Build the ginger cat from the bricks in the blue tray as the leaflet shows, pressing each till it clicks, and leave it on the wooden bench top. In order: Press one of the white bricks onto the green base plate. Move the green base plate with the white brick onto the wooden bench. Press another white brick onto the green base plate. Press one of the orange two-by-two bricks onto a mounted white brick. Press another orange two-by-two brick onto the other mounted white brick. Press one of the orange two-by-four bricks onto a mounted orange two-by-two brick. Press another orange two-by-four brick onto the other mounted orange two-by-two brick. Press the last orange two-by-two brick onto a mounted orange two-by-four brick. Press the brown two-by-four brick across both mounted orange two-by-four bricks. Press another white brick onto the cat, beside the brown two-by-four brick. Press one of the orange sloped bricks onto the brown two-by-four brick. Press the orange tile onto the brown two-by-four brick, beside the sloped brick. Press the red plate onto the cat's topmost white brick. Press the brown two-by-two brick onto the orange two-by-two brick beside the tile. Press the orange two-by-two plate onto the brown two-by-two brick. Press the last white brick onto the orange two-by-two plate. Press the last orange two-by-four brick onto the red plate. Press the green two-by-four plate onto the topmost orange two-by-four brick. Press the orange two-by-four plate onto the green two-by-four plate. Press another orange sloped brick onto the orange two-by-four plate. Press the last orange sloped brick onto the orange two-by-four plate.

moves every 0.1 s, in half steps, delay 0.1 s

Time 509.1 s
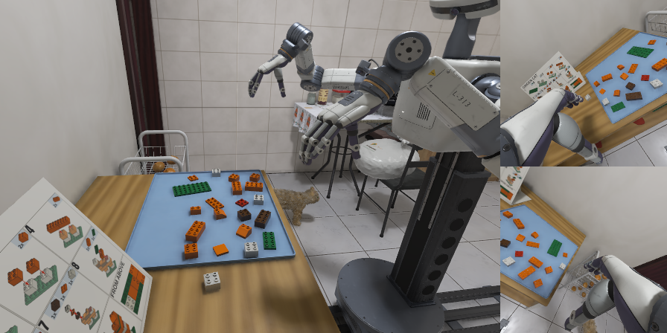C525 R517544498500600500401500483096t515488623i521606624m504606625r487607622l472604602e571536568 L545555377500600500599500517096t515512623i521394624m504394625r487393622l472396602e625552341

hold
B504500500
B514500500
B527500500
B540500499
B551500499
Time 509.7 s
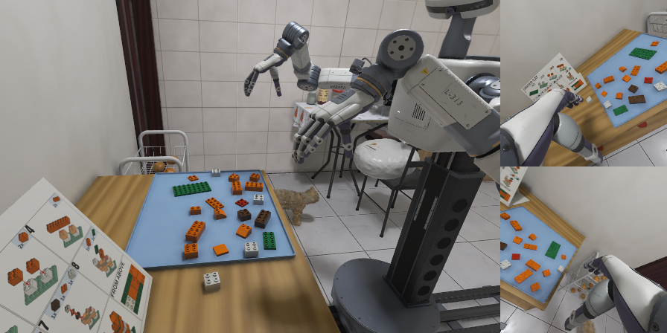C525 R510543497500600500401500483096t515488623i521606624m504606625r487607622l472604602e565536567 L538554376500600500599500517096t515512623i521394624m504394625r487393622l472396602e620552340

B560500499
B563500499
B564500499
B561500500
B556500500
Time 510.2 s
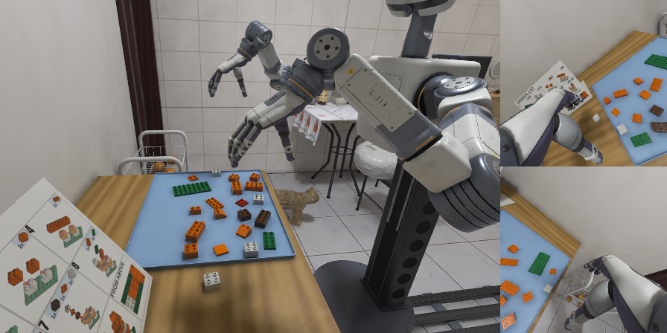C525 R477544492500600500401500483096t515488623i521606624m504606625r487607622l472604602e535536563 L505555371500600500599500516096t515512623i521394624m504394625r487393622l472396602e589552335

B547500499
B536500499
B524500500
B511500500
hold
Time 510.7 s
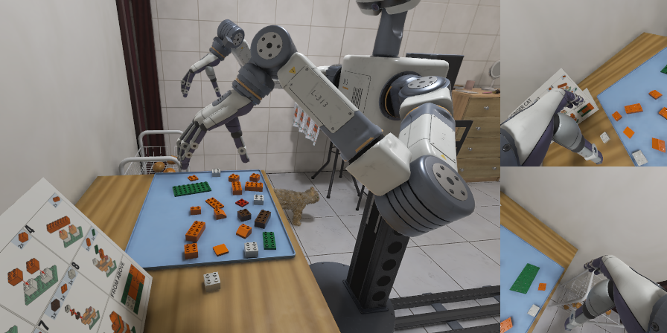C525 R457544488501600500401501483096t515488623i521606624m504606625r487607622l472604602e513536559 L484555368501600500599499516096t515512623i521394624m504394625r487393622l472396602e566552332

hold
hold
hold
hold
hold
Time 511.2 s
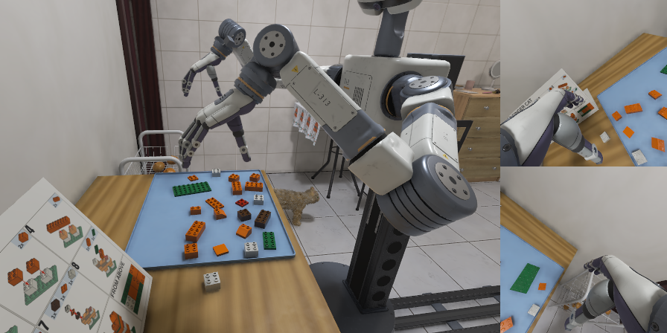C525 R458544489500600500401500484096t515488623i521606624m504606625r487607622l472604602e512536559 L485555368500600500599500516096t515512623i521394624m504394625r487393622l472396602e566552332

hold
hold
hold
Li498500500m500512501r500507501l500501500
Li496500500m500543488r500533498l501518507
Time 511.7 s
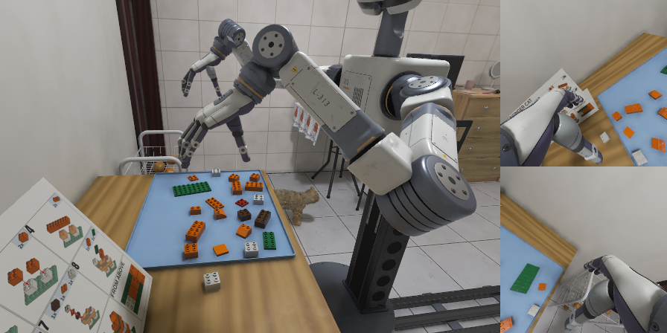C525 R458544489500600500401500484096t515488623i521606624m504606625r487607622l472604602e512536559 L485554368500600500599500516096t515512623i521394624m504394625r487393622l472396602e566552332

Li495500500m501558464r501561474l505549500
Lm502542455r502553453l507562474
Li498500500m502518467r499528453l505541454
Lm501504486r500507474l502514462
Lm500502493r501501492l500499481
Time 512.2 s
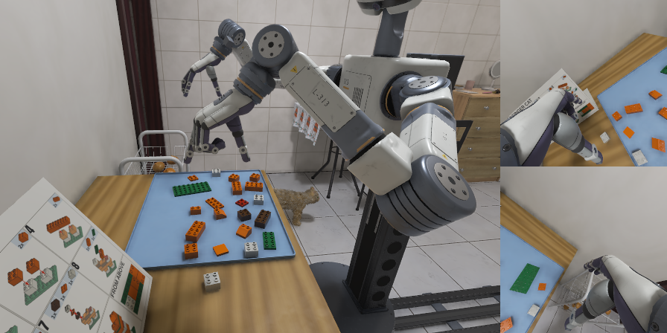C525 R458544489500600500401500484096t515488623i521606624m504606625r487607622l472604602e512536559 L485555368500600500599500516072t515512623i516396624m506455582r489459578l478461579e566552332

Lr501500497l501500494
L500494500t500490501i500510501m500500497r501499496l500500497
L501484503500502500500t500488501i500511501
L497482519500508500500t500487500i500513499l500500499
L493494550500518500500t500490496i500513489
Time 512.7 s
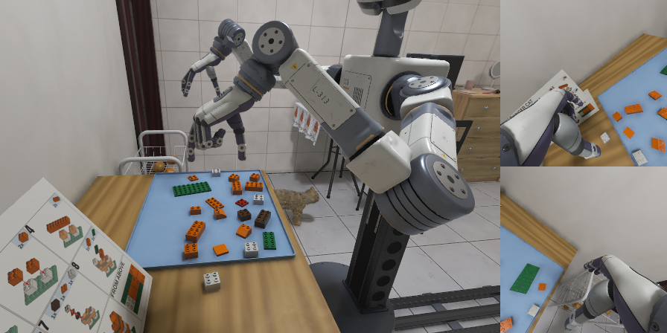C525 R458544489500600500401500484096t515488623i521606624m504606625r487607622l472604602e512536559 L485553368500600500599500516059t515504624i515404625m506457574r490460567l478461560e565551332

L488512581500528500500t500489490i500515483
L484528599500536500500t501488484i501511486
L484540604500538500500t501490486i502510493
L486544605500538500500t501488492i502510498
L486546605500538500500t500490497i500505499
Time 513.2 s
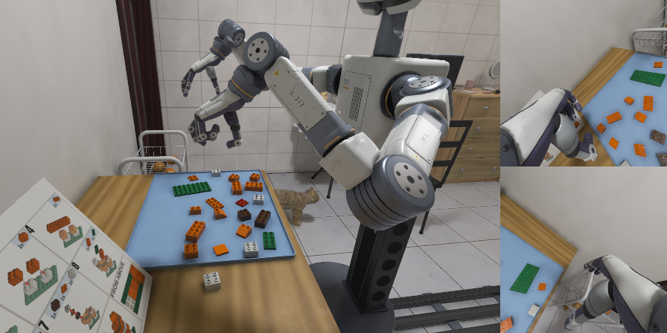C525 R458544489500600500401500484096t515488623i521606624m504606625r487607622l472604602e512536559 L482558390500600500599500489027t517484608i517427608m506456574r490460566l478461559e557554338

L486544605500540500500t501491499i500505500
L486544605502540501500t500502500i500502500
L486544605502538501500t500498499i501507498m500500498r500500498l501499498
L484544604500538500500t500499500i500502500m501500500r500501500l501500500
L485546606500538500500t500497500m500500501r500500501l500500501
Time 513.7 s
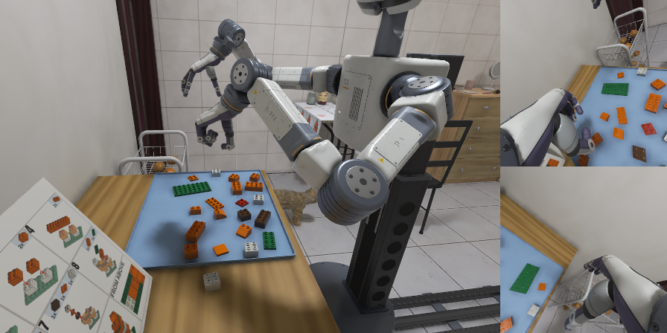C525 R458544489500600500401500484096t515488623i521606624m504606625r487607622l472604602e512536559 L478569416500600500590500456015t517475606i518435607m506457573r490460565l479461558e547561349

L485546606502538501500t500498500i500502500m500500501r500500501l500500501
L486546605502538501500t501492498i502508497m500500497r500500498l500500498
L486544605500538500500t501499500i500499500m499500500r500500499l501500500
L486542605500538500500t500501501m500500501l500500501
L486544605502538501500r500500501
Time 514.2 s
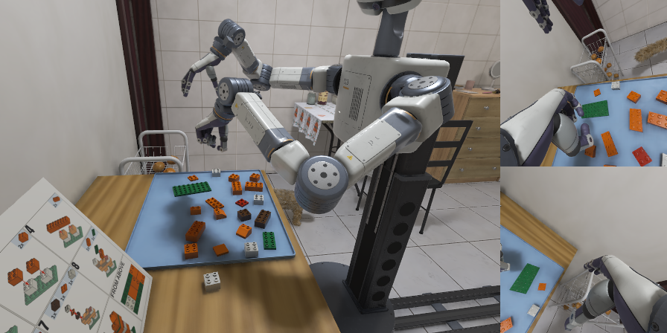C525 R458544489500600500401500484096t515488623i521606624m504606625r487607622l472604602e512536559 L475579440500600499573499431007t518469605i519439606m506457572r490460565l479461558e538566365

L485544602502538501500
L485546602502538501500
L486544605502538501500
L486552600500538500500
L488562592499538502500
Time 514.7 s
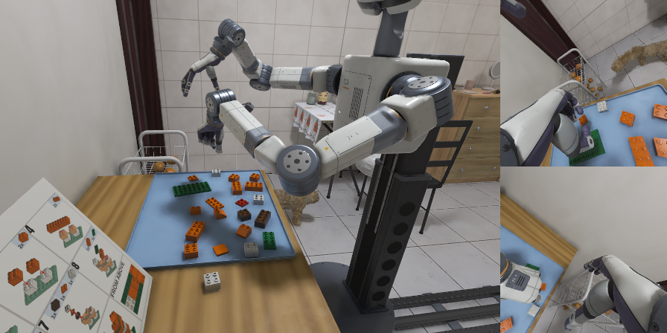C525 R458544488500600500401500484096t515488623i521606624m504606625r487607622l472604602e512536559 L471592469501600500543500409012t517472607i518434607m506457574r490460566l478461560e530568385

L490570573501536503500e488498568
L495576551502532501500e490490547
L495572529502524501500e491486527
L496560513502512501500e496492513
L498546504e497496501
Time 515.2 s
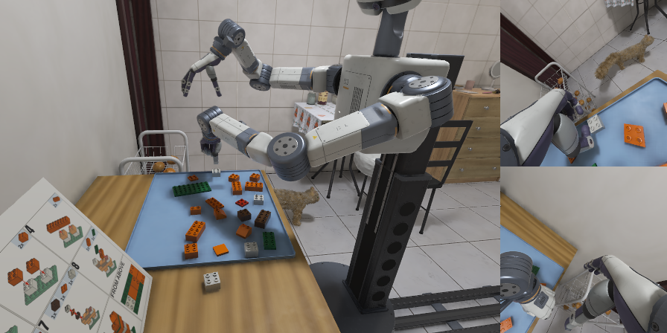C525 R458544489500600500401500484096t515488623i521606624m504606625r487607622l472604602e512536559 L469608483501600500518500402012t517472607i518434607m506457574r490460566l478461560e527566401

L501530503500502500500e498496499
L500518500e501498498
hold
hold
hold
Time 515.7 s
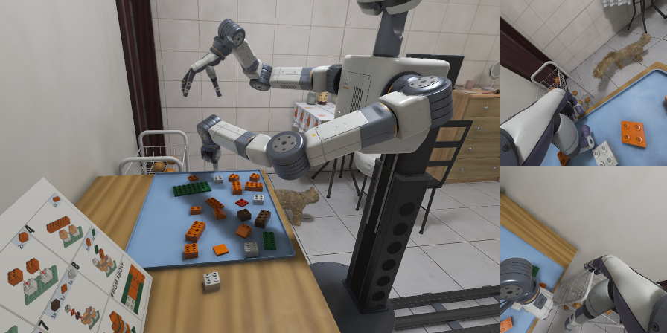C525 R458544489500600500401500484096t515488623i521606624m504606625r487607622l472604602e512536559 L469615484500600500515500401012t517472607i518434607m506457574r490460566l478461560e526566402

hold
hold
L500488500
L500476496500498500500e493480483
L504462478500494500500e491468455
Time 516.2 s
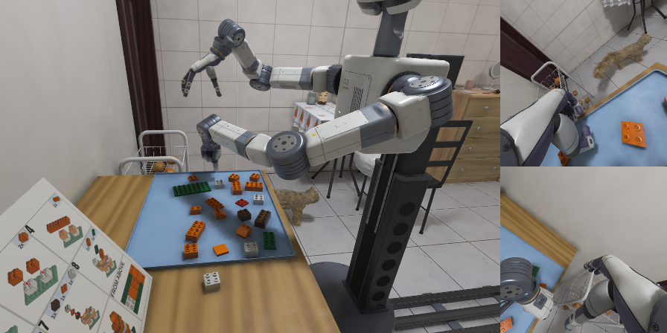C525 R458544489500600500401500484096t515488623i521606624m504606625r487607622l472604602e512536559 L469614484500600500516500401012t517472607i518434607m506457574r490460566l478461560e526566402

L510462453500490500500
L516478436500488500500
L517506430500488500500
L514528445
L508534466
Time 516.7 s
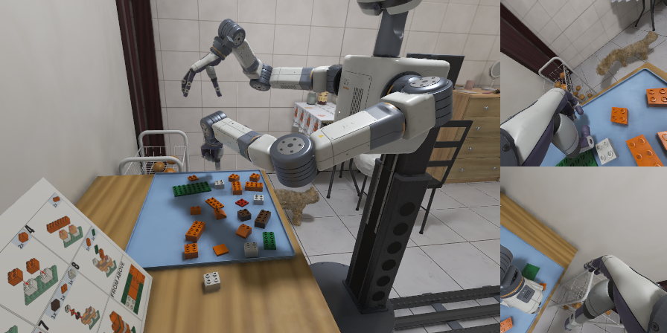C525 R458544488500600500401500484096t515488623i521606624m504606625r487607622l472604602e512536559 L472610471500600500524500403012t517472607i518434607m506457574r490460566l478461560e527562386

L503530486
L500522496
L500512500
hold
hold
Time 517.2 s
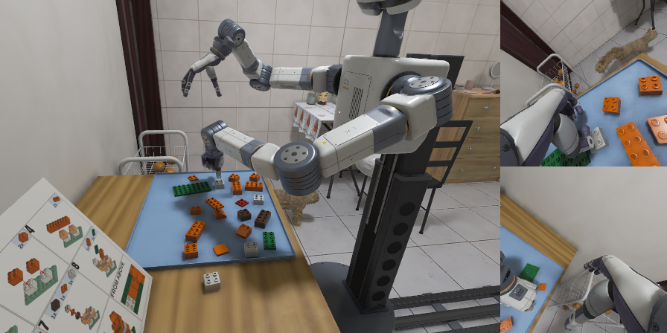C525 R458544489500600500401500484096t515488623i521606624m504606625r487607622l472604602e512536559 L473615468500600500524500403012t517472607i518434607m506457574r490460566l478461560e529566383

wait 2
L500492500
L501486494
L504486478500498500500
L511496461
L512502459e513498460
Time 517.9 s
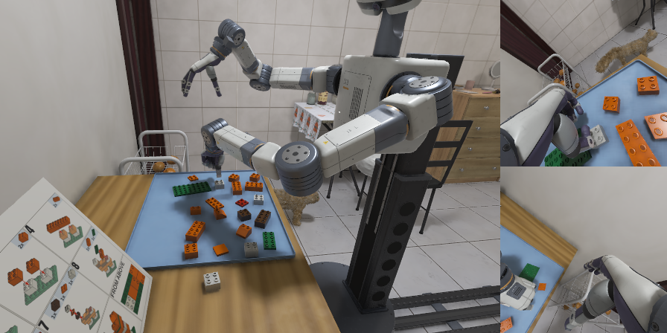C525 R458544489500600500401500484096t515488623i521606624m504606625r487607622l472604602e512536559 L473613466500600500525500403012t517472607i518434607m506457574r490460566l478461560e530565381

L508506466
L504508482
L503512495
L500508500
hold
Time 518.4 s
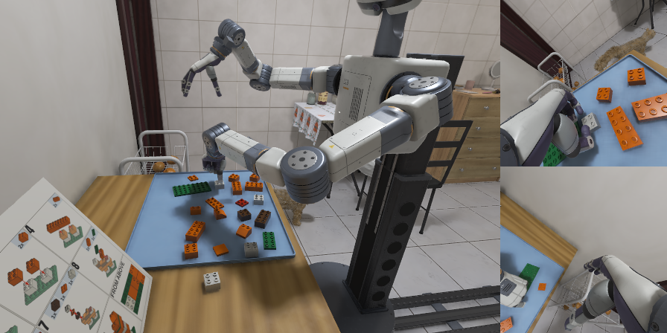C525 R458544489500600500401500484096t515488623i521606624m504606625r487607622l472604602e512536559 L475615460500600500525500403012t517472607i518434607m506457574r490460566l478461560e532566375

hold
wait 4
L500510500
L500520500
L500528500
L499524502
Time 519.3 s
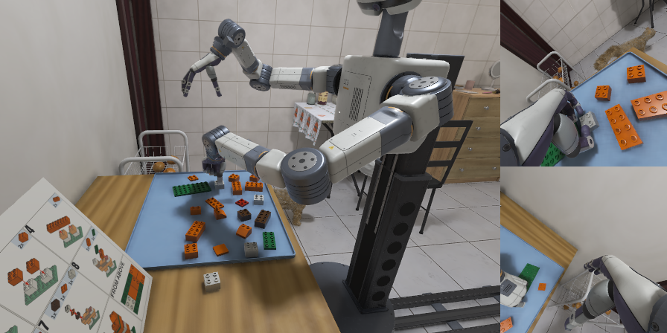C525 R458544489500600500401500484096t515488623i521606624m504606625r487607622l472604602e512536559 L475618460500600500525500403012t517472607i518434607m506457574r490460566l478461560e532567375

L500516500
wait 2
Li499499501
Li499499502
L500506500t500495500i500504501
L500504500
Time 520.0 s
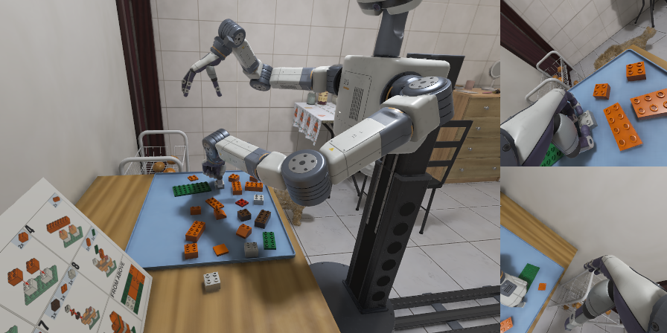C525 R458544489500600500401500484096t515488623i521606624m504606625r487607622l472604602e512536559 L475619460500600500525500403011t517472606i518434607m506457574r490460566l478461560e533568376

Li500504501
L501504498t501501500i500500501
Lt501497498i501504498m500500499r500500499l500500499
L500504500t501492496i501508496m500500497r500500497l501500497
L500496500t501488495i502511495
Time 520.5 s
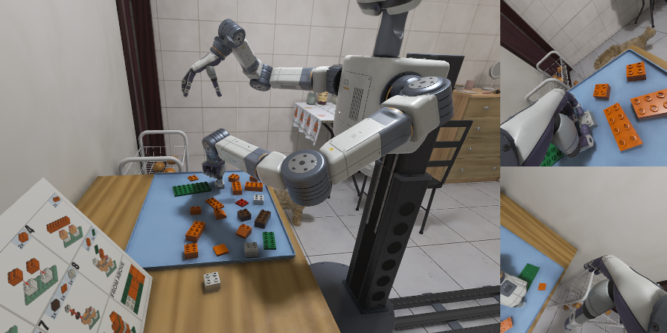C525 R458544489500600500401500484096t515488623i521606624m504606625r487607622l472604602e512536559 L475619460500600500525500403008t517470606i518438607m506457574r490460566l478461559e533568376

L500482500m500500497r500500497l501499497
L488464496500496500500i502510496m500500497r500500497
L469450491500488500500t501493497i501506498m500500497r500500497l500500498
L448454488500484500500t501495498i501505498m500500497r500500497l500500498
L431470486500482500500t501495497m500500497r500500497l500500498
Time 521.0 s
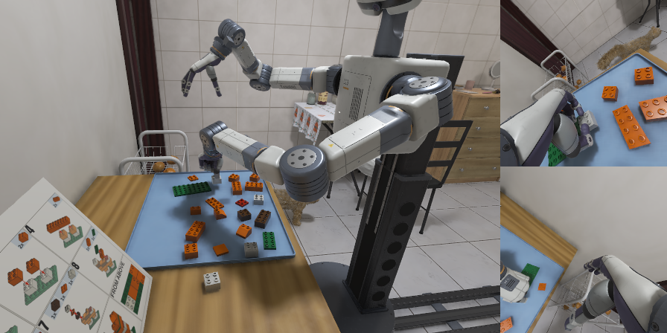C525 R458544489500600500401500484096t515488623i521606624m504606625r487607622l472604602e512536559 L471612459500600500530500405007t517469607i518438608m507457568r490460561l479460555e532565376

L434496485500486500500m500500497l500499498
L448516488500492500500m500500497r500499498l500499498
L472526493500496500500t501494497i501507497l500499498
L487524498t501495498i501506497m500499498r500499499
L498516499r499499499l500499499e499500502
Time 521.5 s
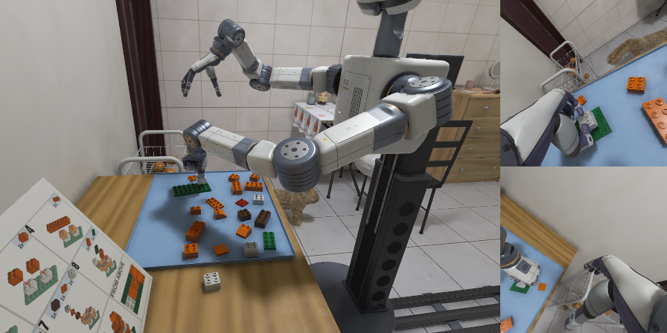C525 R458544489500600500401500484096t515488623i521606624m504606625r487607622l472604602e512536559 L459613456501600500538500407007t518469607i518438608m507456564r490459557l478459552e528563382

L500508500m500499499
Lt500495497r500499499
hold
hold
Lr499499499
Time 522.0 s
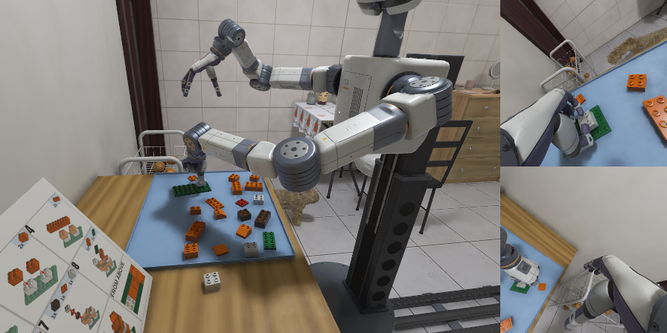C525 R458544489500600500401500484096t515488623i521606624m504606625r487607622l472604602e512536559 L458615456500600500538500407008t518469607i518438608m507455563r490458556l478458551e528563382

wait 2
L500506500500502500500
L499512502500504500500
L499514502
L499512502
L497506501
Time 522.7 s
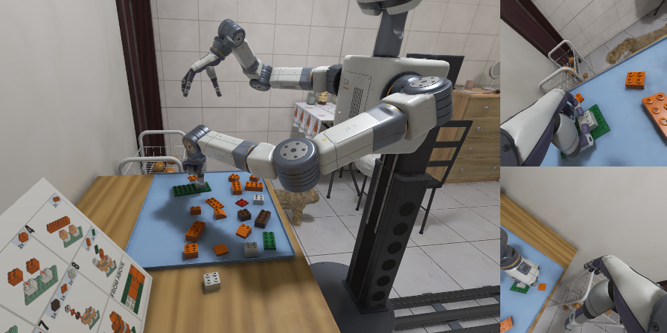C525 R458544489500600500401500484096t515488623i521606624m504606625r487607622l472604602e512536559 L458616456500600500536500407008t518469607i518438608m507455563r489457556l478458551e528564383

L496502498
L499500497t500494497i501507496
L504500497t500493497i501508496
L504500502t500495498i501506497
L501500507
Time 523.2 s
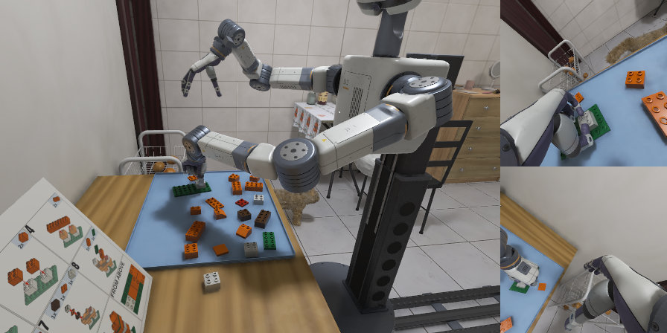C525 R458544489500600500401500484096t515488623i521606624m504606625r487607622l472604602e512536559 L458617456500600500536500407008t517469606i518438608m507455563r489457556l478458551e528564383

L498500504
L496502498
L497510496
L501518498
L503518499t500494498i501507497
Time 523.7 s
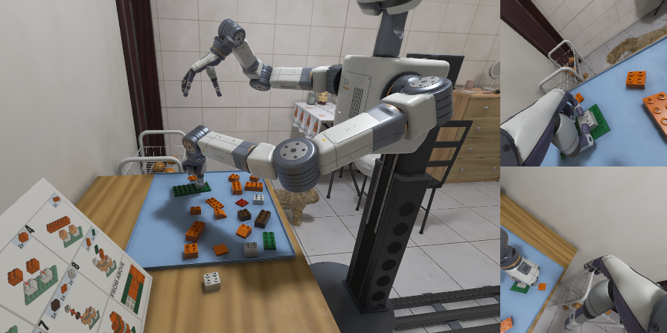C525 R458544489500600500401500484096t515488623i521606624m504606625r487607622l472604602e512536559 L458617457500600500536500407008t518469606i518437607m507455563r489457556l478458551e528564384

L500518500t500493497i501509496
Lt501491496i502510496
Lt501490496i502511495
Lt501489495
L501508498t501488495i502512494
L500502500
L500492500
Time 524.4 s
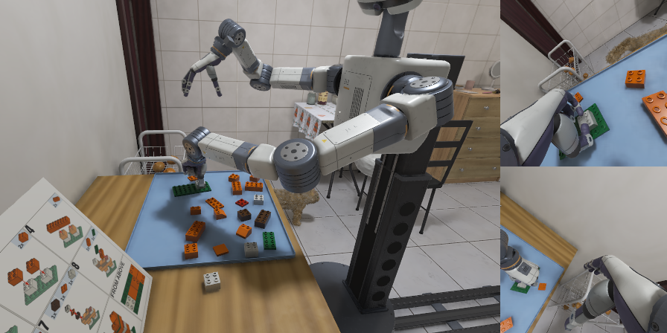C525 R458544489500600500401500484096t515488623i521606624m504606625r487607622l472604602e512536559 L458618457500600500536500407008t517469606i518437607m507455563r489457556l478458551e529565384

L500480500
L507460490
L521442472
L536442446
L550460422i502512494e536486406
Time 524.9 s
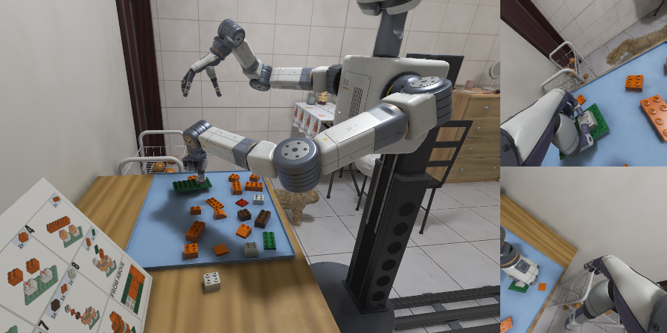C525 R458544489500600500401500484096t515488623i521606624m504606625r487607622l472604602e512536559 L460611455500600500536500407008t517469607i518438607m507455563r489457556l478458551e529562379

L561482405t501487494e549492397
L566494399501498498500i503513494
L568500400
L567502402
L567502402
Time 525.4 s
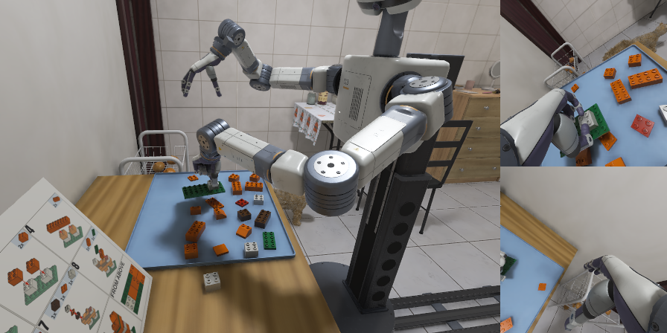C525 R458544488500600500401500484096t515488623i521606624m504606625r487607622l472604602e512536559 L474605432500600500537500407008t517469607i520438608m507455563r489457556l478458551e542561355

L564502402
L565502401e583482427
L566502399498498499500
L565502401t502488494i500511493
L564502402t502487494i500512493
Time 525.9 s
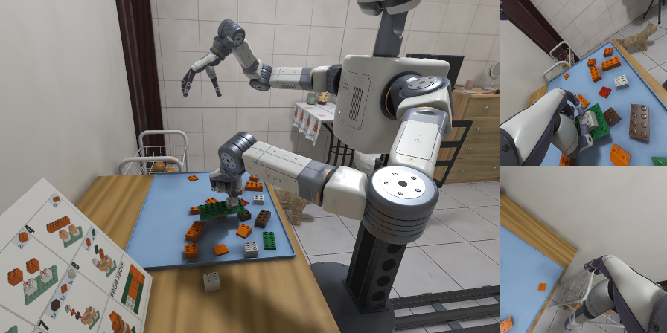C525 R458544489500600500401500484096t515488623i521606624m504606625r487607622l472604602e512536559 L491606407500600500538500407008t517469607i520438608m507455563r489457556l478458551e563558335

L564500402501500498500t502491495i500509495r500499500
L566502403t502490495
L565502401i502509495
L565502401500498500500
L565502401
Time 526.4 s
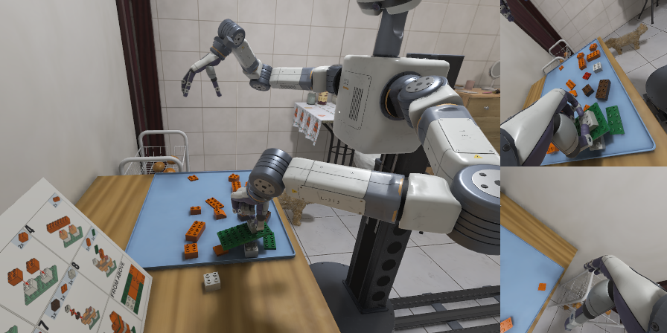C525 R458544489500600500401500484096t515488623i521606624m504606625r487607622l472604602e512536559 L508606382500600500538500408008t517469607i518438608m507455563r490457556l478458551e587550324

L565506401t502492496i501508496
L558516410t502493496i501506497
L549532424
L537544445i501506497
L520552470
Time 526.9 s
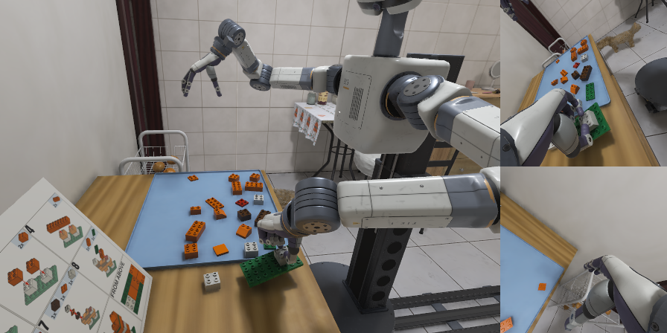C525 R458544489500600500401500484096t515488623i521606624m504606625r487607622l472604602e512536559 L523609359500600500539501408008t517469607i518438608m507455563r490457556l478458551e606539320

L508544488
L502534496498500499500
L500518500
hold
Li501507497
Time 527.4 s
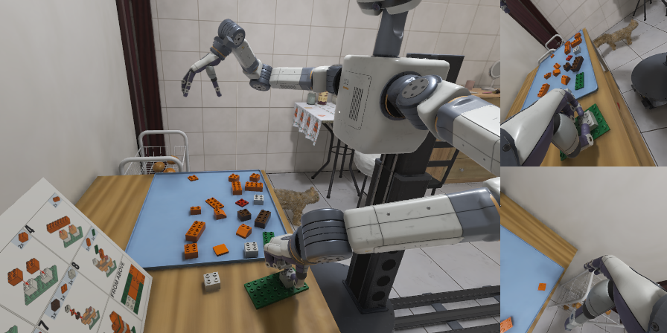C525 R458544489500600500401500484096t515488623i521606624m504606625r487607622l472604602e512536559 L525618355500600500539500408008t518469607i518438608m507455563r490457556l478458551e606540320

Lt500492496i501508496
Lt501490496i502509496
L500500500t501489495i502510495
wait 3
Lt501490496i502509496
Lt500496498i501504498
Lt500501500i500499500
Lt500503501i500497500
Lt500504501i499497500
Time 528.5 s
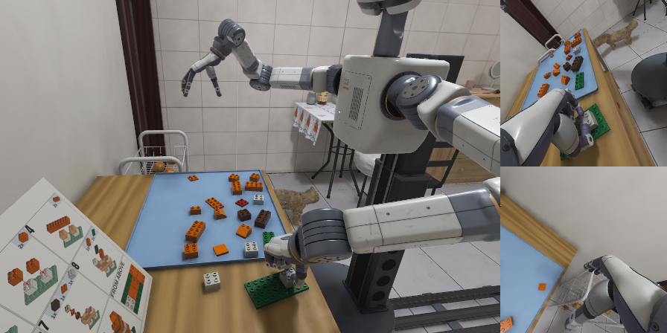C525 R458544489500600500401500484096t515488623i521606624m504606625r487607622l472604602e512536559 L526618355500600500539500408008t518470607i518438608m507455563r490457556l478458551e606540320

Lt499502500i499497500m500501502r500501502l500501501
Lt500501499
hold
Lm500500504r500500503l500500503
L500490500m500500506r500500504l501501503
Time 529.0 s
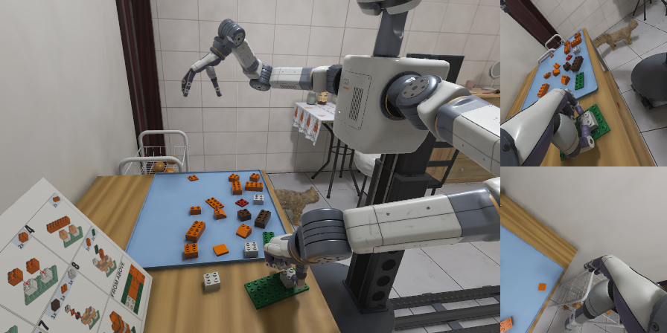C525 R458544489500600500401500484096t515488623i521606624m504606625r487607622l472604602e512536559 L526618355500600500539500408012t518472606i517434608m507456565r490458558l478459552e606540320

L498476504500502500500m500500506r500500504
L484460519500508500500t499500500m500500505l501502503
L463450538500516500500r500500502l501501503
L441456560500522500500m500500502r500500502l501501503
L429472572500524500500
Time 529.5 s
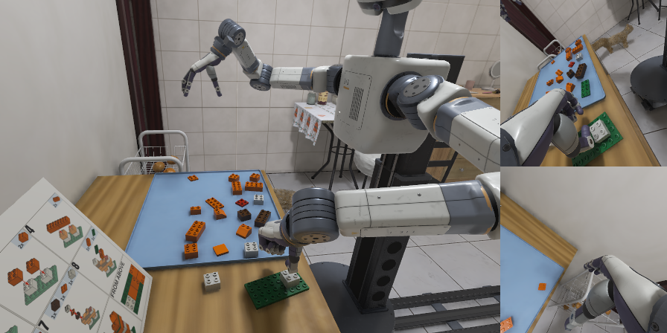C525 R458544489500600500401500484096t515488623i521606624m504606625r487607622l472604602e512536559 L521610360500600500532500405012t517472606i517434608m507456573r490458563l479461557e604542320

L427492575500524500500r500501501l500500502
L435504568500522500500m500500501r500501501
L453520550500514500500
L471534532500508500500r500501501
L487536513
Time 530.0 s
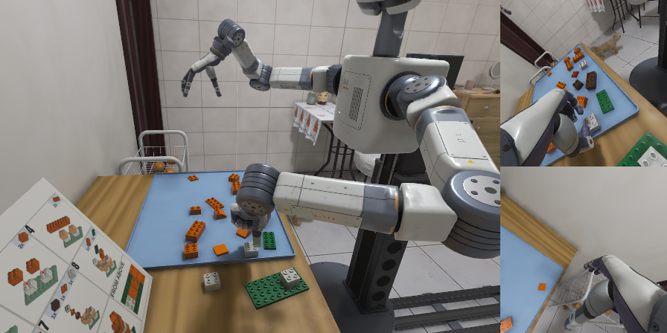C525 R458544489500600500401500484096t515488623i521606624m504606625r487607622l472604602e512536559 L505610376501600500516500401012t517472606i517434608m507457574r490459565l479461559e583555326

L496528504r500501501
L500514500
hold
hold
hold
hold
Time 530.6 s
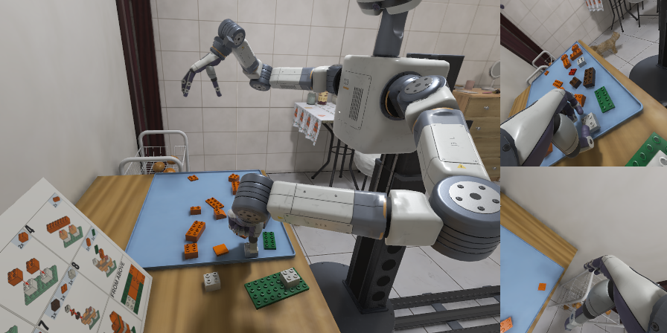C525 R458544489500600500401500484096t515488623i521606624m504606625r487607622l472604602e512536559 L504615377500600500515500401012t517472606i517434608m507457574r490460566l479461560e581558327

L498510499
L498520499e497500501
L500524500
L500520500
hold
hold
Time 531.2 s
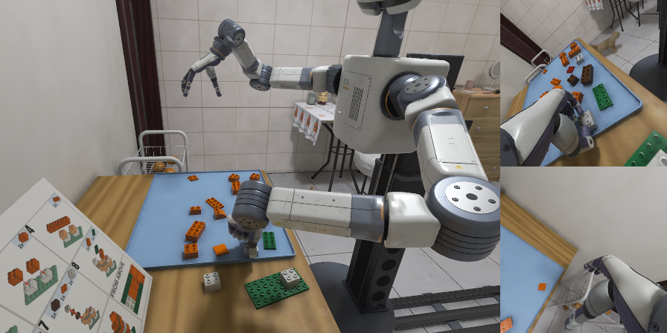C525 R458544489500600500401500484096t515488623i521606624m504606625r487607622l472604602e512536559 L504619377500600500515500401012t517472606i517434608m507457574r490460566l479461560e580558328

L500504500500502500500
hold
Li500499501
hold
Lt500495500i500504501
hold
Li500504501
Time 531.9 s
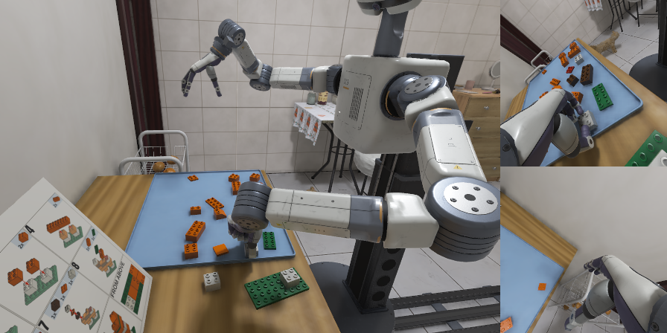C525 R458544489500600500401500484096t515488623i521606624m504606625r487607622l472604602e512536559 L504619377500600500514500401010t517471606i518435607m507457574r490460566l479461560e580558328

L501504498t501501500i500500501
Lt501497498i501504498m500500499r500500499l500500499
Lt501492496i501508496m500500497r500500497l501500497
Lt502488495i502511495
Lm500500497r500500497l501499497
Lt501488494i502512494m500500497r500500497l501499497
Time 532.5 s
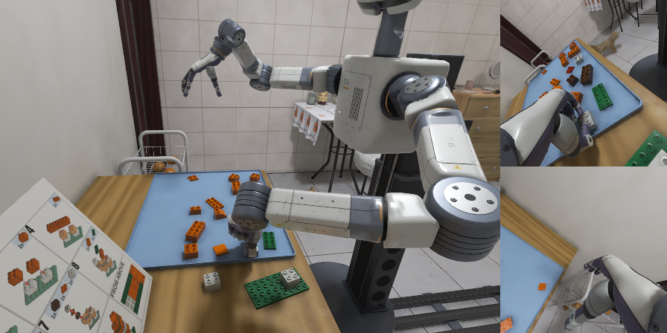C525 R458544489500600500401500484096t515488623i521606624m504606625r487607622l472604602e512536559 L504619377500600500514500401007t517470606i518438607m507457572r490460563l479461557e580558328

Lm500500497
Lt501487494m500500497r500500497l500500498
hold
L500496500500498500500m500500497r500499497l500500498
L500482500
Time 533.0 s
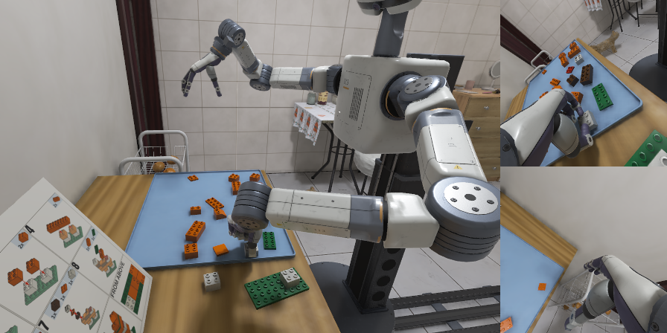C525 R458544489500600500401500484096t515488623i521606624m504606625r487607622l472604602e512536559 L504619377500600500514500401007t517469607i518438607m507456567r490460559l479460554e580558328

L504462488500494500500t501489495i502511495m500500497r500499498l500499498
L507442468500486500500t501493497i501508497r500499498
L515444438500478500500t501494497i501506497m500499498l500499499
L521466412500472500500r499499499l500499499
L525494401500472500500m500499499r499498499
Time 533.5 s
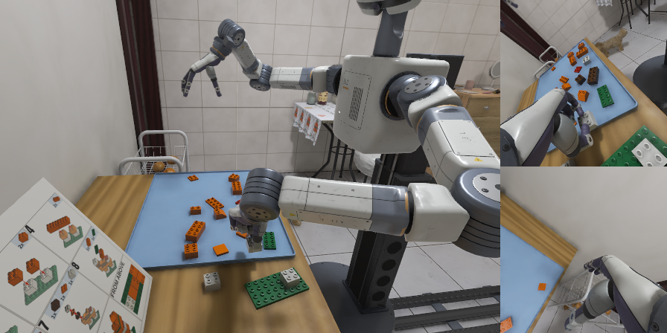C525 R458544489500600500401500484096t515488623i521606624m504606625r487607622l472604602e512536559 L506609369500600500525500403008t517470607i518438608m507456563r490459556l478459551e585553325

L522510402500474500500
L519520422500482500500
L512528444500490500500
L508530466500496500500
L503526486
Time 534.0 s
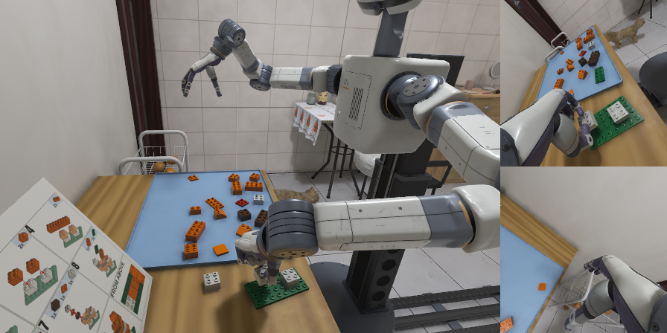C525 R458544489500600500401500484096t515488623i521606624m504606625r487607622l472604602e512536559 L511613349500600500541500409008t517469607i518438608m507455563r490457555l478458551e596548322

L501516498
L499508502
hold
L500500500
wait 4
L500506500
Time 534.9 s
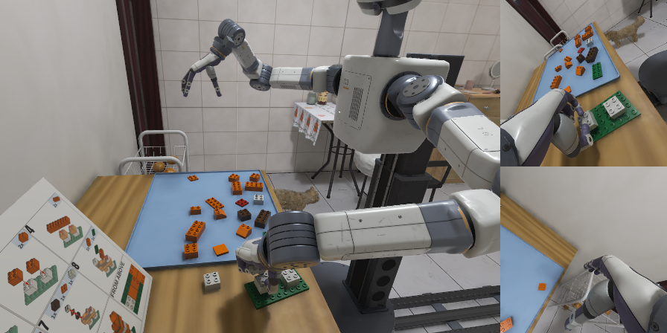C525 R458544489500600500401500484096t515488623i521606624m504606625r487607622l472604602e512536559 L511616348500600500541500409008t517469607i518438608m507455563r490457555l478458551e596549322

L503512499500502500500
L503516499
L501512498
L498506499
L496502498t500493497i501508497
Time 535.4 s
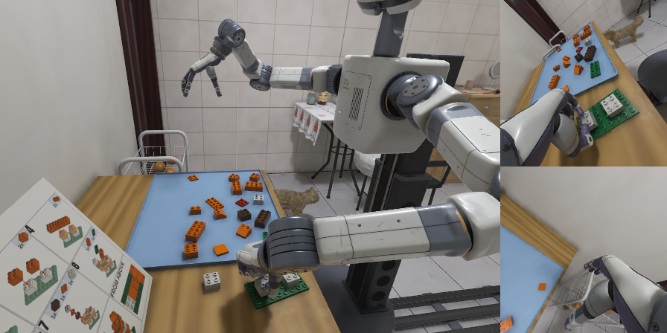C525 R458544489500600500401500484096t515488623i521606624m504606625r487607622l472604602e512536559 L511618348500600500540500408008t517469607i518438608m507455563r490457555l478458551e596549322

L499500497t500492496i501509496
L504500497t500493497i501508497
L504500502t500495497i501507497
L501500507
L498500504
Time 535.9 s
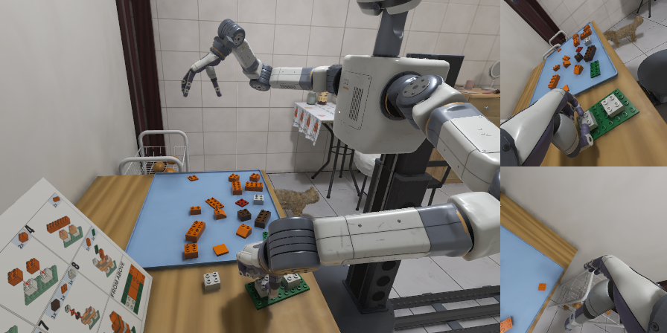C525 R458544489500600500401500484096t515488623i521606624m504606625r487607622l472604602e512536559 L512618348500600500540500408008t517469607i518438608m507455563r490457555l478458551e596549322

L497502496
L498510495
L501518498e496500500
L502520501t500493497
Lt500492497i502509496
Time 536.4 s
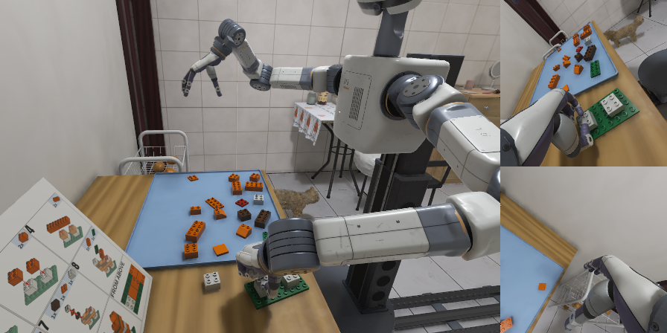C525 R458544489500600500401500484096t515488623i521606624m504606625r487607622l472604602e512536559 L511618348500600500540500408008t517469606i518438608m507455563r490457555l478458551e596549322

Lt500491496i502510495
Lt500490496i502511495
Lt500488495i502513494
L502514501
L502518501
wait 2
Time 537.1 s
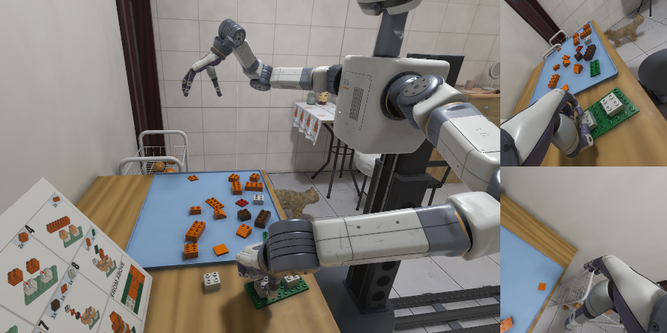C525 R458544489500600500401500484096t515488623i521606624m504606625r487607622l472604602e512536559 L511619348499600500540500408008t517469606i518438607m507455563r490457555l478458551e596549322

L502508501t500491496i502510496
L502500501t500497499i501504499
L502498501t500501500i500499500
L502496501t500503500i500497500
L502486501
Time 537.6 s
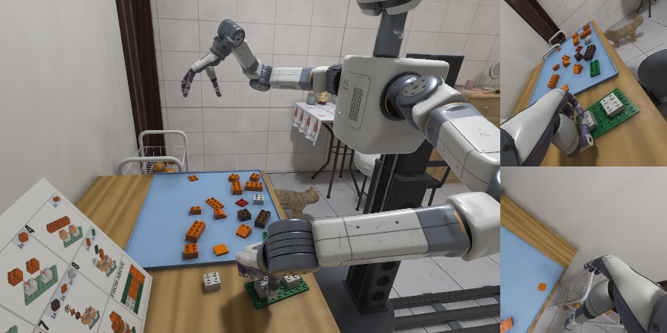C525 R458544488500600500401500484096t515488623i521606624m504606625r487607622l472604602e512537559 L511619348500600500540500408009t517470607i518437607m507455563r490457555l478458551e596549322

L496472503m500501503r500501502l500501501
L481454511500504500500m500501507r500502506l501502505
L461444521500506500500i499499500m500502507r500501504l500501504
L435456537500508500500m500500506r501503504l501502504
L414474551500508500500m500500505r501502504l501501504
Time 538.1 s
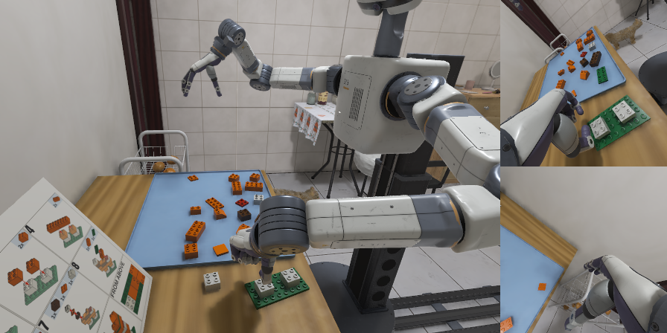C525 R458544489500600500401500484096t515488623i521606624m504606625r487607622l472604602e512536559 L507609351500600500538500407012t517472607i517434608m507457570r490459560l478460555e593549322

L402494558500508500500l501500504
L400504557500508500500r500500502e394528543
L402508558500510500500r499500502e395520550
L408508555500510500500l500500501
L414512551499508502500r500499501
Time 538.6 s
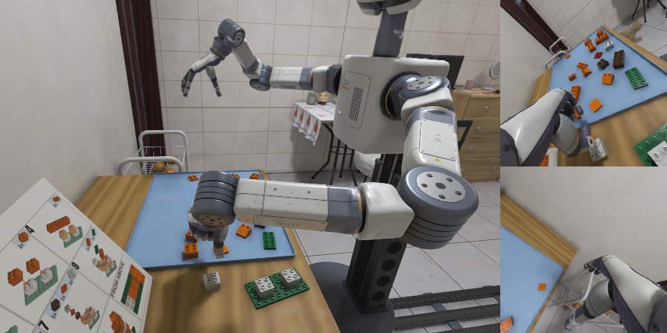C525 R458544488500600500401500484096t515488623i521606624m504606625r487607622l472604602e512536559 L485608363500600501531500405012t517472607i517434608m507457574r490461564l479461559e569556331

L427516544499506502500r500499501
L445522530
L463528520
L482526509
L496520504
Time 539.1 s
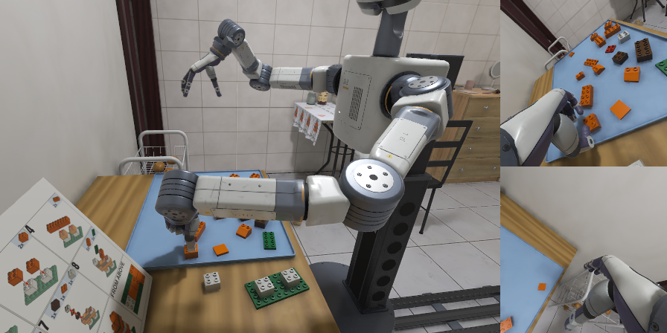C525 R458544489500600500401500484096t515488623i521606624m504606625r487607622l472604602e512536559 L468612373500600500527500404012t517472607i517434608m507457574r490460566l479461560e551559344

L500512500
L500504500
hold
hold
hold
L500510500
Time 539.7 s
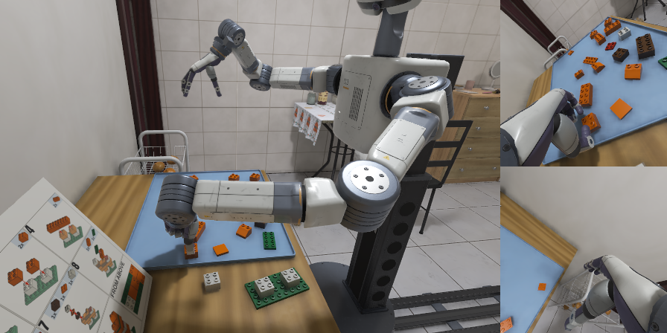C525 R458544489500600500401500484096t515488623i521606624m504606625r487607622l472604602e512536559 L467615374500600500527500404012t517472607i517434608m507457574r490460566l479461560e551560345

L500520500
L500524500
L498522499
hold
L499504502498502499500
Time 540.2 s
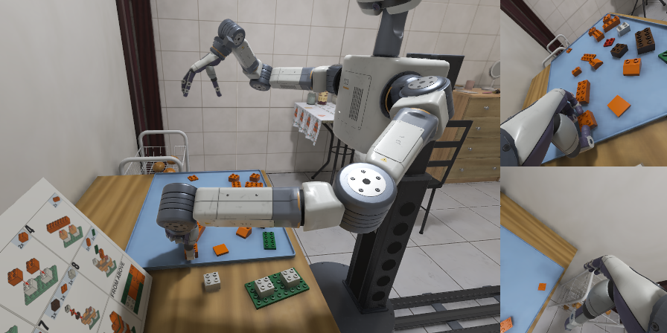C525 R458544489500600500401500484096t515488623i521606624m504606625r487607622l472604602e512536559 L467619374500600501527501404012t517472606i517434607m507457574r490460566l479461560e550562346

L500504500
hold
Li500499501
Lt500495500i500504501
hold
Li500504501
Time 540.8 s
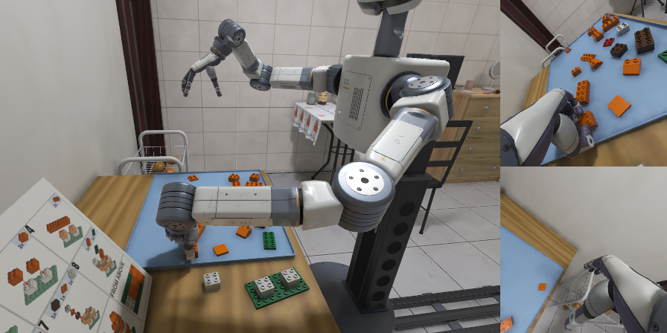C525 R458544489500600500401500484096t515488623i521606624m504606625r487607622l472604602e512536559 L467619374500600500526500403009t517470607i518436607m507457574r490460566l479461560e550562347

Lt500501499i500501500
Lt501496498i501504498m500500499r500500499l500500499
Lt501491496i502508496m500500497r500500497l500500497
Lt501487495i502511495l501500497
Lt501488495m500500497r500500497
Lt501487494i502512494m500500497r500500497l501499498
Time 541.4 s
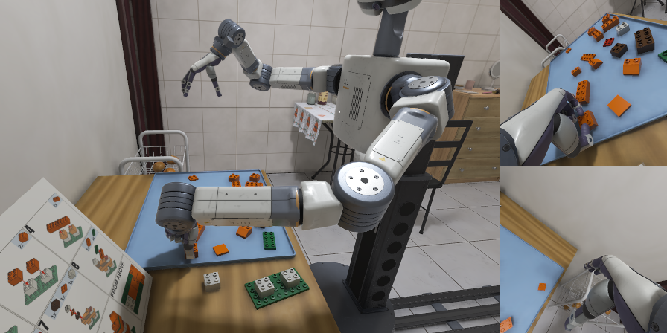C525 R458544489500600500401500484096t515488623i521606624m504606625r487607622l472604602e512536559 L467619374500600500526500403007t518470606i518438607m507457571r490460563l479461557e550562347

Lm500500497l501500498
Lm500500497r500500497l500500498
hold
L500496500m500500497r500499497l500500498
L500484500
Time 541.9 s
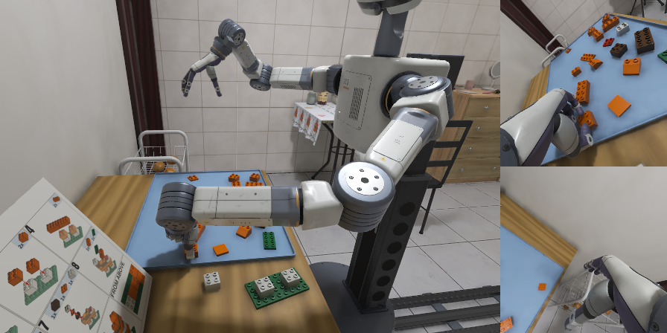C525 R458544489500600500401500484096t515488623i521606624m504606625r487607622l472604602e512536559 L467619374500600500526500403007t517469607i518438607m507457567r490460559l479460554e550562347

L511462496500498500500m500499497r500499498l500499498
L530440490502496501500e534476459
L556438481502492501500e559474440
L583450472500492500500i502513494m500499499r499499499l500499499e586476431
L602468466500492500500e604480431
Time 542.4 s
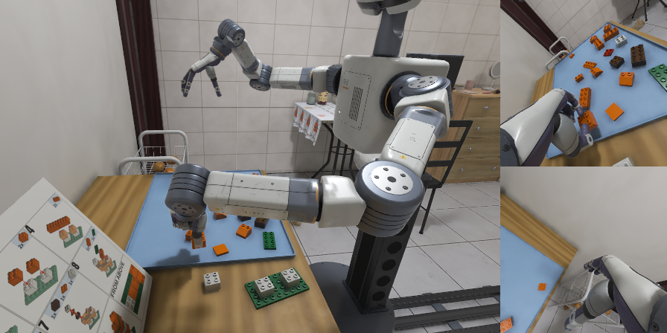C525 R458544489500600500401500484096t515488623i521606624m504606625r487607622l472604602e512536559 L472609372500600500529500404008t517469607i518438607m507456563r490459557l478459552e556558340

L607480464501492498500e611480439
L609488465501492498500t502486493r500498499e614474447
L610490463501492498500e617462453
L612492464503492499500e614448461
L609492465502492501500e611442470
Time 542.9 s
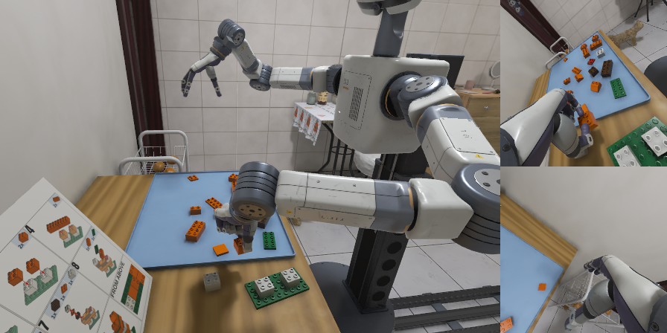C525 R458544489500600500401500484096t515488623i521606624m504606625r487607622l472604602e512536559 L502604362500600500536500407008t518469607i518438608m507455563r490457556l478458551e584551325

L602500466500492500500
L591508469501492498500
L569520478501494498500
L543532486
L522536491
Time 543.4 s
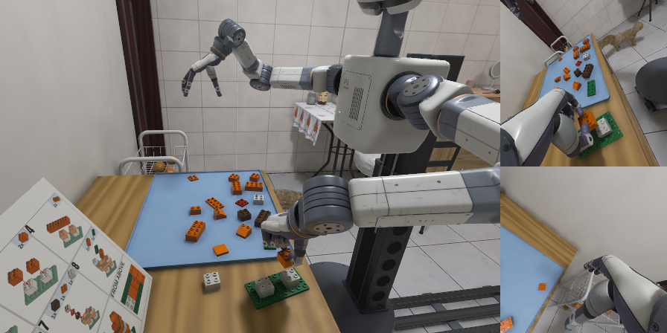C525 R458544489500600500401500484096t515488623i521606624m504606625r487607622l472604602e512536559 L524606355500600500542500409008t518469607i518438608m507455563r490457556l478458551e608537320

L509530496
L503518499
hold
hold
hold
hold
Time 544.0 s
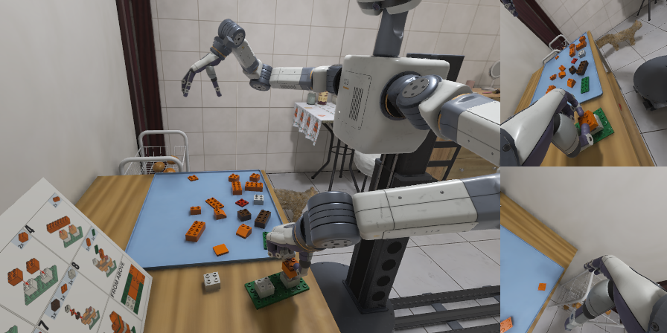C525 R458544489500600500401500484096t515488623i521606624m504606625r487607622l472604602e512536559 L526611355500600500542500409008t518469607i518438608m507455563r490457556l478458551e609537320

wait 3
L499506502500506500500
L499512502500510500500
L500514500
L498512499
hold
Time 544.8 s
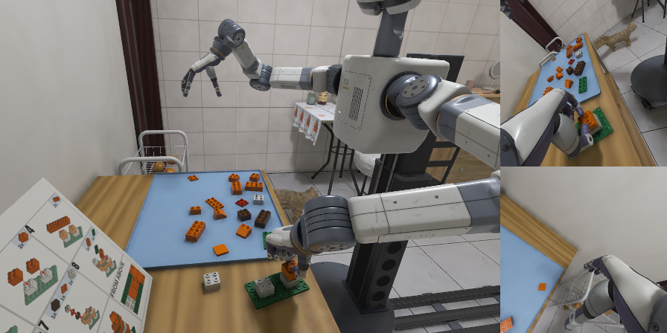C525 R458544489500600500401500484096t515488623i521606624m504606625r487607622l472604602e512536559 L526613355500600500538500407008t518469607i518438608m507455563r490457556l478458551e608538320

L496502498
L499502497
L504502497
L504502502
L502502505
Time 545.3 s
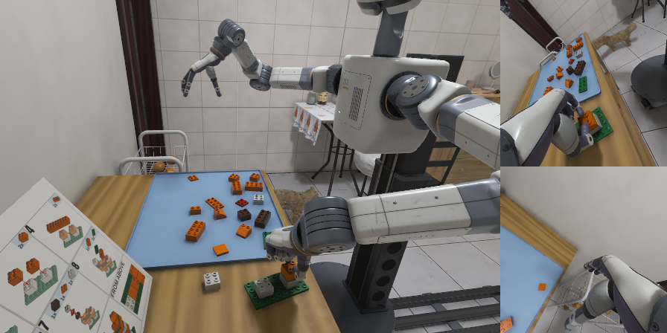C525 R458544489500600500401500484096t515488623i521606624m504606625r487607622l472604602e512536559 L526613354500600500538500407008t518469607i518438608m507455563r490457556l478458551e608538320

L498502504
L496504498t501487494i503513493
L497514496
L499522497
L501524498
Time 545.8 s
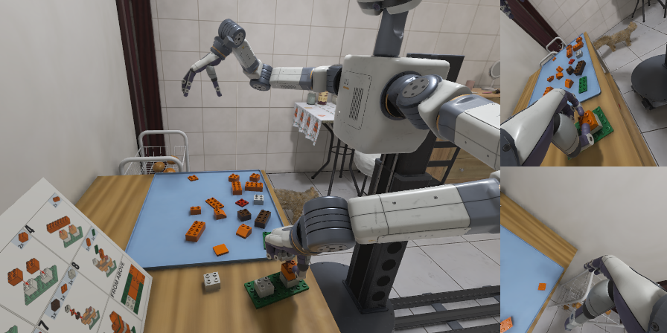C525 R458544489500600500401500484096t515488623i521606624m504606625r487607622l472604602e512536559 L526613355499600500538500408008t519469607i519438608m507455563r490457556l478458551e608538320

L503524499
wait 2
L503510499
L503500499
L502494501
L502492501
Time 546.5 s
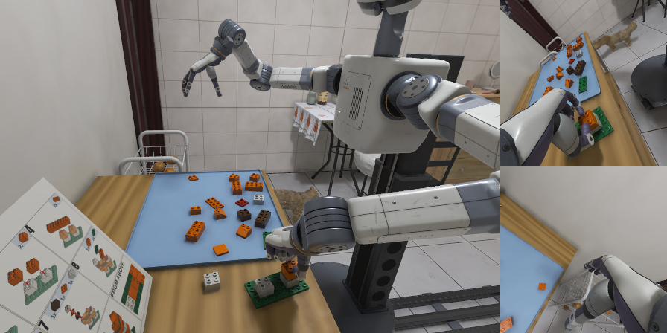C525 R458544489500600500401500484096t515488623i521606624m504606625r487607622l472604602e512536559 L526613355500600500538500407008t519469607i519438608m507455563r490457556l478458551e608538320

L500492500t500488494i501511494
Lt500492496i500508496
Lt500493497i500507497
hold
Lt500493496
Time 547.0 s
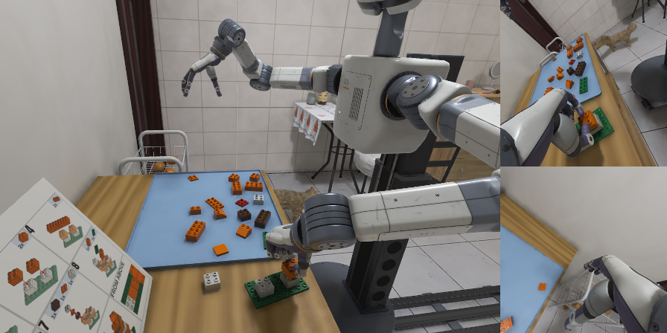C525 R458544489500600500401500484096t515488623i521606624m504606625r487607622l472604602e512536559 L526611355500600500538500407008t519469607i518438608m507455563r490457556l478458551e608538320

hold
hold
hold
hold
L501502503500502500500
L501506503500504500500
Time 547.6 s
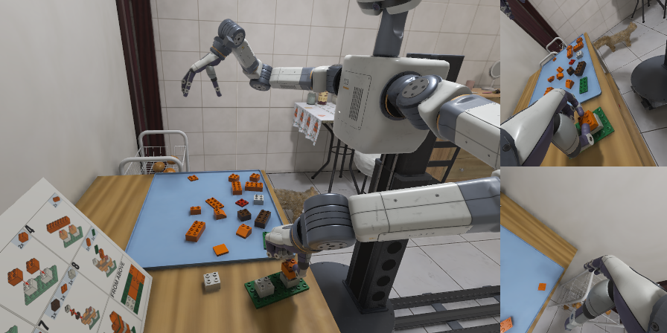C525 R458544489500600500401500484096t515488623i521606624m504606625r487607622l472604602e512536559 L526612355500600500538500407008t518469607i518438608m507455563r490457556l478458551e608538320

L501510503
L500510500
L498506499
L496502498t499492496i501508496
L500502496t500490495i502510495
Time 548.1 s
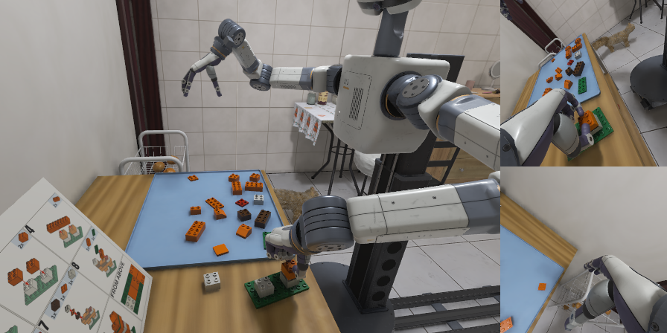C525 R458544489500600500401500484096t515488623i521606624m504606625r487607622l472604602e512536559 L526613355500600500536500407008t519469607i518438608m507455563r490457556l478458551e607539320

L504502496t500489495i502511495
L505502503i502511494
L501502507t500487494i502512494
L498502504t500486493i502513493
L497504496
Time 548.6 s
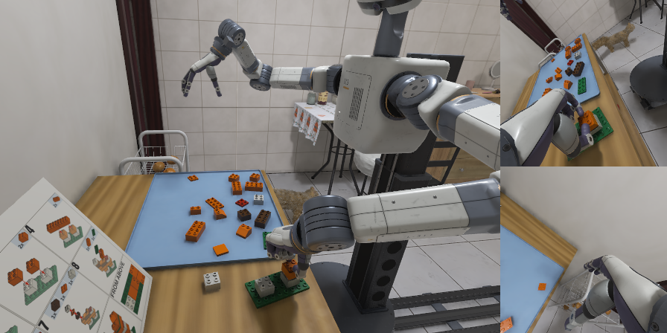C525 R458544489500600500401500484096t515488623i521606624m504606625r487607622l472604602e512536559 L526613356500600500536500407008t518469607i518438608m507455563r490457556l478458551e608539320

L498514495
L499522497
L501524498
L501524498
hold
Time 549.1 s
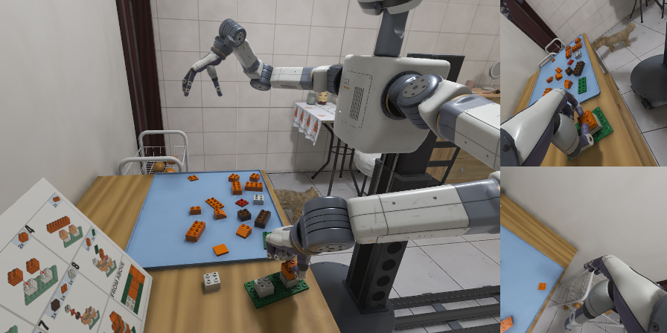C525 R458544489500600500401500484096t515488623i521606624m504606625r487607622l472604602e512536559 L526613355499600500536500407008t518469606i518437607m507455563r490457556l478458551e607539320

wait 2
L501510498
L500500500
L500494500
L500490500
hold
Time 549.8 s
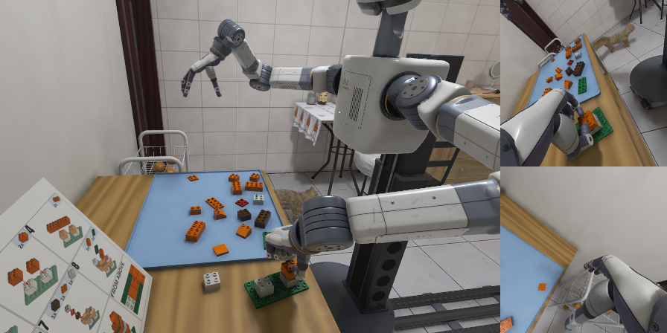C525 R458544488500600500401500484096t515488623i521606624m504606625r487607622l472604602e512536559 L526612355500600500536500407008t518469607i518438608m507455563r490457556l478458551e607539320

hold
hold
hold
hold
hold
hold
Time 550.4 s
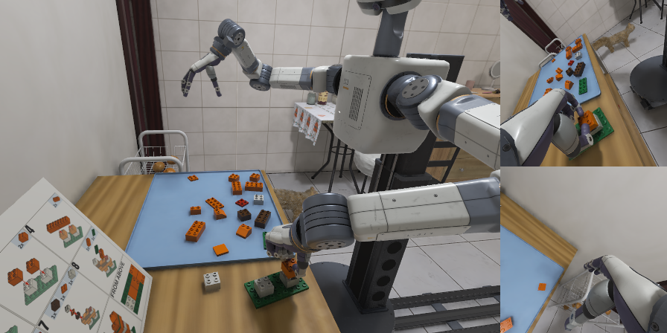C525 R458544489500600500401500484096t515488623i521606624m504606625r487607622l472604602e512536559 L526612355500600500536500407008t518469607i518438608m507455563r490457556l478458551e608538320

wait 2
L500502500500498500500
L500506500
L500510500500498500500
L500512500
L500516500
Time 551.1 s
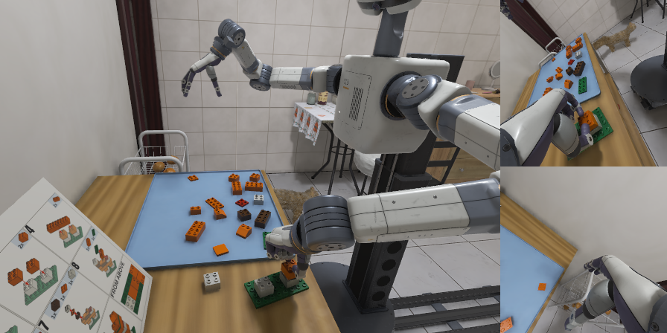C525 R458544489500600500401500484096t515488623i521606624m504606625r487607622l472604602e512536559 L526613355500600500537500407008t518469607i518438608m507455563r490457556l478458551e608539320

L500524500
L501524498
hold
hold
hold
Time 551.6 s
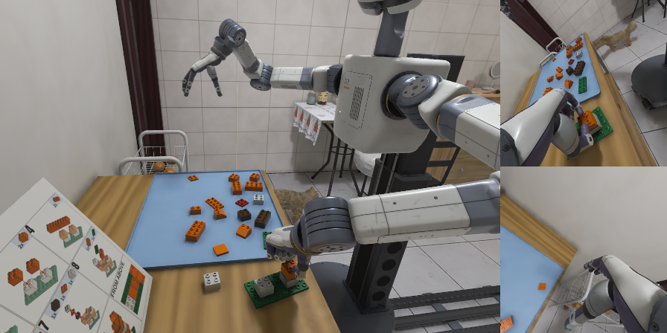C525 R458544489500600500401500484096t515488623i521606624m504606625r487607622l472604602e512536559 L526613355499600500538500407008t518469606i518437607m507455563r490457556l478458551e607539320

hold
L500510500
L499500502
L499494502
L500492500
L500492500
hold
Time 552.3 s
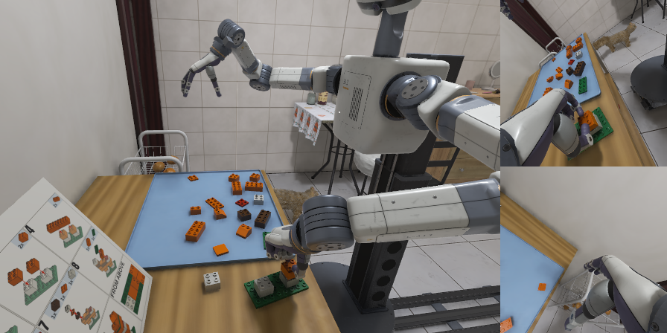C525 R458544488500600500401500484096t515488623i521606624m504606625r487607622l472604602e512536559 L526612355500600500538500407008t518469607i518438608m507455563r490457556l478458551e608538320

hold
L500500500
hold
hold
hold
hold
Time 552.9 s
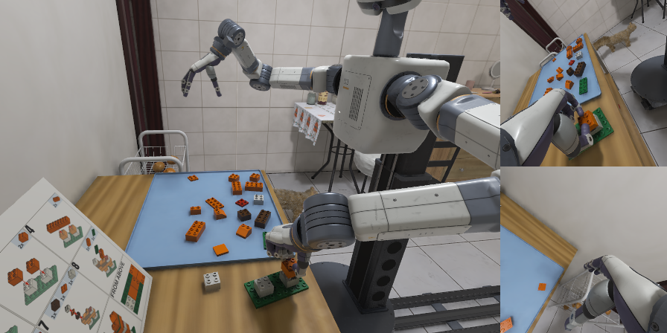C525 R458544489500600500401500484096t515488623i521606624m504606625r487607622l472604602e512536559 L526612355500600500538500407008t518469607i518438608m507455563r490457556l478458551e608538320

hold
L500502500500498500500
L500506500
L500510500
L497510501
L496506500
L496502498
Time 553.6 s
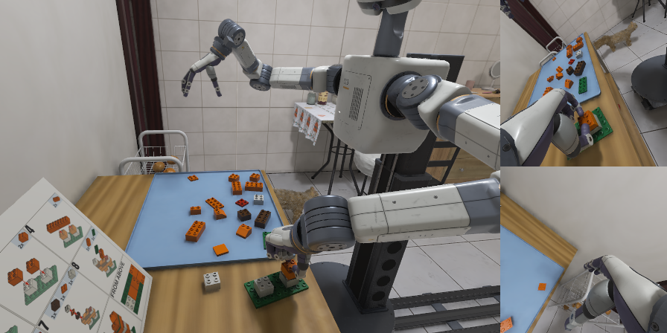C525 R458544489500600500401500484096t515488623i521606624m504606625r487607622l472604602e512536559 L526613355500600500538500408008t518469607i518438608m507455563r490457556l478458551e608539320

L500502496
L506502496
L505502503
L501502507
L496502504
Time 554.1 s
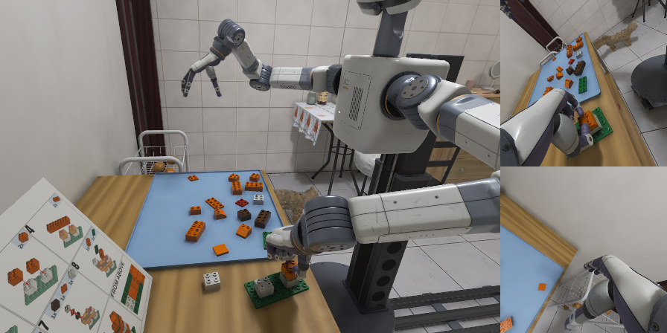C525 R458544489500600500401500484096t515488623i521606624m504606625r487607622l472604602e512536559 L526613355500600500538500408008t518469607i518438608m507455563r490457556l478458551e608538320

L496504496
L498516495
L502526496
L501528498
hold
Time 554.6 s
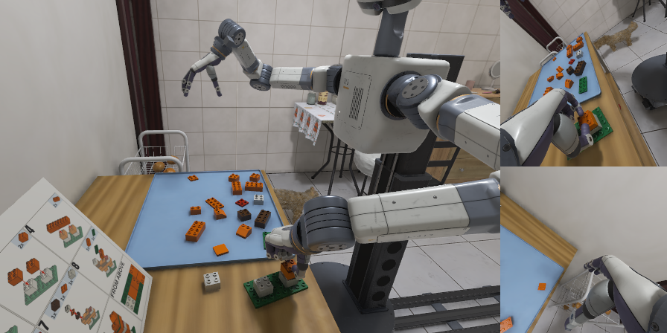C525 R458544489500600500401500484096t515488623i521606624m504606625r487607622l472604602e512536559 L526613355499600500538500408008t518469606i518438607m507455563r490457556l478458551e608539320

hold
L502512501
L502500501
L502494501
L500492500
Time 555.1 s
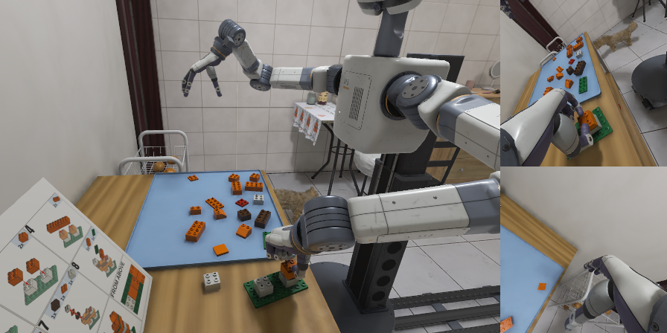C525 R458544489500600500401500484096t515488623i521606624m504606625r487607622l472604602e512536559 L526613355500600500538500408008t518469606i518438607m507455563r490457556l478458551e608539320

L500492500
hold
L500498500
hold
hold
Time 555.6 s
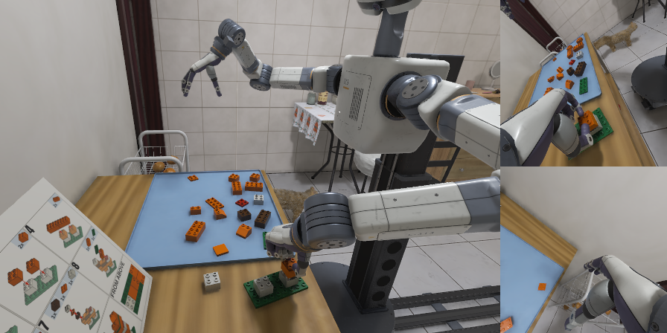C525 R458544489500600500401500484096t515488623i521606624m504606625r487607622l472604602e512536559 L526612355500600500538500408008t518469607i518438608m507455563r490457556l478458551e608538320

hold
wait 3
L500504500
L497506501500498500500
L497510501
L498510499
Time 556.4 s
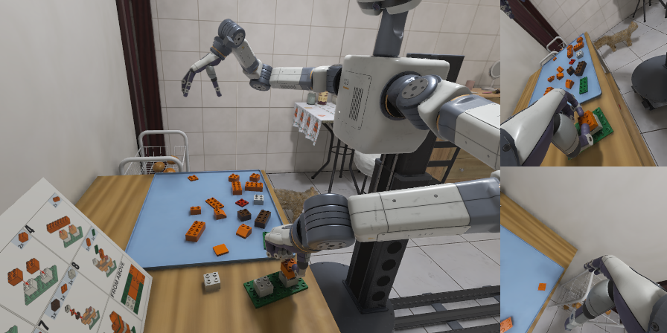C525 R458544489500600500401500484096t515488623i521606624m504606625r487607622l472604602e512536559 L526612355500600500539500408008t518469607i518438608m507455563r490457556l478458551e608538320

L498506499
L496500498
L502500496
L506500496
L505500503
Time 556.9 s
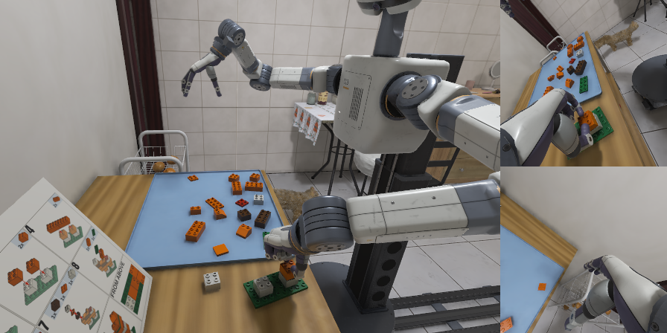C525 R458544489500600500401500484096t515488623i521606624m504606625r487607622l472604602e512536559 L525613355500600500539500408008t518469607i518438608m507455563r490457556l478458551e607539320

L500500509
L496500504
L496502496
L499516493
L502528496
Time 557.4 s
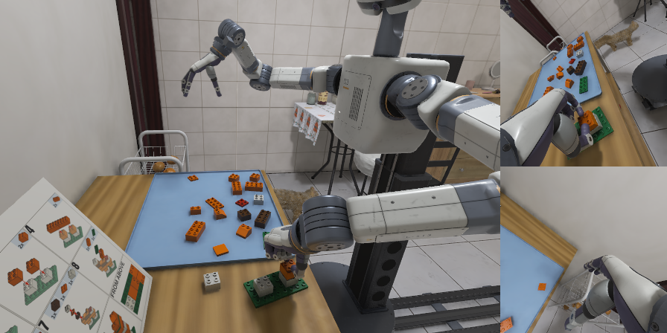C525 R458544489500600500401500484096t515488623i521606624m504606625r487607622l472604602e512536559 L525613355500600500539500408008t518469607i518438608m507455563r490457556l478458551e607539320

L503530499
hold
L503524499
hold
hold
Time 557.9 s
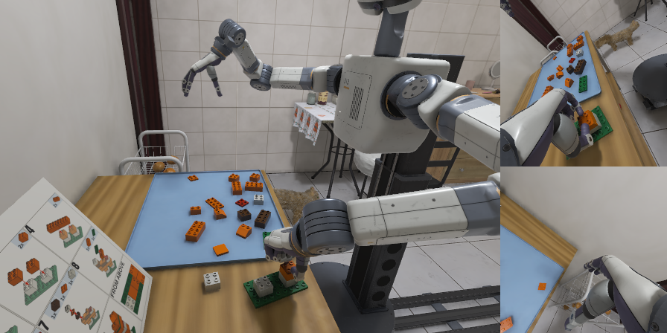C525 R458544489500600500401500484096t515488623i521606624m504606625r487607622l472604602e512536559 L525614355499600500539501408008t518469606i518437607m507455563r490457556l478458551e607540320

L502510501t500493498i501507498
L502500501t500500501i500501500
L502498501t500502500i500498500
L502496501t500503501
L502484501t500502500i500498500
L500470504500498500500i500498500m500501504r500502504l501502502
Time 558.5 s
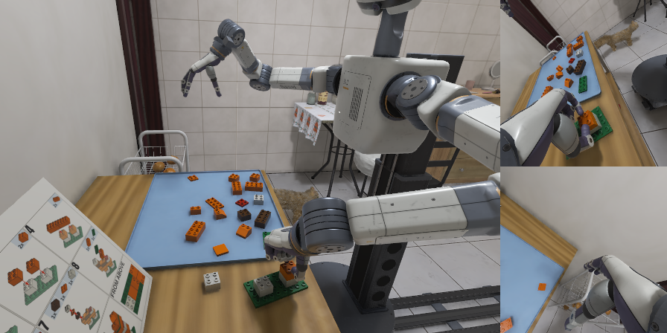C525 R458544488500600500401500484096t515488623i521606624m504606625r487607622l472604602e512536559 L525614355500600500539500408010t518471606i518436607m507455563r490457556l478458551e608539320

L493452523500492500500m500502507l501503503
L483442547500486500500m500502507r500502507l500501505
L474450579500484500500t500501500m500500506l500500504
L468470600500482500500i500500501m499500505r500500504l500500502
L463488614500482500500r500500502l501500502e449538504
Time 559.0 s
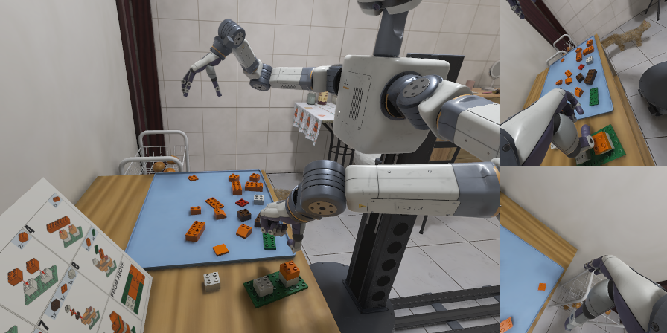C525 R458544489500600500401500484096t515488623i521606624m504606625r487607622l472604602e512536559 L522602367500600500547500412012t518472606i518434607m507457571r490459563l478460556e607538320

L461498615502480501500m500500502r500500502e436542508
L463502614502480501500l500500502
L463502614502480501500r500500501l500500502
L464500616500480500500
L463502615500480500500
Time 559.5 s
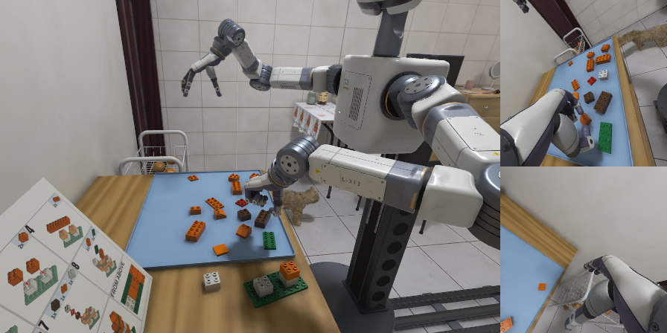C525 R458544488500600500401500484096t515488623i521606624m504606625r487607622l472604602e512536559 L513602395500600500561500421012t518472606i518434608m506457574r490459565l478461559e591549323

L463502615500480500500
L463502614500480500500
L463502615500480500500
L463502614500480500500
L463502615502480501500e404540589
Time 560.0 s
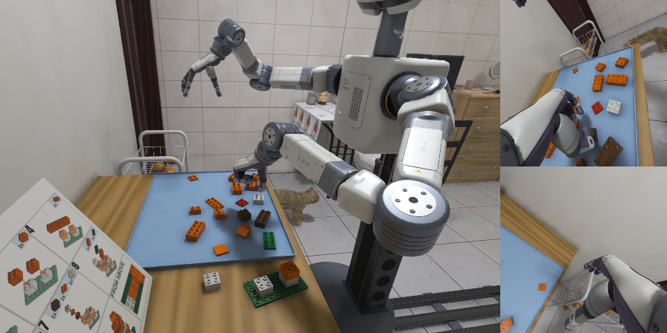C525 R458544488500600500401500484096t515488623i521606624m504606625r487607622l472604602e512536559 L503602424500600500574499433012t518472606i518434608m506457574r490459566l478461560e566564336

L463502614502480501500
L463500614499482502500
L464502616500482500500
L463504615500480500500
L465510610500480500500
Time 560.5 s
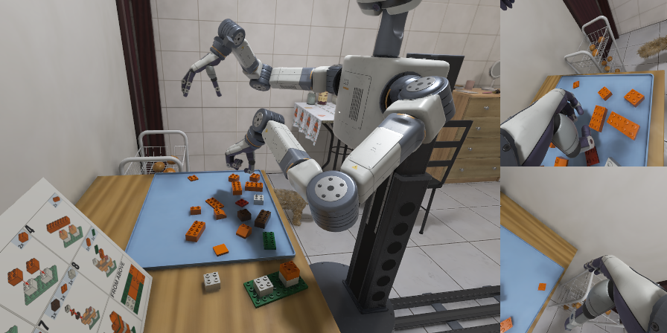C525 R458544488500600500401500484096t515488623i521606624m504606625r487607622l472604602e512536559 L495602450501600500583500444012t518472606i518434608m506457574r490459566l478461560e544573361

L470524597499484502500
L477538578499486502500
L484548550501490503500e495518551
L492550525502494501500e505516525
L496540507
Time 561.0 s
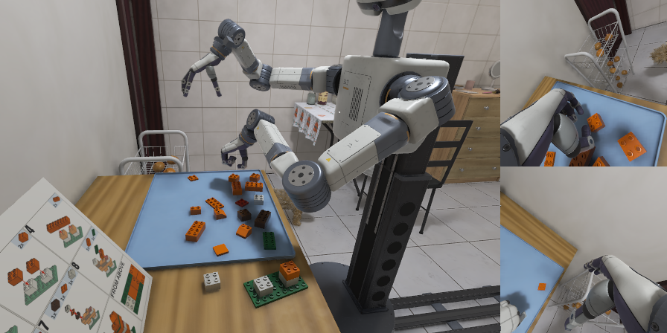C525 R458544489500600500401500484096t515488623i521606624m504606625r487607622l472604602e512536559 L488610473500600500590500457012t518472606i518434608m506457574r490459566l478461560e536578384

L499528502
hold
L500504500
hold
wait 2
L501510498
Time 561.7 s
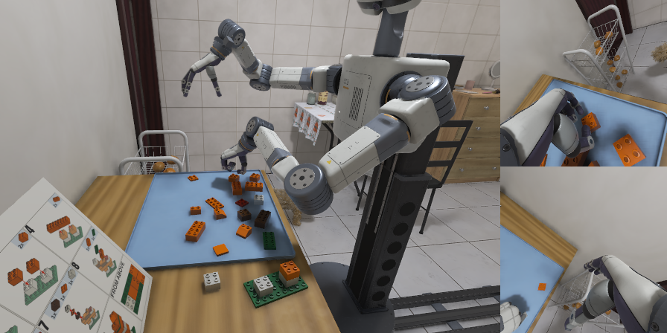C525 R458544489500600500401500484096t515488623i521606624m504606625r487607622l472604602e512536559 L487615473500600500590500457012t518472606i518434608m506457574r490459566l478461560e537580385

L501520498
L501526498
L500520500
L500512500
hold
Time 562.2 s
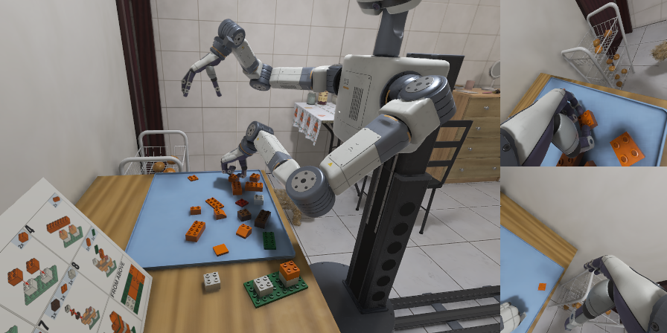C525 R458544489500600500401500484096t515488623i521606624m504606625r487607622l472604602e512536559 L488619473500600500590500457012t518472606i518434608m506457574r490459566l478461560e539582385

Li499499500
hold
Li499499501
Lt500495500i500504501
hold
Li501504501
Lt500502500i501505501
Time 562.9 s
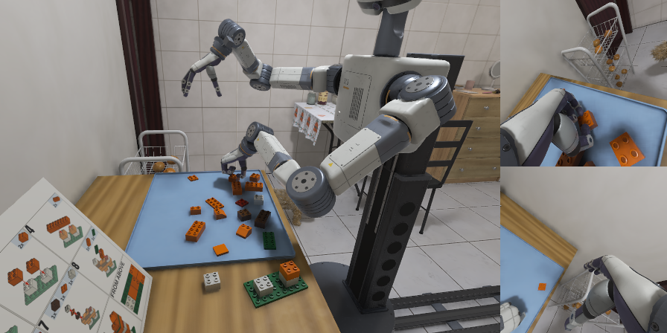C525 R458544489500600500401500484096t515488623i521606624m504606625r487607622l472604602e512536559 L488619473500600501590500457008t517470607i518437608m506457574r490459566l478461560e539582385

Lt500499499i500502499
Lt501493497i501506497m500500497r500500498l501500498
Lt501487495i501509495r500500497
Lt502488494i502511494m500500497l501500497
Lt502487494i503512494m500500497r500500497
Lm500500497r500500497l500500498
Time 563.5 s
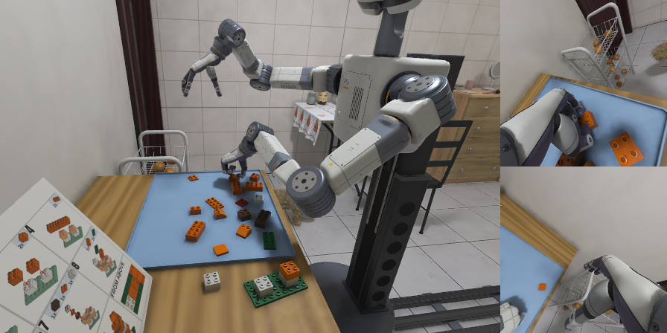C525 R458544489500600500401500484096t515488623i521606624m504606625r487607622l472604602e512536559 L488619473500600500590500457007t517470607i518438608m507457571r490459563l479461557e539582385

Li502513494m500500497l500500498
Lm500500497r500500497l500500498
L500496500
L501484498m500500497r500499497l500499498
L501462494500494500500t502489494i502511494m500500497l500499498
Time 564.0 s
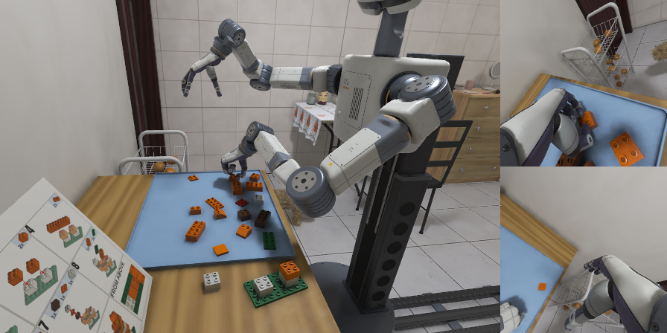C525 R458544489500600500401500484096t515488623i521606624m504606625r487607622l472604602e512536559 L488619473500600500590500457007t517470607i518439608m507457566r490460559l479460554e539582385

L503436486500488500500
L507426463500484500500m500499498r500499499l500499498
L513432433500480500500e499476453
L517456408498478499500t501488494i502512494m500499499r499499499l500499499
L520478394498478499500t501487493i502513493r499499499
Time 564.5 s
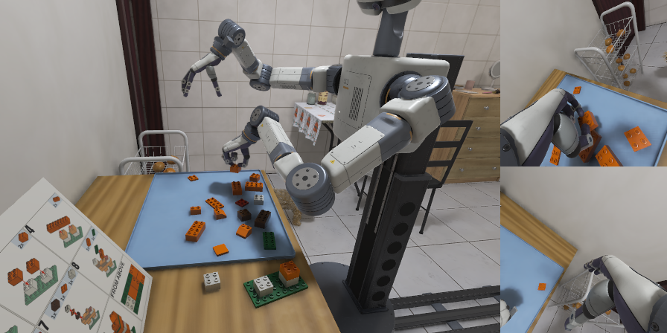C525 R458544489500600500401500484096t515488623i521606624m504606625r487607622l472604602e512536559 L489605466500600501594500467008t518470607i518438608m507456563r490458557l478459551e537578380

L521496390500480500500
L523502386500480500500
L522504388498478499500e555494416
L521504385499478497500e559486418
L522504388501478498500e563482419
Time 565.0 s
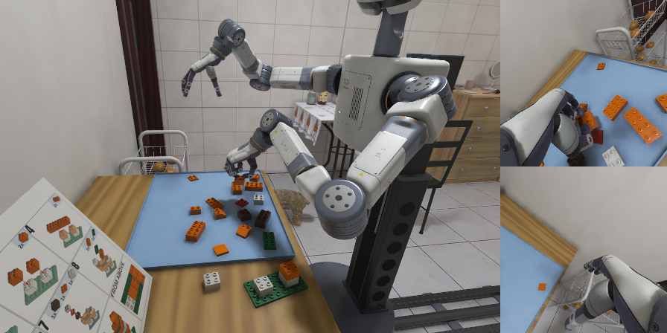C525 R458544489500600500401500484096t515488623i521606624m504606625r487607622l472604602e512536559 L495603436500600500599500487008t517470607i518438608m507455562r490457556l478458551e549577360

L521502390500478500500
L521502390498478499500
L520502387498480499500
L522504388500480500500
L522504388500478500500
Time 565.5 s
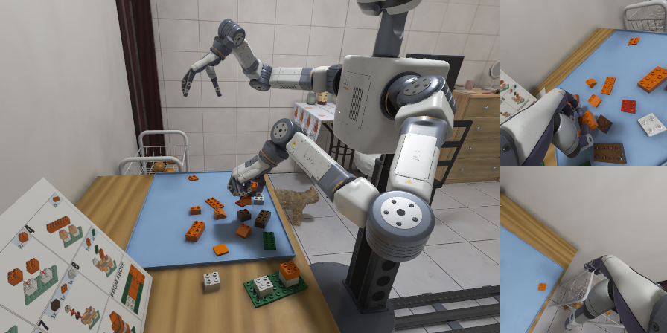C525 R458544489500600500401500484096t515488623i521606624m504606625r487607622l472604602e512536559 L500603408500600500600500505008t517470607i518438608m507455562r490457556l478458551e566572340

L523502386498478499500e582450443
L521502385498478499500e580442448
L520502387500478500500
L521504390500478500500
L521502390500478500500
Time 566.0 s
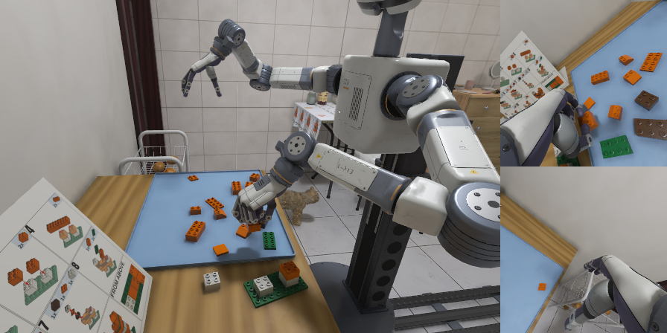C525 R458544489500600500401500484096t515488623i521606624m504606625r487607622l472604602e512536559 L506604379500600500597500524008t517470607i518438608m507455562r490457556l478458551e587560326

L521504390500480500500
L520506396500480500500
L519510409500482500500
L514514427498486499500
L510522449
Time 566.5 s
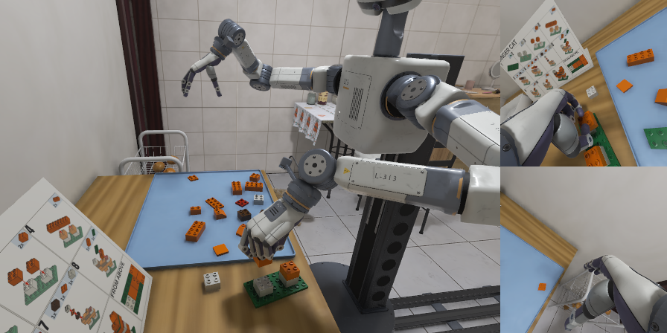C525 R458544489500600500401500484096t515488623i521606624m504606625r487607622l472604602e512536559 L511606354500600500591500540008t517470607i518438608m507455562r490457556l478458551e604545321

L506526470
L502524487
L500516496
hold
hold
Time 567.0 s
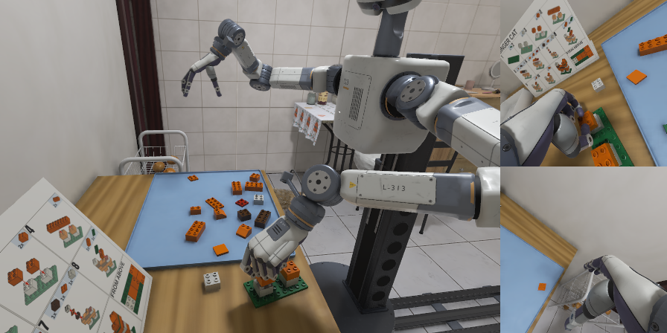C525 R458544489500600500401500484096t515488623i521606624m504606625r487607622l472604602e512536559 L512611348500600500591500542008t517470607i518438608m507455562r490457556l478458551e606543320

hold
hold
L500500500502500501500
hold
L500500500
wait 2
L500506500
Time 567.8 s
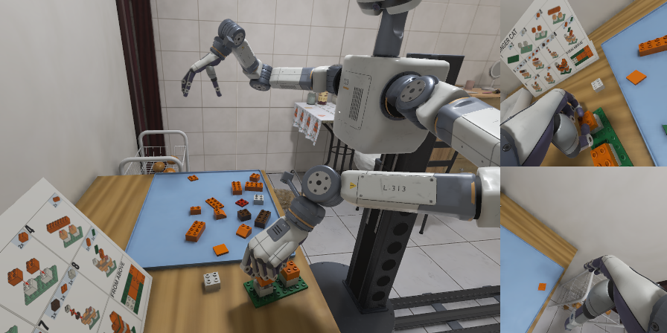C525 R458544489500600500401500484096t515488623i521606624m504606625r487607622l472604602e512536559 L512611348500600500591500542008t517470607i518438608m507455562r490457556l478458551e607542320

L499510502500502500500
L499514502
L500512500
L501506498
L502502496
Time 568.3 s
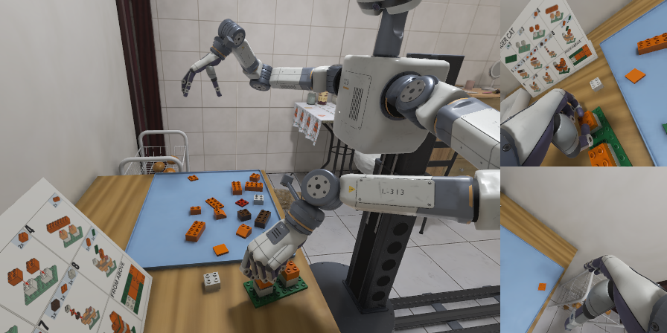C525 R458544489500600500401500484096t515488623i521606624m504606625r487607622l472604602e512536559 L512613348500600500591500541008t517470607i518439608m507455562r490457556l478458551e606543321

L503502499
L503502504
L498502504
L493502501
L496502498
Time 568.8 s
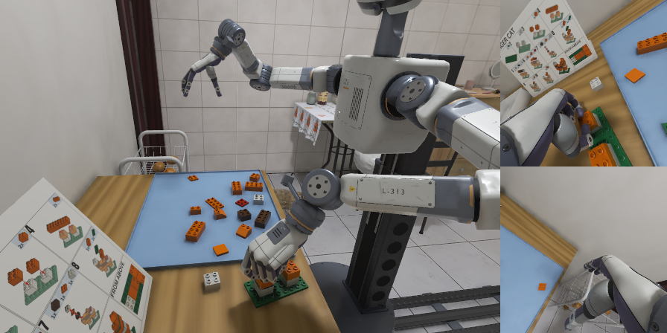C525 R458544489500600500401500484096t515488623i521606624m504606625r487607622l472604602e512536559 L512613348500600500591500541008t517470607i518439608m507455562r490457556l478458551e606543321

L501504498
L504512497
L503522499
L503524499
hold
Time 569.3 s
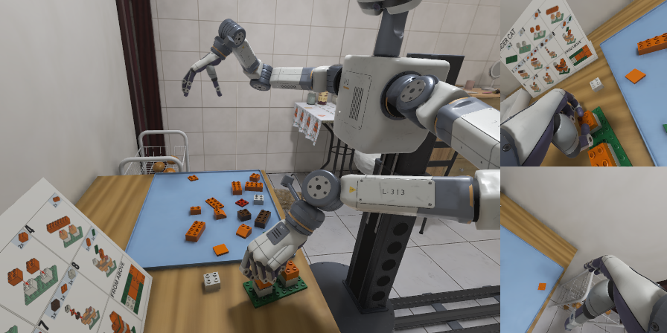C525 R458544489500600500401500484096t515488623i521606624m504606625r487607622l472604602e512536559 L512613348499600500591501541008t518470607i518438608m507455562r490457556l478458551e606543321

hold
L501510498
L500500500
L500494500
L500490500
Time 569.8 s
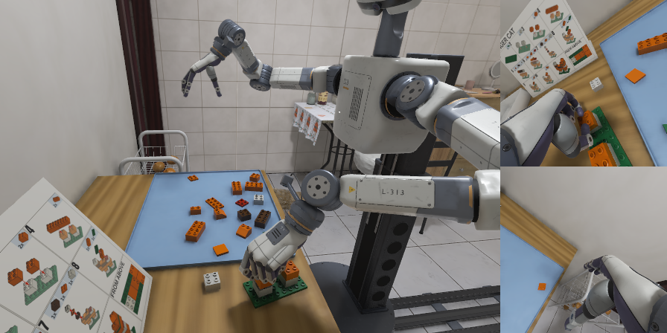C525 R458544489500600500401500484096t515488623i521606624m504606625r487607622l472604602e512536559 L512613348500600500591500541008t518469607i518438608m507455562r490457556l478458551e606543321

hold
hold
hold
L500500500
hold
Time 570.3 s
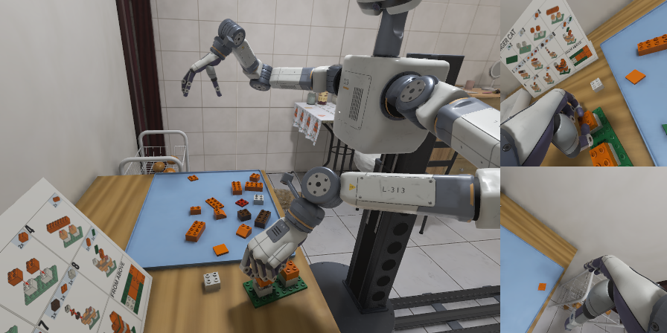C525 R458544489500600500401500484096t515488623i521606624m504606625r487607622l472604602e512536559 L512611348500600500591500541008t517469607i518438608m507455562r490457556l478458551e606543321

hold
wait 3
L498504499
L498506499500502500500
L500510500
L500510500
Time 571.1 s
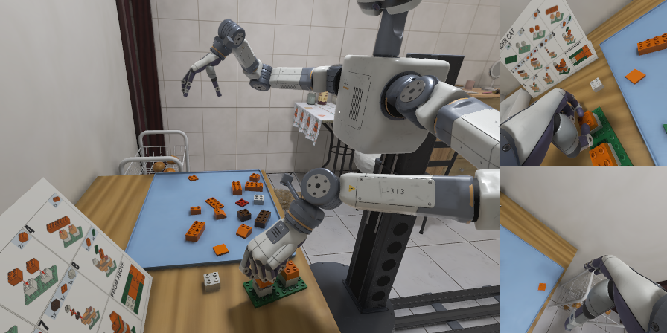C525 R458544489500600500401500484096t515488623i521606624m504606625r487607622l472604602e512536559 L511612348500600500591500541008t517469607i518438608m507455562r490457556l478458551e606543321

L501504498
L502502496
L502502501
L502502505
L497502505
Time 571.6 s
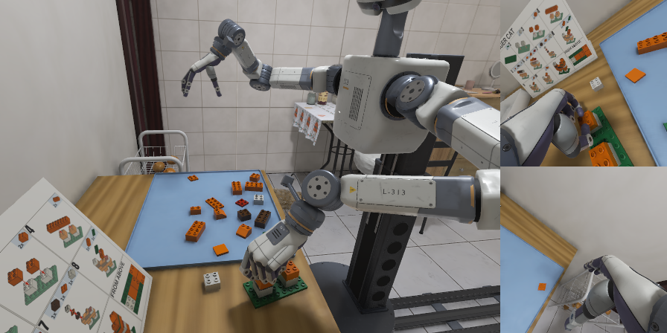C525 R458544489500600500401500484096t515488623i521606624m504606625r487607622l472604602e512536559 L512613348500600500591500540008t518469607i518438608m507455562r490457556l478458551e607543321

L493502501
L495502497
L502504496
L504512497
L503522499
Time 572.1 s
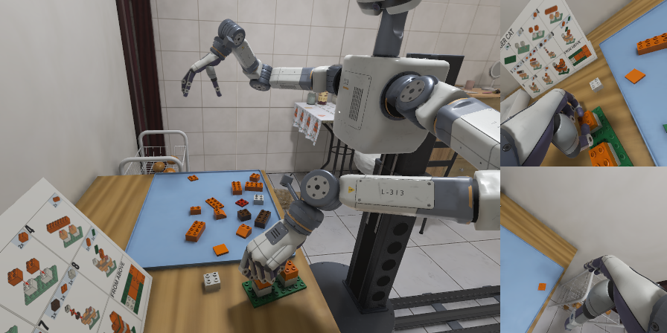C525 R458544489500600500401500484096t515488623i521606624m504606625r487607622l472604602e512536559 L511613348500600500592500540008t518470607i518438608m507455562r490457556l478458551e606544321

L503524499
hold
hold
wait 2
L500510500
L500500500
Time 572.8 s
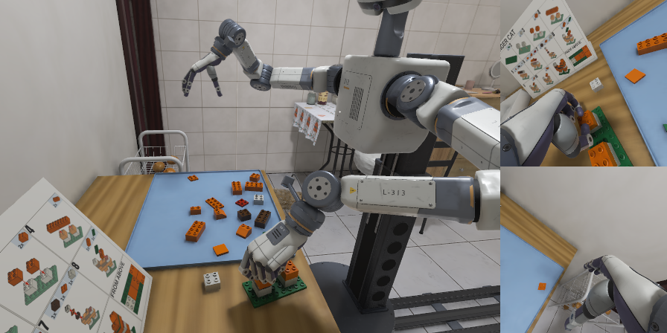C525 R458544489500600500401500484096t515488623i521606624m504606625r487607622l472604602e512536559 L511613348499600500592501540008t518469606i518438607m507455562r490457556l478458551e606544321

L500494500
L502492501
L501492503
hold
L498498499
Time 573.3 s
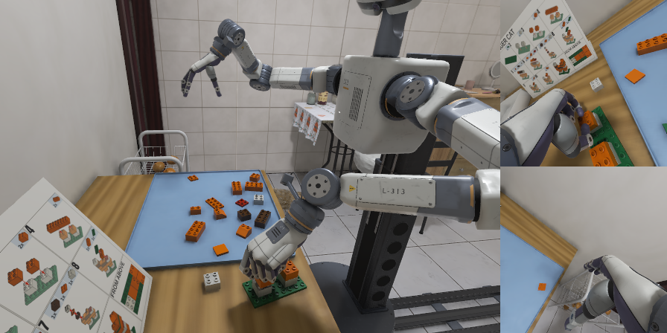C525 R458544488500600500401500484096t515488623i521606624m504606625r487607622l472604602e512536559 L512612348500600500591500540008t518469607i518438608m507455562r490457556l478458551e606543321

hold
hold
hold
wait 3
L500504500
L497506501
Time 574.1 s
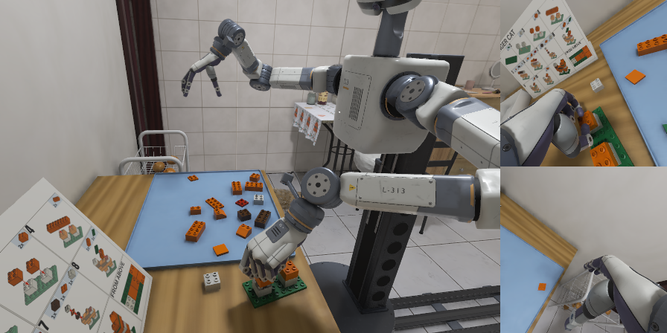C525 R458544489500600500401500484096t515488623i521606624m504606625r487607622l472604602e512536559 L511612348500600500591500540008t518469607i518438608m507455562r490457556l478458551e606543321

L497508501
L500512500
L501516498
L503522499
L501524498
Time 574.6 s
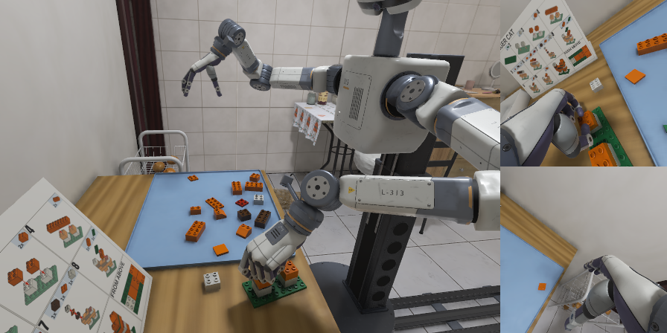C525 R458544489500600500401500484096t515488623i521606624m504606625r487607622l472604602e512536559 L511613348499600500592501540008t518469607i518438608m507455562r490457556l478458551e606544321

hold
L501522498
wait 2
L501510498
L500500500
L500494500
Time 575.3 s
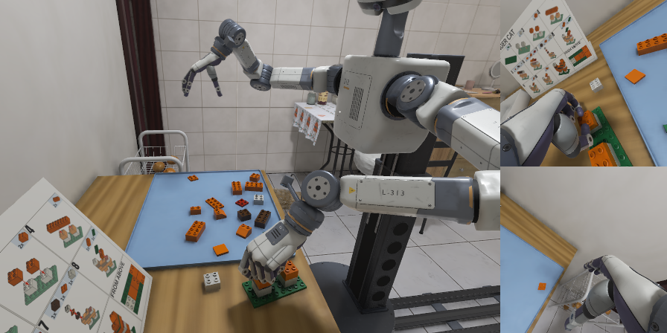C525 R458544489500600500401500484096t515488623i521606624m504606625r487607622l472604602e512536559 L511613348499600500592501540008t518469607i518438608m507455562r490457556l478458551e606544321

L500492500
L500492500
hold
hold
L500500500
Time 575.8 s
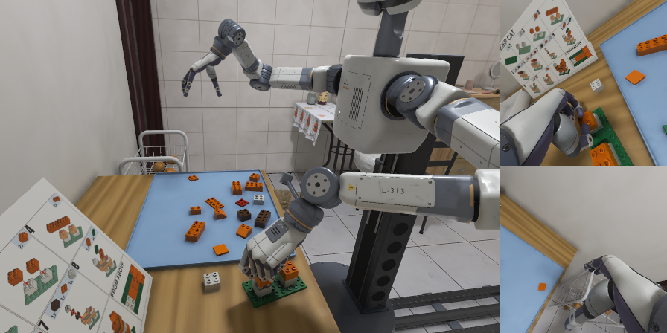C525 R458544489500600500401500484096t515488623i521606624m504606625r487607622l472604602e512536559 L511611348500600500591500540008t518469607i518438608m507455562r490457556l478458551e606543321

hold
hold
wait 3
L500504500
L500506500
L500510500
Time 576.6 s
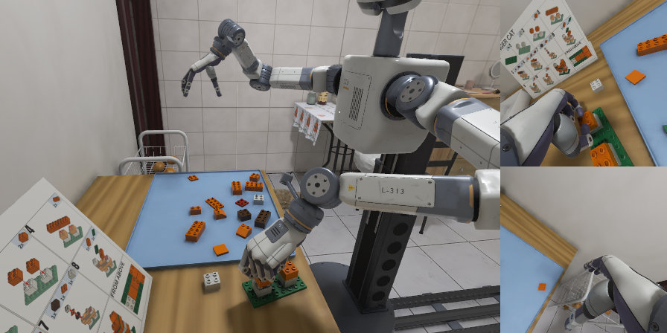C525 R458544489500600500401500484096t515488623i521606624m504606625r487607622l472604602e512536559 L511612348500600500591500540008t518469607i518438608m507455562r490457556l478458551e606543321

L500510500
L501506498
L502502496
L503502499
L502502505
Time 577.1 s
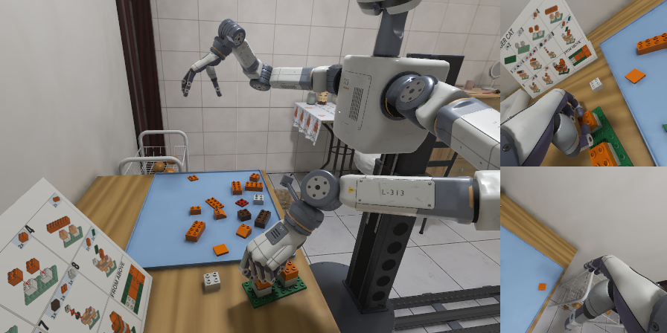C525 R458544489500600500401500484096t515488623i521606624m504606625r487607622l472604602e512536559 L511613348500600500591500540008t518470607i518438608m507455562r490457556l478458551e606544321

L497502505
L493502501
L496502496
L503504495
L504514496
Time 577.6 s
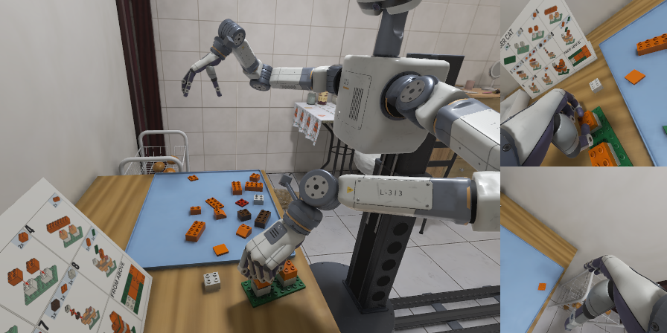C525 R458544489500600500401500484096t515488623i521606624m504606625r487607622l472604602e512536559 L511613348500600500592500540008t518470607i518438608m507455562r490457556l478458551e606544321

L503524499
L503526499
hold
L501526498
hold
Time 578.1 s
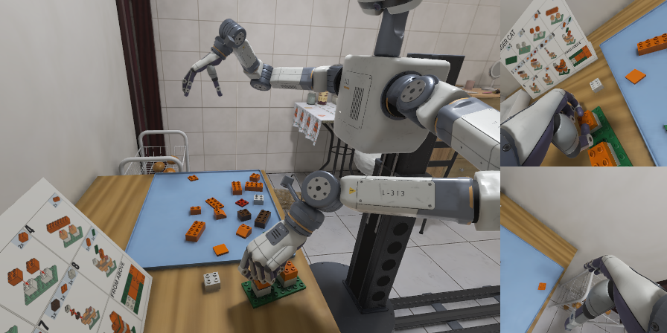C525 R458544489500600500401500484096t515488623i521606624m504606625r487607622l472604602e512536559 L511613348498600500592501540008t518469606i518438607m507455562r490457556l478458551e606544321

hold
L500512500
L500500500
L500494500
L501492503
L501492503
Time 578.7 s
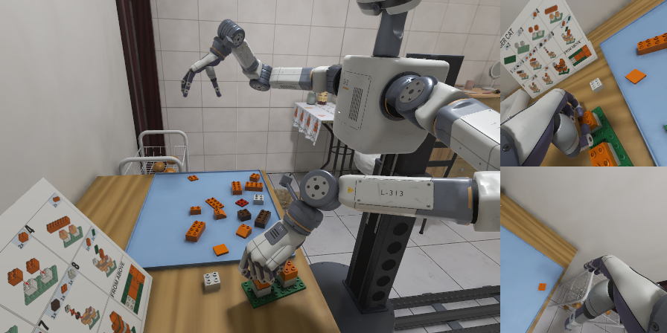C525 R458544488500600500401500484096t515488623i521606624m504606625r487607622l472604602e512536559 L511612348500600500591500540008t518469607i518438608m507455562r490457556l478458551e606544321

hold
hold
hold
hold
hold
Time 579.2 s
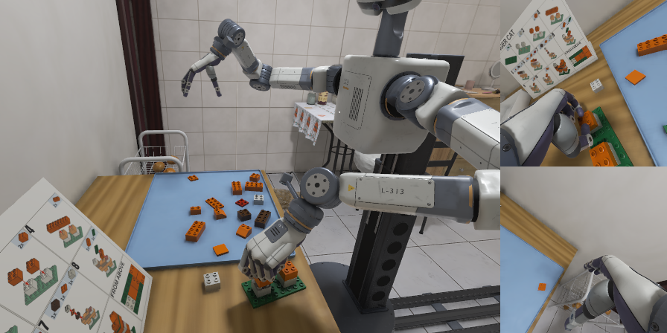C525 R458544489500600500401500484096t515488623i521606624m504606625r487607622l472604602e512536559 L511612348500600500591500540008t518469607i518438608m507455562r490457556l478458551e606544321

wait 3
L498502499
L496504498500502500500
L498508499
L500510500
L502506496
L503502495
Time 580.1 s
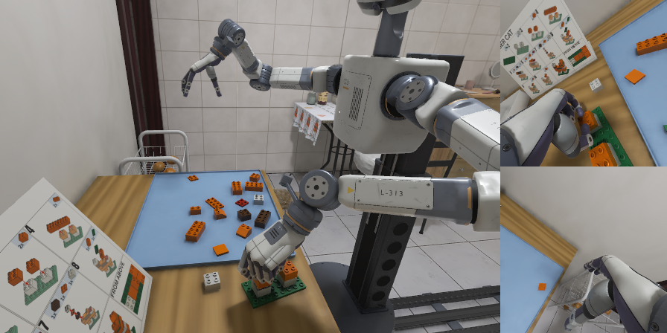C525 R458544489500600500401500484096t515488623i521606624m504606625r487607622l472604602e512536559 L511613348500600500592500540008t518469607i518438608m507455562r490457556l478458551e606544321

L503502499
L502502505
L497502505
L493502501
L495502497
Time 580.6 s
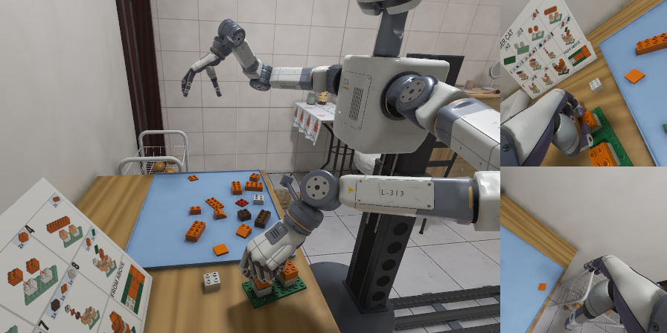C525 R458544489500600500401500484096t515488623i521606624m504606625r487607622l472604602e512536559 L511613348500600500592500540008t518469607i518438608m507455562r490457556l478458551e606544321

L502504496
L504516496
L504528497
L504530497
L502530496
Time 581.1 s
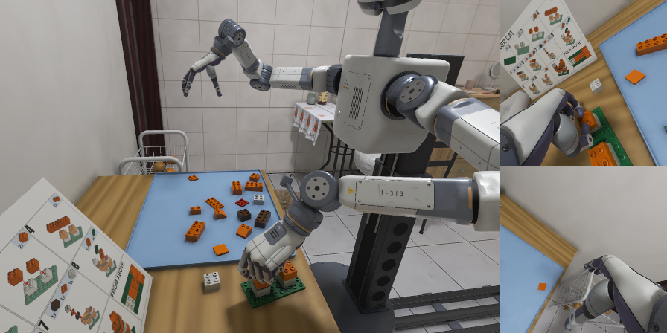C525 R458544489500600500401500484096t515488623i521606624m504606625r487607622l472604602e512536559 L511613348499600500592501539008t518469606i518438608m507455562r490457556l478458551e606544321

hold
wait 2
L501514498
L500500500
L500494500
L500490500
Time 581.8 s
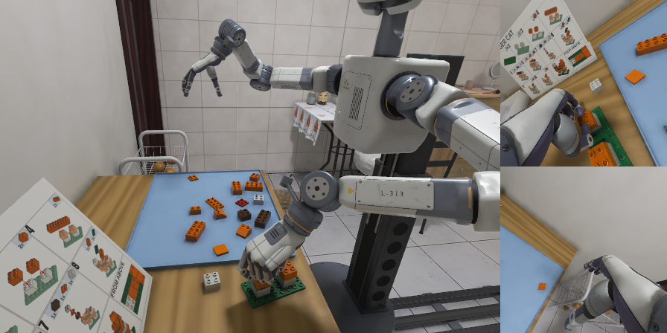C525 R458544489500600500401500484096t515488623i521606624m504606625r487607622l472604602e512536559 L511613348499600500592500540008t518469607i518438608m507455562r490457556l478458551e606544321

hold
hold
hold
hold
hold
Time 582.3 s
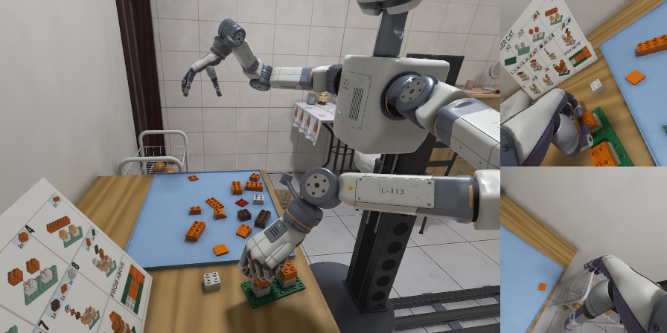C525 R458544489500600500401500484096t515488623i521606624m504606625r487607622l472604602e512536559 L511611348500600500592500540008t518469607i518438608m507455562r490457556l478458551e606544321

hold
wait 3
L498502499
L496504498
hold
hold
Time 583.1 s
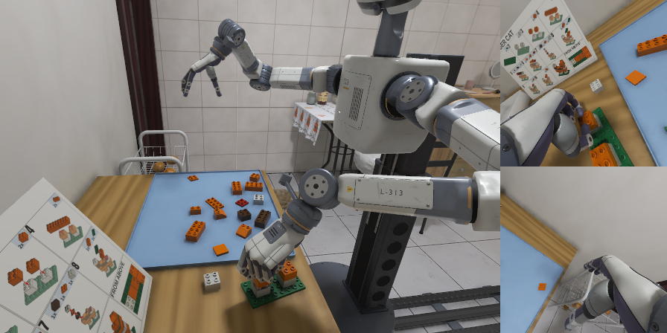C525 R458544489500600500401500484096t515488623i521606624m504606625r487607622l472604602e512536559 L510612348500600500592500540008t518469607i518438608m507455562r490457556l478458551e606544321

L500502500
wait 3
L500502500
L500506500
L500508500
L500510500e498498499
Le496498500
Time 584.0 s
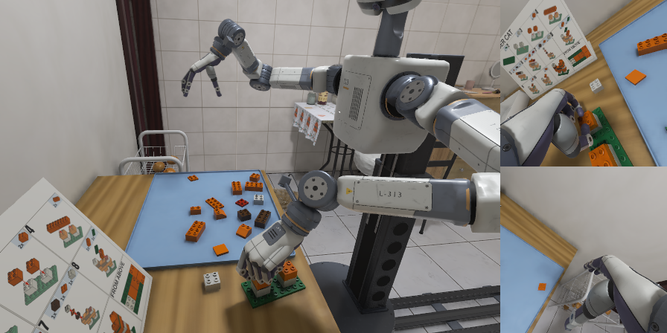C525 R458544489500600500401500484096t515488623i521606624m504606625r487607622l472604602e512536559 L510613348500600500592500540008t518469607i518438608m507455562r490457556l478458551e606545321

hold
hold
hold
L503516499
L503522499
hold
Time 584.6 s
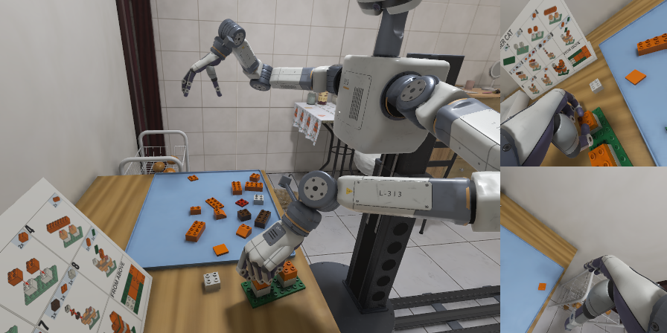C525 R458544489500600500401500484096t515488623i521606624m504606625r487607622l472604602e512536559 L510613348499600500592500540008t517469607i518438608m507455562r490457556l478458551e605544321

hold
hold
L500508500t500493497i501507497
L500500500t500500501i500501500
L500498500t500502500i500498500
L500496500t500504500i500496500
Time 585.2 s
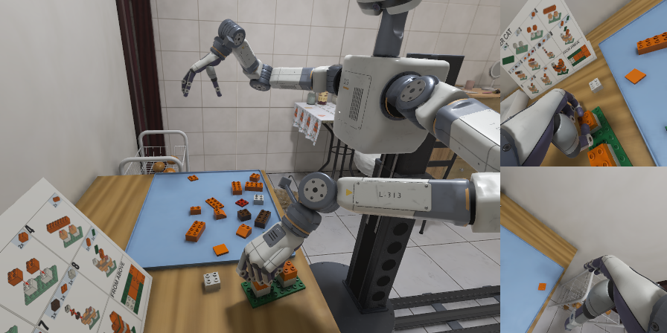C525 R458544489500600500401500484096t515488623i521606624m504606625r487607622l472604602e512536559 L510614348500600501592500540008t517469607i518438608m507455562r490457556l478458551e605544321

L500486500500502500500
L496472504500504500500t500501500m500501503r500501502l500501502
L479460521500512500500m500501506r500501504l500501503
L459456542500520500500m500500507r501503505l501502506
L439466564500526500500m500500506r500501506l501501504
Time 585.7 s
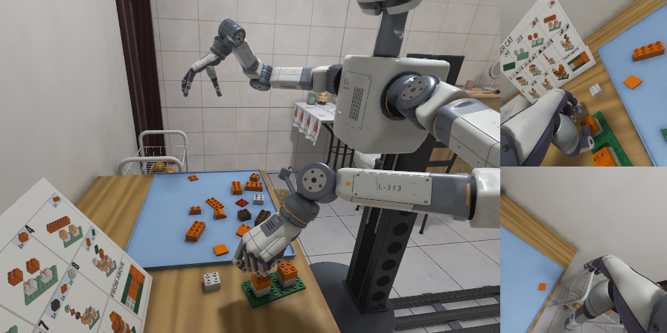C525 R458544489500600500401500484096t515488623i521606624m504606625r487607622l472604602e512536559 L509609349500600501593500536012t518473607i518434608m507456566r490458558l478459552e605544321

L426480577500528500500m500500506l500500503
L420492583500530500500r500499503l500500502
L418496584500532500500r500500502e405552533
L420498585500532500500r500500502l501500501
L420496585499530502500l501500501
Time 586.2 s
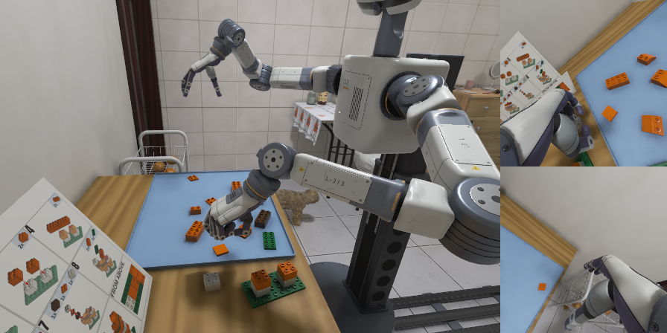C525 R458544488500600500401500484096t515488623i521606624m504606625r487607622l472604602e512536559 L489604370501600501600499509012t518472607i518434608m507456574r490459565l478460558e586558326

L420500583499530502500r500500501
L424506581499530502500
L434522570500526500500l500501501
L447538556500522500500
L468546533502514501500
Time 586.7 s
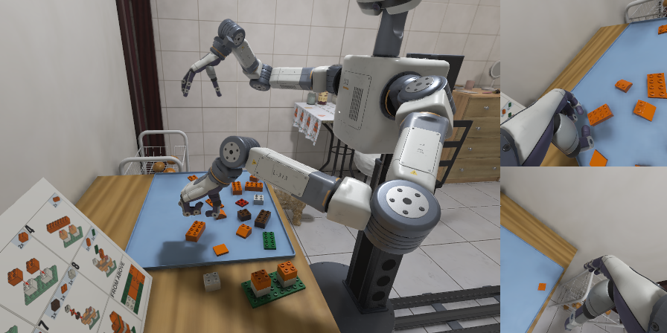C525 R458544489500600500401500484096t515488623i521606624m504606625r487607622l472604602e512536559 L470606389501600500599499484012t518472607i518434608m507456574r490460566l479461559e564566338

L483546516501508503500
L496536504
L499524502
hold
hold
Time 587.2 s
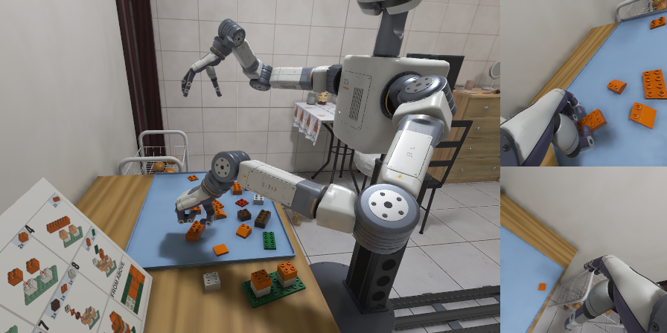C525 R458544488500600500401500484096t515488623i521606624m504606625r487607622l472604602e512536559 L467615393500600500598500479012t518472607i518434608m507456574r490460566l479461560e561570343

L500500500
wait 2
L501510498
L501520498
L500524500
L500520500
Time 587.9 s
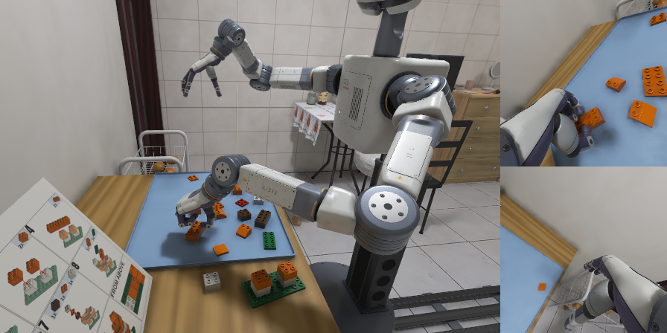C525 R458544489500600500401500484096t515488623i521606624m504606625r487607622l472604602e512536559 L467618393500600500598500479012t518472607i518434608m507456574r490460566l479461560e561571343

L500512500
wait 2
Li499500500
hold
Lt500495500i500504501
hold
Li500505501
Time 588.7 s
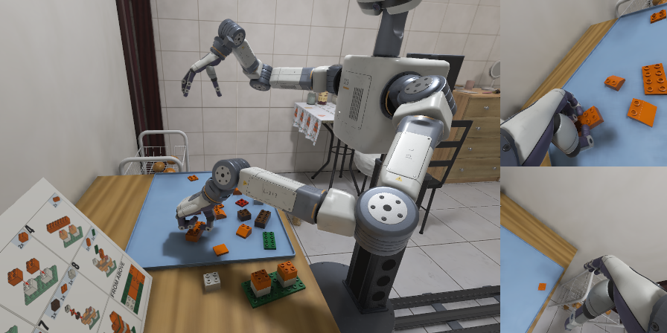C525 R458544489500600500401500484096t515488623i521606624m504606625r487607622l472604602e512536559 L467619393500600500598500479009t517470607i518436608m507456574r490460566l479461560e561572344

Lt500502499i500502500
Lt501497498i501504498m500500499r500500499l500500499
Lt501492496i502508496m500500497r500500497l501500497
Lt501487494i502511494
Lm500500497r500500497l501499497
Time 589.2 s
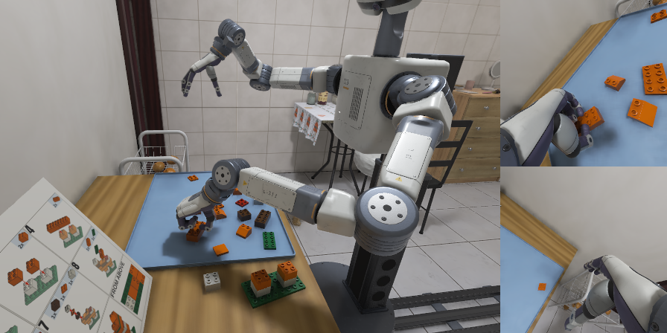C525 R458544489500600500401500484096t515488623i521606624m504606625r487607622l472604602e512536559 L467619393500600500598500479008t517470606i518438608m507456572r490460564l479461558e561572344

Lt501487494i502512494m500500497r500500497l501499497
Lm500500497r500500497
Lm500500497r500500497l500500498
hold
L500496500t502487494m500500497r500499497l500500498
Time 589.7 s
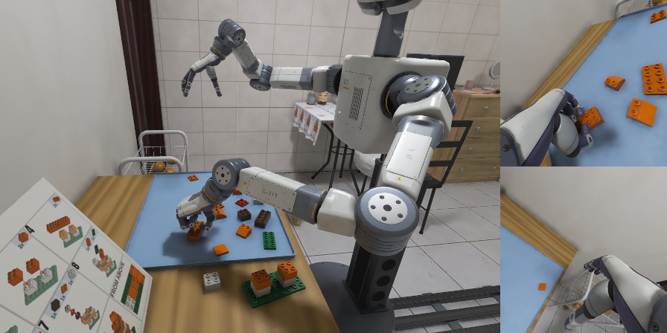C525 R458544489500600500401500484096t515488623i521606624m504606625r487607622l472604602e512536559 L467619393500600500598500479007t517469607i518438608m507456568r490460560l479460554e561572344

L500484500e496486494
L504460497500508500500i503513494m500500497l500499498
L512436490500520500500m500499498r499499498
L530426479500530500500
L554430464500536500500
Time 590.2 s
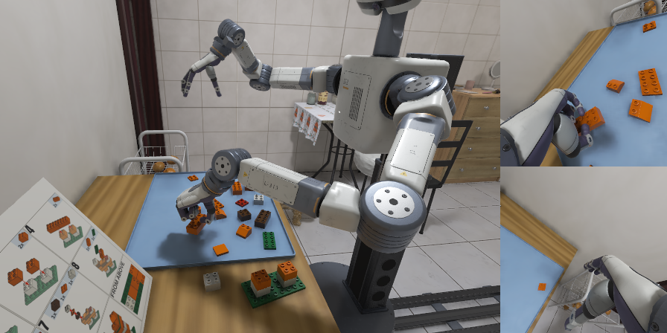C525 R458544489500600500401500484096t515488623i521606624m504606625r487607622l472604602e512536559 L469610392500600500596500471008t517470607i520438608m507456563r490458557l478459551e561568341

L576450451500540500500i500513493r500498499l500499500
L588470441500542500500
L593488439501540498500
L594494437501540498500
L594498437501540498500
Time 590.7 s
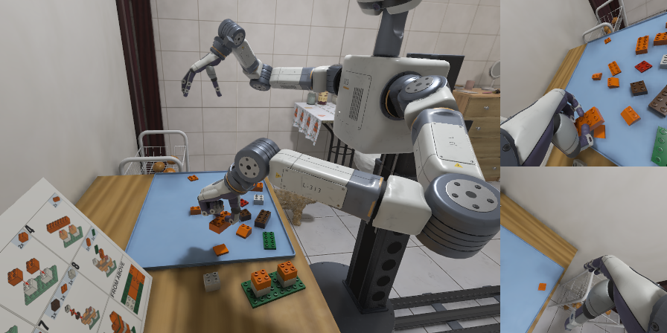C525 R458544488500600500401500484096t515488623i521606624m504606625r487607622l472604602e512536559 L488601379500600500581500441008t517470607i518439608m507455563r490457556l478458551e578557328

L595498435501540498500
L597498436501540498500
L593498439501540498500
L587502443501538498500
L578506447501534498500
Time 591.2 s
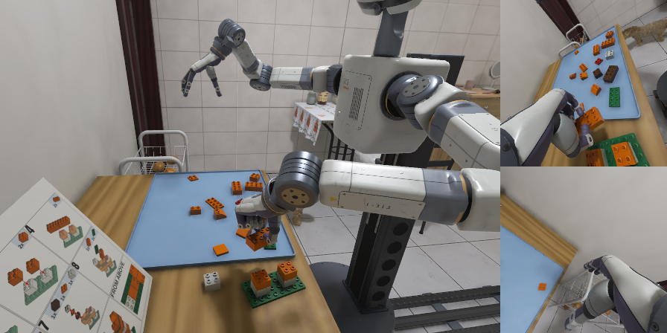C525 R458544489500600500401500484096t515488623i521606624m504606625r487607622l472604602e512536559 L512600363500600500556500417008t517470607i518439608m507455563r490457556l478458551e599545321

L563514458500524500500
L547522468500514500500
L529526481
L513524491499502497500
L504516497
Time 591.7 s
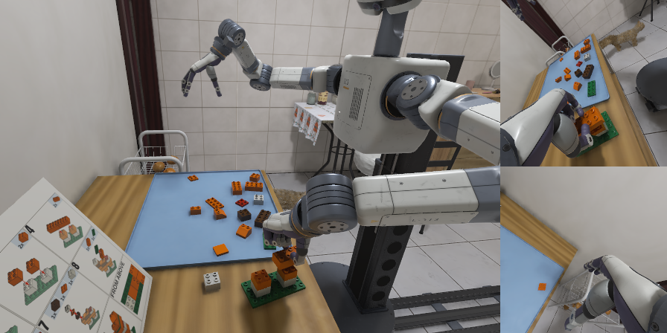C525 R458544489500600500401500484096t515488623i521606624m504606625r487607622l472604602e512536559 L524604355499600500543501410008t517470607i518439608m507455563r490457556l478458551e609537320

L497508501
hold
L500500500
hold
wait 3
L499504502500504500500
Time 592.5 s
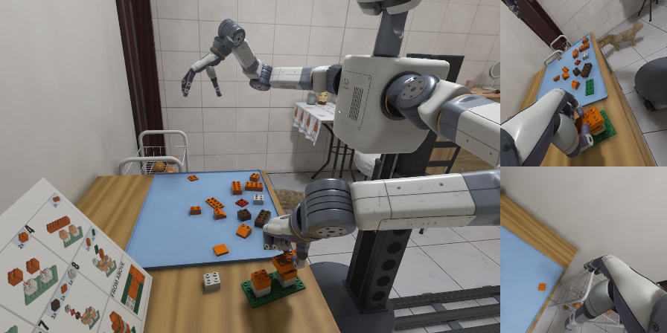C525 R458544489500600500401500484096t515488623i521606624m504606625r487607622l472604602e512536559 L524606355500600500542500409008t517470607i518439608m507455563r490457556l478458551e609537320

L496508503500508500500
L496508503
hold
L500502500
hold
hold
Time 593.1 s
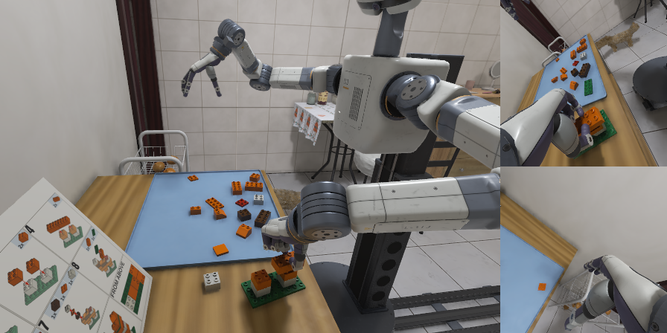C525 R458544489500600500401500484096t515488623i521606624m504606625r487607622l472604602e512536559 L524607355500600500539500408008t517470607i518439608m507455563r490457556l478458551e608539320

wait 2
L501502498
L501504498
L501508498
L502516501
L503522499
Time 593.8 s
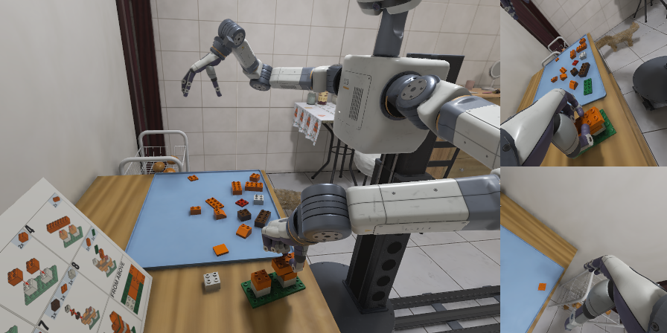C525 R458544489500600500401500484096t515488623i521606624m504606625r487607622l472604602e512536559 L524608355500600500539500408008t518470607i518439608m507455563r490457556l478458551e608539320

L503522499
L503518499
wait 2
L502508501t501493497i501507497
L502500501t500500501i500501500
L500498500t500502500i500498500
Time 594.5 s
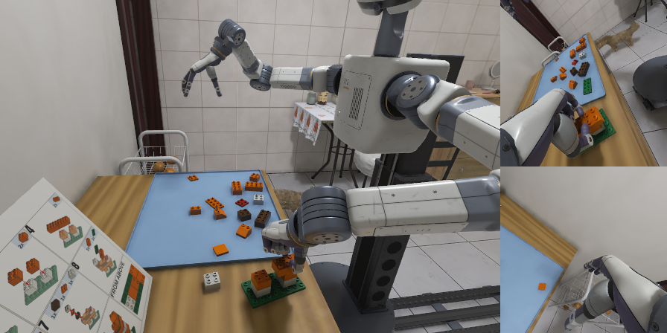C525 R458544489500600500401500484096t515488623i521606624m504606625r487607622l472604602e512536559 L524609355500600500539500408008t518470607i518438608m507455563r490457556l478458551e607540320

L500496500t500504500i500497500
L499486502500502500500
L500476509t500501500i500497500m500501503r500502502l500501502
L494470535500506500500m500501507r500501504l501503503
L489472566500508500500m500501507r500502507l501502505
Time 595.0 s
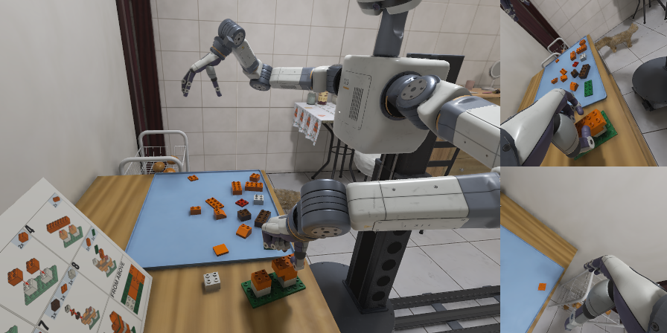C525 R458544489500600500401500484096t515488623i521606624m504606625r487607622l472604602e512536559 L524606356501600500538500408013t518473607i518434608m507456565r490458557l478459552e607539320

L482478594500512500500m500500506l501501503
L480486606500512500500m500500504r500500503l500500502e450540506
L480492613500514500500r500500502l500500502
L481494614500514500500m500500502r500500502
L480494615502514501500r500500502l501500502
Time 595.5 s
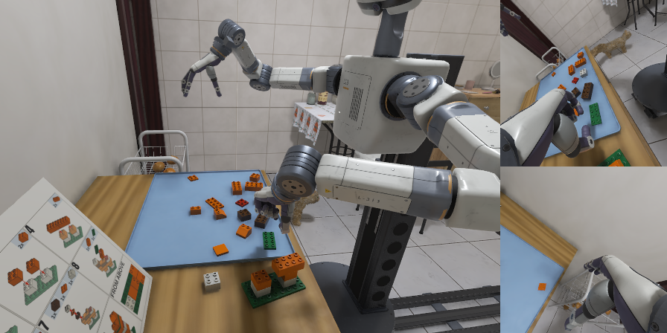C525 R458544489500600500401500484096t515488623i521606624m504606625r487607622l472604602e512536559 L520601381501600499528499404012t518473607i518434608m507457573r490459564l478461557e598547321

L482494612502514501500r500500502l501500502
L482494612500514500500r500501501
L481496614500514500500r500501501l500500501
L480496613500514500500e409536548
L480494613502512501500
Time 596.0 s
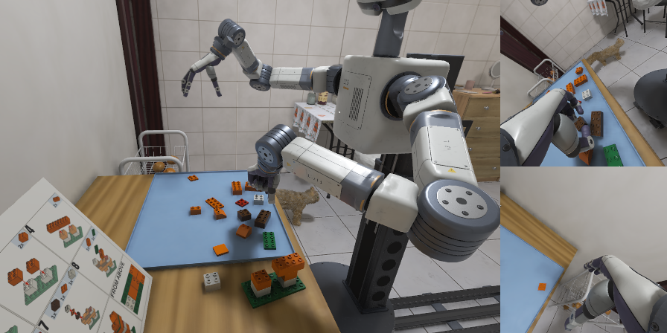C525 R458544489500600500401500484096t515488623i521606624m504606625r487607622l472604602e512536559 L515600406501600499517499402013t518473607i518434608m507457574r490460566l479461559e577560330

L481494614502514501500
L481494614502514501500
L480494613500514500500
L481496614500512500500
L482508612500512500500
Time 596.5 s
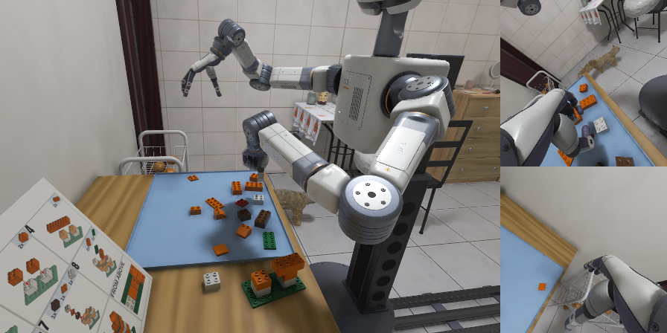C525 R458544489500600500401500484096t515488623i521606624m504606625r487607622l472604602e512536559 L510599435500600500506500400012t518473607i518434608m507457574r490460566l479461560e555568346

L484524604502514501500
L486544578501512503500
L492558552501510503500
L496562527
L499554511
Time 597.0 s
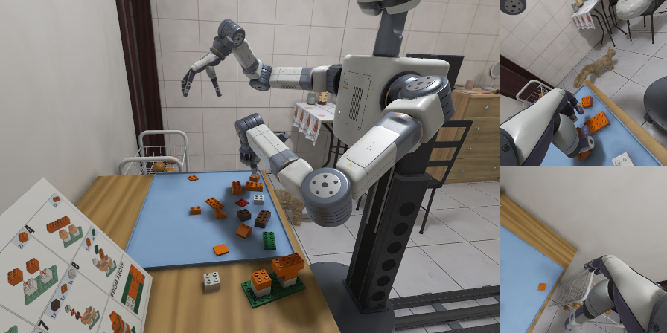C525 R458544489500600500401500484096t515488623i521606624m504606625r487607622l472604602e512536559 L507606457500600500495500400012t518473607i518434608m507456574r490460566l479461560e542573364

L499538502500500500500
L500524500
hold
hold
hold
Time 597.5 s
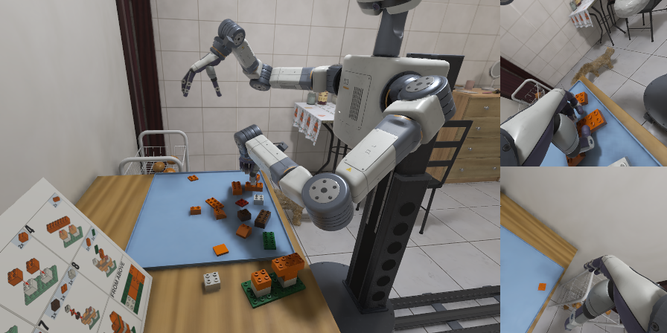C525 R458544489500600500401500484096t515488623i521606624m504606625r487607622l472604602e512536559 L506615459500600500494500400012t518473607i518434608m507456574r490460566l479461560e544577366

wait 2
L500510500
L499522497500502500500
L501526498
L501520498
L500512500
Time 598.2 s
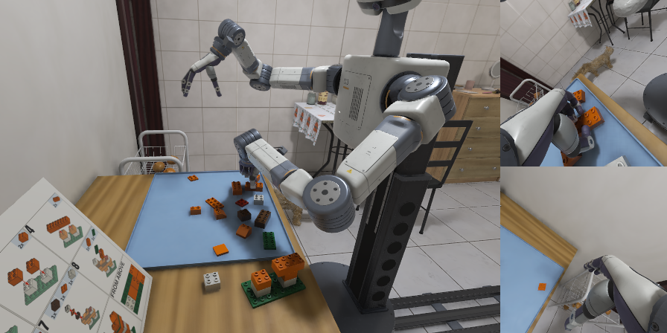C525 R458544489500600500401500484096t515488623i521606624m504606625r487607622l472604602e512536559 L506619459500600500493500400012t518473607i518434608m507456574r490460566l479461560e545578366

hold
Li499500501
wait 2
Lt500495500i500504501
hold
Li501505501
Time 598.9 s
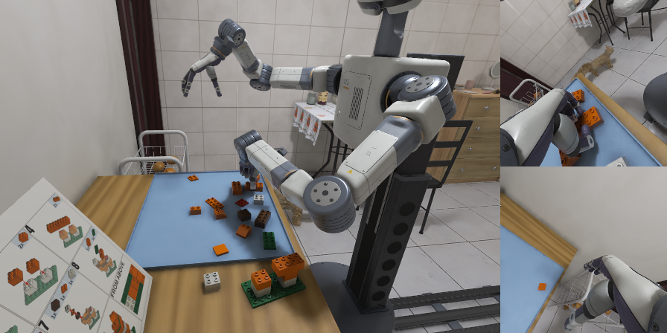C525 R458544489500600500401500484096t515488623i521606624m504606625r487607622l472604602e512536559 L506619459500600500493500400009t518470607i518436607m507457574r490460566l479461560e545579367

Lt500502500i500502501
L501504498t500497498i501504498m500500499r500500499l500500499
Lt501492496i502508496m500500497r500500497l501500497
Lt501487494i502510494
Lm500500497r500500497l501499497
Lt502487494i502512494m500500497r500500497l501500497
Lt502487494m500500497r500500497l500500498
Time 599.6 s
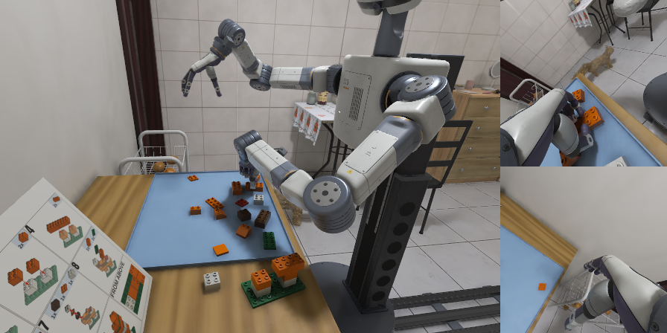C525 R458544489500600500401500484096t515488623i521606624m504606625r487607622l472604602e512536559 L506619459500600500493500400007t517470606i518438607m507456571r490460563l479461556e545579366

Lm500500497r500500497l500500498
hold
L500496500m500500497r500499497l500499498
L500482500
L501458494500496500500m500500497l500499498e491478487
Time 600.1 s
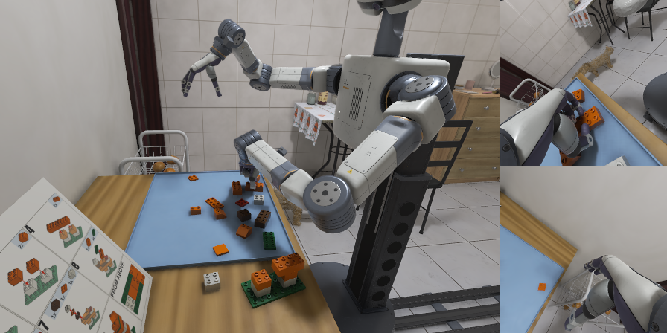C525 R458544489500600500401500484096t515488623i521606624m504606625r487607622l472604602e512536559 L506619459500600500493500400007t518469607i519438608m507456567r490460559l479460553e545578366

L500432482500492500500m500499498r500499499l500499499
L501422458500488500500
L503428428500486500500
L503450401500486500500m500499499r499499499l500499499
L502472385501486498500
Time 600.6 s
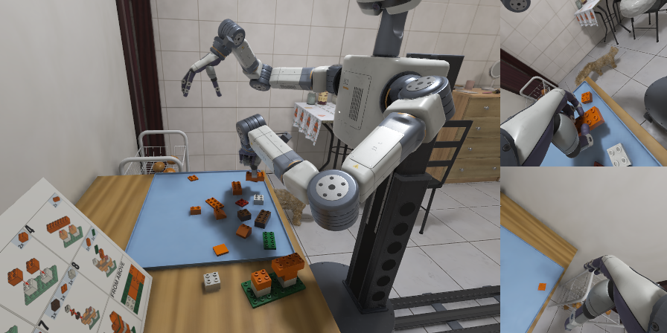C525 R458544489500600500401500484096t515488623i521606624m504606625r487607622l472604602e512536559 L507604451500600500501500400008t518469607i519438608m507455564r490458557l478459551e545572358

L503488381501486498500
L503494381500486500500
L503494381500486500500
L503494383498486499500
L503494383498486499500
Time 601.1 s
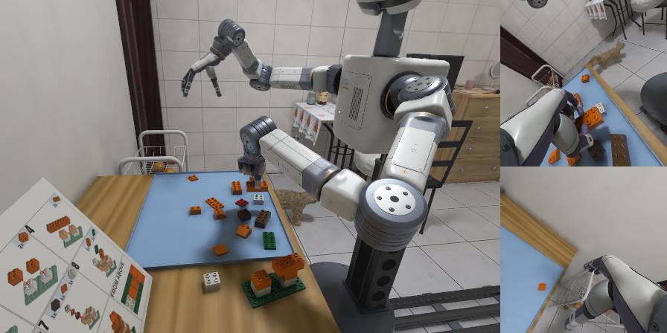C525 R458544489500600500401500484096t515488623i521606624m504606625r487607622l472604602e512536559 L507600421500600500513500401008t518469607i519438608m507455563r490458556l478458551e563566339

L503496381500486500500
L503494381500486500500e572458455
L503494378500486500500e568456462
L502492380498486499500e563458469
L503494383500484500500
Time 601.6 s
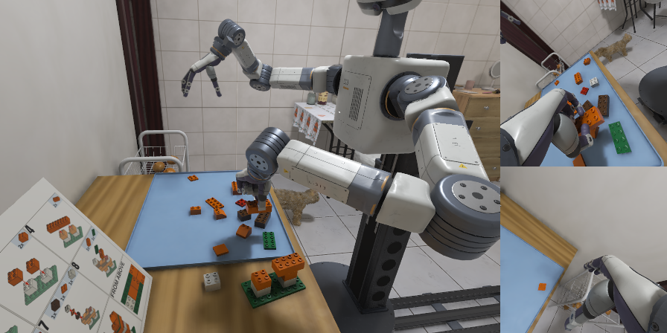C525 R458544489500600500401500484096t515488623i521606624m504606625r487607622l472604602e512536559 L508598391500600500525500403008t518469607i519438608m507455563r490458556l478458551e581556327

L503496383500484500500
L503496381500486500500
L503498387498488499500
L502500398498488499500
L503508419498490499500
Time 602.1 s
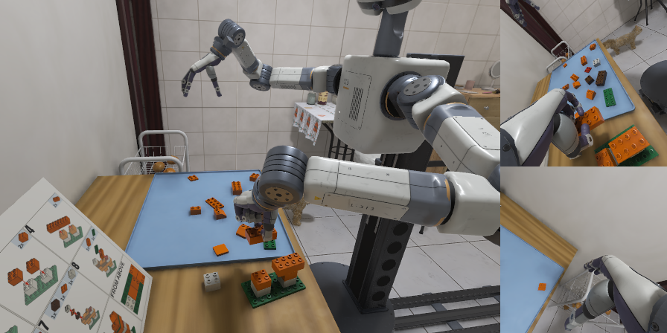C525 R458544489500600500401500484096t515488623i521606624m504606625r487607622l472604602e512536559 L509597362500600500537501407008t518469607i519438608m507455563r490458556l478458551e594548322

L501518440
L500524464500498500500
L501524485
L500518496
hold
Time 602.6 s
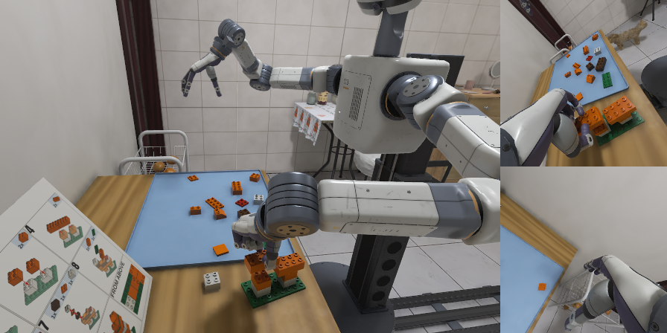C525 R458544489500600500401500484096t515488623i521606624m504606625r487607622l472604602e512536559 L509601348500600501542501409008t518469607i519438608m507455563r490458556l478458551e597547322

hold
hold
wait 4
L500510500
L500520500500498500500
L502526501
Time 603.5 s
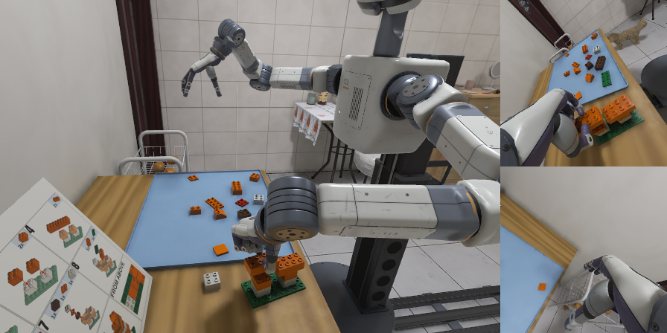C525 R458544489500600500401500484096t515488623i521606624m504606625r487607622l472604602e512536559 L509602348500600500542500409008t518469607i519438608m507455563r490458556l478458551e597548322

L502520501
L502514501
L502508501
L502506501
L500504500
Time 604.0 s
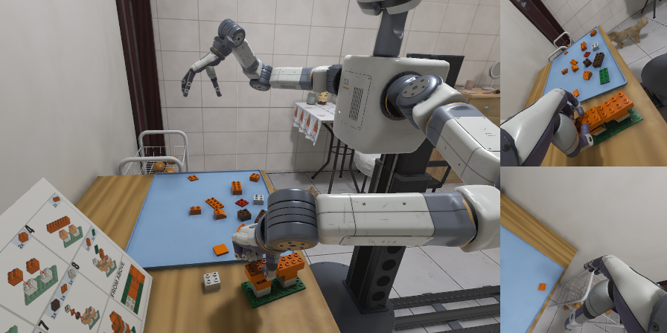C525 R458544489500600500401500484096t515488623i521606624m504606625r487607622l472604602e512536559 L509607348500600500542500409008t518469607i519438608m507455563r490458556l478458551e597549322

Lt503487494r500499500
hold
hold
L500500500t502489494i501510495
L500502500t502493496i500507497r500500499
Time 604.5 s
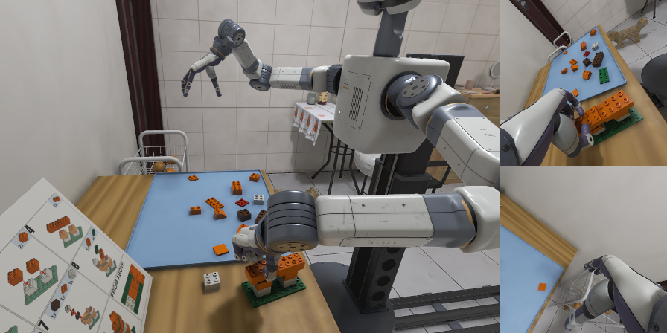C525 R458544489500600500401500484096t515488623i521606624m504606625r487607622l472604602e512536559 L509607348500600500542500409008t518470607i519438608m507455563r490457556l478458551e597549322

L500506500t501494497i500505498
L500510500
L501516498
L502524496t500493497i501507497
L502524496t500492497i501508497
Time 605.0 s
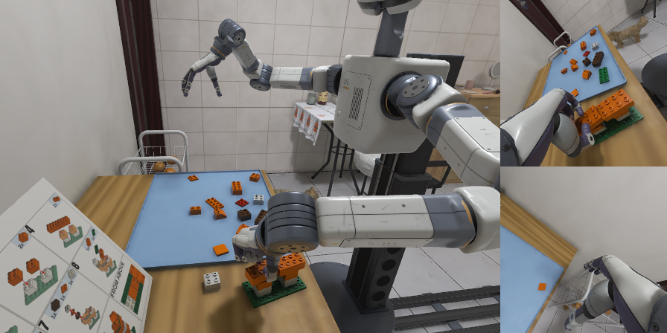C525 R458544489500600500401500484096t515488623i521606624m504606625r487607622l472604602e512536559 L509608348499600500542500409008t520469606i518438607m507455563r490457555l478458550e597550322

L501524498t499491497i502510497
Lt499490496i502511496
Lt499489495i502512495
Lt499488495i502513495
L501516498
L500506500
L500498500
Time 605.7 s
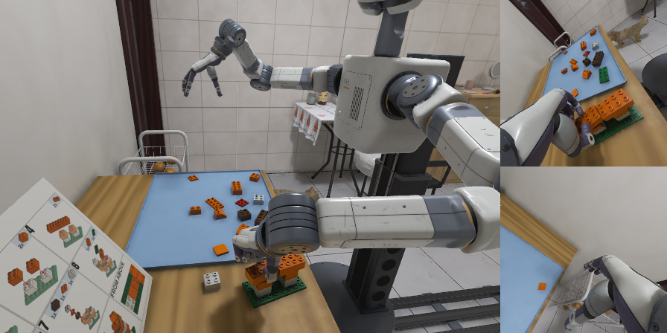C525 R458544489500600500401500484096t515488623i521606624m504606625r487607622l472604602e512536559 L509608348499600500542501409008t520469606i518437607m507455563r490457555l478458550e597550322

L500494500
L500492500
Lt499492496i502509496
Lt499495497i501506497
hold
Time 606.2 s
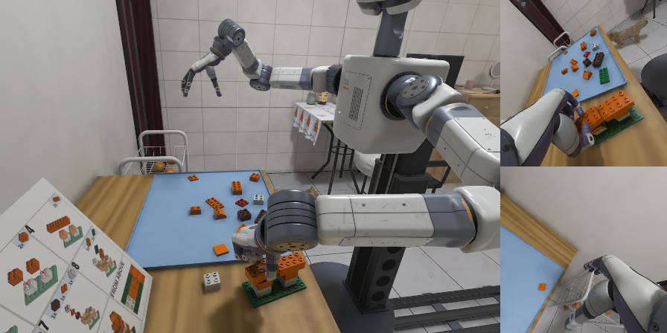C525 R458544489500600500401500484096t515488623i521606624m504606625r487607622l472604602e512536559 L509607348500600500542500409008t519469607i518438608m507455563r490457555l478458550e597549322

hold
hold
hold
hold
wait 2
L501500503500512500500
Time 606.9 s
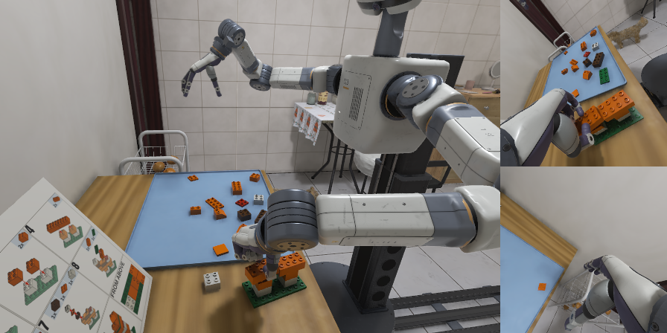C525 R458544489500600500401500484096t515488623i521606624m504606625r487607622l472604602e512536559 L509607348500600500542500409008t519469607i518438608m507455563r490457555l478458550e597549322

L500500504500522500500
L500500504500520500500
L501502503
hold
L503504499
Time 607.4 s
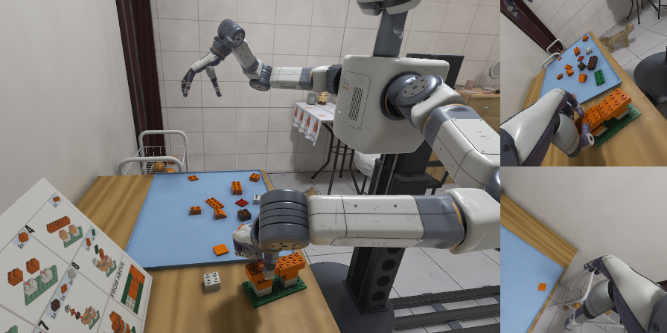C525 R458544489500600500401500484096t515488623i521606624m504606625r487607622l472604602e512536559 L509607349500600500532500405008t519469607i518438608m507455563r490457555l478458550e594551323

hold
hold
hold
L498500499e496492498
hold
hold
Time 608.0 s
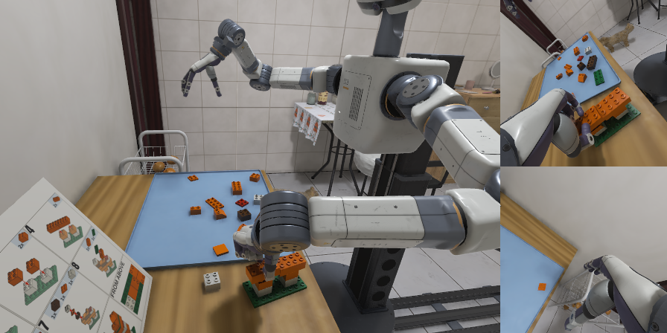C525 R458544489500600500401500484096t515488623i521606624m504606625r487607622l472604602e512536559 L510608349500600500532500405008t519469607i518438608m507455563r490457555l478458550e594551323

L500502500
L500506500
L500510500
L500516500
L501522498t499494498i501507497
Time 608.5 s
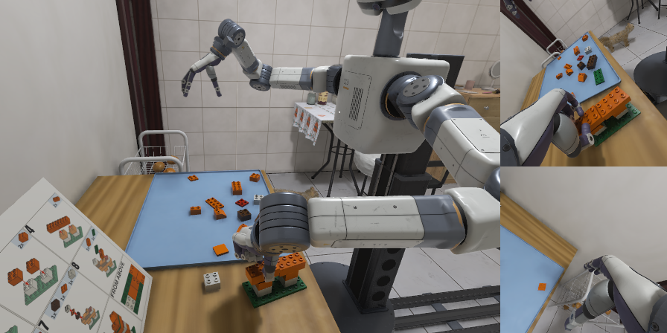C525 R458544489500600500401500484096t515488623i521606624m504606625r487607622l472604602e512536559 L510608349500600500532500405008t519469606i518438608m507455563r490457555l478458550e594550322

L501522498t499493497i501508496
Lt499492497i502509496
Lt499490496i502510496
L500516500t499489496i502511495
Lt499488495i502513494
L500512500t500494498i501507498
L499504502t501500500i501500500
L499500502t500502500i500498500
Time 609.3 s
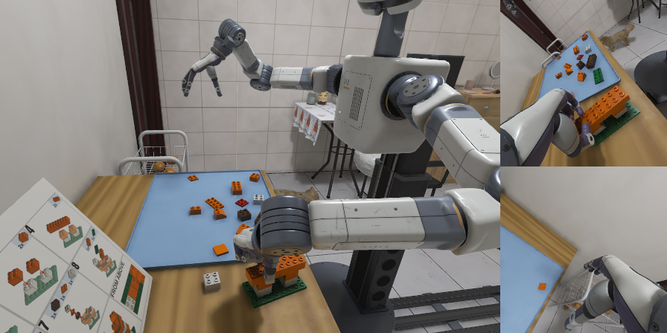C525 R458544489500600500401500484096t515488623i521606624m504606625r487607622l472604602e512536559 L510609349499600500532500405008t519469606i518438607m507455563r490457555l478458550e594551323

L499498502t500503500i500497500
L499492502
L501480503m500500501r500500501
L499472520500504500500t499500500m500501505r500501502l500501501
L499470551500510500500t498500500i499499500m500501506r500502506l501502505
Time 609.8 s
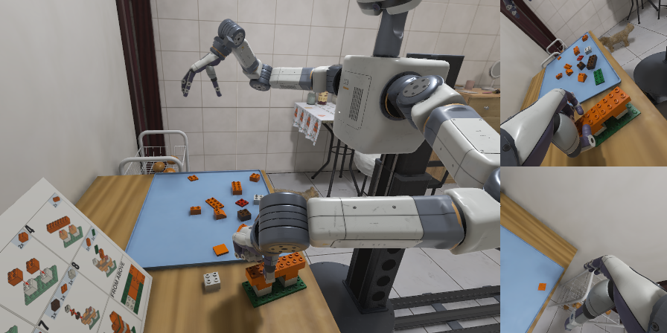C525 R458544489500600500401500484096t515488623i521606624m504606625r487607622l472604602e512536559 L510607349500600500532500405012t520472606i518435607m507455563r490457556l478458550e594550322

L497474583500514500500m500500506r500501504l501503505
L497482604500516500500m500500506r500501506l501501506
L498490611500516500500m500501505r500501505
L498496615500518500500l500500503
L498496615500518500500r500500502
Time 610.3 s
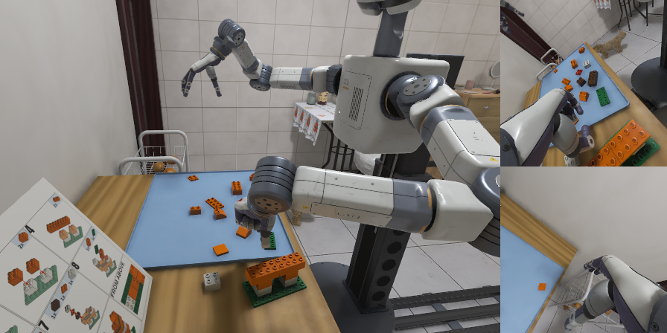C525 R458544489500600500401500484096t515488623i521606624m504606625r487607622l472604602e512536559 L509602369500600500521500402012t518472606i517434607m507456573r490460564l479461557e589553324

L498496615503518499500l500500501e445522522
L498494615503516499500e440522526
L497494614500516500500
L499496614500518500500
L498496615500518500500
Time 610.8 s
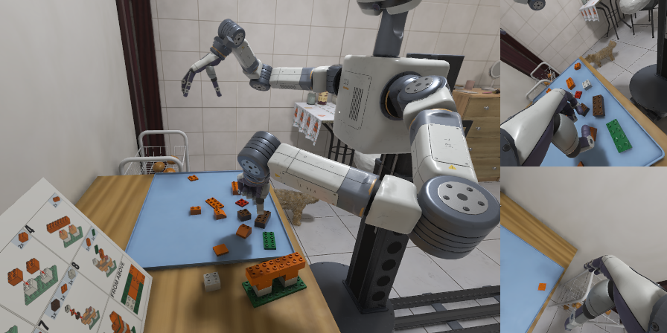C525 R458544489500600500401500484096t515488623i521606624m504606625r487607622l472604602e512536559 L509601398500600500506500400012t518472606i517434607m507457574r490460566l478461559e575560330

L498496615502518501500
L498496615502518501500
L497494613500518500500
L498494615500518500500
L498494615500516500500
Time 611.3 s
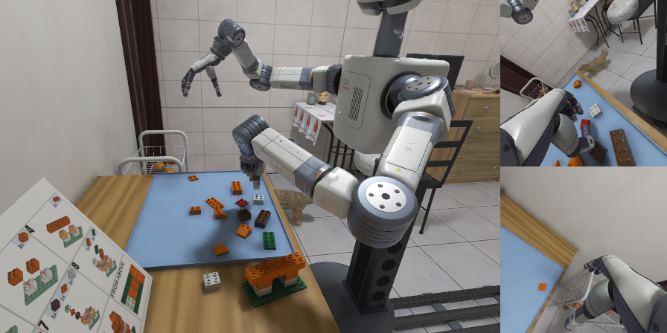C525 R458544489500600500401500484096t515488623i521606624m504606625r487607622l472604602e512536559 L508600424500600500492500400012t518472606i517434607m507457574r490460566l478461559e556567344

L499496614500516500500
L497496614502518501500e433502585
L497496613502518501500
L497504613502518501500
L499516609500516500500
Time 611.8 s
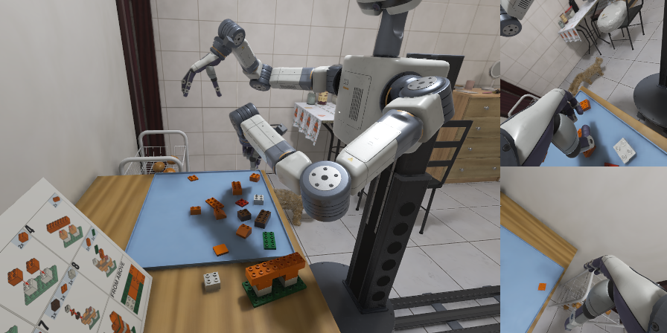C525 R458544489500600500401500484096t515488623i521606624m504606625r487607622l472604602e512536559 L508599453500600500476500403012t518472606i517434607m507457574r490460566l478461559e539569365

L497534595500516500500
L500552567500514500500
L500562540502510501500
L500558518
L499546506502502501500
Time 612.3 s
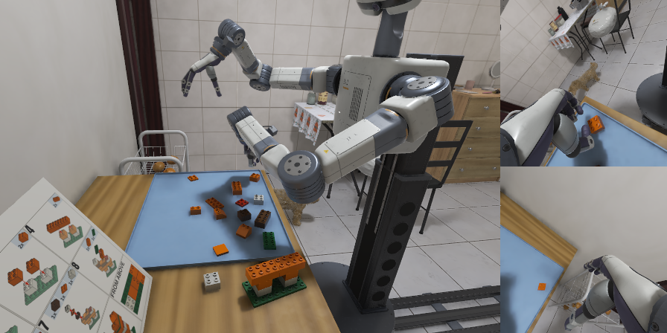C525 R458544489500600500401500484096t515488623i521606624m504606625r487607622l472604602e512536559 L507606476501600499463500407012t518472606i517434607m507457574r490460566l478461559e532572384

L500530500
L500518500
hold
hold
hold
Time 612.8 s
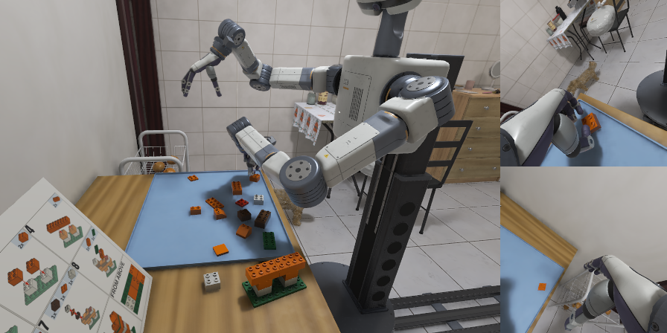C525 R458544489500600500401500484096t515488623i521606624m504606625r487607622l472604602e512536559 L507615477500600500462500408012t518472606i517434607m507457574r490460566l478461559e534576386

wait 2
L500510500
L501520498
L501524498
L500520500
L500512500
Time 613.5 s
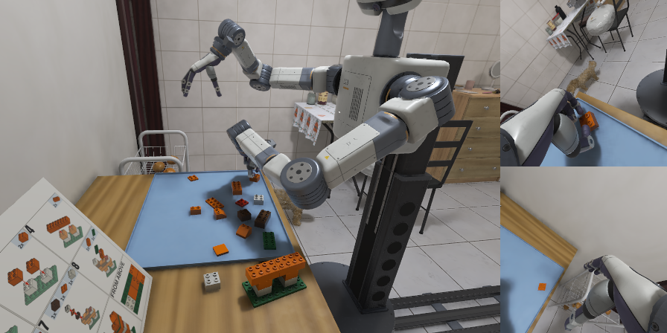C525 R458544489500600500401500484096t515488623i521606624m504606625r487607622l472604602e512536559 L507618477500600500462500407012t518472606i517434607m507457574r490460566l478461559e535577386

hold
Li500500501
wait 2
Lt500495500i501504501
hold
Li500504500
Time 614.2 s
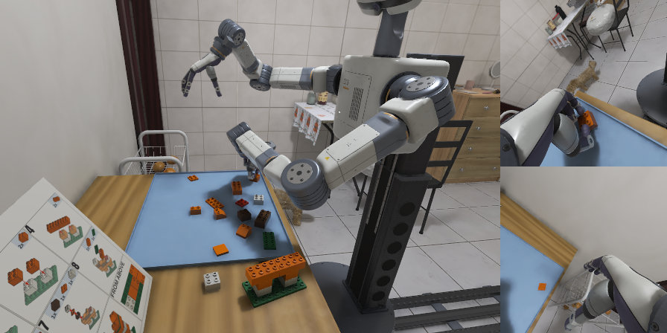C525 R458544489500600500401500484096t515488623i521606624m504606625r487607622l472604602e512536559 L507619477500600501462501407010t518471606i518435607m507457574r490460566l478461559e535577386

Lt500501500i499500500
Lt500496498i500505498m500500499r500500499l500500499
Lt501492496i502509496m500500497r500500497l501500497
Lt501488495i502511495
Lm500500497r500500497l501499497
Lt501487494i502512494m500500497r500500497
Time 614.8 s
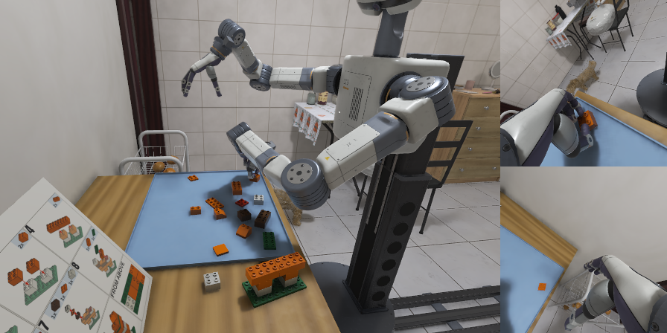C525 R458544489500600500401500484096t515488623i521606624m504606625r487607622l472604602e512536559 L507619477500600501462501407008t517470606i518438607m507457571r490460563l479461556e535577386

Lm500500497l500500498
Lm500500497r500500497l500500498
hold
L500494500m500500497r500499497l500499498
L500482500
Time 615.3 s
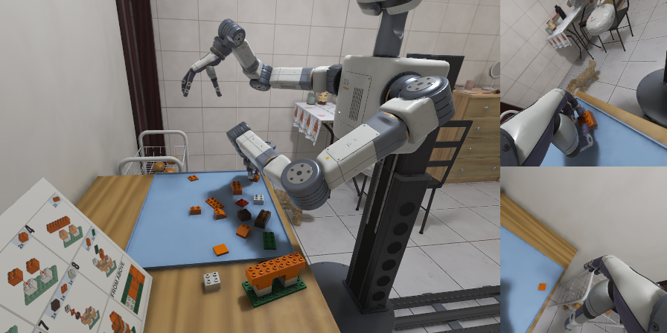C525 R458544489500600500401500484096t515488623i521606624m504606625r487607622l472604602e512536559 L507619477500600500462500407007t517469606i518438607m507456567r490460559l479460553e535577386

L501458494500494500500t502489495i502511495m500500497l500499498
L504432484500488500500t501493497i501507497m500499498r500499498
L507422459500482500500t501495498i501506498l500499499e497468447
L513430428500480500500t501494497m500499499r499499499
L517450403500478500500i501507497r499498500
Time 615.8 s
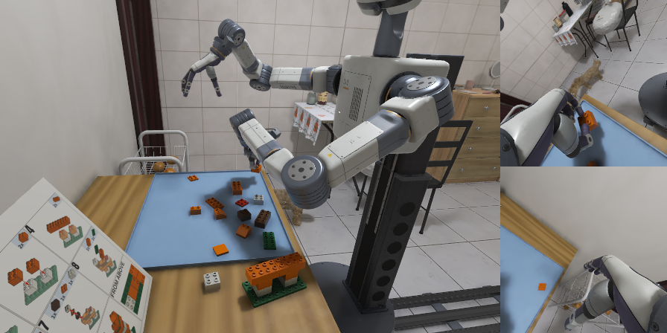C525 R458544489500600500401500484096t515488623i521606624m504606625r487607622l472604602e512536559 L508606472500600500471500404008t517469607i518438608m507455563r490458556l478458551e534573380

L520472389500478500500t501492496i502508496
L520488385499480497500t501491496i502509496
L520494383499480497500t501490495i502510495
L520494385498478499500t501488494i502511494
L520494385500478500500t501487493i502512493
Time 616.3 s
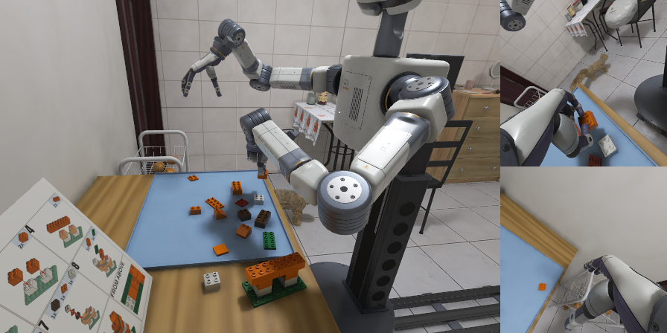C525 R458544489500600500401500484096t515488623i521606624m504606625r487607622l472604602e512536559 L513600443500600500489500401008t518469607i518438608m507455562r490457556l478458551e547570355

L520494385500478500500
L520494383500480500500i502513493
L521494381498478499500t501490496i502510496r500500499e598454424
L522494384499478497500t500494497i501507497
L521494385499478497500
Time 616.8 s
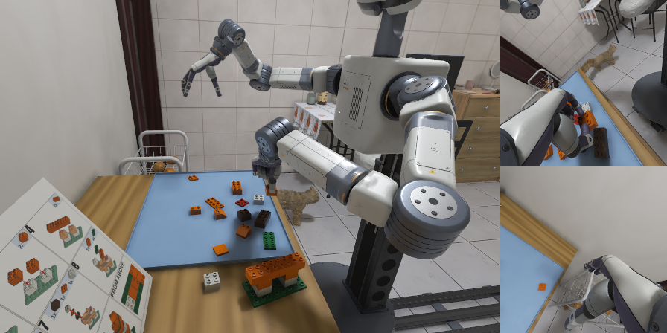C525 R458544489500600500401500484096t515488623i521606624m504606625r487607622l472604602e512536559 L518598414500600500508500400008t517469607i518438608m507455562r490457556l478458551e571563333

L520494383500478500500
L520494385500480500500t501494497
L519494382500478500500
L520494385500478500500
L520494385498478499500
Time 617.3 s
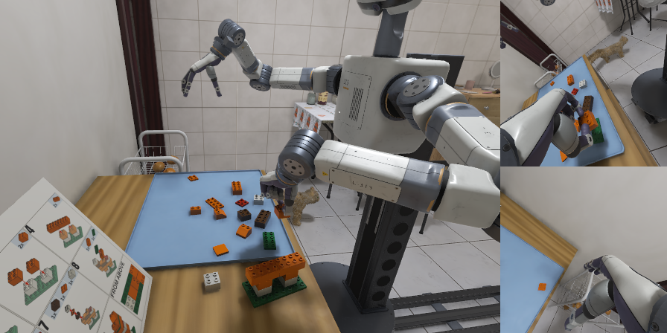C525 R458544489500600500401500484096t515488623i521606624m504606625r487607622l472604602e512536559 L523597385500600501527501404008t518469607i518438608m507455562r490457556l478458551e596548322

L519498391498480499500
L517502399500482500500
L515510420500486500500
L512520441
L506524465498498499500
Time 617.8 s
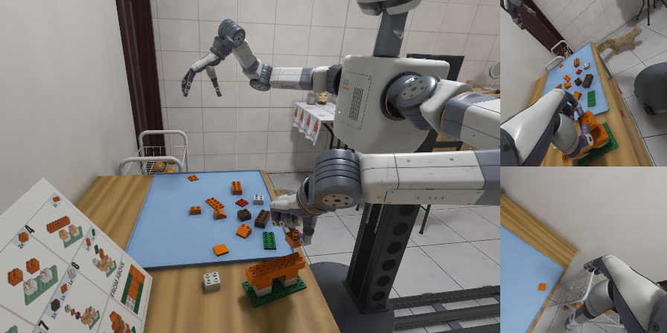C525 R458544489500600500401500484096t515488623i521606624m504606625r487607622l472604602e512536559 L528597360500600501542501409008t518469607i518438608m507455562r490457556l478458551e612533320

L501522485
L499516497
hold
hold
hold
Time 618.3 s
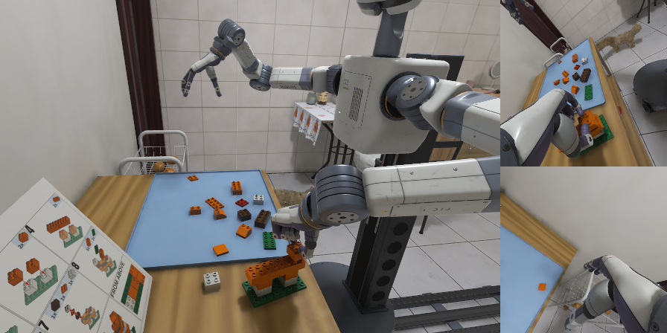C525 R458544489500600500401500484096t515488623i521606624m504606625r487607622l472604602e512536559 L528601357500600500542500409008t518469607i518438608m507455562r490457556l478458551e612532320

hold
L500500500
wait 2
L499504502500502500500
L499508502500506500500
L499508502
L499506502
hold
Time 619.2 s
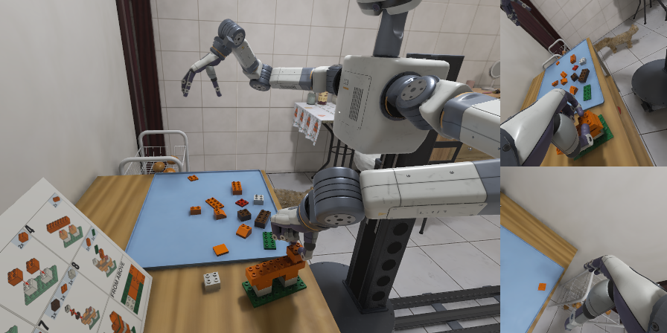C525 R458544489500600500401500484096t515488623i521606624m504606625r487607622l472604602e512536559 L528602357500600500539500408008t518469607i518438608m507455562r490457556l478458551e612534320

hold
hold
L498500499
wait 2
L500502500
L500504500
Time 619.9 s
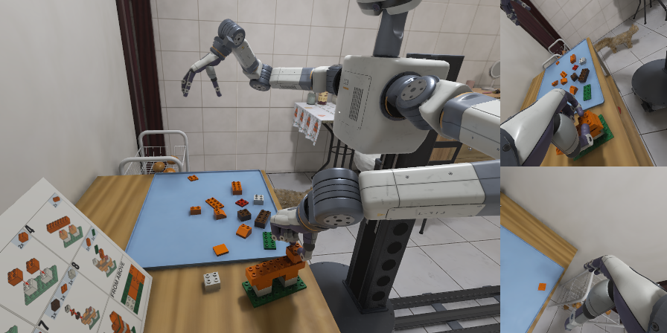C525 R458544489500600500401500484096t515488623i521606624m504606625r487607622l472604602e512536559 L528603357500600500539500408008t518469607i518438608m507455562r490457556l478458551e611534320

L501510498
L501516498
L502522496t500493497i502508496
Lt500492497i502509496
L502516496t500491496i502510495
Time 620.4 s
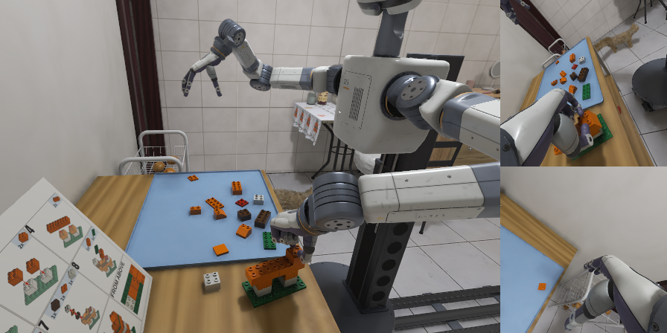C525 R458544489500600500401500484096t515488623i521606624m504606625r487607622l472604602e512536559 L528604357500600500540500408008t518469606i518438607m507455562r490457556l478458551e611534320

Lt500490496i502511495
Lt500488495i502512494
Lt500487495i502514494
L501510498t500493497i501507497
L500502500t501500500i501500500
L500498500t500503500i500498500
Lt500503501i500497500
L499490502t500502500
L500480504500498500500t500501500m500501504r500501502l500501501
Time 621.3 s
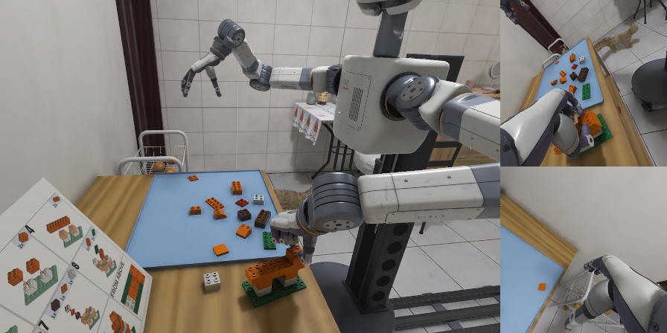C525 R458544488500600500401500484096t515488623i521606624m504606625r487607622l472604602e512536559 L528604357500600500539500408011t518472606i518436607m507455562r490457556l478458551e611534320

L495472520500490500500m500501506r500502506l501503503
L487472545500478500500m500500506r500501504l500501504
L479478574500468500500m499500506r500503504l501502504
L474486592500464500500m499500505r500502504l501501505
L472494600500460500500i499499501m500500504
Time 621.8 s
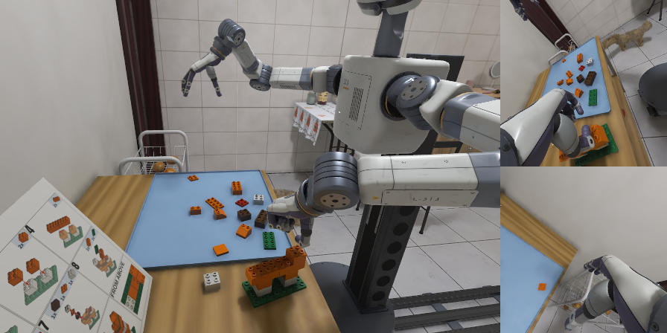C525 R458544488500600500401500484096t515488623i521606624m504606625r487607622l472604602e512536559 L526599365501600499551499414012t518472606i518435607m507456570r490459561l478460555e611534320

L472498600500460500500
L472500602502458501500r500500502l500500501e444552505
L472502602502458501500m500500501l500500501e428564514
L471508599502458501500r500499501
L471522598500458500500r500499501
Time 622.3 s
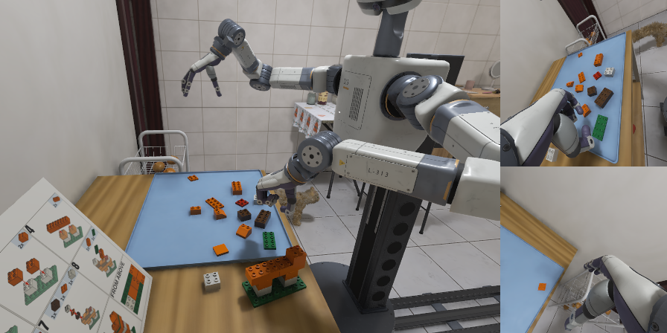C525 R458544488500600500401500484096t515488623i521606624m504606625r487607622l472604602e512536559 L519598390501600500577499436013t518472606i517434608m506456574r490461565l479461559e599546321

L475536581499460502500
L483552561499464502500
L491560536500472500500
L496558518500484500500
L497546505
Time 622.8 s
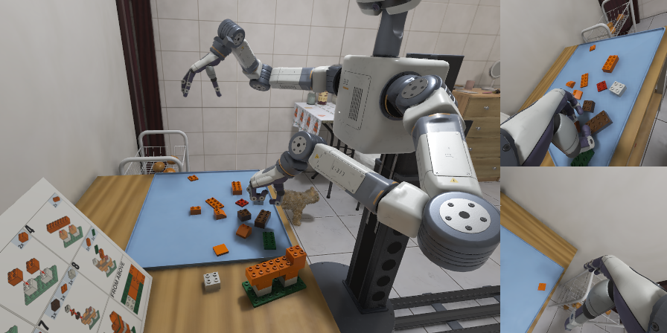C525 R458544489500600500401500484096t515488623i521606624m504606625r487607622l472604602e512536559 L514608409501600500593499463013t518473607i517434608m506456574r490460566l479461559e583567331

L499534502
L500518500
hold
L500502500
hold
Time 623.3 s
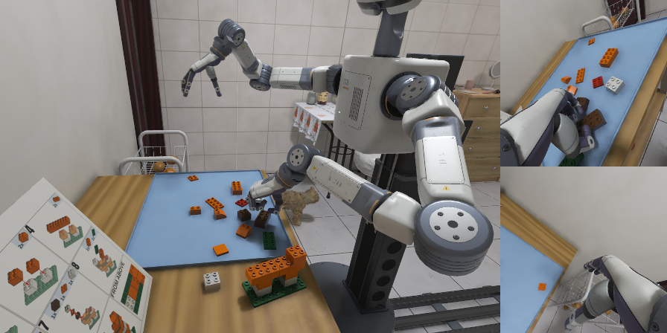C525 R458544489500600500401500484096t515488623i521606624m504606625r487607622l472604602e512536559 L513615410500600500594500466013t518473607i517434608m506456574r490460566l479461559e583571333

hold
hold
L501510498
L502520496
L504524497500498500500
L500520500
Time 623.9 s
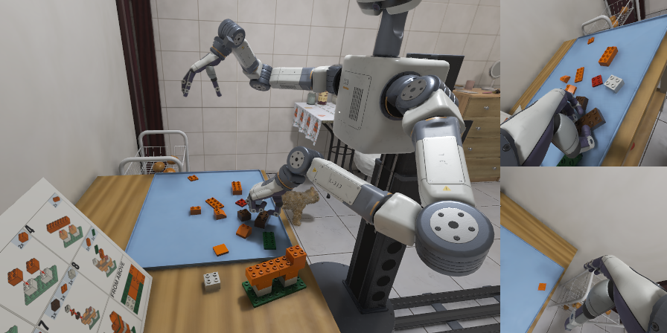C525 R458544489500600500401500484096t515488623i521606624m504606625r487607622l472604602e512536559 L513617409500600500594500466013t518473607i517434608m506456574r490460566l479461559e584572333

hold
L500506500
Lt499500500
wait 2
Lt500495500i500504501
hold
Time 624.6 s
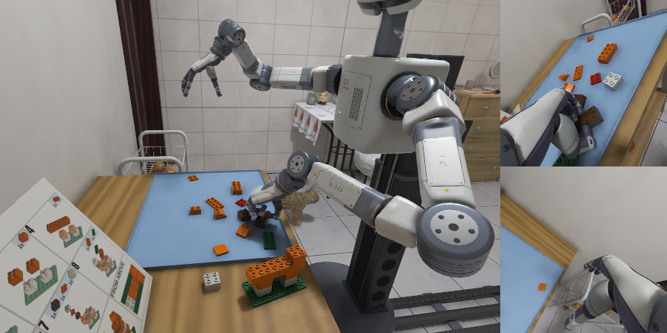C525 R458544489500600500401500484096t515488623i521606624m504606625r487607622l472604602e512536559 L513619409500600500594500467012t517472606i517435607m506456574r490460566l479461559e585573333

L500502500i500504501
Lt500500499i500501499
L501504498t501495497i501505497m500500498r500500498l500499498
Lt502490495i502509495m500500497r500500497l501500497
Lt502489495i502511495m500500497r500500497l501499497
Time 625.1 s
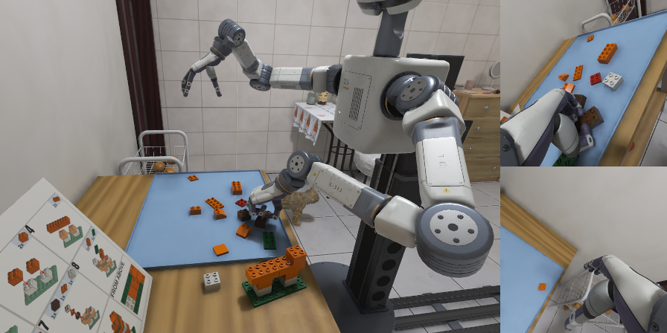C525 R458544489500600500401500484096t515488623i521606624m504606625r487607622l472604602e512536559 L513619409500600500594500467008t517470606i518437607m506456574r490460566l479461559e585573333

Lt501488495i502512495m500500497r500500497l501499497
Lm500500497r500500497
Lm500500497r500500497l500500498
L500496500t501487494m500500497r500500497l500500498
L500482500500502500500
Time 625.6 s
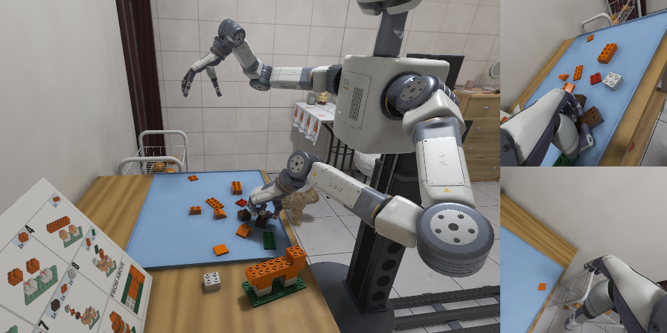C525 R458544489500600500401500484096t515488623i521606624m504606625r487607622l472604602e512536559 L513619409500600500594500466007t517469606i518438607m507456569r490460561l479460555e585572333

L500458496500510500500i502513494m500500497r500499497l500499498
L501434485500520500500
L502420465500530500500m500500497l500499498
L504422437500536500500
L505438413500540500500t502486493m500499498r500499499
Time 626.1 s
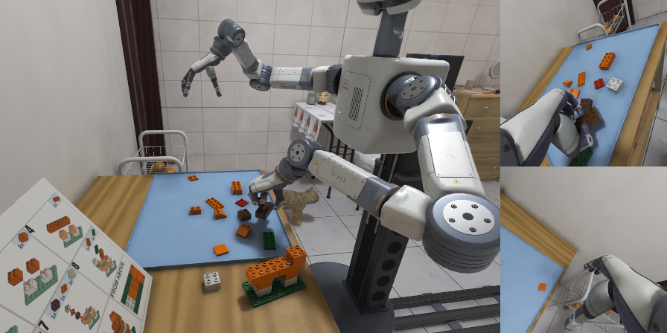C525 R458544489500600500401500484096t515488623i521606624m504606625r487607622l472604602e512536559 L514608406500600500589500455007t517469607i518438608m507456564r490459557l478459552e585564329

L505454395500540500500
L506468389501540498500
L507476387501540498500t501486493r499498499
L507480387502540501500
L506480389502540501500
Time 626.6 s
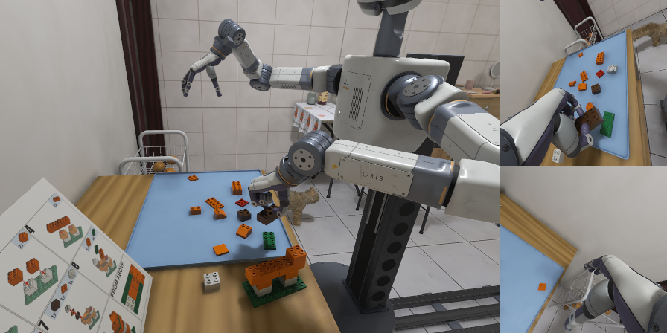C525 R458544489500600500401500484096t515488623i521606624m504606625r487607622l472604602e512536559 L515597381501600499569499428008t517469607i518438608m507455562r490458556l478459551e600544321

L507484396500538500500
L506488407500536500500
L505500422500526500500
L504512444500514500500
L502520465498506499500
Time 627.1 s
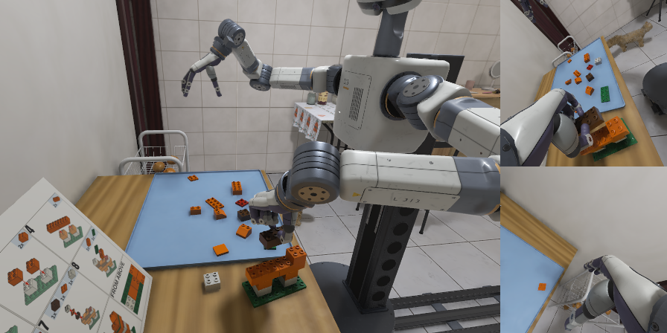C525 R458544489500600500401500484096t515488623i521606624m504606625r487607622l472604602e512536559 L517593356500600501545501411008t517469607i518438608m507455562r490457556l478458551e605540320

L501520485
L502516496
hold
L499502502
hold
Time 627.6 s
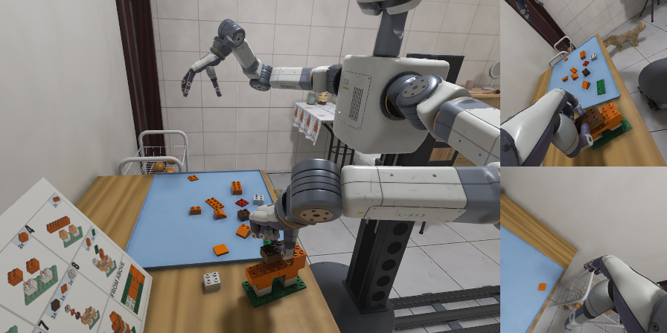C525 R458544489500600500401500484096t515488623i521606624m504606625r487607622l472604602e512536559 L517597352500600500542500409008t517469607i518438608m507455562r490457556l478458551e604540320

hold
hold
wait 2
L502512501500502500500
L501522503500506500500
L499526502
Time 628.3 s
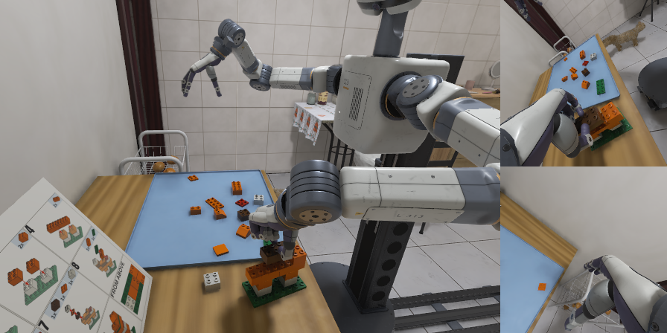C525 R458544489500600500401500484096t515488623i521606624m504606625r487607622l472604602e512536559 L517598352500600500542500409008t517469607i518438608m507455562r490457556l478458551e604541320

L499520502
L500512500
L502508501
hold
L503504499
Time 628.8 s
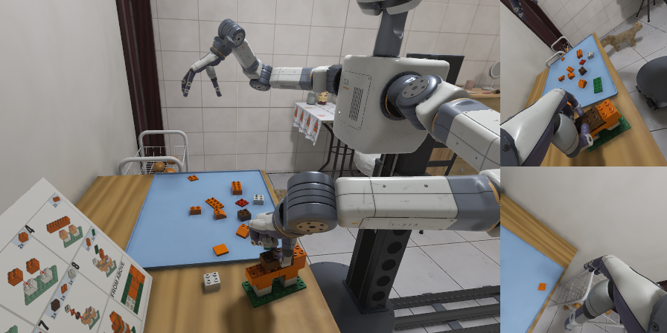C525 R458544489500600500401500484096t515488623i521606624m504606625r487607622l472604602e512536559 L517602352500600500540500408008t517469607i518438608m507455562r490457556l478458551e603542320

hold
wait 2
L497500501
L497502501
L498506499
L500510500
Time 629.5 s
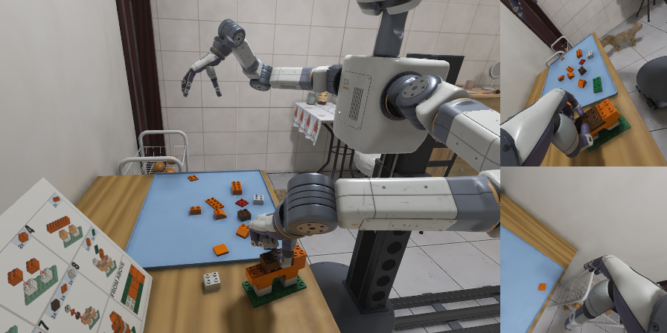C525 R458544489500600500401500484096t515488623i521606624m504606625r487607622l472604602e512536559 L517603352500600500540500408008t517469607i518438608m507455562r490457556l478458551e603543320

L501518498
L504530497
L504530497
L504530497
hold
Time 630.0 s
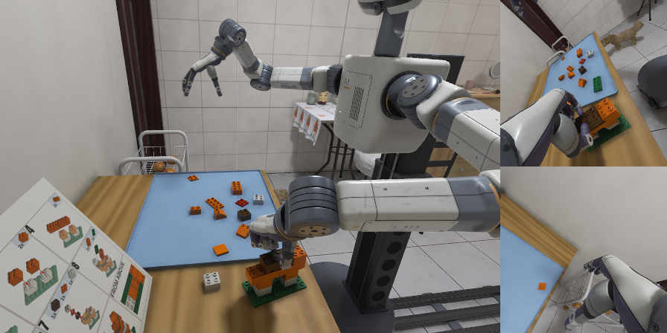C525 R458544489500600500401500484096t515488623i521606624m504606625r487607622l472604602e512536559 L517603352499600500540501409008t517469606i518437607m507455562r490457556l478458551e603543320

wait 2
L502514501
L499500502
L499494502
L500492500
L502492501
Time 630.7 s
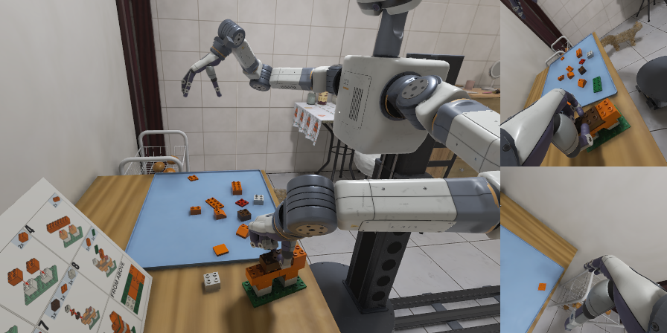C525 R458544488500600500401500484096t515488623i521606624m504606625r487607622l472604602e512537559 L517603352500600500540500408008t517469607i518438608m507455562r490457556l478458551e603543320

hold
hold
hold
hold
hold
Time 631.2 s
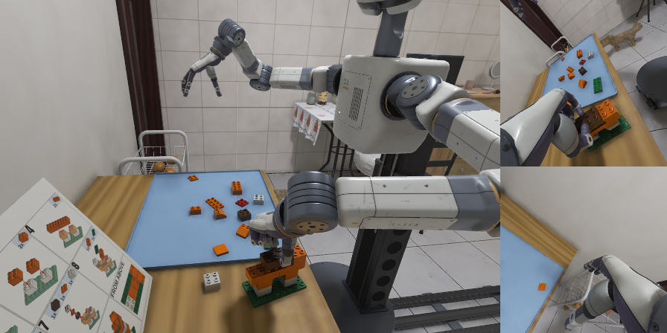C525 R458544489500600500401500484096t515488623i521606624m504606625r487607622l472604602e512536559 L517602352500600500540500408008t517469607i518438608m507455562r490457556l478458551e603542320

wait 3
L500500500
hold
hold
L502502501
hold
L502504501
L500502500
hold
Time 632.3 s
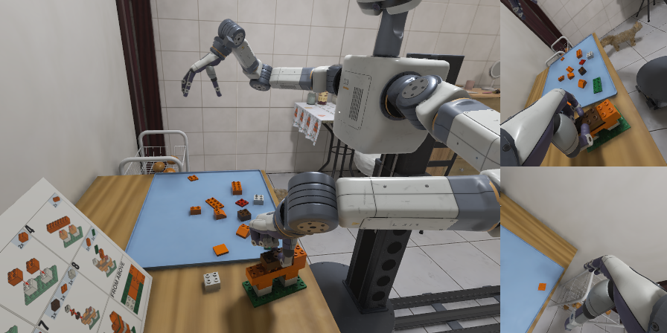C525 R458544489500600500401500484096t515488623i521606624m504606625r487607622l472604602e512536559 L517602353500600500540500408008t517469607i518438608m507455562r490457556l478458551e604542320

hold
L500504500
L500510500
L501522498
L502528496
L502528496
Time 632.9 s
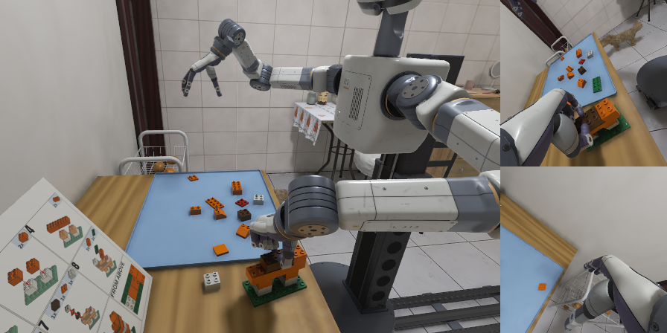C525 R458544489500600500401500484096t515488623i521606624m504606625r487607622l472604602e512536559 L517604353499600500540500408008t517469606i518438608m507455562r490457556l478458551e603543320

hold
L502522496
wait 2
L501510498t501493498i501507498
L500500500t500499500i500501500
L499498502t500502500i500498500
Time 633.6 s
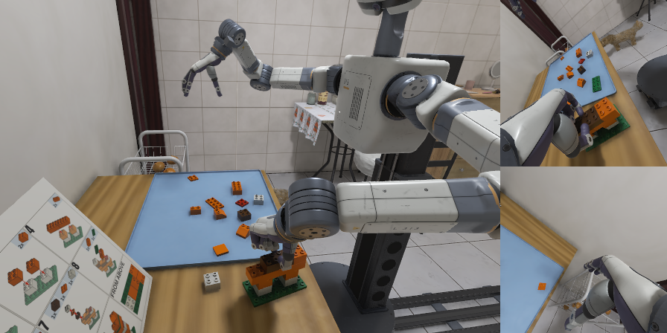C525 R458544489500600500401500484096t515488623i521606624m504606625r487607622l472604602e512536559 L517604352499600500540500408008t517469606i518438607m507455562r490457556l478458551e603543320

L500496500t500503501i500497500
L499486502
L495478502t500501500m500501504r500502504l500501503e494492499
L469478500500502500500m500501506e470510503
L438484498500504500500m500500506r500502507l501502506
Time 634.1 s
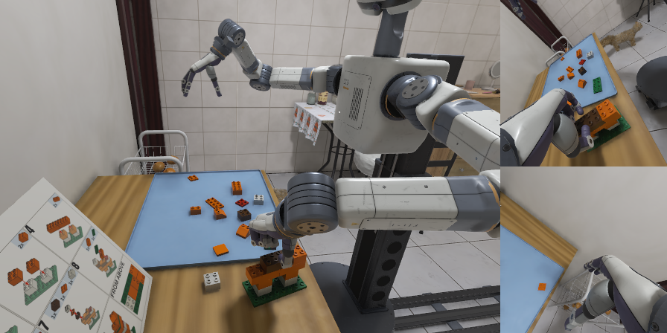C525 R458544489500600500401500484096t515488623i521606624m504606625r487607622l472604602e512536559 L517602353500600500540500408012t517472607i518435608m507455563r490457557l478459551e603542320

L411498498500508500500m500500506r500500504l500501503
L398510498500508500500m500500505r500500504l500500503
L395522499500508500500m500501504l500500502
L404532499500506500500r500500502
L422544499500506500500r500500502l501500502
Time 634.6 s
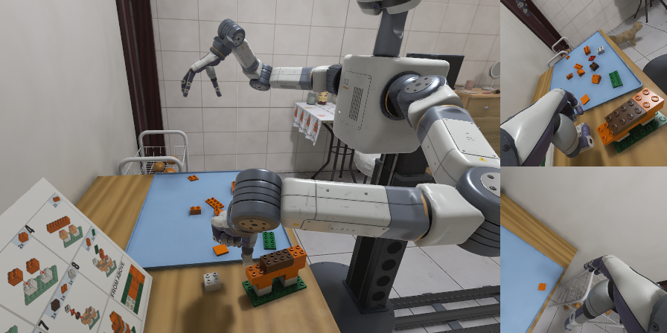C525 R458544488500600500401500484096t515488623i521606624m504606625r487607622l472604602e512536559 L496602352500600500535500406011t517472607i518435608m507456573r490459564l478460557e582554326

L445550499m500500501
L467550499497502501500r500501501l501500501e462514522
L485546499
L494534499
L500522500
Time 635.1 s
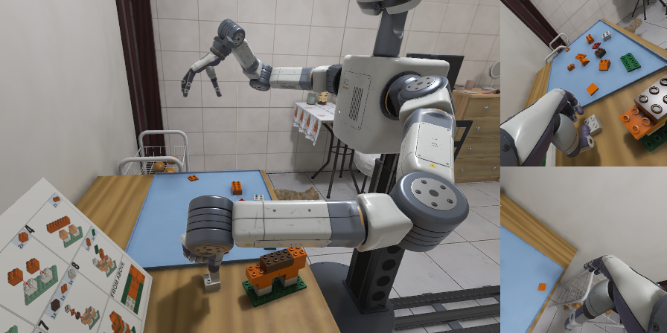C525 R458544489500600500401500484096t515488623i521606624m504606625r487607622l472604602e512536559 L483613352501600500532500405011t517472607i518435608m507457574r490460566l479461559e568560333

L500510500
hold
hold
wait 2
L501510498
L501520498
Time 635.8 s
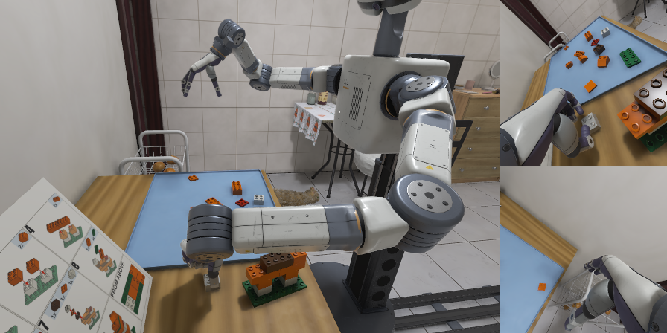C525 R458544489500600500401500484096t515488623i521606624m504606625r487607622l472604602e512536559 L483616352500600500532500405011t517472607i518435608m507457574r490460566l479461559e567561334

L500526500
L500520500
L500512500
Li499499501
L500504500t500501500
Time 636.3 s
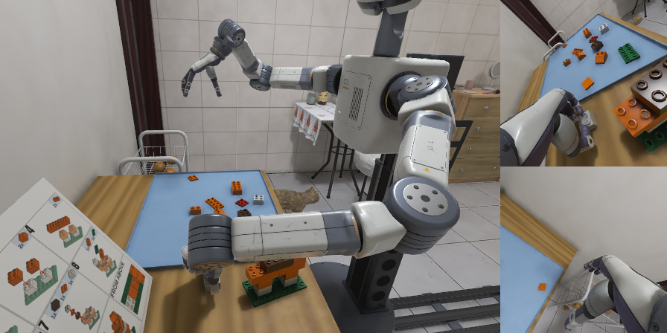C525 R458544489500600500401500484096t515488623i521606624m504606625r487607622l472604602e512536559 L483620352500600500532500405011t517472606i518435607m507457574r490460566l479461559e567562335

hold
hold
Lt500495500i500504501
hold
Li500504501
Lt500501499i500501500
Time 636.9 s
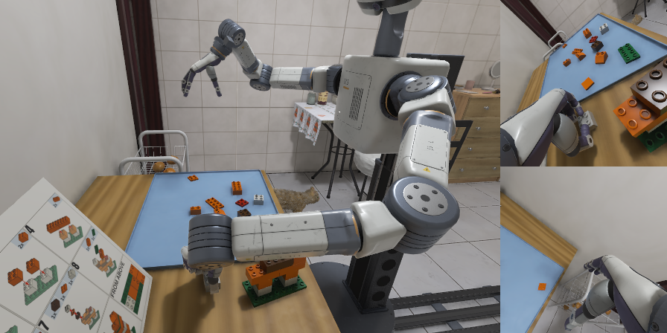C525 R458544489500600500401500484096t515488623i521606624m504606625r487607622l472604602e512536559 L483620352500600500532500405008t517470607i518437608m507457574r490460566l479461559e567562335

Lt501496498i501504498m500500499r500500499l500500499
Lt501491496i501509496m500500497r500500497l500500497
Lt502487495i502511495
Lm500500497r500500497l501499497
Lt501487494i502512494m500500497r500500497
L500504500m500500497l501499498
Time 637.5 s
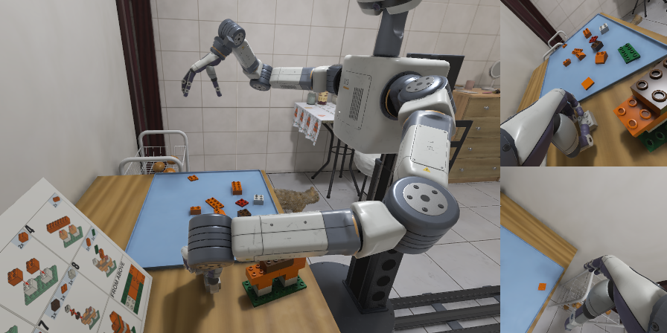C525 R458544489500600500401500484096t515488623i521606624m504606625r487607622l472604602e512536559 L483620352500600500532500405007t517470607i518438607m507457571r490460563l479460556e567562335

Lm500500497r500500497l500500498
hold
L500496500m500500497r500499497l500500498
L500484500
L508460497500496500500t501489495i502511495m500500497r500499498l500499498
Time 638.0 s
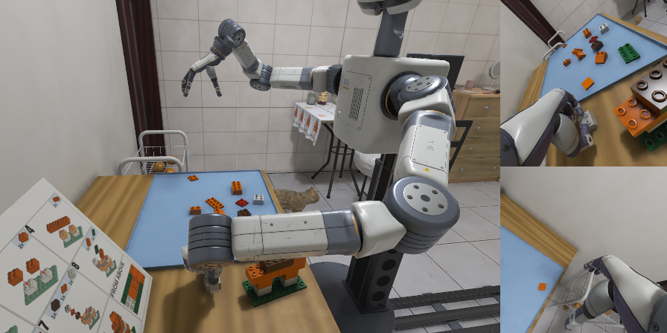C525 R458544489500600500401500484096t515488623i521606624m504606625r487607622l472604602e512536559 L483620352500600500532500405007t517469607i518438608m507457567r490460559l479460553e567562335

L525434495500494500500t501493497i501507497m500499498r500499498
L546420489500492500500t501494497i501506497m500499498
L564416487502490501500r500499499l500499499
L574424486502488501500t501493496i502507496m500499499r500498499e584452457
L574434486500490500500t501492496i502509496e583448463
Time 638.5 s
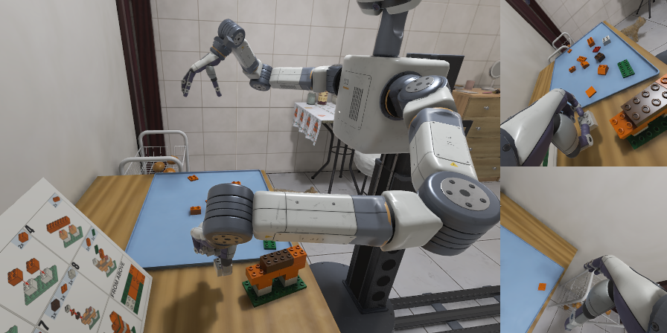C525 R458544489500600500401500484096t515488623i521606624m504606625r487607622l472604602e512536559 L491605350500600500537500407008t517470607i518438608m507456563r490458556l478458551e577556328

L564456487501494498500t501490495i502510495
L550480489501496498500t501492496i501509496
L533500492t501493496i501507496
L515512496t501494497i501506497
L503514499t500494497
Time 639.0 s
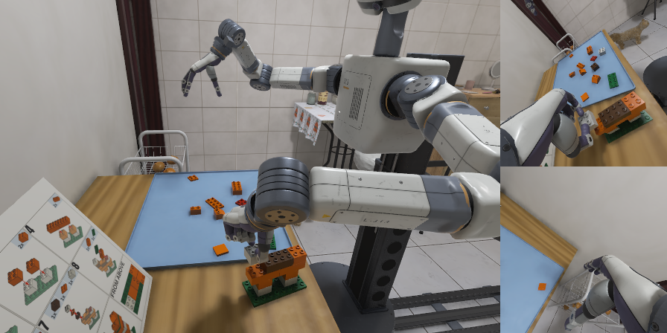C525 R458544489500600500401500484096t515488623i521606624m504606625r487607622l472604602e512536559 L506595347500600500542500409008t518470607i518438608m507455563r490457555l478458551e593547322

L500508500
hold
hold
hold
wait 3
L499510502500502500500
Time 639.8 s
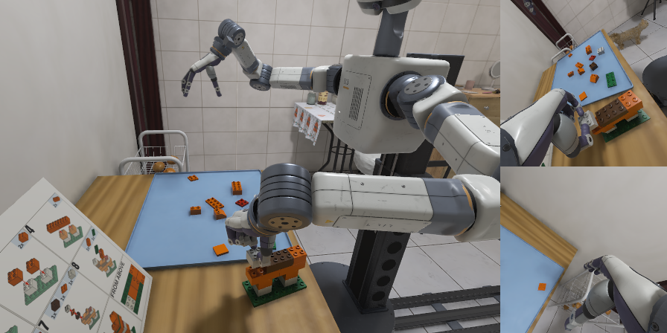C525 R458544489500600500401500484096t515488623i521606624m504606625r487607622l472604602e512536559 L506597347500600500542500409008t517470607i518438608m507455563r490457555l478458551e594547322

L499522502500504500500
L499526502500504500500
L500520500
L502512501
L501508503
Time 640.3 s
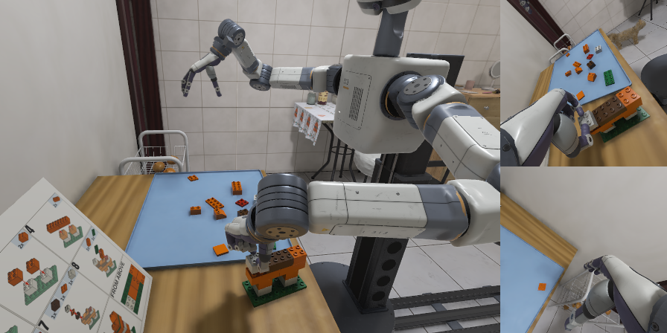C525 R458544489500600500401500484096t515488623i521606624m504606625r487607622l472604602e512536559 L506601347500600500540500408008t517470607i518438608m507455563r490457555l478458551e593548322

L501506503
hold
hold
hold
L501502498
hold
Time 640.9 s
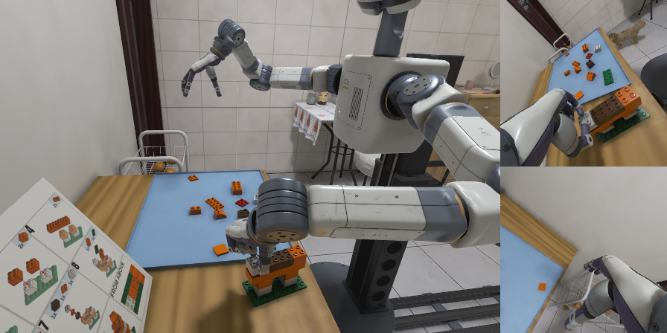C525 R458544489500600500401500484096t515488623i521606624m504606625r487607622l472604602e512536559 L506603348500600500540500408008t517470607i518438608m507455563r490457555l478458551e593549322

L500506500
L500508500
L503516499
L504522497i501507497
Lt501493497i502508497
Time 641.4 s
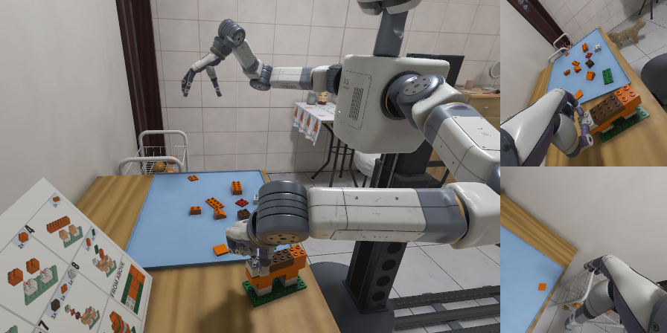C525 R458544489500600500401500484096t515488623i521606624m504606625r487607622l472604602e512536559 L506604347500600500540500408008t517469607i518438608m507455563r490457555l478458551e594549322

L501516498t501492496i502510496
Lt501490496i502511496
Lt501489495i502512495
Lt501488495i502513494
L503512499t501494497i501507497
L502504501t499500500i500501500
L500498500t500502500i500498500
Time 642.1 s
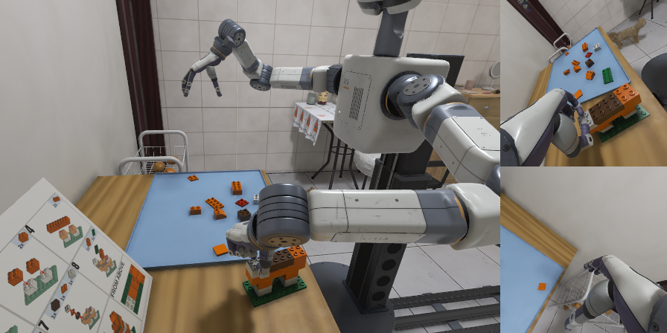C525 R458544489500600500401500484096t515488623i521606624m504606625r487607622l472604602e512536559 L506604347500600500540500409008t518469606i518438607m507455563r490457555l478458551e594549322

Lt500505501i500496500
L499490502t499510501i499489500m500501503r500501502l500501501
L500480504i498491500m500501506r500504504l501503503
L492472521t499505500r500501505l501503504
L479472550t499501499m500500506r500501503l501501506
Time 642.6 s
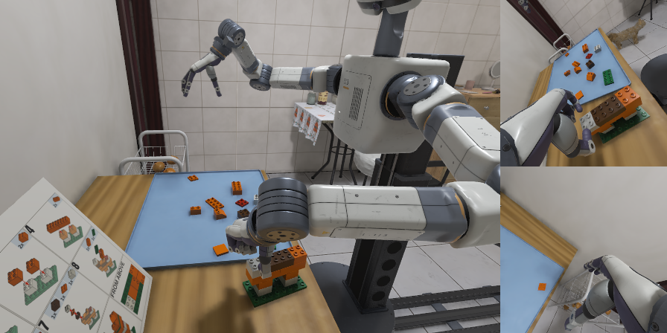C525 R458544489500600500401500484096t515488623i521606624m504606625r487607622l472604602e512536559 L506602348500600500540500408022t517479607i517428607m507456567r490459558l478460553e593549322

L469478581t500500499m500500506r499499505l500500505
L462486599e454518513
L459494609l500500502e442522518
L458498611r500500502e437524522
L458500611
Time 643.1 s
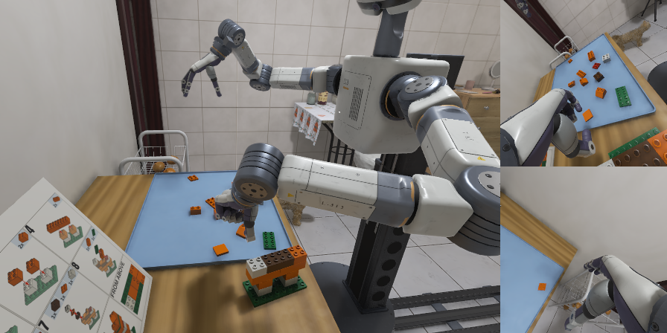C525 R458544489500600500401500484096t515488623i521606624m504606625r487607622l472604602e512536559 L499598367500600500540500408023t517480606i517427607m507456574r490459564l478461559e584552325

L458500611
L460500612r500501501
L459500609
L461506606
L461518606502502501500
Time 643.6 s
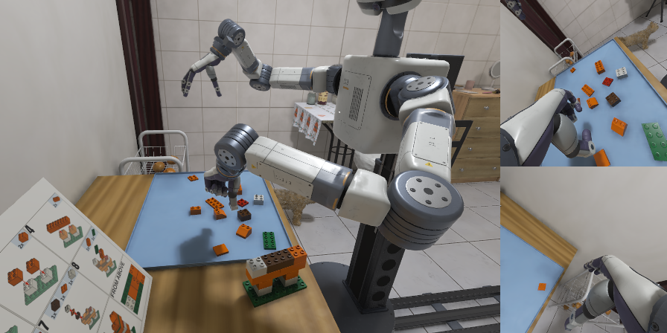C525 R458544489500600500401500484096t515488623i521606624m504606625r487607622l472604602e512536559 L488598397500600500540499408023t517480606i517427607m507456574r490460566l478461559e567559334

L466536590e445522548
L474554565
L485564539
L495562520
L497546505
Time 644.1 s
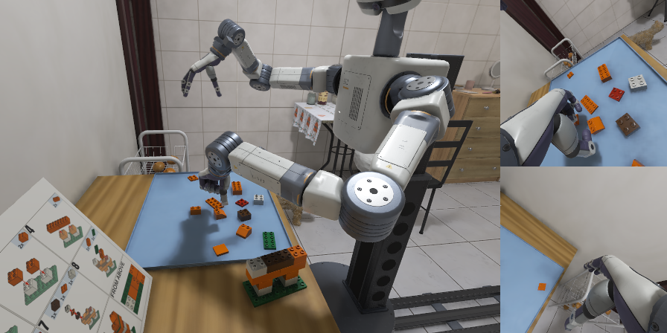C525 R458544489500600500401500484096t515488623i521606624m504606625r487607622l472604602e512536559 L481609415500600500539500408023t517480606i517427607m507456574r490460566l478461559e554566345

L499532502
L500518500
hold
hold
hold
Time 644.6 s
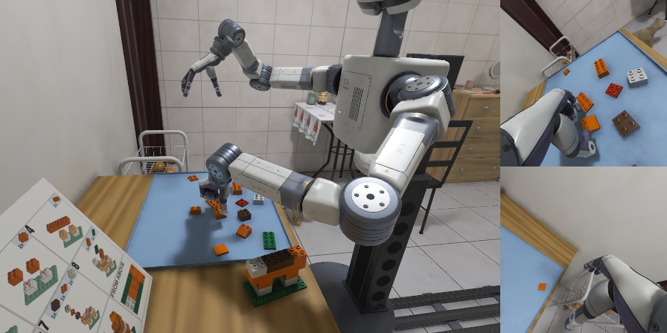C525 R458544489500600500401500484096t515488623i521606624m504606625r487607622l472604602e512536559 L481615415500600500539500408023t517480606i517427607m507456574r490460566l478461559e555569346

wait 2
L498516499
L499532497500498500500
L501534498
L500524500
L500512500
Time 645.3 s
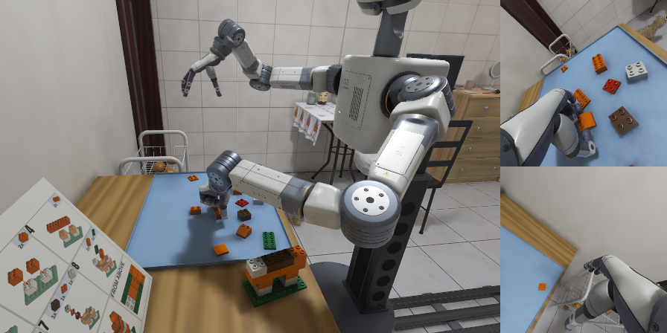C525 R458544489500600500401500484096t515488623i521606624m504606625r487607622l472604602e512536559 L481620415500600500540500408023t517480606i517427607m507456574r490460566l478461559e556571347

hold
hold
Lt501495500i501505500
hold
Lt500496500i500505500
Lt500498500i500505500
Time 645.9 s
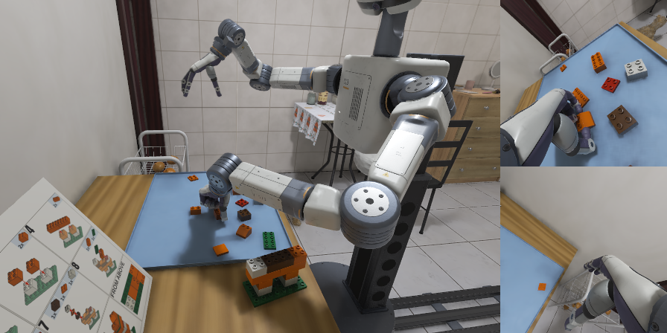C525 R458544489500600500401500484096t515488623i521606624m504606625r487607622l472604602e512536559 L481621415500600500540500408018t517476606i517431607m507456574r490460566l478461559e556571347

Lt500498499i501504499r500500499
Lt500493497i501508496m500500497r500500497l501500498
Lt501488495i502511494
Lm500500497r500500497l501499497
Lt501486496i502513495m500500497r500500497
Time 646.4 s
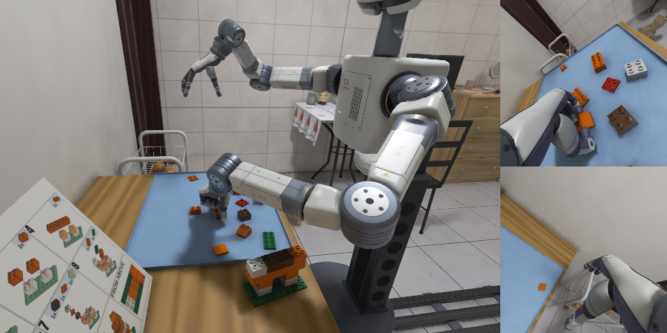C525 R458544489500600500401500484096t515488623i521606624m504606625r487607622l472604602e512536559 L481621415500600500540500408016t517475606i517433607m507456571r490460564l479461558e556571347

Lm500500497l501500498
Lm500500497r500500497l500500498
hold
L500500500t501486495m500500497r500499497l500500498
L500490500
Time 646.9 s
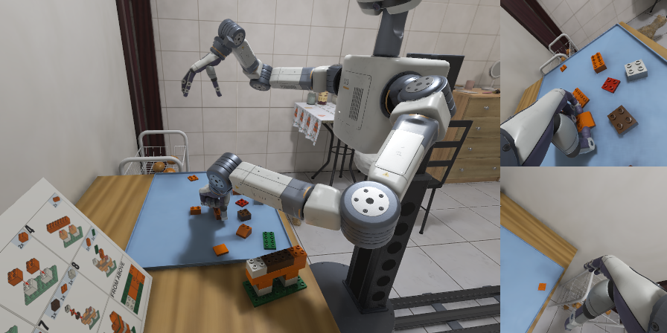C525 R458544489500600500401500484096t515488623i521606624m504606625r487607622l472604602e512536559 L481621415500600500540500408015t517475607i517433608m507456567r490460560l479460554e556571347

L501472498m500500497r500499498l500499498
L504444491
L512424479
L524418452m500499499r500499499l500499499
L538430428
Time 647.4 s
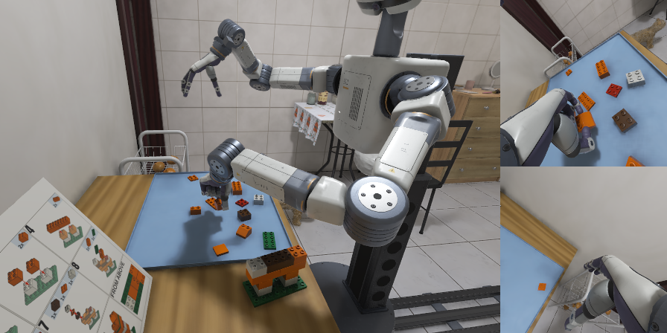C525 R458544489500600500401500484096t515488623i521606624m504606625r487607622l472604602e512536559 L482609412500600500540500408015t518475607i517433608m507456563r490459557l478459552e556567344

L546450407e563460440
L552468401e574460441
L554478397
L554482397499498497500
L554482397
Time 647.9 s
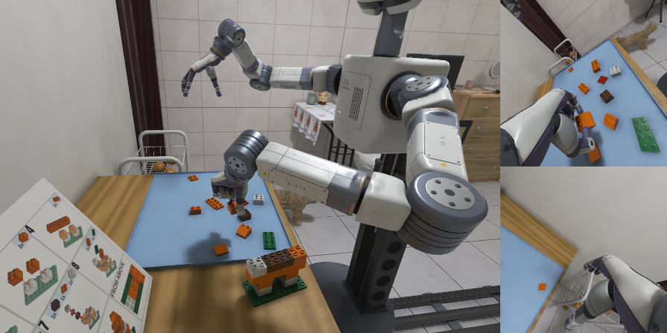C525 R458544489500600500401500484096t515488623i521606624m504606625r487607622l472604602e512536559 L494599389500600500540500409016t518475607i517433608m507455563r490458556l478458551e572558331

L554482395
L554482395500500500500
L553484399
L547488410
L540496419
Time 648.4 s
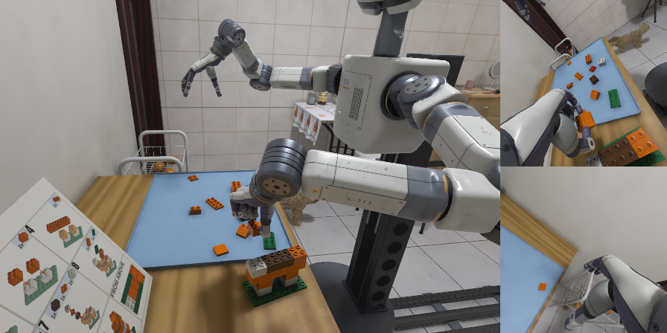C525 R458544489500600500401500484096t515488623i521606624m504606625r487607622l472604602e512536559 L508594363500600500541500409016t518475607i517433608m507455563r490458556l478458551e592548322

L530508439
L522518455
L512522477
L504518491
L500512500
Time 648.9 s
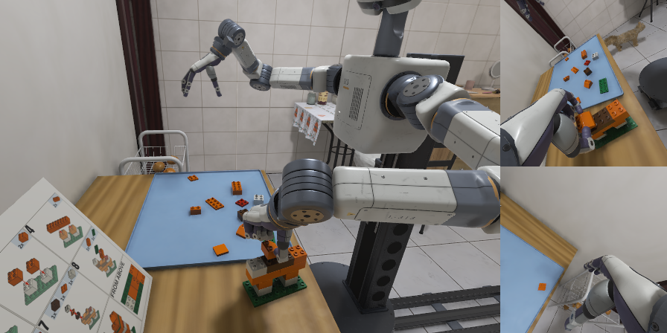C525 R458544489500600500401500484096t515488623i521606624m504606625r487607622l472604602e512536559 L514597351500600500541500409016t518475607i517433608m507455563r490458556l478458551e601543320

hold
hold
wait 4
L500506500499498502500
L500510500498496504500
L500510500498498504500
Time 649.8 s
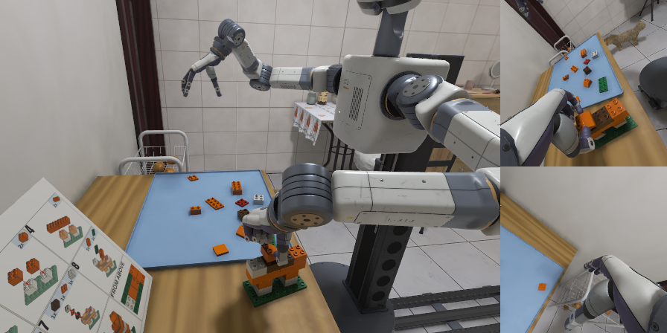C525 R458544489500600500401500484096t515488623i521606624m504606625r487607622l472604602e512536559 L514599351499600500542500409016t518475607i517433608m507455563r490458556l478458551e601543321

hold
hold
L500502500
hold
hold
hold
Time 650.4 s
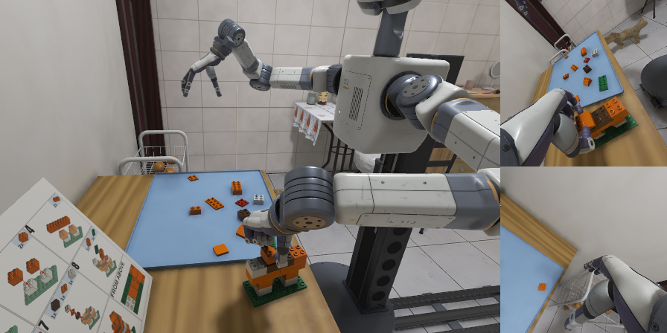C525 R458544489500600500401500484096t515488623i521606624m504606625r487607622l472604602e512536559 L514600351498600499542500409016t518475607i517433608m507455563r490458556l478458551e602543320

hold
L499502502
L500504500
L502508501
L503516499
L503522499
hold
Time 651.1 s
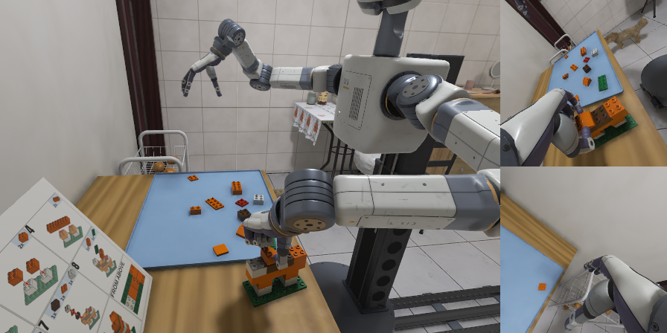C525 R458544489500600500401500484096t515488623i521606624m504606625r487607622l472604602e512536559 L514601351498600499542500409016t517475607i517433608m507455563r490458556l478458551e602543321

L501516498t500487495r500499499
hold
hold
L501516498
L502518496
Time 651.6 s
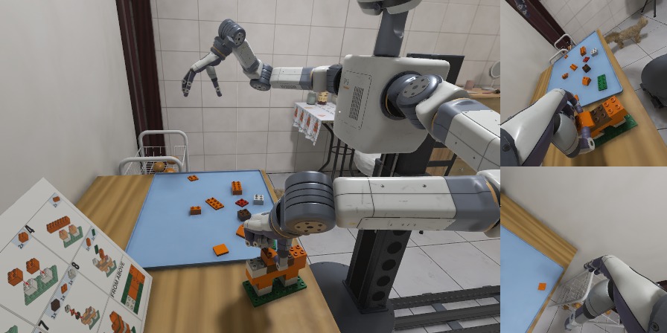C525 R458544489500600500401500484096t515488623i521606624m504606625r487607622l472604602e512536559 L514602351497600499543500410016t517475606i517432608m507455563r490457556l478458551e602543321

L502518496
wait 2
L501508498t500493498i501508497
L500502500t500500501i500501500
L500500500t500502500i500498500
L500498500t499505500i499496500
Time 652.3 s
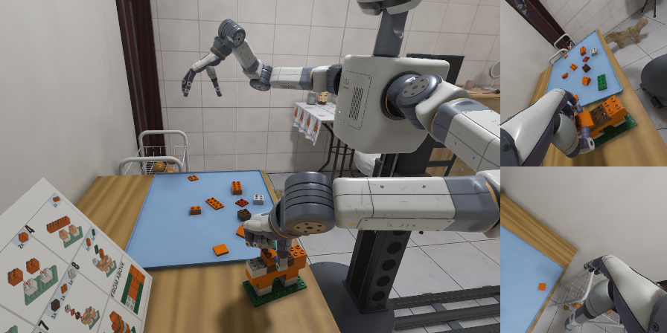C525 R458544489500600500401500484096t515488623i521606624m504606625r487607622l472604602e512536559 L514602351498600499543500409016t517475606i517432607m507455563r490457556l478458551e602543321

L500490500500498500500t499507500i499493500m500501503r500501502l500501501
L497480501500494500500i499494500m500501507r500503503l500500503
L493472505500484500500m500502507r500502506l500501503
L490472511500476500500i500499500m500500506r500501504l501502506
L482474518500468500500m500500505
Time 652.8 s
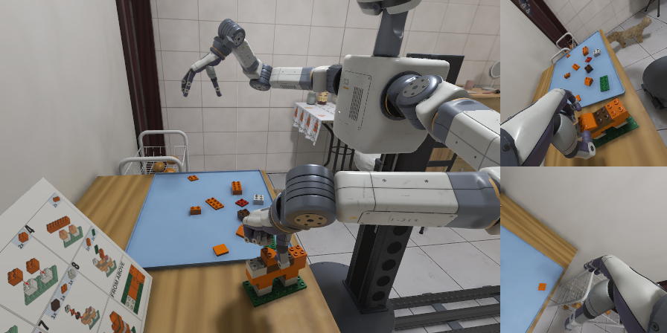C525 R458544489500600500401500484096t515488623i521606624m504606625r487607622l472604602e512536559 L514599351498600499545500411026t516482606i516425607m507456568r490459558l478459553e603542320

L475478523500462500500r500500502l500500503
L468486529500460500500r500500502l500500502
L467492530502460501500r500500502
L467496530502460501500r500500502
L469498531500460500500r500500502
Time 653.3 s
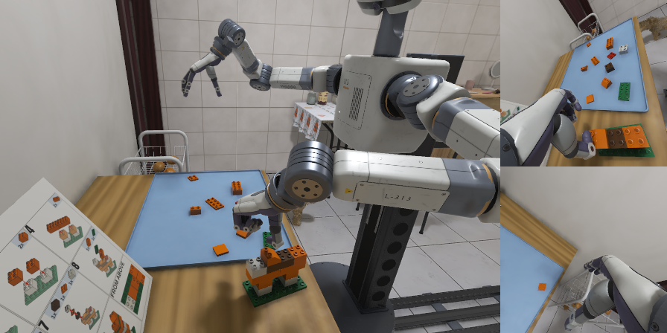C525 R458544489500600500401500484096t515488623i521606624m504606625r487607622l472604602e512536559 L507594357499600499572500430027t516482606i516424607m507457574r490460563l478461559e602541320

L469500531500460500500r500500502e474508503
L467502530502460501500
L467502530502460501500
L468504533500462500500
L469508531500462500500
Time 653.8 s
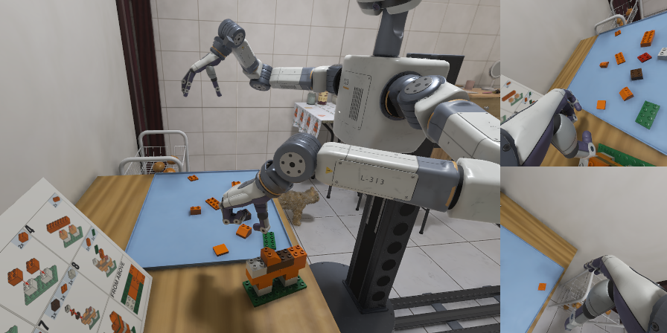C525 R458544489500600500401500484096t515488623i521606624m504606625r487607622l472604602e512536559 L499594365499600499591500459027t516482606i516424607m507457574r490460566l478461559e596545321

L469512531500460500500
L469516527502460501500
L471520526502460501500
L474526525500460500500
L477530524500460500500
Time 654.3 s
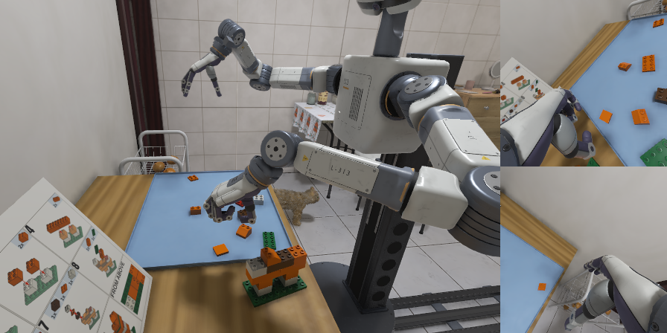C525 R458544489500600500401500484096t515488623i521606624m504606625r487607622l472604602e512536559 L491597372500600499600500492027t516482606i516424607m507457574r490460566l478461559e586553325

L479534519500460500500
L484538514500460500500
L487542512500460500500
L491542509500462500500
L495538506500466500500
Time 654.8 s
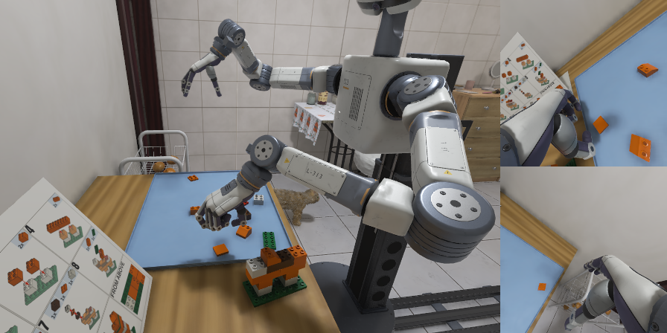C525 R458544489500600500401500484096t515488623i521606624m504606625r487607622l472604602e512536559 L487606377500600500596500527027t516482606i516424607m507457574r490460566l478461559e576563331

L496536503500472500500
L497538501500482500500
L499542502500490500500
L499534502e500508504
L500522500
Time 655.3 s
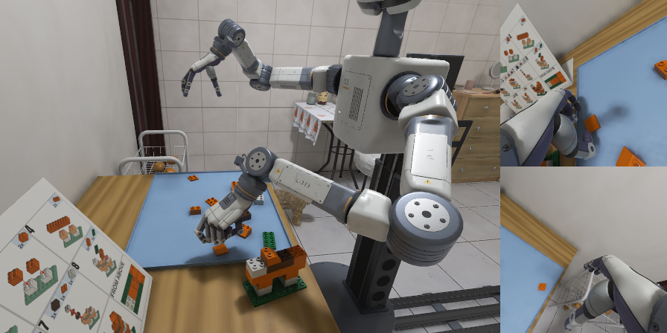C525 R458544489500600500401500484096t515488623i521606624m504606625r487607622l472604602e512536559 L486616378500600500589500546027t516482606i516424607m507457574r490460566l478461559e573570336

L500510500
hold
hold
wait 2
L500514500
L503526499
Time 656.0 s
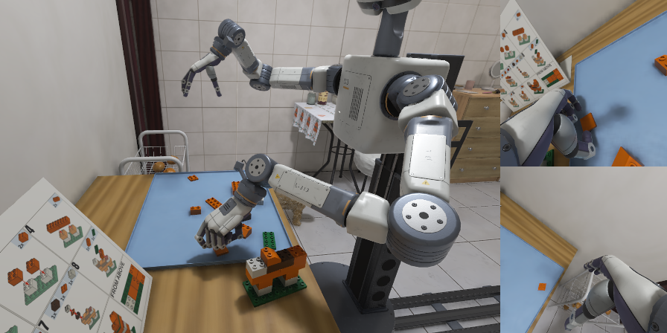C525 R458544489500600500401500484096t515488623i521606624m504606625r487607622l472604602e512536559 L486619378500600500588500547027t516482606i516424607m507457574r490460566l478461559e573570336

L503532499
L501524498
L500514500
hold
L502504501501500498500t501500500
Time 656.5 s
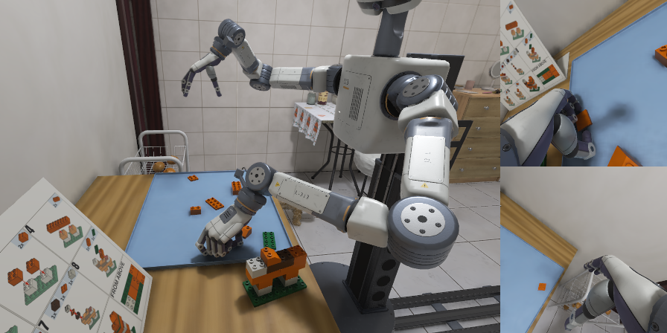C525 R458544489500600500401500484096t515488623i521606624m504606625r487607622l472604602e512536559 L486624378499600500588501547026t516482606i516424607m507457574r490460566l478461559e574572337

hold
L500504500
hold
Lt500496500i500504501
hold
Li501504500
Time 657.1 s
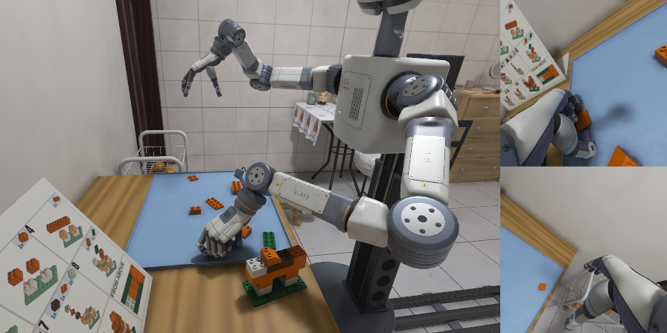C525 R458544489500600500401500484096t515488623i521606624m504606625r487607622l472604602e512536559 L486624378500600500589500547024t517480606i516426607m507457574r490460566l478461559e574572337

L502504501t500498500i500505500
hold
Lt500502501i500504501
Lt500504500i501504501
Li501504501
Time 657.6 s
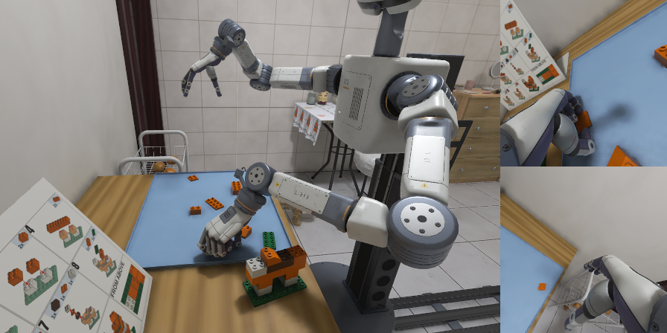C525 R458544489500600500401500484096t515488623i521606624m504606625r487607622l472604602e512536559 L486624378500600500589500547019t517478606i517432607m507457574r490460566l478461559e574572337

Li501504500
Li500504500
Li500504501
Lt500498500i500501500
Lt500491499i501506497m500500498r500500498l501500498
Lt501486497i502511494m500500497r500500497
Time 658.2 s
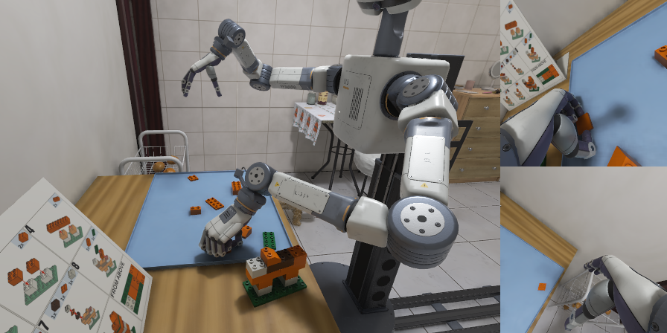C525 R458544489500600500401500484096t515488623i521606624m504606625r487607622l472604602e512536559 L486624378500600500589500547019t517481606i518438608m507457574r490460566l478461559e574572337

Lt501486496i503513493m500500497l501500497
Li503515492m500500497r500500497
Lm500500497r500500497l500500498
Lm500500497r500500497l500500498
hold
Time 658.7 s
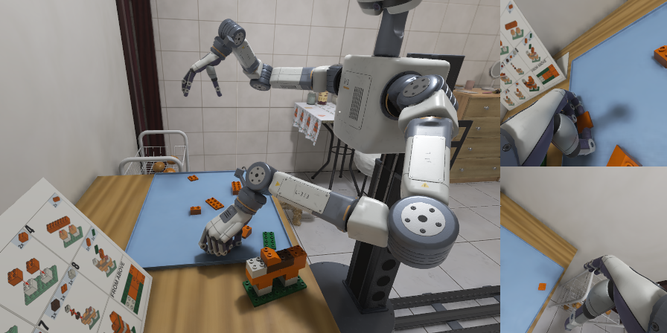C525 R458544489500600500401500484096t515488623i521606624m504606625r487607622l472604602e512536559 L486624378500600500589500546016t517477607i519435608m507456569r490460561l479461556e574572337

Lm500500497r500500497l500499498
L498498499
L498484499500502500500m500500497r499499498l500499498
L498470499500508500500
L501462498500520500500
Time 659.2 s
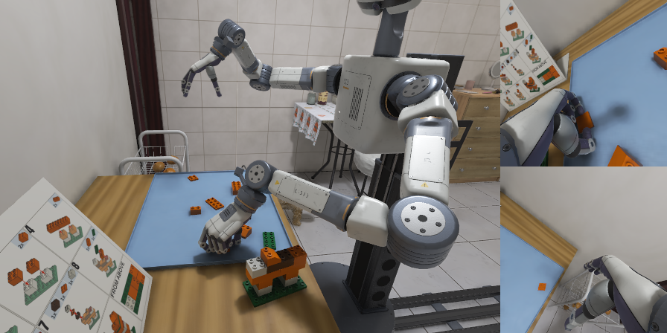C525 R458544489500600500401500484096t515488623i521606624m504606625r487607622l472604602e512536559 L486623378500600500589500546016t518477608i519435608m507456565r490460558l479459553e573572337

L505460498500530500500m500499499r500499499l500499499
L509458496499536502500
L513458493500538500500
L514460489500540500500m500499499r500499499
L518462487500540500500
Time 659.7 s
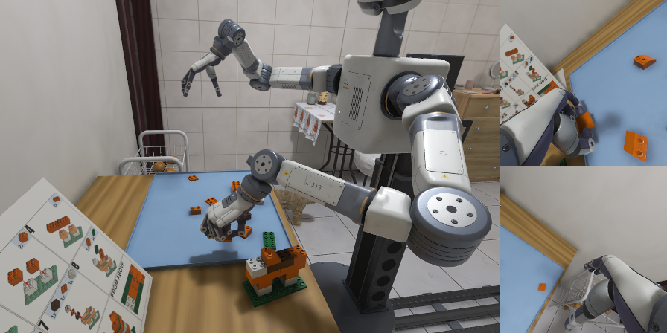C525 R458544489500600500401500484096t515488623i521606624m504606625r487607622l472604602e512536559 L488612377500600500598500519016t518477608i519435608m507455563r490458557l478458551e578565331

L523464485502540501500
L527468482502540501500
L529472481500540500500
L532476480501540498500
L533478478501538498500
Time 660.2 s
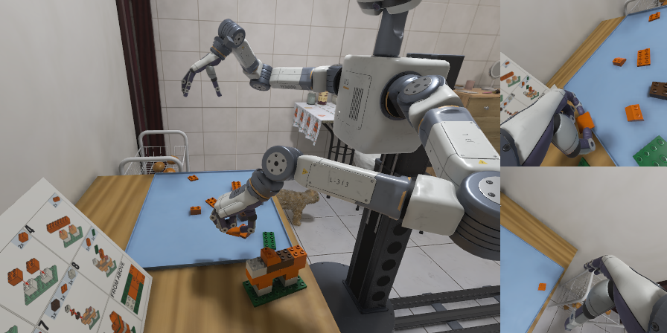C525 R458544489500600500401500484096t515488623i521606624m504606625r487607622l472604602e512536559 L494604373500600500599500484017t518477608i519435608m507455562r490458556l478458551e587554325

L534480477500538500500
L534482477500540500500
L536484478500540500500
L536486478500540500500
L536486478500540500500
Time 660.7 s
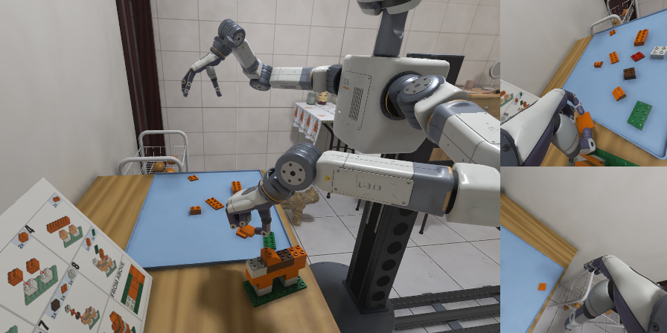C525 R458544489500600500401500484096t515488623i521606624m504606625r487607622l472604602e512536559 L503599367500600500588500452017t518477608i519435608m507455562r490458556l478458551e597545321

L537486476501540498500
L537486476501540498500
L536486478500540500500
L536486478500540500500
L536488478500540500500
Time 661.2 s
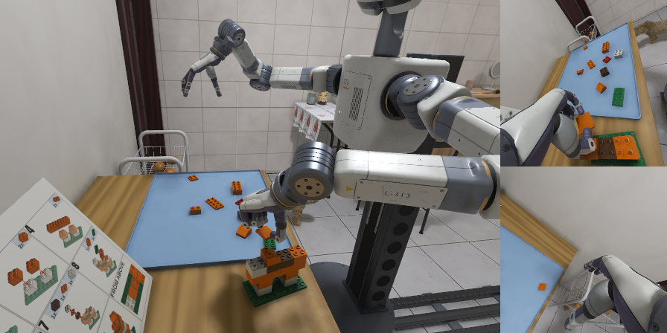C525 R458544489500600500401500484096t515488623i521606624m504606625r487607622l472604602e512536559 L512595361500600500566500425017t518477608i519435608m507455562r490458556l478458551e604540320

L534490477500538500500
L530492479500534500500
L529498483500526500500t499488493i501515492r500499500
L529508483500514500500
L523516485
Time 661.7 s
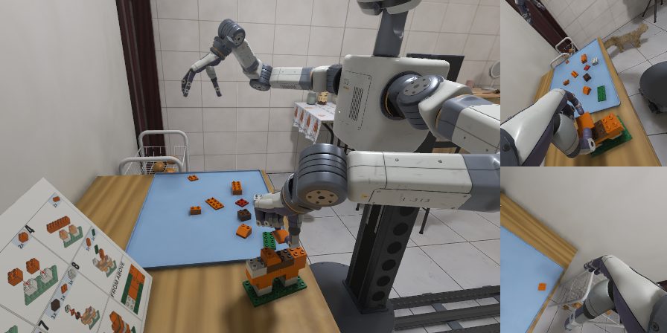C525 R458544489500600500401500484096t515488623i521606624m504606625r487607622l472604602e512536559 L520593356499600500543500410017t518477608i518435608m507455562r490457556l478458551e607537320

L513518493499502497500
L504516497
hold
hold
hold
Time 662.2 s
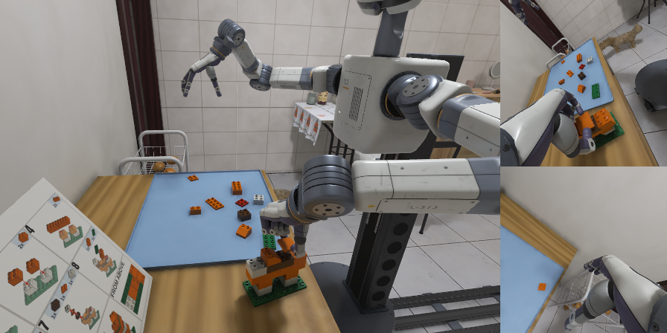C525 R458544489500600500401500484096t515488623i521606624m504606625r487607622l472604602e512536559 L522597355501600500541500409017t518477608i517435608m507455562r490457556l478458551e608536320

hold
hold
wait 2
L497500501498502490500
L494500504496504480500
L492500507495504473500
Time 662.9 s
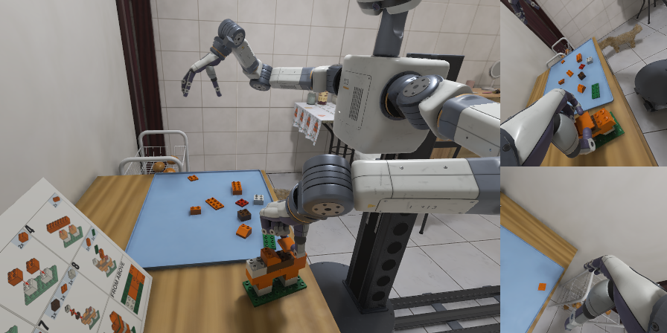C525 R458544489500600500401500484096t515488623i521606624m504606625r487607622l472604602e512536559 L522597355502600499541498409017t518477608i517435608m507455562r490457556l478458551e607537320

L493500505495504473500e446526505
L496500503496502482500
Lt498488492
L502500501
hold
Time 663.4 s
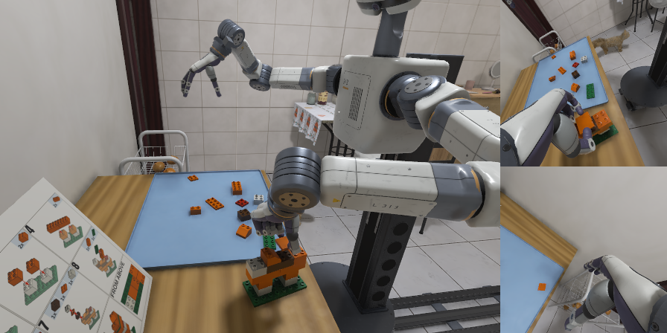C525 R458544489500600500401500484096t515488623i521606624m504606625r487607622l472604602e512536559 L522596355519598496538489408017t518477608i517435608m507455562r490457556l478458551e598542321

hold
hold
hold
hold
L498512499504498500500
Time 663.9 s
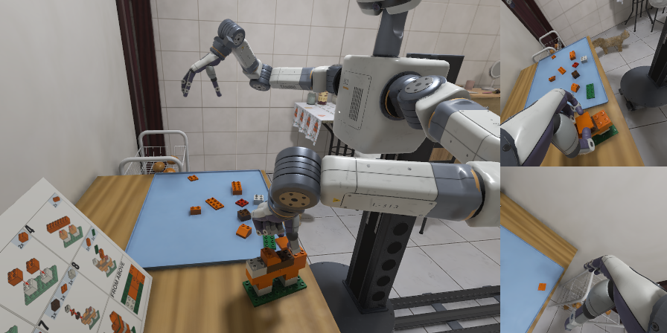C525 R458544489500600500401500484096t515488623i521606624m504606625r487607622l472604602e512536559 L522596356519598496538489408017t517476608i517435609m507455562r490457556l478458551e598542321

L497524496507496499500
L497530496
L498524499
L497516501
L498508499
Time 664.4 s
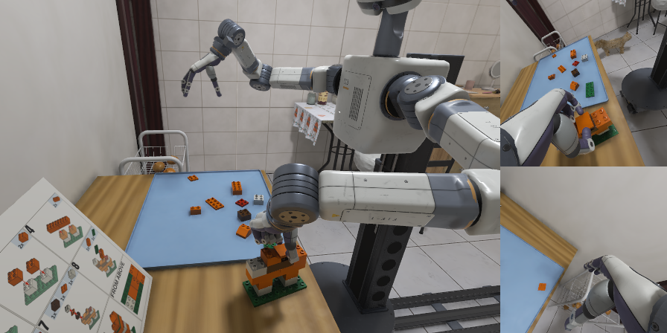C525 R458544488500600500401500484096t515488623i521606624m504606625r487607622l472604602e512536559 L521602355520598499539492408017t517476608i517435609m507455562r490457556l478458551e598544321

L499506497
hold
Lt498489494i503516492
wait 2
L499504497
L499506497
L499510497
L499512497
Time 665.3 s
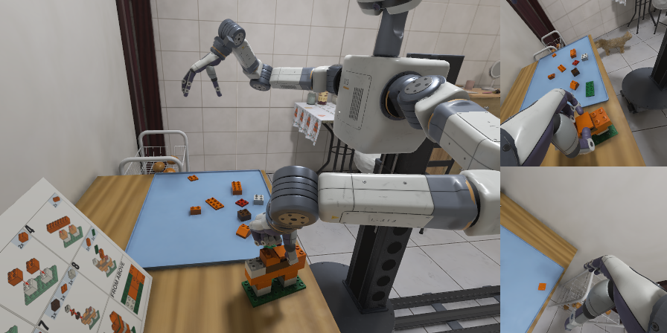C525 R458544489500600500401500484096t515488623i521606624m504606625r487607622l472604602e512536559 L521602355519598499539492409017t517476607i517434609m507455562r490457556l478458551e598544321

L499514497
L499516497
hold
hold
Li504520491
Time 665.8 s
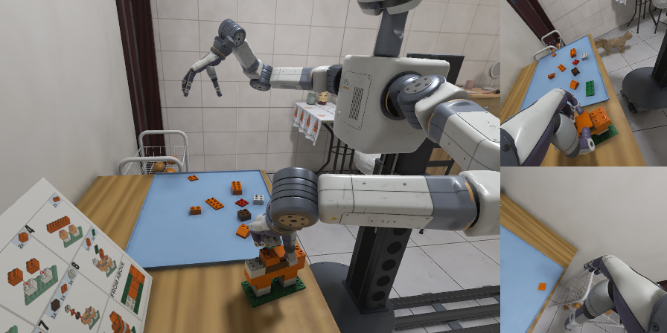C525 R458544489500600500401500484096t515488623i521606624m504606625r487607622l472604602e512536559 L521603355519598499540491409016t517475606i517435608m507455562r490457556l478458551e597544321

L500510500t498487494
hold
L500508500t499487494i499518492
L500504500
L500500500
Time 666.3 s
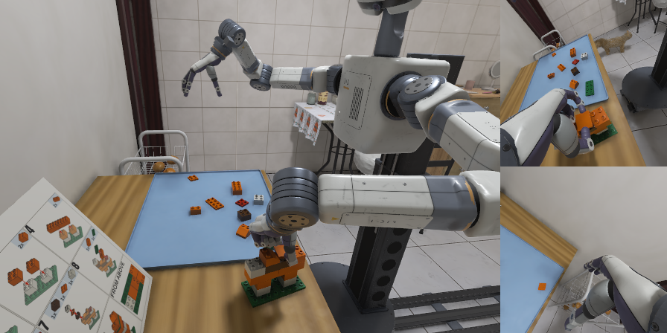C525 R458544489500600500401500484096t515488623i521606624m504606625r487607622l472604602e512536559 L521603355519598499540491409015t516475606i523435609m507455562r490457556l478458551e597544321

L500496500
L500496500
hold
Lt502487492
hold
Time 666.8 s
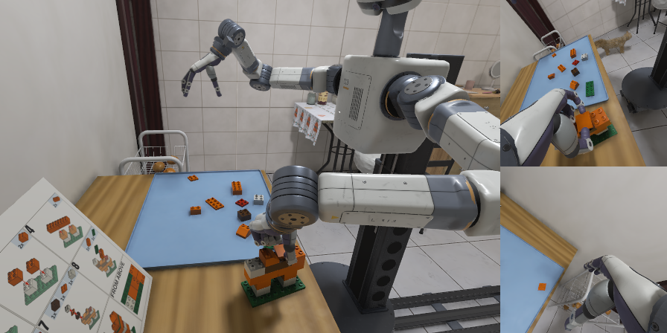C525 R458544489500600500401500484096t515488623i521606624m504606625r487607622l472604602e512536559 L521602355519598499539491408015t515475608i522436609m507455562r490457556l478458551e598544321

hold
hold
hold
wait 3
L498498499495492502500t503487492i499518491
L499496497492484503500
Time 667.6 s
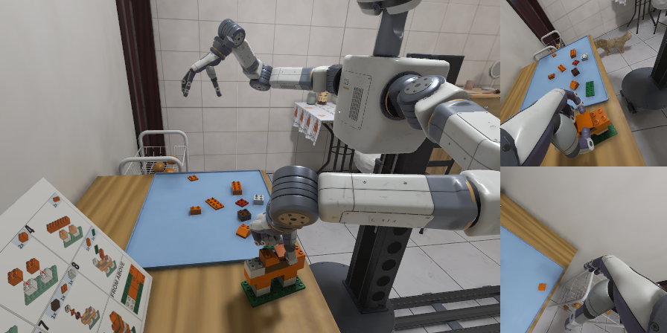C525 R458544489500600500401500484096t515488623i521606624m504606625r487607622l472604602e512536559 L521602355519598499539491408015t516475608i522436609m507455562r490457556l478458551e598544321

L500498496489482504500
L501500498492484503500
L500500500495490502500
L498500499
hold
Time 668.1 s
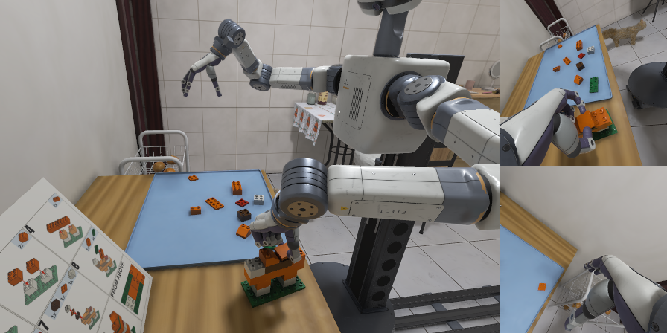C525 R458544489500600500401500484096t515488623i521606624m504606625r487607622l472604602e512536559 L521602354518598495551486415015t518475608i523436609m507455562r490457556l478458551e601542320

hold
hold
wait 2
L500500500494504504500
L498502499489508508500t502486491
L498502499488510510500
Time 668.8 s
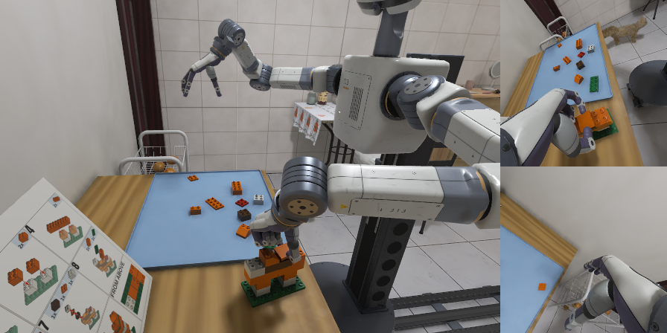C525 R458544489500600500401500484096t515488623i521606624m504606625r487607622l472604602e512536559 L521602354517598493550485415015t519476609i523436609m507455562r490457556l478458551e601542320

L499502502492506507500
hold
hold
hold
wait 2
L499500497497504501500
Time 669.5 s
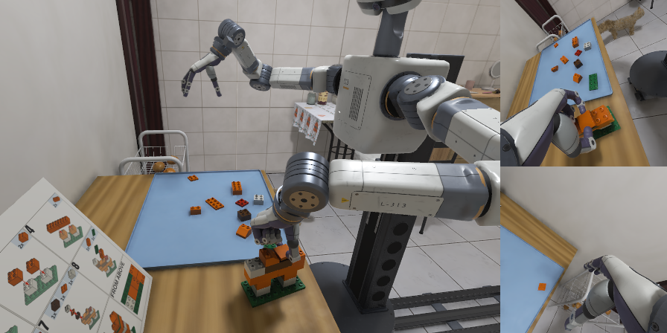C525 R458544489500600500401500484096t515488623i521606624m504606625r487607622l472604602e512536559 L520602354512598487547483413015t520476609i523436609m507455562r490457556l478458551e602541320

L497500496496506503500
L496500498496506503500
hold
L499500502497502501500
hold
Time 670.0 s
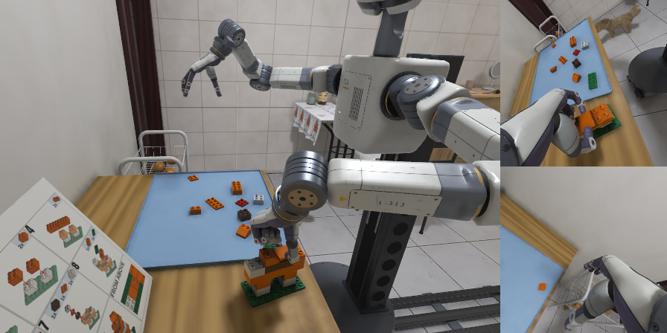C525 R458544489500600500401500484096t515488623i521606624m504606625r487607622l472604602e512536559 L520602353510598484544481412015t520476609i523436609m507455562r490457556l478458551e601541320

hold
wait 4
L499502502
hold
L500504500
L500504500t502485491
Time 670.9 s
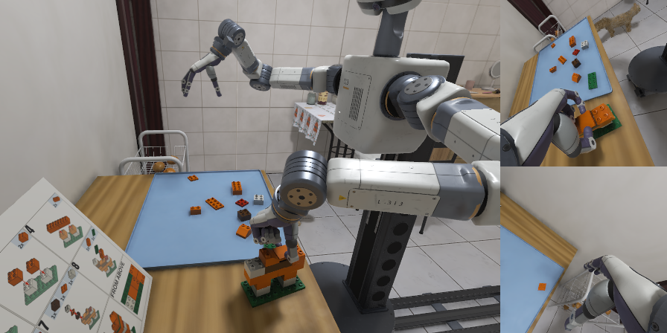C525 R458544489500600500401500484096t515488623i521606624m504606625r487607622l472604602e512536559 L519602354509598483544481412015t520476609i523436609m507455562r490457556l478458551e601541320

L500506500
hold
hold
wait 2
L503508499
L503510499
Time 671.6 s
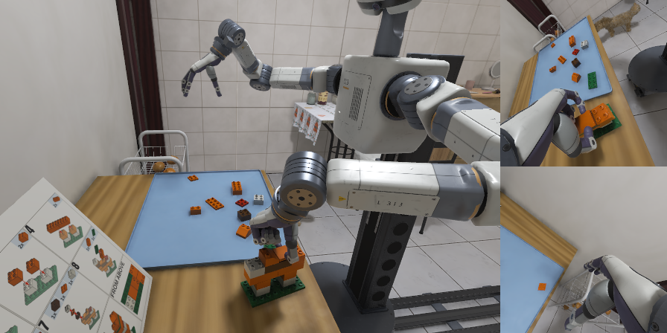C525 R458544489500600500401500484096t515488623i521606624m504606625r487607622l472604602e512536559 L519603354509598483544481412015t521476609i523437608m507455562r490457556l478458551e601542320

hold
Lt501485490i497516493
hold
Li500515495
hold
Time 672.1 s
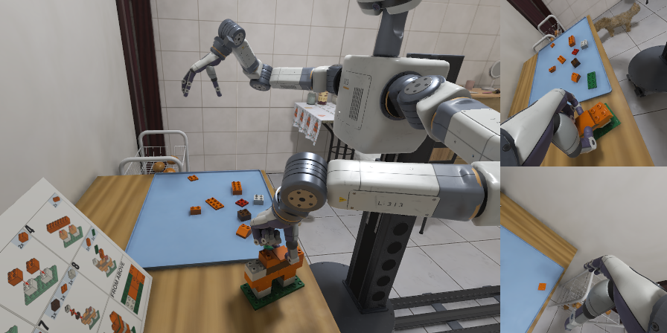C525 R458544489500600500401500484096t515488623i521606624m504606625r487607622l472604602e512536559 L520603354509598483544481412015t521476609i518437607m507455562r490457556l478458551e601542320

Li502514496
Lt499491496i500507498
L500502500t499500500i499501500
Lt500502500i500498500
L499502497t500505501i499496500
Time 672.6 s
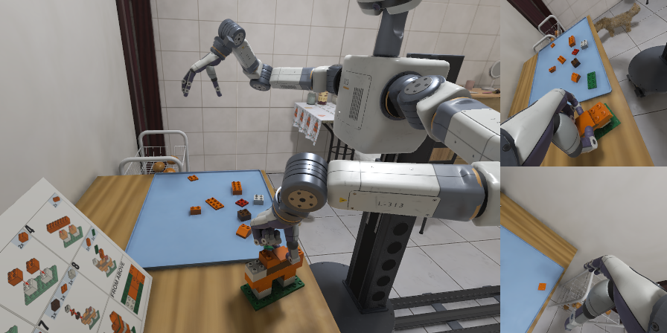C525 R458544489500600500401500484096t515488623i521606624m504606625r487607622l472604602e512536559 L520603354509598483544481412015t522476609i518437608m507455562r490457556l478458551e601542320

Lt498507500i498491500m500501503r500501502l500501501
Lt496503498i499491500m500501506r500500504l500500503
L500496500505500503500t496499497i500495500r500501504l500501504
L501492498514500507500t497497498i500499500m500500506r500503504
L502488496521500512500m500500505r500502504l501502504
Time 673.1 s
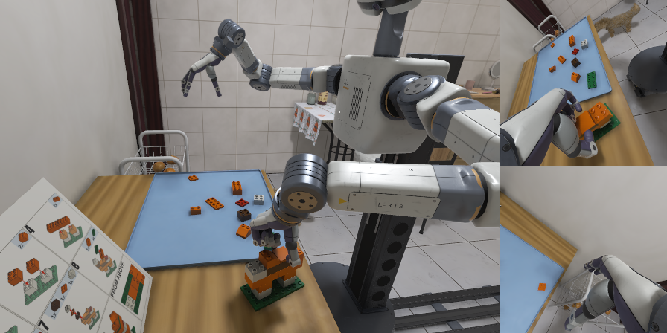C525 R458544489500600500401500484096t515488623i521606624m504606625r487607622l472604602e512536559 L520603354509598484544482412025t519481607i517427608m507456568r490458560l478459554e601541320

L503488495524500514500m500501505r500502503
L499488502519500512500t499499500r500500502l501501503
L495490511511500505500r500500502
L491492522l500500502
L489498530r500500502l500500501
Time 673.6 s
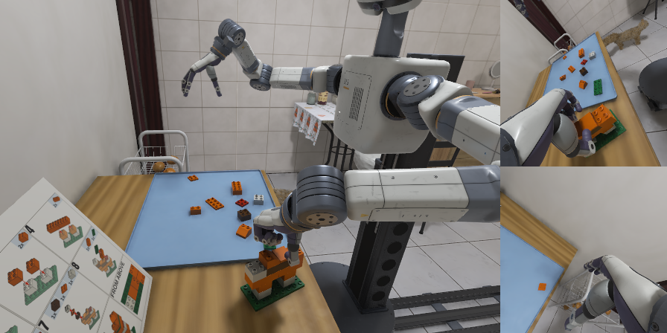C525 R458544488500600500401500484096t515488623i521606624m504606625r487607622l472604602e512536559 L519600355500600500545500411022t517479607i517427608m507457574r490460564l479461559e606538320

L493504528
L496510516
L501518503
L501528498
L502526496
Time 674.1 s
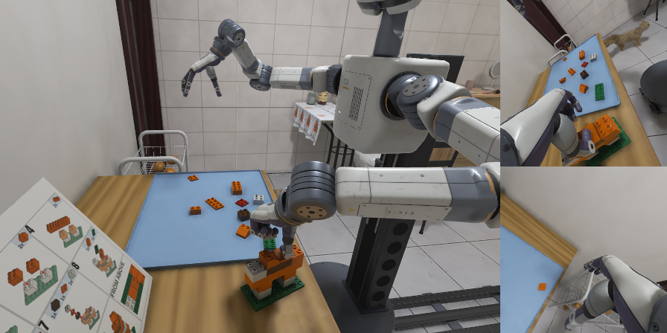C525 R458544489500600500401500484096t515488623i521606624m504606625r487607622l472604602e512536559 L518602359500600500545500411022t516479607i517427608m507457574r490460566l479461560e604540320

L501522498
hold
hold
L500506500t501497502i500505500
L499494502
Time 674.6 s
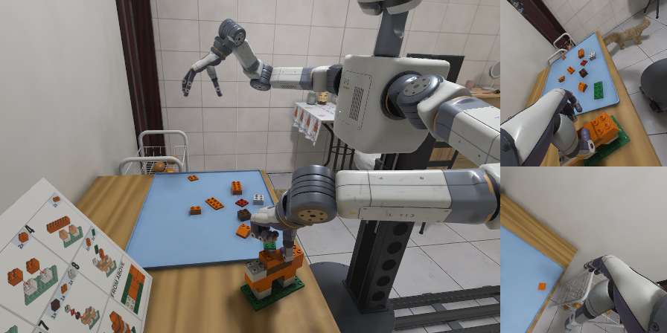C525 R458544489500600500401500484096t515488623i521606624m504606625r487607622l472604602e512536559 L518603359500600499545499411021t516478605i517427608m507457574r490460566l479461560e604541320

L498482504t501497501i501505500
L495472511502498501500t501497500
L488472541500492500500i500502500
L480478575500488500500t500501500i500501500
L472490600500486500500t500498499i501505499m500500499r500499499l500500499
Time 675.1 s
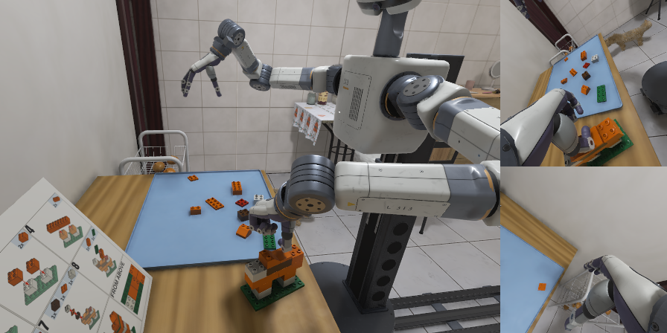C525 R458544489500600500401500484096t515488623i521606624m504606625r487607622l472604602e512536559 L517599362500600500547500412013t517473606i518434608m507457574r490460566l479461560e603541320

L467500611502484501500t500499500i500500501m499500500r500499500l501500500e444534510
L466506617502484501500t500496499i500503499m500500499r500500499l500500499
L466506617500482500500t500500501i499498501m500500501r500500501l500500501
L467506620500482500500i500498500
L467506620500482500500
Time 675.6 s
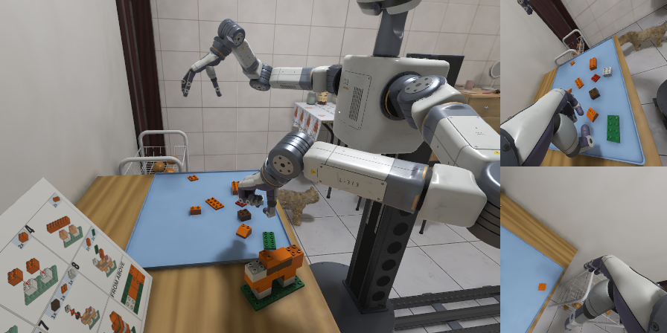C525 R458544489500600500401500484096t515488623i521606624m504606625r487607622l472604602e512536559 L509598390500600500558500419010t517471606i518436607m506457573r490460566l479461559e589550323

L467506615502484501500i500499500
L467508615502482501500
L469518612500482500500
L471530608500482500500
L476548589500484500500e442546563
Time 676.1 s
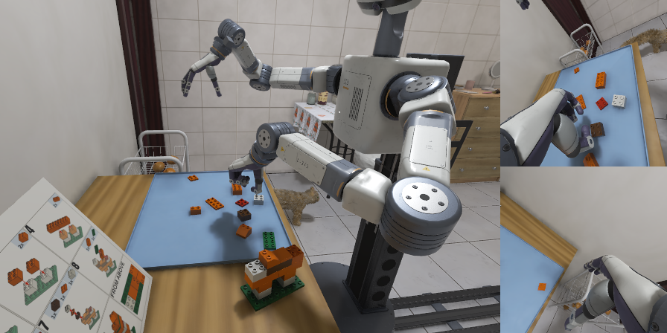C525 R458544489500600500401500484096t515488623i521606624m504606625r487607622l472604602e512536559 L502600416500600500569500427012t517472607i518434608m506457574r490460567l479461560e566563336

L483564561500488500500
L492568534499492502500
L497560514
L499540502501498503500
L500526500
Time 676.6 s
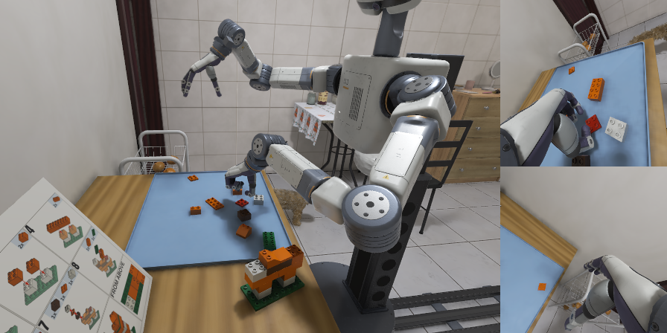C525 R458544489500600500401500484096t515488623i521606624m504606625r487607622l472604602e512536559 L497615433500600499576499435012t517472607i518434608m506457574r490460567l479461560e558574347

L500512500
L500504500
hold
hold
L500500500
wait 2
L501510498
L499520497
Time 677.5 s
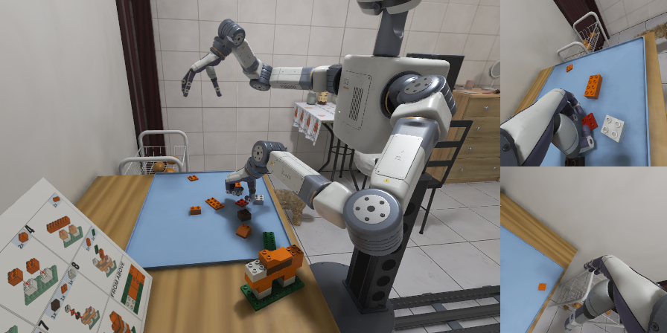C525 R458544489500600500401500484096t515488623i521606624m504606625r487607622l472604602e512536559 L497618433500600500576500435012t517472607i518434608m506457574r490460567l479461560e559575347

L499526497
L500520500
L500512500
hold
L501504498
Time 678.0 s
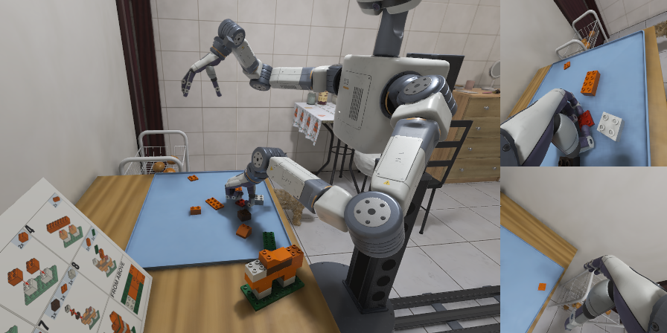C525 R458544489500600500401500484096t515488623i521606624m504606625r487607622l472604602e512536559 L497622433499600500576501435012t517472607i518434607m506457574r490460567l479461560e561577348

hold
hold
Lt500495500i500504501
hold
Li500505500
Lt500502500i500505500
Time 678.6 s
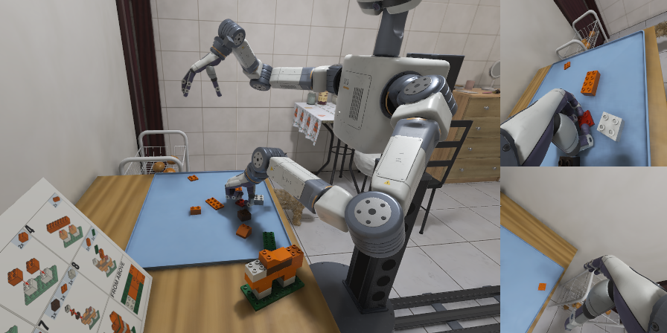C525 R458544489500600500401500484096t515488623i521606624m504606625r487607622l472604602e512536559 L497622433499600500576501435007t517469607i518437608m506457574r490460567l479461560e561577348

Lt501498498i501504498m500500499r500500499l500500499
Lt501492496i501508496m500500497r500500497l500500497
Lt501487494i502510494l501500497
Lm500500497r500500497
Lt501487494i502512494m500500497r500500497l501499497
Lm500500497
Lm500500497r500500497l500500498
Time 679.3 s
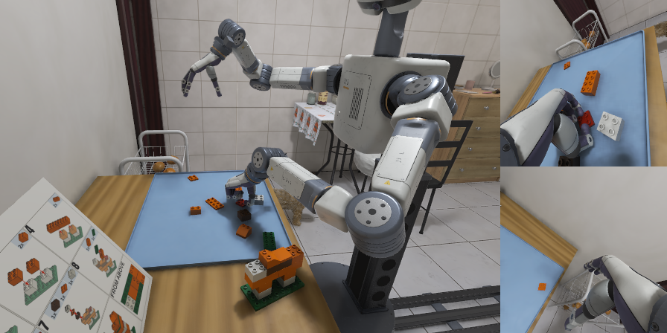C525 R458544489500600500401500484096t515488623i521606624m504606625r487607622l472604602e512536559 L497622433499600500576501435007t517469606i518438607m507457570r490460562l479461556e561577348

L500502500m500500497r500500497l500500498
L500496500
L500484500m500500497r499499497l500499498
L500462496500502500500
L502436487500504500500
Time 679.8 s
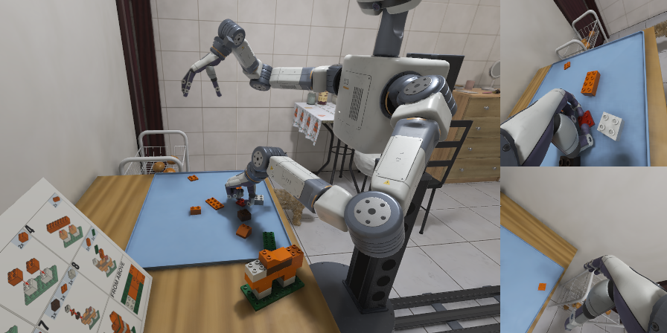C525 R458544489500600500401500484096t515488623i521606624m504606625r487607622l472604602e512536559 L497621433500600500576500435007t517469607i518438608m507457566r490460558l479460553e560576348

L504422469500508500500i503513494m500499498r500499499l500499499
L506422443500510500500
L508438417501510498500
L510456400501512498500i501513493m500499500r500499499
L511470392501512498500
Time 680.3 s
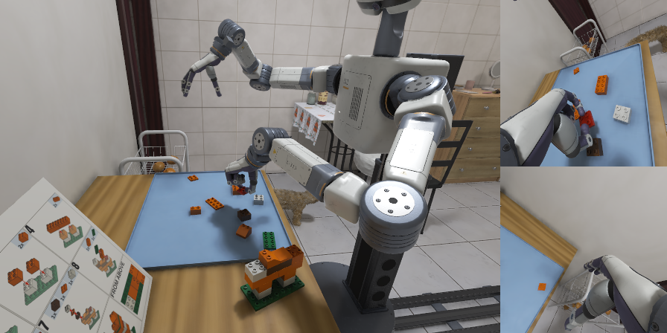C525 R458544489500600500401500484096t515488623i521606624m504606625r487607622l472604602e512536559 L498605422500600500572500431007t517469607i520438609m507456563r490458557l478458551e563566339

L512478392500510500500
L511480389498510499500t503491495i501509495r500499499l500500499
L511480389498510499500t503494497i501506497m500500499
L512480390500512500500
L512482390500512500500t501494497
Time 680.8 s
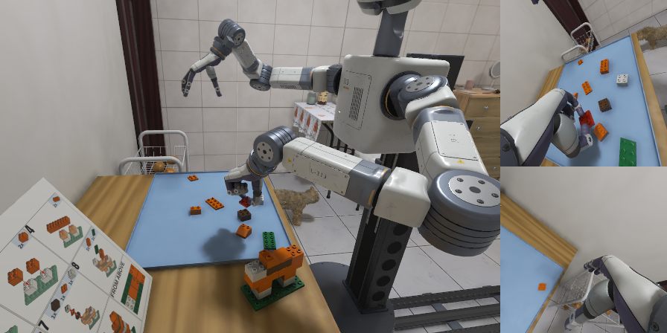C525 R458544489500600500401500484096t515488623i521606624m504606625r487607622l472604602e512536559 L501598395500600500565500424008t518469607i518438608m507455563r490457556l478458551e580554327

L511482389500510500500t499496499i500504499e550462480
L511482389500510500500t499496499i500504499e544462484
L510484409500510500500t499500502i500502502m500502512r500503511l501503509
L505492453t500500503i500502503
Lt500499502i500502502
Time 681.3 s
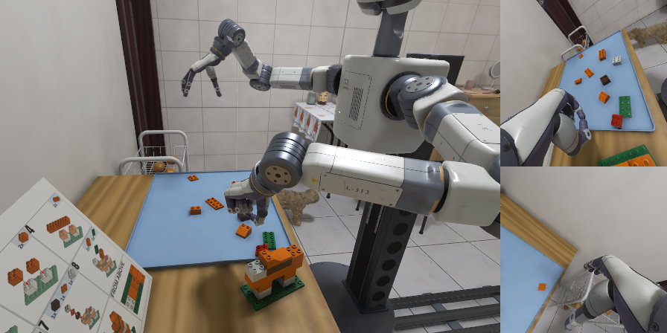C525 R458544489500600500401500484096t515488623i521606624m504606625r487607622l472604602e512536559 L504594368499600501558501418000t518461604i519447606m507456565r490458558l478460552e593545322

Lt500496501
L500500500t500501500i500497500
L502502501500496500500t499511499i498486499
L504504502503492499500
L507512508504484497500t500509500i499491500
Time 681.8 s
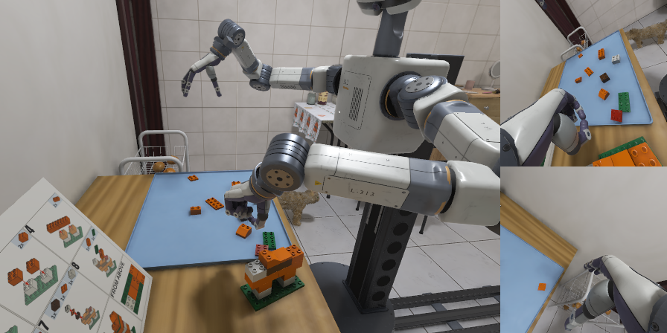C525 R458544489500600500401500484096t515488623i521606624m504606625r487607622l472604602e512536559 L504593366500600500557500418000t518461607i519446608m507457574r490460566l479461559e593545321

L511518510504474497500
L513524513504466496500
L515524514506462496500
L516528517507460495500
L516528517507458495500
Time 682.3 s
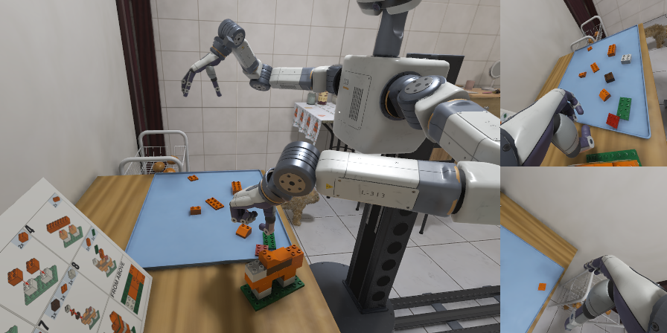C525 R458544489500600500401500484096t515488623i521606624m504606625r487607622l472604602e512536559 L507598369502600504575501434012t518472606i518434608m507457574r490460566l479461559e598543321

L514530516507458495500
L513530513507460495500
L513532511507460495500
L509532509507460495500
L508532506506462496500
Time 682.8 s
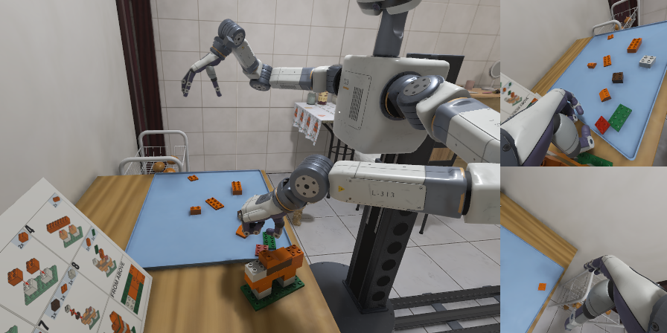C525 R458544489500600500401500484096t515488623i521606624m504606625r487607622l472604602e512536559 L510605373504599512593500464012t518472606i518434608m507457574r490460566l479461559e602542320

L504530504506466496500
L504532504504474497500
L503538504502484496500
L502536501501494498500
L500528500
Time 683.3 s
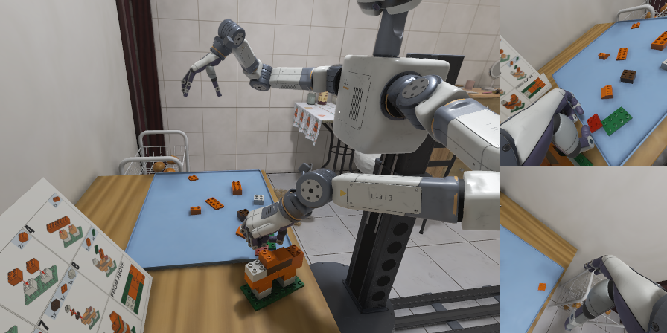C525 R458544489500600500401500484096t515488623i521606624m504606625r487607622l472604602e512536559 L512614375503599517599498489012t518472606i518434608m507457574r490460566l479461559e602545321

L500516500
hold
hold
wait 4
L500504504503500499500
L498508508505500498500
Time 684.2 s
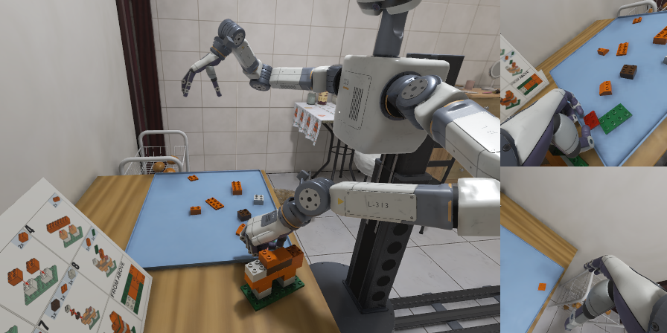C525 R458544489500600500401500484096t515488623i521606624m504606625r487607622l472604602e512536559 L512618375503599517599498489012t518472606i518434608m507457574r490460566l479461559e602547321

L498514508504500497500
L499516506
L502516505
L501514503
L502510501
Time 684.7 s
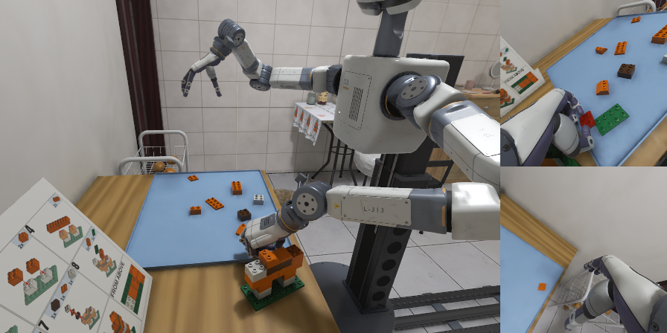C525 R458544489500600500401500484096t515488623i521606624m504606625r487607622l472604602e512536559 L512621376505598519599497489012t518472606i518434608m507457574r490460566l479461559e601549322

hold
hold
Lt500495500i500505500
hold
Li500502500
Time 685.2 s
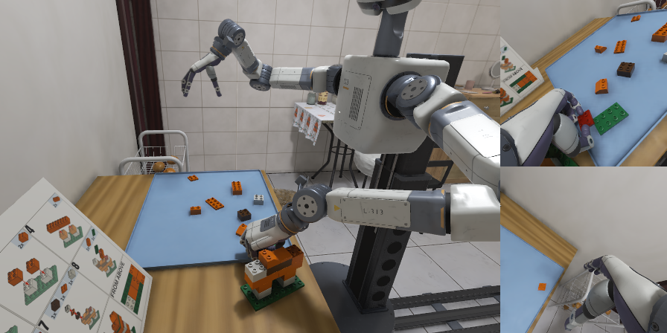C525 R458544489500600500401500484096t515488623i521606624m504606625r487607622l472604602e512536559 L512622376505598519599497489011t518472606i518435607m507457574r490460566l479461559e601549322

Lt500500499i500502499
Lt500495497i501506497m500500498r500500498l500499498
Lt501491495i502510495m500500497r500500497l501500497
Lt501489495i502511495m500500497r500500497l501500497
Lt501488495i502512495m500500497r500500497l501499497
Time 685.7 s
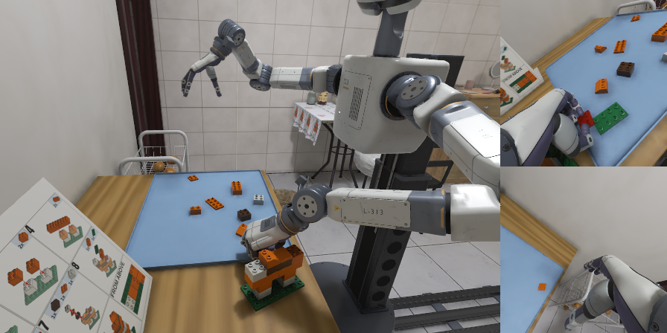C525 R458544489500600500401500484096t515488623i521606624m504606625r487607622l472604602e512536559 L512622377505598519599497489007t517469606i518437607m507457572r490460564l479461557e601549322

Lt501492497i502509497m500500497r500500497l501500497
Lt501490496i502510496m500500497r500500497l500500498
L500500500t501489495i502511495m500500497r500500497l500500498
L499490502t501488494i502512494m500500497r500499497l500499498
L500476500500504500500t501490495i502510495m500500497
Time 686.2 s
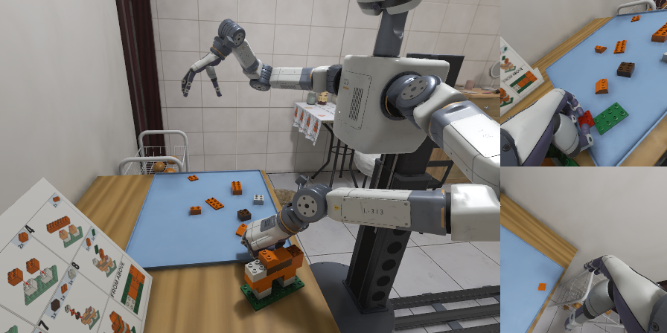C525 R458544489500600500401500484096t515488623i521606624m504606625r487607622l472604602e512536559 L512622376505598519599497489007t518469607i518438608m507457567r490460560l479461554e601549322

L500458500499514502500t500493497i501506497m500500497r500499498l500499499
L499448497496524504500t501495497i501505497m500499498l500499499
L497440492493534505500t500495497r499499498
L496434487493538505500m500499499l500499499
L496434478495540506500m500499499r499499499
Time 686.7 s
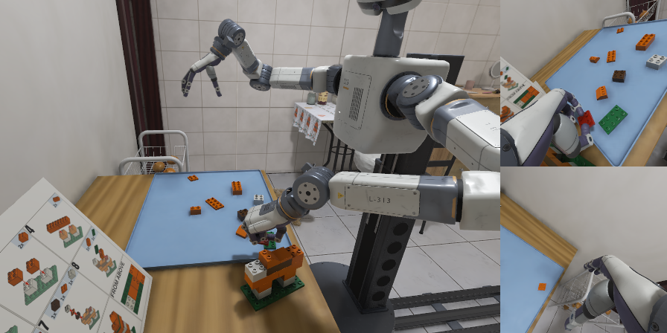C525 R458544489500600500401500484096t515488623i521606624m504606625r487607622l472604602e512536559 L512610376505599515596499471007t518469607i518438608m507456563r490459557l479459551e602545321

L495440470496540504500
L493448461493540505500
L490454453493540505500
L489462445493540505500
L489472441493540505500
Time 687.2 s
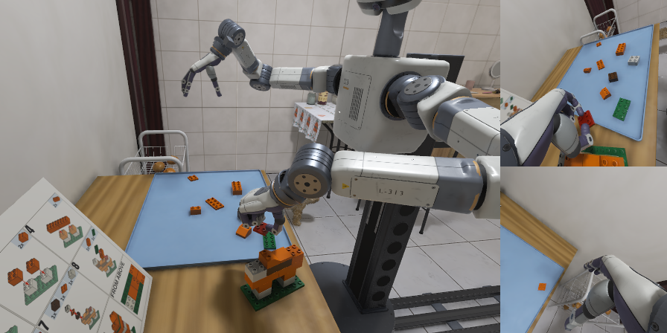C525 R458544489500600500401500484096t515488623i521606624m504606625r487607622l472604602e512536559 L510596366504600507581501441008t518469607i518438608m507455563r490458556l478458551e603540320

L488480438493538505500
L488486438495538506500
L491490442496536504500
L490494448494532504500
L491506455495520502500e481502502
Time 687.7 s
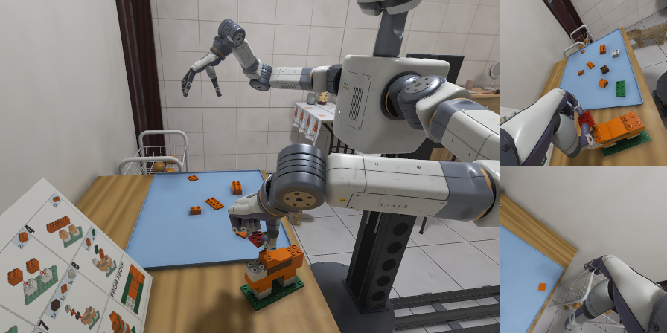C525 R458544489500600500401500484096t515488623i521606624m504606625r487607622l472604602e512536559 L507592351501600502557501418008t518469607i518438608m507455563r490458556l478458551e599542320

L493516465e488500501
L496520476
L500518491
L501512498
L499504502499500502500
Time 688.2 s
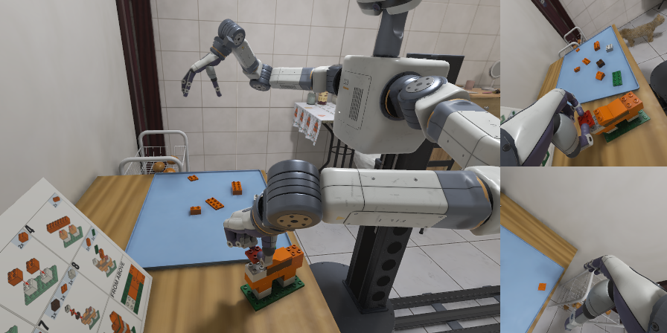C525 R458544489500600500401500484096t515488623i521606624m504606625r487607622l472604602e512536559 L506595344501600500552500415008t518469606i518438608m507455563r490458556l478458551e596543321

hold
hold
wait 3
L500512500500502500500
L500522500500504500500
L502526501500504500500
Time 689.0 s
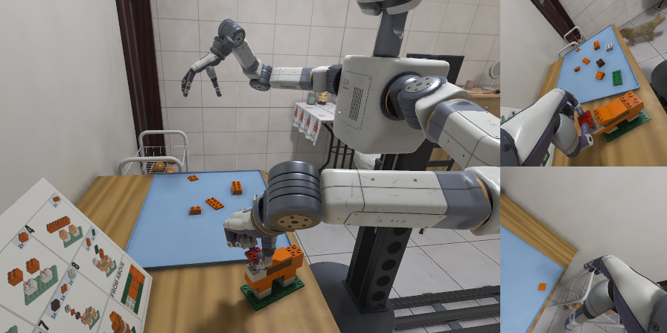C525 R458544489500600500401500484096t515488623i521606624m504606625r487607622l472604602e512536559 L506596345500600500552500414008t518469606i518438608m507455563r490458556l478458551e596543321

L501520503
L501512503
L499508502
L500506500
hold
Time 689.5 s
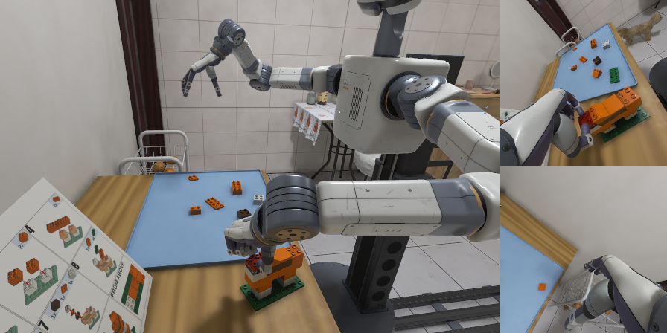C525 R458544489500600500401500484096t515488623i521606624m504606625r487607622l472604602e512536559 L506600345500600500550500414008t518469606i518438608m507455563r490458556l478458551e596544321

hold
hold
L502500501
L504502502
hold
hold
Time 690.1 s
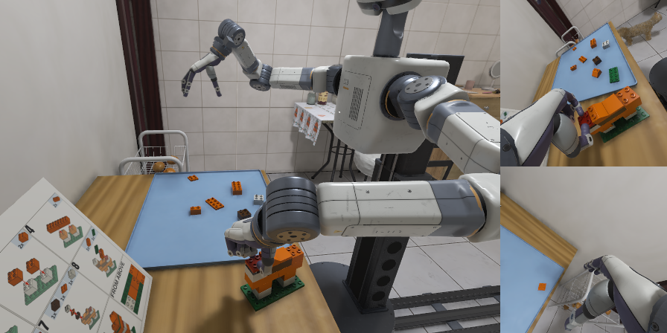C525 R458544489500600500401500484096t515488623i521606624m504606625r487607622l472604602e512536559 L506601345500600500550500414008t518469606i518438608m507455563r490458556l478458551e596544321

L500504500
L500508500
L500516500
L501522498
L501522498t501494498i501507498r500499500
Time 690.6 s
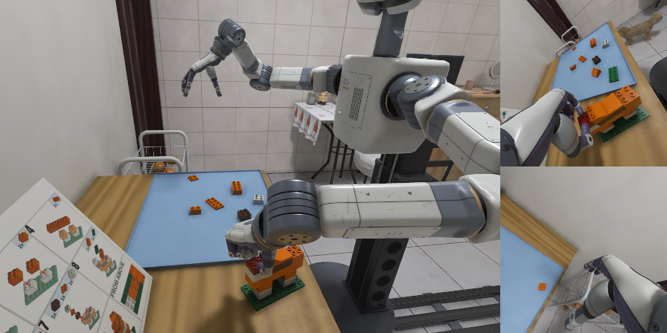C525 R458544489500600500401500484096t515488623i521606624m504606625r487607622l472604602e512536559 L506602345499600500550500414008t518469606i518437607m507455563r490458556l478458551e596545321

Lt501493497i501508497
Lt501492497i501510497
Lt501490496i502511496
Li502512495
L500512500t501494498i501506498
L500504500t499500500i500501500
L500500500t500502500i500498500
L499498502
L500492500t500502500
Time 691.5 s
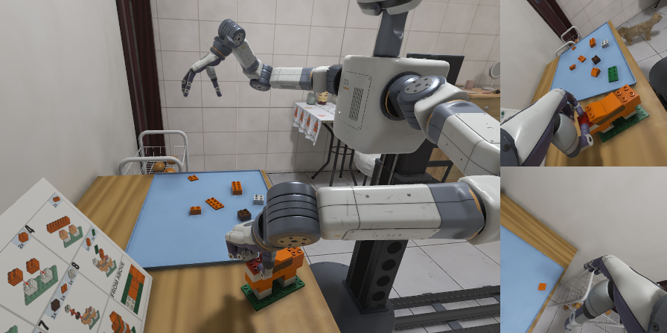C525 R458544489500600500401500484096t515488623i521606624m504606625r487607622l472604602e512536559 L506603345500600500550500414009t517470606i518437607m507455563r490457556l478458551e596545321

L500480500m500500501
L499464511m500501505r500502504l500501501
L496450531i500499501m500502507r500501504l501502505
L492456561500502500500t500501501m500502508r500500505l500502504
L489478589m500500506r500501505
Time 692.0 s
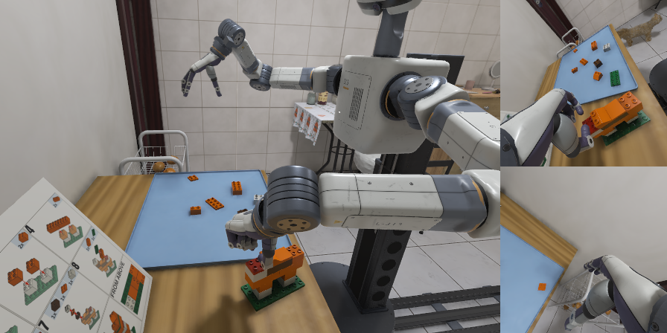C525 R458544488500600500401500484096t515488623i521606624m504606625r487607622l472604602e512536559 L506596348500600500550500414011t517471606i518435607m507456567r490459559l478460553e596544321

L488504606m500499504r500501505l501502503
L487518612r500501503l501501503
L488524610501502498500r500500502e459524511
L489526608l500500501
L488526610502502501500l500500501
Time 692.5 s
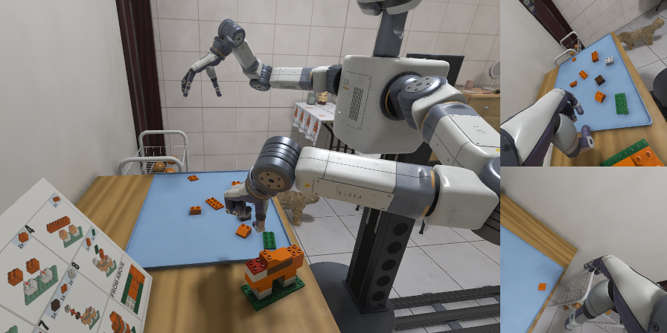C525 R458544489500600500401500484096t515488623i521606624m504606625r487607622l472604602e512536559 L503596373500600500549500413012t517472607i518434608m507456574r490460565l479462558e589548323

L488526610
L488526608l500499501
L489528606500502500500
L489532598
L490536582
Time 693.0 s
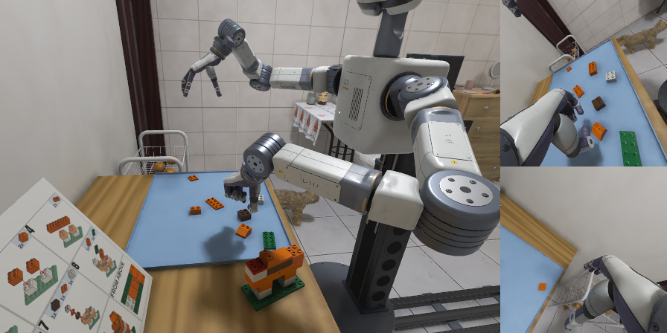C525 R458544489500600500401500484096t515488623i521606624m504606625r487607622l472604602e512536559 L500603400500600500548500412012t517472607i518434608m507456574r490460566l478461559e575557329

L493542559e466526528
L497544537m500500501
L498538517
L501530507
L499516502
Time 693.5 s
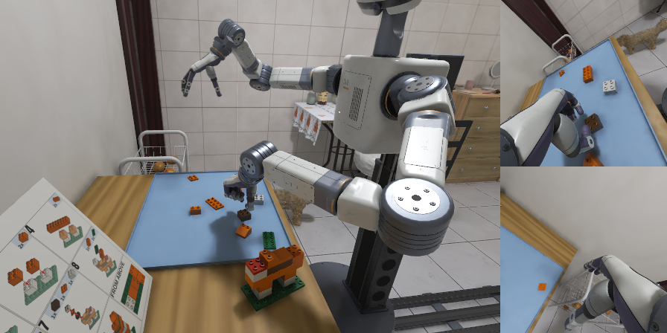C525 R458544489500600500401500484096t515488623i521606624m504606625r487607622l472604602e512536559 L499613414501600500548500412012t517472607i518434608m507456574r490460566l478461559e567564335

hold
hold
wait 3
L501510498
L500520496
L500526496
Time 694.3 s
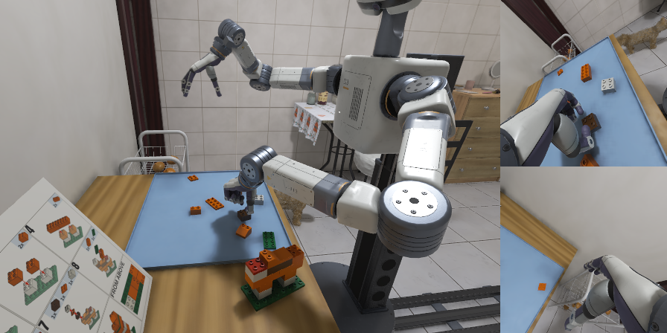C525 R458544489500600500401500484096t515488623i521606624m504606625r487607622l472604602e512536559 L499615414500600500548500412012t517472607i518434608m507456574r490460566l478461559e567565336

L500520500
L502512501
L500504500
hold
Li499499501
hold
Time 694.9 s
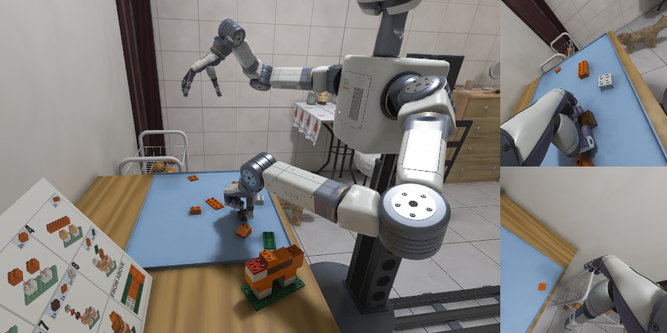C525 R458544489500600500401500484096t515488623i521606624m504606625r487607622l472604602e512536559 L499619414500600500548500412012t517472607i518435607m507456574r490460566l478461559e568566336

Lt500495500i500504501
hold
Li500505500
Lt500501499i500501499
Lt501496497i501505497m500500498r500500499l501500499
Lt501491495i502509495m500500497r500500497l501500497
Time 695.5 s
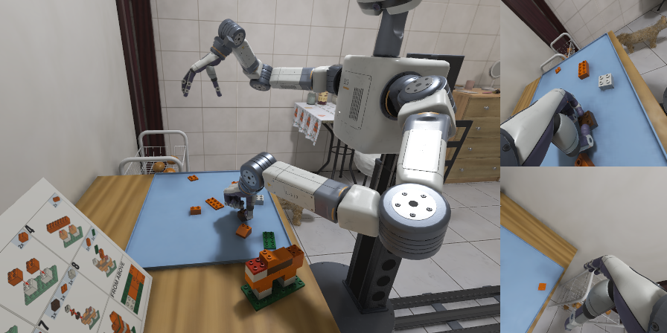C525 R458544489500600500401500484096t515488623i521606624m504606625r487607622l472604602e512536559 L499619414500600500548500412008t517470606i518438607m507456574r490460566l478461559e568566336

Lt501488495i502511495m500500497
Lm500500497r500500497l501500497
Lt501488495i502512495m500500497r500500497
Lm500500497l500499498
Lt501487494i502513494m500500497r500500497l500500498
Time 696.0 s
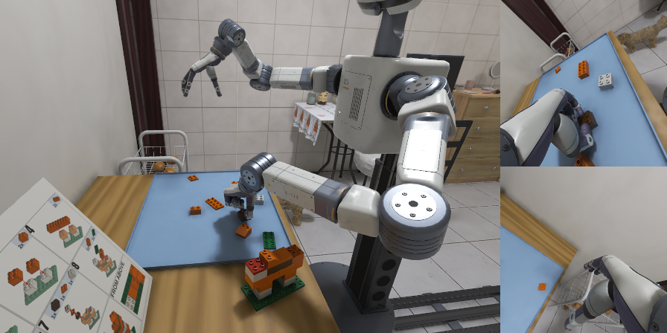C525 R458544489500600500401500484096t515488623i521606624m504606625r487607622l472604602e512536559 L499619414500600500548500412008t517470607i518438608m507456569r490460561l479461555e568566336

hold
L500494500m500500497r500499497l500499498
L500482500
L503456495t501488494i502511494m500500497r500499498
L508428484500498500500t501492496i502508496r500499498l500499499
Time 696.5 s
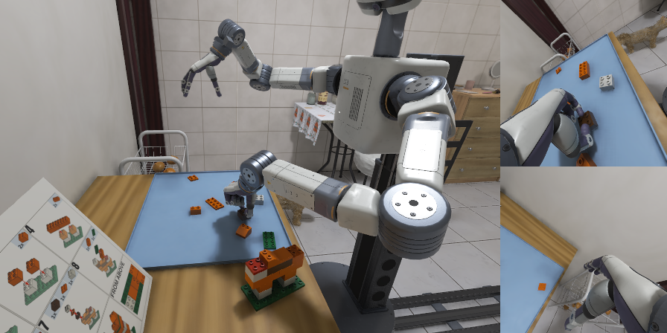C525 R458544489500600500401500484096t515488623i521606624m504606625r487607622l472604602e512536559 L499617413500600500548500412007t517470607i518438608m507456565r490459558l479459552e568566336

L519416462t501494497i501507497m500499498
L531422437500498500500r500499499l500499499
L542440416500498500500t500493497r499499499
L550458400t501492496i502508496
L555472394500498500500t501490495i502510495
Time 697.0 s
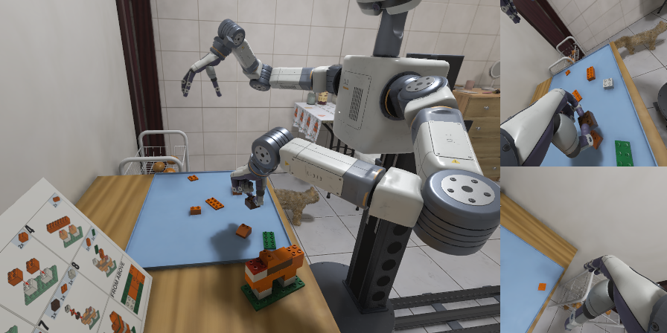C525 R458544489500600500401500484096t515488623i521606624m504606625r487607622l472604602e512536559 L506599400500600500549500413008t517470607i518438608m507455563r490458556l478458551e577555328

L555478394500498500500t501489494i502511494
L554478395500496500500t501490495i502510495r500499500
L553478394t501489494i502511494
L551482398t500493496i501507496
L546488407501498498500t500494497i501507497
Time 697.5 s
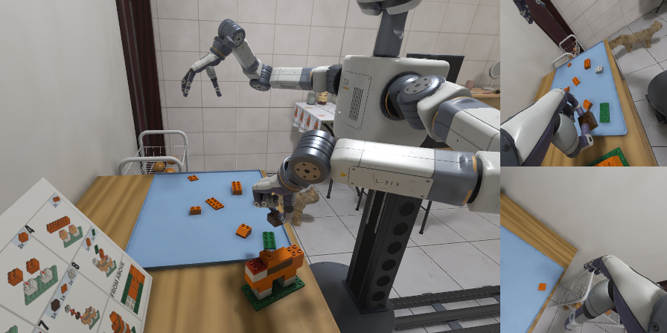C525 R458544489500600500401500484096t515488623i521606624m504606625r487607622l472604602e512536559 L519593373499600500551501414008t518469607i518438608m507455563r490457556l478458551e602540320

L538498423
L526512444
L517520466498500499500
L508522484
L502516496
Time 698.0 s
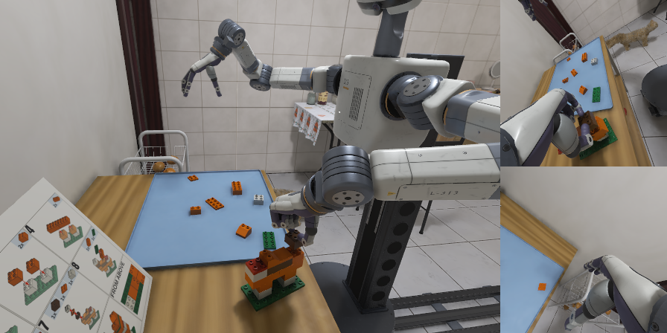C525 R458544489500600500401500484096t515488623i521606624m504606625r487607622l472604602e512536559 L527595358500600500552500415008t517469607i518438608m507455563r490457556l478458551e615530320

hold
hold
L500500500
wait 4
L500502500500502500500
L499502502500504500500
L499504502
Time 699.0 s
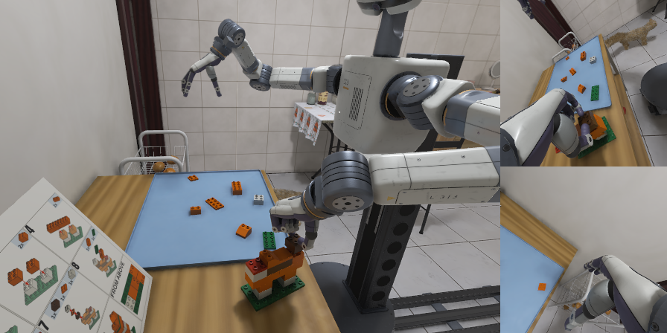C525 R458544489500600500401500484096t515488623i521606624m504606625r487607622l472604602e512536559 L527596358500600500552500414008t517469607i518438608m507455563r490457556l478458551e614530320

L498504499
L499506497
hold
L500502500
hold
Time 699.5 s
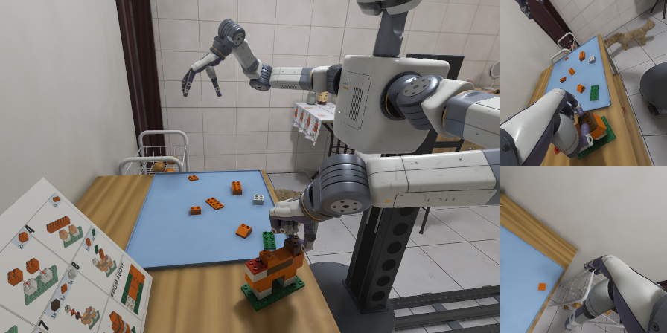C525 R458544489500600500401500484096t515488623i521606624m504606625r487607622l472604602e512536559 L527598358500600500551500414008t517469607i518438608m507455563r490457556l478458551e614531320

hold
L500506500
L500510500
L501518498
L501522498
Lt500493497i502509495
L501516498t500492496
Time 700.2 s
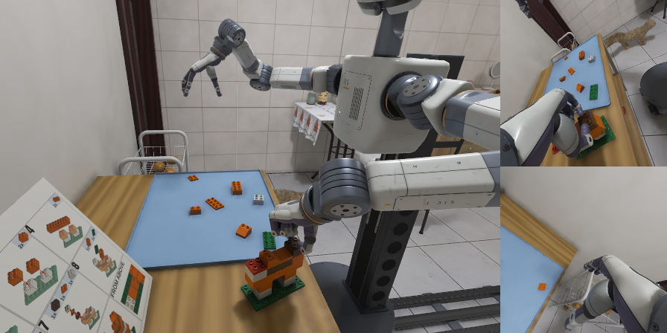C525 R458544489500600500401500484096t515488623i521606624m504606625r487607622l472604602e512536559 L527599358499600500551500414008t517470607i518438608m507455563r490457556l478458551e613531320

Lt500490496i502511495
Lt500489496i502512495
Lt501488495i503513494
L500510500t500494498i501507497
L499502502t499500500i499500500
L501498503t499502500i499498500
L499496502t500503500i500497500
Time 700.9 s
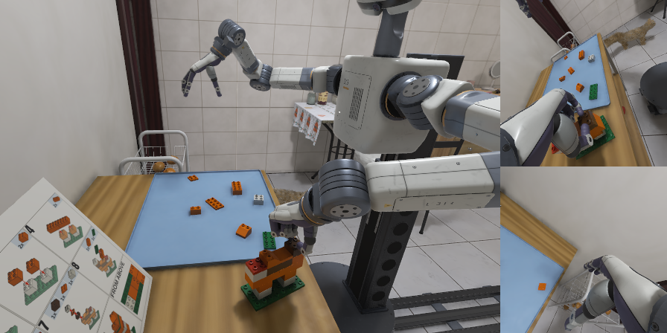C525 R458544489500600500401500484096t515488623i521606624m504606625r487607622l472604602e512536559 L527599358500600500551500414008t517469606i518438607m507455563r490457556l478458551e613531320

L499490502
L499480502t500501500m500501505r500502503l500502504
L489474517m500501506r500501503l500501503
L470474543m500500506r500502506l501502505
L451482572i499499500m499500506r500501504l501500503
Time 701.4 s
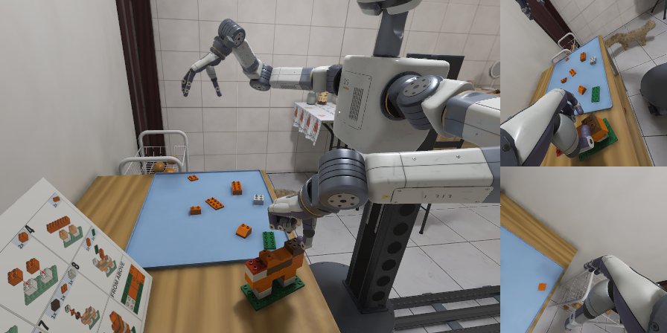C525 R458544489500600500401500484096t515488623i521606624m504606625r487607622l472604602e512536559 L525595360500600500551500414012t517472606i518435607m507456568r490458559l478460554e613531320

L438494588500498500500m499500505l500500503e424552500
L436502593r500500502l500500502e414554506
L435504595500498500500m500500502r500500502
L436506598500498500500r500500502l501500501
L437506596r500500502l501500501
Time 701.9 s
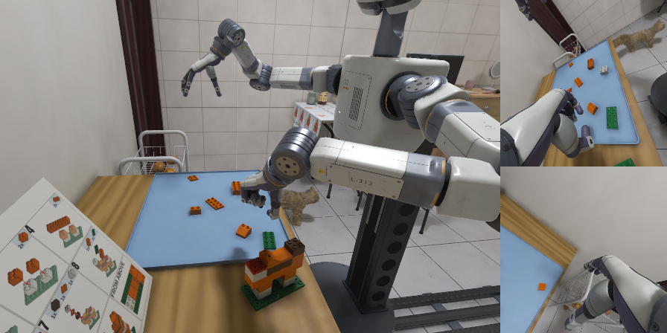C525 R458544489500600500401500484096t515488623i521606624m504606625r487607622l472604602e512536559 L510595382501600500552500414012t517472606i517434607m506456574r490459564l478460558e594544321

L436506598502498501500
L435506595502496501500l500501501
L435506595
L435506595499498502500e403522555
L437508594e408518559
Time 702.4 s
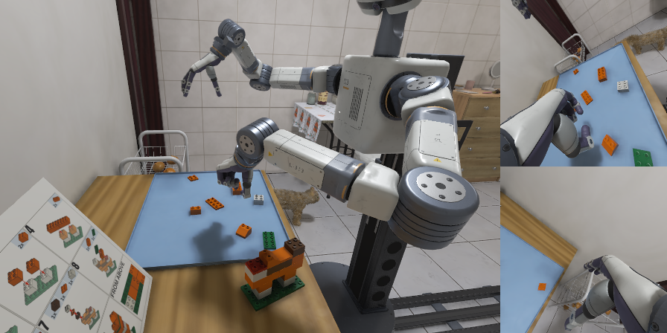C525 R458544489500600500401500484096t515488623i521606624m504606625r487607622l472604602e512536559 L494596406500600500553500416012t517472606i517434607m506456574r490459565l478461559e569556331

L437506596499498502500
L437506596
L434506597
L435506595500498500500
L436506593502496501500
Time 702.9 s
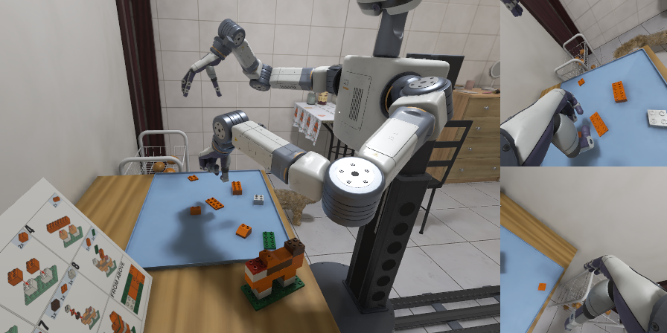C525 R458544489500600500401500484096t515488623i521606624m504606625r487607622l472604602e512536559 L478598430501600500554499416012t517472606i517434607m506456574r490459565l478461559e547560349

L435504595
L437508596
L437506596499498502500
L435508595e450484605
L437514591499498502500e458484606
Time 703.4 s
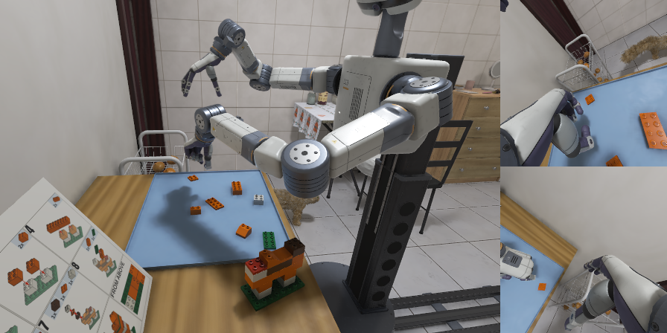C525 R458544489500600500401500484096t515488623i521606624m504606625r487607622l472604602e512536559 L461599454501600500556500417012t517472606i517434607m506456574r490459565l478461559e531561372

L437526590501498503500e467490611
L449546575e480502604
L462560555501498503500e489500580
L478566531e495498551
L489560513499498502500e497500528
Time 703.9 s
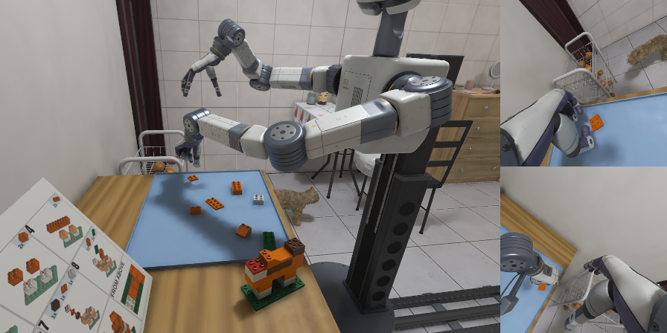C525 R458544489500600500401500484096t515488623i521606624m504606625r487607622l472604602e512536559 L449609473500600500557500418012t517472606i517434607m506456574r490459565l478461559e524558398

L495546502e500502513
L498530499e501502507
L498516499e501500503
L500508500
hold
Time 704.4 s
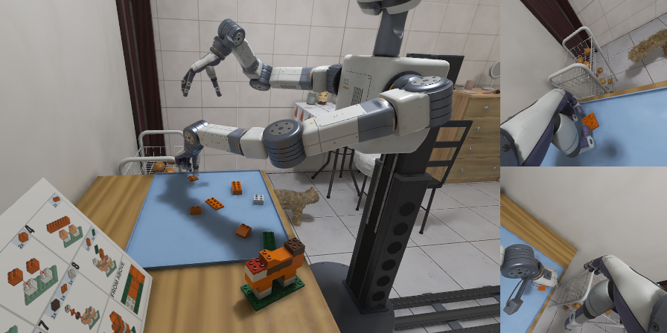C525 R458544489500600500401500484096t515488623i521606624m504606625r487607622l472604602e512536559 L448618474500600500558500418012t517472606i517434607m506456574r490459565l478461559e523558403

hold
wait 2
L500510500
L501520498500502500500
L500524500
L498520499
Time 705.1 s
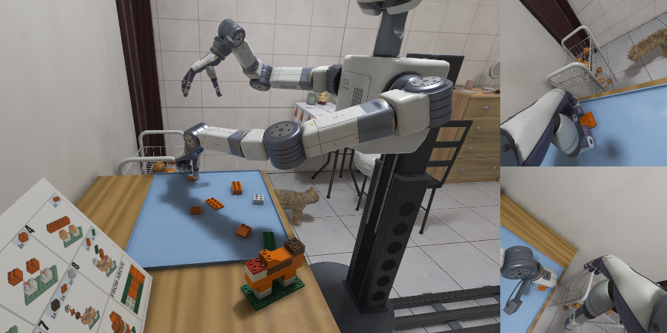C525 R458544489500600500401500484096t515488623i521606624m504606625r487607622l472604602e512536559 L448621474500600500557500418012t517472606i517434607m506456574r490459565l478461559e524559404

L500512500
hold
Li500500501
L500502500
hold
Lt500495500i500504501
hold
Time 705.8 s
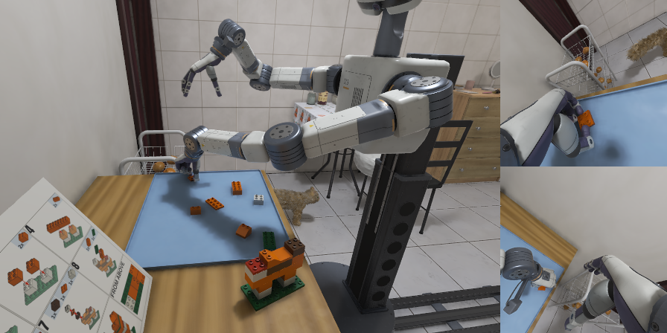C525 R458544489500600500401500484096t515488623i521606624m504606625r487607622l472604602e512536559 L448622474500600500557500418012t517472606i518434607m506456574r490459565l478461559e524561405

Li500505500
Lt500502500i500502500
Lt501498498i501504498m500500499
Lt501493496i501508496m500500497r500500497l501499497
Lt501488495i502511495
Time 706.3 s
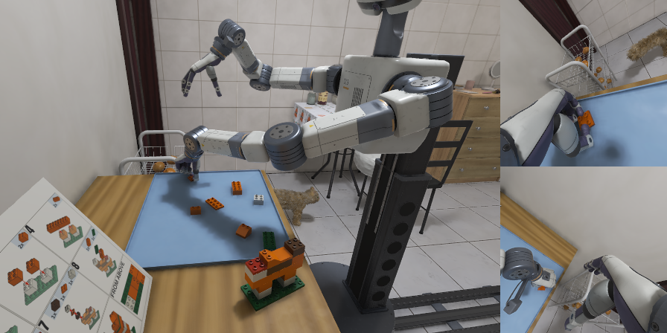C525 R458544489500600500401500484096t515488623i521606624m504606625r487607622l472604602e512536559 L448623474500600500557500418008t517470606i518438607m506456573r490459565l478461559e524561405

Lm500500497r500500497
Lt501488495i502512495m500500497r500500497l501500498
Li502512494m500500497l500500498
Lt502488494m500500497r500500497l500500498
Lt502487494i503513494m500500497r500499497l500500498
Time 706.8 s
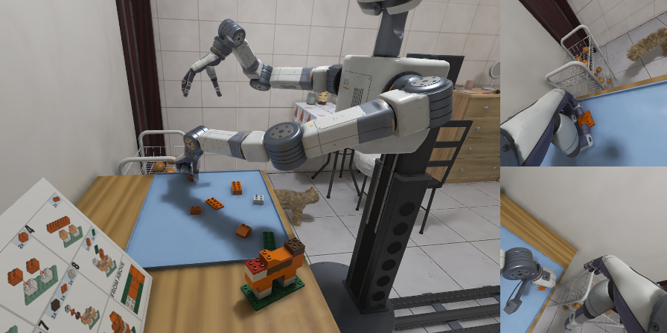C525 R458544489500600500401500484096t515488623i521606624m504606625r487607622l472604602e512536559 L448622474500600500557500418007t517469607i518438608m506456568r490459561l479460555e524561405

L500494500
L500482500i502513494m500500497r500499497l500499498e494482490
L502460496e492472476
L508434488e490464457
L521422468m500499498r500499499l500499499e495466428
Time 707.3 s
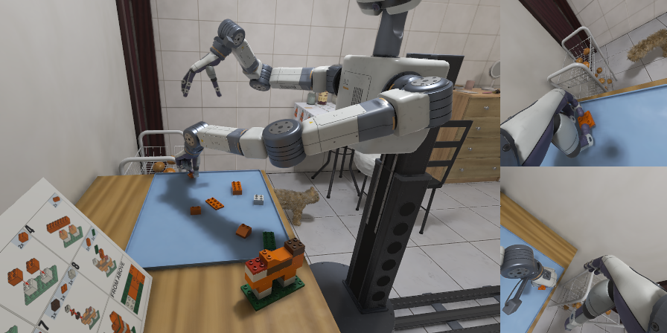C525 R458544489500600500401500484096t515488623i521606624m504606625r487607622l472604602e512536559 L448617473500600500557500418007t518469607i518438608m506456564r490458557l478459552e523558403

L537424445501502498500e504466402
L552442423
L560462411501502498500
L565478405
L566486403
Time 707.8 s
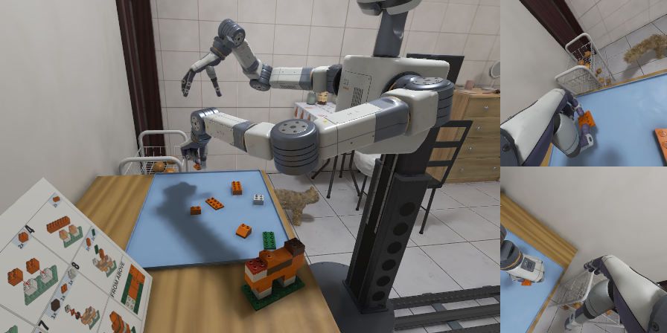C525 R458544488500600500401500483096t515488623i521606624m504606625r487607622l472604602e512536559 L459602457499600500556500417008t518469607i518438608m506455562r490457556l478458551e525551379

L566488403501502498500
L565488405e561492401
L566488403e565486405
L566488403501502498500e571486412
L564486402
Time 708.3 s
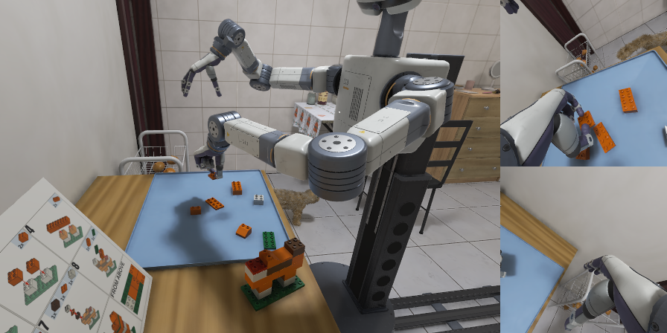C525 R458544489500600500401500484096t515488623i521606624m504606625r487607622l472604602e512536559 L476599433499600500556501417008t518469607i518438608m506455562r490457556l478458551e540550352

L564486402
L566488403498502499500
L565488405
L565488405
L564488402501502498500
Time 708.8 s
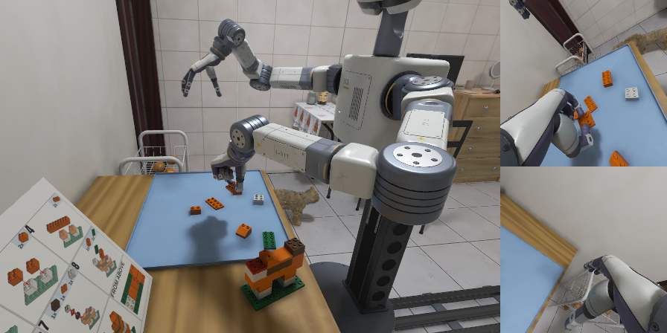C525 R458544489500600500401500484096t515488623i521606624m504606625r487607622l472604602e512536559 L492596409499600500555500416008t518469607i518438608m506455562r490457556l478458551e561547333

L563488404
L563486404e599468462
L565486405498502499500
L564486407
L564488407
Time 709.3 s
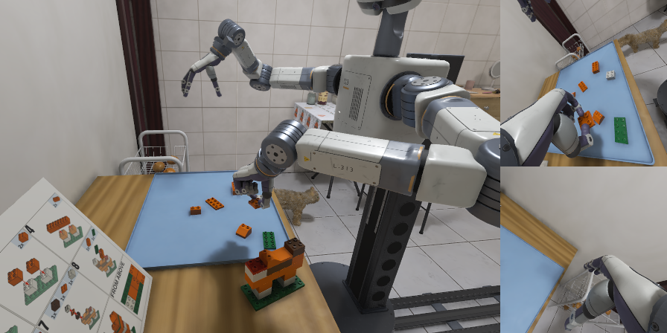C525 R458544489500600500401500484096t515488623i521606624m504606625r487607622l472604602e512536559 L508592385499600500553500415008t518469607i518438608m506455562r490457556l478458551e587540322

L563488404
L560492411501502498500
L554496419
L543504436
L530516453
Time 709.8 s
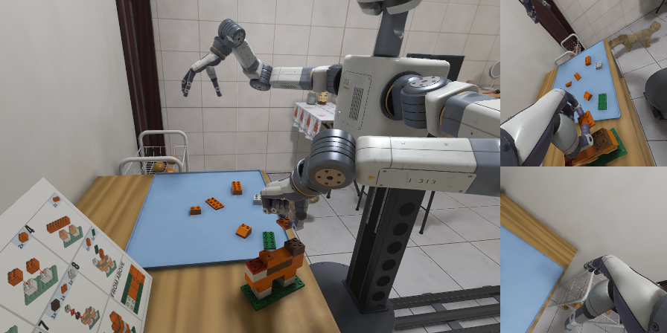C525 R458544489500600500401500484096t515488623i521606624m504606625r487607622l472604602e512536559 L523590363500600500552501415008t518469607i518438608m506455562r490457556l478458551e610532320

L520524470
L509522487
L502516496
hold
L499502502
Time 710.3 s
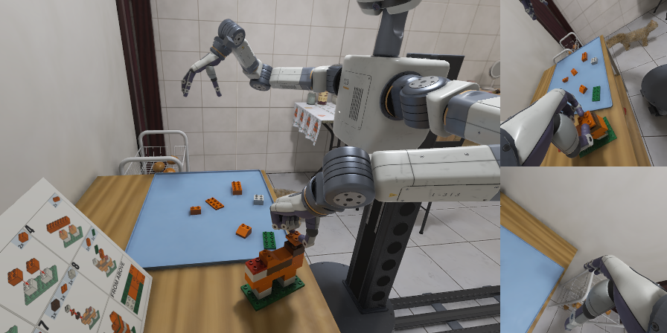C525 R458544489500600500401500484096t515488623i521606624m504606625r487607622l472604602e512536559 L527595357500600500552500415008t518469607i518438608m506455562r490457556l478458551e615530320

hold
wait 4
L499504502500504500500t500487493
L499508502500508500500
L499508502
L498506499
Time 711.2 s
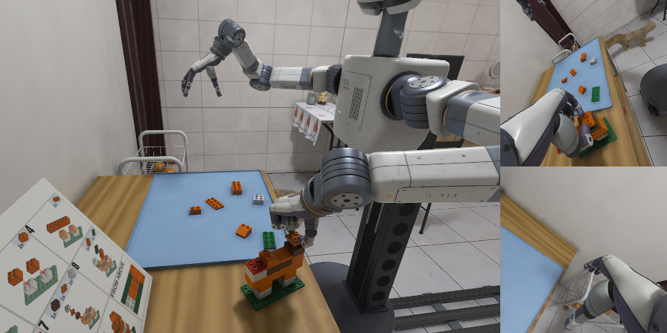C525 R458544489500600500401500484096t515488623i521606624m504606625r487607622l472604602e512536559 L527595358500600500550500413008t517469607i518438608m506455562r490457556l478458551e614531320

hold
hold
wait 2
L500502500
L502506501
L502510501
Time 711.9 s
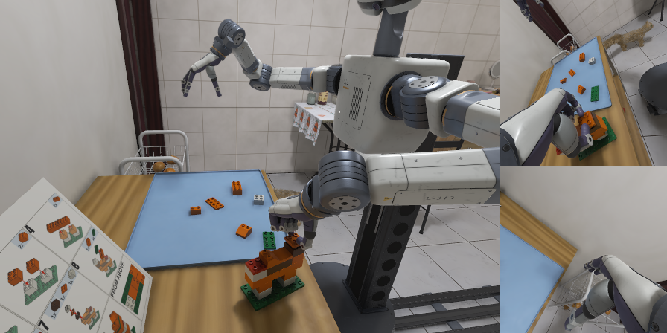C525 R458544489500600500401500484096t515488623i521606624m504606625r487607622l472604602e512536559 L527596358500600500549500413008t517469607i518438608m506455562r490457556l478458551e614531320

L501514498
L502520496
L502522496
hold
hold
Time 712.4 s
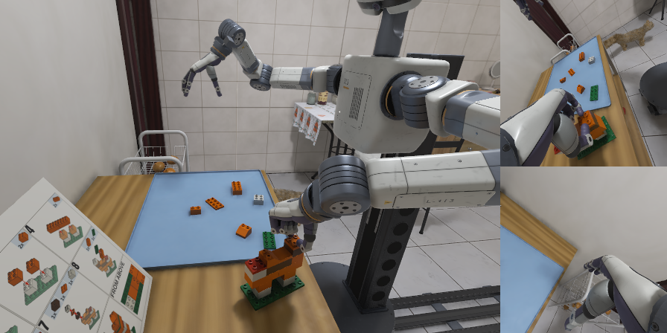C525 R458544489500600500401500484096t515488623i521606624m504606625r487607622l472604602e512536559 L527598358500600500549501413008t517469606i518438608m506455562r490457556l478458551e613531320

L501506498t500491496i502510495
L500500500t500497499i501504499
L500498500t500501500i500499500
L500496500t500504501i500497500
L499486502500502500500
L498476508t500502500m500501502r500501502l500501501
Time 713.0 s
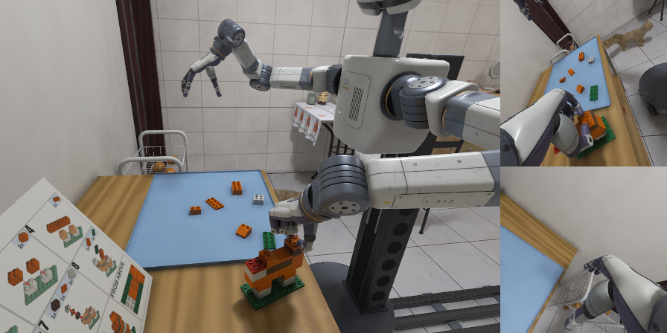C525 R458544488500600500401500484096t515488623i521606624m504606625r487607622l472604602e512536559 L527598358500600500549500413008t517470606i518437608m506455562r490457556l478458551e613531320

L493474537500508500500m500501506r500501504l501502503
L487478567500514500500i500499500m500500507l501503504
L480490595500518500500m500500506r500501506l501501505
L475500604500518500500m500500506
L474506610500520500500r500501505l500500503e416526503
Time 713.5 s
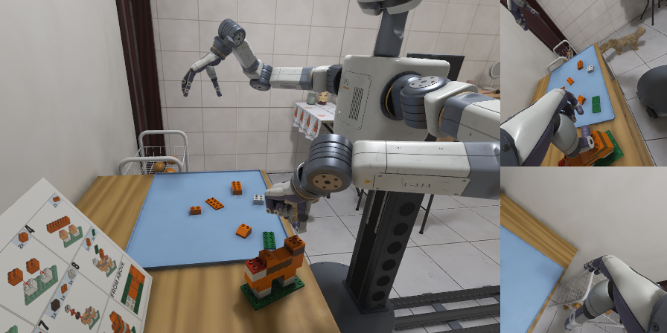C525 R458544488500600500401500484096t515488623i521606624m504606625r487607622l472604602e512536559 L525593367500600500543500410012t517473607i518434608m506456569r490459560l479461555e607534320

L475508613500520500500m500500503r500500502
L477508609500520500500r500500502l500500502
L479508615502520501500
L478508612502520501500
L476508611500520500500
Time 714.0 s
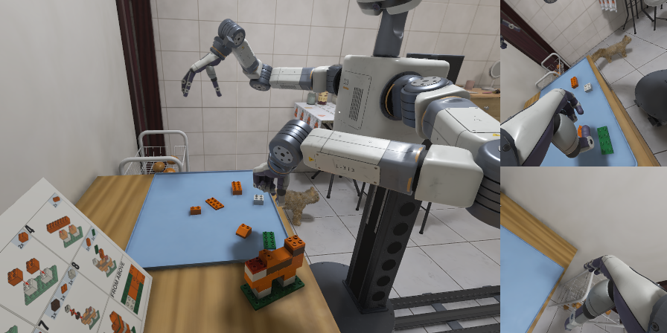C525 R458544489500600500401500484096t515488623i521606624m504606625r487607622l472604602e512536559 L518594397500600500525500403012t517473607i518434608m506456574r490460566l478461559e585541322

L476510611500520500500
L476512611500520500500e398522552
L479524606502520501500
L479538597501520503500
L486556573500518500500
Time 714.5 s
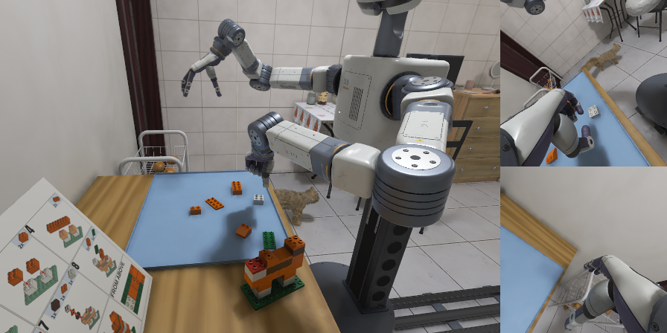C525 R458544489500600500401500484096t515488623i521606624m504606625r487607622l472604602e512536559 L513597422501600500510500400012t517473607i518434608m506456574r490460566l478461560e559548335

L489564548500514500500
L495562524502510501500
L499552511
L501536503
L500522500
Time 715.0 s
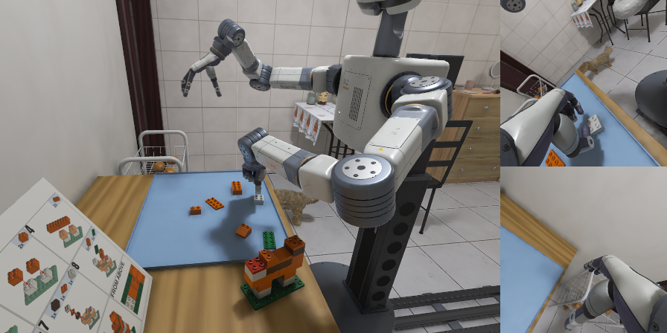C525 R458544489500600500401500484096t515488623i521606624m504606625r487607622l472604602e512536559 L510612437500600500497500400012t517473607i518434608m506456574r490460566l479461560e550557344

L498510499
hold
hold
hold
hold
L501510498
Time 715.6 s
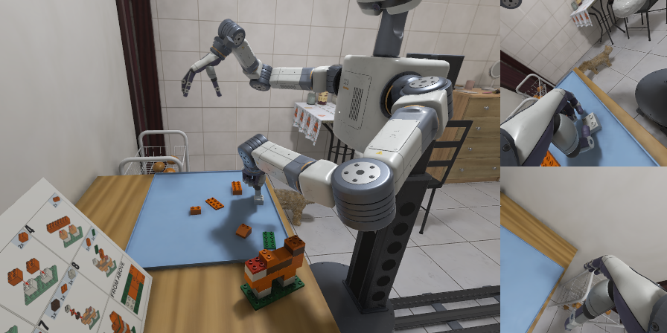C525 R458544489500600500401500484096t515488623i521606624m504606625r487607622l472604602e512536559 L510615437500600501497501400012t517473607i518434608m506456574r490460566l479461560e550559345

L502520496
L502524496e502504501
L501520498
L499512502
hold
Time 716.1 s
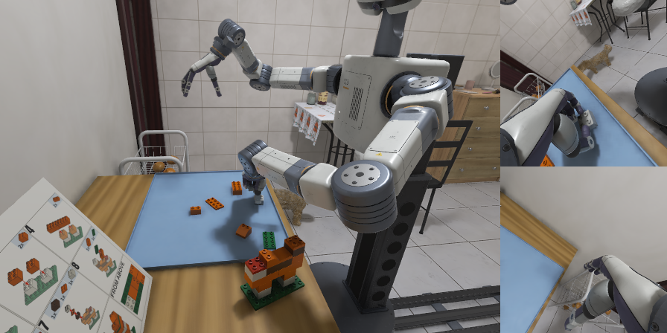C525 R458544489500600500401500484096t515488623i521606624m504606625r487607622l472604602e512536559 L510619436500600501497501400012t517473606i518434607m506456574r490460566l479461560e551560345

Li499500501
Li499499501
hold
Lt500495500i500504501
L500502500
Li500504500
Lt500501500i500501500
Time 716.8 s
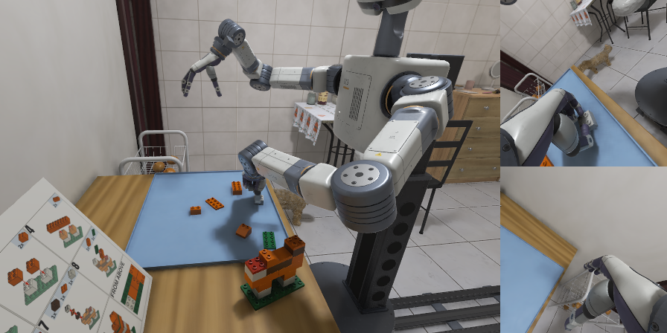C525 R458544489500600500401500484096t515488623i521606624m504606625r487607622l472604602e512536559 L510619437500600501497501400008t517470607i518437608m506456574r490460566l479461560e551560345

Lt501496498i501505498m500500499r500500499l500500499
Lt501492496i501509496m500500497r500500497l501500497
Lt501488495i502511495
Lm500500497r500500497l501499497
Lt501487494i502512494m500500497r500500497
Lm500500497l500500498
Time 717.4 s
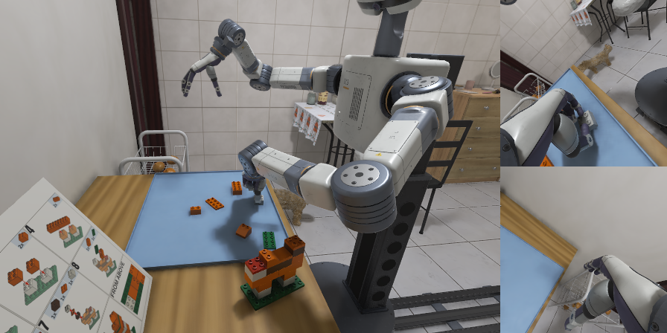C525 R458544489500600500401500484096t515488623i521606624m504606625r487607622l472604602e512536559 L510619436500600501497501400007t517469606i518438607m506456571r491460563l479461556e551560345

Lm500500497r500500497l500500498
hold
L501494498t502487494m500500497r499500497l500499498
L501482498498498499500
L500458496500494500500i503513494m500500497r500499498l500499498
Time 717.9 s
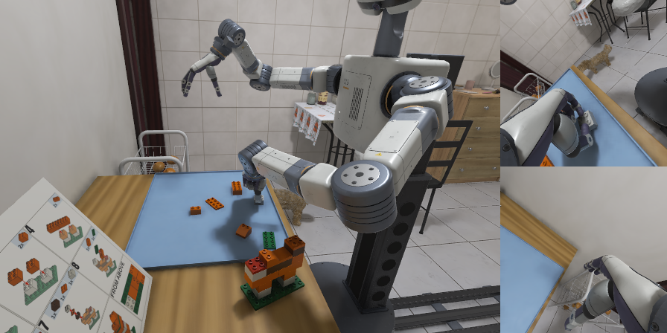C525 R458544489500600500401500484096t515488623i521606624m504606625r487607622l472604602e512536559 L510619436500600500497500400007t517469607i518438608m506456566r490460558l479459553e551560345

L502434487500488500500
L508420466500484500500
L512420439500480500500t501491495i500509495m500499499r500499499l500499499
L518434415500480500500t502490495i500510495e569452438
L521452399500478500500t502489494i501511494r499499499e585454437
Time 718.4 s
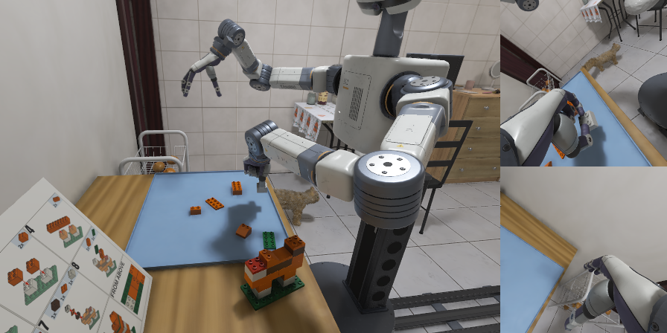C525 R458544489500600500401500484096t515488623i521606624m504606625r487607622l472604602e512536559 L512602428500600500509500400008t517469607i519438608m506456563r490458557l478458551e556552338

L524466394500478500500t502487493i502512493r499499499
L524472389501478498500i502513493
L524474389499480497500r500499500
L524476389498480499500
L522476388498478499500
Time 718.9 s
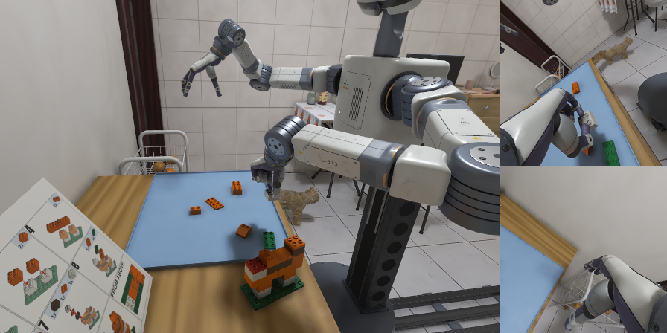C525 R458544489500600500401500484096t515488623i521606624m504606625r487607622l472604602e512536559 L518593401500600500528500404008t518469607i518438608m506455563r490457556l478458551e580543324

L521476390500478500500
L522476388500478500500
L523476391500480500500
L521480399498482499500
L519486409498482499500
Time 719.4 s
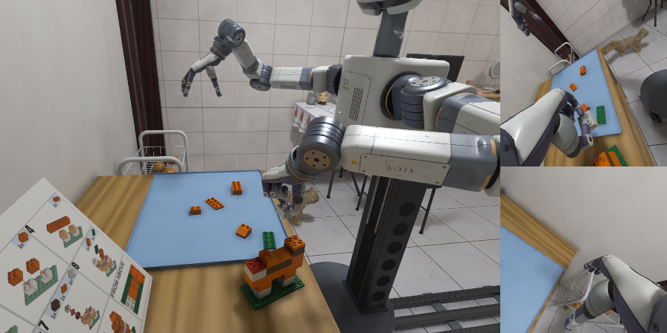C525 R458544489500600500401500484096t515488623i521606624m504606625r487607622l472604602e512536559 L524587373499600500545501411008t518469607i518438608m506455563r490457556l478458551e605534320

L515498425501486498500
L511510443
L507520463
L503520486498500499500
L499514497
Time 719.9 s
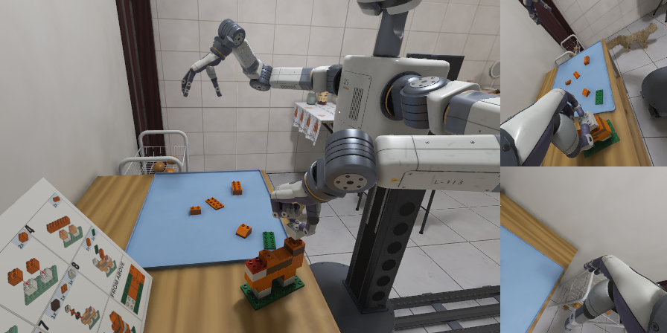C525 R458544489500600500401500484096t515488623i521606624m504606625r487607622l472604602e512536559 L527588358500600501552501415008t518469607i518438608m506455563r490457556l478458551e615530320

L499506502
hold
hold
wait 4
L499506502500504500500
L501510503500508500500
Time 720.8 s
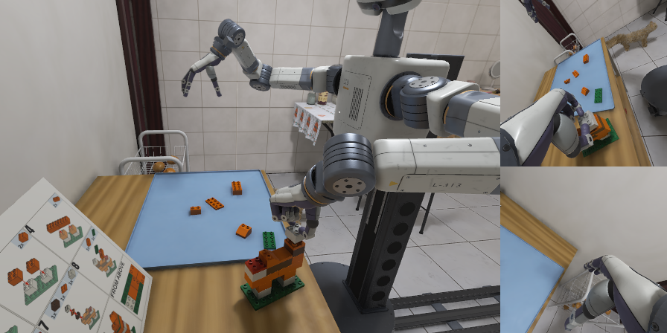C525 R458544489500600500401500484096t515488623i521606624m504606625r487607622l472604602e512536559 L527590358500600500552500415008t518469607i518438608m506455563r490457556l478458551e615530320

hold
L500504500
hold
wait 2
L499502497
hold
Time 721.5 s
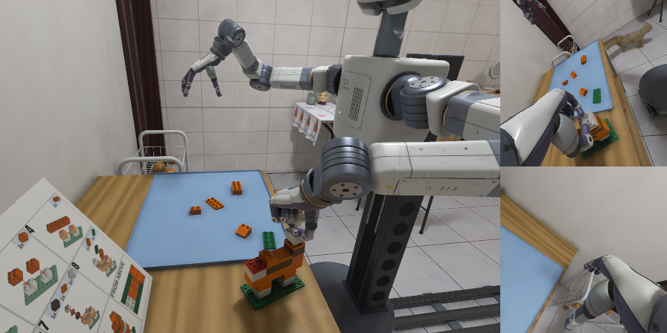C525 R458544489500600500401500484096t515488623i521606624m504606625r487607622l472604602e512536559 L527591358500600500549500413008t518469607i518438608m506455563r490457556l478458551e614531320

L500506500
L500508500
L501516498
L502520496
L502520496
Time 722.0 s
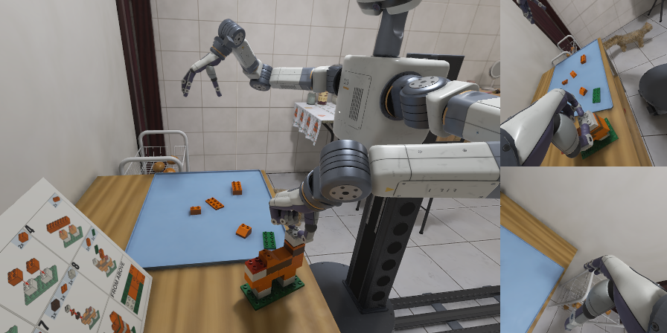C525 R458544489500600500401500484096t515488623i521606624m504606625r487607622l472604602e512536559 L527592358500600500549500413008t518469607i518438608m506455563r490457556l478458551e614531320

hold
hold
L501506498t500493497i501507497
L500500500t500500501i500501500
L500498500t500502500i500498500
L500496500t500504500i500497500
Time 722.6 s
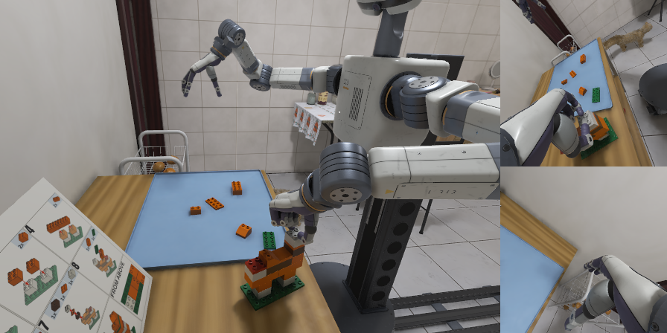C525 R458544489500600500401500484096t515488623i521606624m504606625r487607622l472604602e512536559 L527593358500600500549500413008t518469607i518438608m506455563r490457556l478458551e614531320

L499486502t500503500
L498476508500496500500t500501500i500498500m500501504r500501502l500501501
L488474534500488500500m500500506r500501504l501502505
L477480564500478500500m500500506l500502503
L466492590500470500500m500500506r500501506l501502505
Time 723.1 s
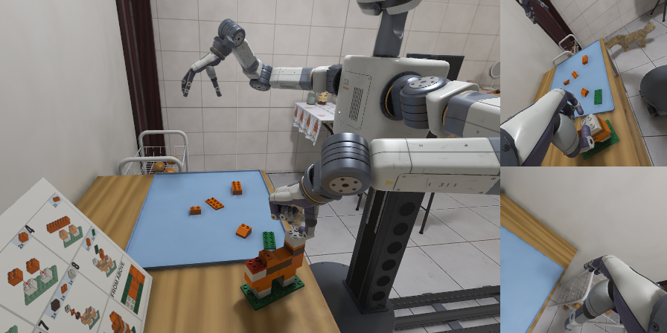C525 R458544489500600500401500484096t515488623i521606624m504606625r487607622l472604602e512536559 L526589360500600500552500415012t518472607i518435608m506456566r490458558l478459552e614531320

L463502602500466500500m500501505l500501504
L460510607500464500500r500501504e433522496
L462512608502464501500m500500502r500500502l500500502
L462510608502462501500r500500502
L463512606502462501500l501500501
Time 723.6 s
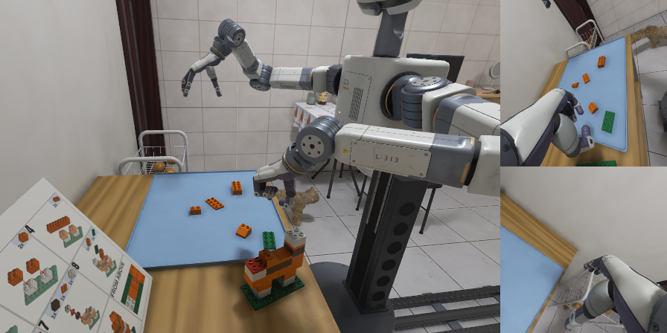C525 R458544489500600500401500484096t515488623i521606624m504606625r487607622l472604602e512536559 L517590385501600500574499432012t518472607i518434608m506457573r490459565l478461558e599536320

L460512607500462500500
L459512609500464500500
L460512607500464500500
L460512607499462502500
L461512606499462502500
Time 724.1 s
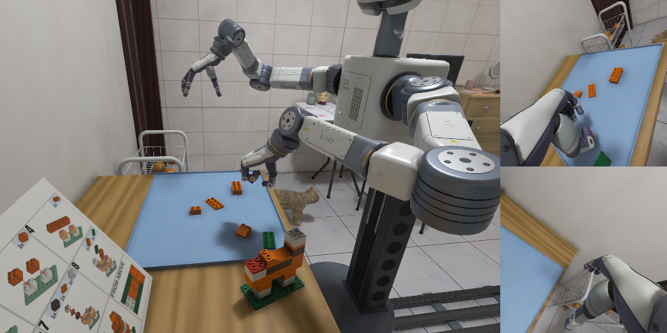C525 R458544488500600500401500484096t515488623i521606624m504606625r487607622l472604602e512536559 L507593412501600500591499458012t518472607i518434608m506456574r490459566l479461559e569547329

L463512606502462501500e380538601
L462514608502464501500e391534611
L461516606500464500500e403530619
L464528603500464500500e419534623
L468540591499466502500
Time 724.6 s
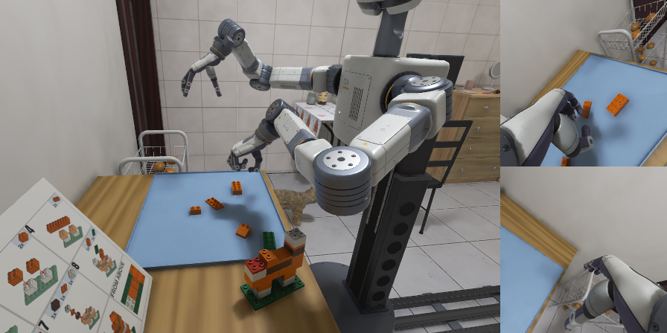C525 R458544489500600500401500484096t515488623i521606624m504606625r487607622l472604602e512536559 L498596436500600501599500486012t518472607i518434608m506456574r490459566l479461559e540557354

L477556569499470502500
L484564546499474502500
L493564523500482500500
L497554510
L499538502
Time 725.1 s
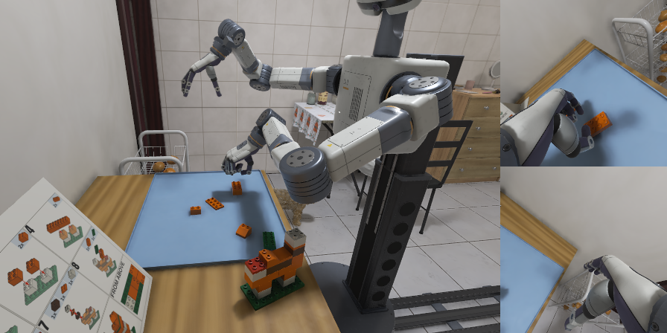C525 R458544489500600500401500484096t515488623i521606624m504606625r487607622l472604602e512536559 L492609454500600500599500514012t518472607i518434608m506456574r490459566l479461559e532567376

L500522500
L500510500
hold
hold
hold
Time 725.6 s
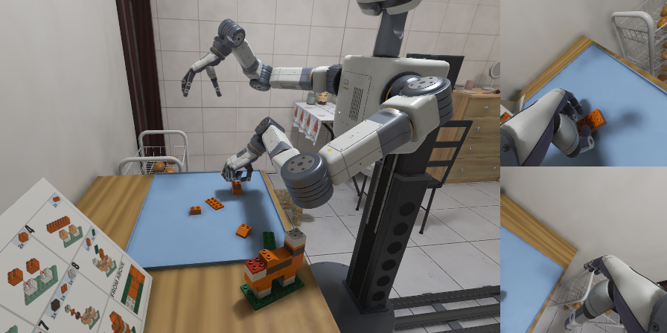C525 R458544489500600500401500484096t515488623i521606624m504606625r487607622l472604602e512536559 L491615455500600500599500515012t518472607i518434608m506456574r490459566l479461559e534569376

hold
L500510500e500498500
L501520498e503502499
L501524498e504506500
L500522500e504508500
hold
L500504500
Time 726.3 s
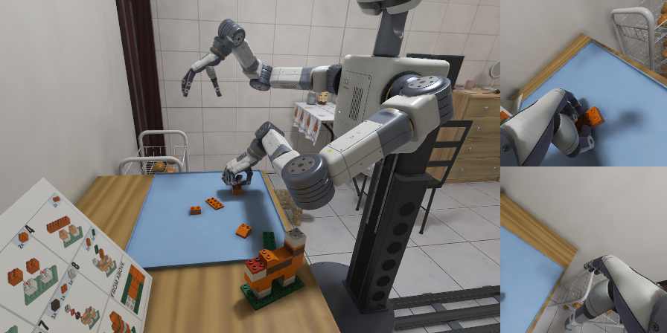C525 R458544489500600500401500484096t515488623i521606624m504606625r487607622l472604602e512536559 L491619454500600500599500515012t518472607i518434608m506456574r490459566l479461559e534570376

hold
Li499499501
hold
Lt500495500i500504501
hold
Li501505501
Lt500502499i500505500
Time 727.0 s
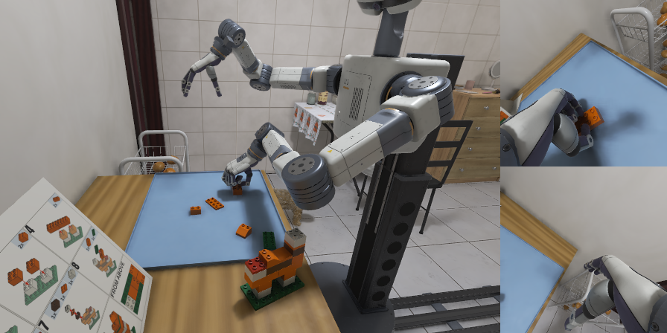C525 R458544489500600500401500484096t515488623i521606624m504606625r487607622l472604602e512536559 L492619455500600500599500515008t517470607i518437608m506456574r490459566l479461559e534570376

Lt500501499i500501499
Lt501495498i501504498m500500499r500500499l500500499
Lt501489496i501507497m500500497r500500497l500500497
Lt501487494i502510495
Li502511494m500500497r500500497l501499497
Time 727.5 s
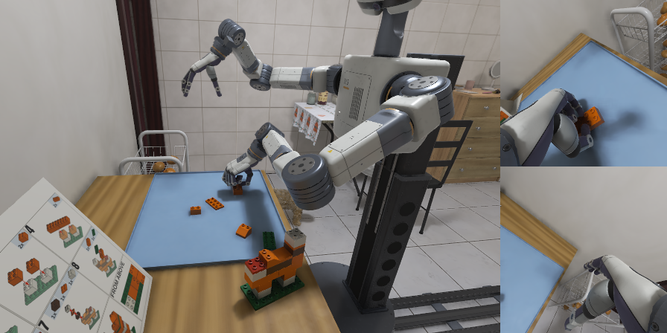C525 R458544489500600500401500484096t515488623i521606624m504606625r487607622l472604602e512536559 L492619455500600500599500515008t517470607i518438608m506456572r490459564l479461557e534570376

Lt501487494i502512494m500500497r500500497
Lm500500497l501499498
Lm500500497r500500497l500500498
L500496500
L500482500m500500497r500499497l500500498
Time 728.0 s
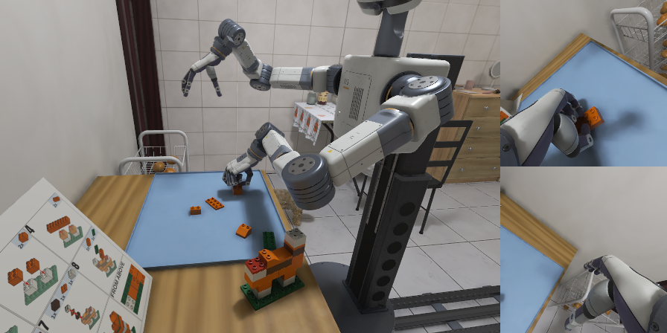C525 R458544489500600500401500484096t515488623i521606624m504606625r487607622l472604602e512536559 L492619455500600500599500515007t517470607i518438608m506456567r490459560l479460554e534570376

L501456494500498500500
L502428483500494500500t502487493i503513493m500500497r500499498l500499498
L505418458500490500500e494462468
L509424428500488500500m500499498r499499498l500499499
L512442403500488500500
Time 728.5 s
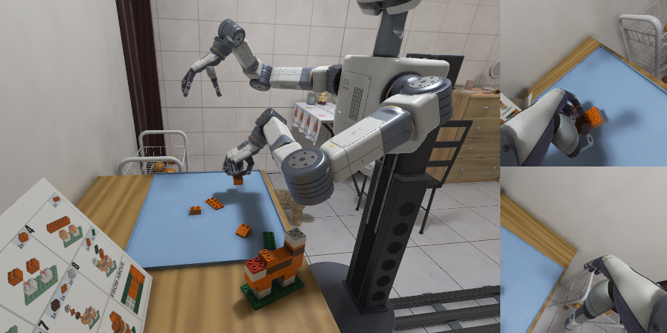C525 R458544489500600500401500484096t515488623i521606624m504606625r487607622l472604602e512536559 L492605449500600500598500519007t518470607i519438608m506456564r490458557l478459551e533566373

L515464389500490500500
L516478383498490499500e555478407
L517484381498488499500e563472404
L516482383500488500500
L517484381501488498500
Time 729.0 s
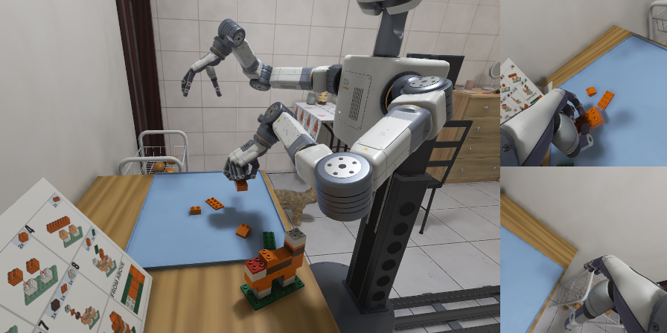C525 R458544489500600500401500484096t515488623i521606624m504606625r487607622l472604602e512536559 L496597421499600500596500529008t518469607i520438608m506455563r490458556l478459551e544559351

L516484383501488498500
L516484383498488499500
L515484385498490499500e588458435
L515484385500490500500
L515482380500488500500
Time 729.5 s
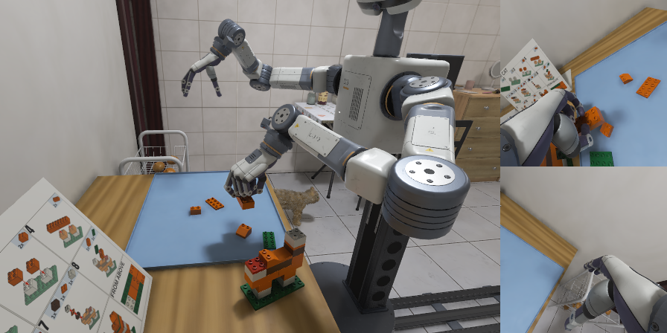C525 R458544488500600500401500484096t515488623i521606624m504606625r487607622l472604602e512536559 L500593394500600500593500537008t518469607i520438608m506455563r490458556l478459551e566552332

L517482381500488500500
L516482383500488500500
L516484383500488500500
L515488389498490499500
L514492400497490501500
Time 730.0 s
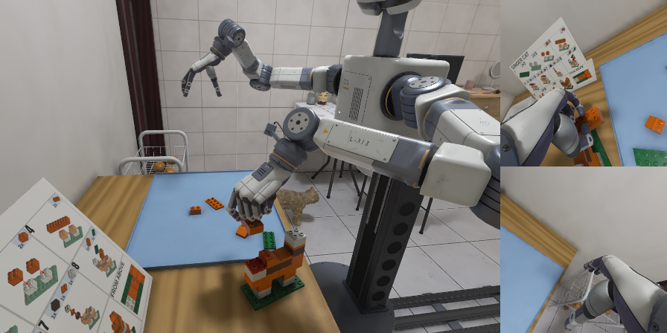C525 R458544489500600500401500484096t515488623i521606624m504606625r487607622l472604602e512536559 L504589361500600500588500547008t518469607i520438608m506455563r490458556l478459551e590542321

L512502419499492502500
L509512437
L504520460500498500500
L502522483
L500516496
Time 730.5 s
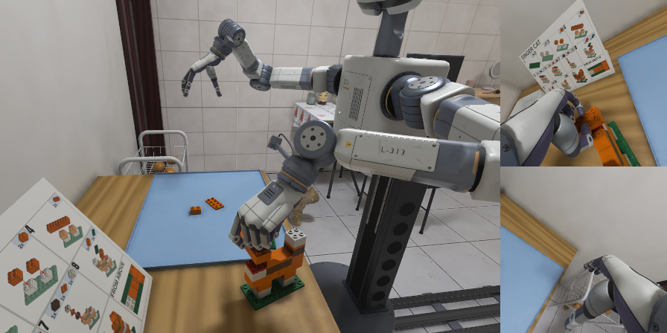C525 R458544489500600500401500484096t515488623i521606624m504606625r487607622l472604602e512536559 L507591345500600500586500551008t518469607i520438608m506455563r490458556l478459551e602537320

hold
L499502502
hold
Lt503487494r500499500
hold
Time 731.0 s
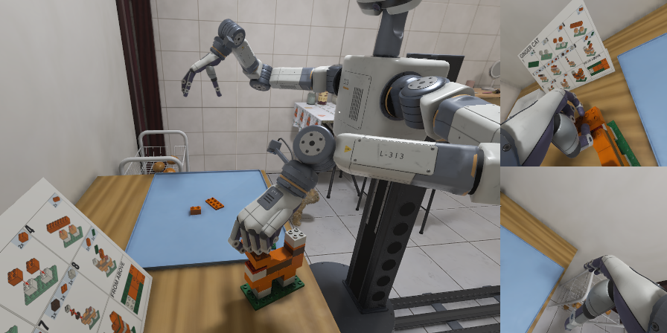C525 R458544489500600500401500484096t515488623i521606624m504606625r487607622l472604602e512536559 L506592345500600500586500551008t518469607i520438608m506455563r490458556l478459551e602537320

hold
hold
L501508498500496500500
L504516497500492500500
L504516497500492500500
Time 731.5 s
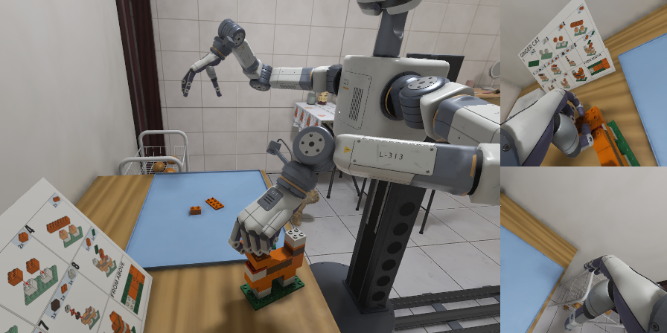C525 R458544489500600500401500484096t515488623i521606624m504606625r487607622l472604602e512536559 L507593345500600500585500553008t518470607i520438608m506455563r490457556l478459551e602537320

L503510499
L502508501
L502506501
L500506500
L500504500
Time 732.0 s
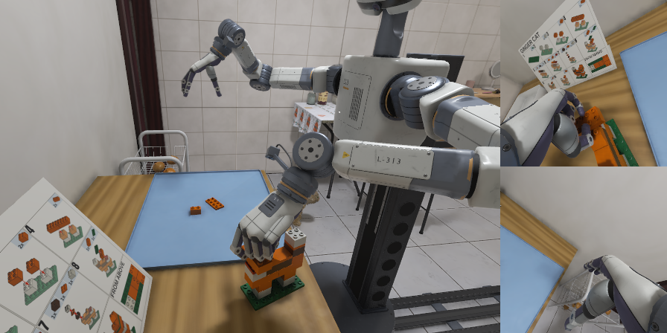C525 R458544489500600500401500484096t515488623i521606624m504606625r487607622l472604602e512536559 L507596345500600500583500555008t518470607i520438608m506455563r490457556l478459551e602538320

hold
hold
L500504500
L502510501
L502516501
L504522502
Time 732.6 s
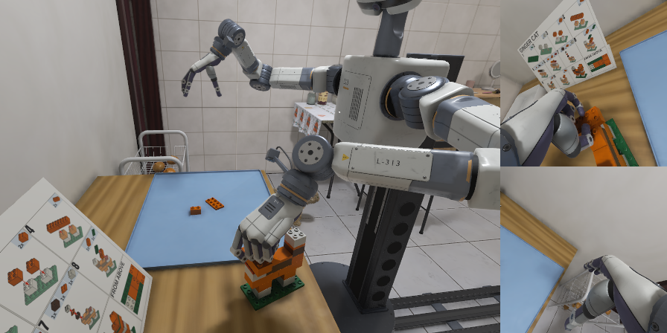C525 R458544489500600500401500484096t515488623i521606624m504606625r487607622l472604602e512536559 L507597345499600500583501555008t518470607i520438608m506455563r490457556l478459551e602538320

hold
L503518499
L503516499
hold
hold
L503518499
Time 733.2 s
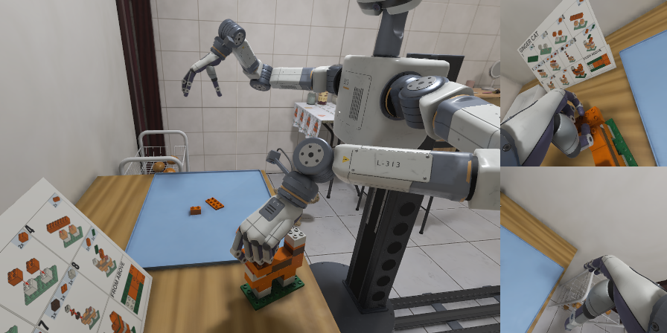C525 R458544489500600500401500484096t515488623i521606624m504606625r487607622l472604602e512536559 L507598345499600500584501555008t518470607i520438608m506455563r490457556l478459551e602538320

L503520499
hold
hold
L503508499t502493497i500507497
L501500498t500500501i500501500
L500498500t500502500i500498500
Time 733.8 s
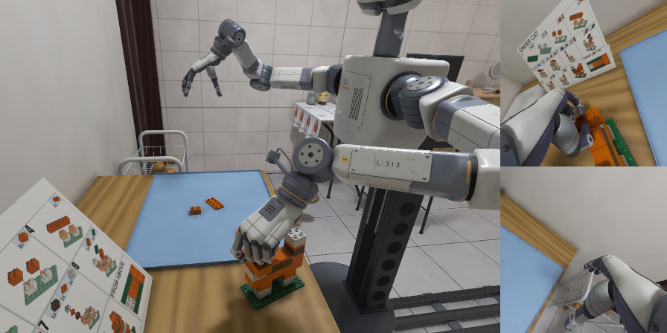C525 R458544489500600500401500484096t515488623i521606624m504606625r487607622l472604602e512536559 L507598345499600500584501555008t518469607i520438608m506455563r490457556l478459551e602538320

L500496500t500503500i500497500
L501484503500502500500
L501472507500504500500i499498500m500501505r500502503l500500503
L508464533500514500500m500501506r500503504l500501503
L515466563500522500500i498499500m500500506r500502507l501502506
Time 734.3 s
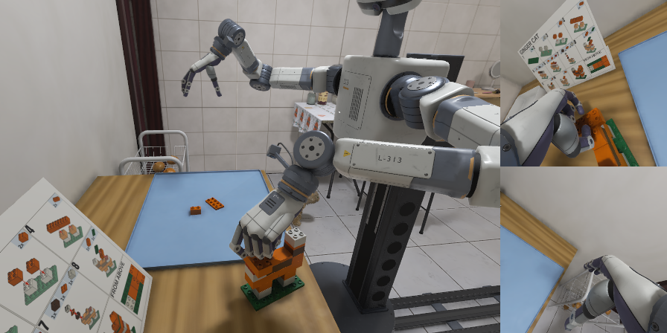C525 R458544489500600500401500484096t515488623i521606624m504606625r487607622l472604602e512536559 L507594346500600500585500553012t518472607i519435608m506456565r490458558l478459553e602538320

L521482593500528500500m500500506l500501503
L523500610500532500500m500500505r500500504l500500503e478504500
L525516615501534498500m500500504l500500502e464512505
L524526613501534498500r500500502
L522548600501532498500
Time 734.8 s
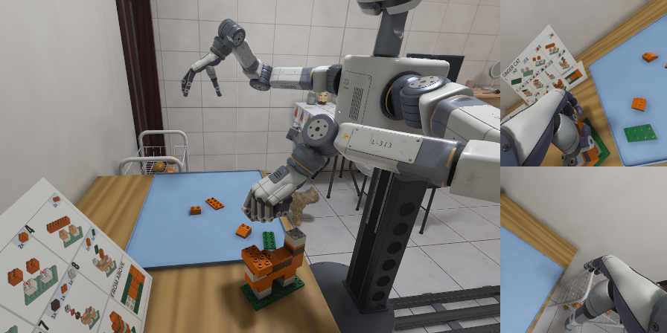C525 R458544489500600500401500484096t515488623i521606624m504606625r487607622l472604602e512536559 L512592368500600500595500532012t518472607i517434608m506456573r490460564l478460558e599538320

L520568586502532501500l501500501
L513582558502530501500
L509586536500526500500
L505576516500516500500l500501501
L503562508500508500500
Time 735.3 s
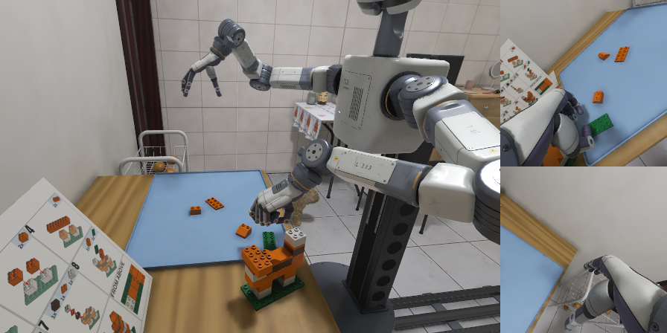C525 R458544489500600500401500484096t515488623i521606624m504606625r487607622l472604602e512536559 L517610387500600500600500505013t518473607i517434608m506456574r490460566l479460559e592547322

L499542502
L500526500
L501512498
hold
hold
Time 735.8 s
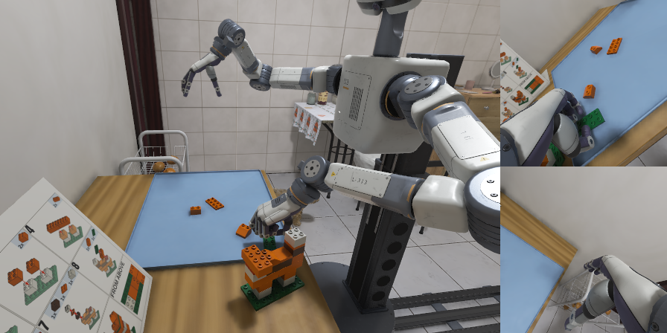C525 R458544489500600500401500484096t515488623i521606624m504606625r487607622l472604602e512536559 L517618387500600500600500503013t518473607i517434608m506456574r490460566l478461560e591551323

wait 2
L500510500
L499520502
L501524503
L500520500
L500512500
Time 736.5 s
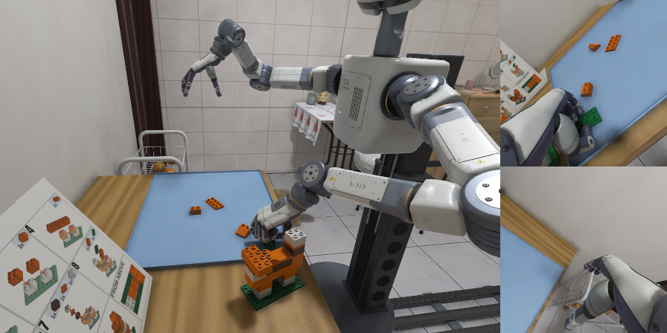C525 R458544489500600500401500484096t515488623i521606624m504606625r487607622l472604602e512536559 L517622388500600500600500503013t518473607i517434608m506456574r490460566l478461560e591553324

hold
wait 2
Lt500495500i501504501
hold
L501502498i500504501
Lt500501500i499500500
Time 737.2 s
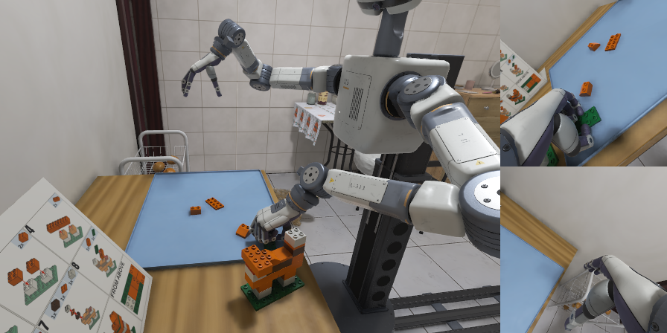C525 R458544489500600500401500484096t515488623i521606624m504606625r487607622l472604602e512536559 L517622388500600500600500503009t517470607i518437608m506456574r490460566l478461560e591553324

Lt500497498i500504498m500500499r500500499l501499499
Lt501492496i502508496m500500497r500500497l501500497
Lt501489495i502511495l501500497
Lm500500497r500500497l501500497
Lt501488494i502512494m500500497r500500497l501499497
Lm500500497
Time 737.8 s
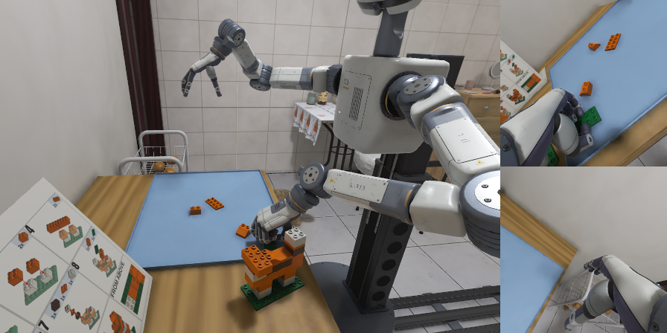C525 R458544489500600500401500484096t515488623i521606624m504606625r487607622l472604602e512536559 L517622388500600500600500503007t517469606i518438607m507456571r490460563l479461557e591553324

L500500500m500500497r500500497l500500498
L500488500m500500497l500500498
L500470500500496500500t501489495i502511495m500500497r500499497l500500498
L498440495500488500500t501493497i501507497m500500497l500499498
L497414487500480500500t501495498i501506498m500500497r500499498e500468491
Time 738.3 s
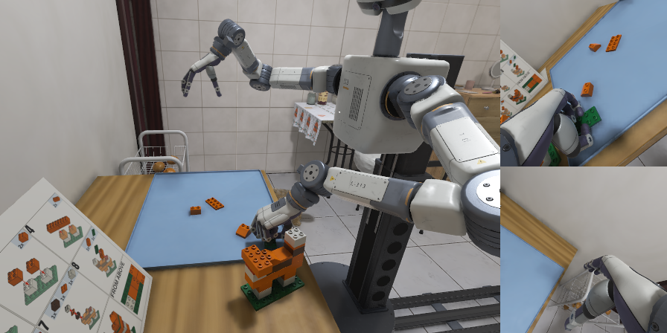C525 R458544488500600500401500484096t515488623i521606624m504606625r487607622l472604602e512536559 L517620387500600500600500503007t517469607i518438608m507456566r490460559l479460553e591552323

L493402470500474500500m500499498r500499499l500499499e506456487
L487402449500470500500t501493497i501507497l500499499
L482418424500470500500t501492496i502509496r499499499
L478438404500470500500t500494497i501506497r499499499
L475456394500470500500r500499499
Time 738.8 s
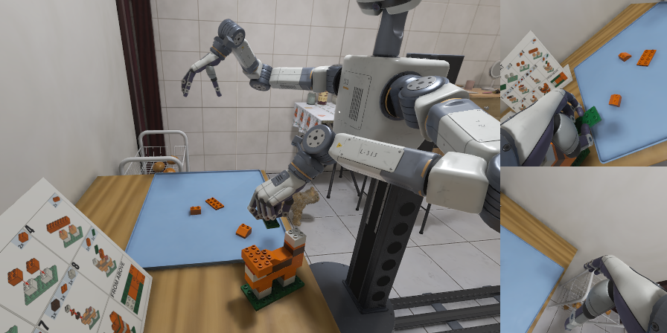C525 R458544489500600500401500484096t515488623i521606624m504606625r487607622l472604602e512536559 L515598378500600500597500525008t518469607i518438608m507455563r490458557l478459551e594543321

L473466388500470500500
L474474395500472500500
L479484407500476500500
L484498429500484500500i501507497
L489512450498492499500i501506497
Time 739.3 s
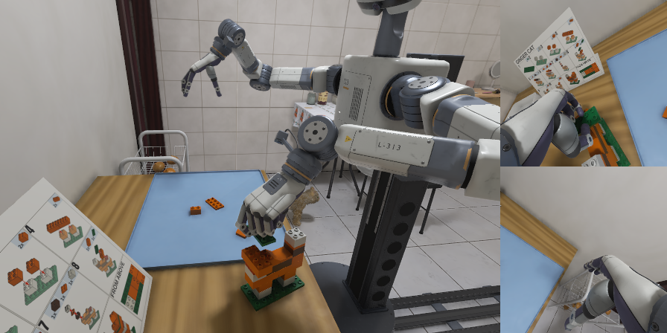C525 R458544489500600500401500484096t515488623i521606624m504606625r487607622l472604602e512536559 L509590352500600501588500548008t517469607i518438608m507455563r490457556l478459551e602537320

L494518472
L496518489
L498512499
hold
hold
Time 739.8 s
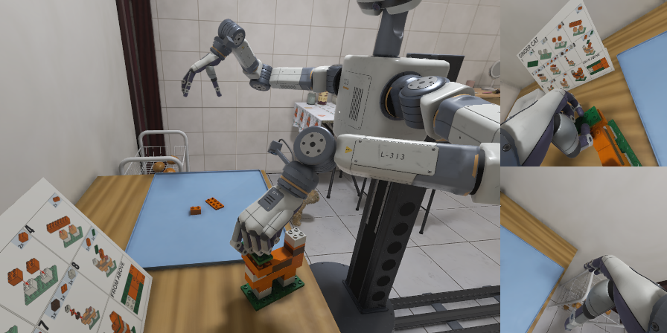C525 R458544489500600500401500484096t515488623i521606624m504606625r487607622l472604602e512536559 L507593345500600500586500551008t517469607i518438608m507455563r490457556l478459551e603537320

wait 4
L501504498
L502510496500502500500
hold
L501506498
hold
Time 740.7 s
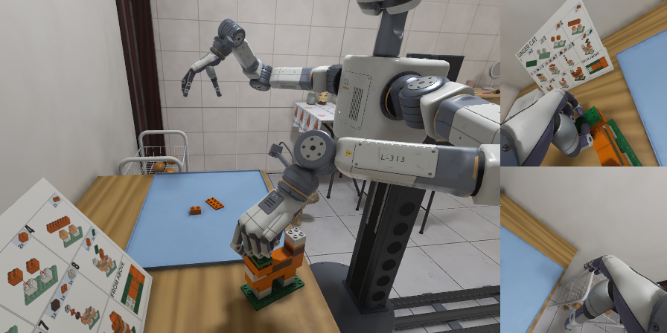C525 R458544489500600500401500484096t515488623i521606624m504606625r487607622l472604602e512536559 L507594345500600500586500550008t517469607i518438608m507455563r490457556l478459551e603537320

hold
hold
L499500502
L499502502
L499506502
L500510500
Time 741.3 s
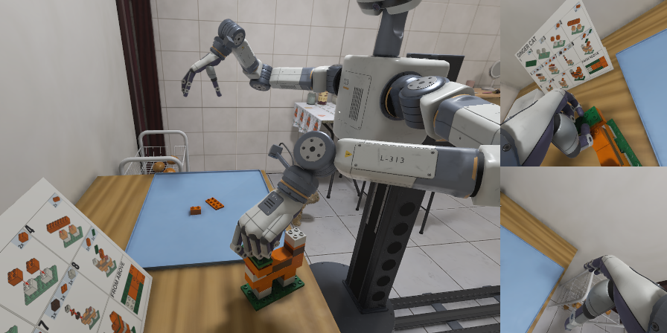C525 R458544489500600500401500484096t515488623i521606624m504606625r487607622l472604602e512536559 L507595345500600500586500550008t517469607i518438608m507455563r490457556l478459551e603537320

L502520501
L504530500i501507497
L504532500t501493497i502508497
Lt501492497i502510497
Lt501491497i502511497
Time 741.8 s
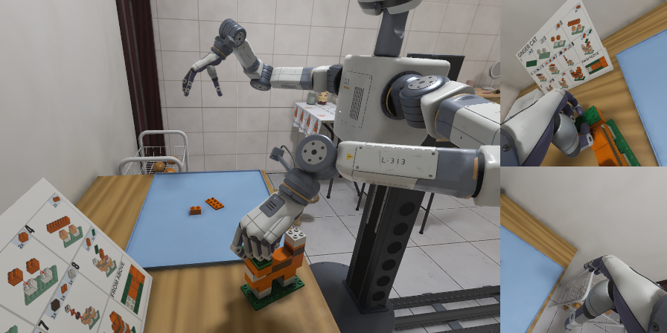C525 R458544489500600500401500484096t515488623i521606624m504606625r487607622l472604602e512536559 L507596345498600499586502550008t518469605i518437607m507455563r490457556l478459551e603537320

Lt501489496i502512496
Lt501488495i502514495
L503532499
L503536499
L503538499
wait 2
L501516498t500494498i501507498
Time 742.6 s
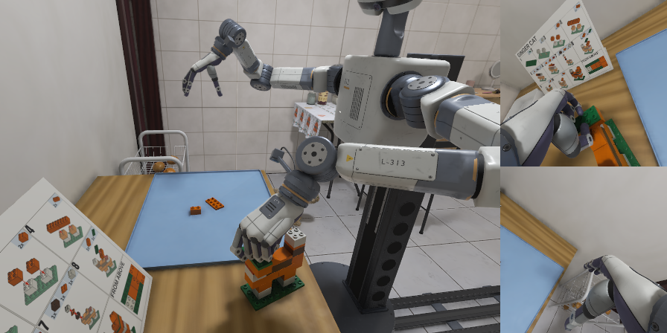C525 R458544489500600500401500484096t515488623i521606624m504606625r487607622l472604602e512536559 L507597345498600499586502550008t517469605i518437606m507455563r490457556l478459551e603537320

L500502500t500501500i500501500
L498498499t500502500i500498500
L500496500i500498500
L499484502
L498476508t500501500m500500502r500501501l500501501
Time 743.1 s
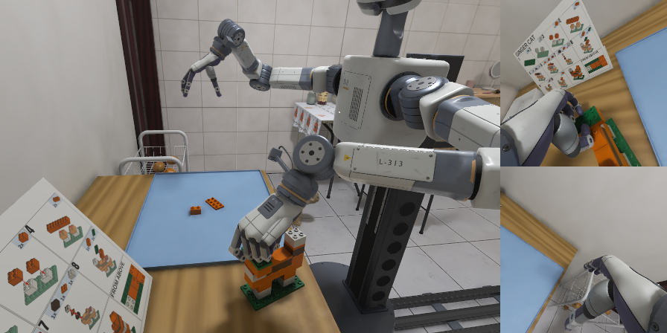C525 R458544488500600500401500484096t515488623i521606624m504606625r487607622l472604602e512536559 L507596345500600500586500550010t518471605i518435606m507455563r490457556l478459551e603538320

L488476534500498500500i500499501m500501505r500503503l501503503
L475482564500496500500t500501501m500502507r500502506l501502505e442516505
L464494589500494500500m500501507e414530511
L460504603500494500500m500500506r500500503
L460512607500494500500r500500502l500500502
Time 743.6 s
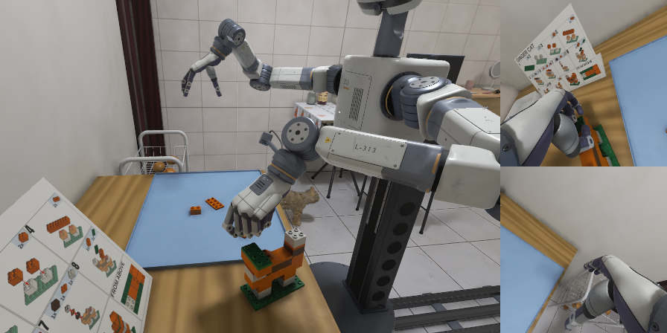C525 R458544488500600500401500484096t515488623i521606624m504606625r487607622l472604602e512536559 L503592356500600500585500552011t518472606i518434607m507457570r490460561l479461555e593540321

L460512607500494500500r500500502
L460514607500494500500r500500502l500500502
L460514607500494500500r500500502
L460514607500494500500r500500502l500500502e395532566
L461514606500494500500e402526572
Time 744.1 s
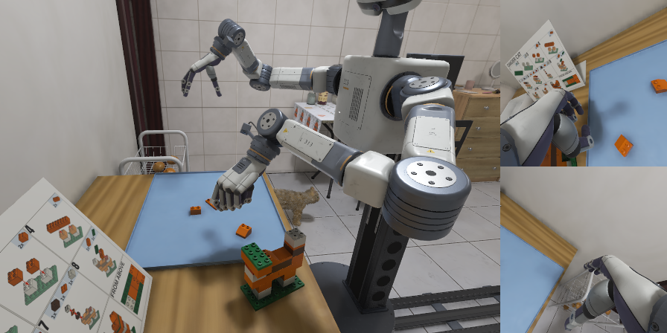C525 R458544489500600500401500484096t515488623i521606624m504606625r487607622l472604602e512536559 L492595385500600500582500557011t518472606i518434607m507456574r490460565l478461558e566552332

L460514607500494500500e406526581
L463514606500494500500e414524587
L461514606500494500500e421520590
L461518606500494500500e429520594
L463528600500494500500e440520593
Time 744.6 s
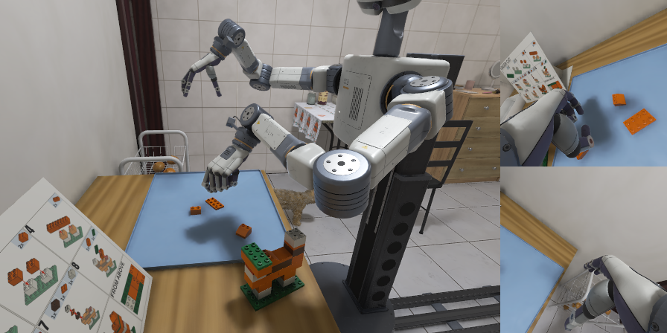C525 R458544489500600500401500484096t515488623i521606624m504606625r487607622l472604602e512536559 L482599412500600500579500562011t518472606i518434607m507456574r490460566l478461559e543558352

L465542592
L475558568500496500500
L485566544502496501500
L493564523
L497554510
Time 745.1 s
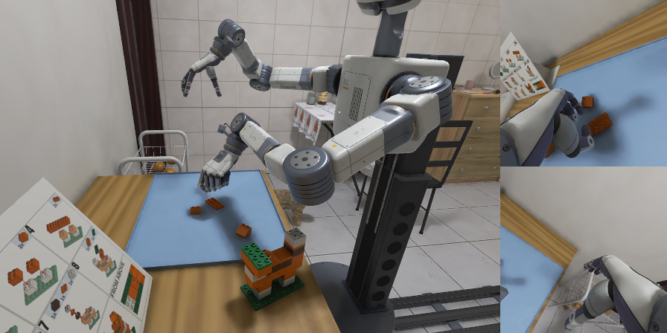C525 R458544489500600500401500484096t515488623i521606624m504606625r487607622l472604602e512536559 L475611430501600500576499565011t518472606i518434607m507456574r490460566l478461559e533565371

L498538504499500502500
L500524500
hold
hold
L500500500
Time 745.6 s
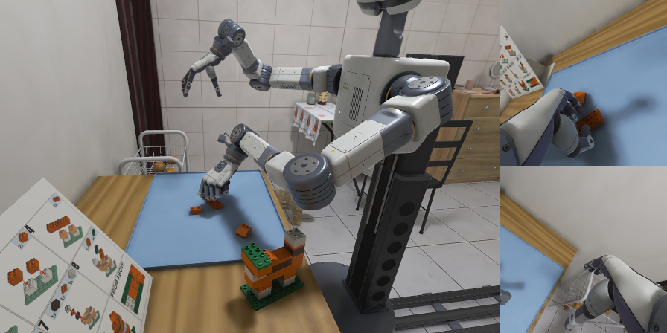C525 R458544489500600500401500484096t515488623i521606624m504606625r487607622l472604602e512536559 L475618431500600500576500565011t518472606i518434607m507456574r490460566l478461559e534569374

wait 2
L500510500
L501520498
L501526498500498500500
L501522498e502502501
hold
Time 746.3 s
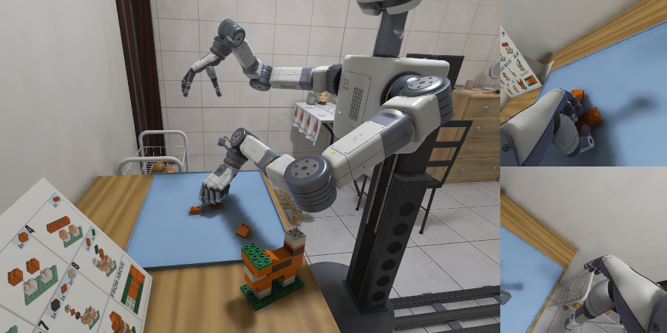C525 R458544489500600500401500484096t515488623i521606624m504606625r487607622l472604602e512536559 L475621430500600500576500565011t518472606i518434607m507456574r490460566l478461559e535570374

hold
Li499499501
Lt500501500
hold
Lt500495500i500504501
Lt500495500
Li500504500
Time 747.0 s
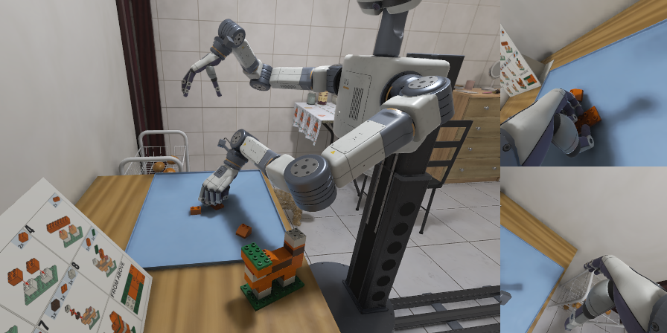C525 R458544489500600500401500484096t515488623i521606624m504606625r487607622l472604602e512536559 L475622430499600500576500565009t517470606i518436607m507456574r490460566l478461559e535570374

Lt500500499i500502499
Lt501495497i501506497m500500498r500500498l501500498
Lt501490495i502510495m500500497r500500497
Lt501489495i502510495m500500497l501499497
Lt501488495i502511495m500500497r500500497
Li502512495m500500497r500500497l501500498
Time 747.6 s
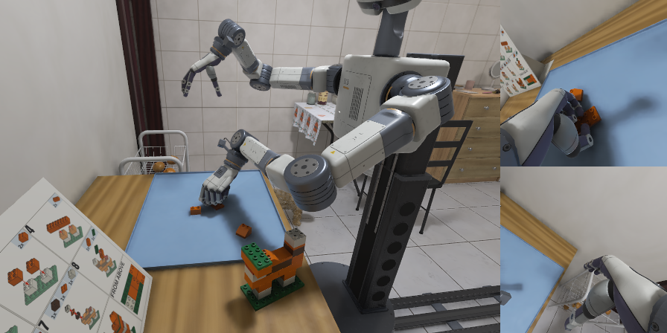C525 R458544489500600500401500484096t515488623i521606624m504606625r487607622l472604602e512536559 L475623430500600500576500565007t517469606i518437607m507456571r490460563l479461557e535570374

Lm500500497r500500497l500500498
L500494500m500500497r500500497l500500498
L500482500
L500460496500502500500t502487494m500500497r500499497l500499498
L504434487
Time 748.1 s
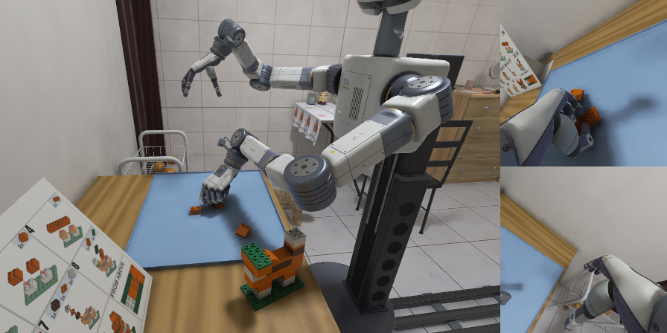C525 R458544489500600500401500484096t515488623i521606624m504606625r487607622l472604602e512536559 L475621430500600500576500565007t517469607i518438608m507456566r491460559l479460554e535569374

L512420466500504500500
L520420443500504500500i502513494m500499498r499499499l500499499e514460436
L531436419501506498500e529462419
L537452404e547470410
L538466396500506500500r500498499l500500499e563476406
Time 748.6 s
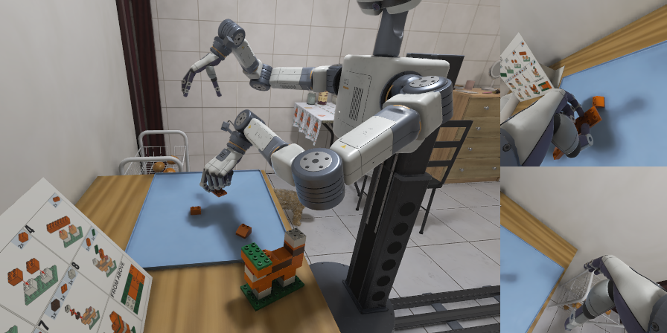C525 R458544489500600500401500484096t515488623i521606624m504606625r487607622l472604602e512536559 L479604420500600500578500563007t518469607i518438608m507455563r490459557l478459552e537562362

L538474396500506500500e570474410
L538478396498506499500e577472413
L539476394498504499500e583468419
L539476394500504500500
L539476394500504500500
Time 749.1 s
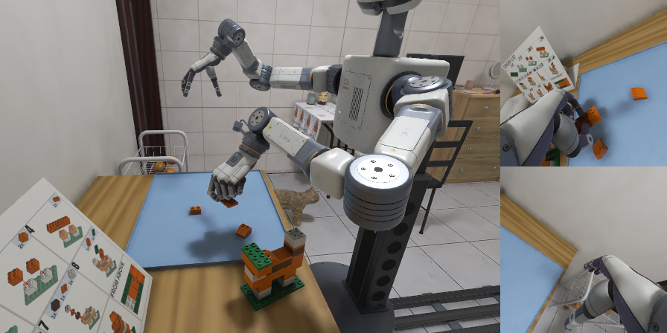C525 R458544489500600500401500484096t515488623i521606624m504606625r487607622l472604602e512536559 L489597394500600500581500559008t518469607i518438608m507455563r490457556l478459551e555555339

L539476394501506498500
L539476394501506498500
L539476394500506500500
L540478397
L537480402500504500500
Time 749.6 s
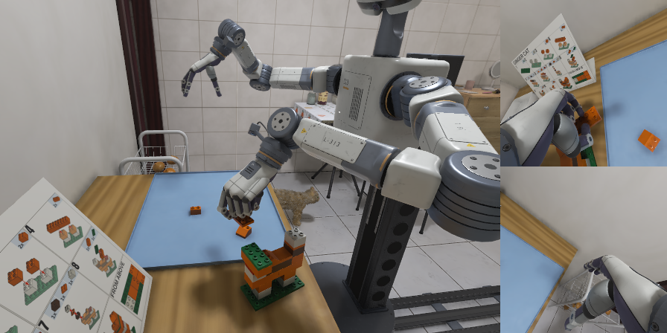C525 R458544489500600500401500484096t515488623i521606624m504606625r487607622l472604602e512536559 L499591367500600500583500555008t518469607i518438608m507455563r490457556l478459551e581545324

L533486411500504500500
L525496428
L520512447500502500500
L512520468
L505522485
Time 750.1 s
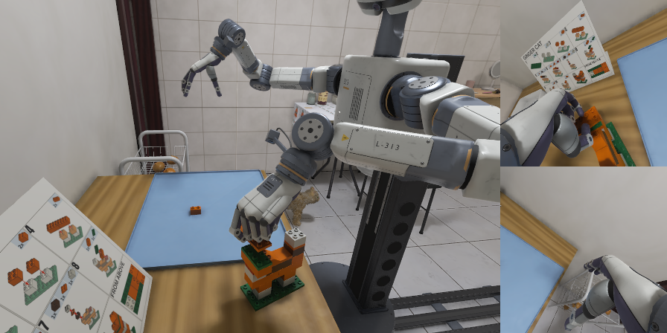C525 R458544489500600500401500484096t515488623i521606624m504606625r487607622l472604602e512536559 L506588347500600500585500553007t518469607i518438608m507455563r490457556l478459551e601537320

L502514496
L500506500
hold
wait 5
L498504499500506500500
L496508498500510500500
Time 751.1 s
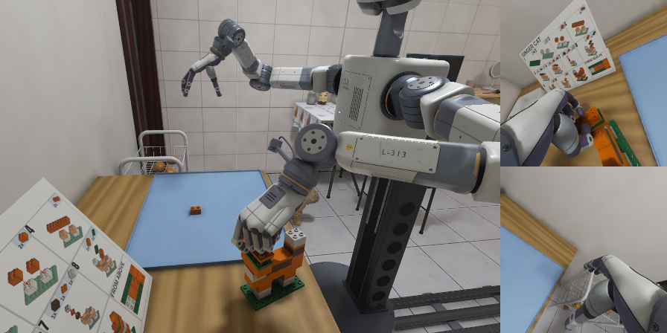C525 R458544489500600500401500484096t515488623i521606624m504606625r487607622l472604602e512536559 L507591345500600500585500553007t518469607i518438608m507455563r490457556l478459551e603537320

L497508496500508500500
L498506499
hold
hold
hold
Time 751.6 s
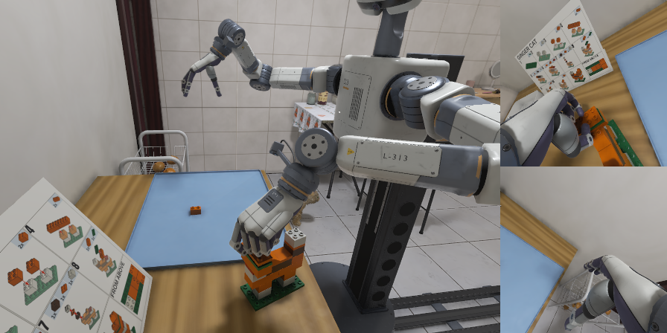C525 R458544489500600500401500484096t515488623i521606624m504606625r487607622l472604602e512536559 L507593345500600500587500548007t518469607i518438608m507455563r490457556l478459551e604537320

L500500500
L502502501
L503504499
L501510498
L503522499
L504534500
L504536500
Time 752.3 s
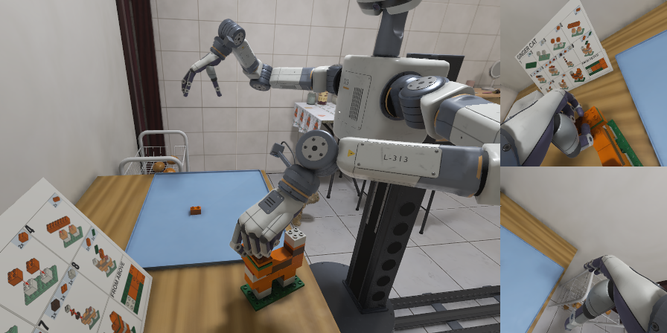C525 R458544489500600500401500484096t515488623i521606624m504606625r487607622l472604602e512536559 L507594345499600500587501549008t518469607i518438608m507455563r490457556l478459551e604537320

hold
hold
L500512500t501490496i502510496
L498500499t500497499i501504499
L498498499t500501500i500499500
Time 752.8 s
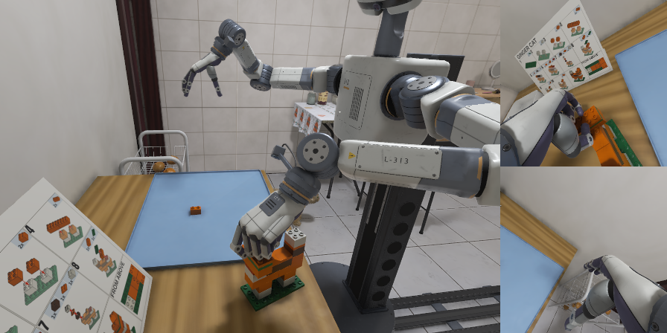C525 R458544489500600500401500484096t515488623i521606624m504606625r487607622l472604602e512536559 L507595345499600500587501549008t518469606i518437607m507455563r490457556l478459551e604537320

L497494501t500503500i500497500
L498484504t499506500i499494500
L496474509500502500500t499509500i499490500m500501505r500502504l500501504
L479474537500506500500i499492500m500502507l500501503
L461482565500508500500t499504500m500502507r500502507l501502506e435516505
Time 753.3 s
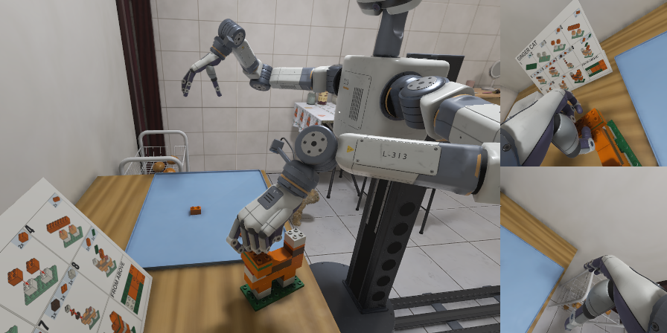C525 R458544489500600500401500484096t515488623i521606624m504606625r487607622l472604602e512536559 L506591346500600500588500548019t517477606i517429607m507456566r490458558l478459553e603537320

L444496590500510500500m500500506r500500504l501500503e410530511
L438504598500510500500r500500504l500500503e395538522
L438512603500510500500m500499503l500500502e391542531
L438512603500510500500r500500502
L438514603500510500500
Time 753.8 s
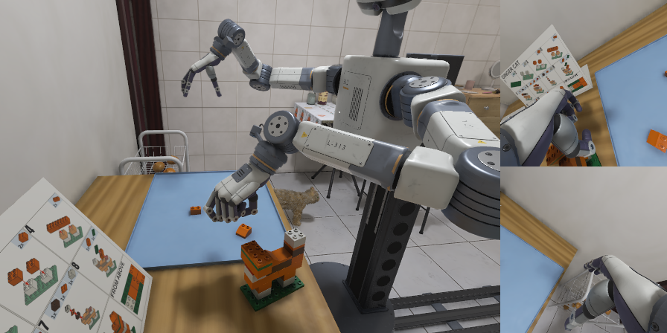C525 R458544489500600500401500484096t515488623i521606624m504606625r487607622l472604602e512536559 L494591366500600500591500541023t516479606i517426607m507457573r490459564l478460558e582544324

L438514603500510500500r500501501l501500501
L438512603500512500500r500501501
L438512603500512500500e409520562
L438512601499510502500e412514568
L438514603499510502500e416514574
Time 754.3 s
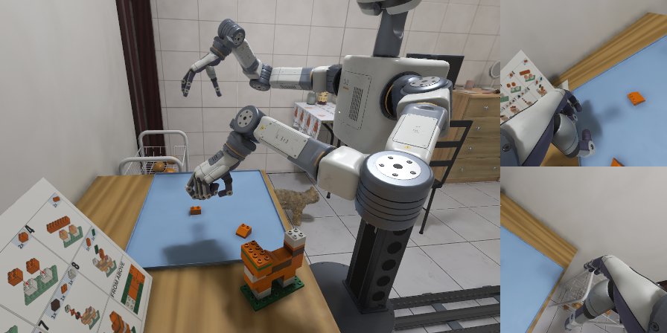C525 R458544489500600500401500484096t515488623i521606624m504606625r487607622l472604602e512536559 L476594395501600500595499531023t516479606i517426607m507456574r490460566l479461559e557552337

L441524600500510500500e426518577
L445536593500512500500
L456554574500510500500
L468568551501508503500
L484568528501506503500
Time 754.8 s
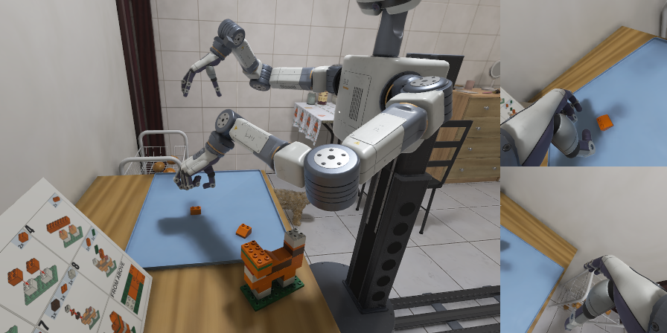C525 R458544489500600500401500484096t515488623i521606624m504606625r487607622l472604602e512536559 L463603417501600500597499523023t516479606i517426607m507456574r490460566l479460559e540557356

L492560512
L499542502
L500526500
hold
L500504500
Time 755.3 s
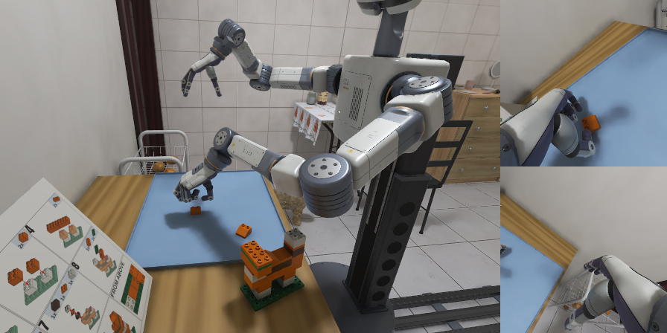C525 R458544489500600500401500484096t515488623i521606624m504606625r487607622l472604602e512536559 L461615420500600500598500521023t516479606i517426607m507456574r490460566l479460559e539563360

hold
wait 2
L501516498e500500500
L502530496500498500500
L502534496
L502524501
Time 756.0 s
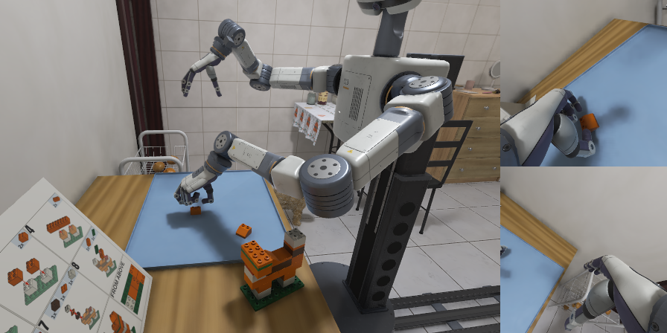C525 R458544489500600500401500484096t515488623i521606624m504606625r487607622l472604602e512536559 L462618419500600500598500521023t516479606i517426607m507456574r490460566l479460559e540564360

L502514501
hold
hold
hold
Lt500495500i500505500
hold
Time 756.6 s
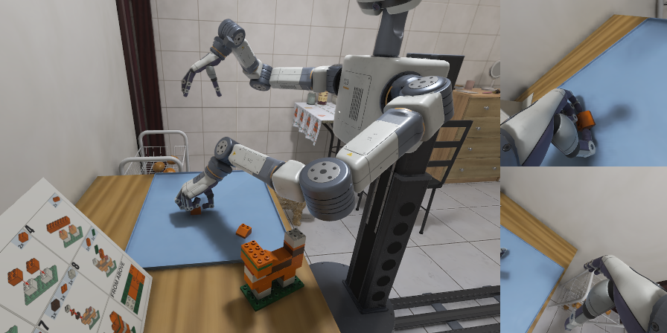C525 R458544489500600500401500484096t515488623i521606624m504606625r487607622l472604602e512536559 L462621419500600500598500522023t516479606i517427607m507456574r490460566l479460559e540566360

Lt501496500i501505500
Li501505500
Lt500500499i500502499
Lt500495498i501506497m500500497r500499498l500500498
Lt501489496i502510495r500500497
Lt501489497i502510496m500500497r500500497l500500497
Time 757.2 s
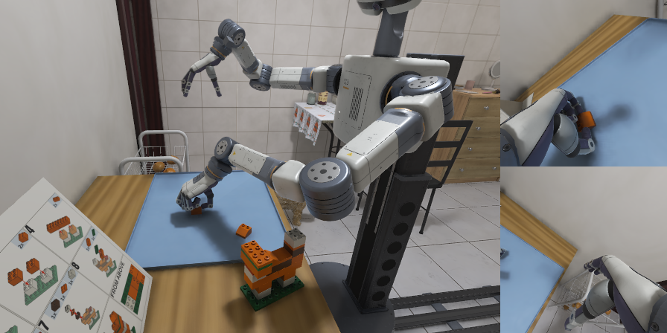C525 R458544489500600500401500484096t515488623i521606624m504606625r487607622l472604602e512536559 L462621419500600500598500522016t517476606i517433607m507456573r490460565l479460559e540566360

Lt501487496i502513496m500500497r500500497
Li502513495m500500497r500500497l501499498
Lt501487495m500500497r500500497l501499498
Li502513494m500500497r500500497l500499498
hold
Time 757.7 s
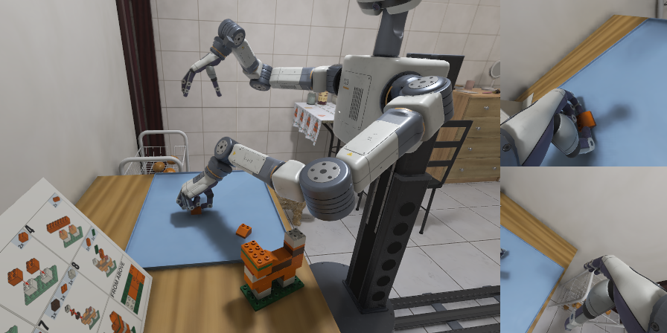C525 R458544489500600500401500484096t515488623i521606624m504606625r487607622l472604602e512536559 L462621419500600500598500522015t517475606i518433608m507456568r490460560l479460555e540566360

Lm500500497r500499497l500500498
L500494500
L500482500m500499498l500499498
L502460496500498500500m500499498r499499499
L505436489500494500500
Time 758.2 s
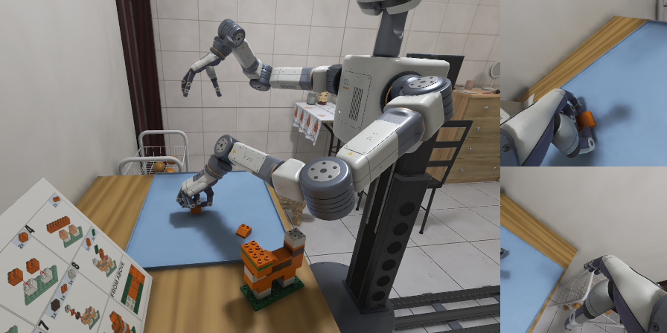C525 R458544489500600500401500484096t515488623i521606624m504606625r487607622l472604602e512536559 L462619419500600500598500522016t517475607i518433608m507456564r490459557l478459552e540565360

L516420472500492500500e504462469
L532420449501490498500r500498499
L544432426501490498500
L553452412500490500500
L555466407500490500500
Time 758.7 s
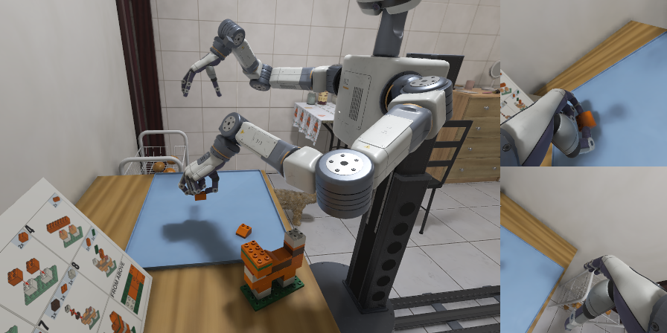C525 R458544489500600500401500484096t515488623i521606624m504606625r487607622l472604602e512536559 L469601408500600500596500529016t518475607i518433608m507455563r490457556l478458551e544558351

L559472404498488499500e571474428
L559474404499488497500e577470431
L559474404501488498500e580470437
L558476406501490498500e584468444
L556474405500490500500
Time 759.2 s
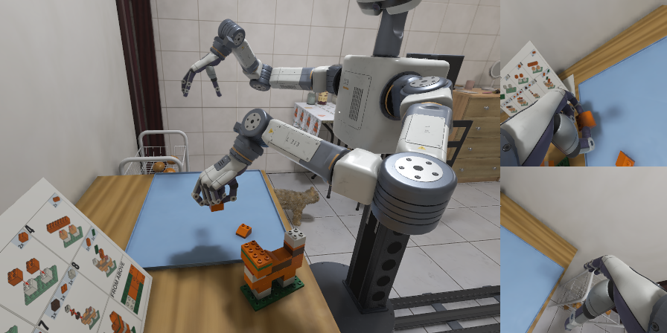C525 R458544489500600500401500484096t515488623i521606624m504606625r487607622l472604602e512536559 L482594386500600500593500538016t518475607i518433608m507455563r490457556l478458551e562551333

L557474403500490500500
L559476404500488500500
L559474404498488499500
L556474405498488499500
L553478412501490498500
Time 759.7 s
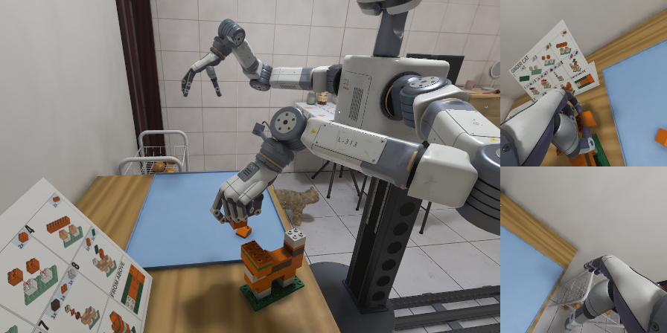C525 R458544489500600500401500484096t515488623i521606624m504606625r487607622l472604602e512536559 L498587359500600500588500547016t518475607i518433608m507455563r490457556l478458551e586543322

L548484421501492498500
L539496435500494500500
L529510450
L517518470
L507520486
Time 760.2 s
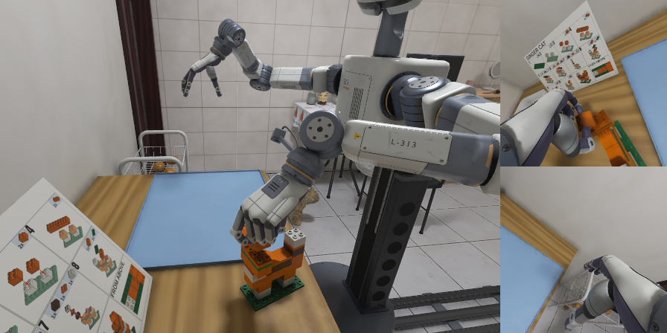C525 R458544489500600500401500484096t515488623i521606624m504606625r487607622l472604602e512536559 L508586342500600500585500552016t518475607i518433608m507455563r490457556l478458551e605535320

L502516496
L500508500
hold
hold
hold
hold
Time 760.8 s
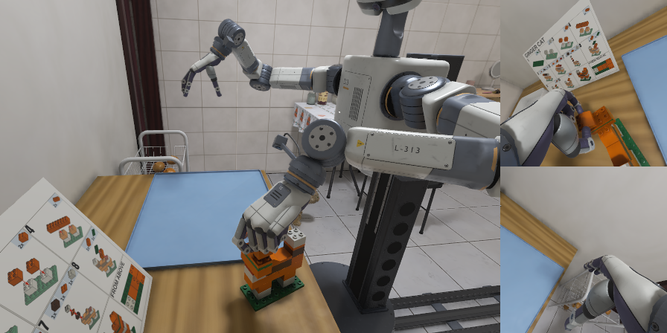C525 R458544489500600500401500484096t515488623i521606624m504606625r487607622l472604602e512536559 L509588342500600500585500552016t518475607i518433608m507455563r490457556l478458551e607534320

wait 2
L501506498
L500510496500498500500
L500510496
hold
L500502500
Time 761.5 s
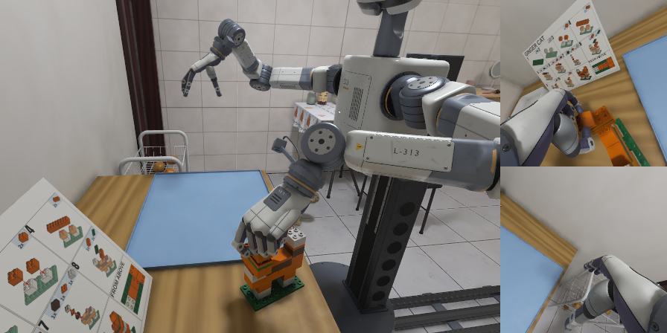C525 R458544489500600500401500484096t515488623i521606624m504606625r487607622l472604602e512536559 L509590341500600500585500553016t518475607i518433608m507455563r490457556l478458551e606535320

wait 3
L500502500
L500506500
L502510501
L502518501
L504526502
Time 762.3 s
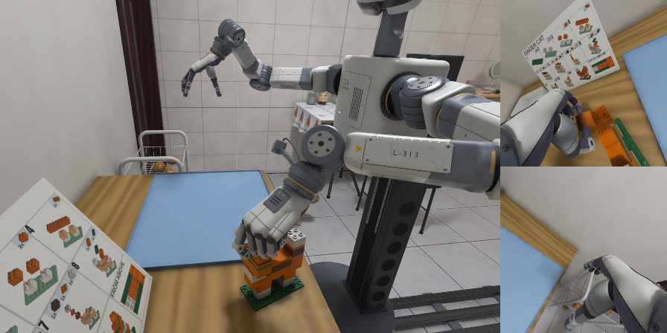C525 R458544489500600500401500484096t515488623i521606624m504606625r487607622l472604602e512536559 L509591341500600500585500553016t517475606i518433608m507455563r490457556l478458551e606535320

L502526501
L502520501
hold
hold
L502516501
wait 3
Lt500488496
hold
hold
L500506500t500492498i501509497
L500498500t500499500i500502500
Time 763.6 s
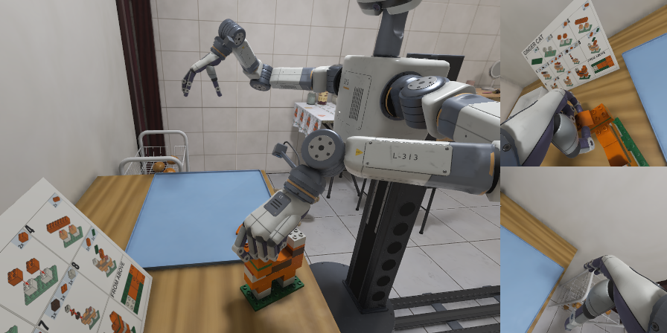C525 R458544489500600500401500484096t515488623i521606624m504606625r487607622l472604602e512536559 L509593341499600500585501553016t517474605i518432607m507455563r490457556l478458551e606535320

L500496500t500502500i500498500
L500496500t500504501i500496500
L500488500500502500500t500504500i500496500
L499478506500506500500m500500501
L496478527500516500500m500501505r500501502l500500503
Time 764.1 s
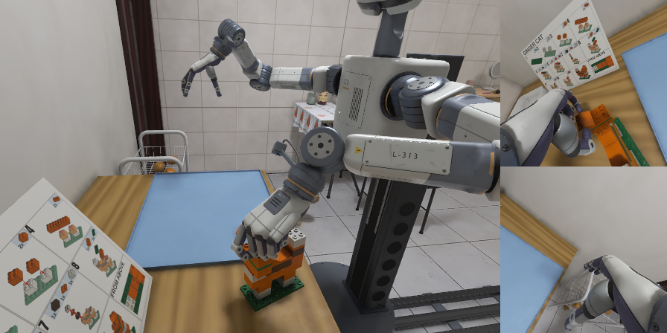C525 R458544489500600500401500484096t515488623i521606624m504606625r487607622l472604602e512536559 L509591341500600500585500552021t517478606i517428607m507455563r490457556l478458551e606535320

L491486549500528500500t499501500i499499500m500501506r500502506l501502505
L488498568500536500500m500500506r500502504l500501503
L487506576500540500500m500500506r500502506l501502504
L487512581500542500500m499500505r500501505l500501504
L487516581500542500500l501501503e466510501
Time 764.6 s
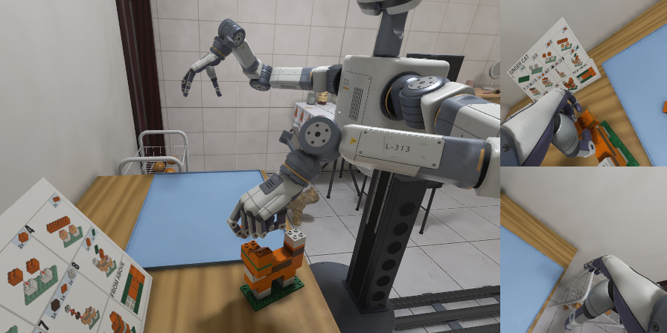C525 R458544489500600500401500484096t515488623i521606624m504606625r487607622l472604602e512536559 L507589353500600500595500531023t516479606i516427607m507456571r490459561l478460556e603536320

L488518579500540500500r500500502l500500502e462514504
L486516578500540500500m500500501
L488518579502542501500r500500501
L487518576502542501500
L487522576500540500500
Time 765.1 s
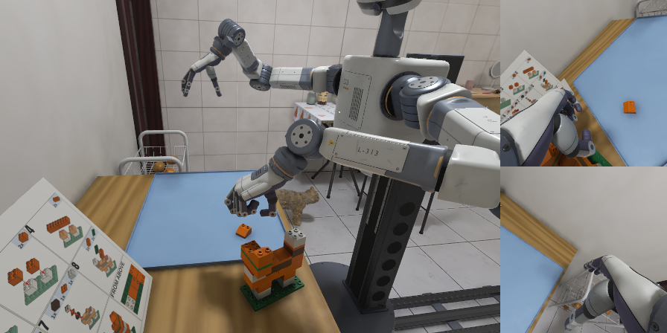C525 R458544489500600500401500484096t515488623i521606624m504606625r487607622l472604602e512536559 L503593374500600500600500495023t516479606i516427607m506456574r490460566l478461560e594541321

L488526574500540500500
L488538568500540500500
L491548558500540500500
L494554544500536500500
L495554529502532501500
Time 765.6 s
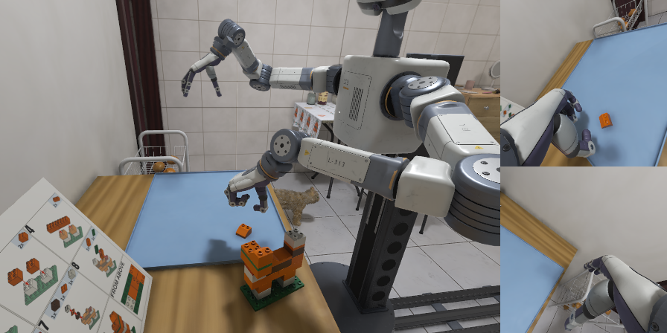C525 R458544489500600500401500484096t515488623i521606624m504606625r487607622l472604602e512536559 L501601391500600499592500460023t516479606i516427607m506456574r490460566l478461560e582548324

L496556516502522501500
L498550508500512500500e490512506
L501538503
L500524500
L500512500
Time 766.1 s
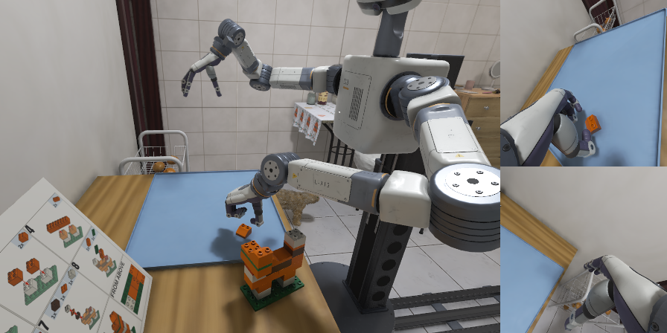C525 R458544489500600500401500484096t515488623i521606624m504606625r487607622l472604602e512536559 L500613396500600500584500445023t516479606i516427607m506456574r490460566l478461560e579552326

L500504500
hold
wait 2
L500516500500502500500
L500532500500504500500
L500534500
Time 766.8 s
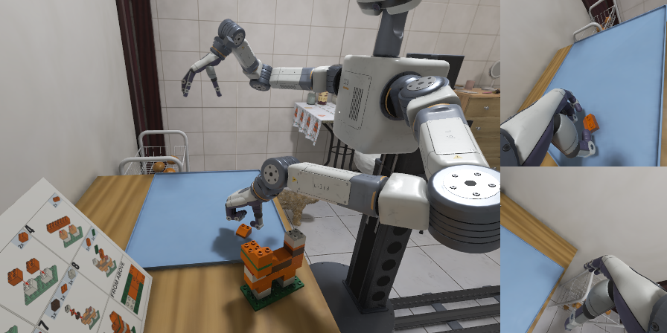C525 R458544489500600500401500484096t515488623i521606624m504606625r487607622l472604602e512536559 L500616396500600500583500445023t516479606i516427607m506456574r490460566l478461560e579553326

L500524500
hold
hold
L500500500
hold
hold
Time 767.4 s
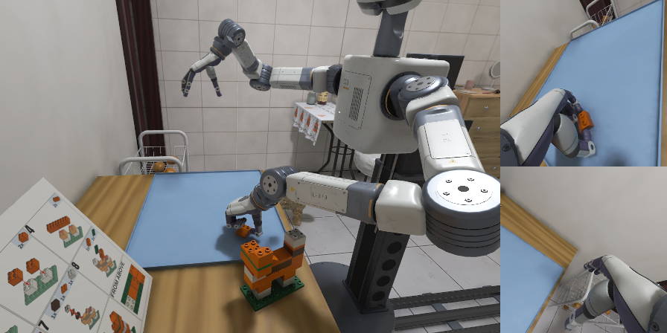C525 R458544489500600500401500484096t515488623i521606624m504606625r487607622l472604602e512536559 L500621396500600500583500444023t516479606i516427607m506456574r490460566l478461560e579555327

Lt501495500i501505500
hold
Li501505500
Lt500498500i500505500
Lt500500499i500502499
Lt500495498i501507497m500500497r500500497l501500498
Lt501489497i502511495
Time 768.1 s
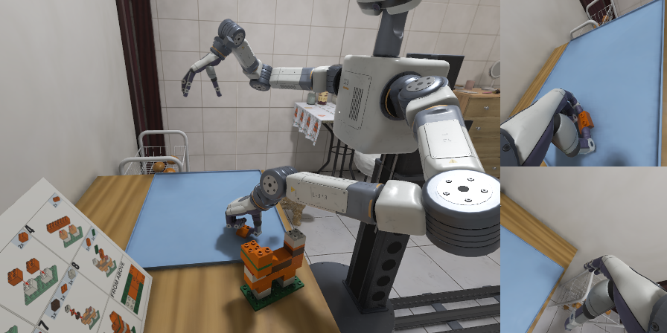C525 R458544489500600500401500484096t515488623i521606624m504606625r487607622l472604602e512536559 L500621396500600500583500444017t517476606i517432608m506456574r490460566l478461560e579555327

Lt501489496m500500497r500500497l501500497
Lt501486496i502513495m500500497r500500497
Lt501486495m500500497r500500497l501500498
Lm500500497r500500497l500500498
Lm500500497r500500497l500500498
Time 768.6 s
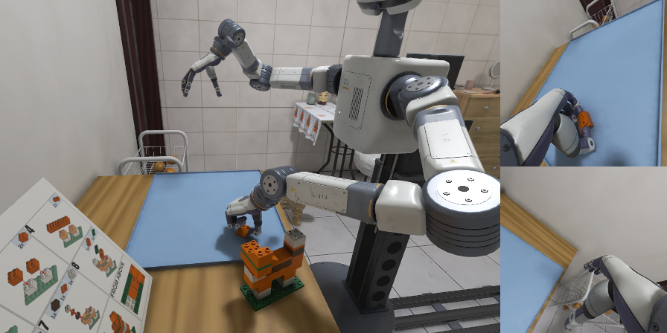C525 R458544489500600500401500484096t515488623i521606624m504606625r487607622l472604602e512536559 L500621396500600500583500444015t517475606i517433608m506456569r490460561l479461556e579555327

hold
Lm500500497r500499497l500499498
L500494500
L500482500500498500500i503514494m500499497l500499498
L500466496502490501500
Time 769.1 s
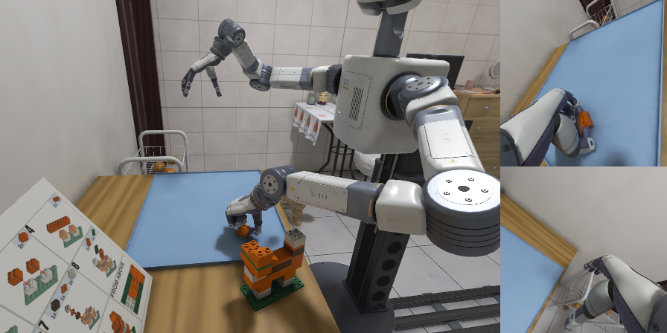C525 R458544489500600500401500484096t515488623i521606624m504606625r487607622l472604602e512536559 L500620396500600500583500444015t517475607i517433608m506456564r490459557l479460553e579555327

L501452489502478501500r499499499l500499499
L502444479500468500500
L503440468500462500500
L504442457500458500500r500498499
L504446448500458500500
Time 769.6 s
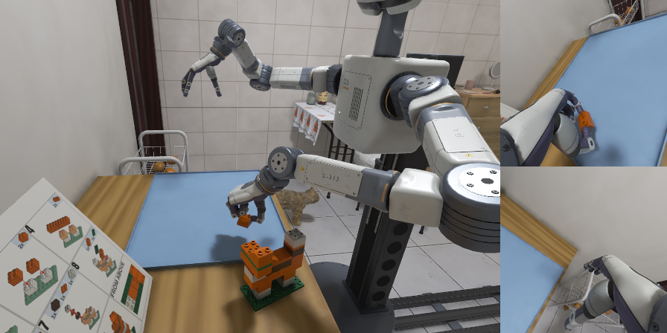C525 R458544489500600500401500484096t515488623i521606624m504606625r487607622l472604602e512536559 L500608391500600500594501465016t517475607i518433608m506455563r490458556l478459551e582551325

L504452444498458499500
L505456440499458497500
L505458440501458498500
L506460438500458500500
L504458437500458500500
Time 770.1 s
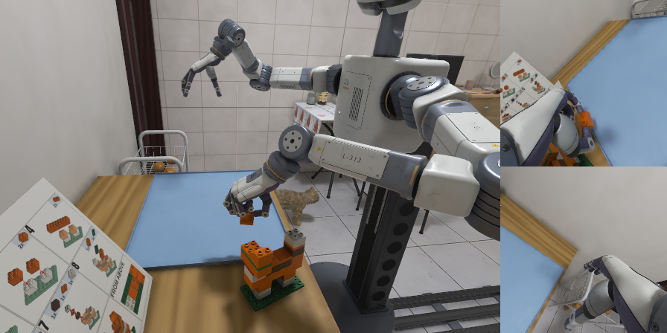C525 R458544489500600500401500484096t515488623i521606624m504606625r487607622l472604602e512536559 L502596376500600501600500501016t517475607i518433608m506455563r490457556l478459551e589545322

L504458437500458500500
L504460437498458499500
L504462439498458499500
L504464442500462500500
L505468445500464500500e511482496
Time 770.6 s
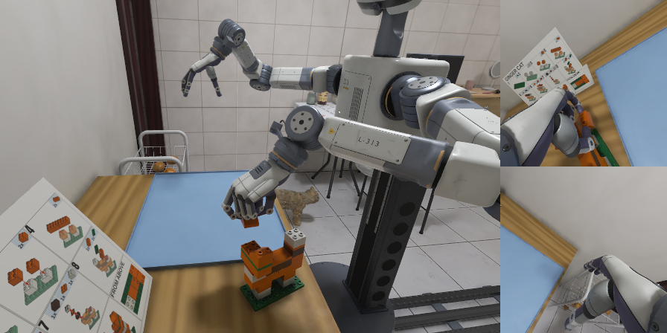C525 R458544489500600500401500484096t515488623i521606624m504606625r487607622l472604602e512536559 L503586361500600500593500537016t517475607i518433608m506455563r490457556l478459551e594541321

L505480449500472500500
L503492454498484499500
L502506465498492499500
L500514482
L500514496500500500500
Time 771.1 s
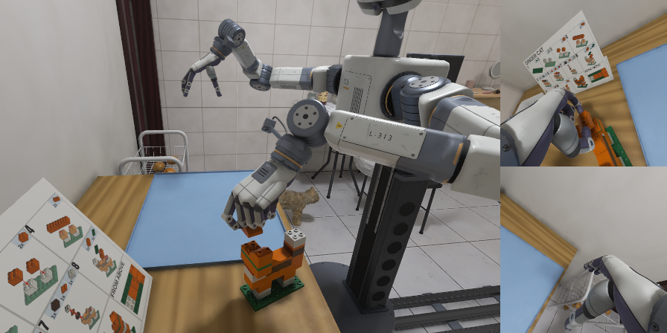C525 R458544489500600500401500484096t515488623i521606624m504606625r487607622l472604602e512536559 L504583350500600500585500553016t517475607i518433608m506455563r490457556l478459551e597538320

L500508500
hold
hold
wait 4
L503512499500498500500
L503522499500494500500
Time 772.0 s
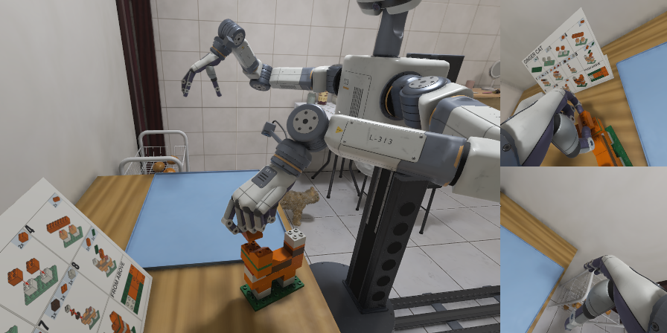C525 R458544489500600500401500484096t515488623i521606624m504606625r487607622l472604602e512536559 L504584349500600500585500552016t517475607i518433608m506455563r490457556l478459551e598538320

L502526496
L499520497
L501514498
L501508498
L501504498
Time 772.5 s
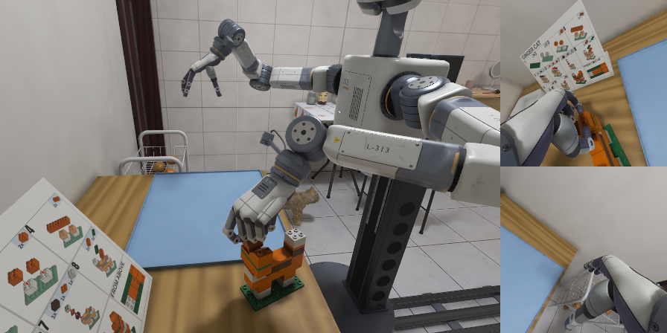C525 R458544489500600500401500484096t515488623i521606624m504606625r487607622l472604602e512536559 L504590349500600500584500555016t517475607i518433608m506455563r490457556l478459551e598539320

L500504500
Lt502487495
hold
hold
L501500498
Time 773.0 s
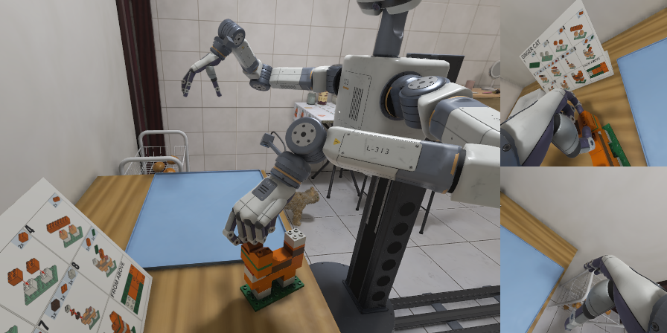C525 R458544489500600500401500484096t515488623i521606624m504606625r487607622l472604602e512536559 L504590349500600500584500555016t518475607i518433608m506455563r490457556l478459551e598539320

L501502498
L501504498
L500510500
L501518498
L504528497
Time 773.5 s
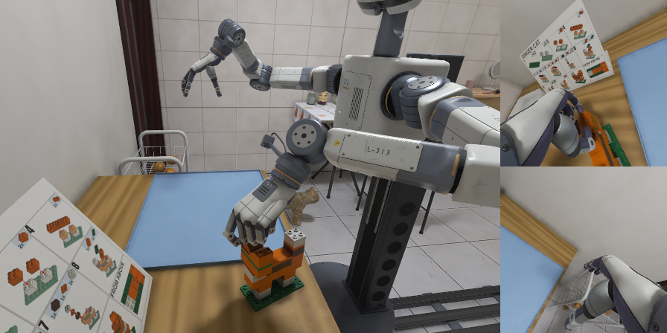C525 R458544489500600500401500484096t515488623i521606624m504606625r487607622l472604602e512536559 L504591349500600500584500554016t518475607i519433608m506455563r490457556l478459551e598539320

L504528497
hold
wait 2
L501508498t500493498i500507497
L500500500t500500501i500501500
L500498500t500502500i500498500
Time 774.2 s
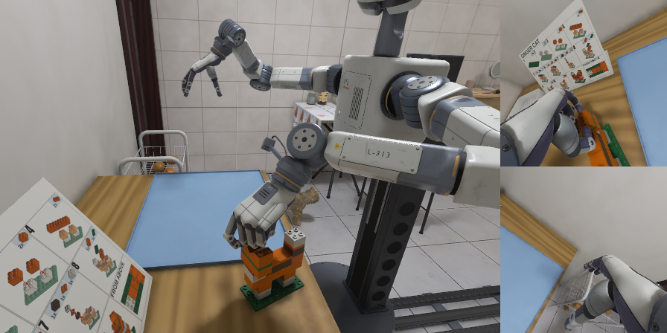C525 R458544489500600500401500484096t515488623i521606624m504606625r487607622l472604602e512536559 L504592349499600500584501554016t518474606i518432607m506455563r490457556l478459551e598539320

L500496500t500505500i500496500
L500486500t499507500i499492500m500501503r500501502l500501502
L500470500t498507500i498492500m500500506r500504503l500501504
L504442500t498504500i498496500m500500506r500501505l500501503
L513420502t499501500m500500506r500501503l501501505
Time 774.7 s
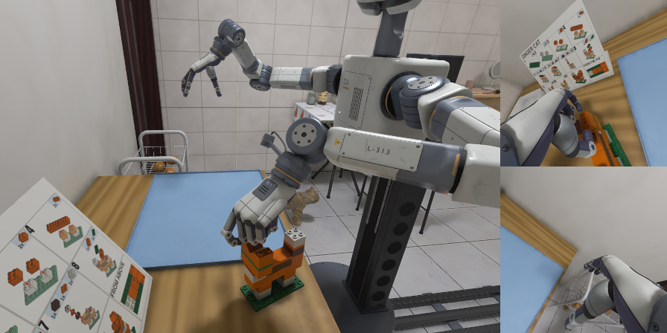C525 R458544489500600500401500484096t515488623i521606624m504606625r487607622l472604602e512536559 L504589349500600500584500555026t517481606i517424608m506456566r490459558l478459553e598539320

L535420506m500501505r500499505
L554434509m500501504l501501504
L560456510r500499503l500500502
L552474508r500500502l500500501
L538488505
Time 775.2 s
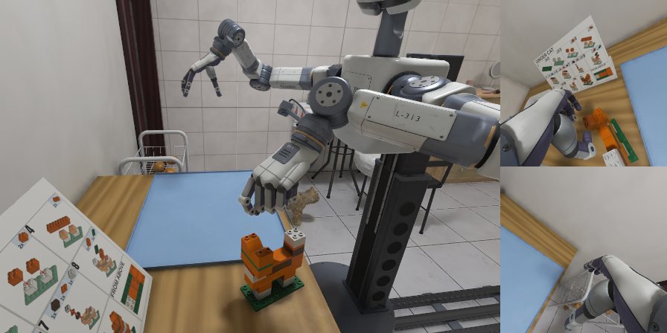C525 R458544489500600500401500484096t515488623i521606624m504606625r487607622l472604602e512536559 L513572350499600500584501555027t516482606i516423608m506457574r490459564l479461559e605533320

L523494503r500501501
Lr500501501
L503498499
hold
L500500500
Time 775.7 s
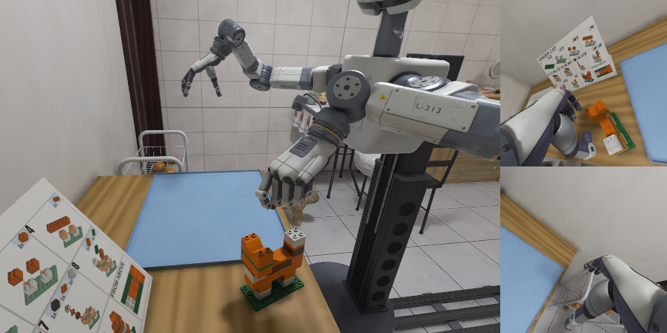C525 R458544489500600500401500484096t515488623i521606624m504606625r487607622l472604602e512536559 L519571351500600500584500555027t516482606i516423608m506457574r490460566l478461559e611531320

hold
hold
hold
hold
hold
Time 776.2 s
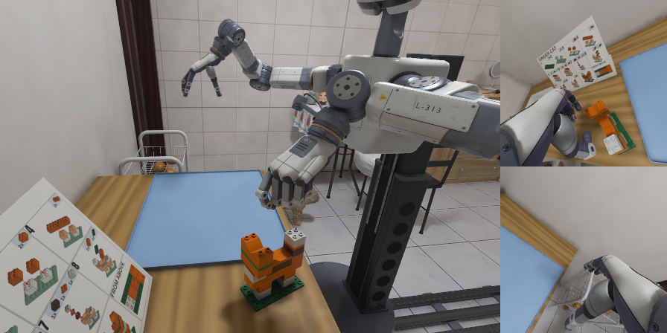C525 R458544489500600500401500484096t515488623i521606624m504606625r487607622l472604602e512536559 L519571351500600500584500555027t516482606i516423608m506457574r490460566l478461559e611531320

hold
hold
hold
hold
hold
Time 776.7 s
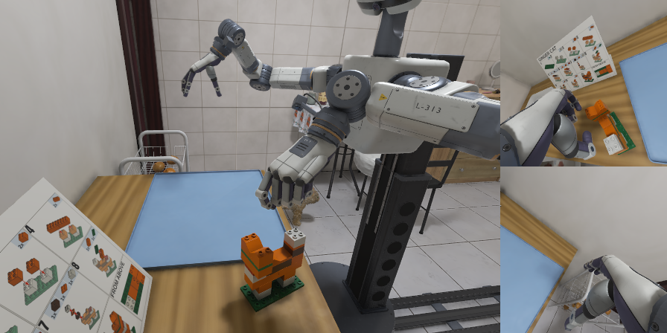C525 R458544489500600500401500484096t515488623i521606624m504606625r487607622l472604602e512536559 L519571351500600500584500555027t516482606i516423608m506457574r490460566l478461559e611531320

done
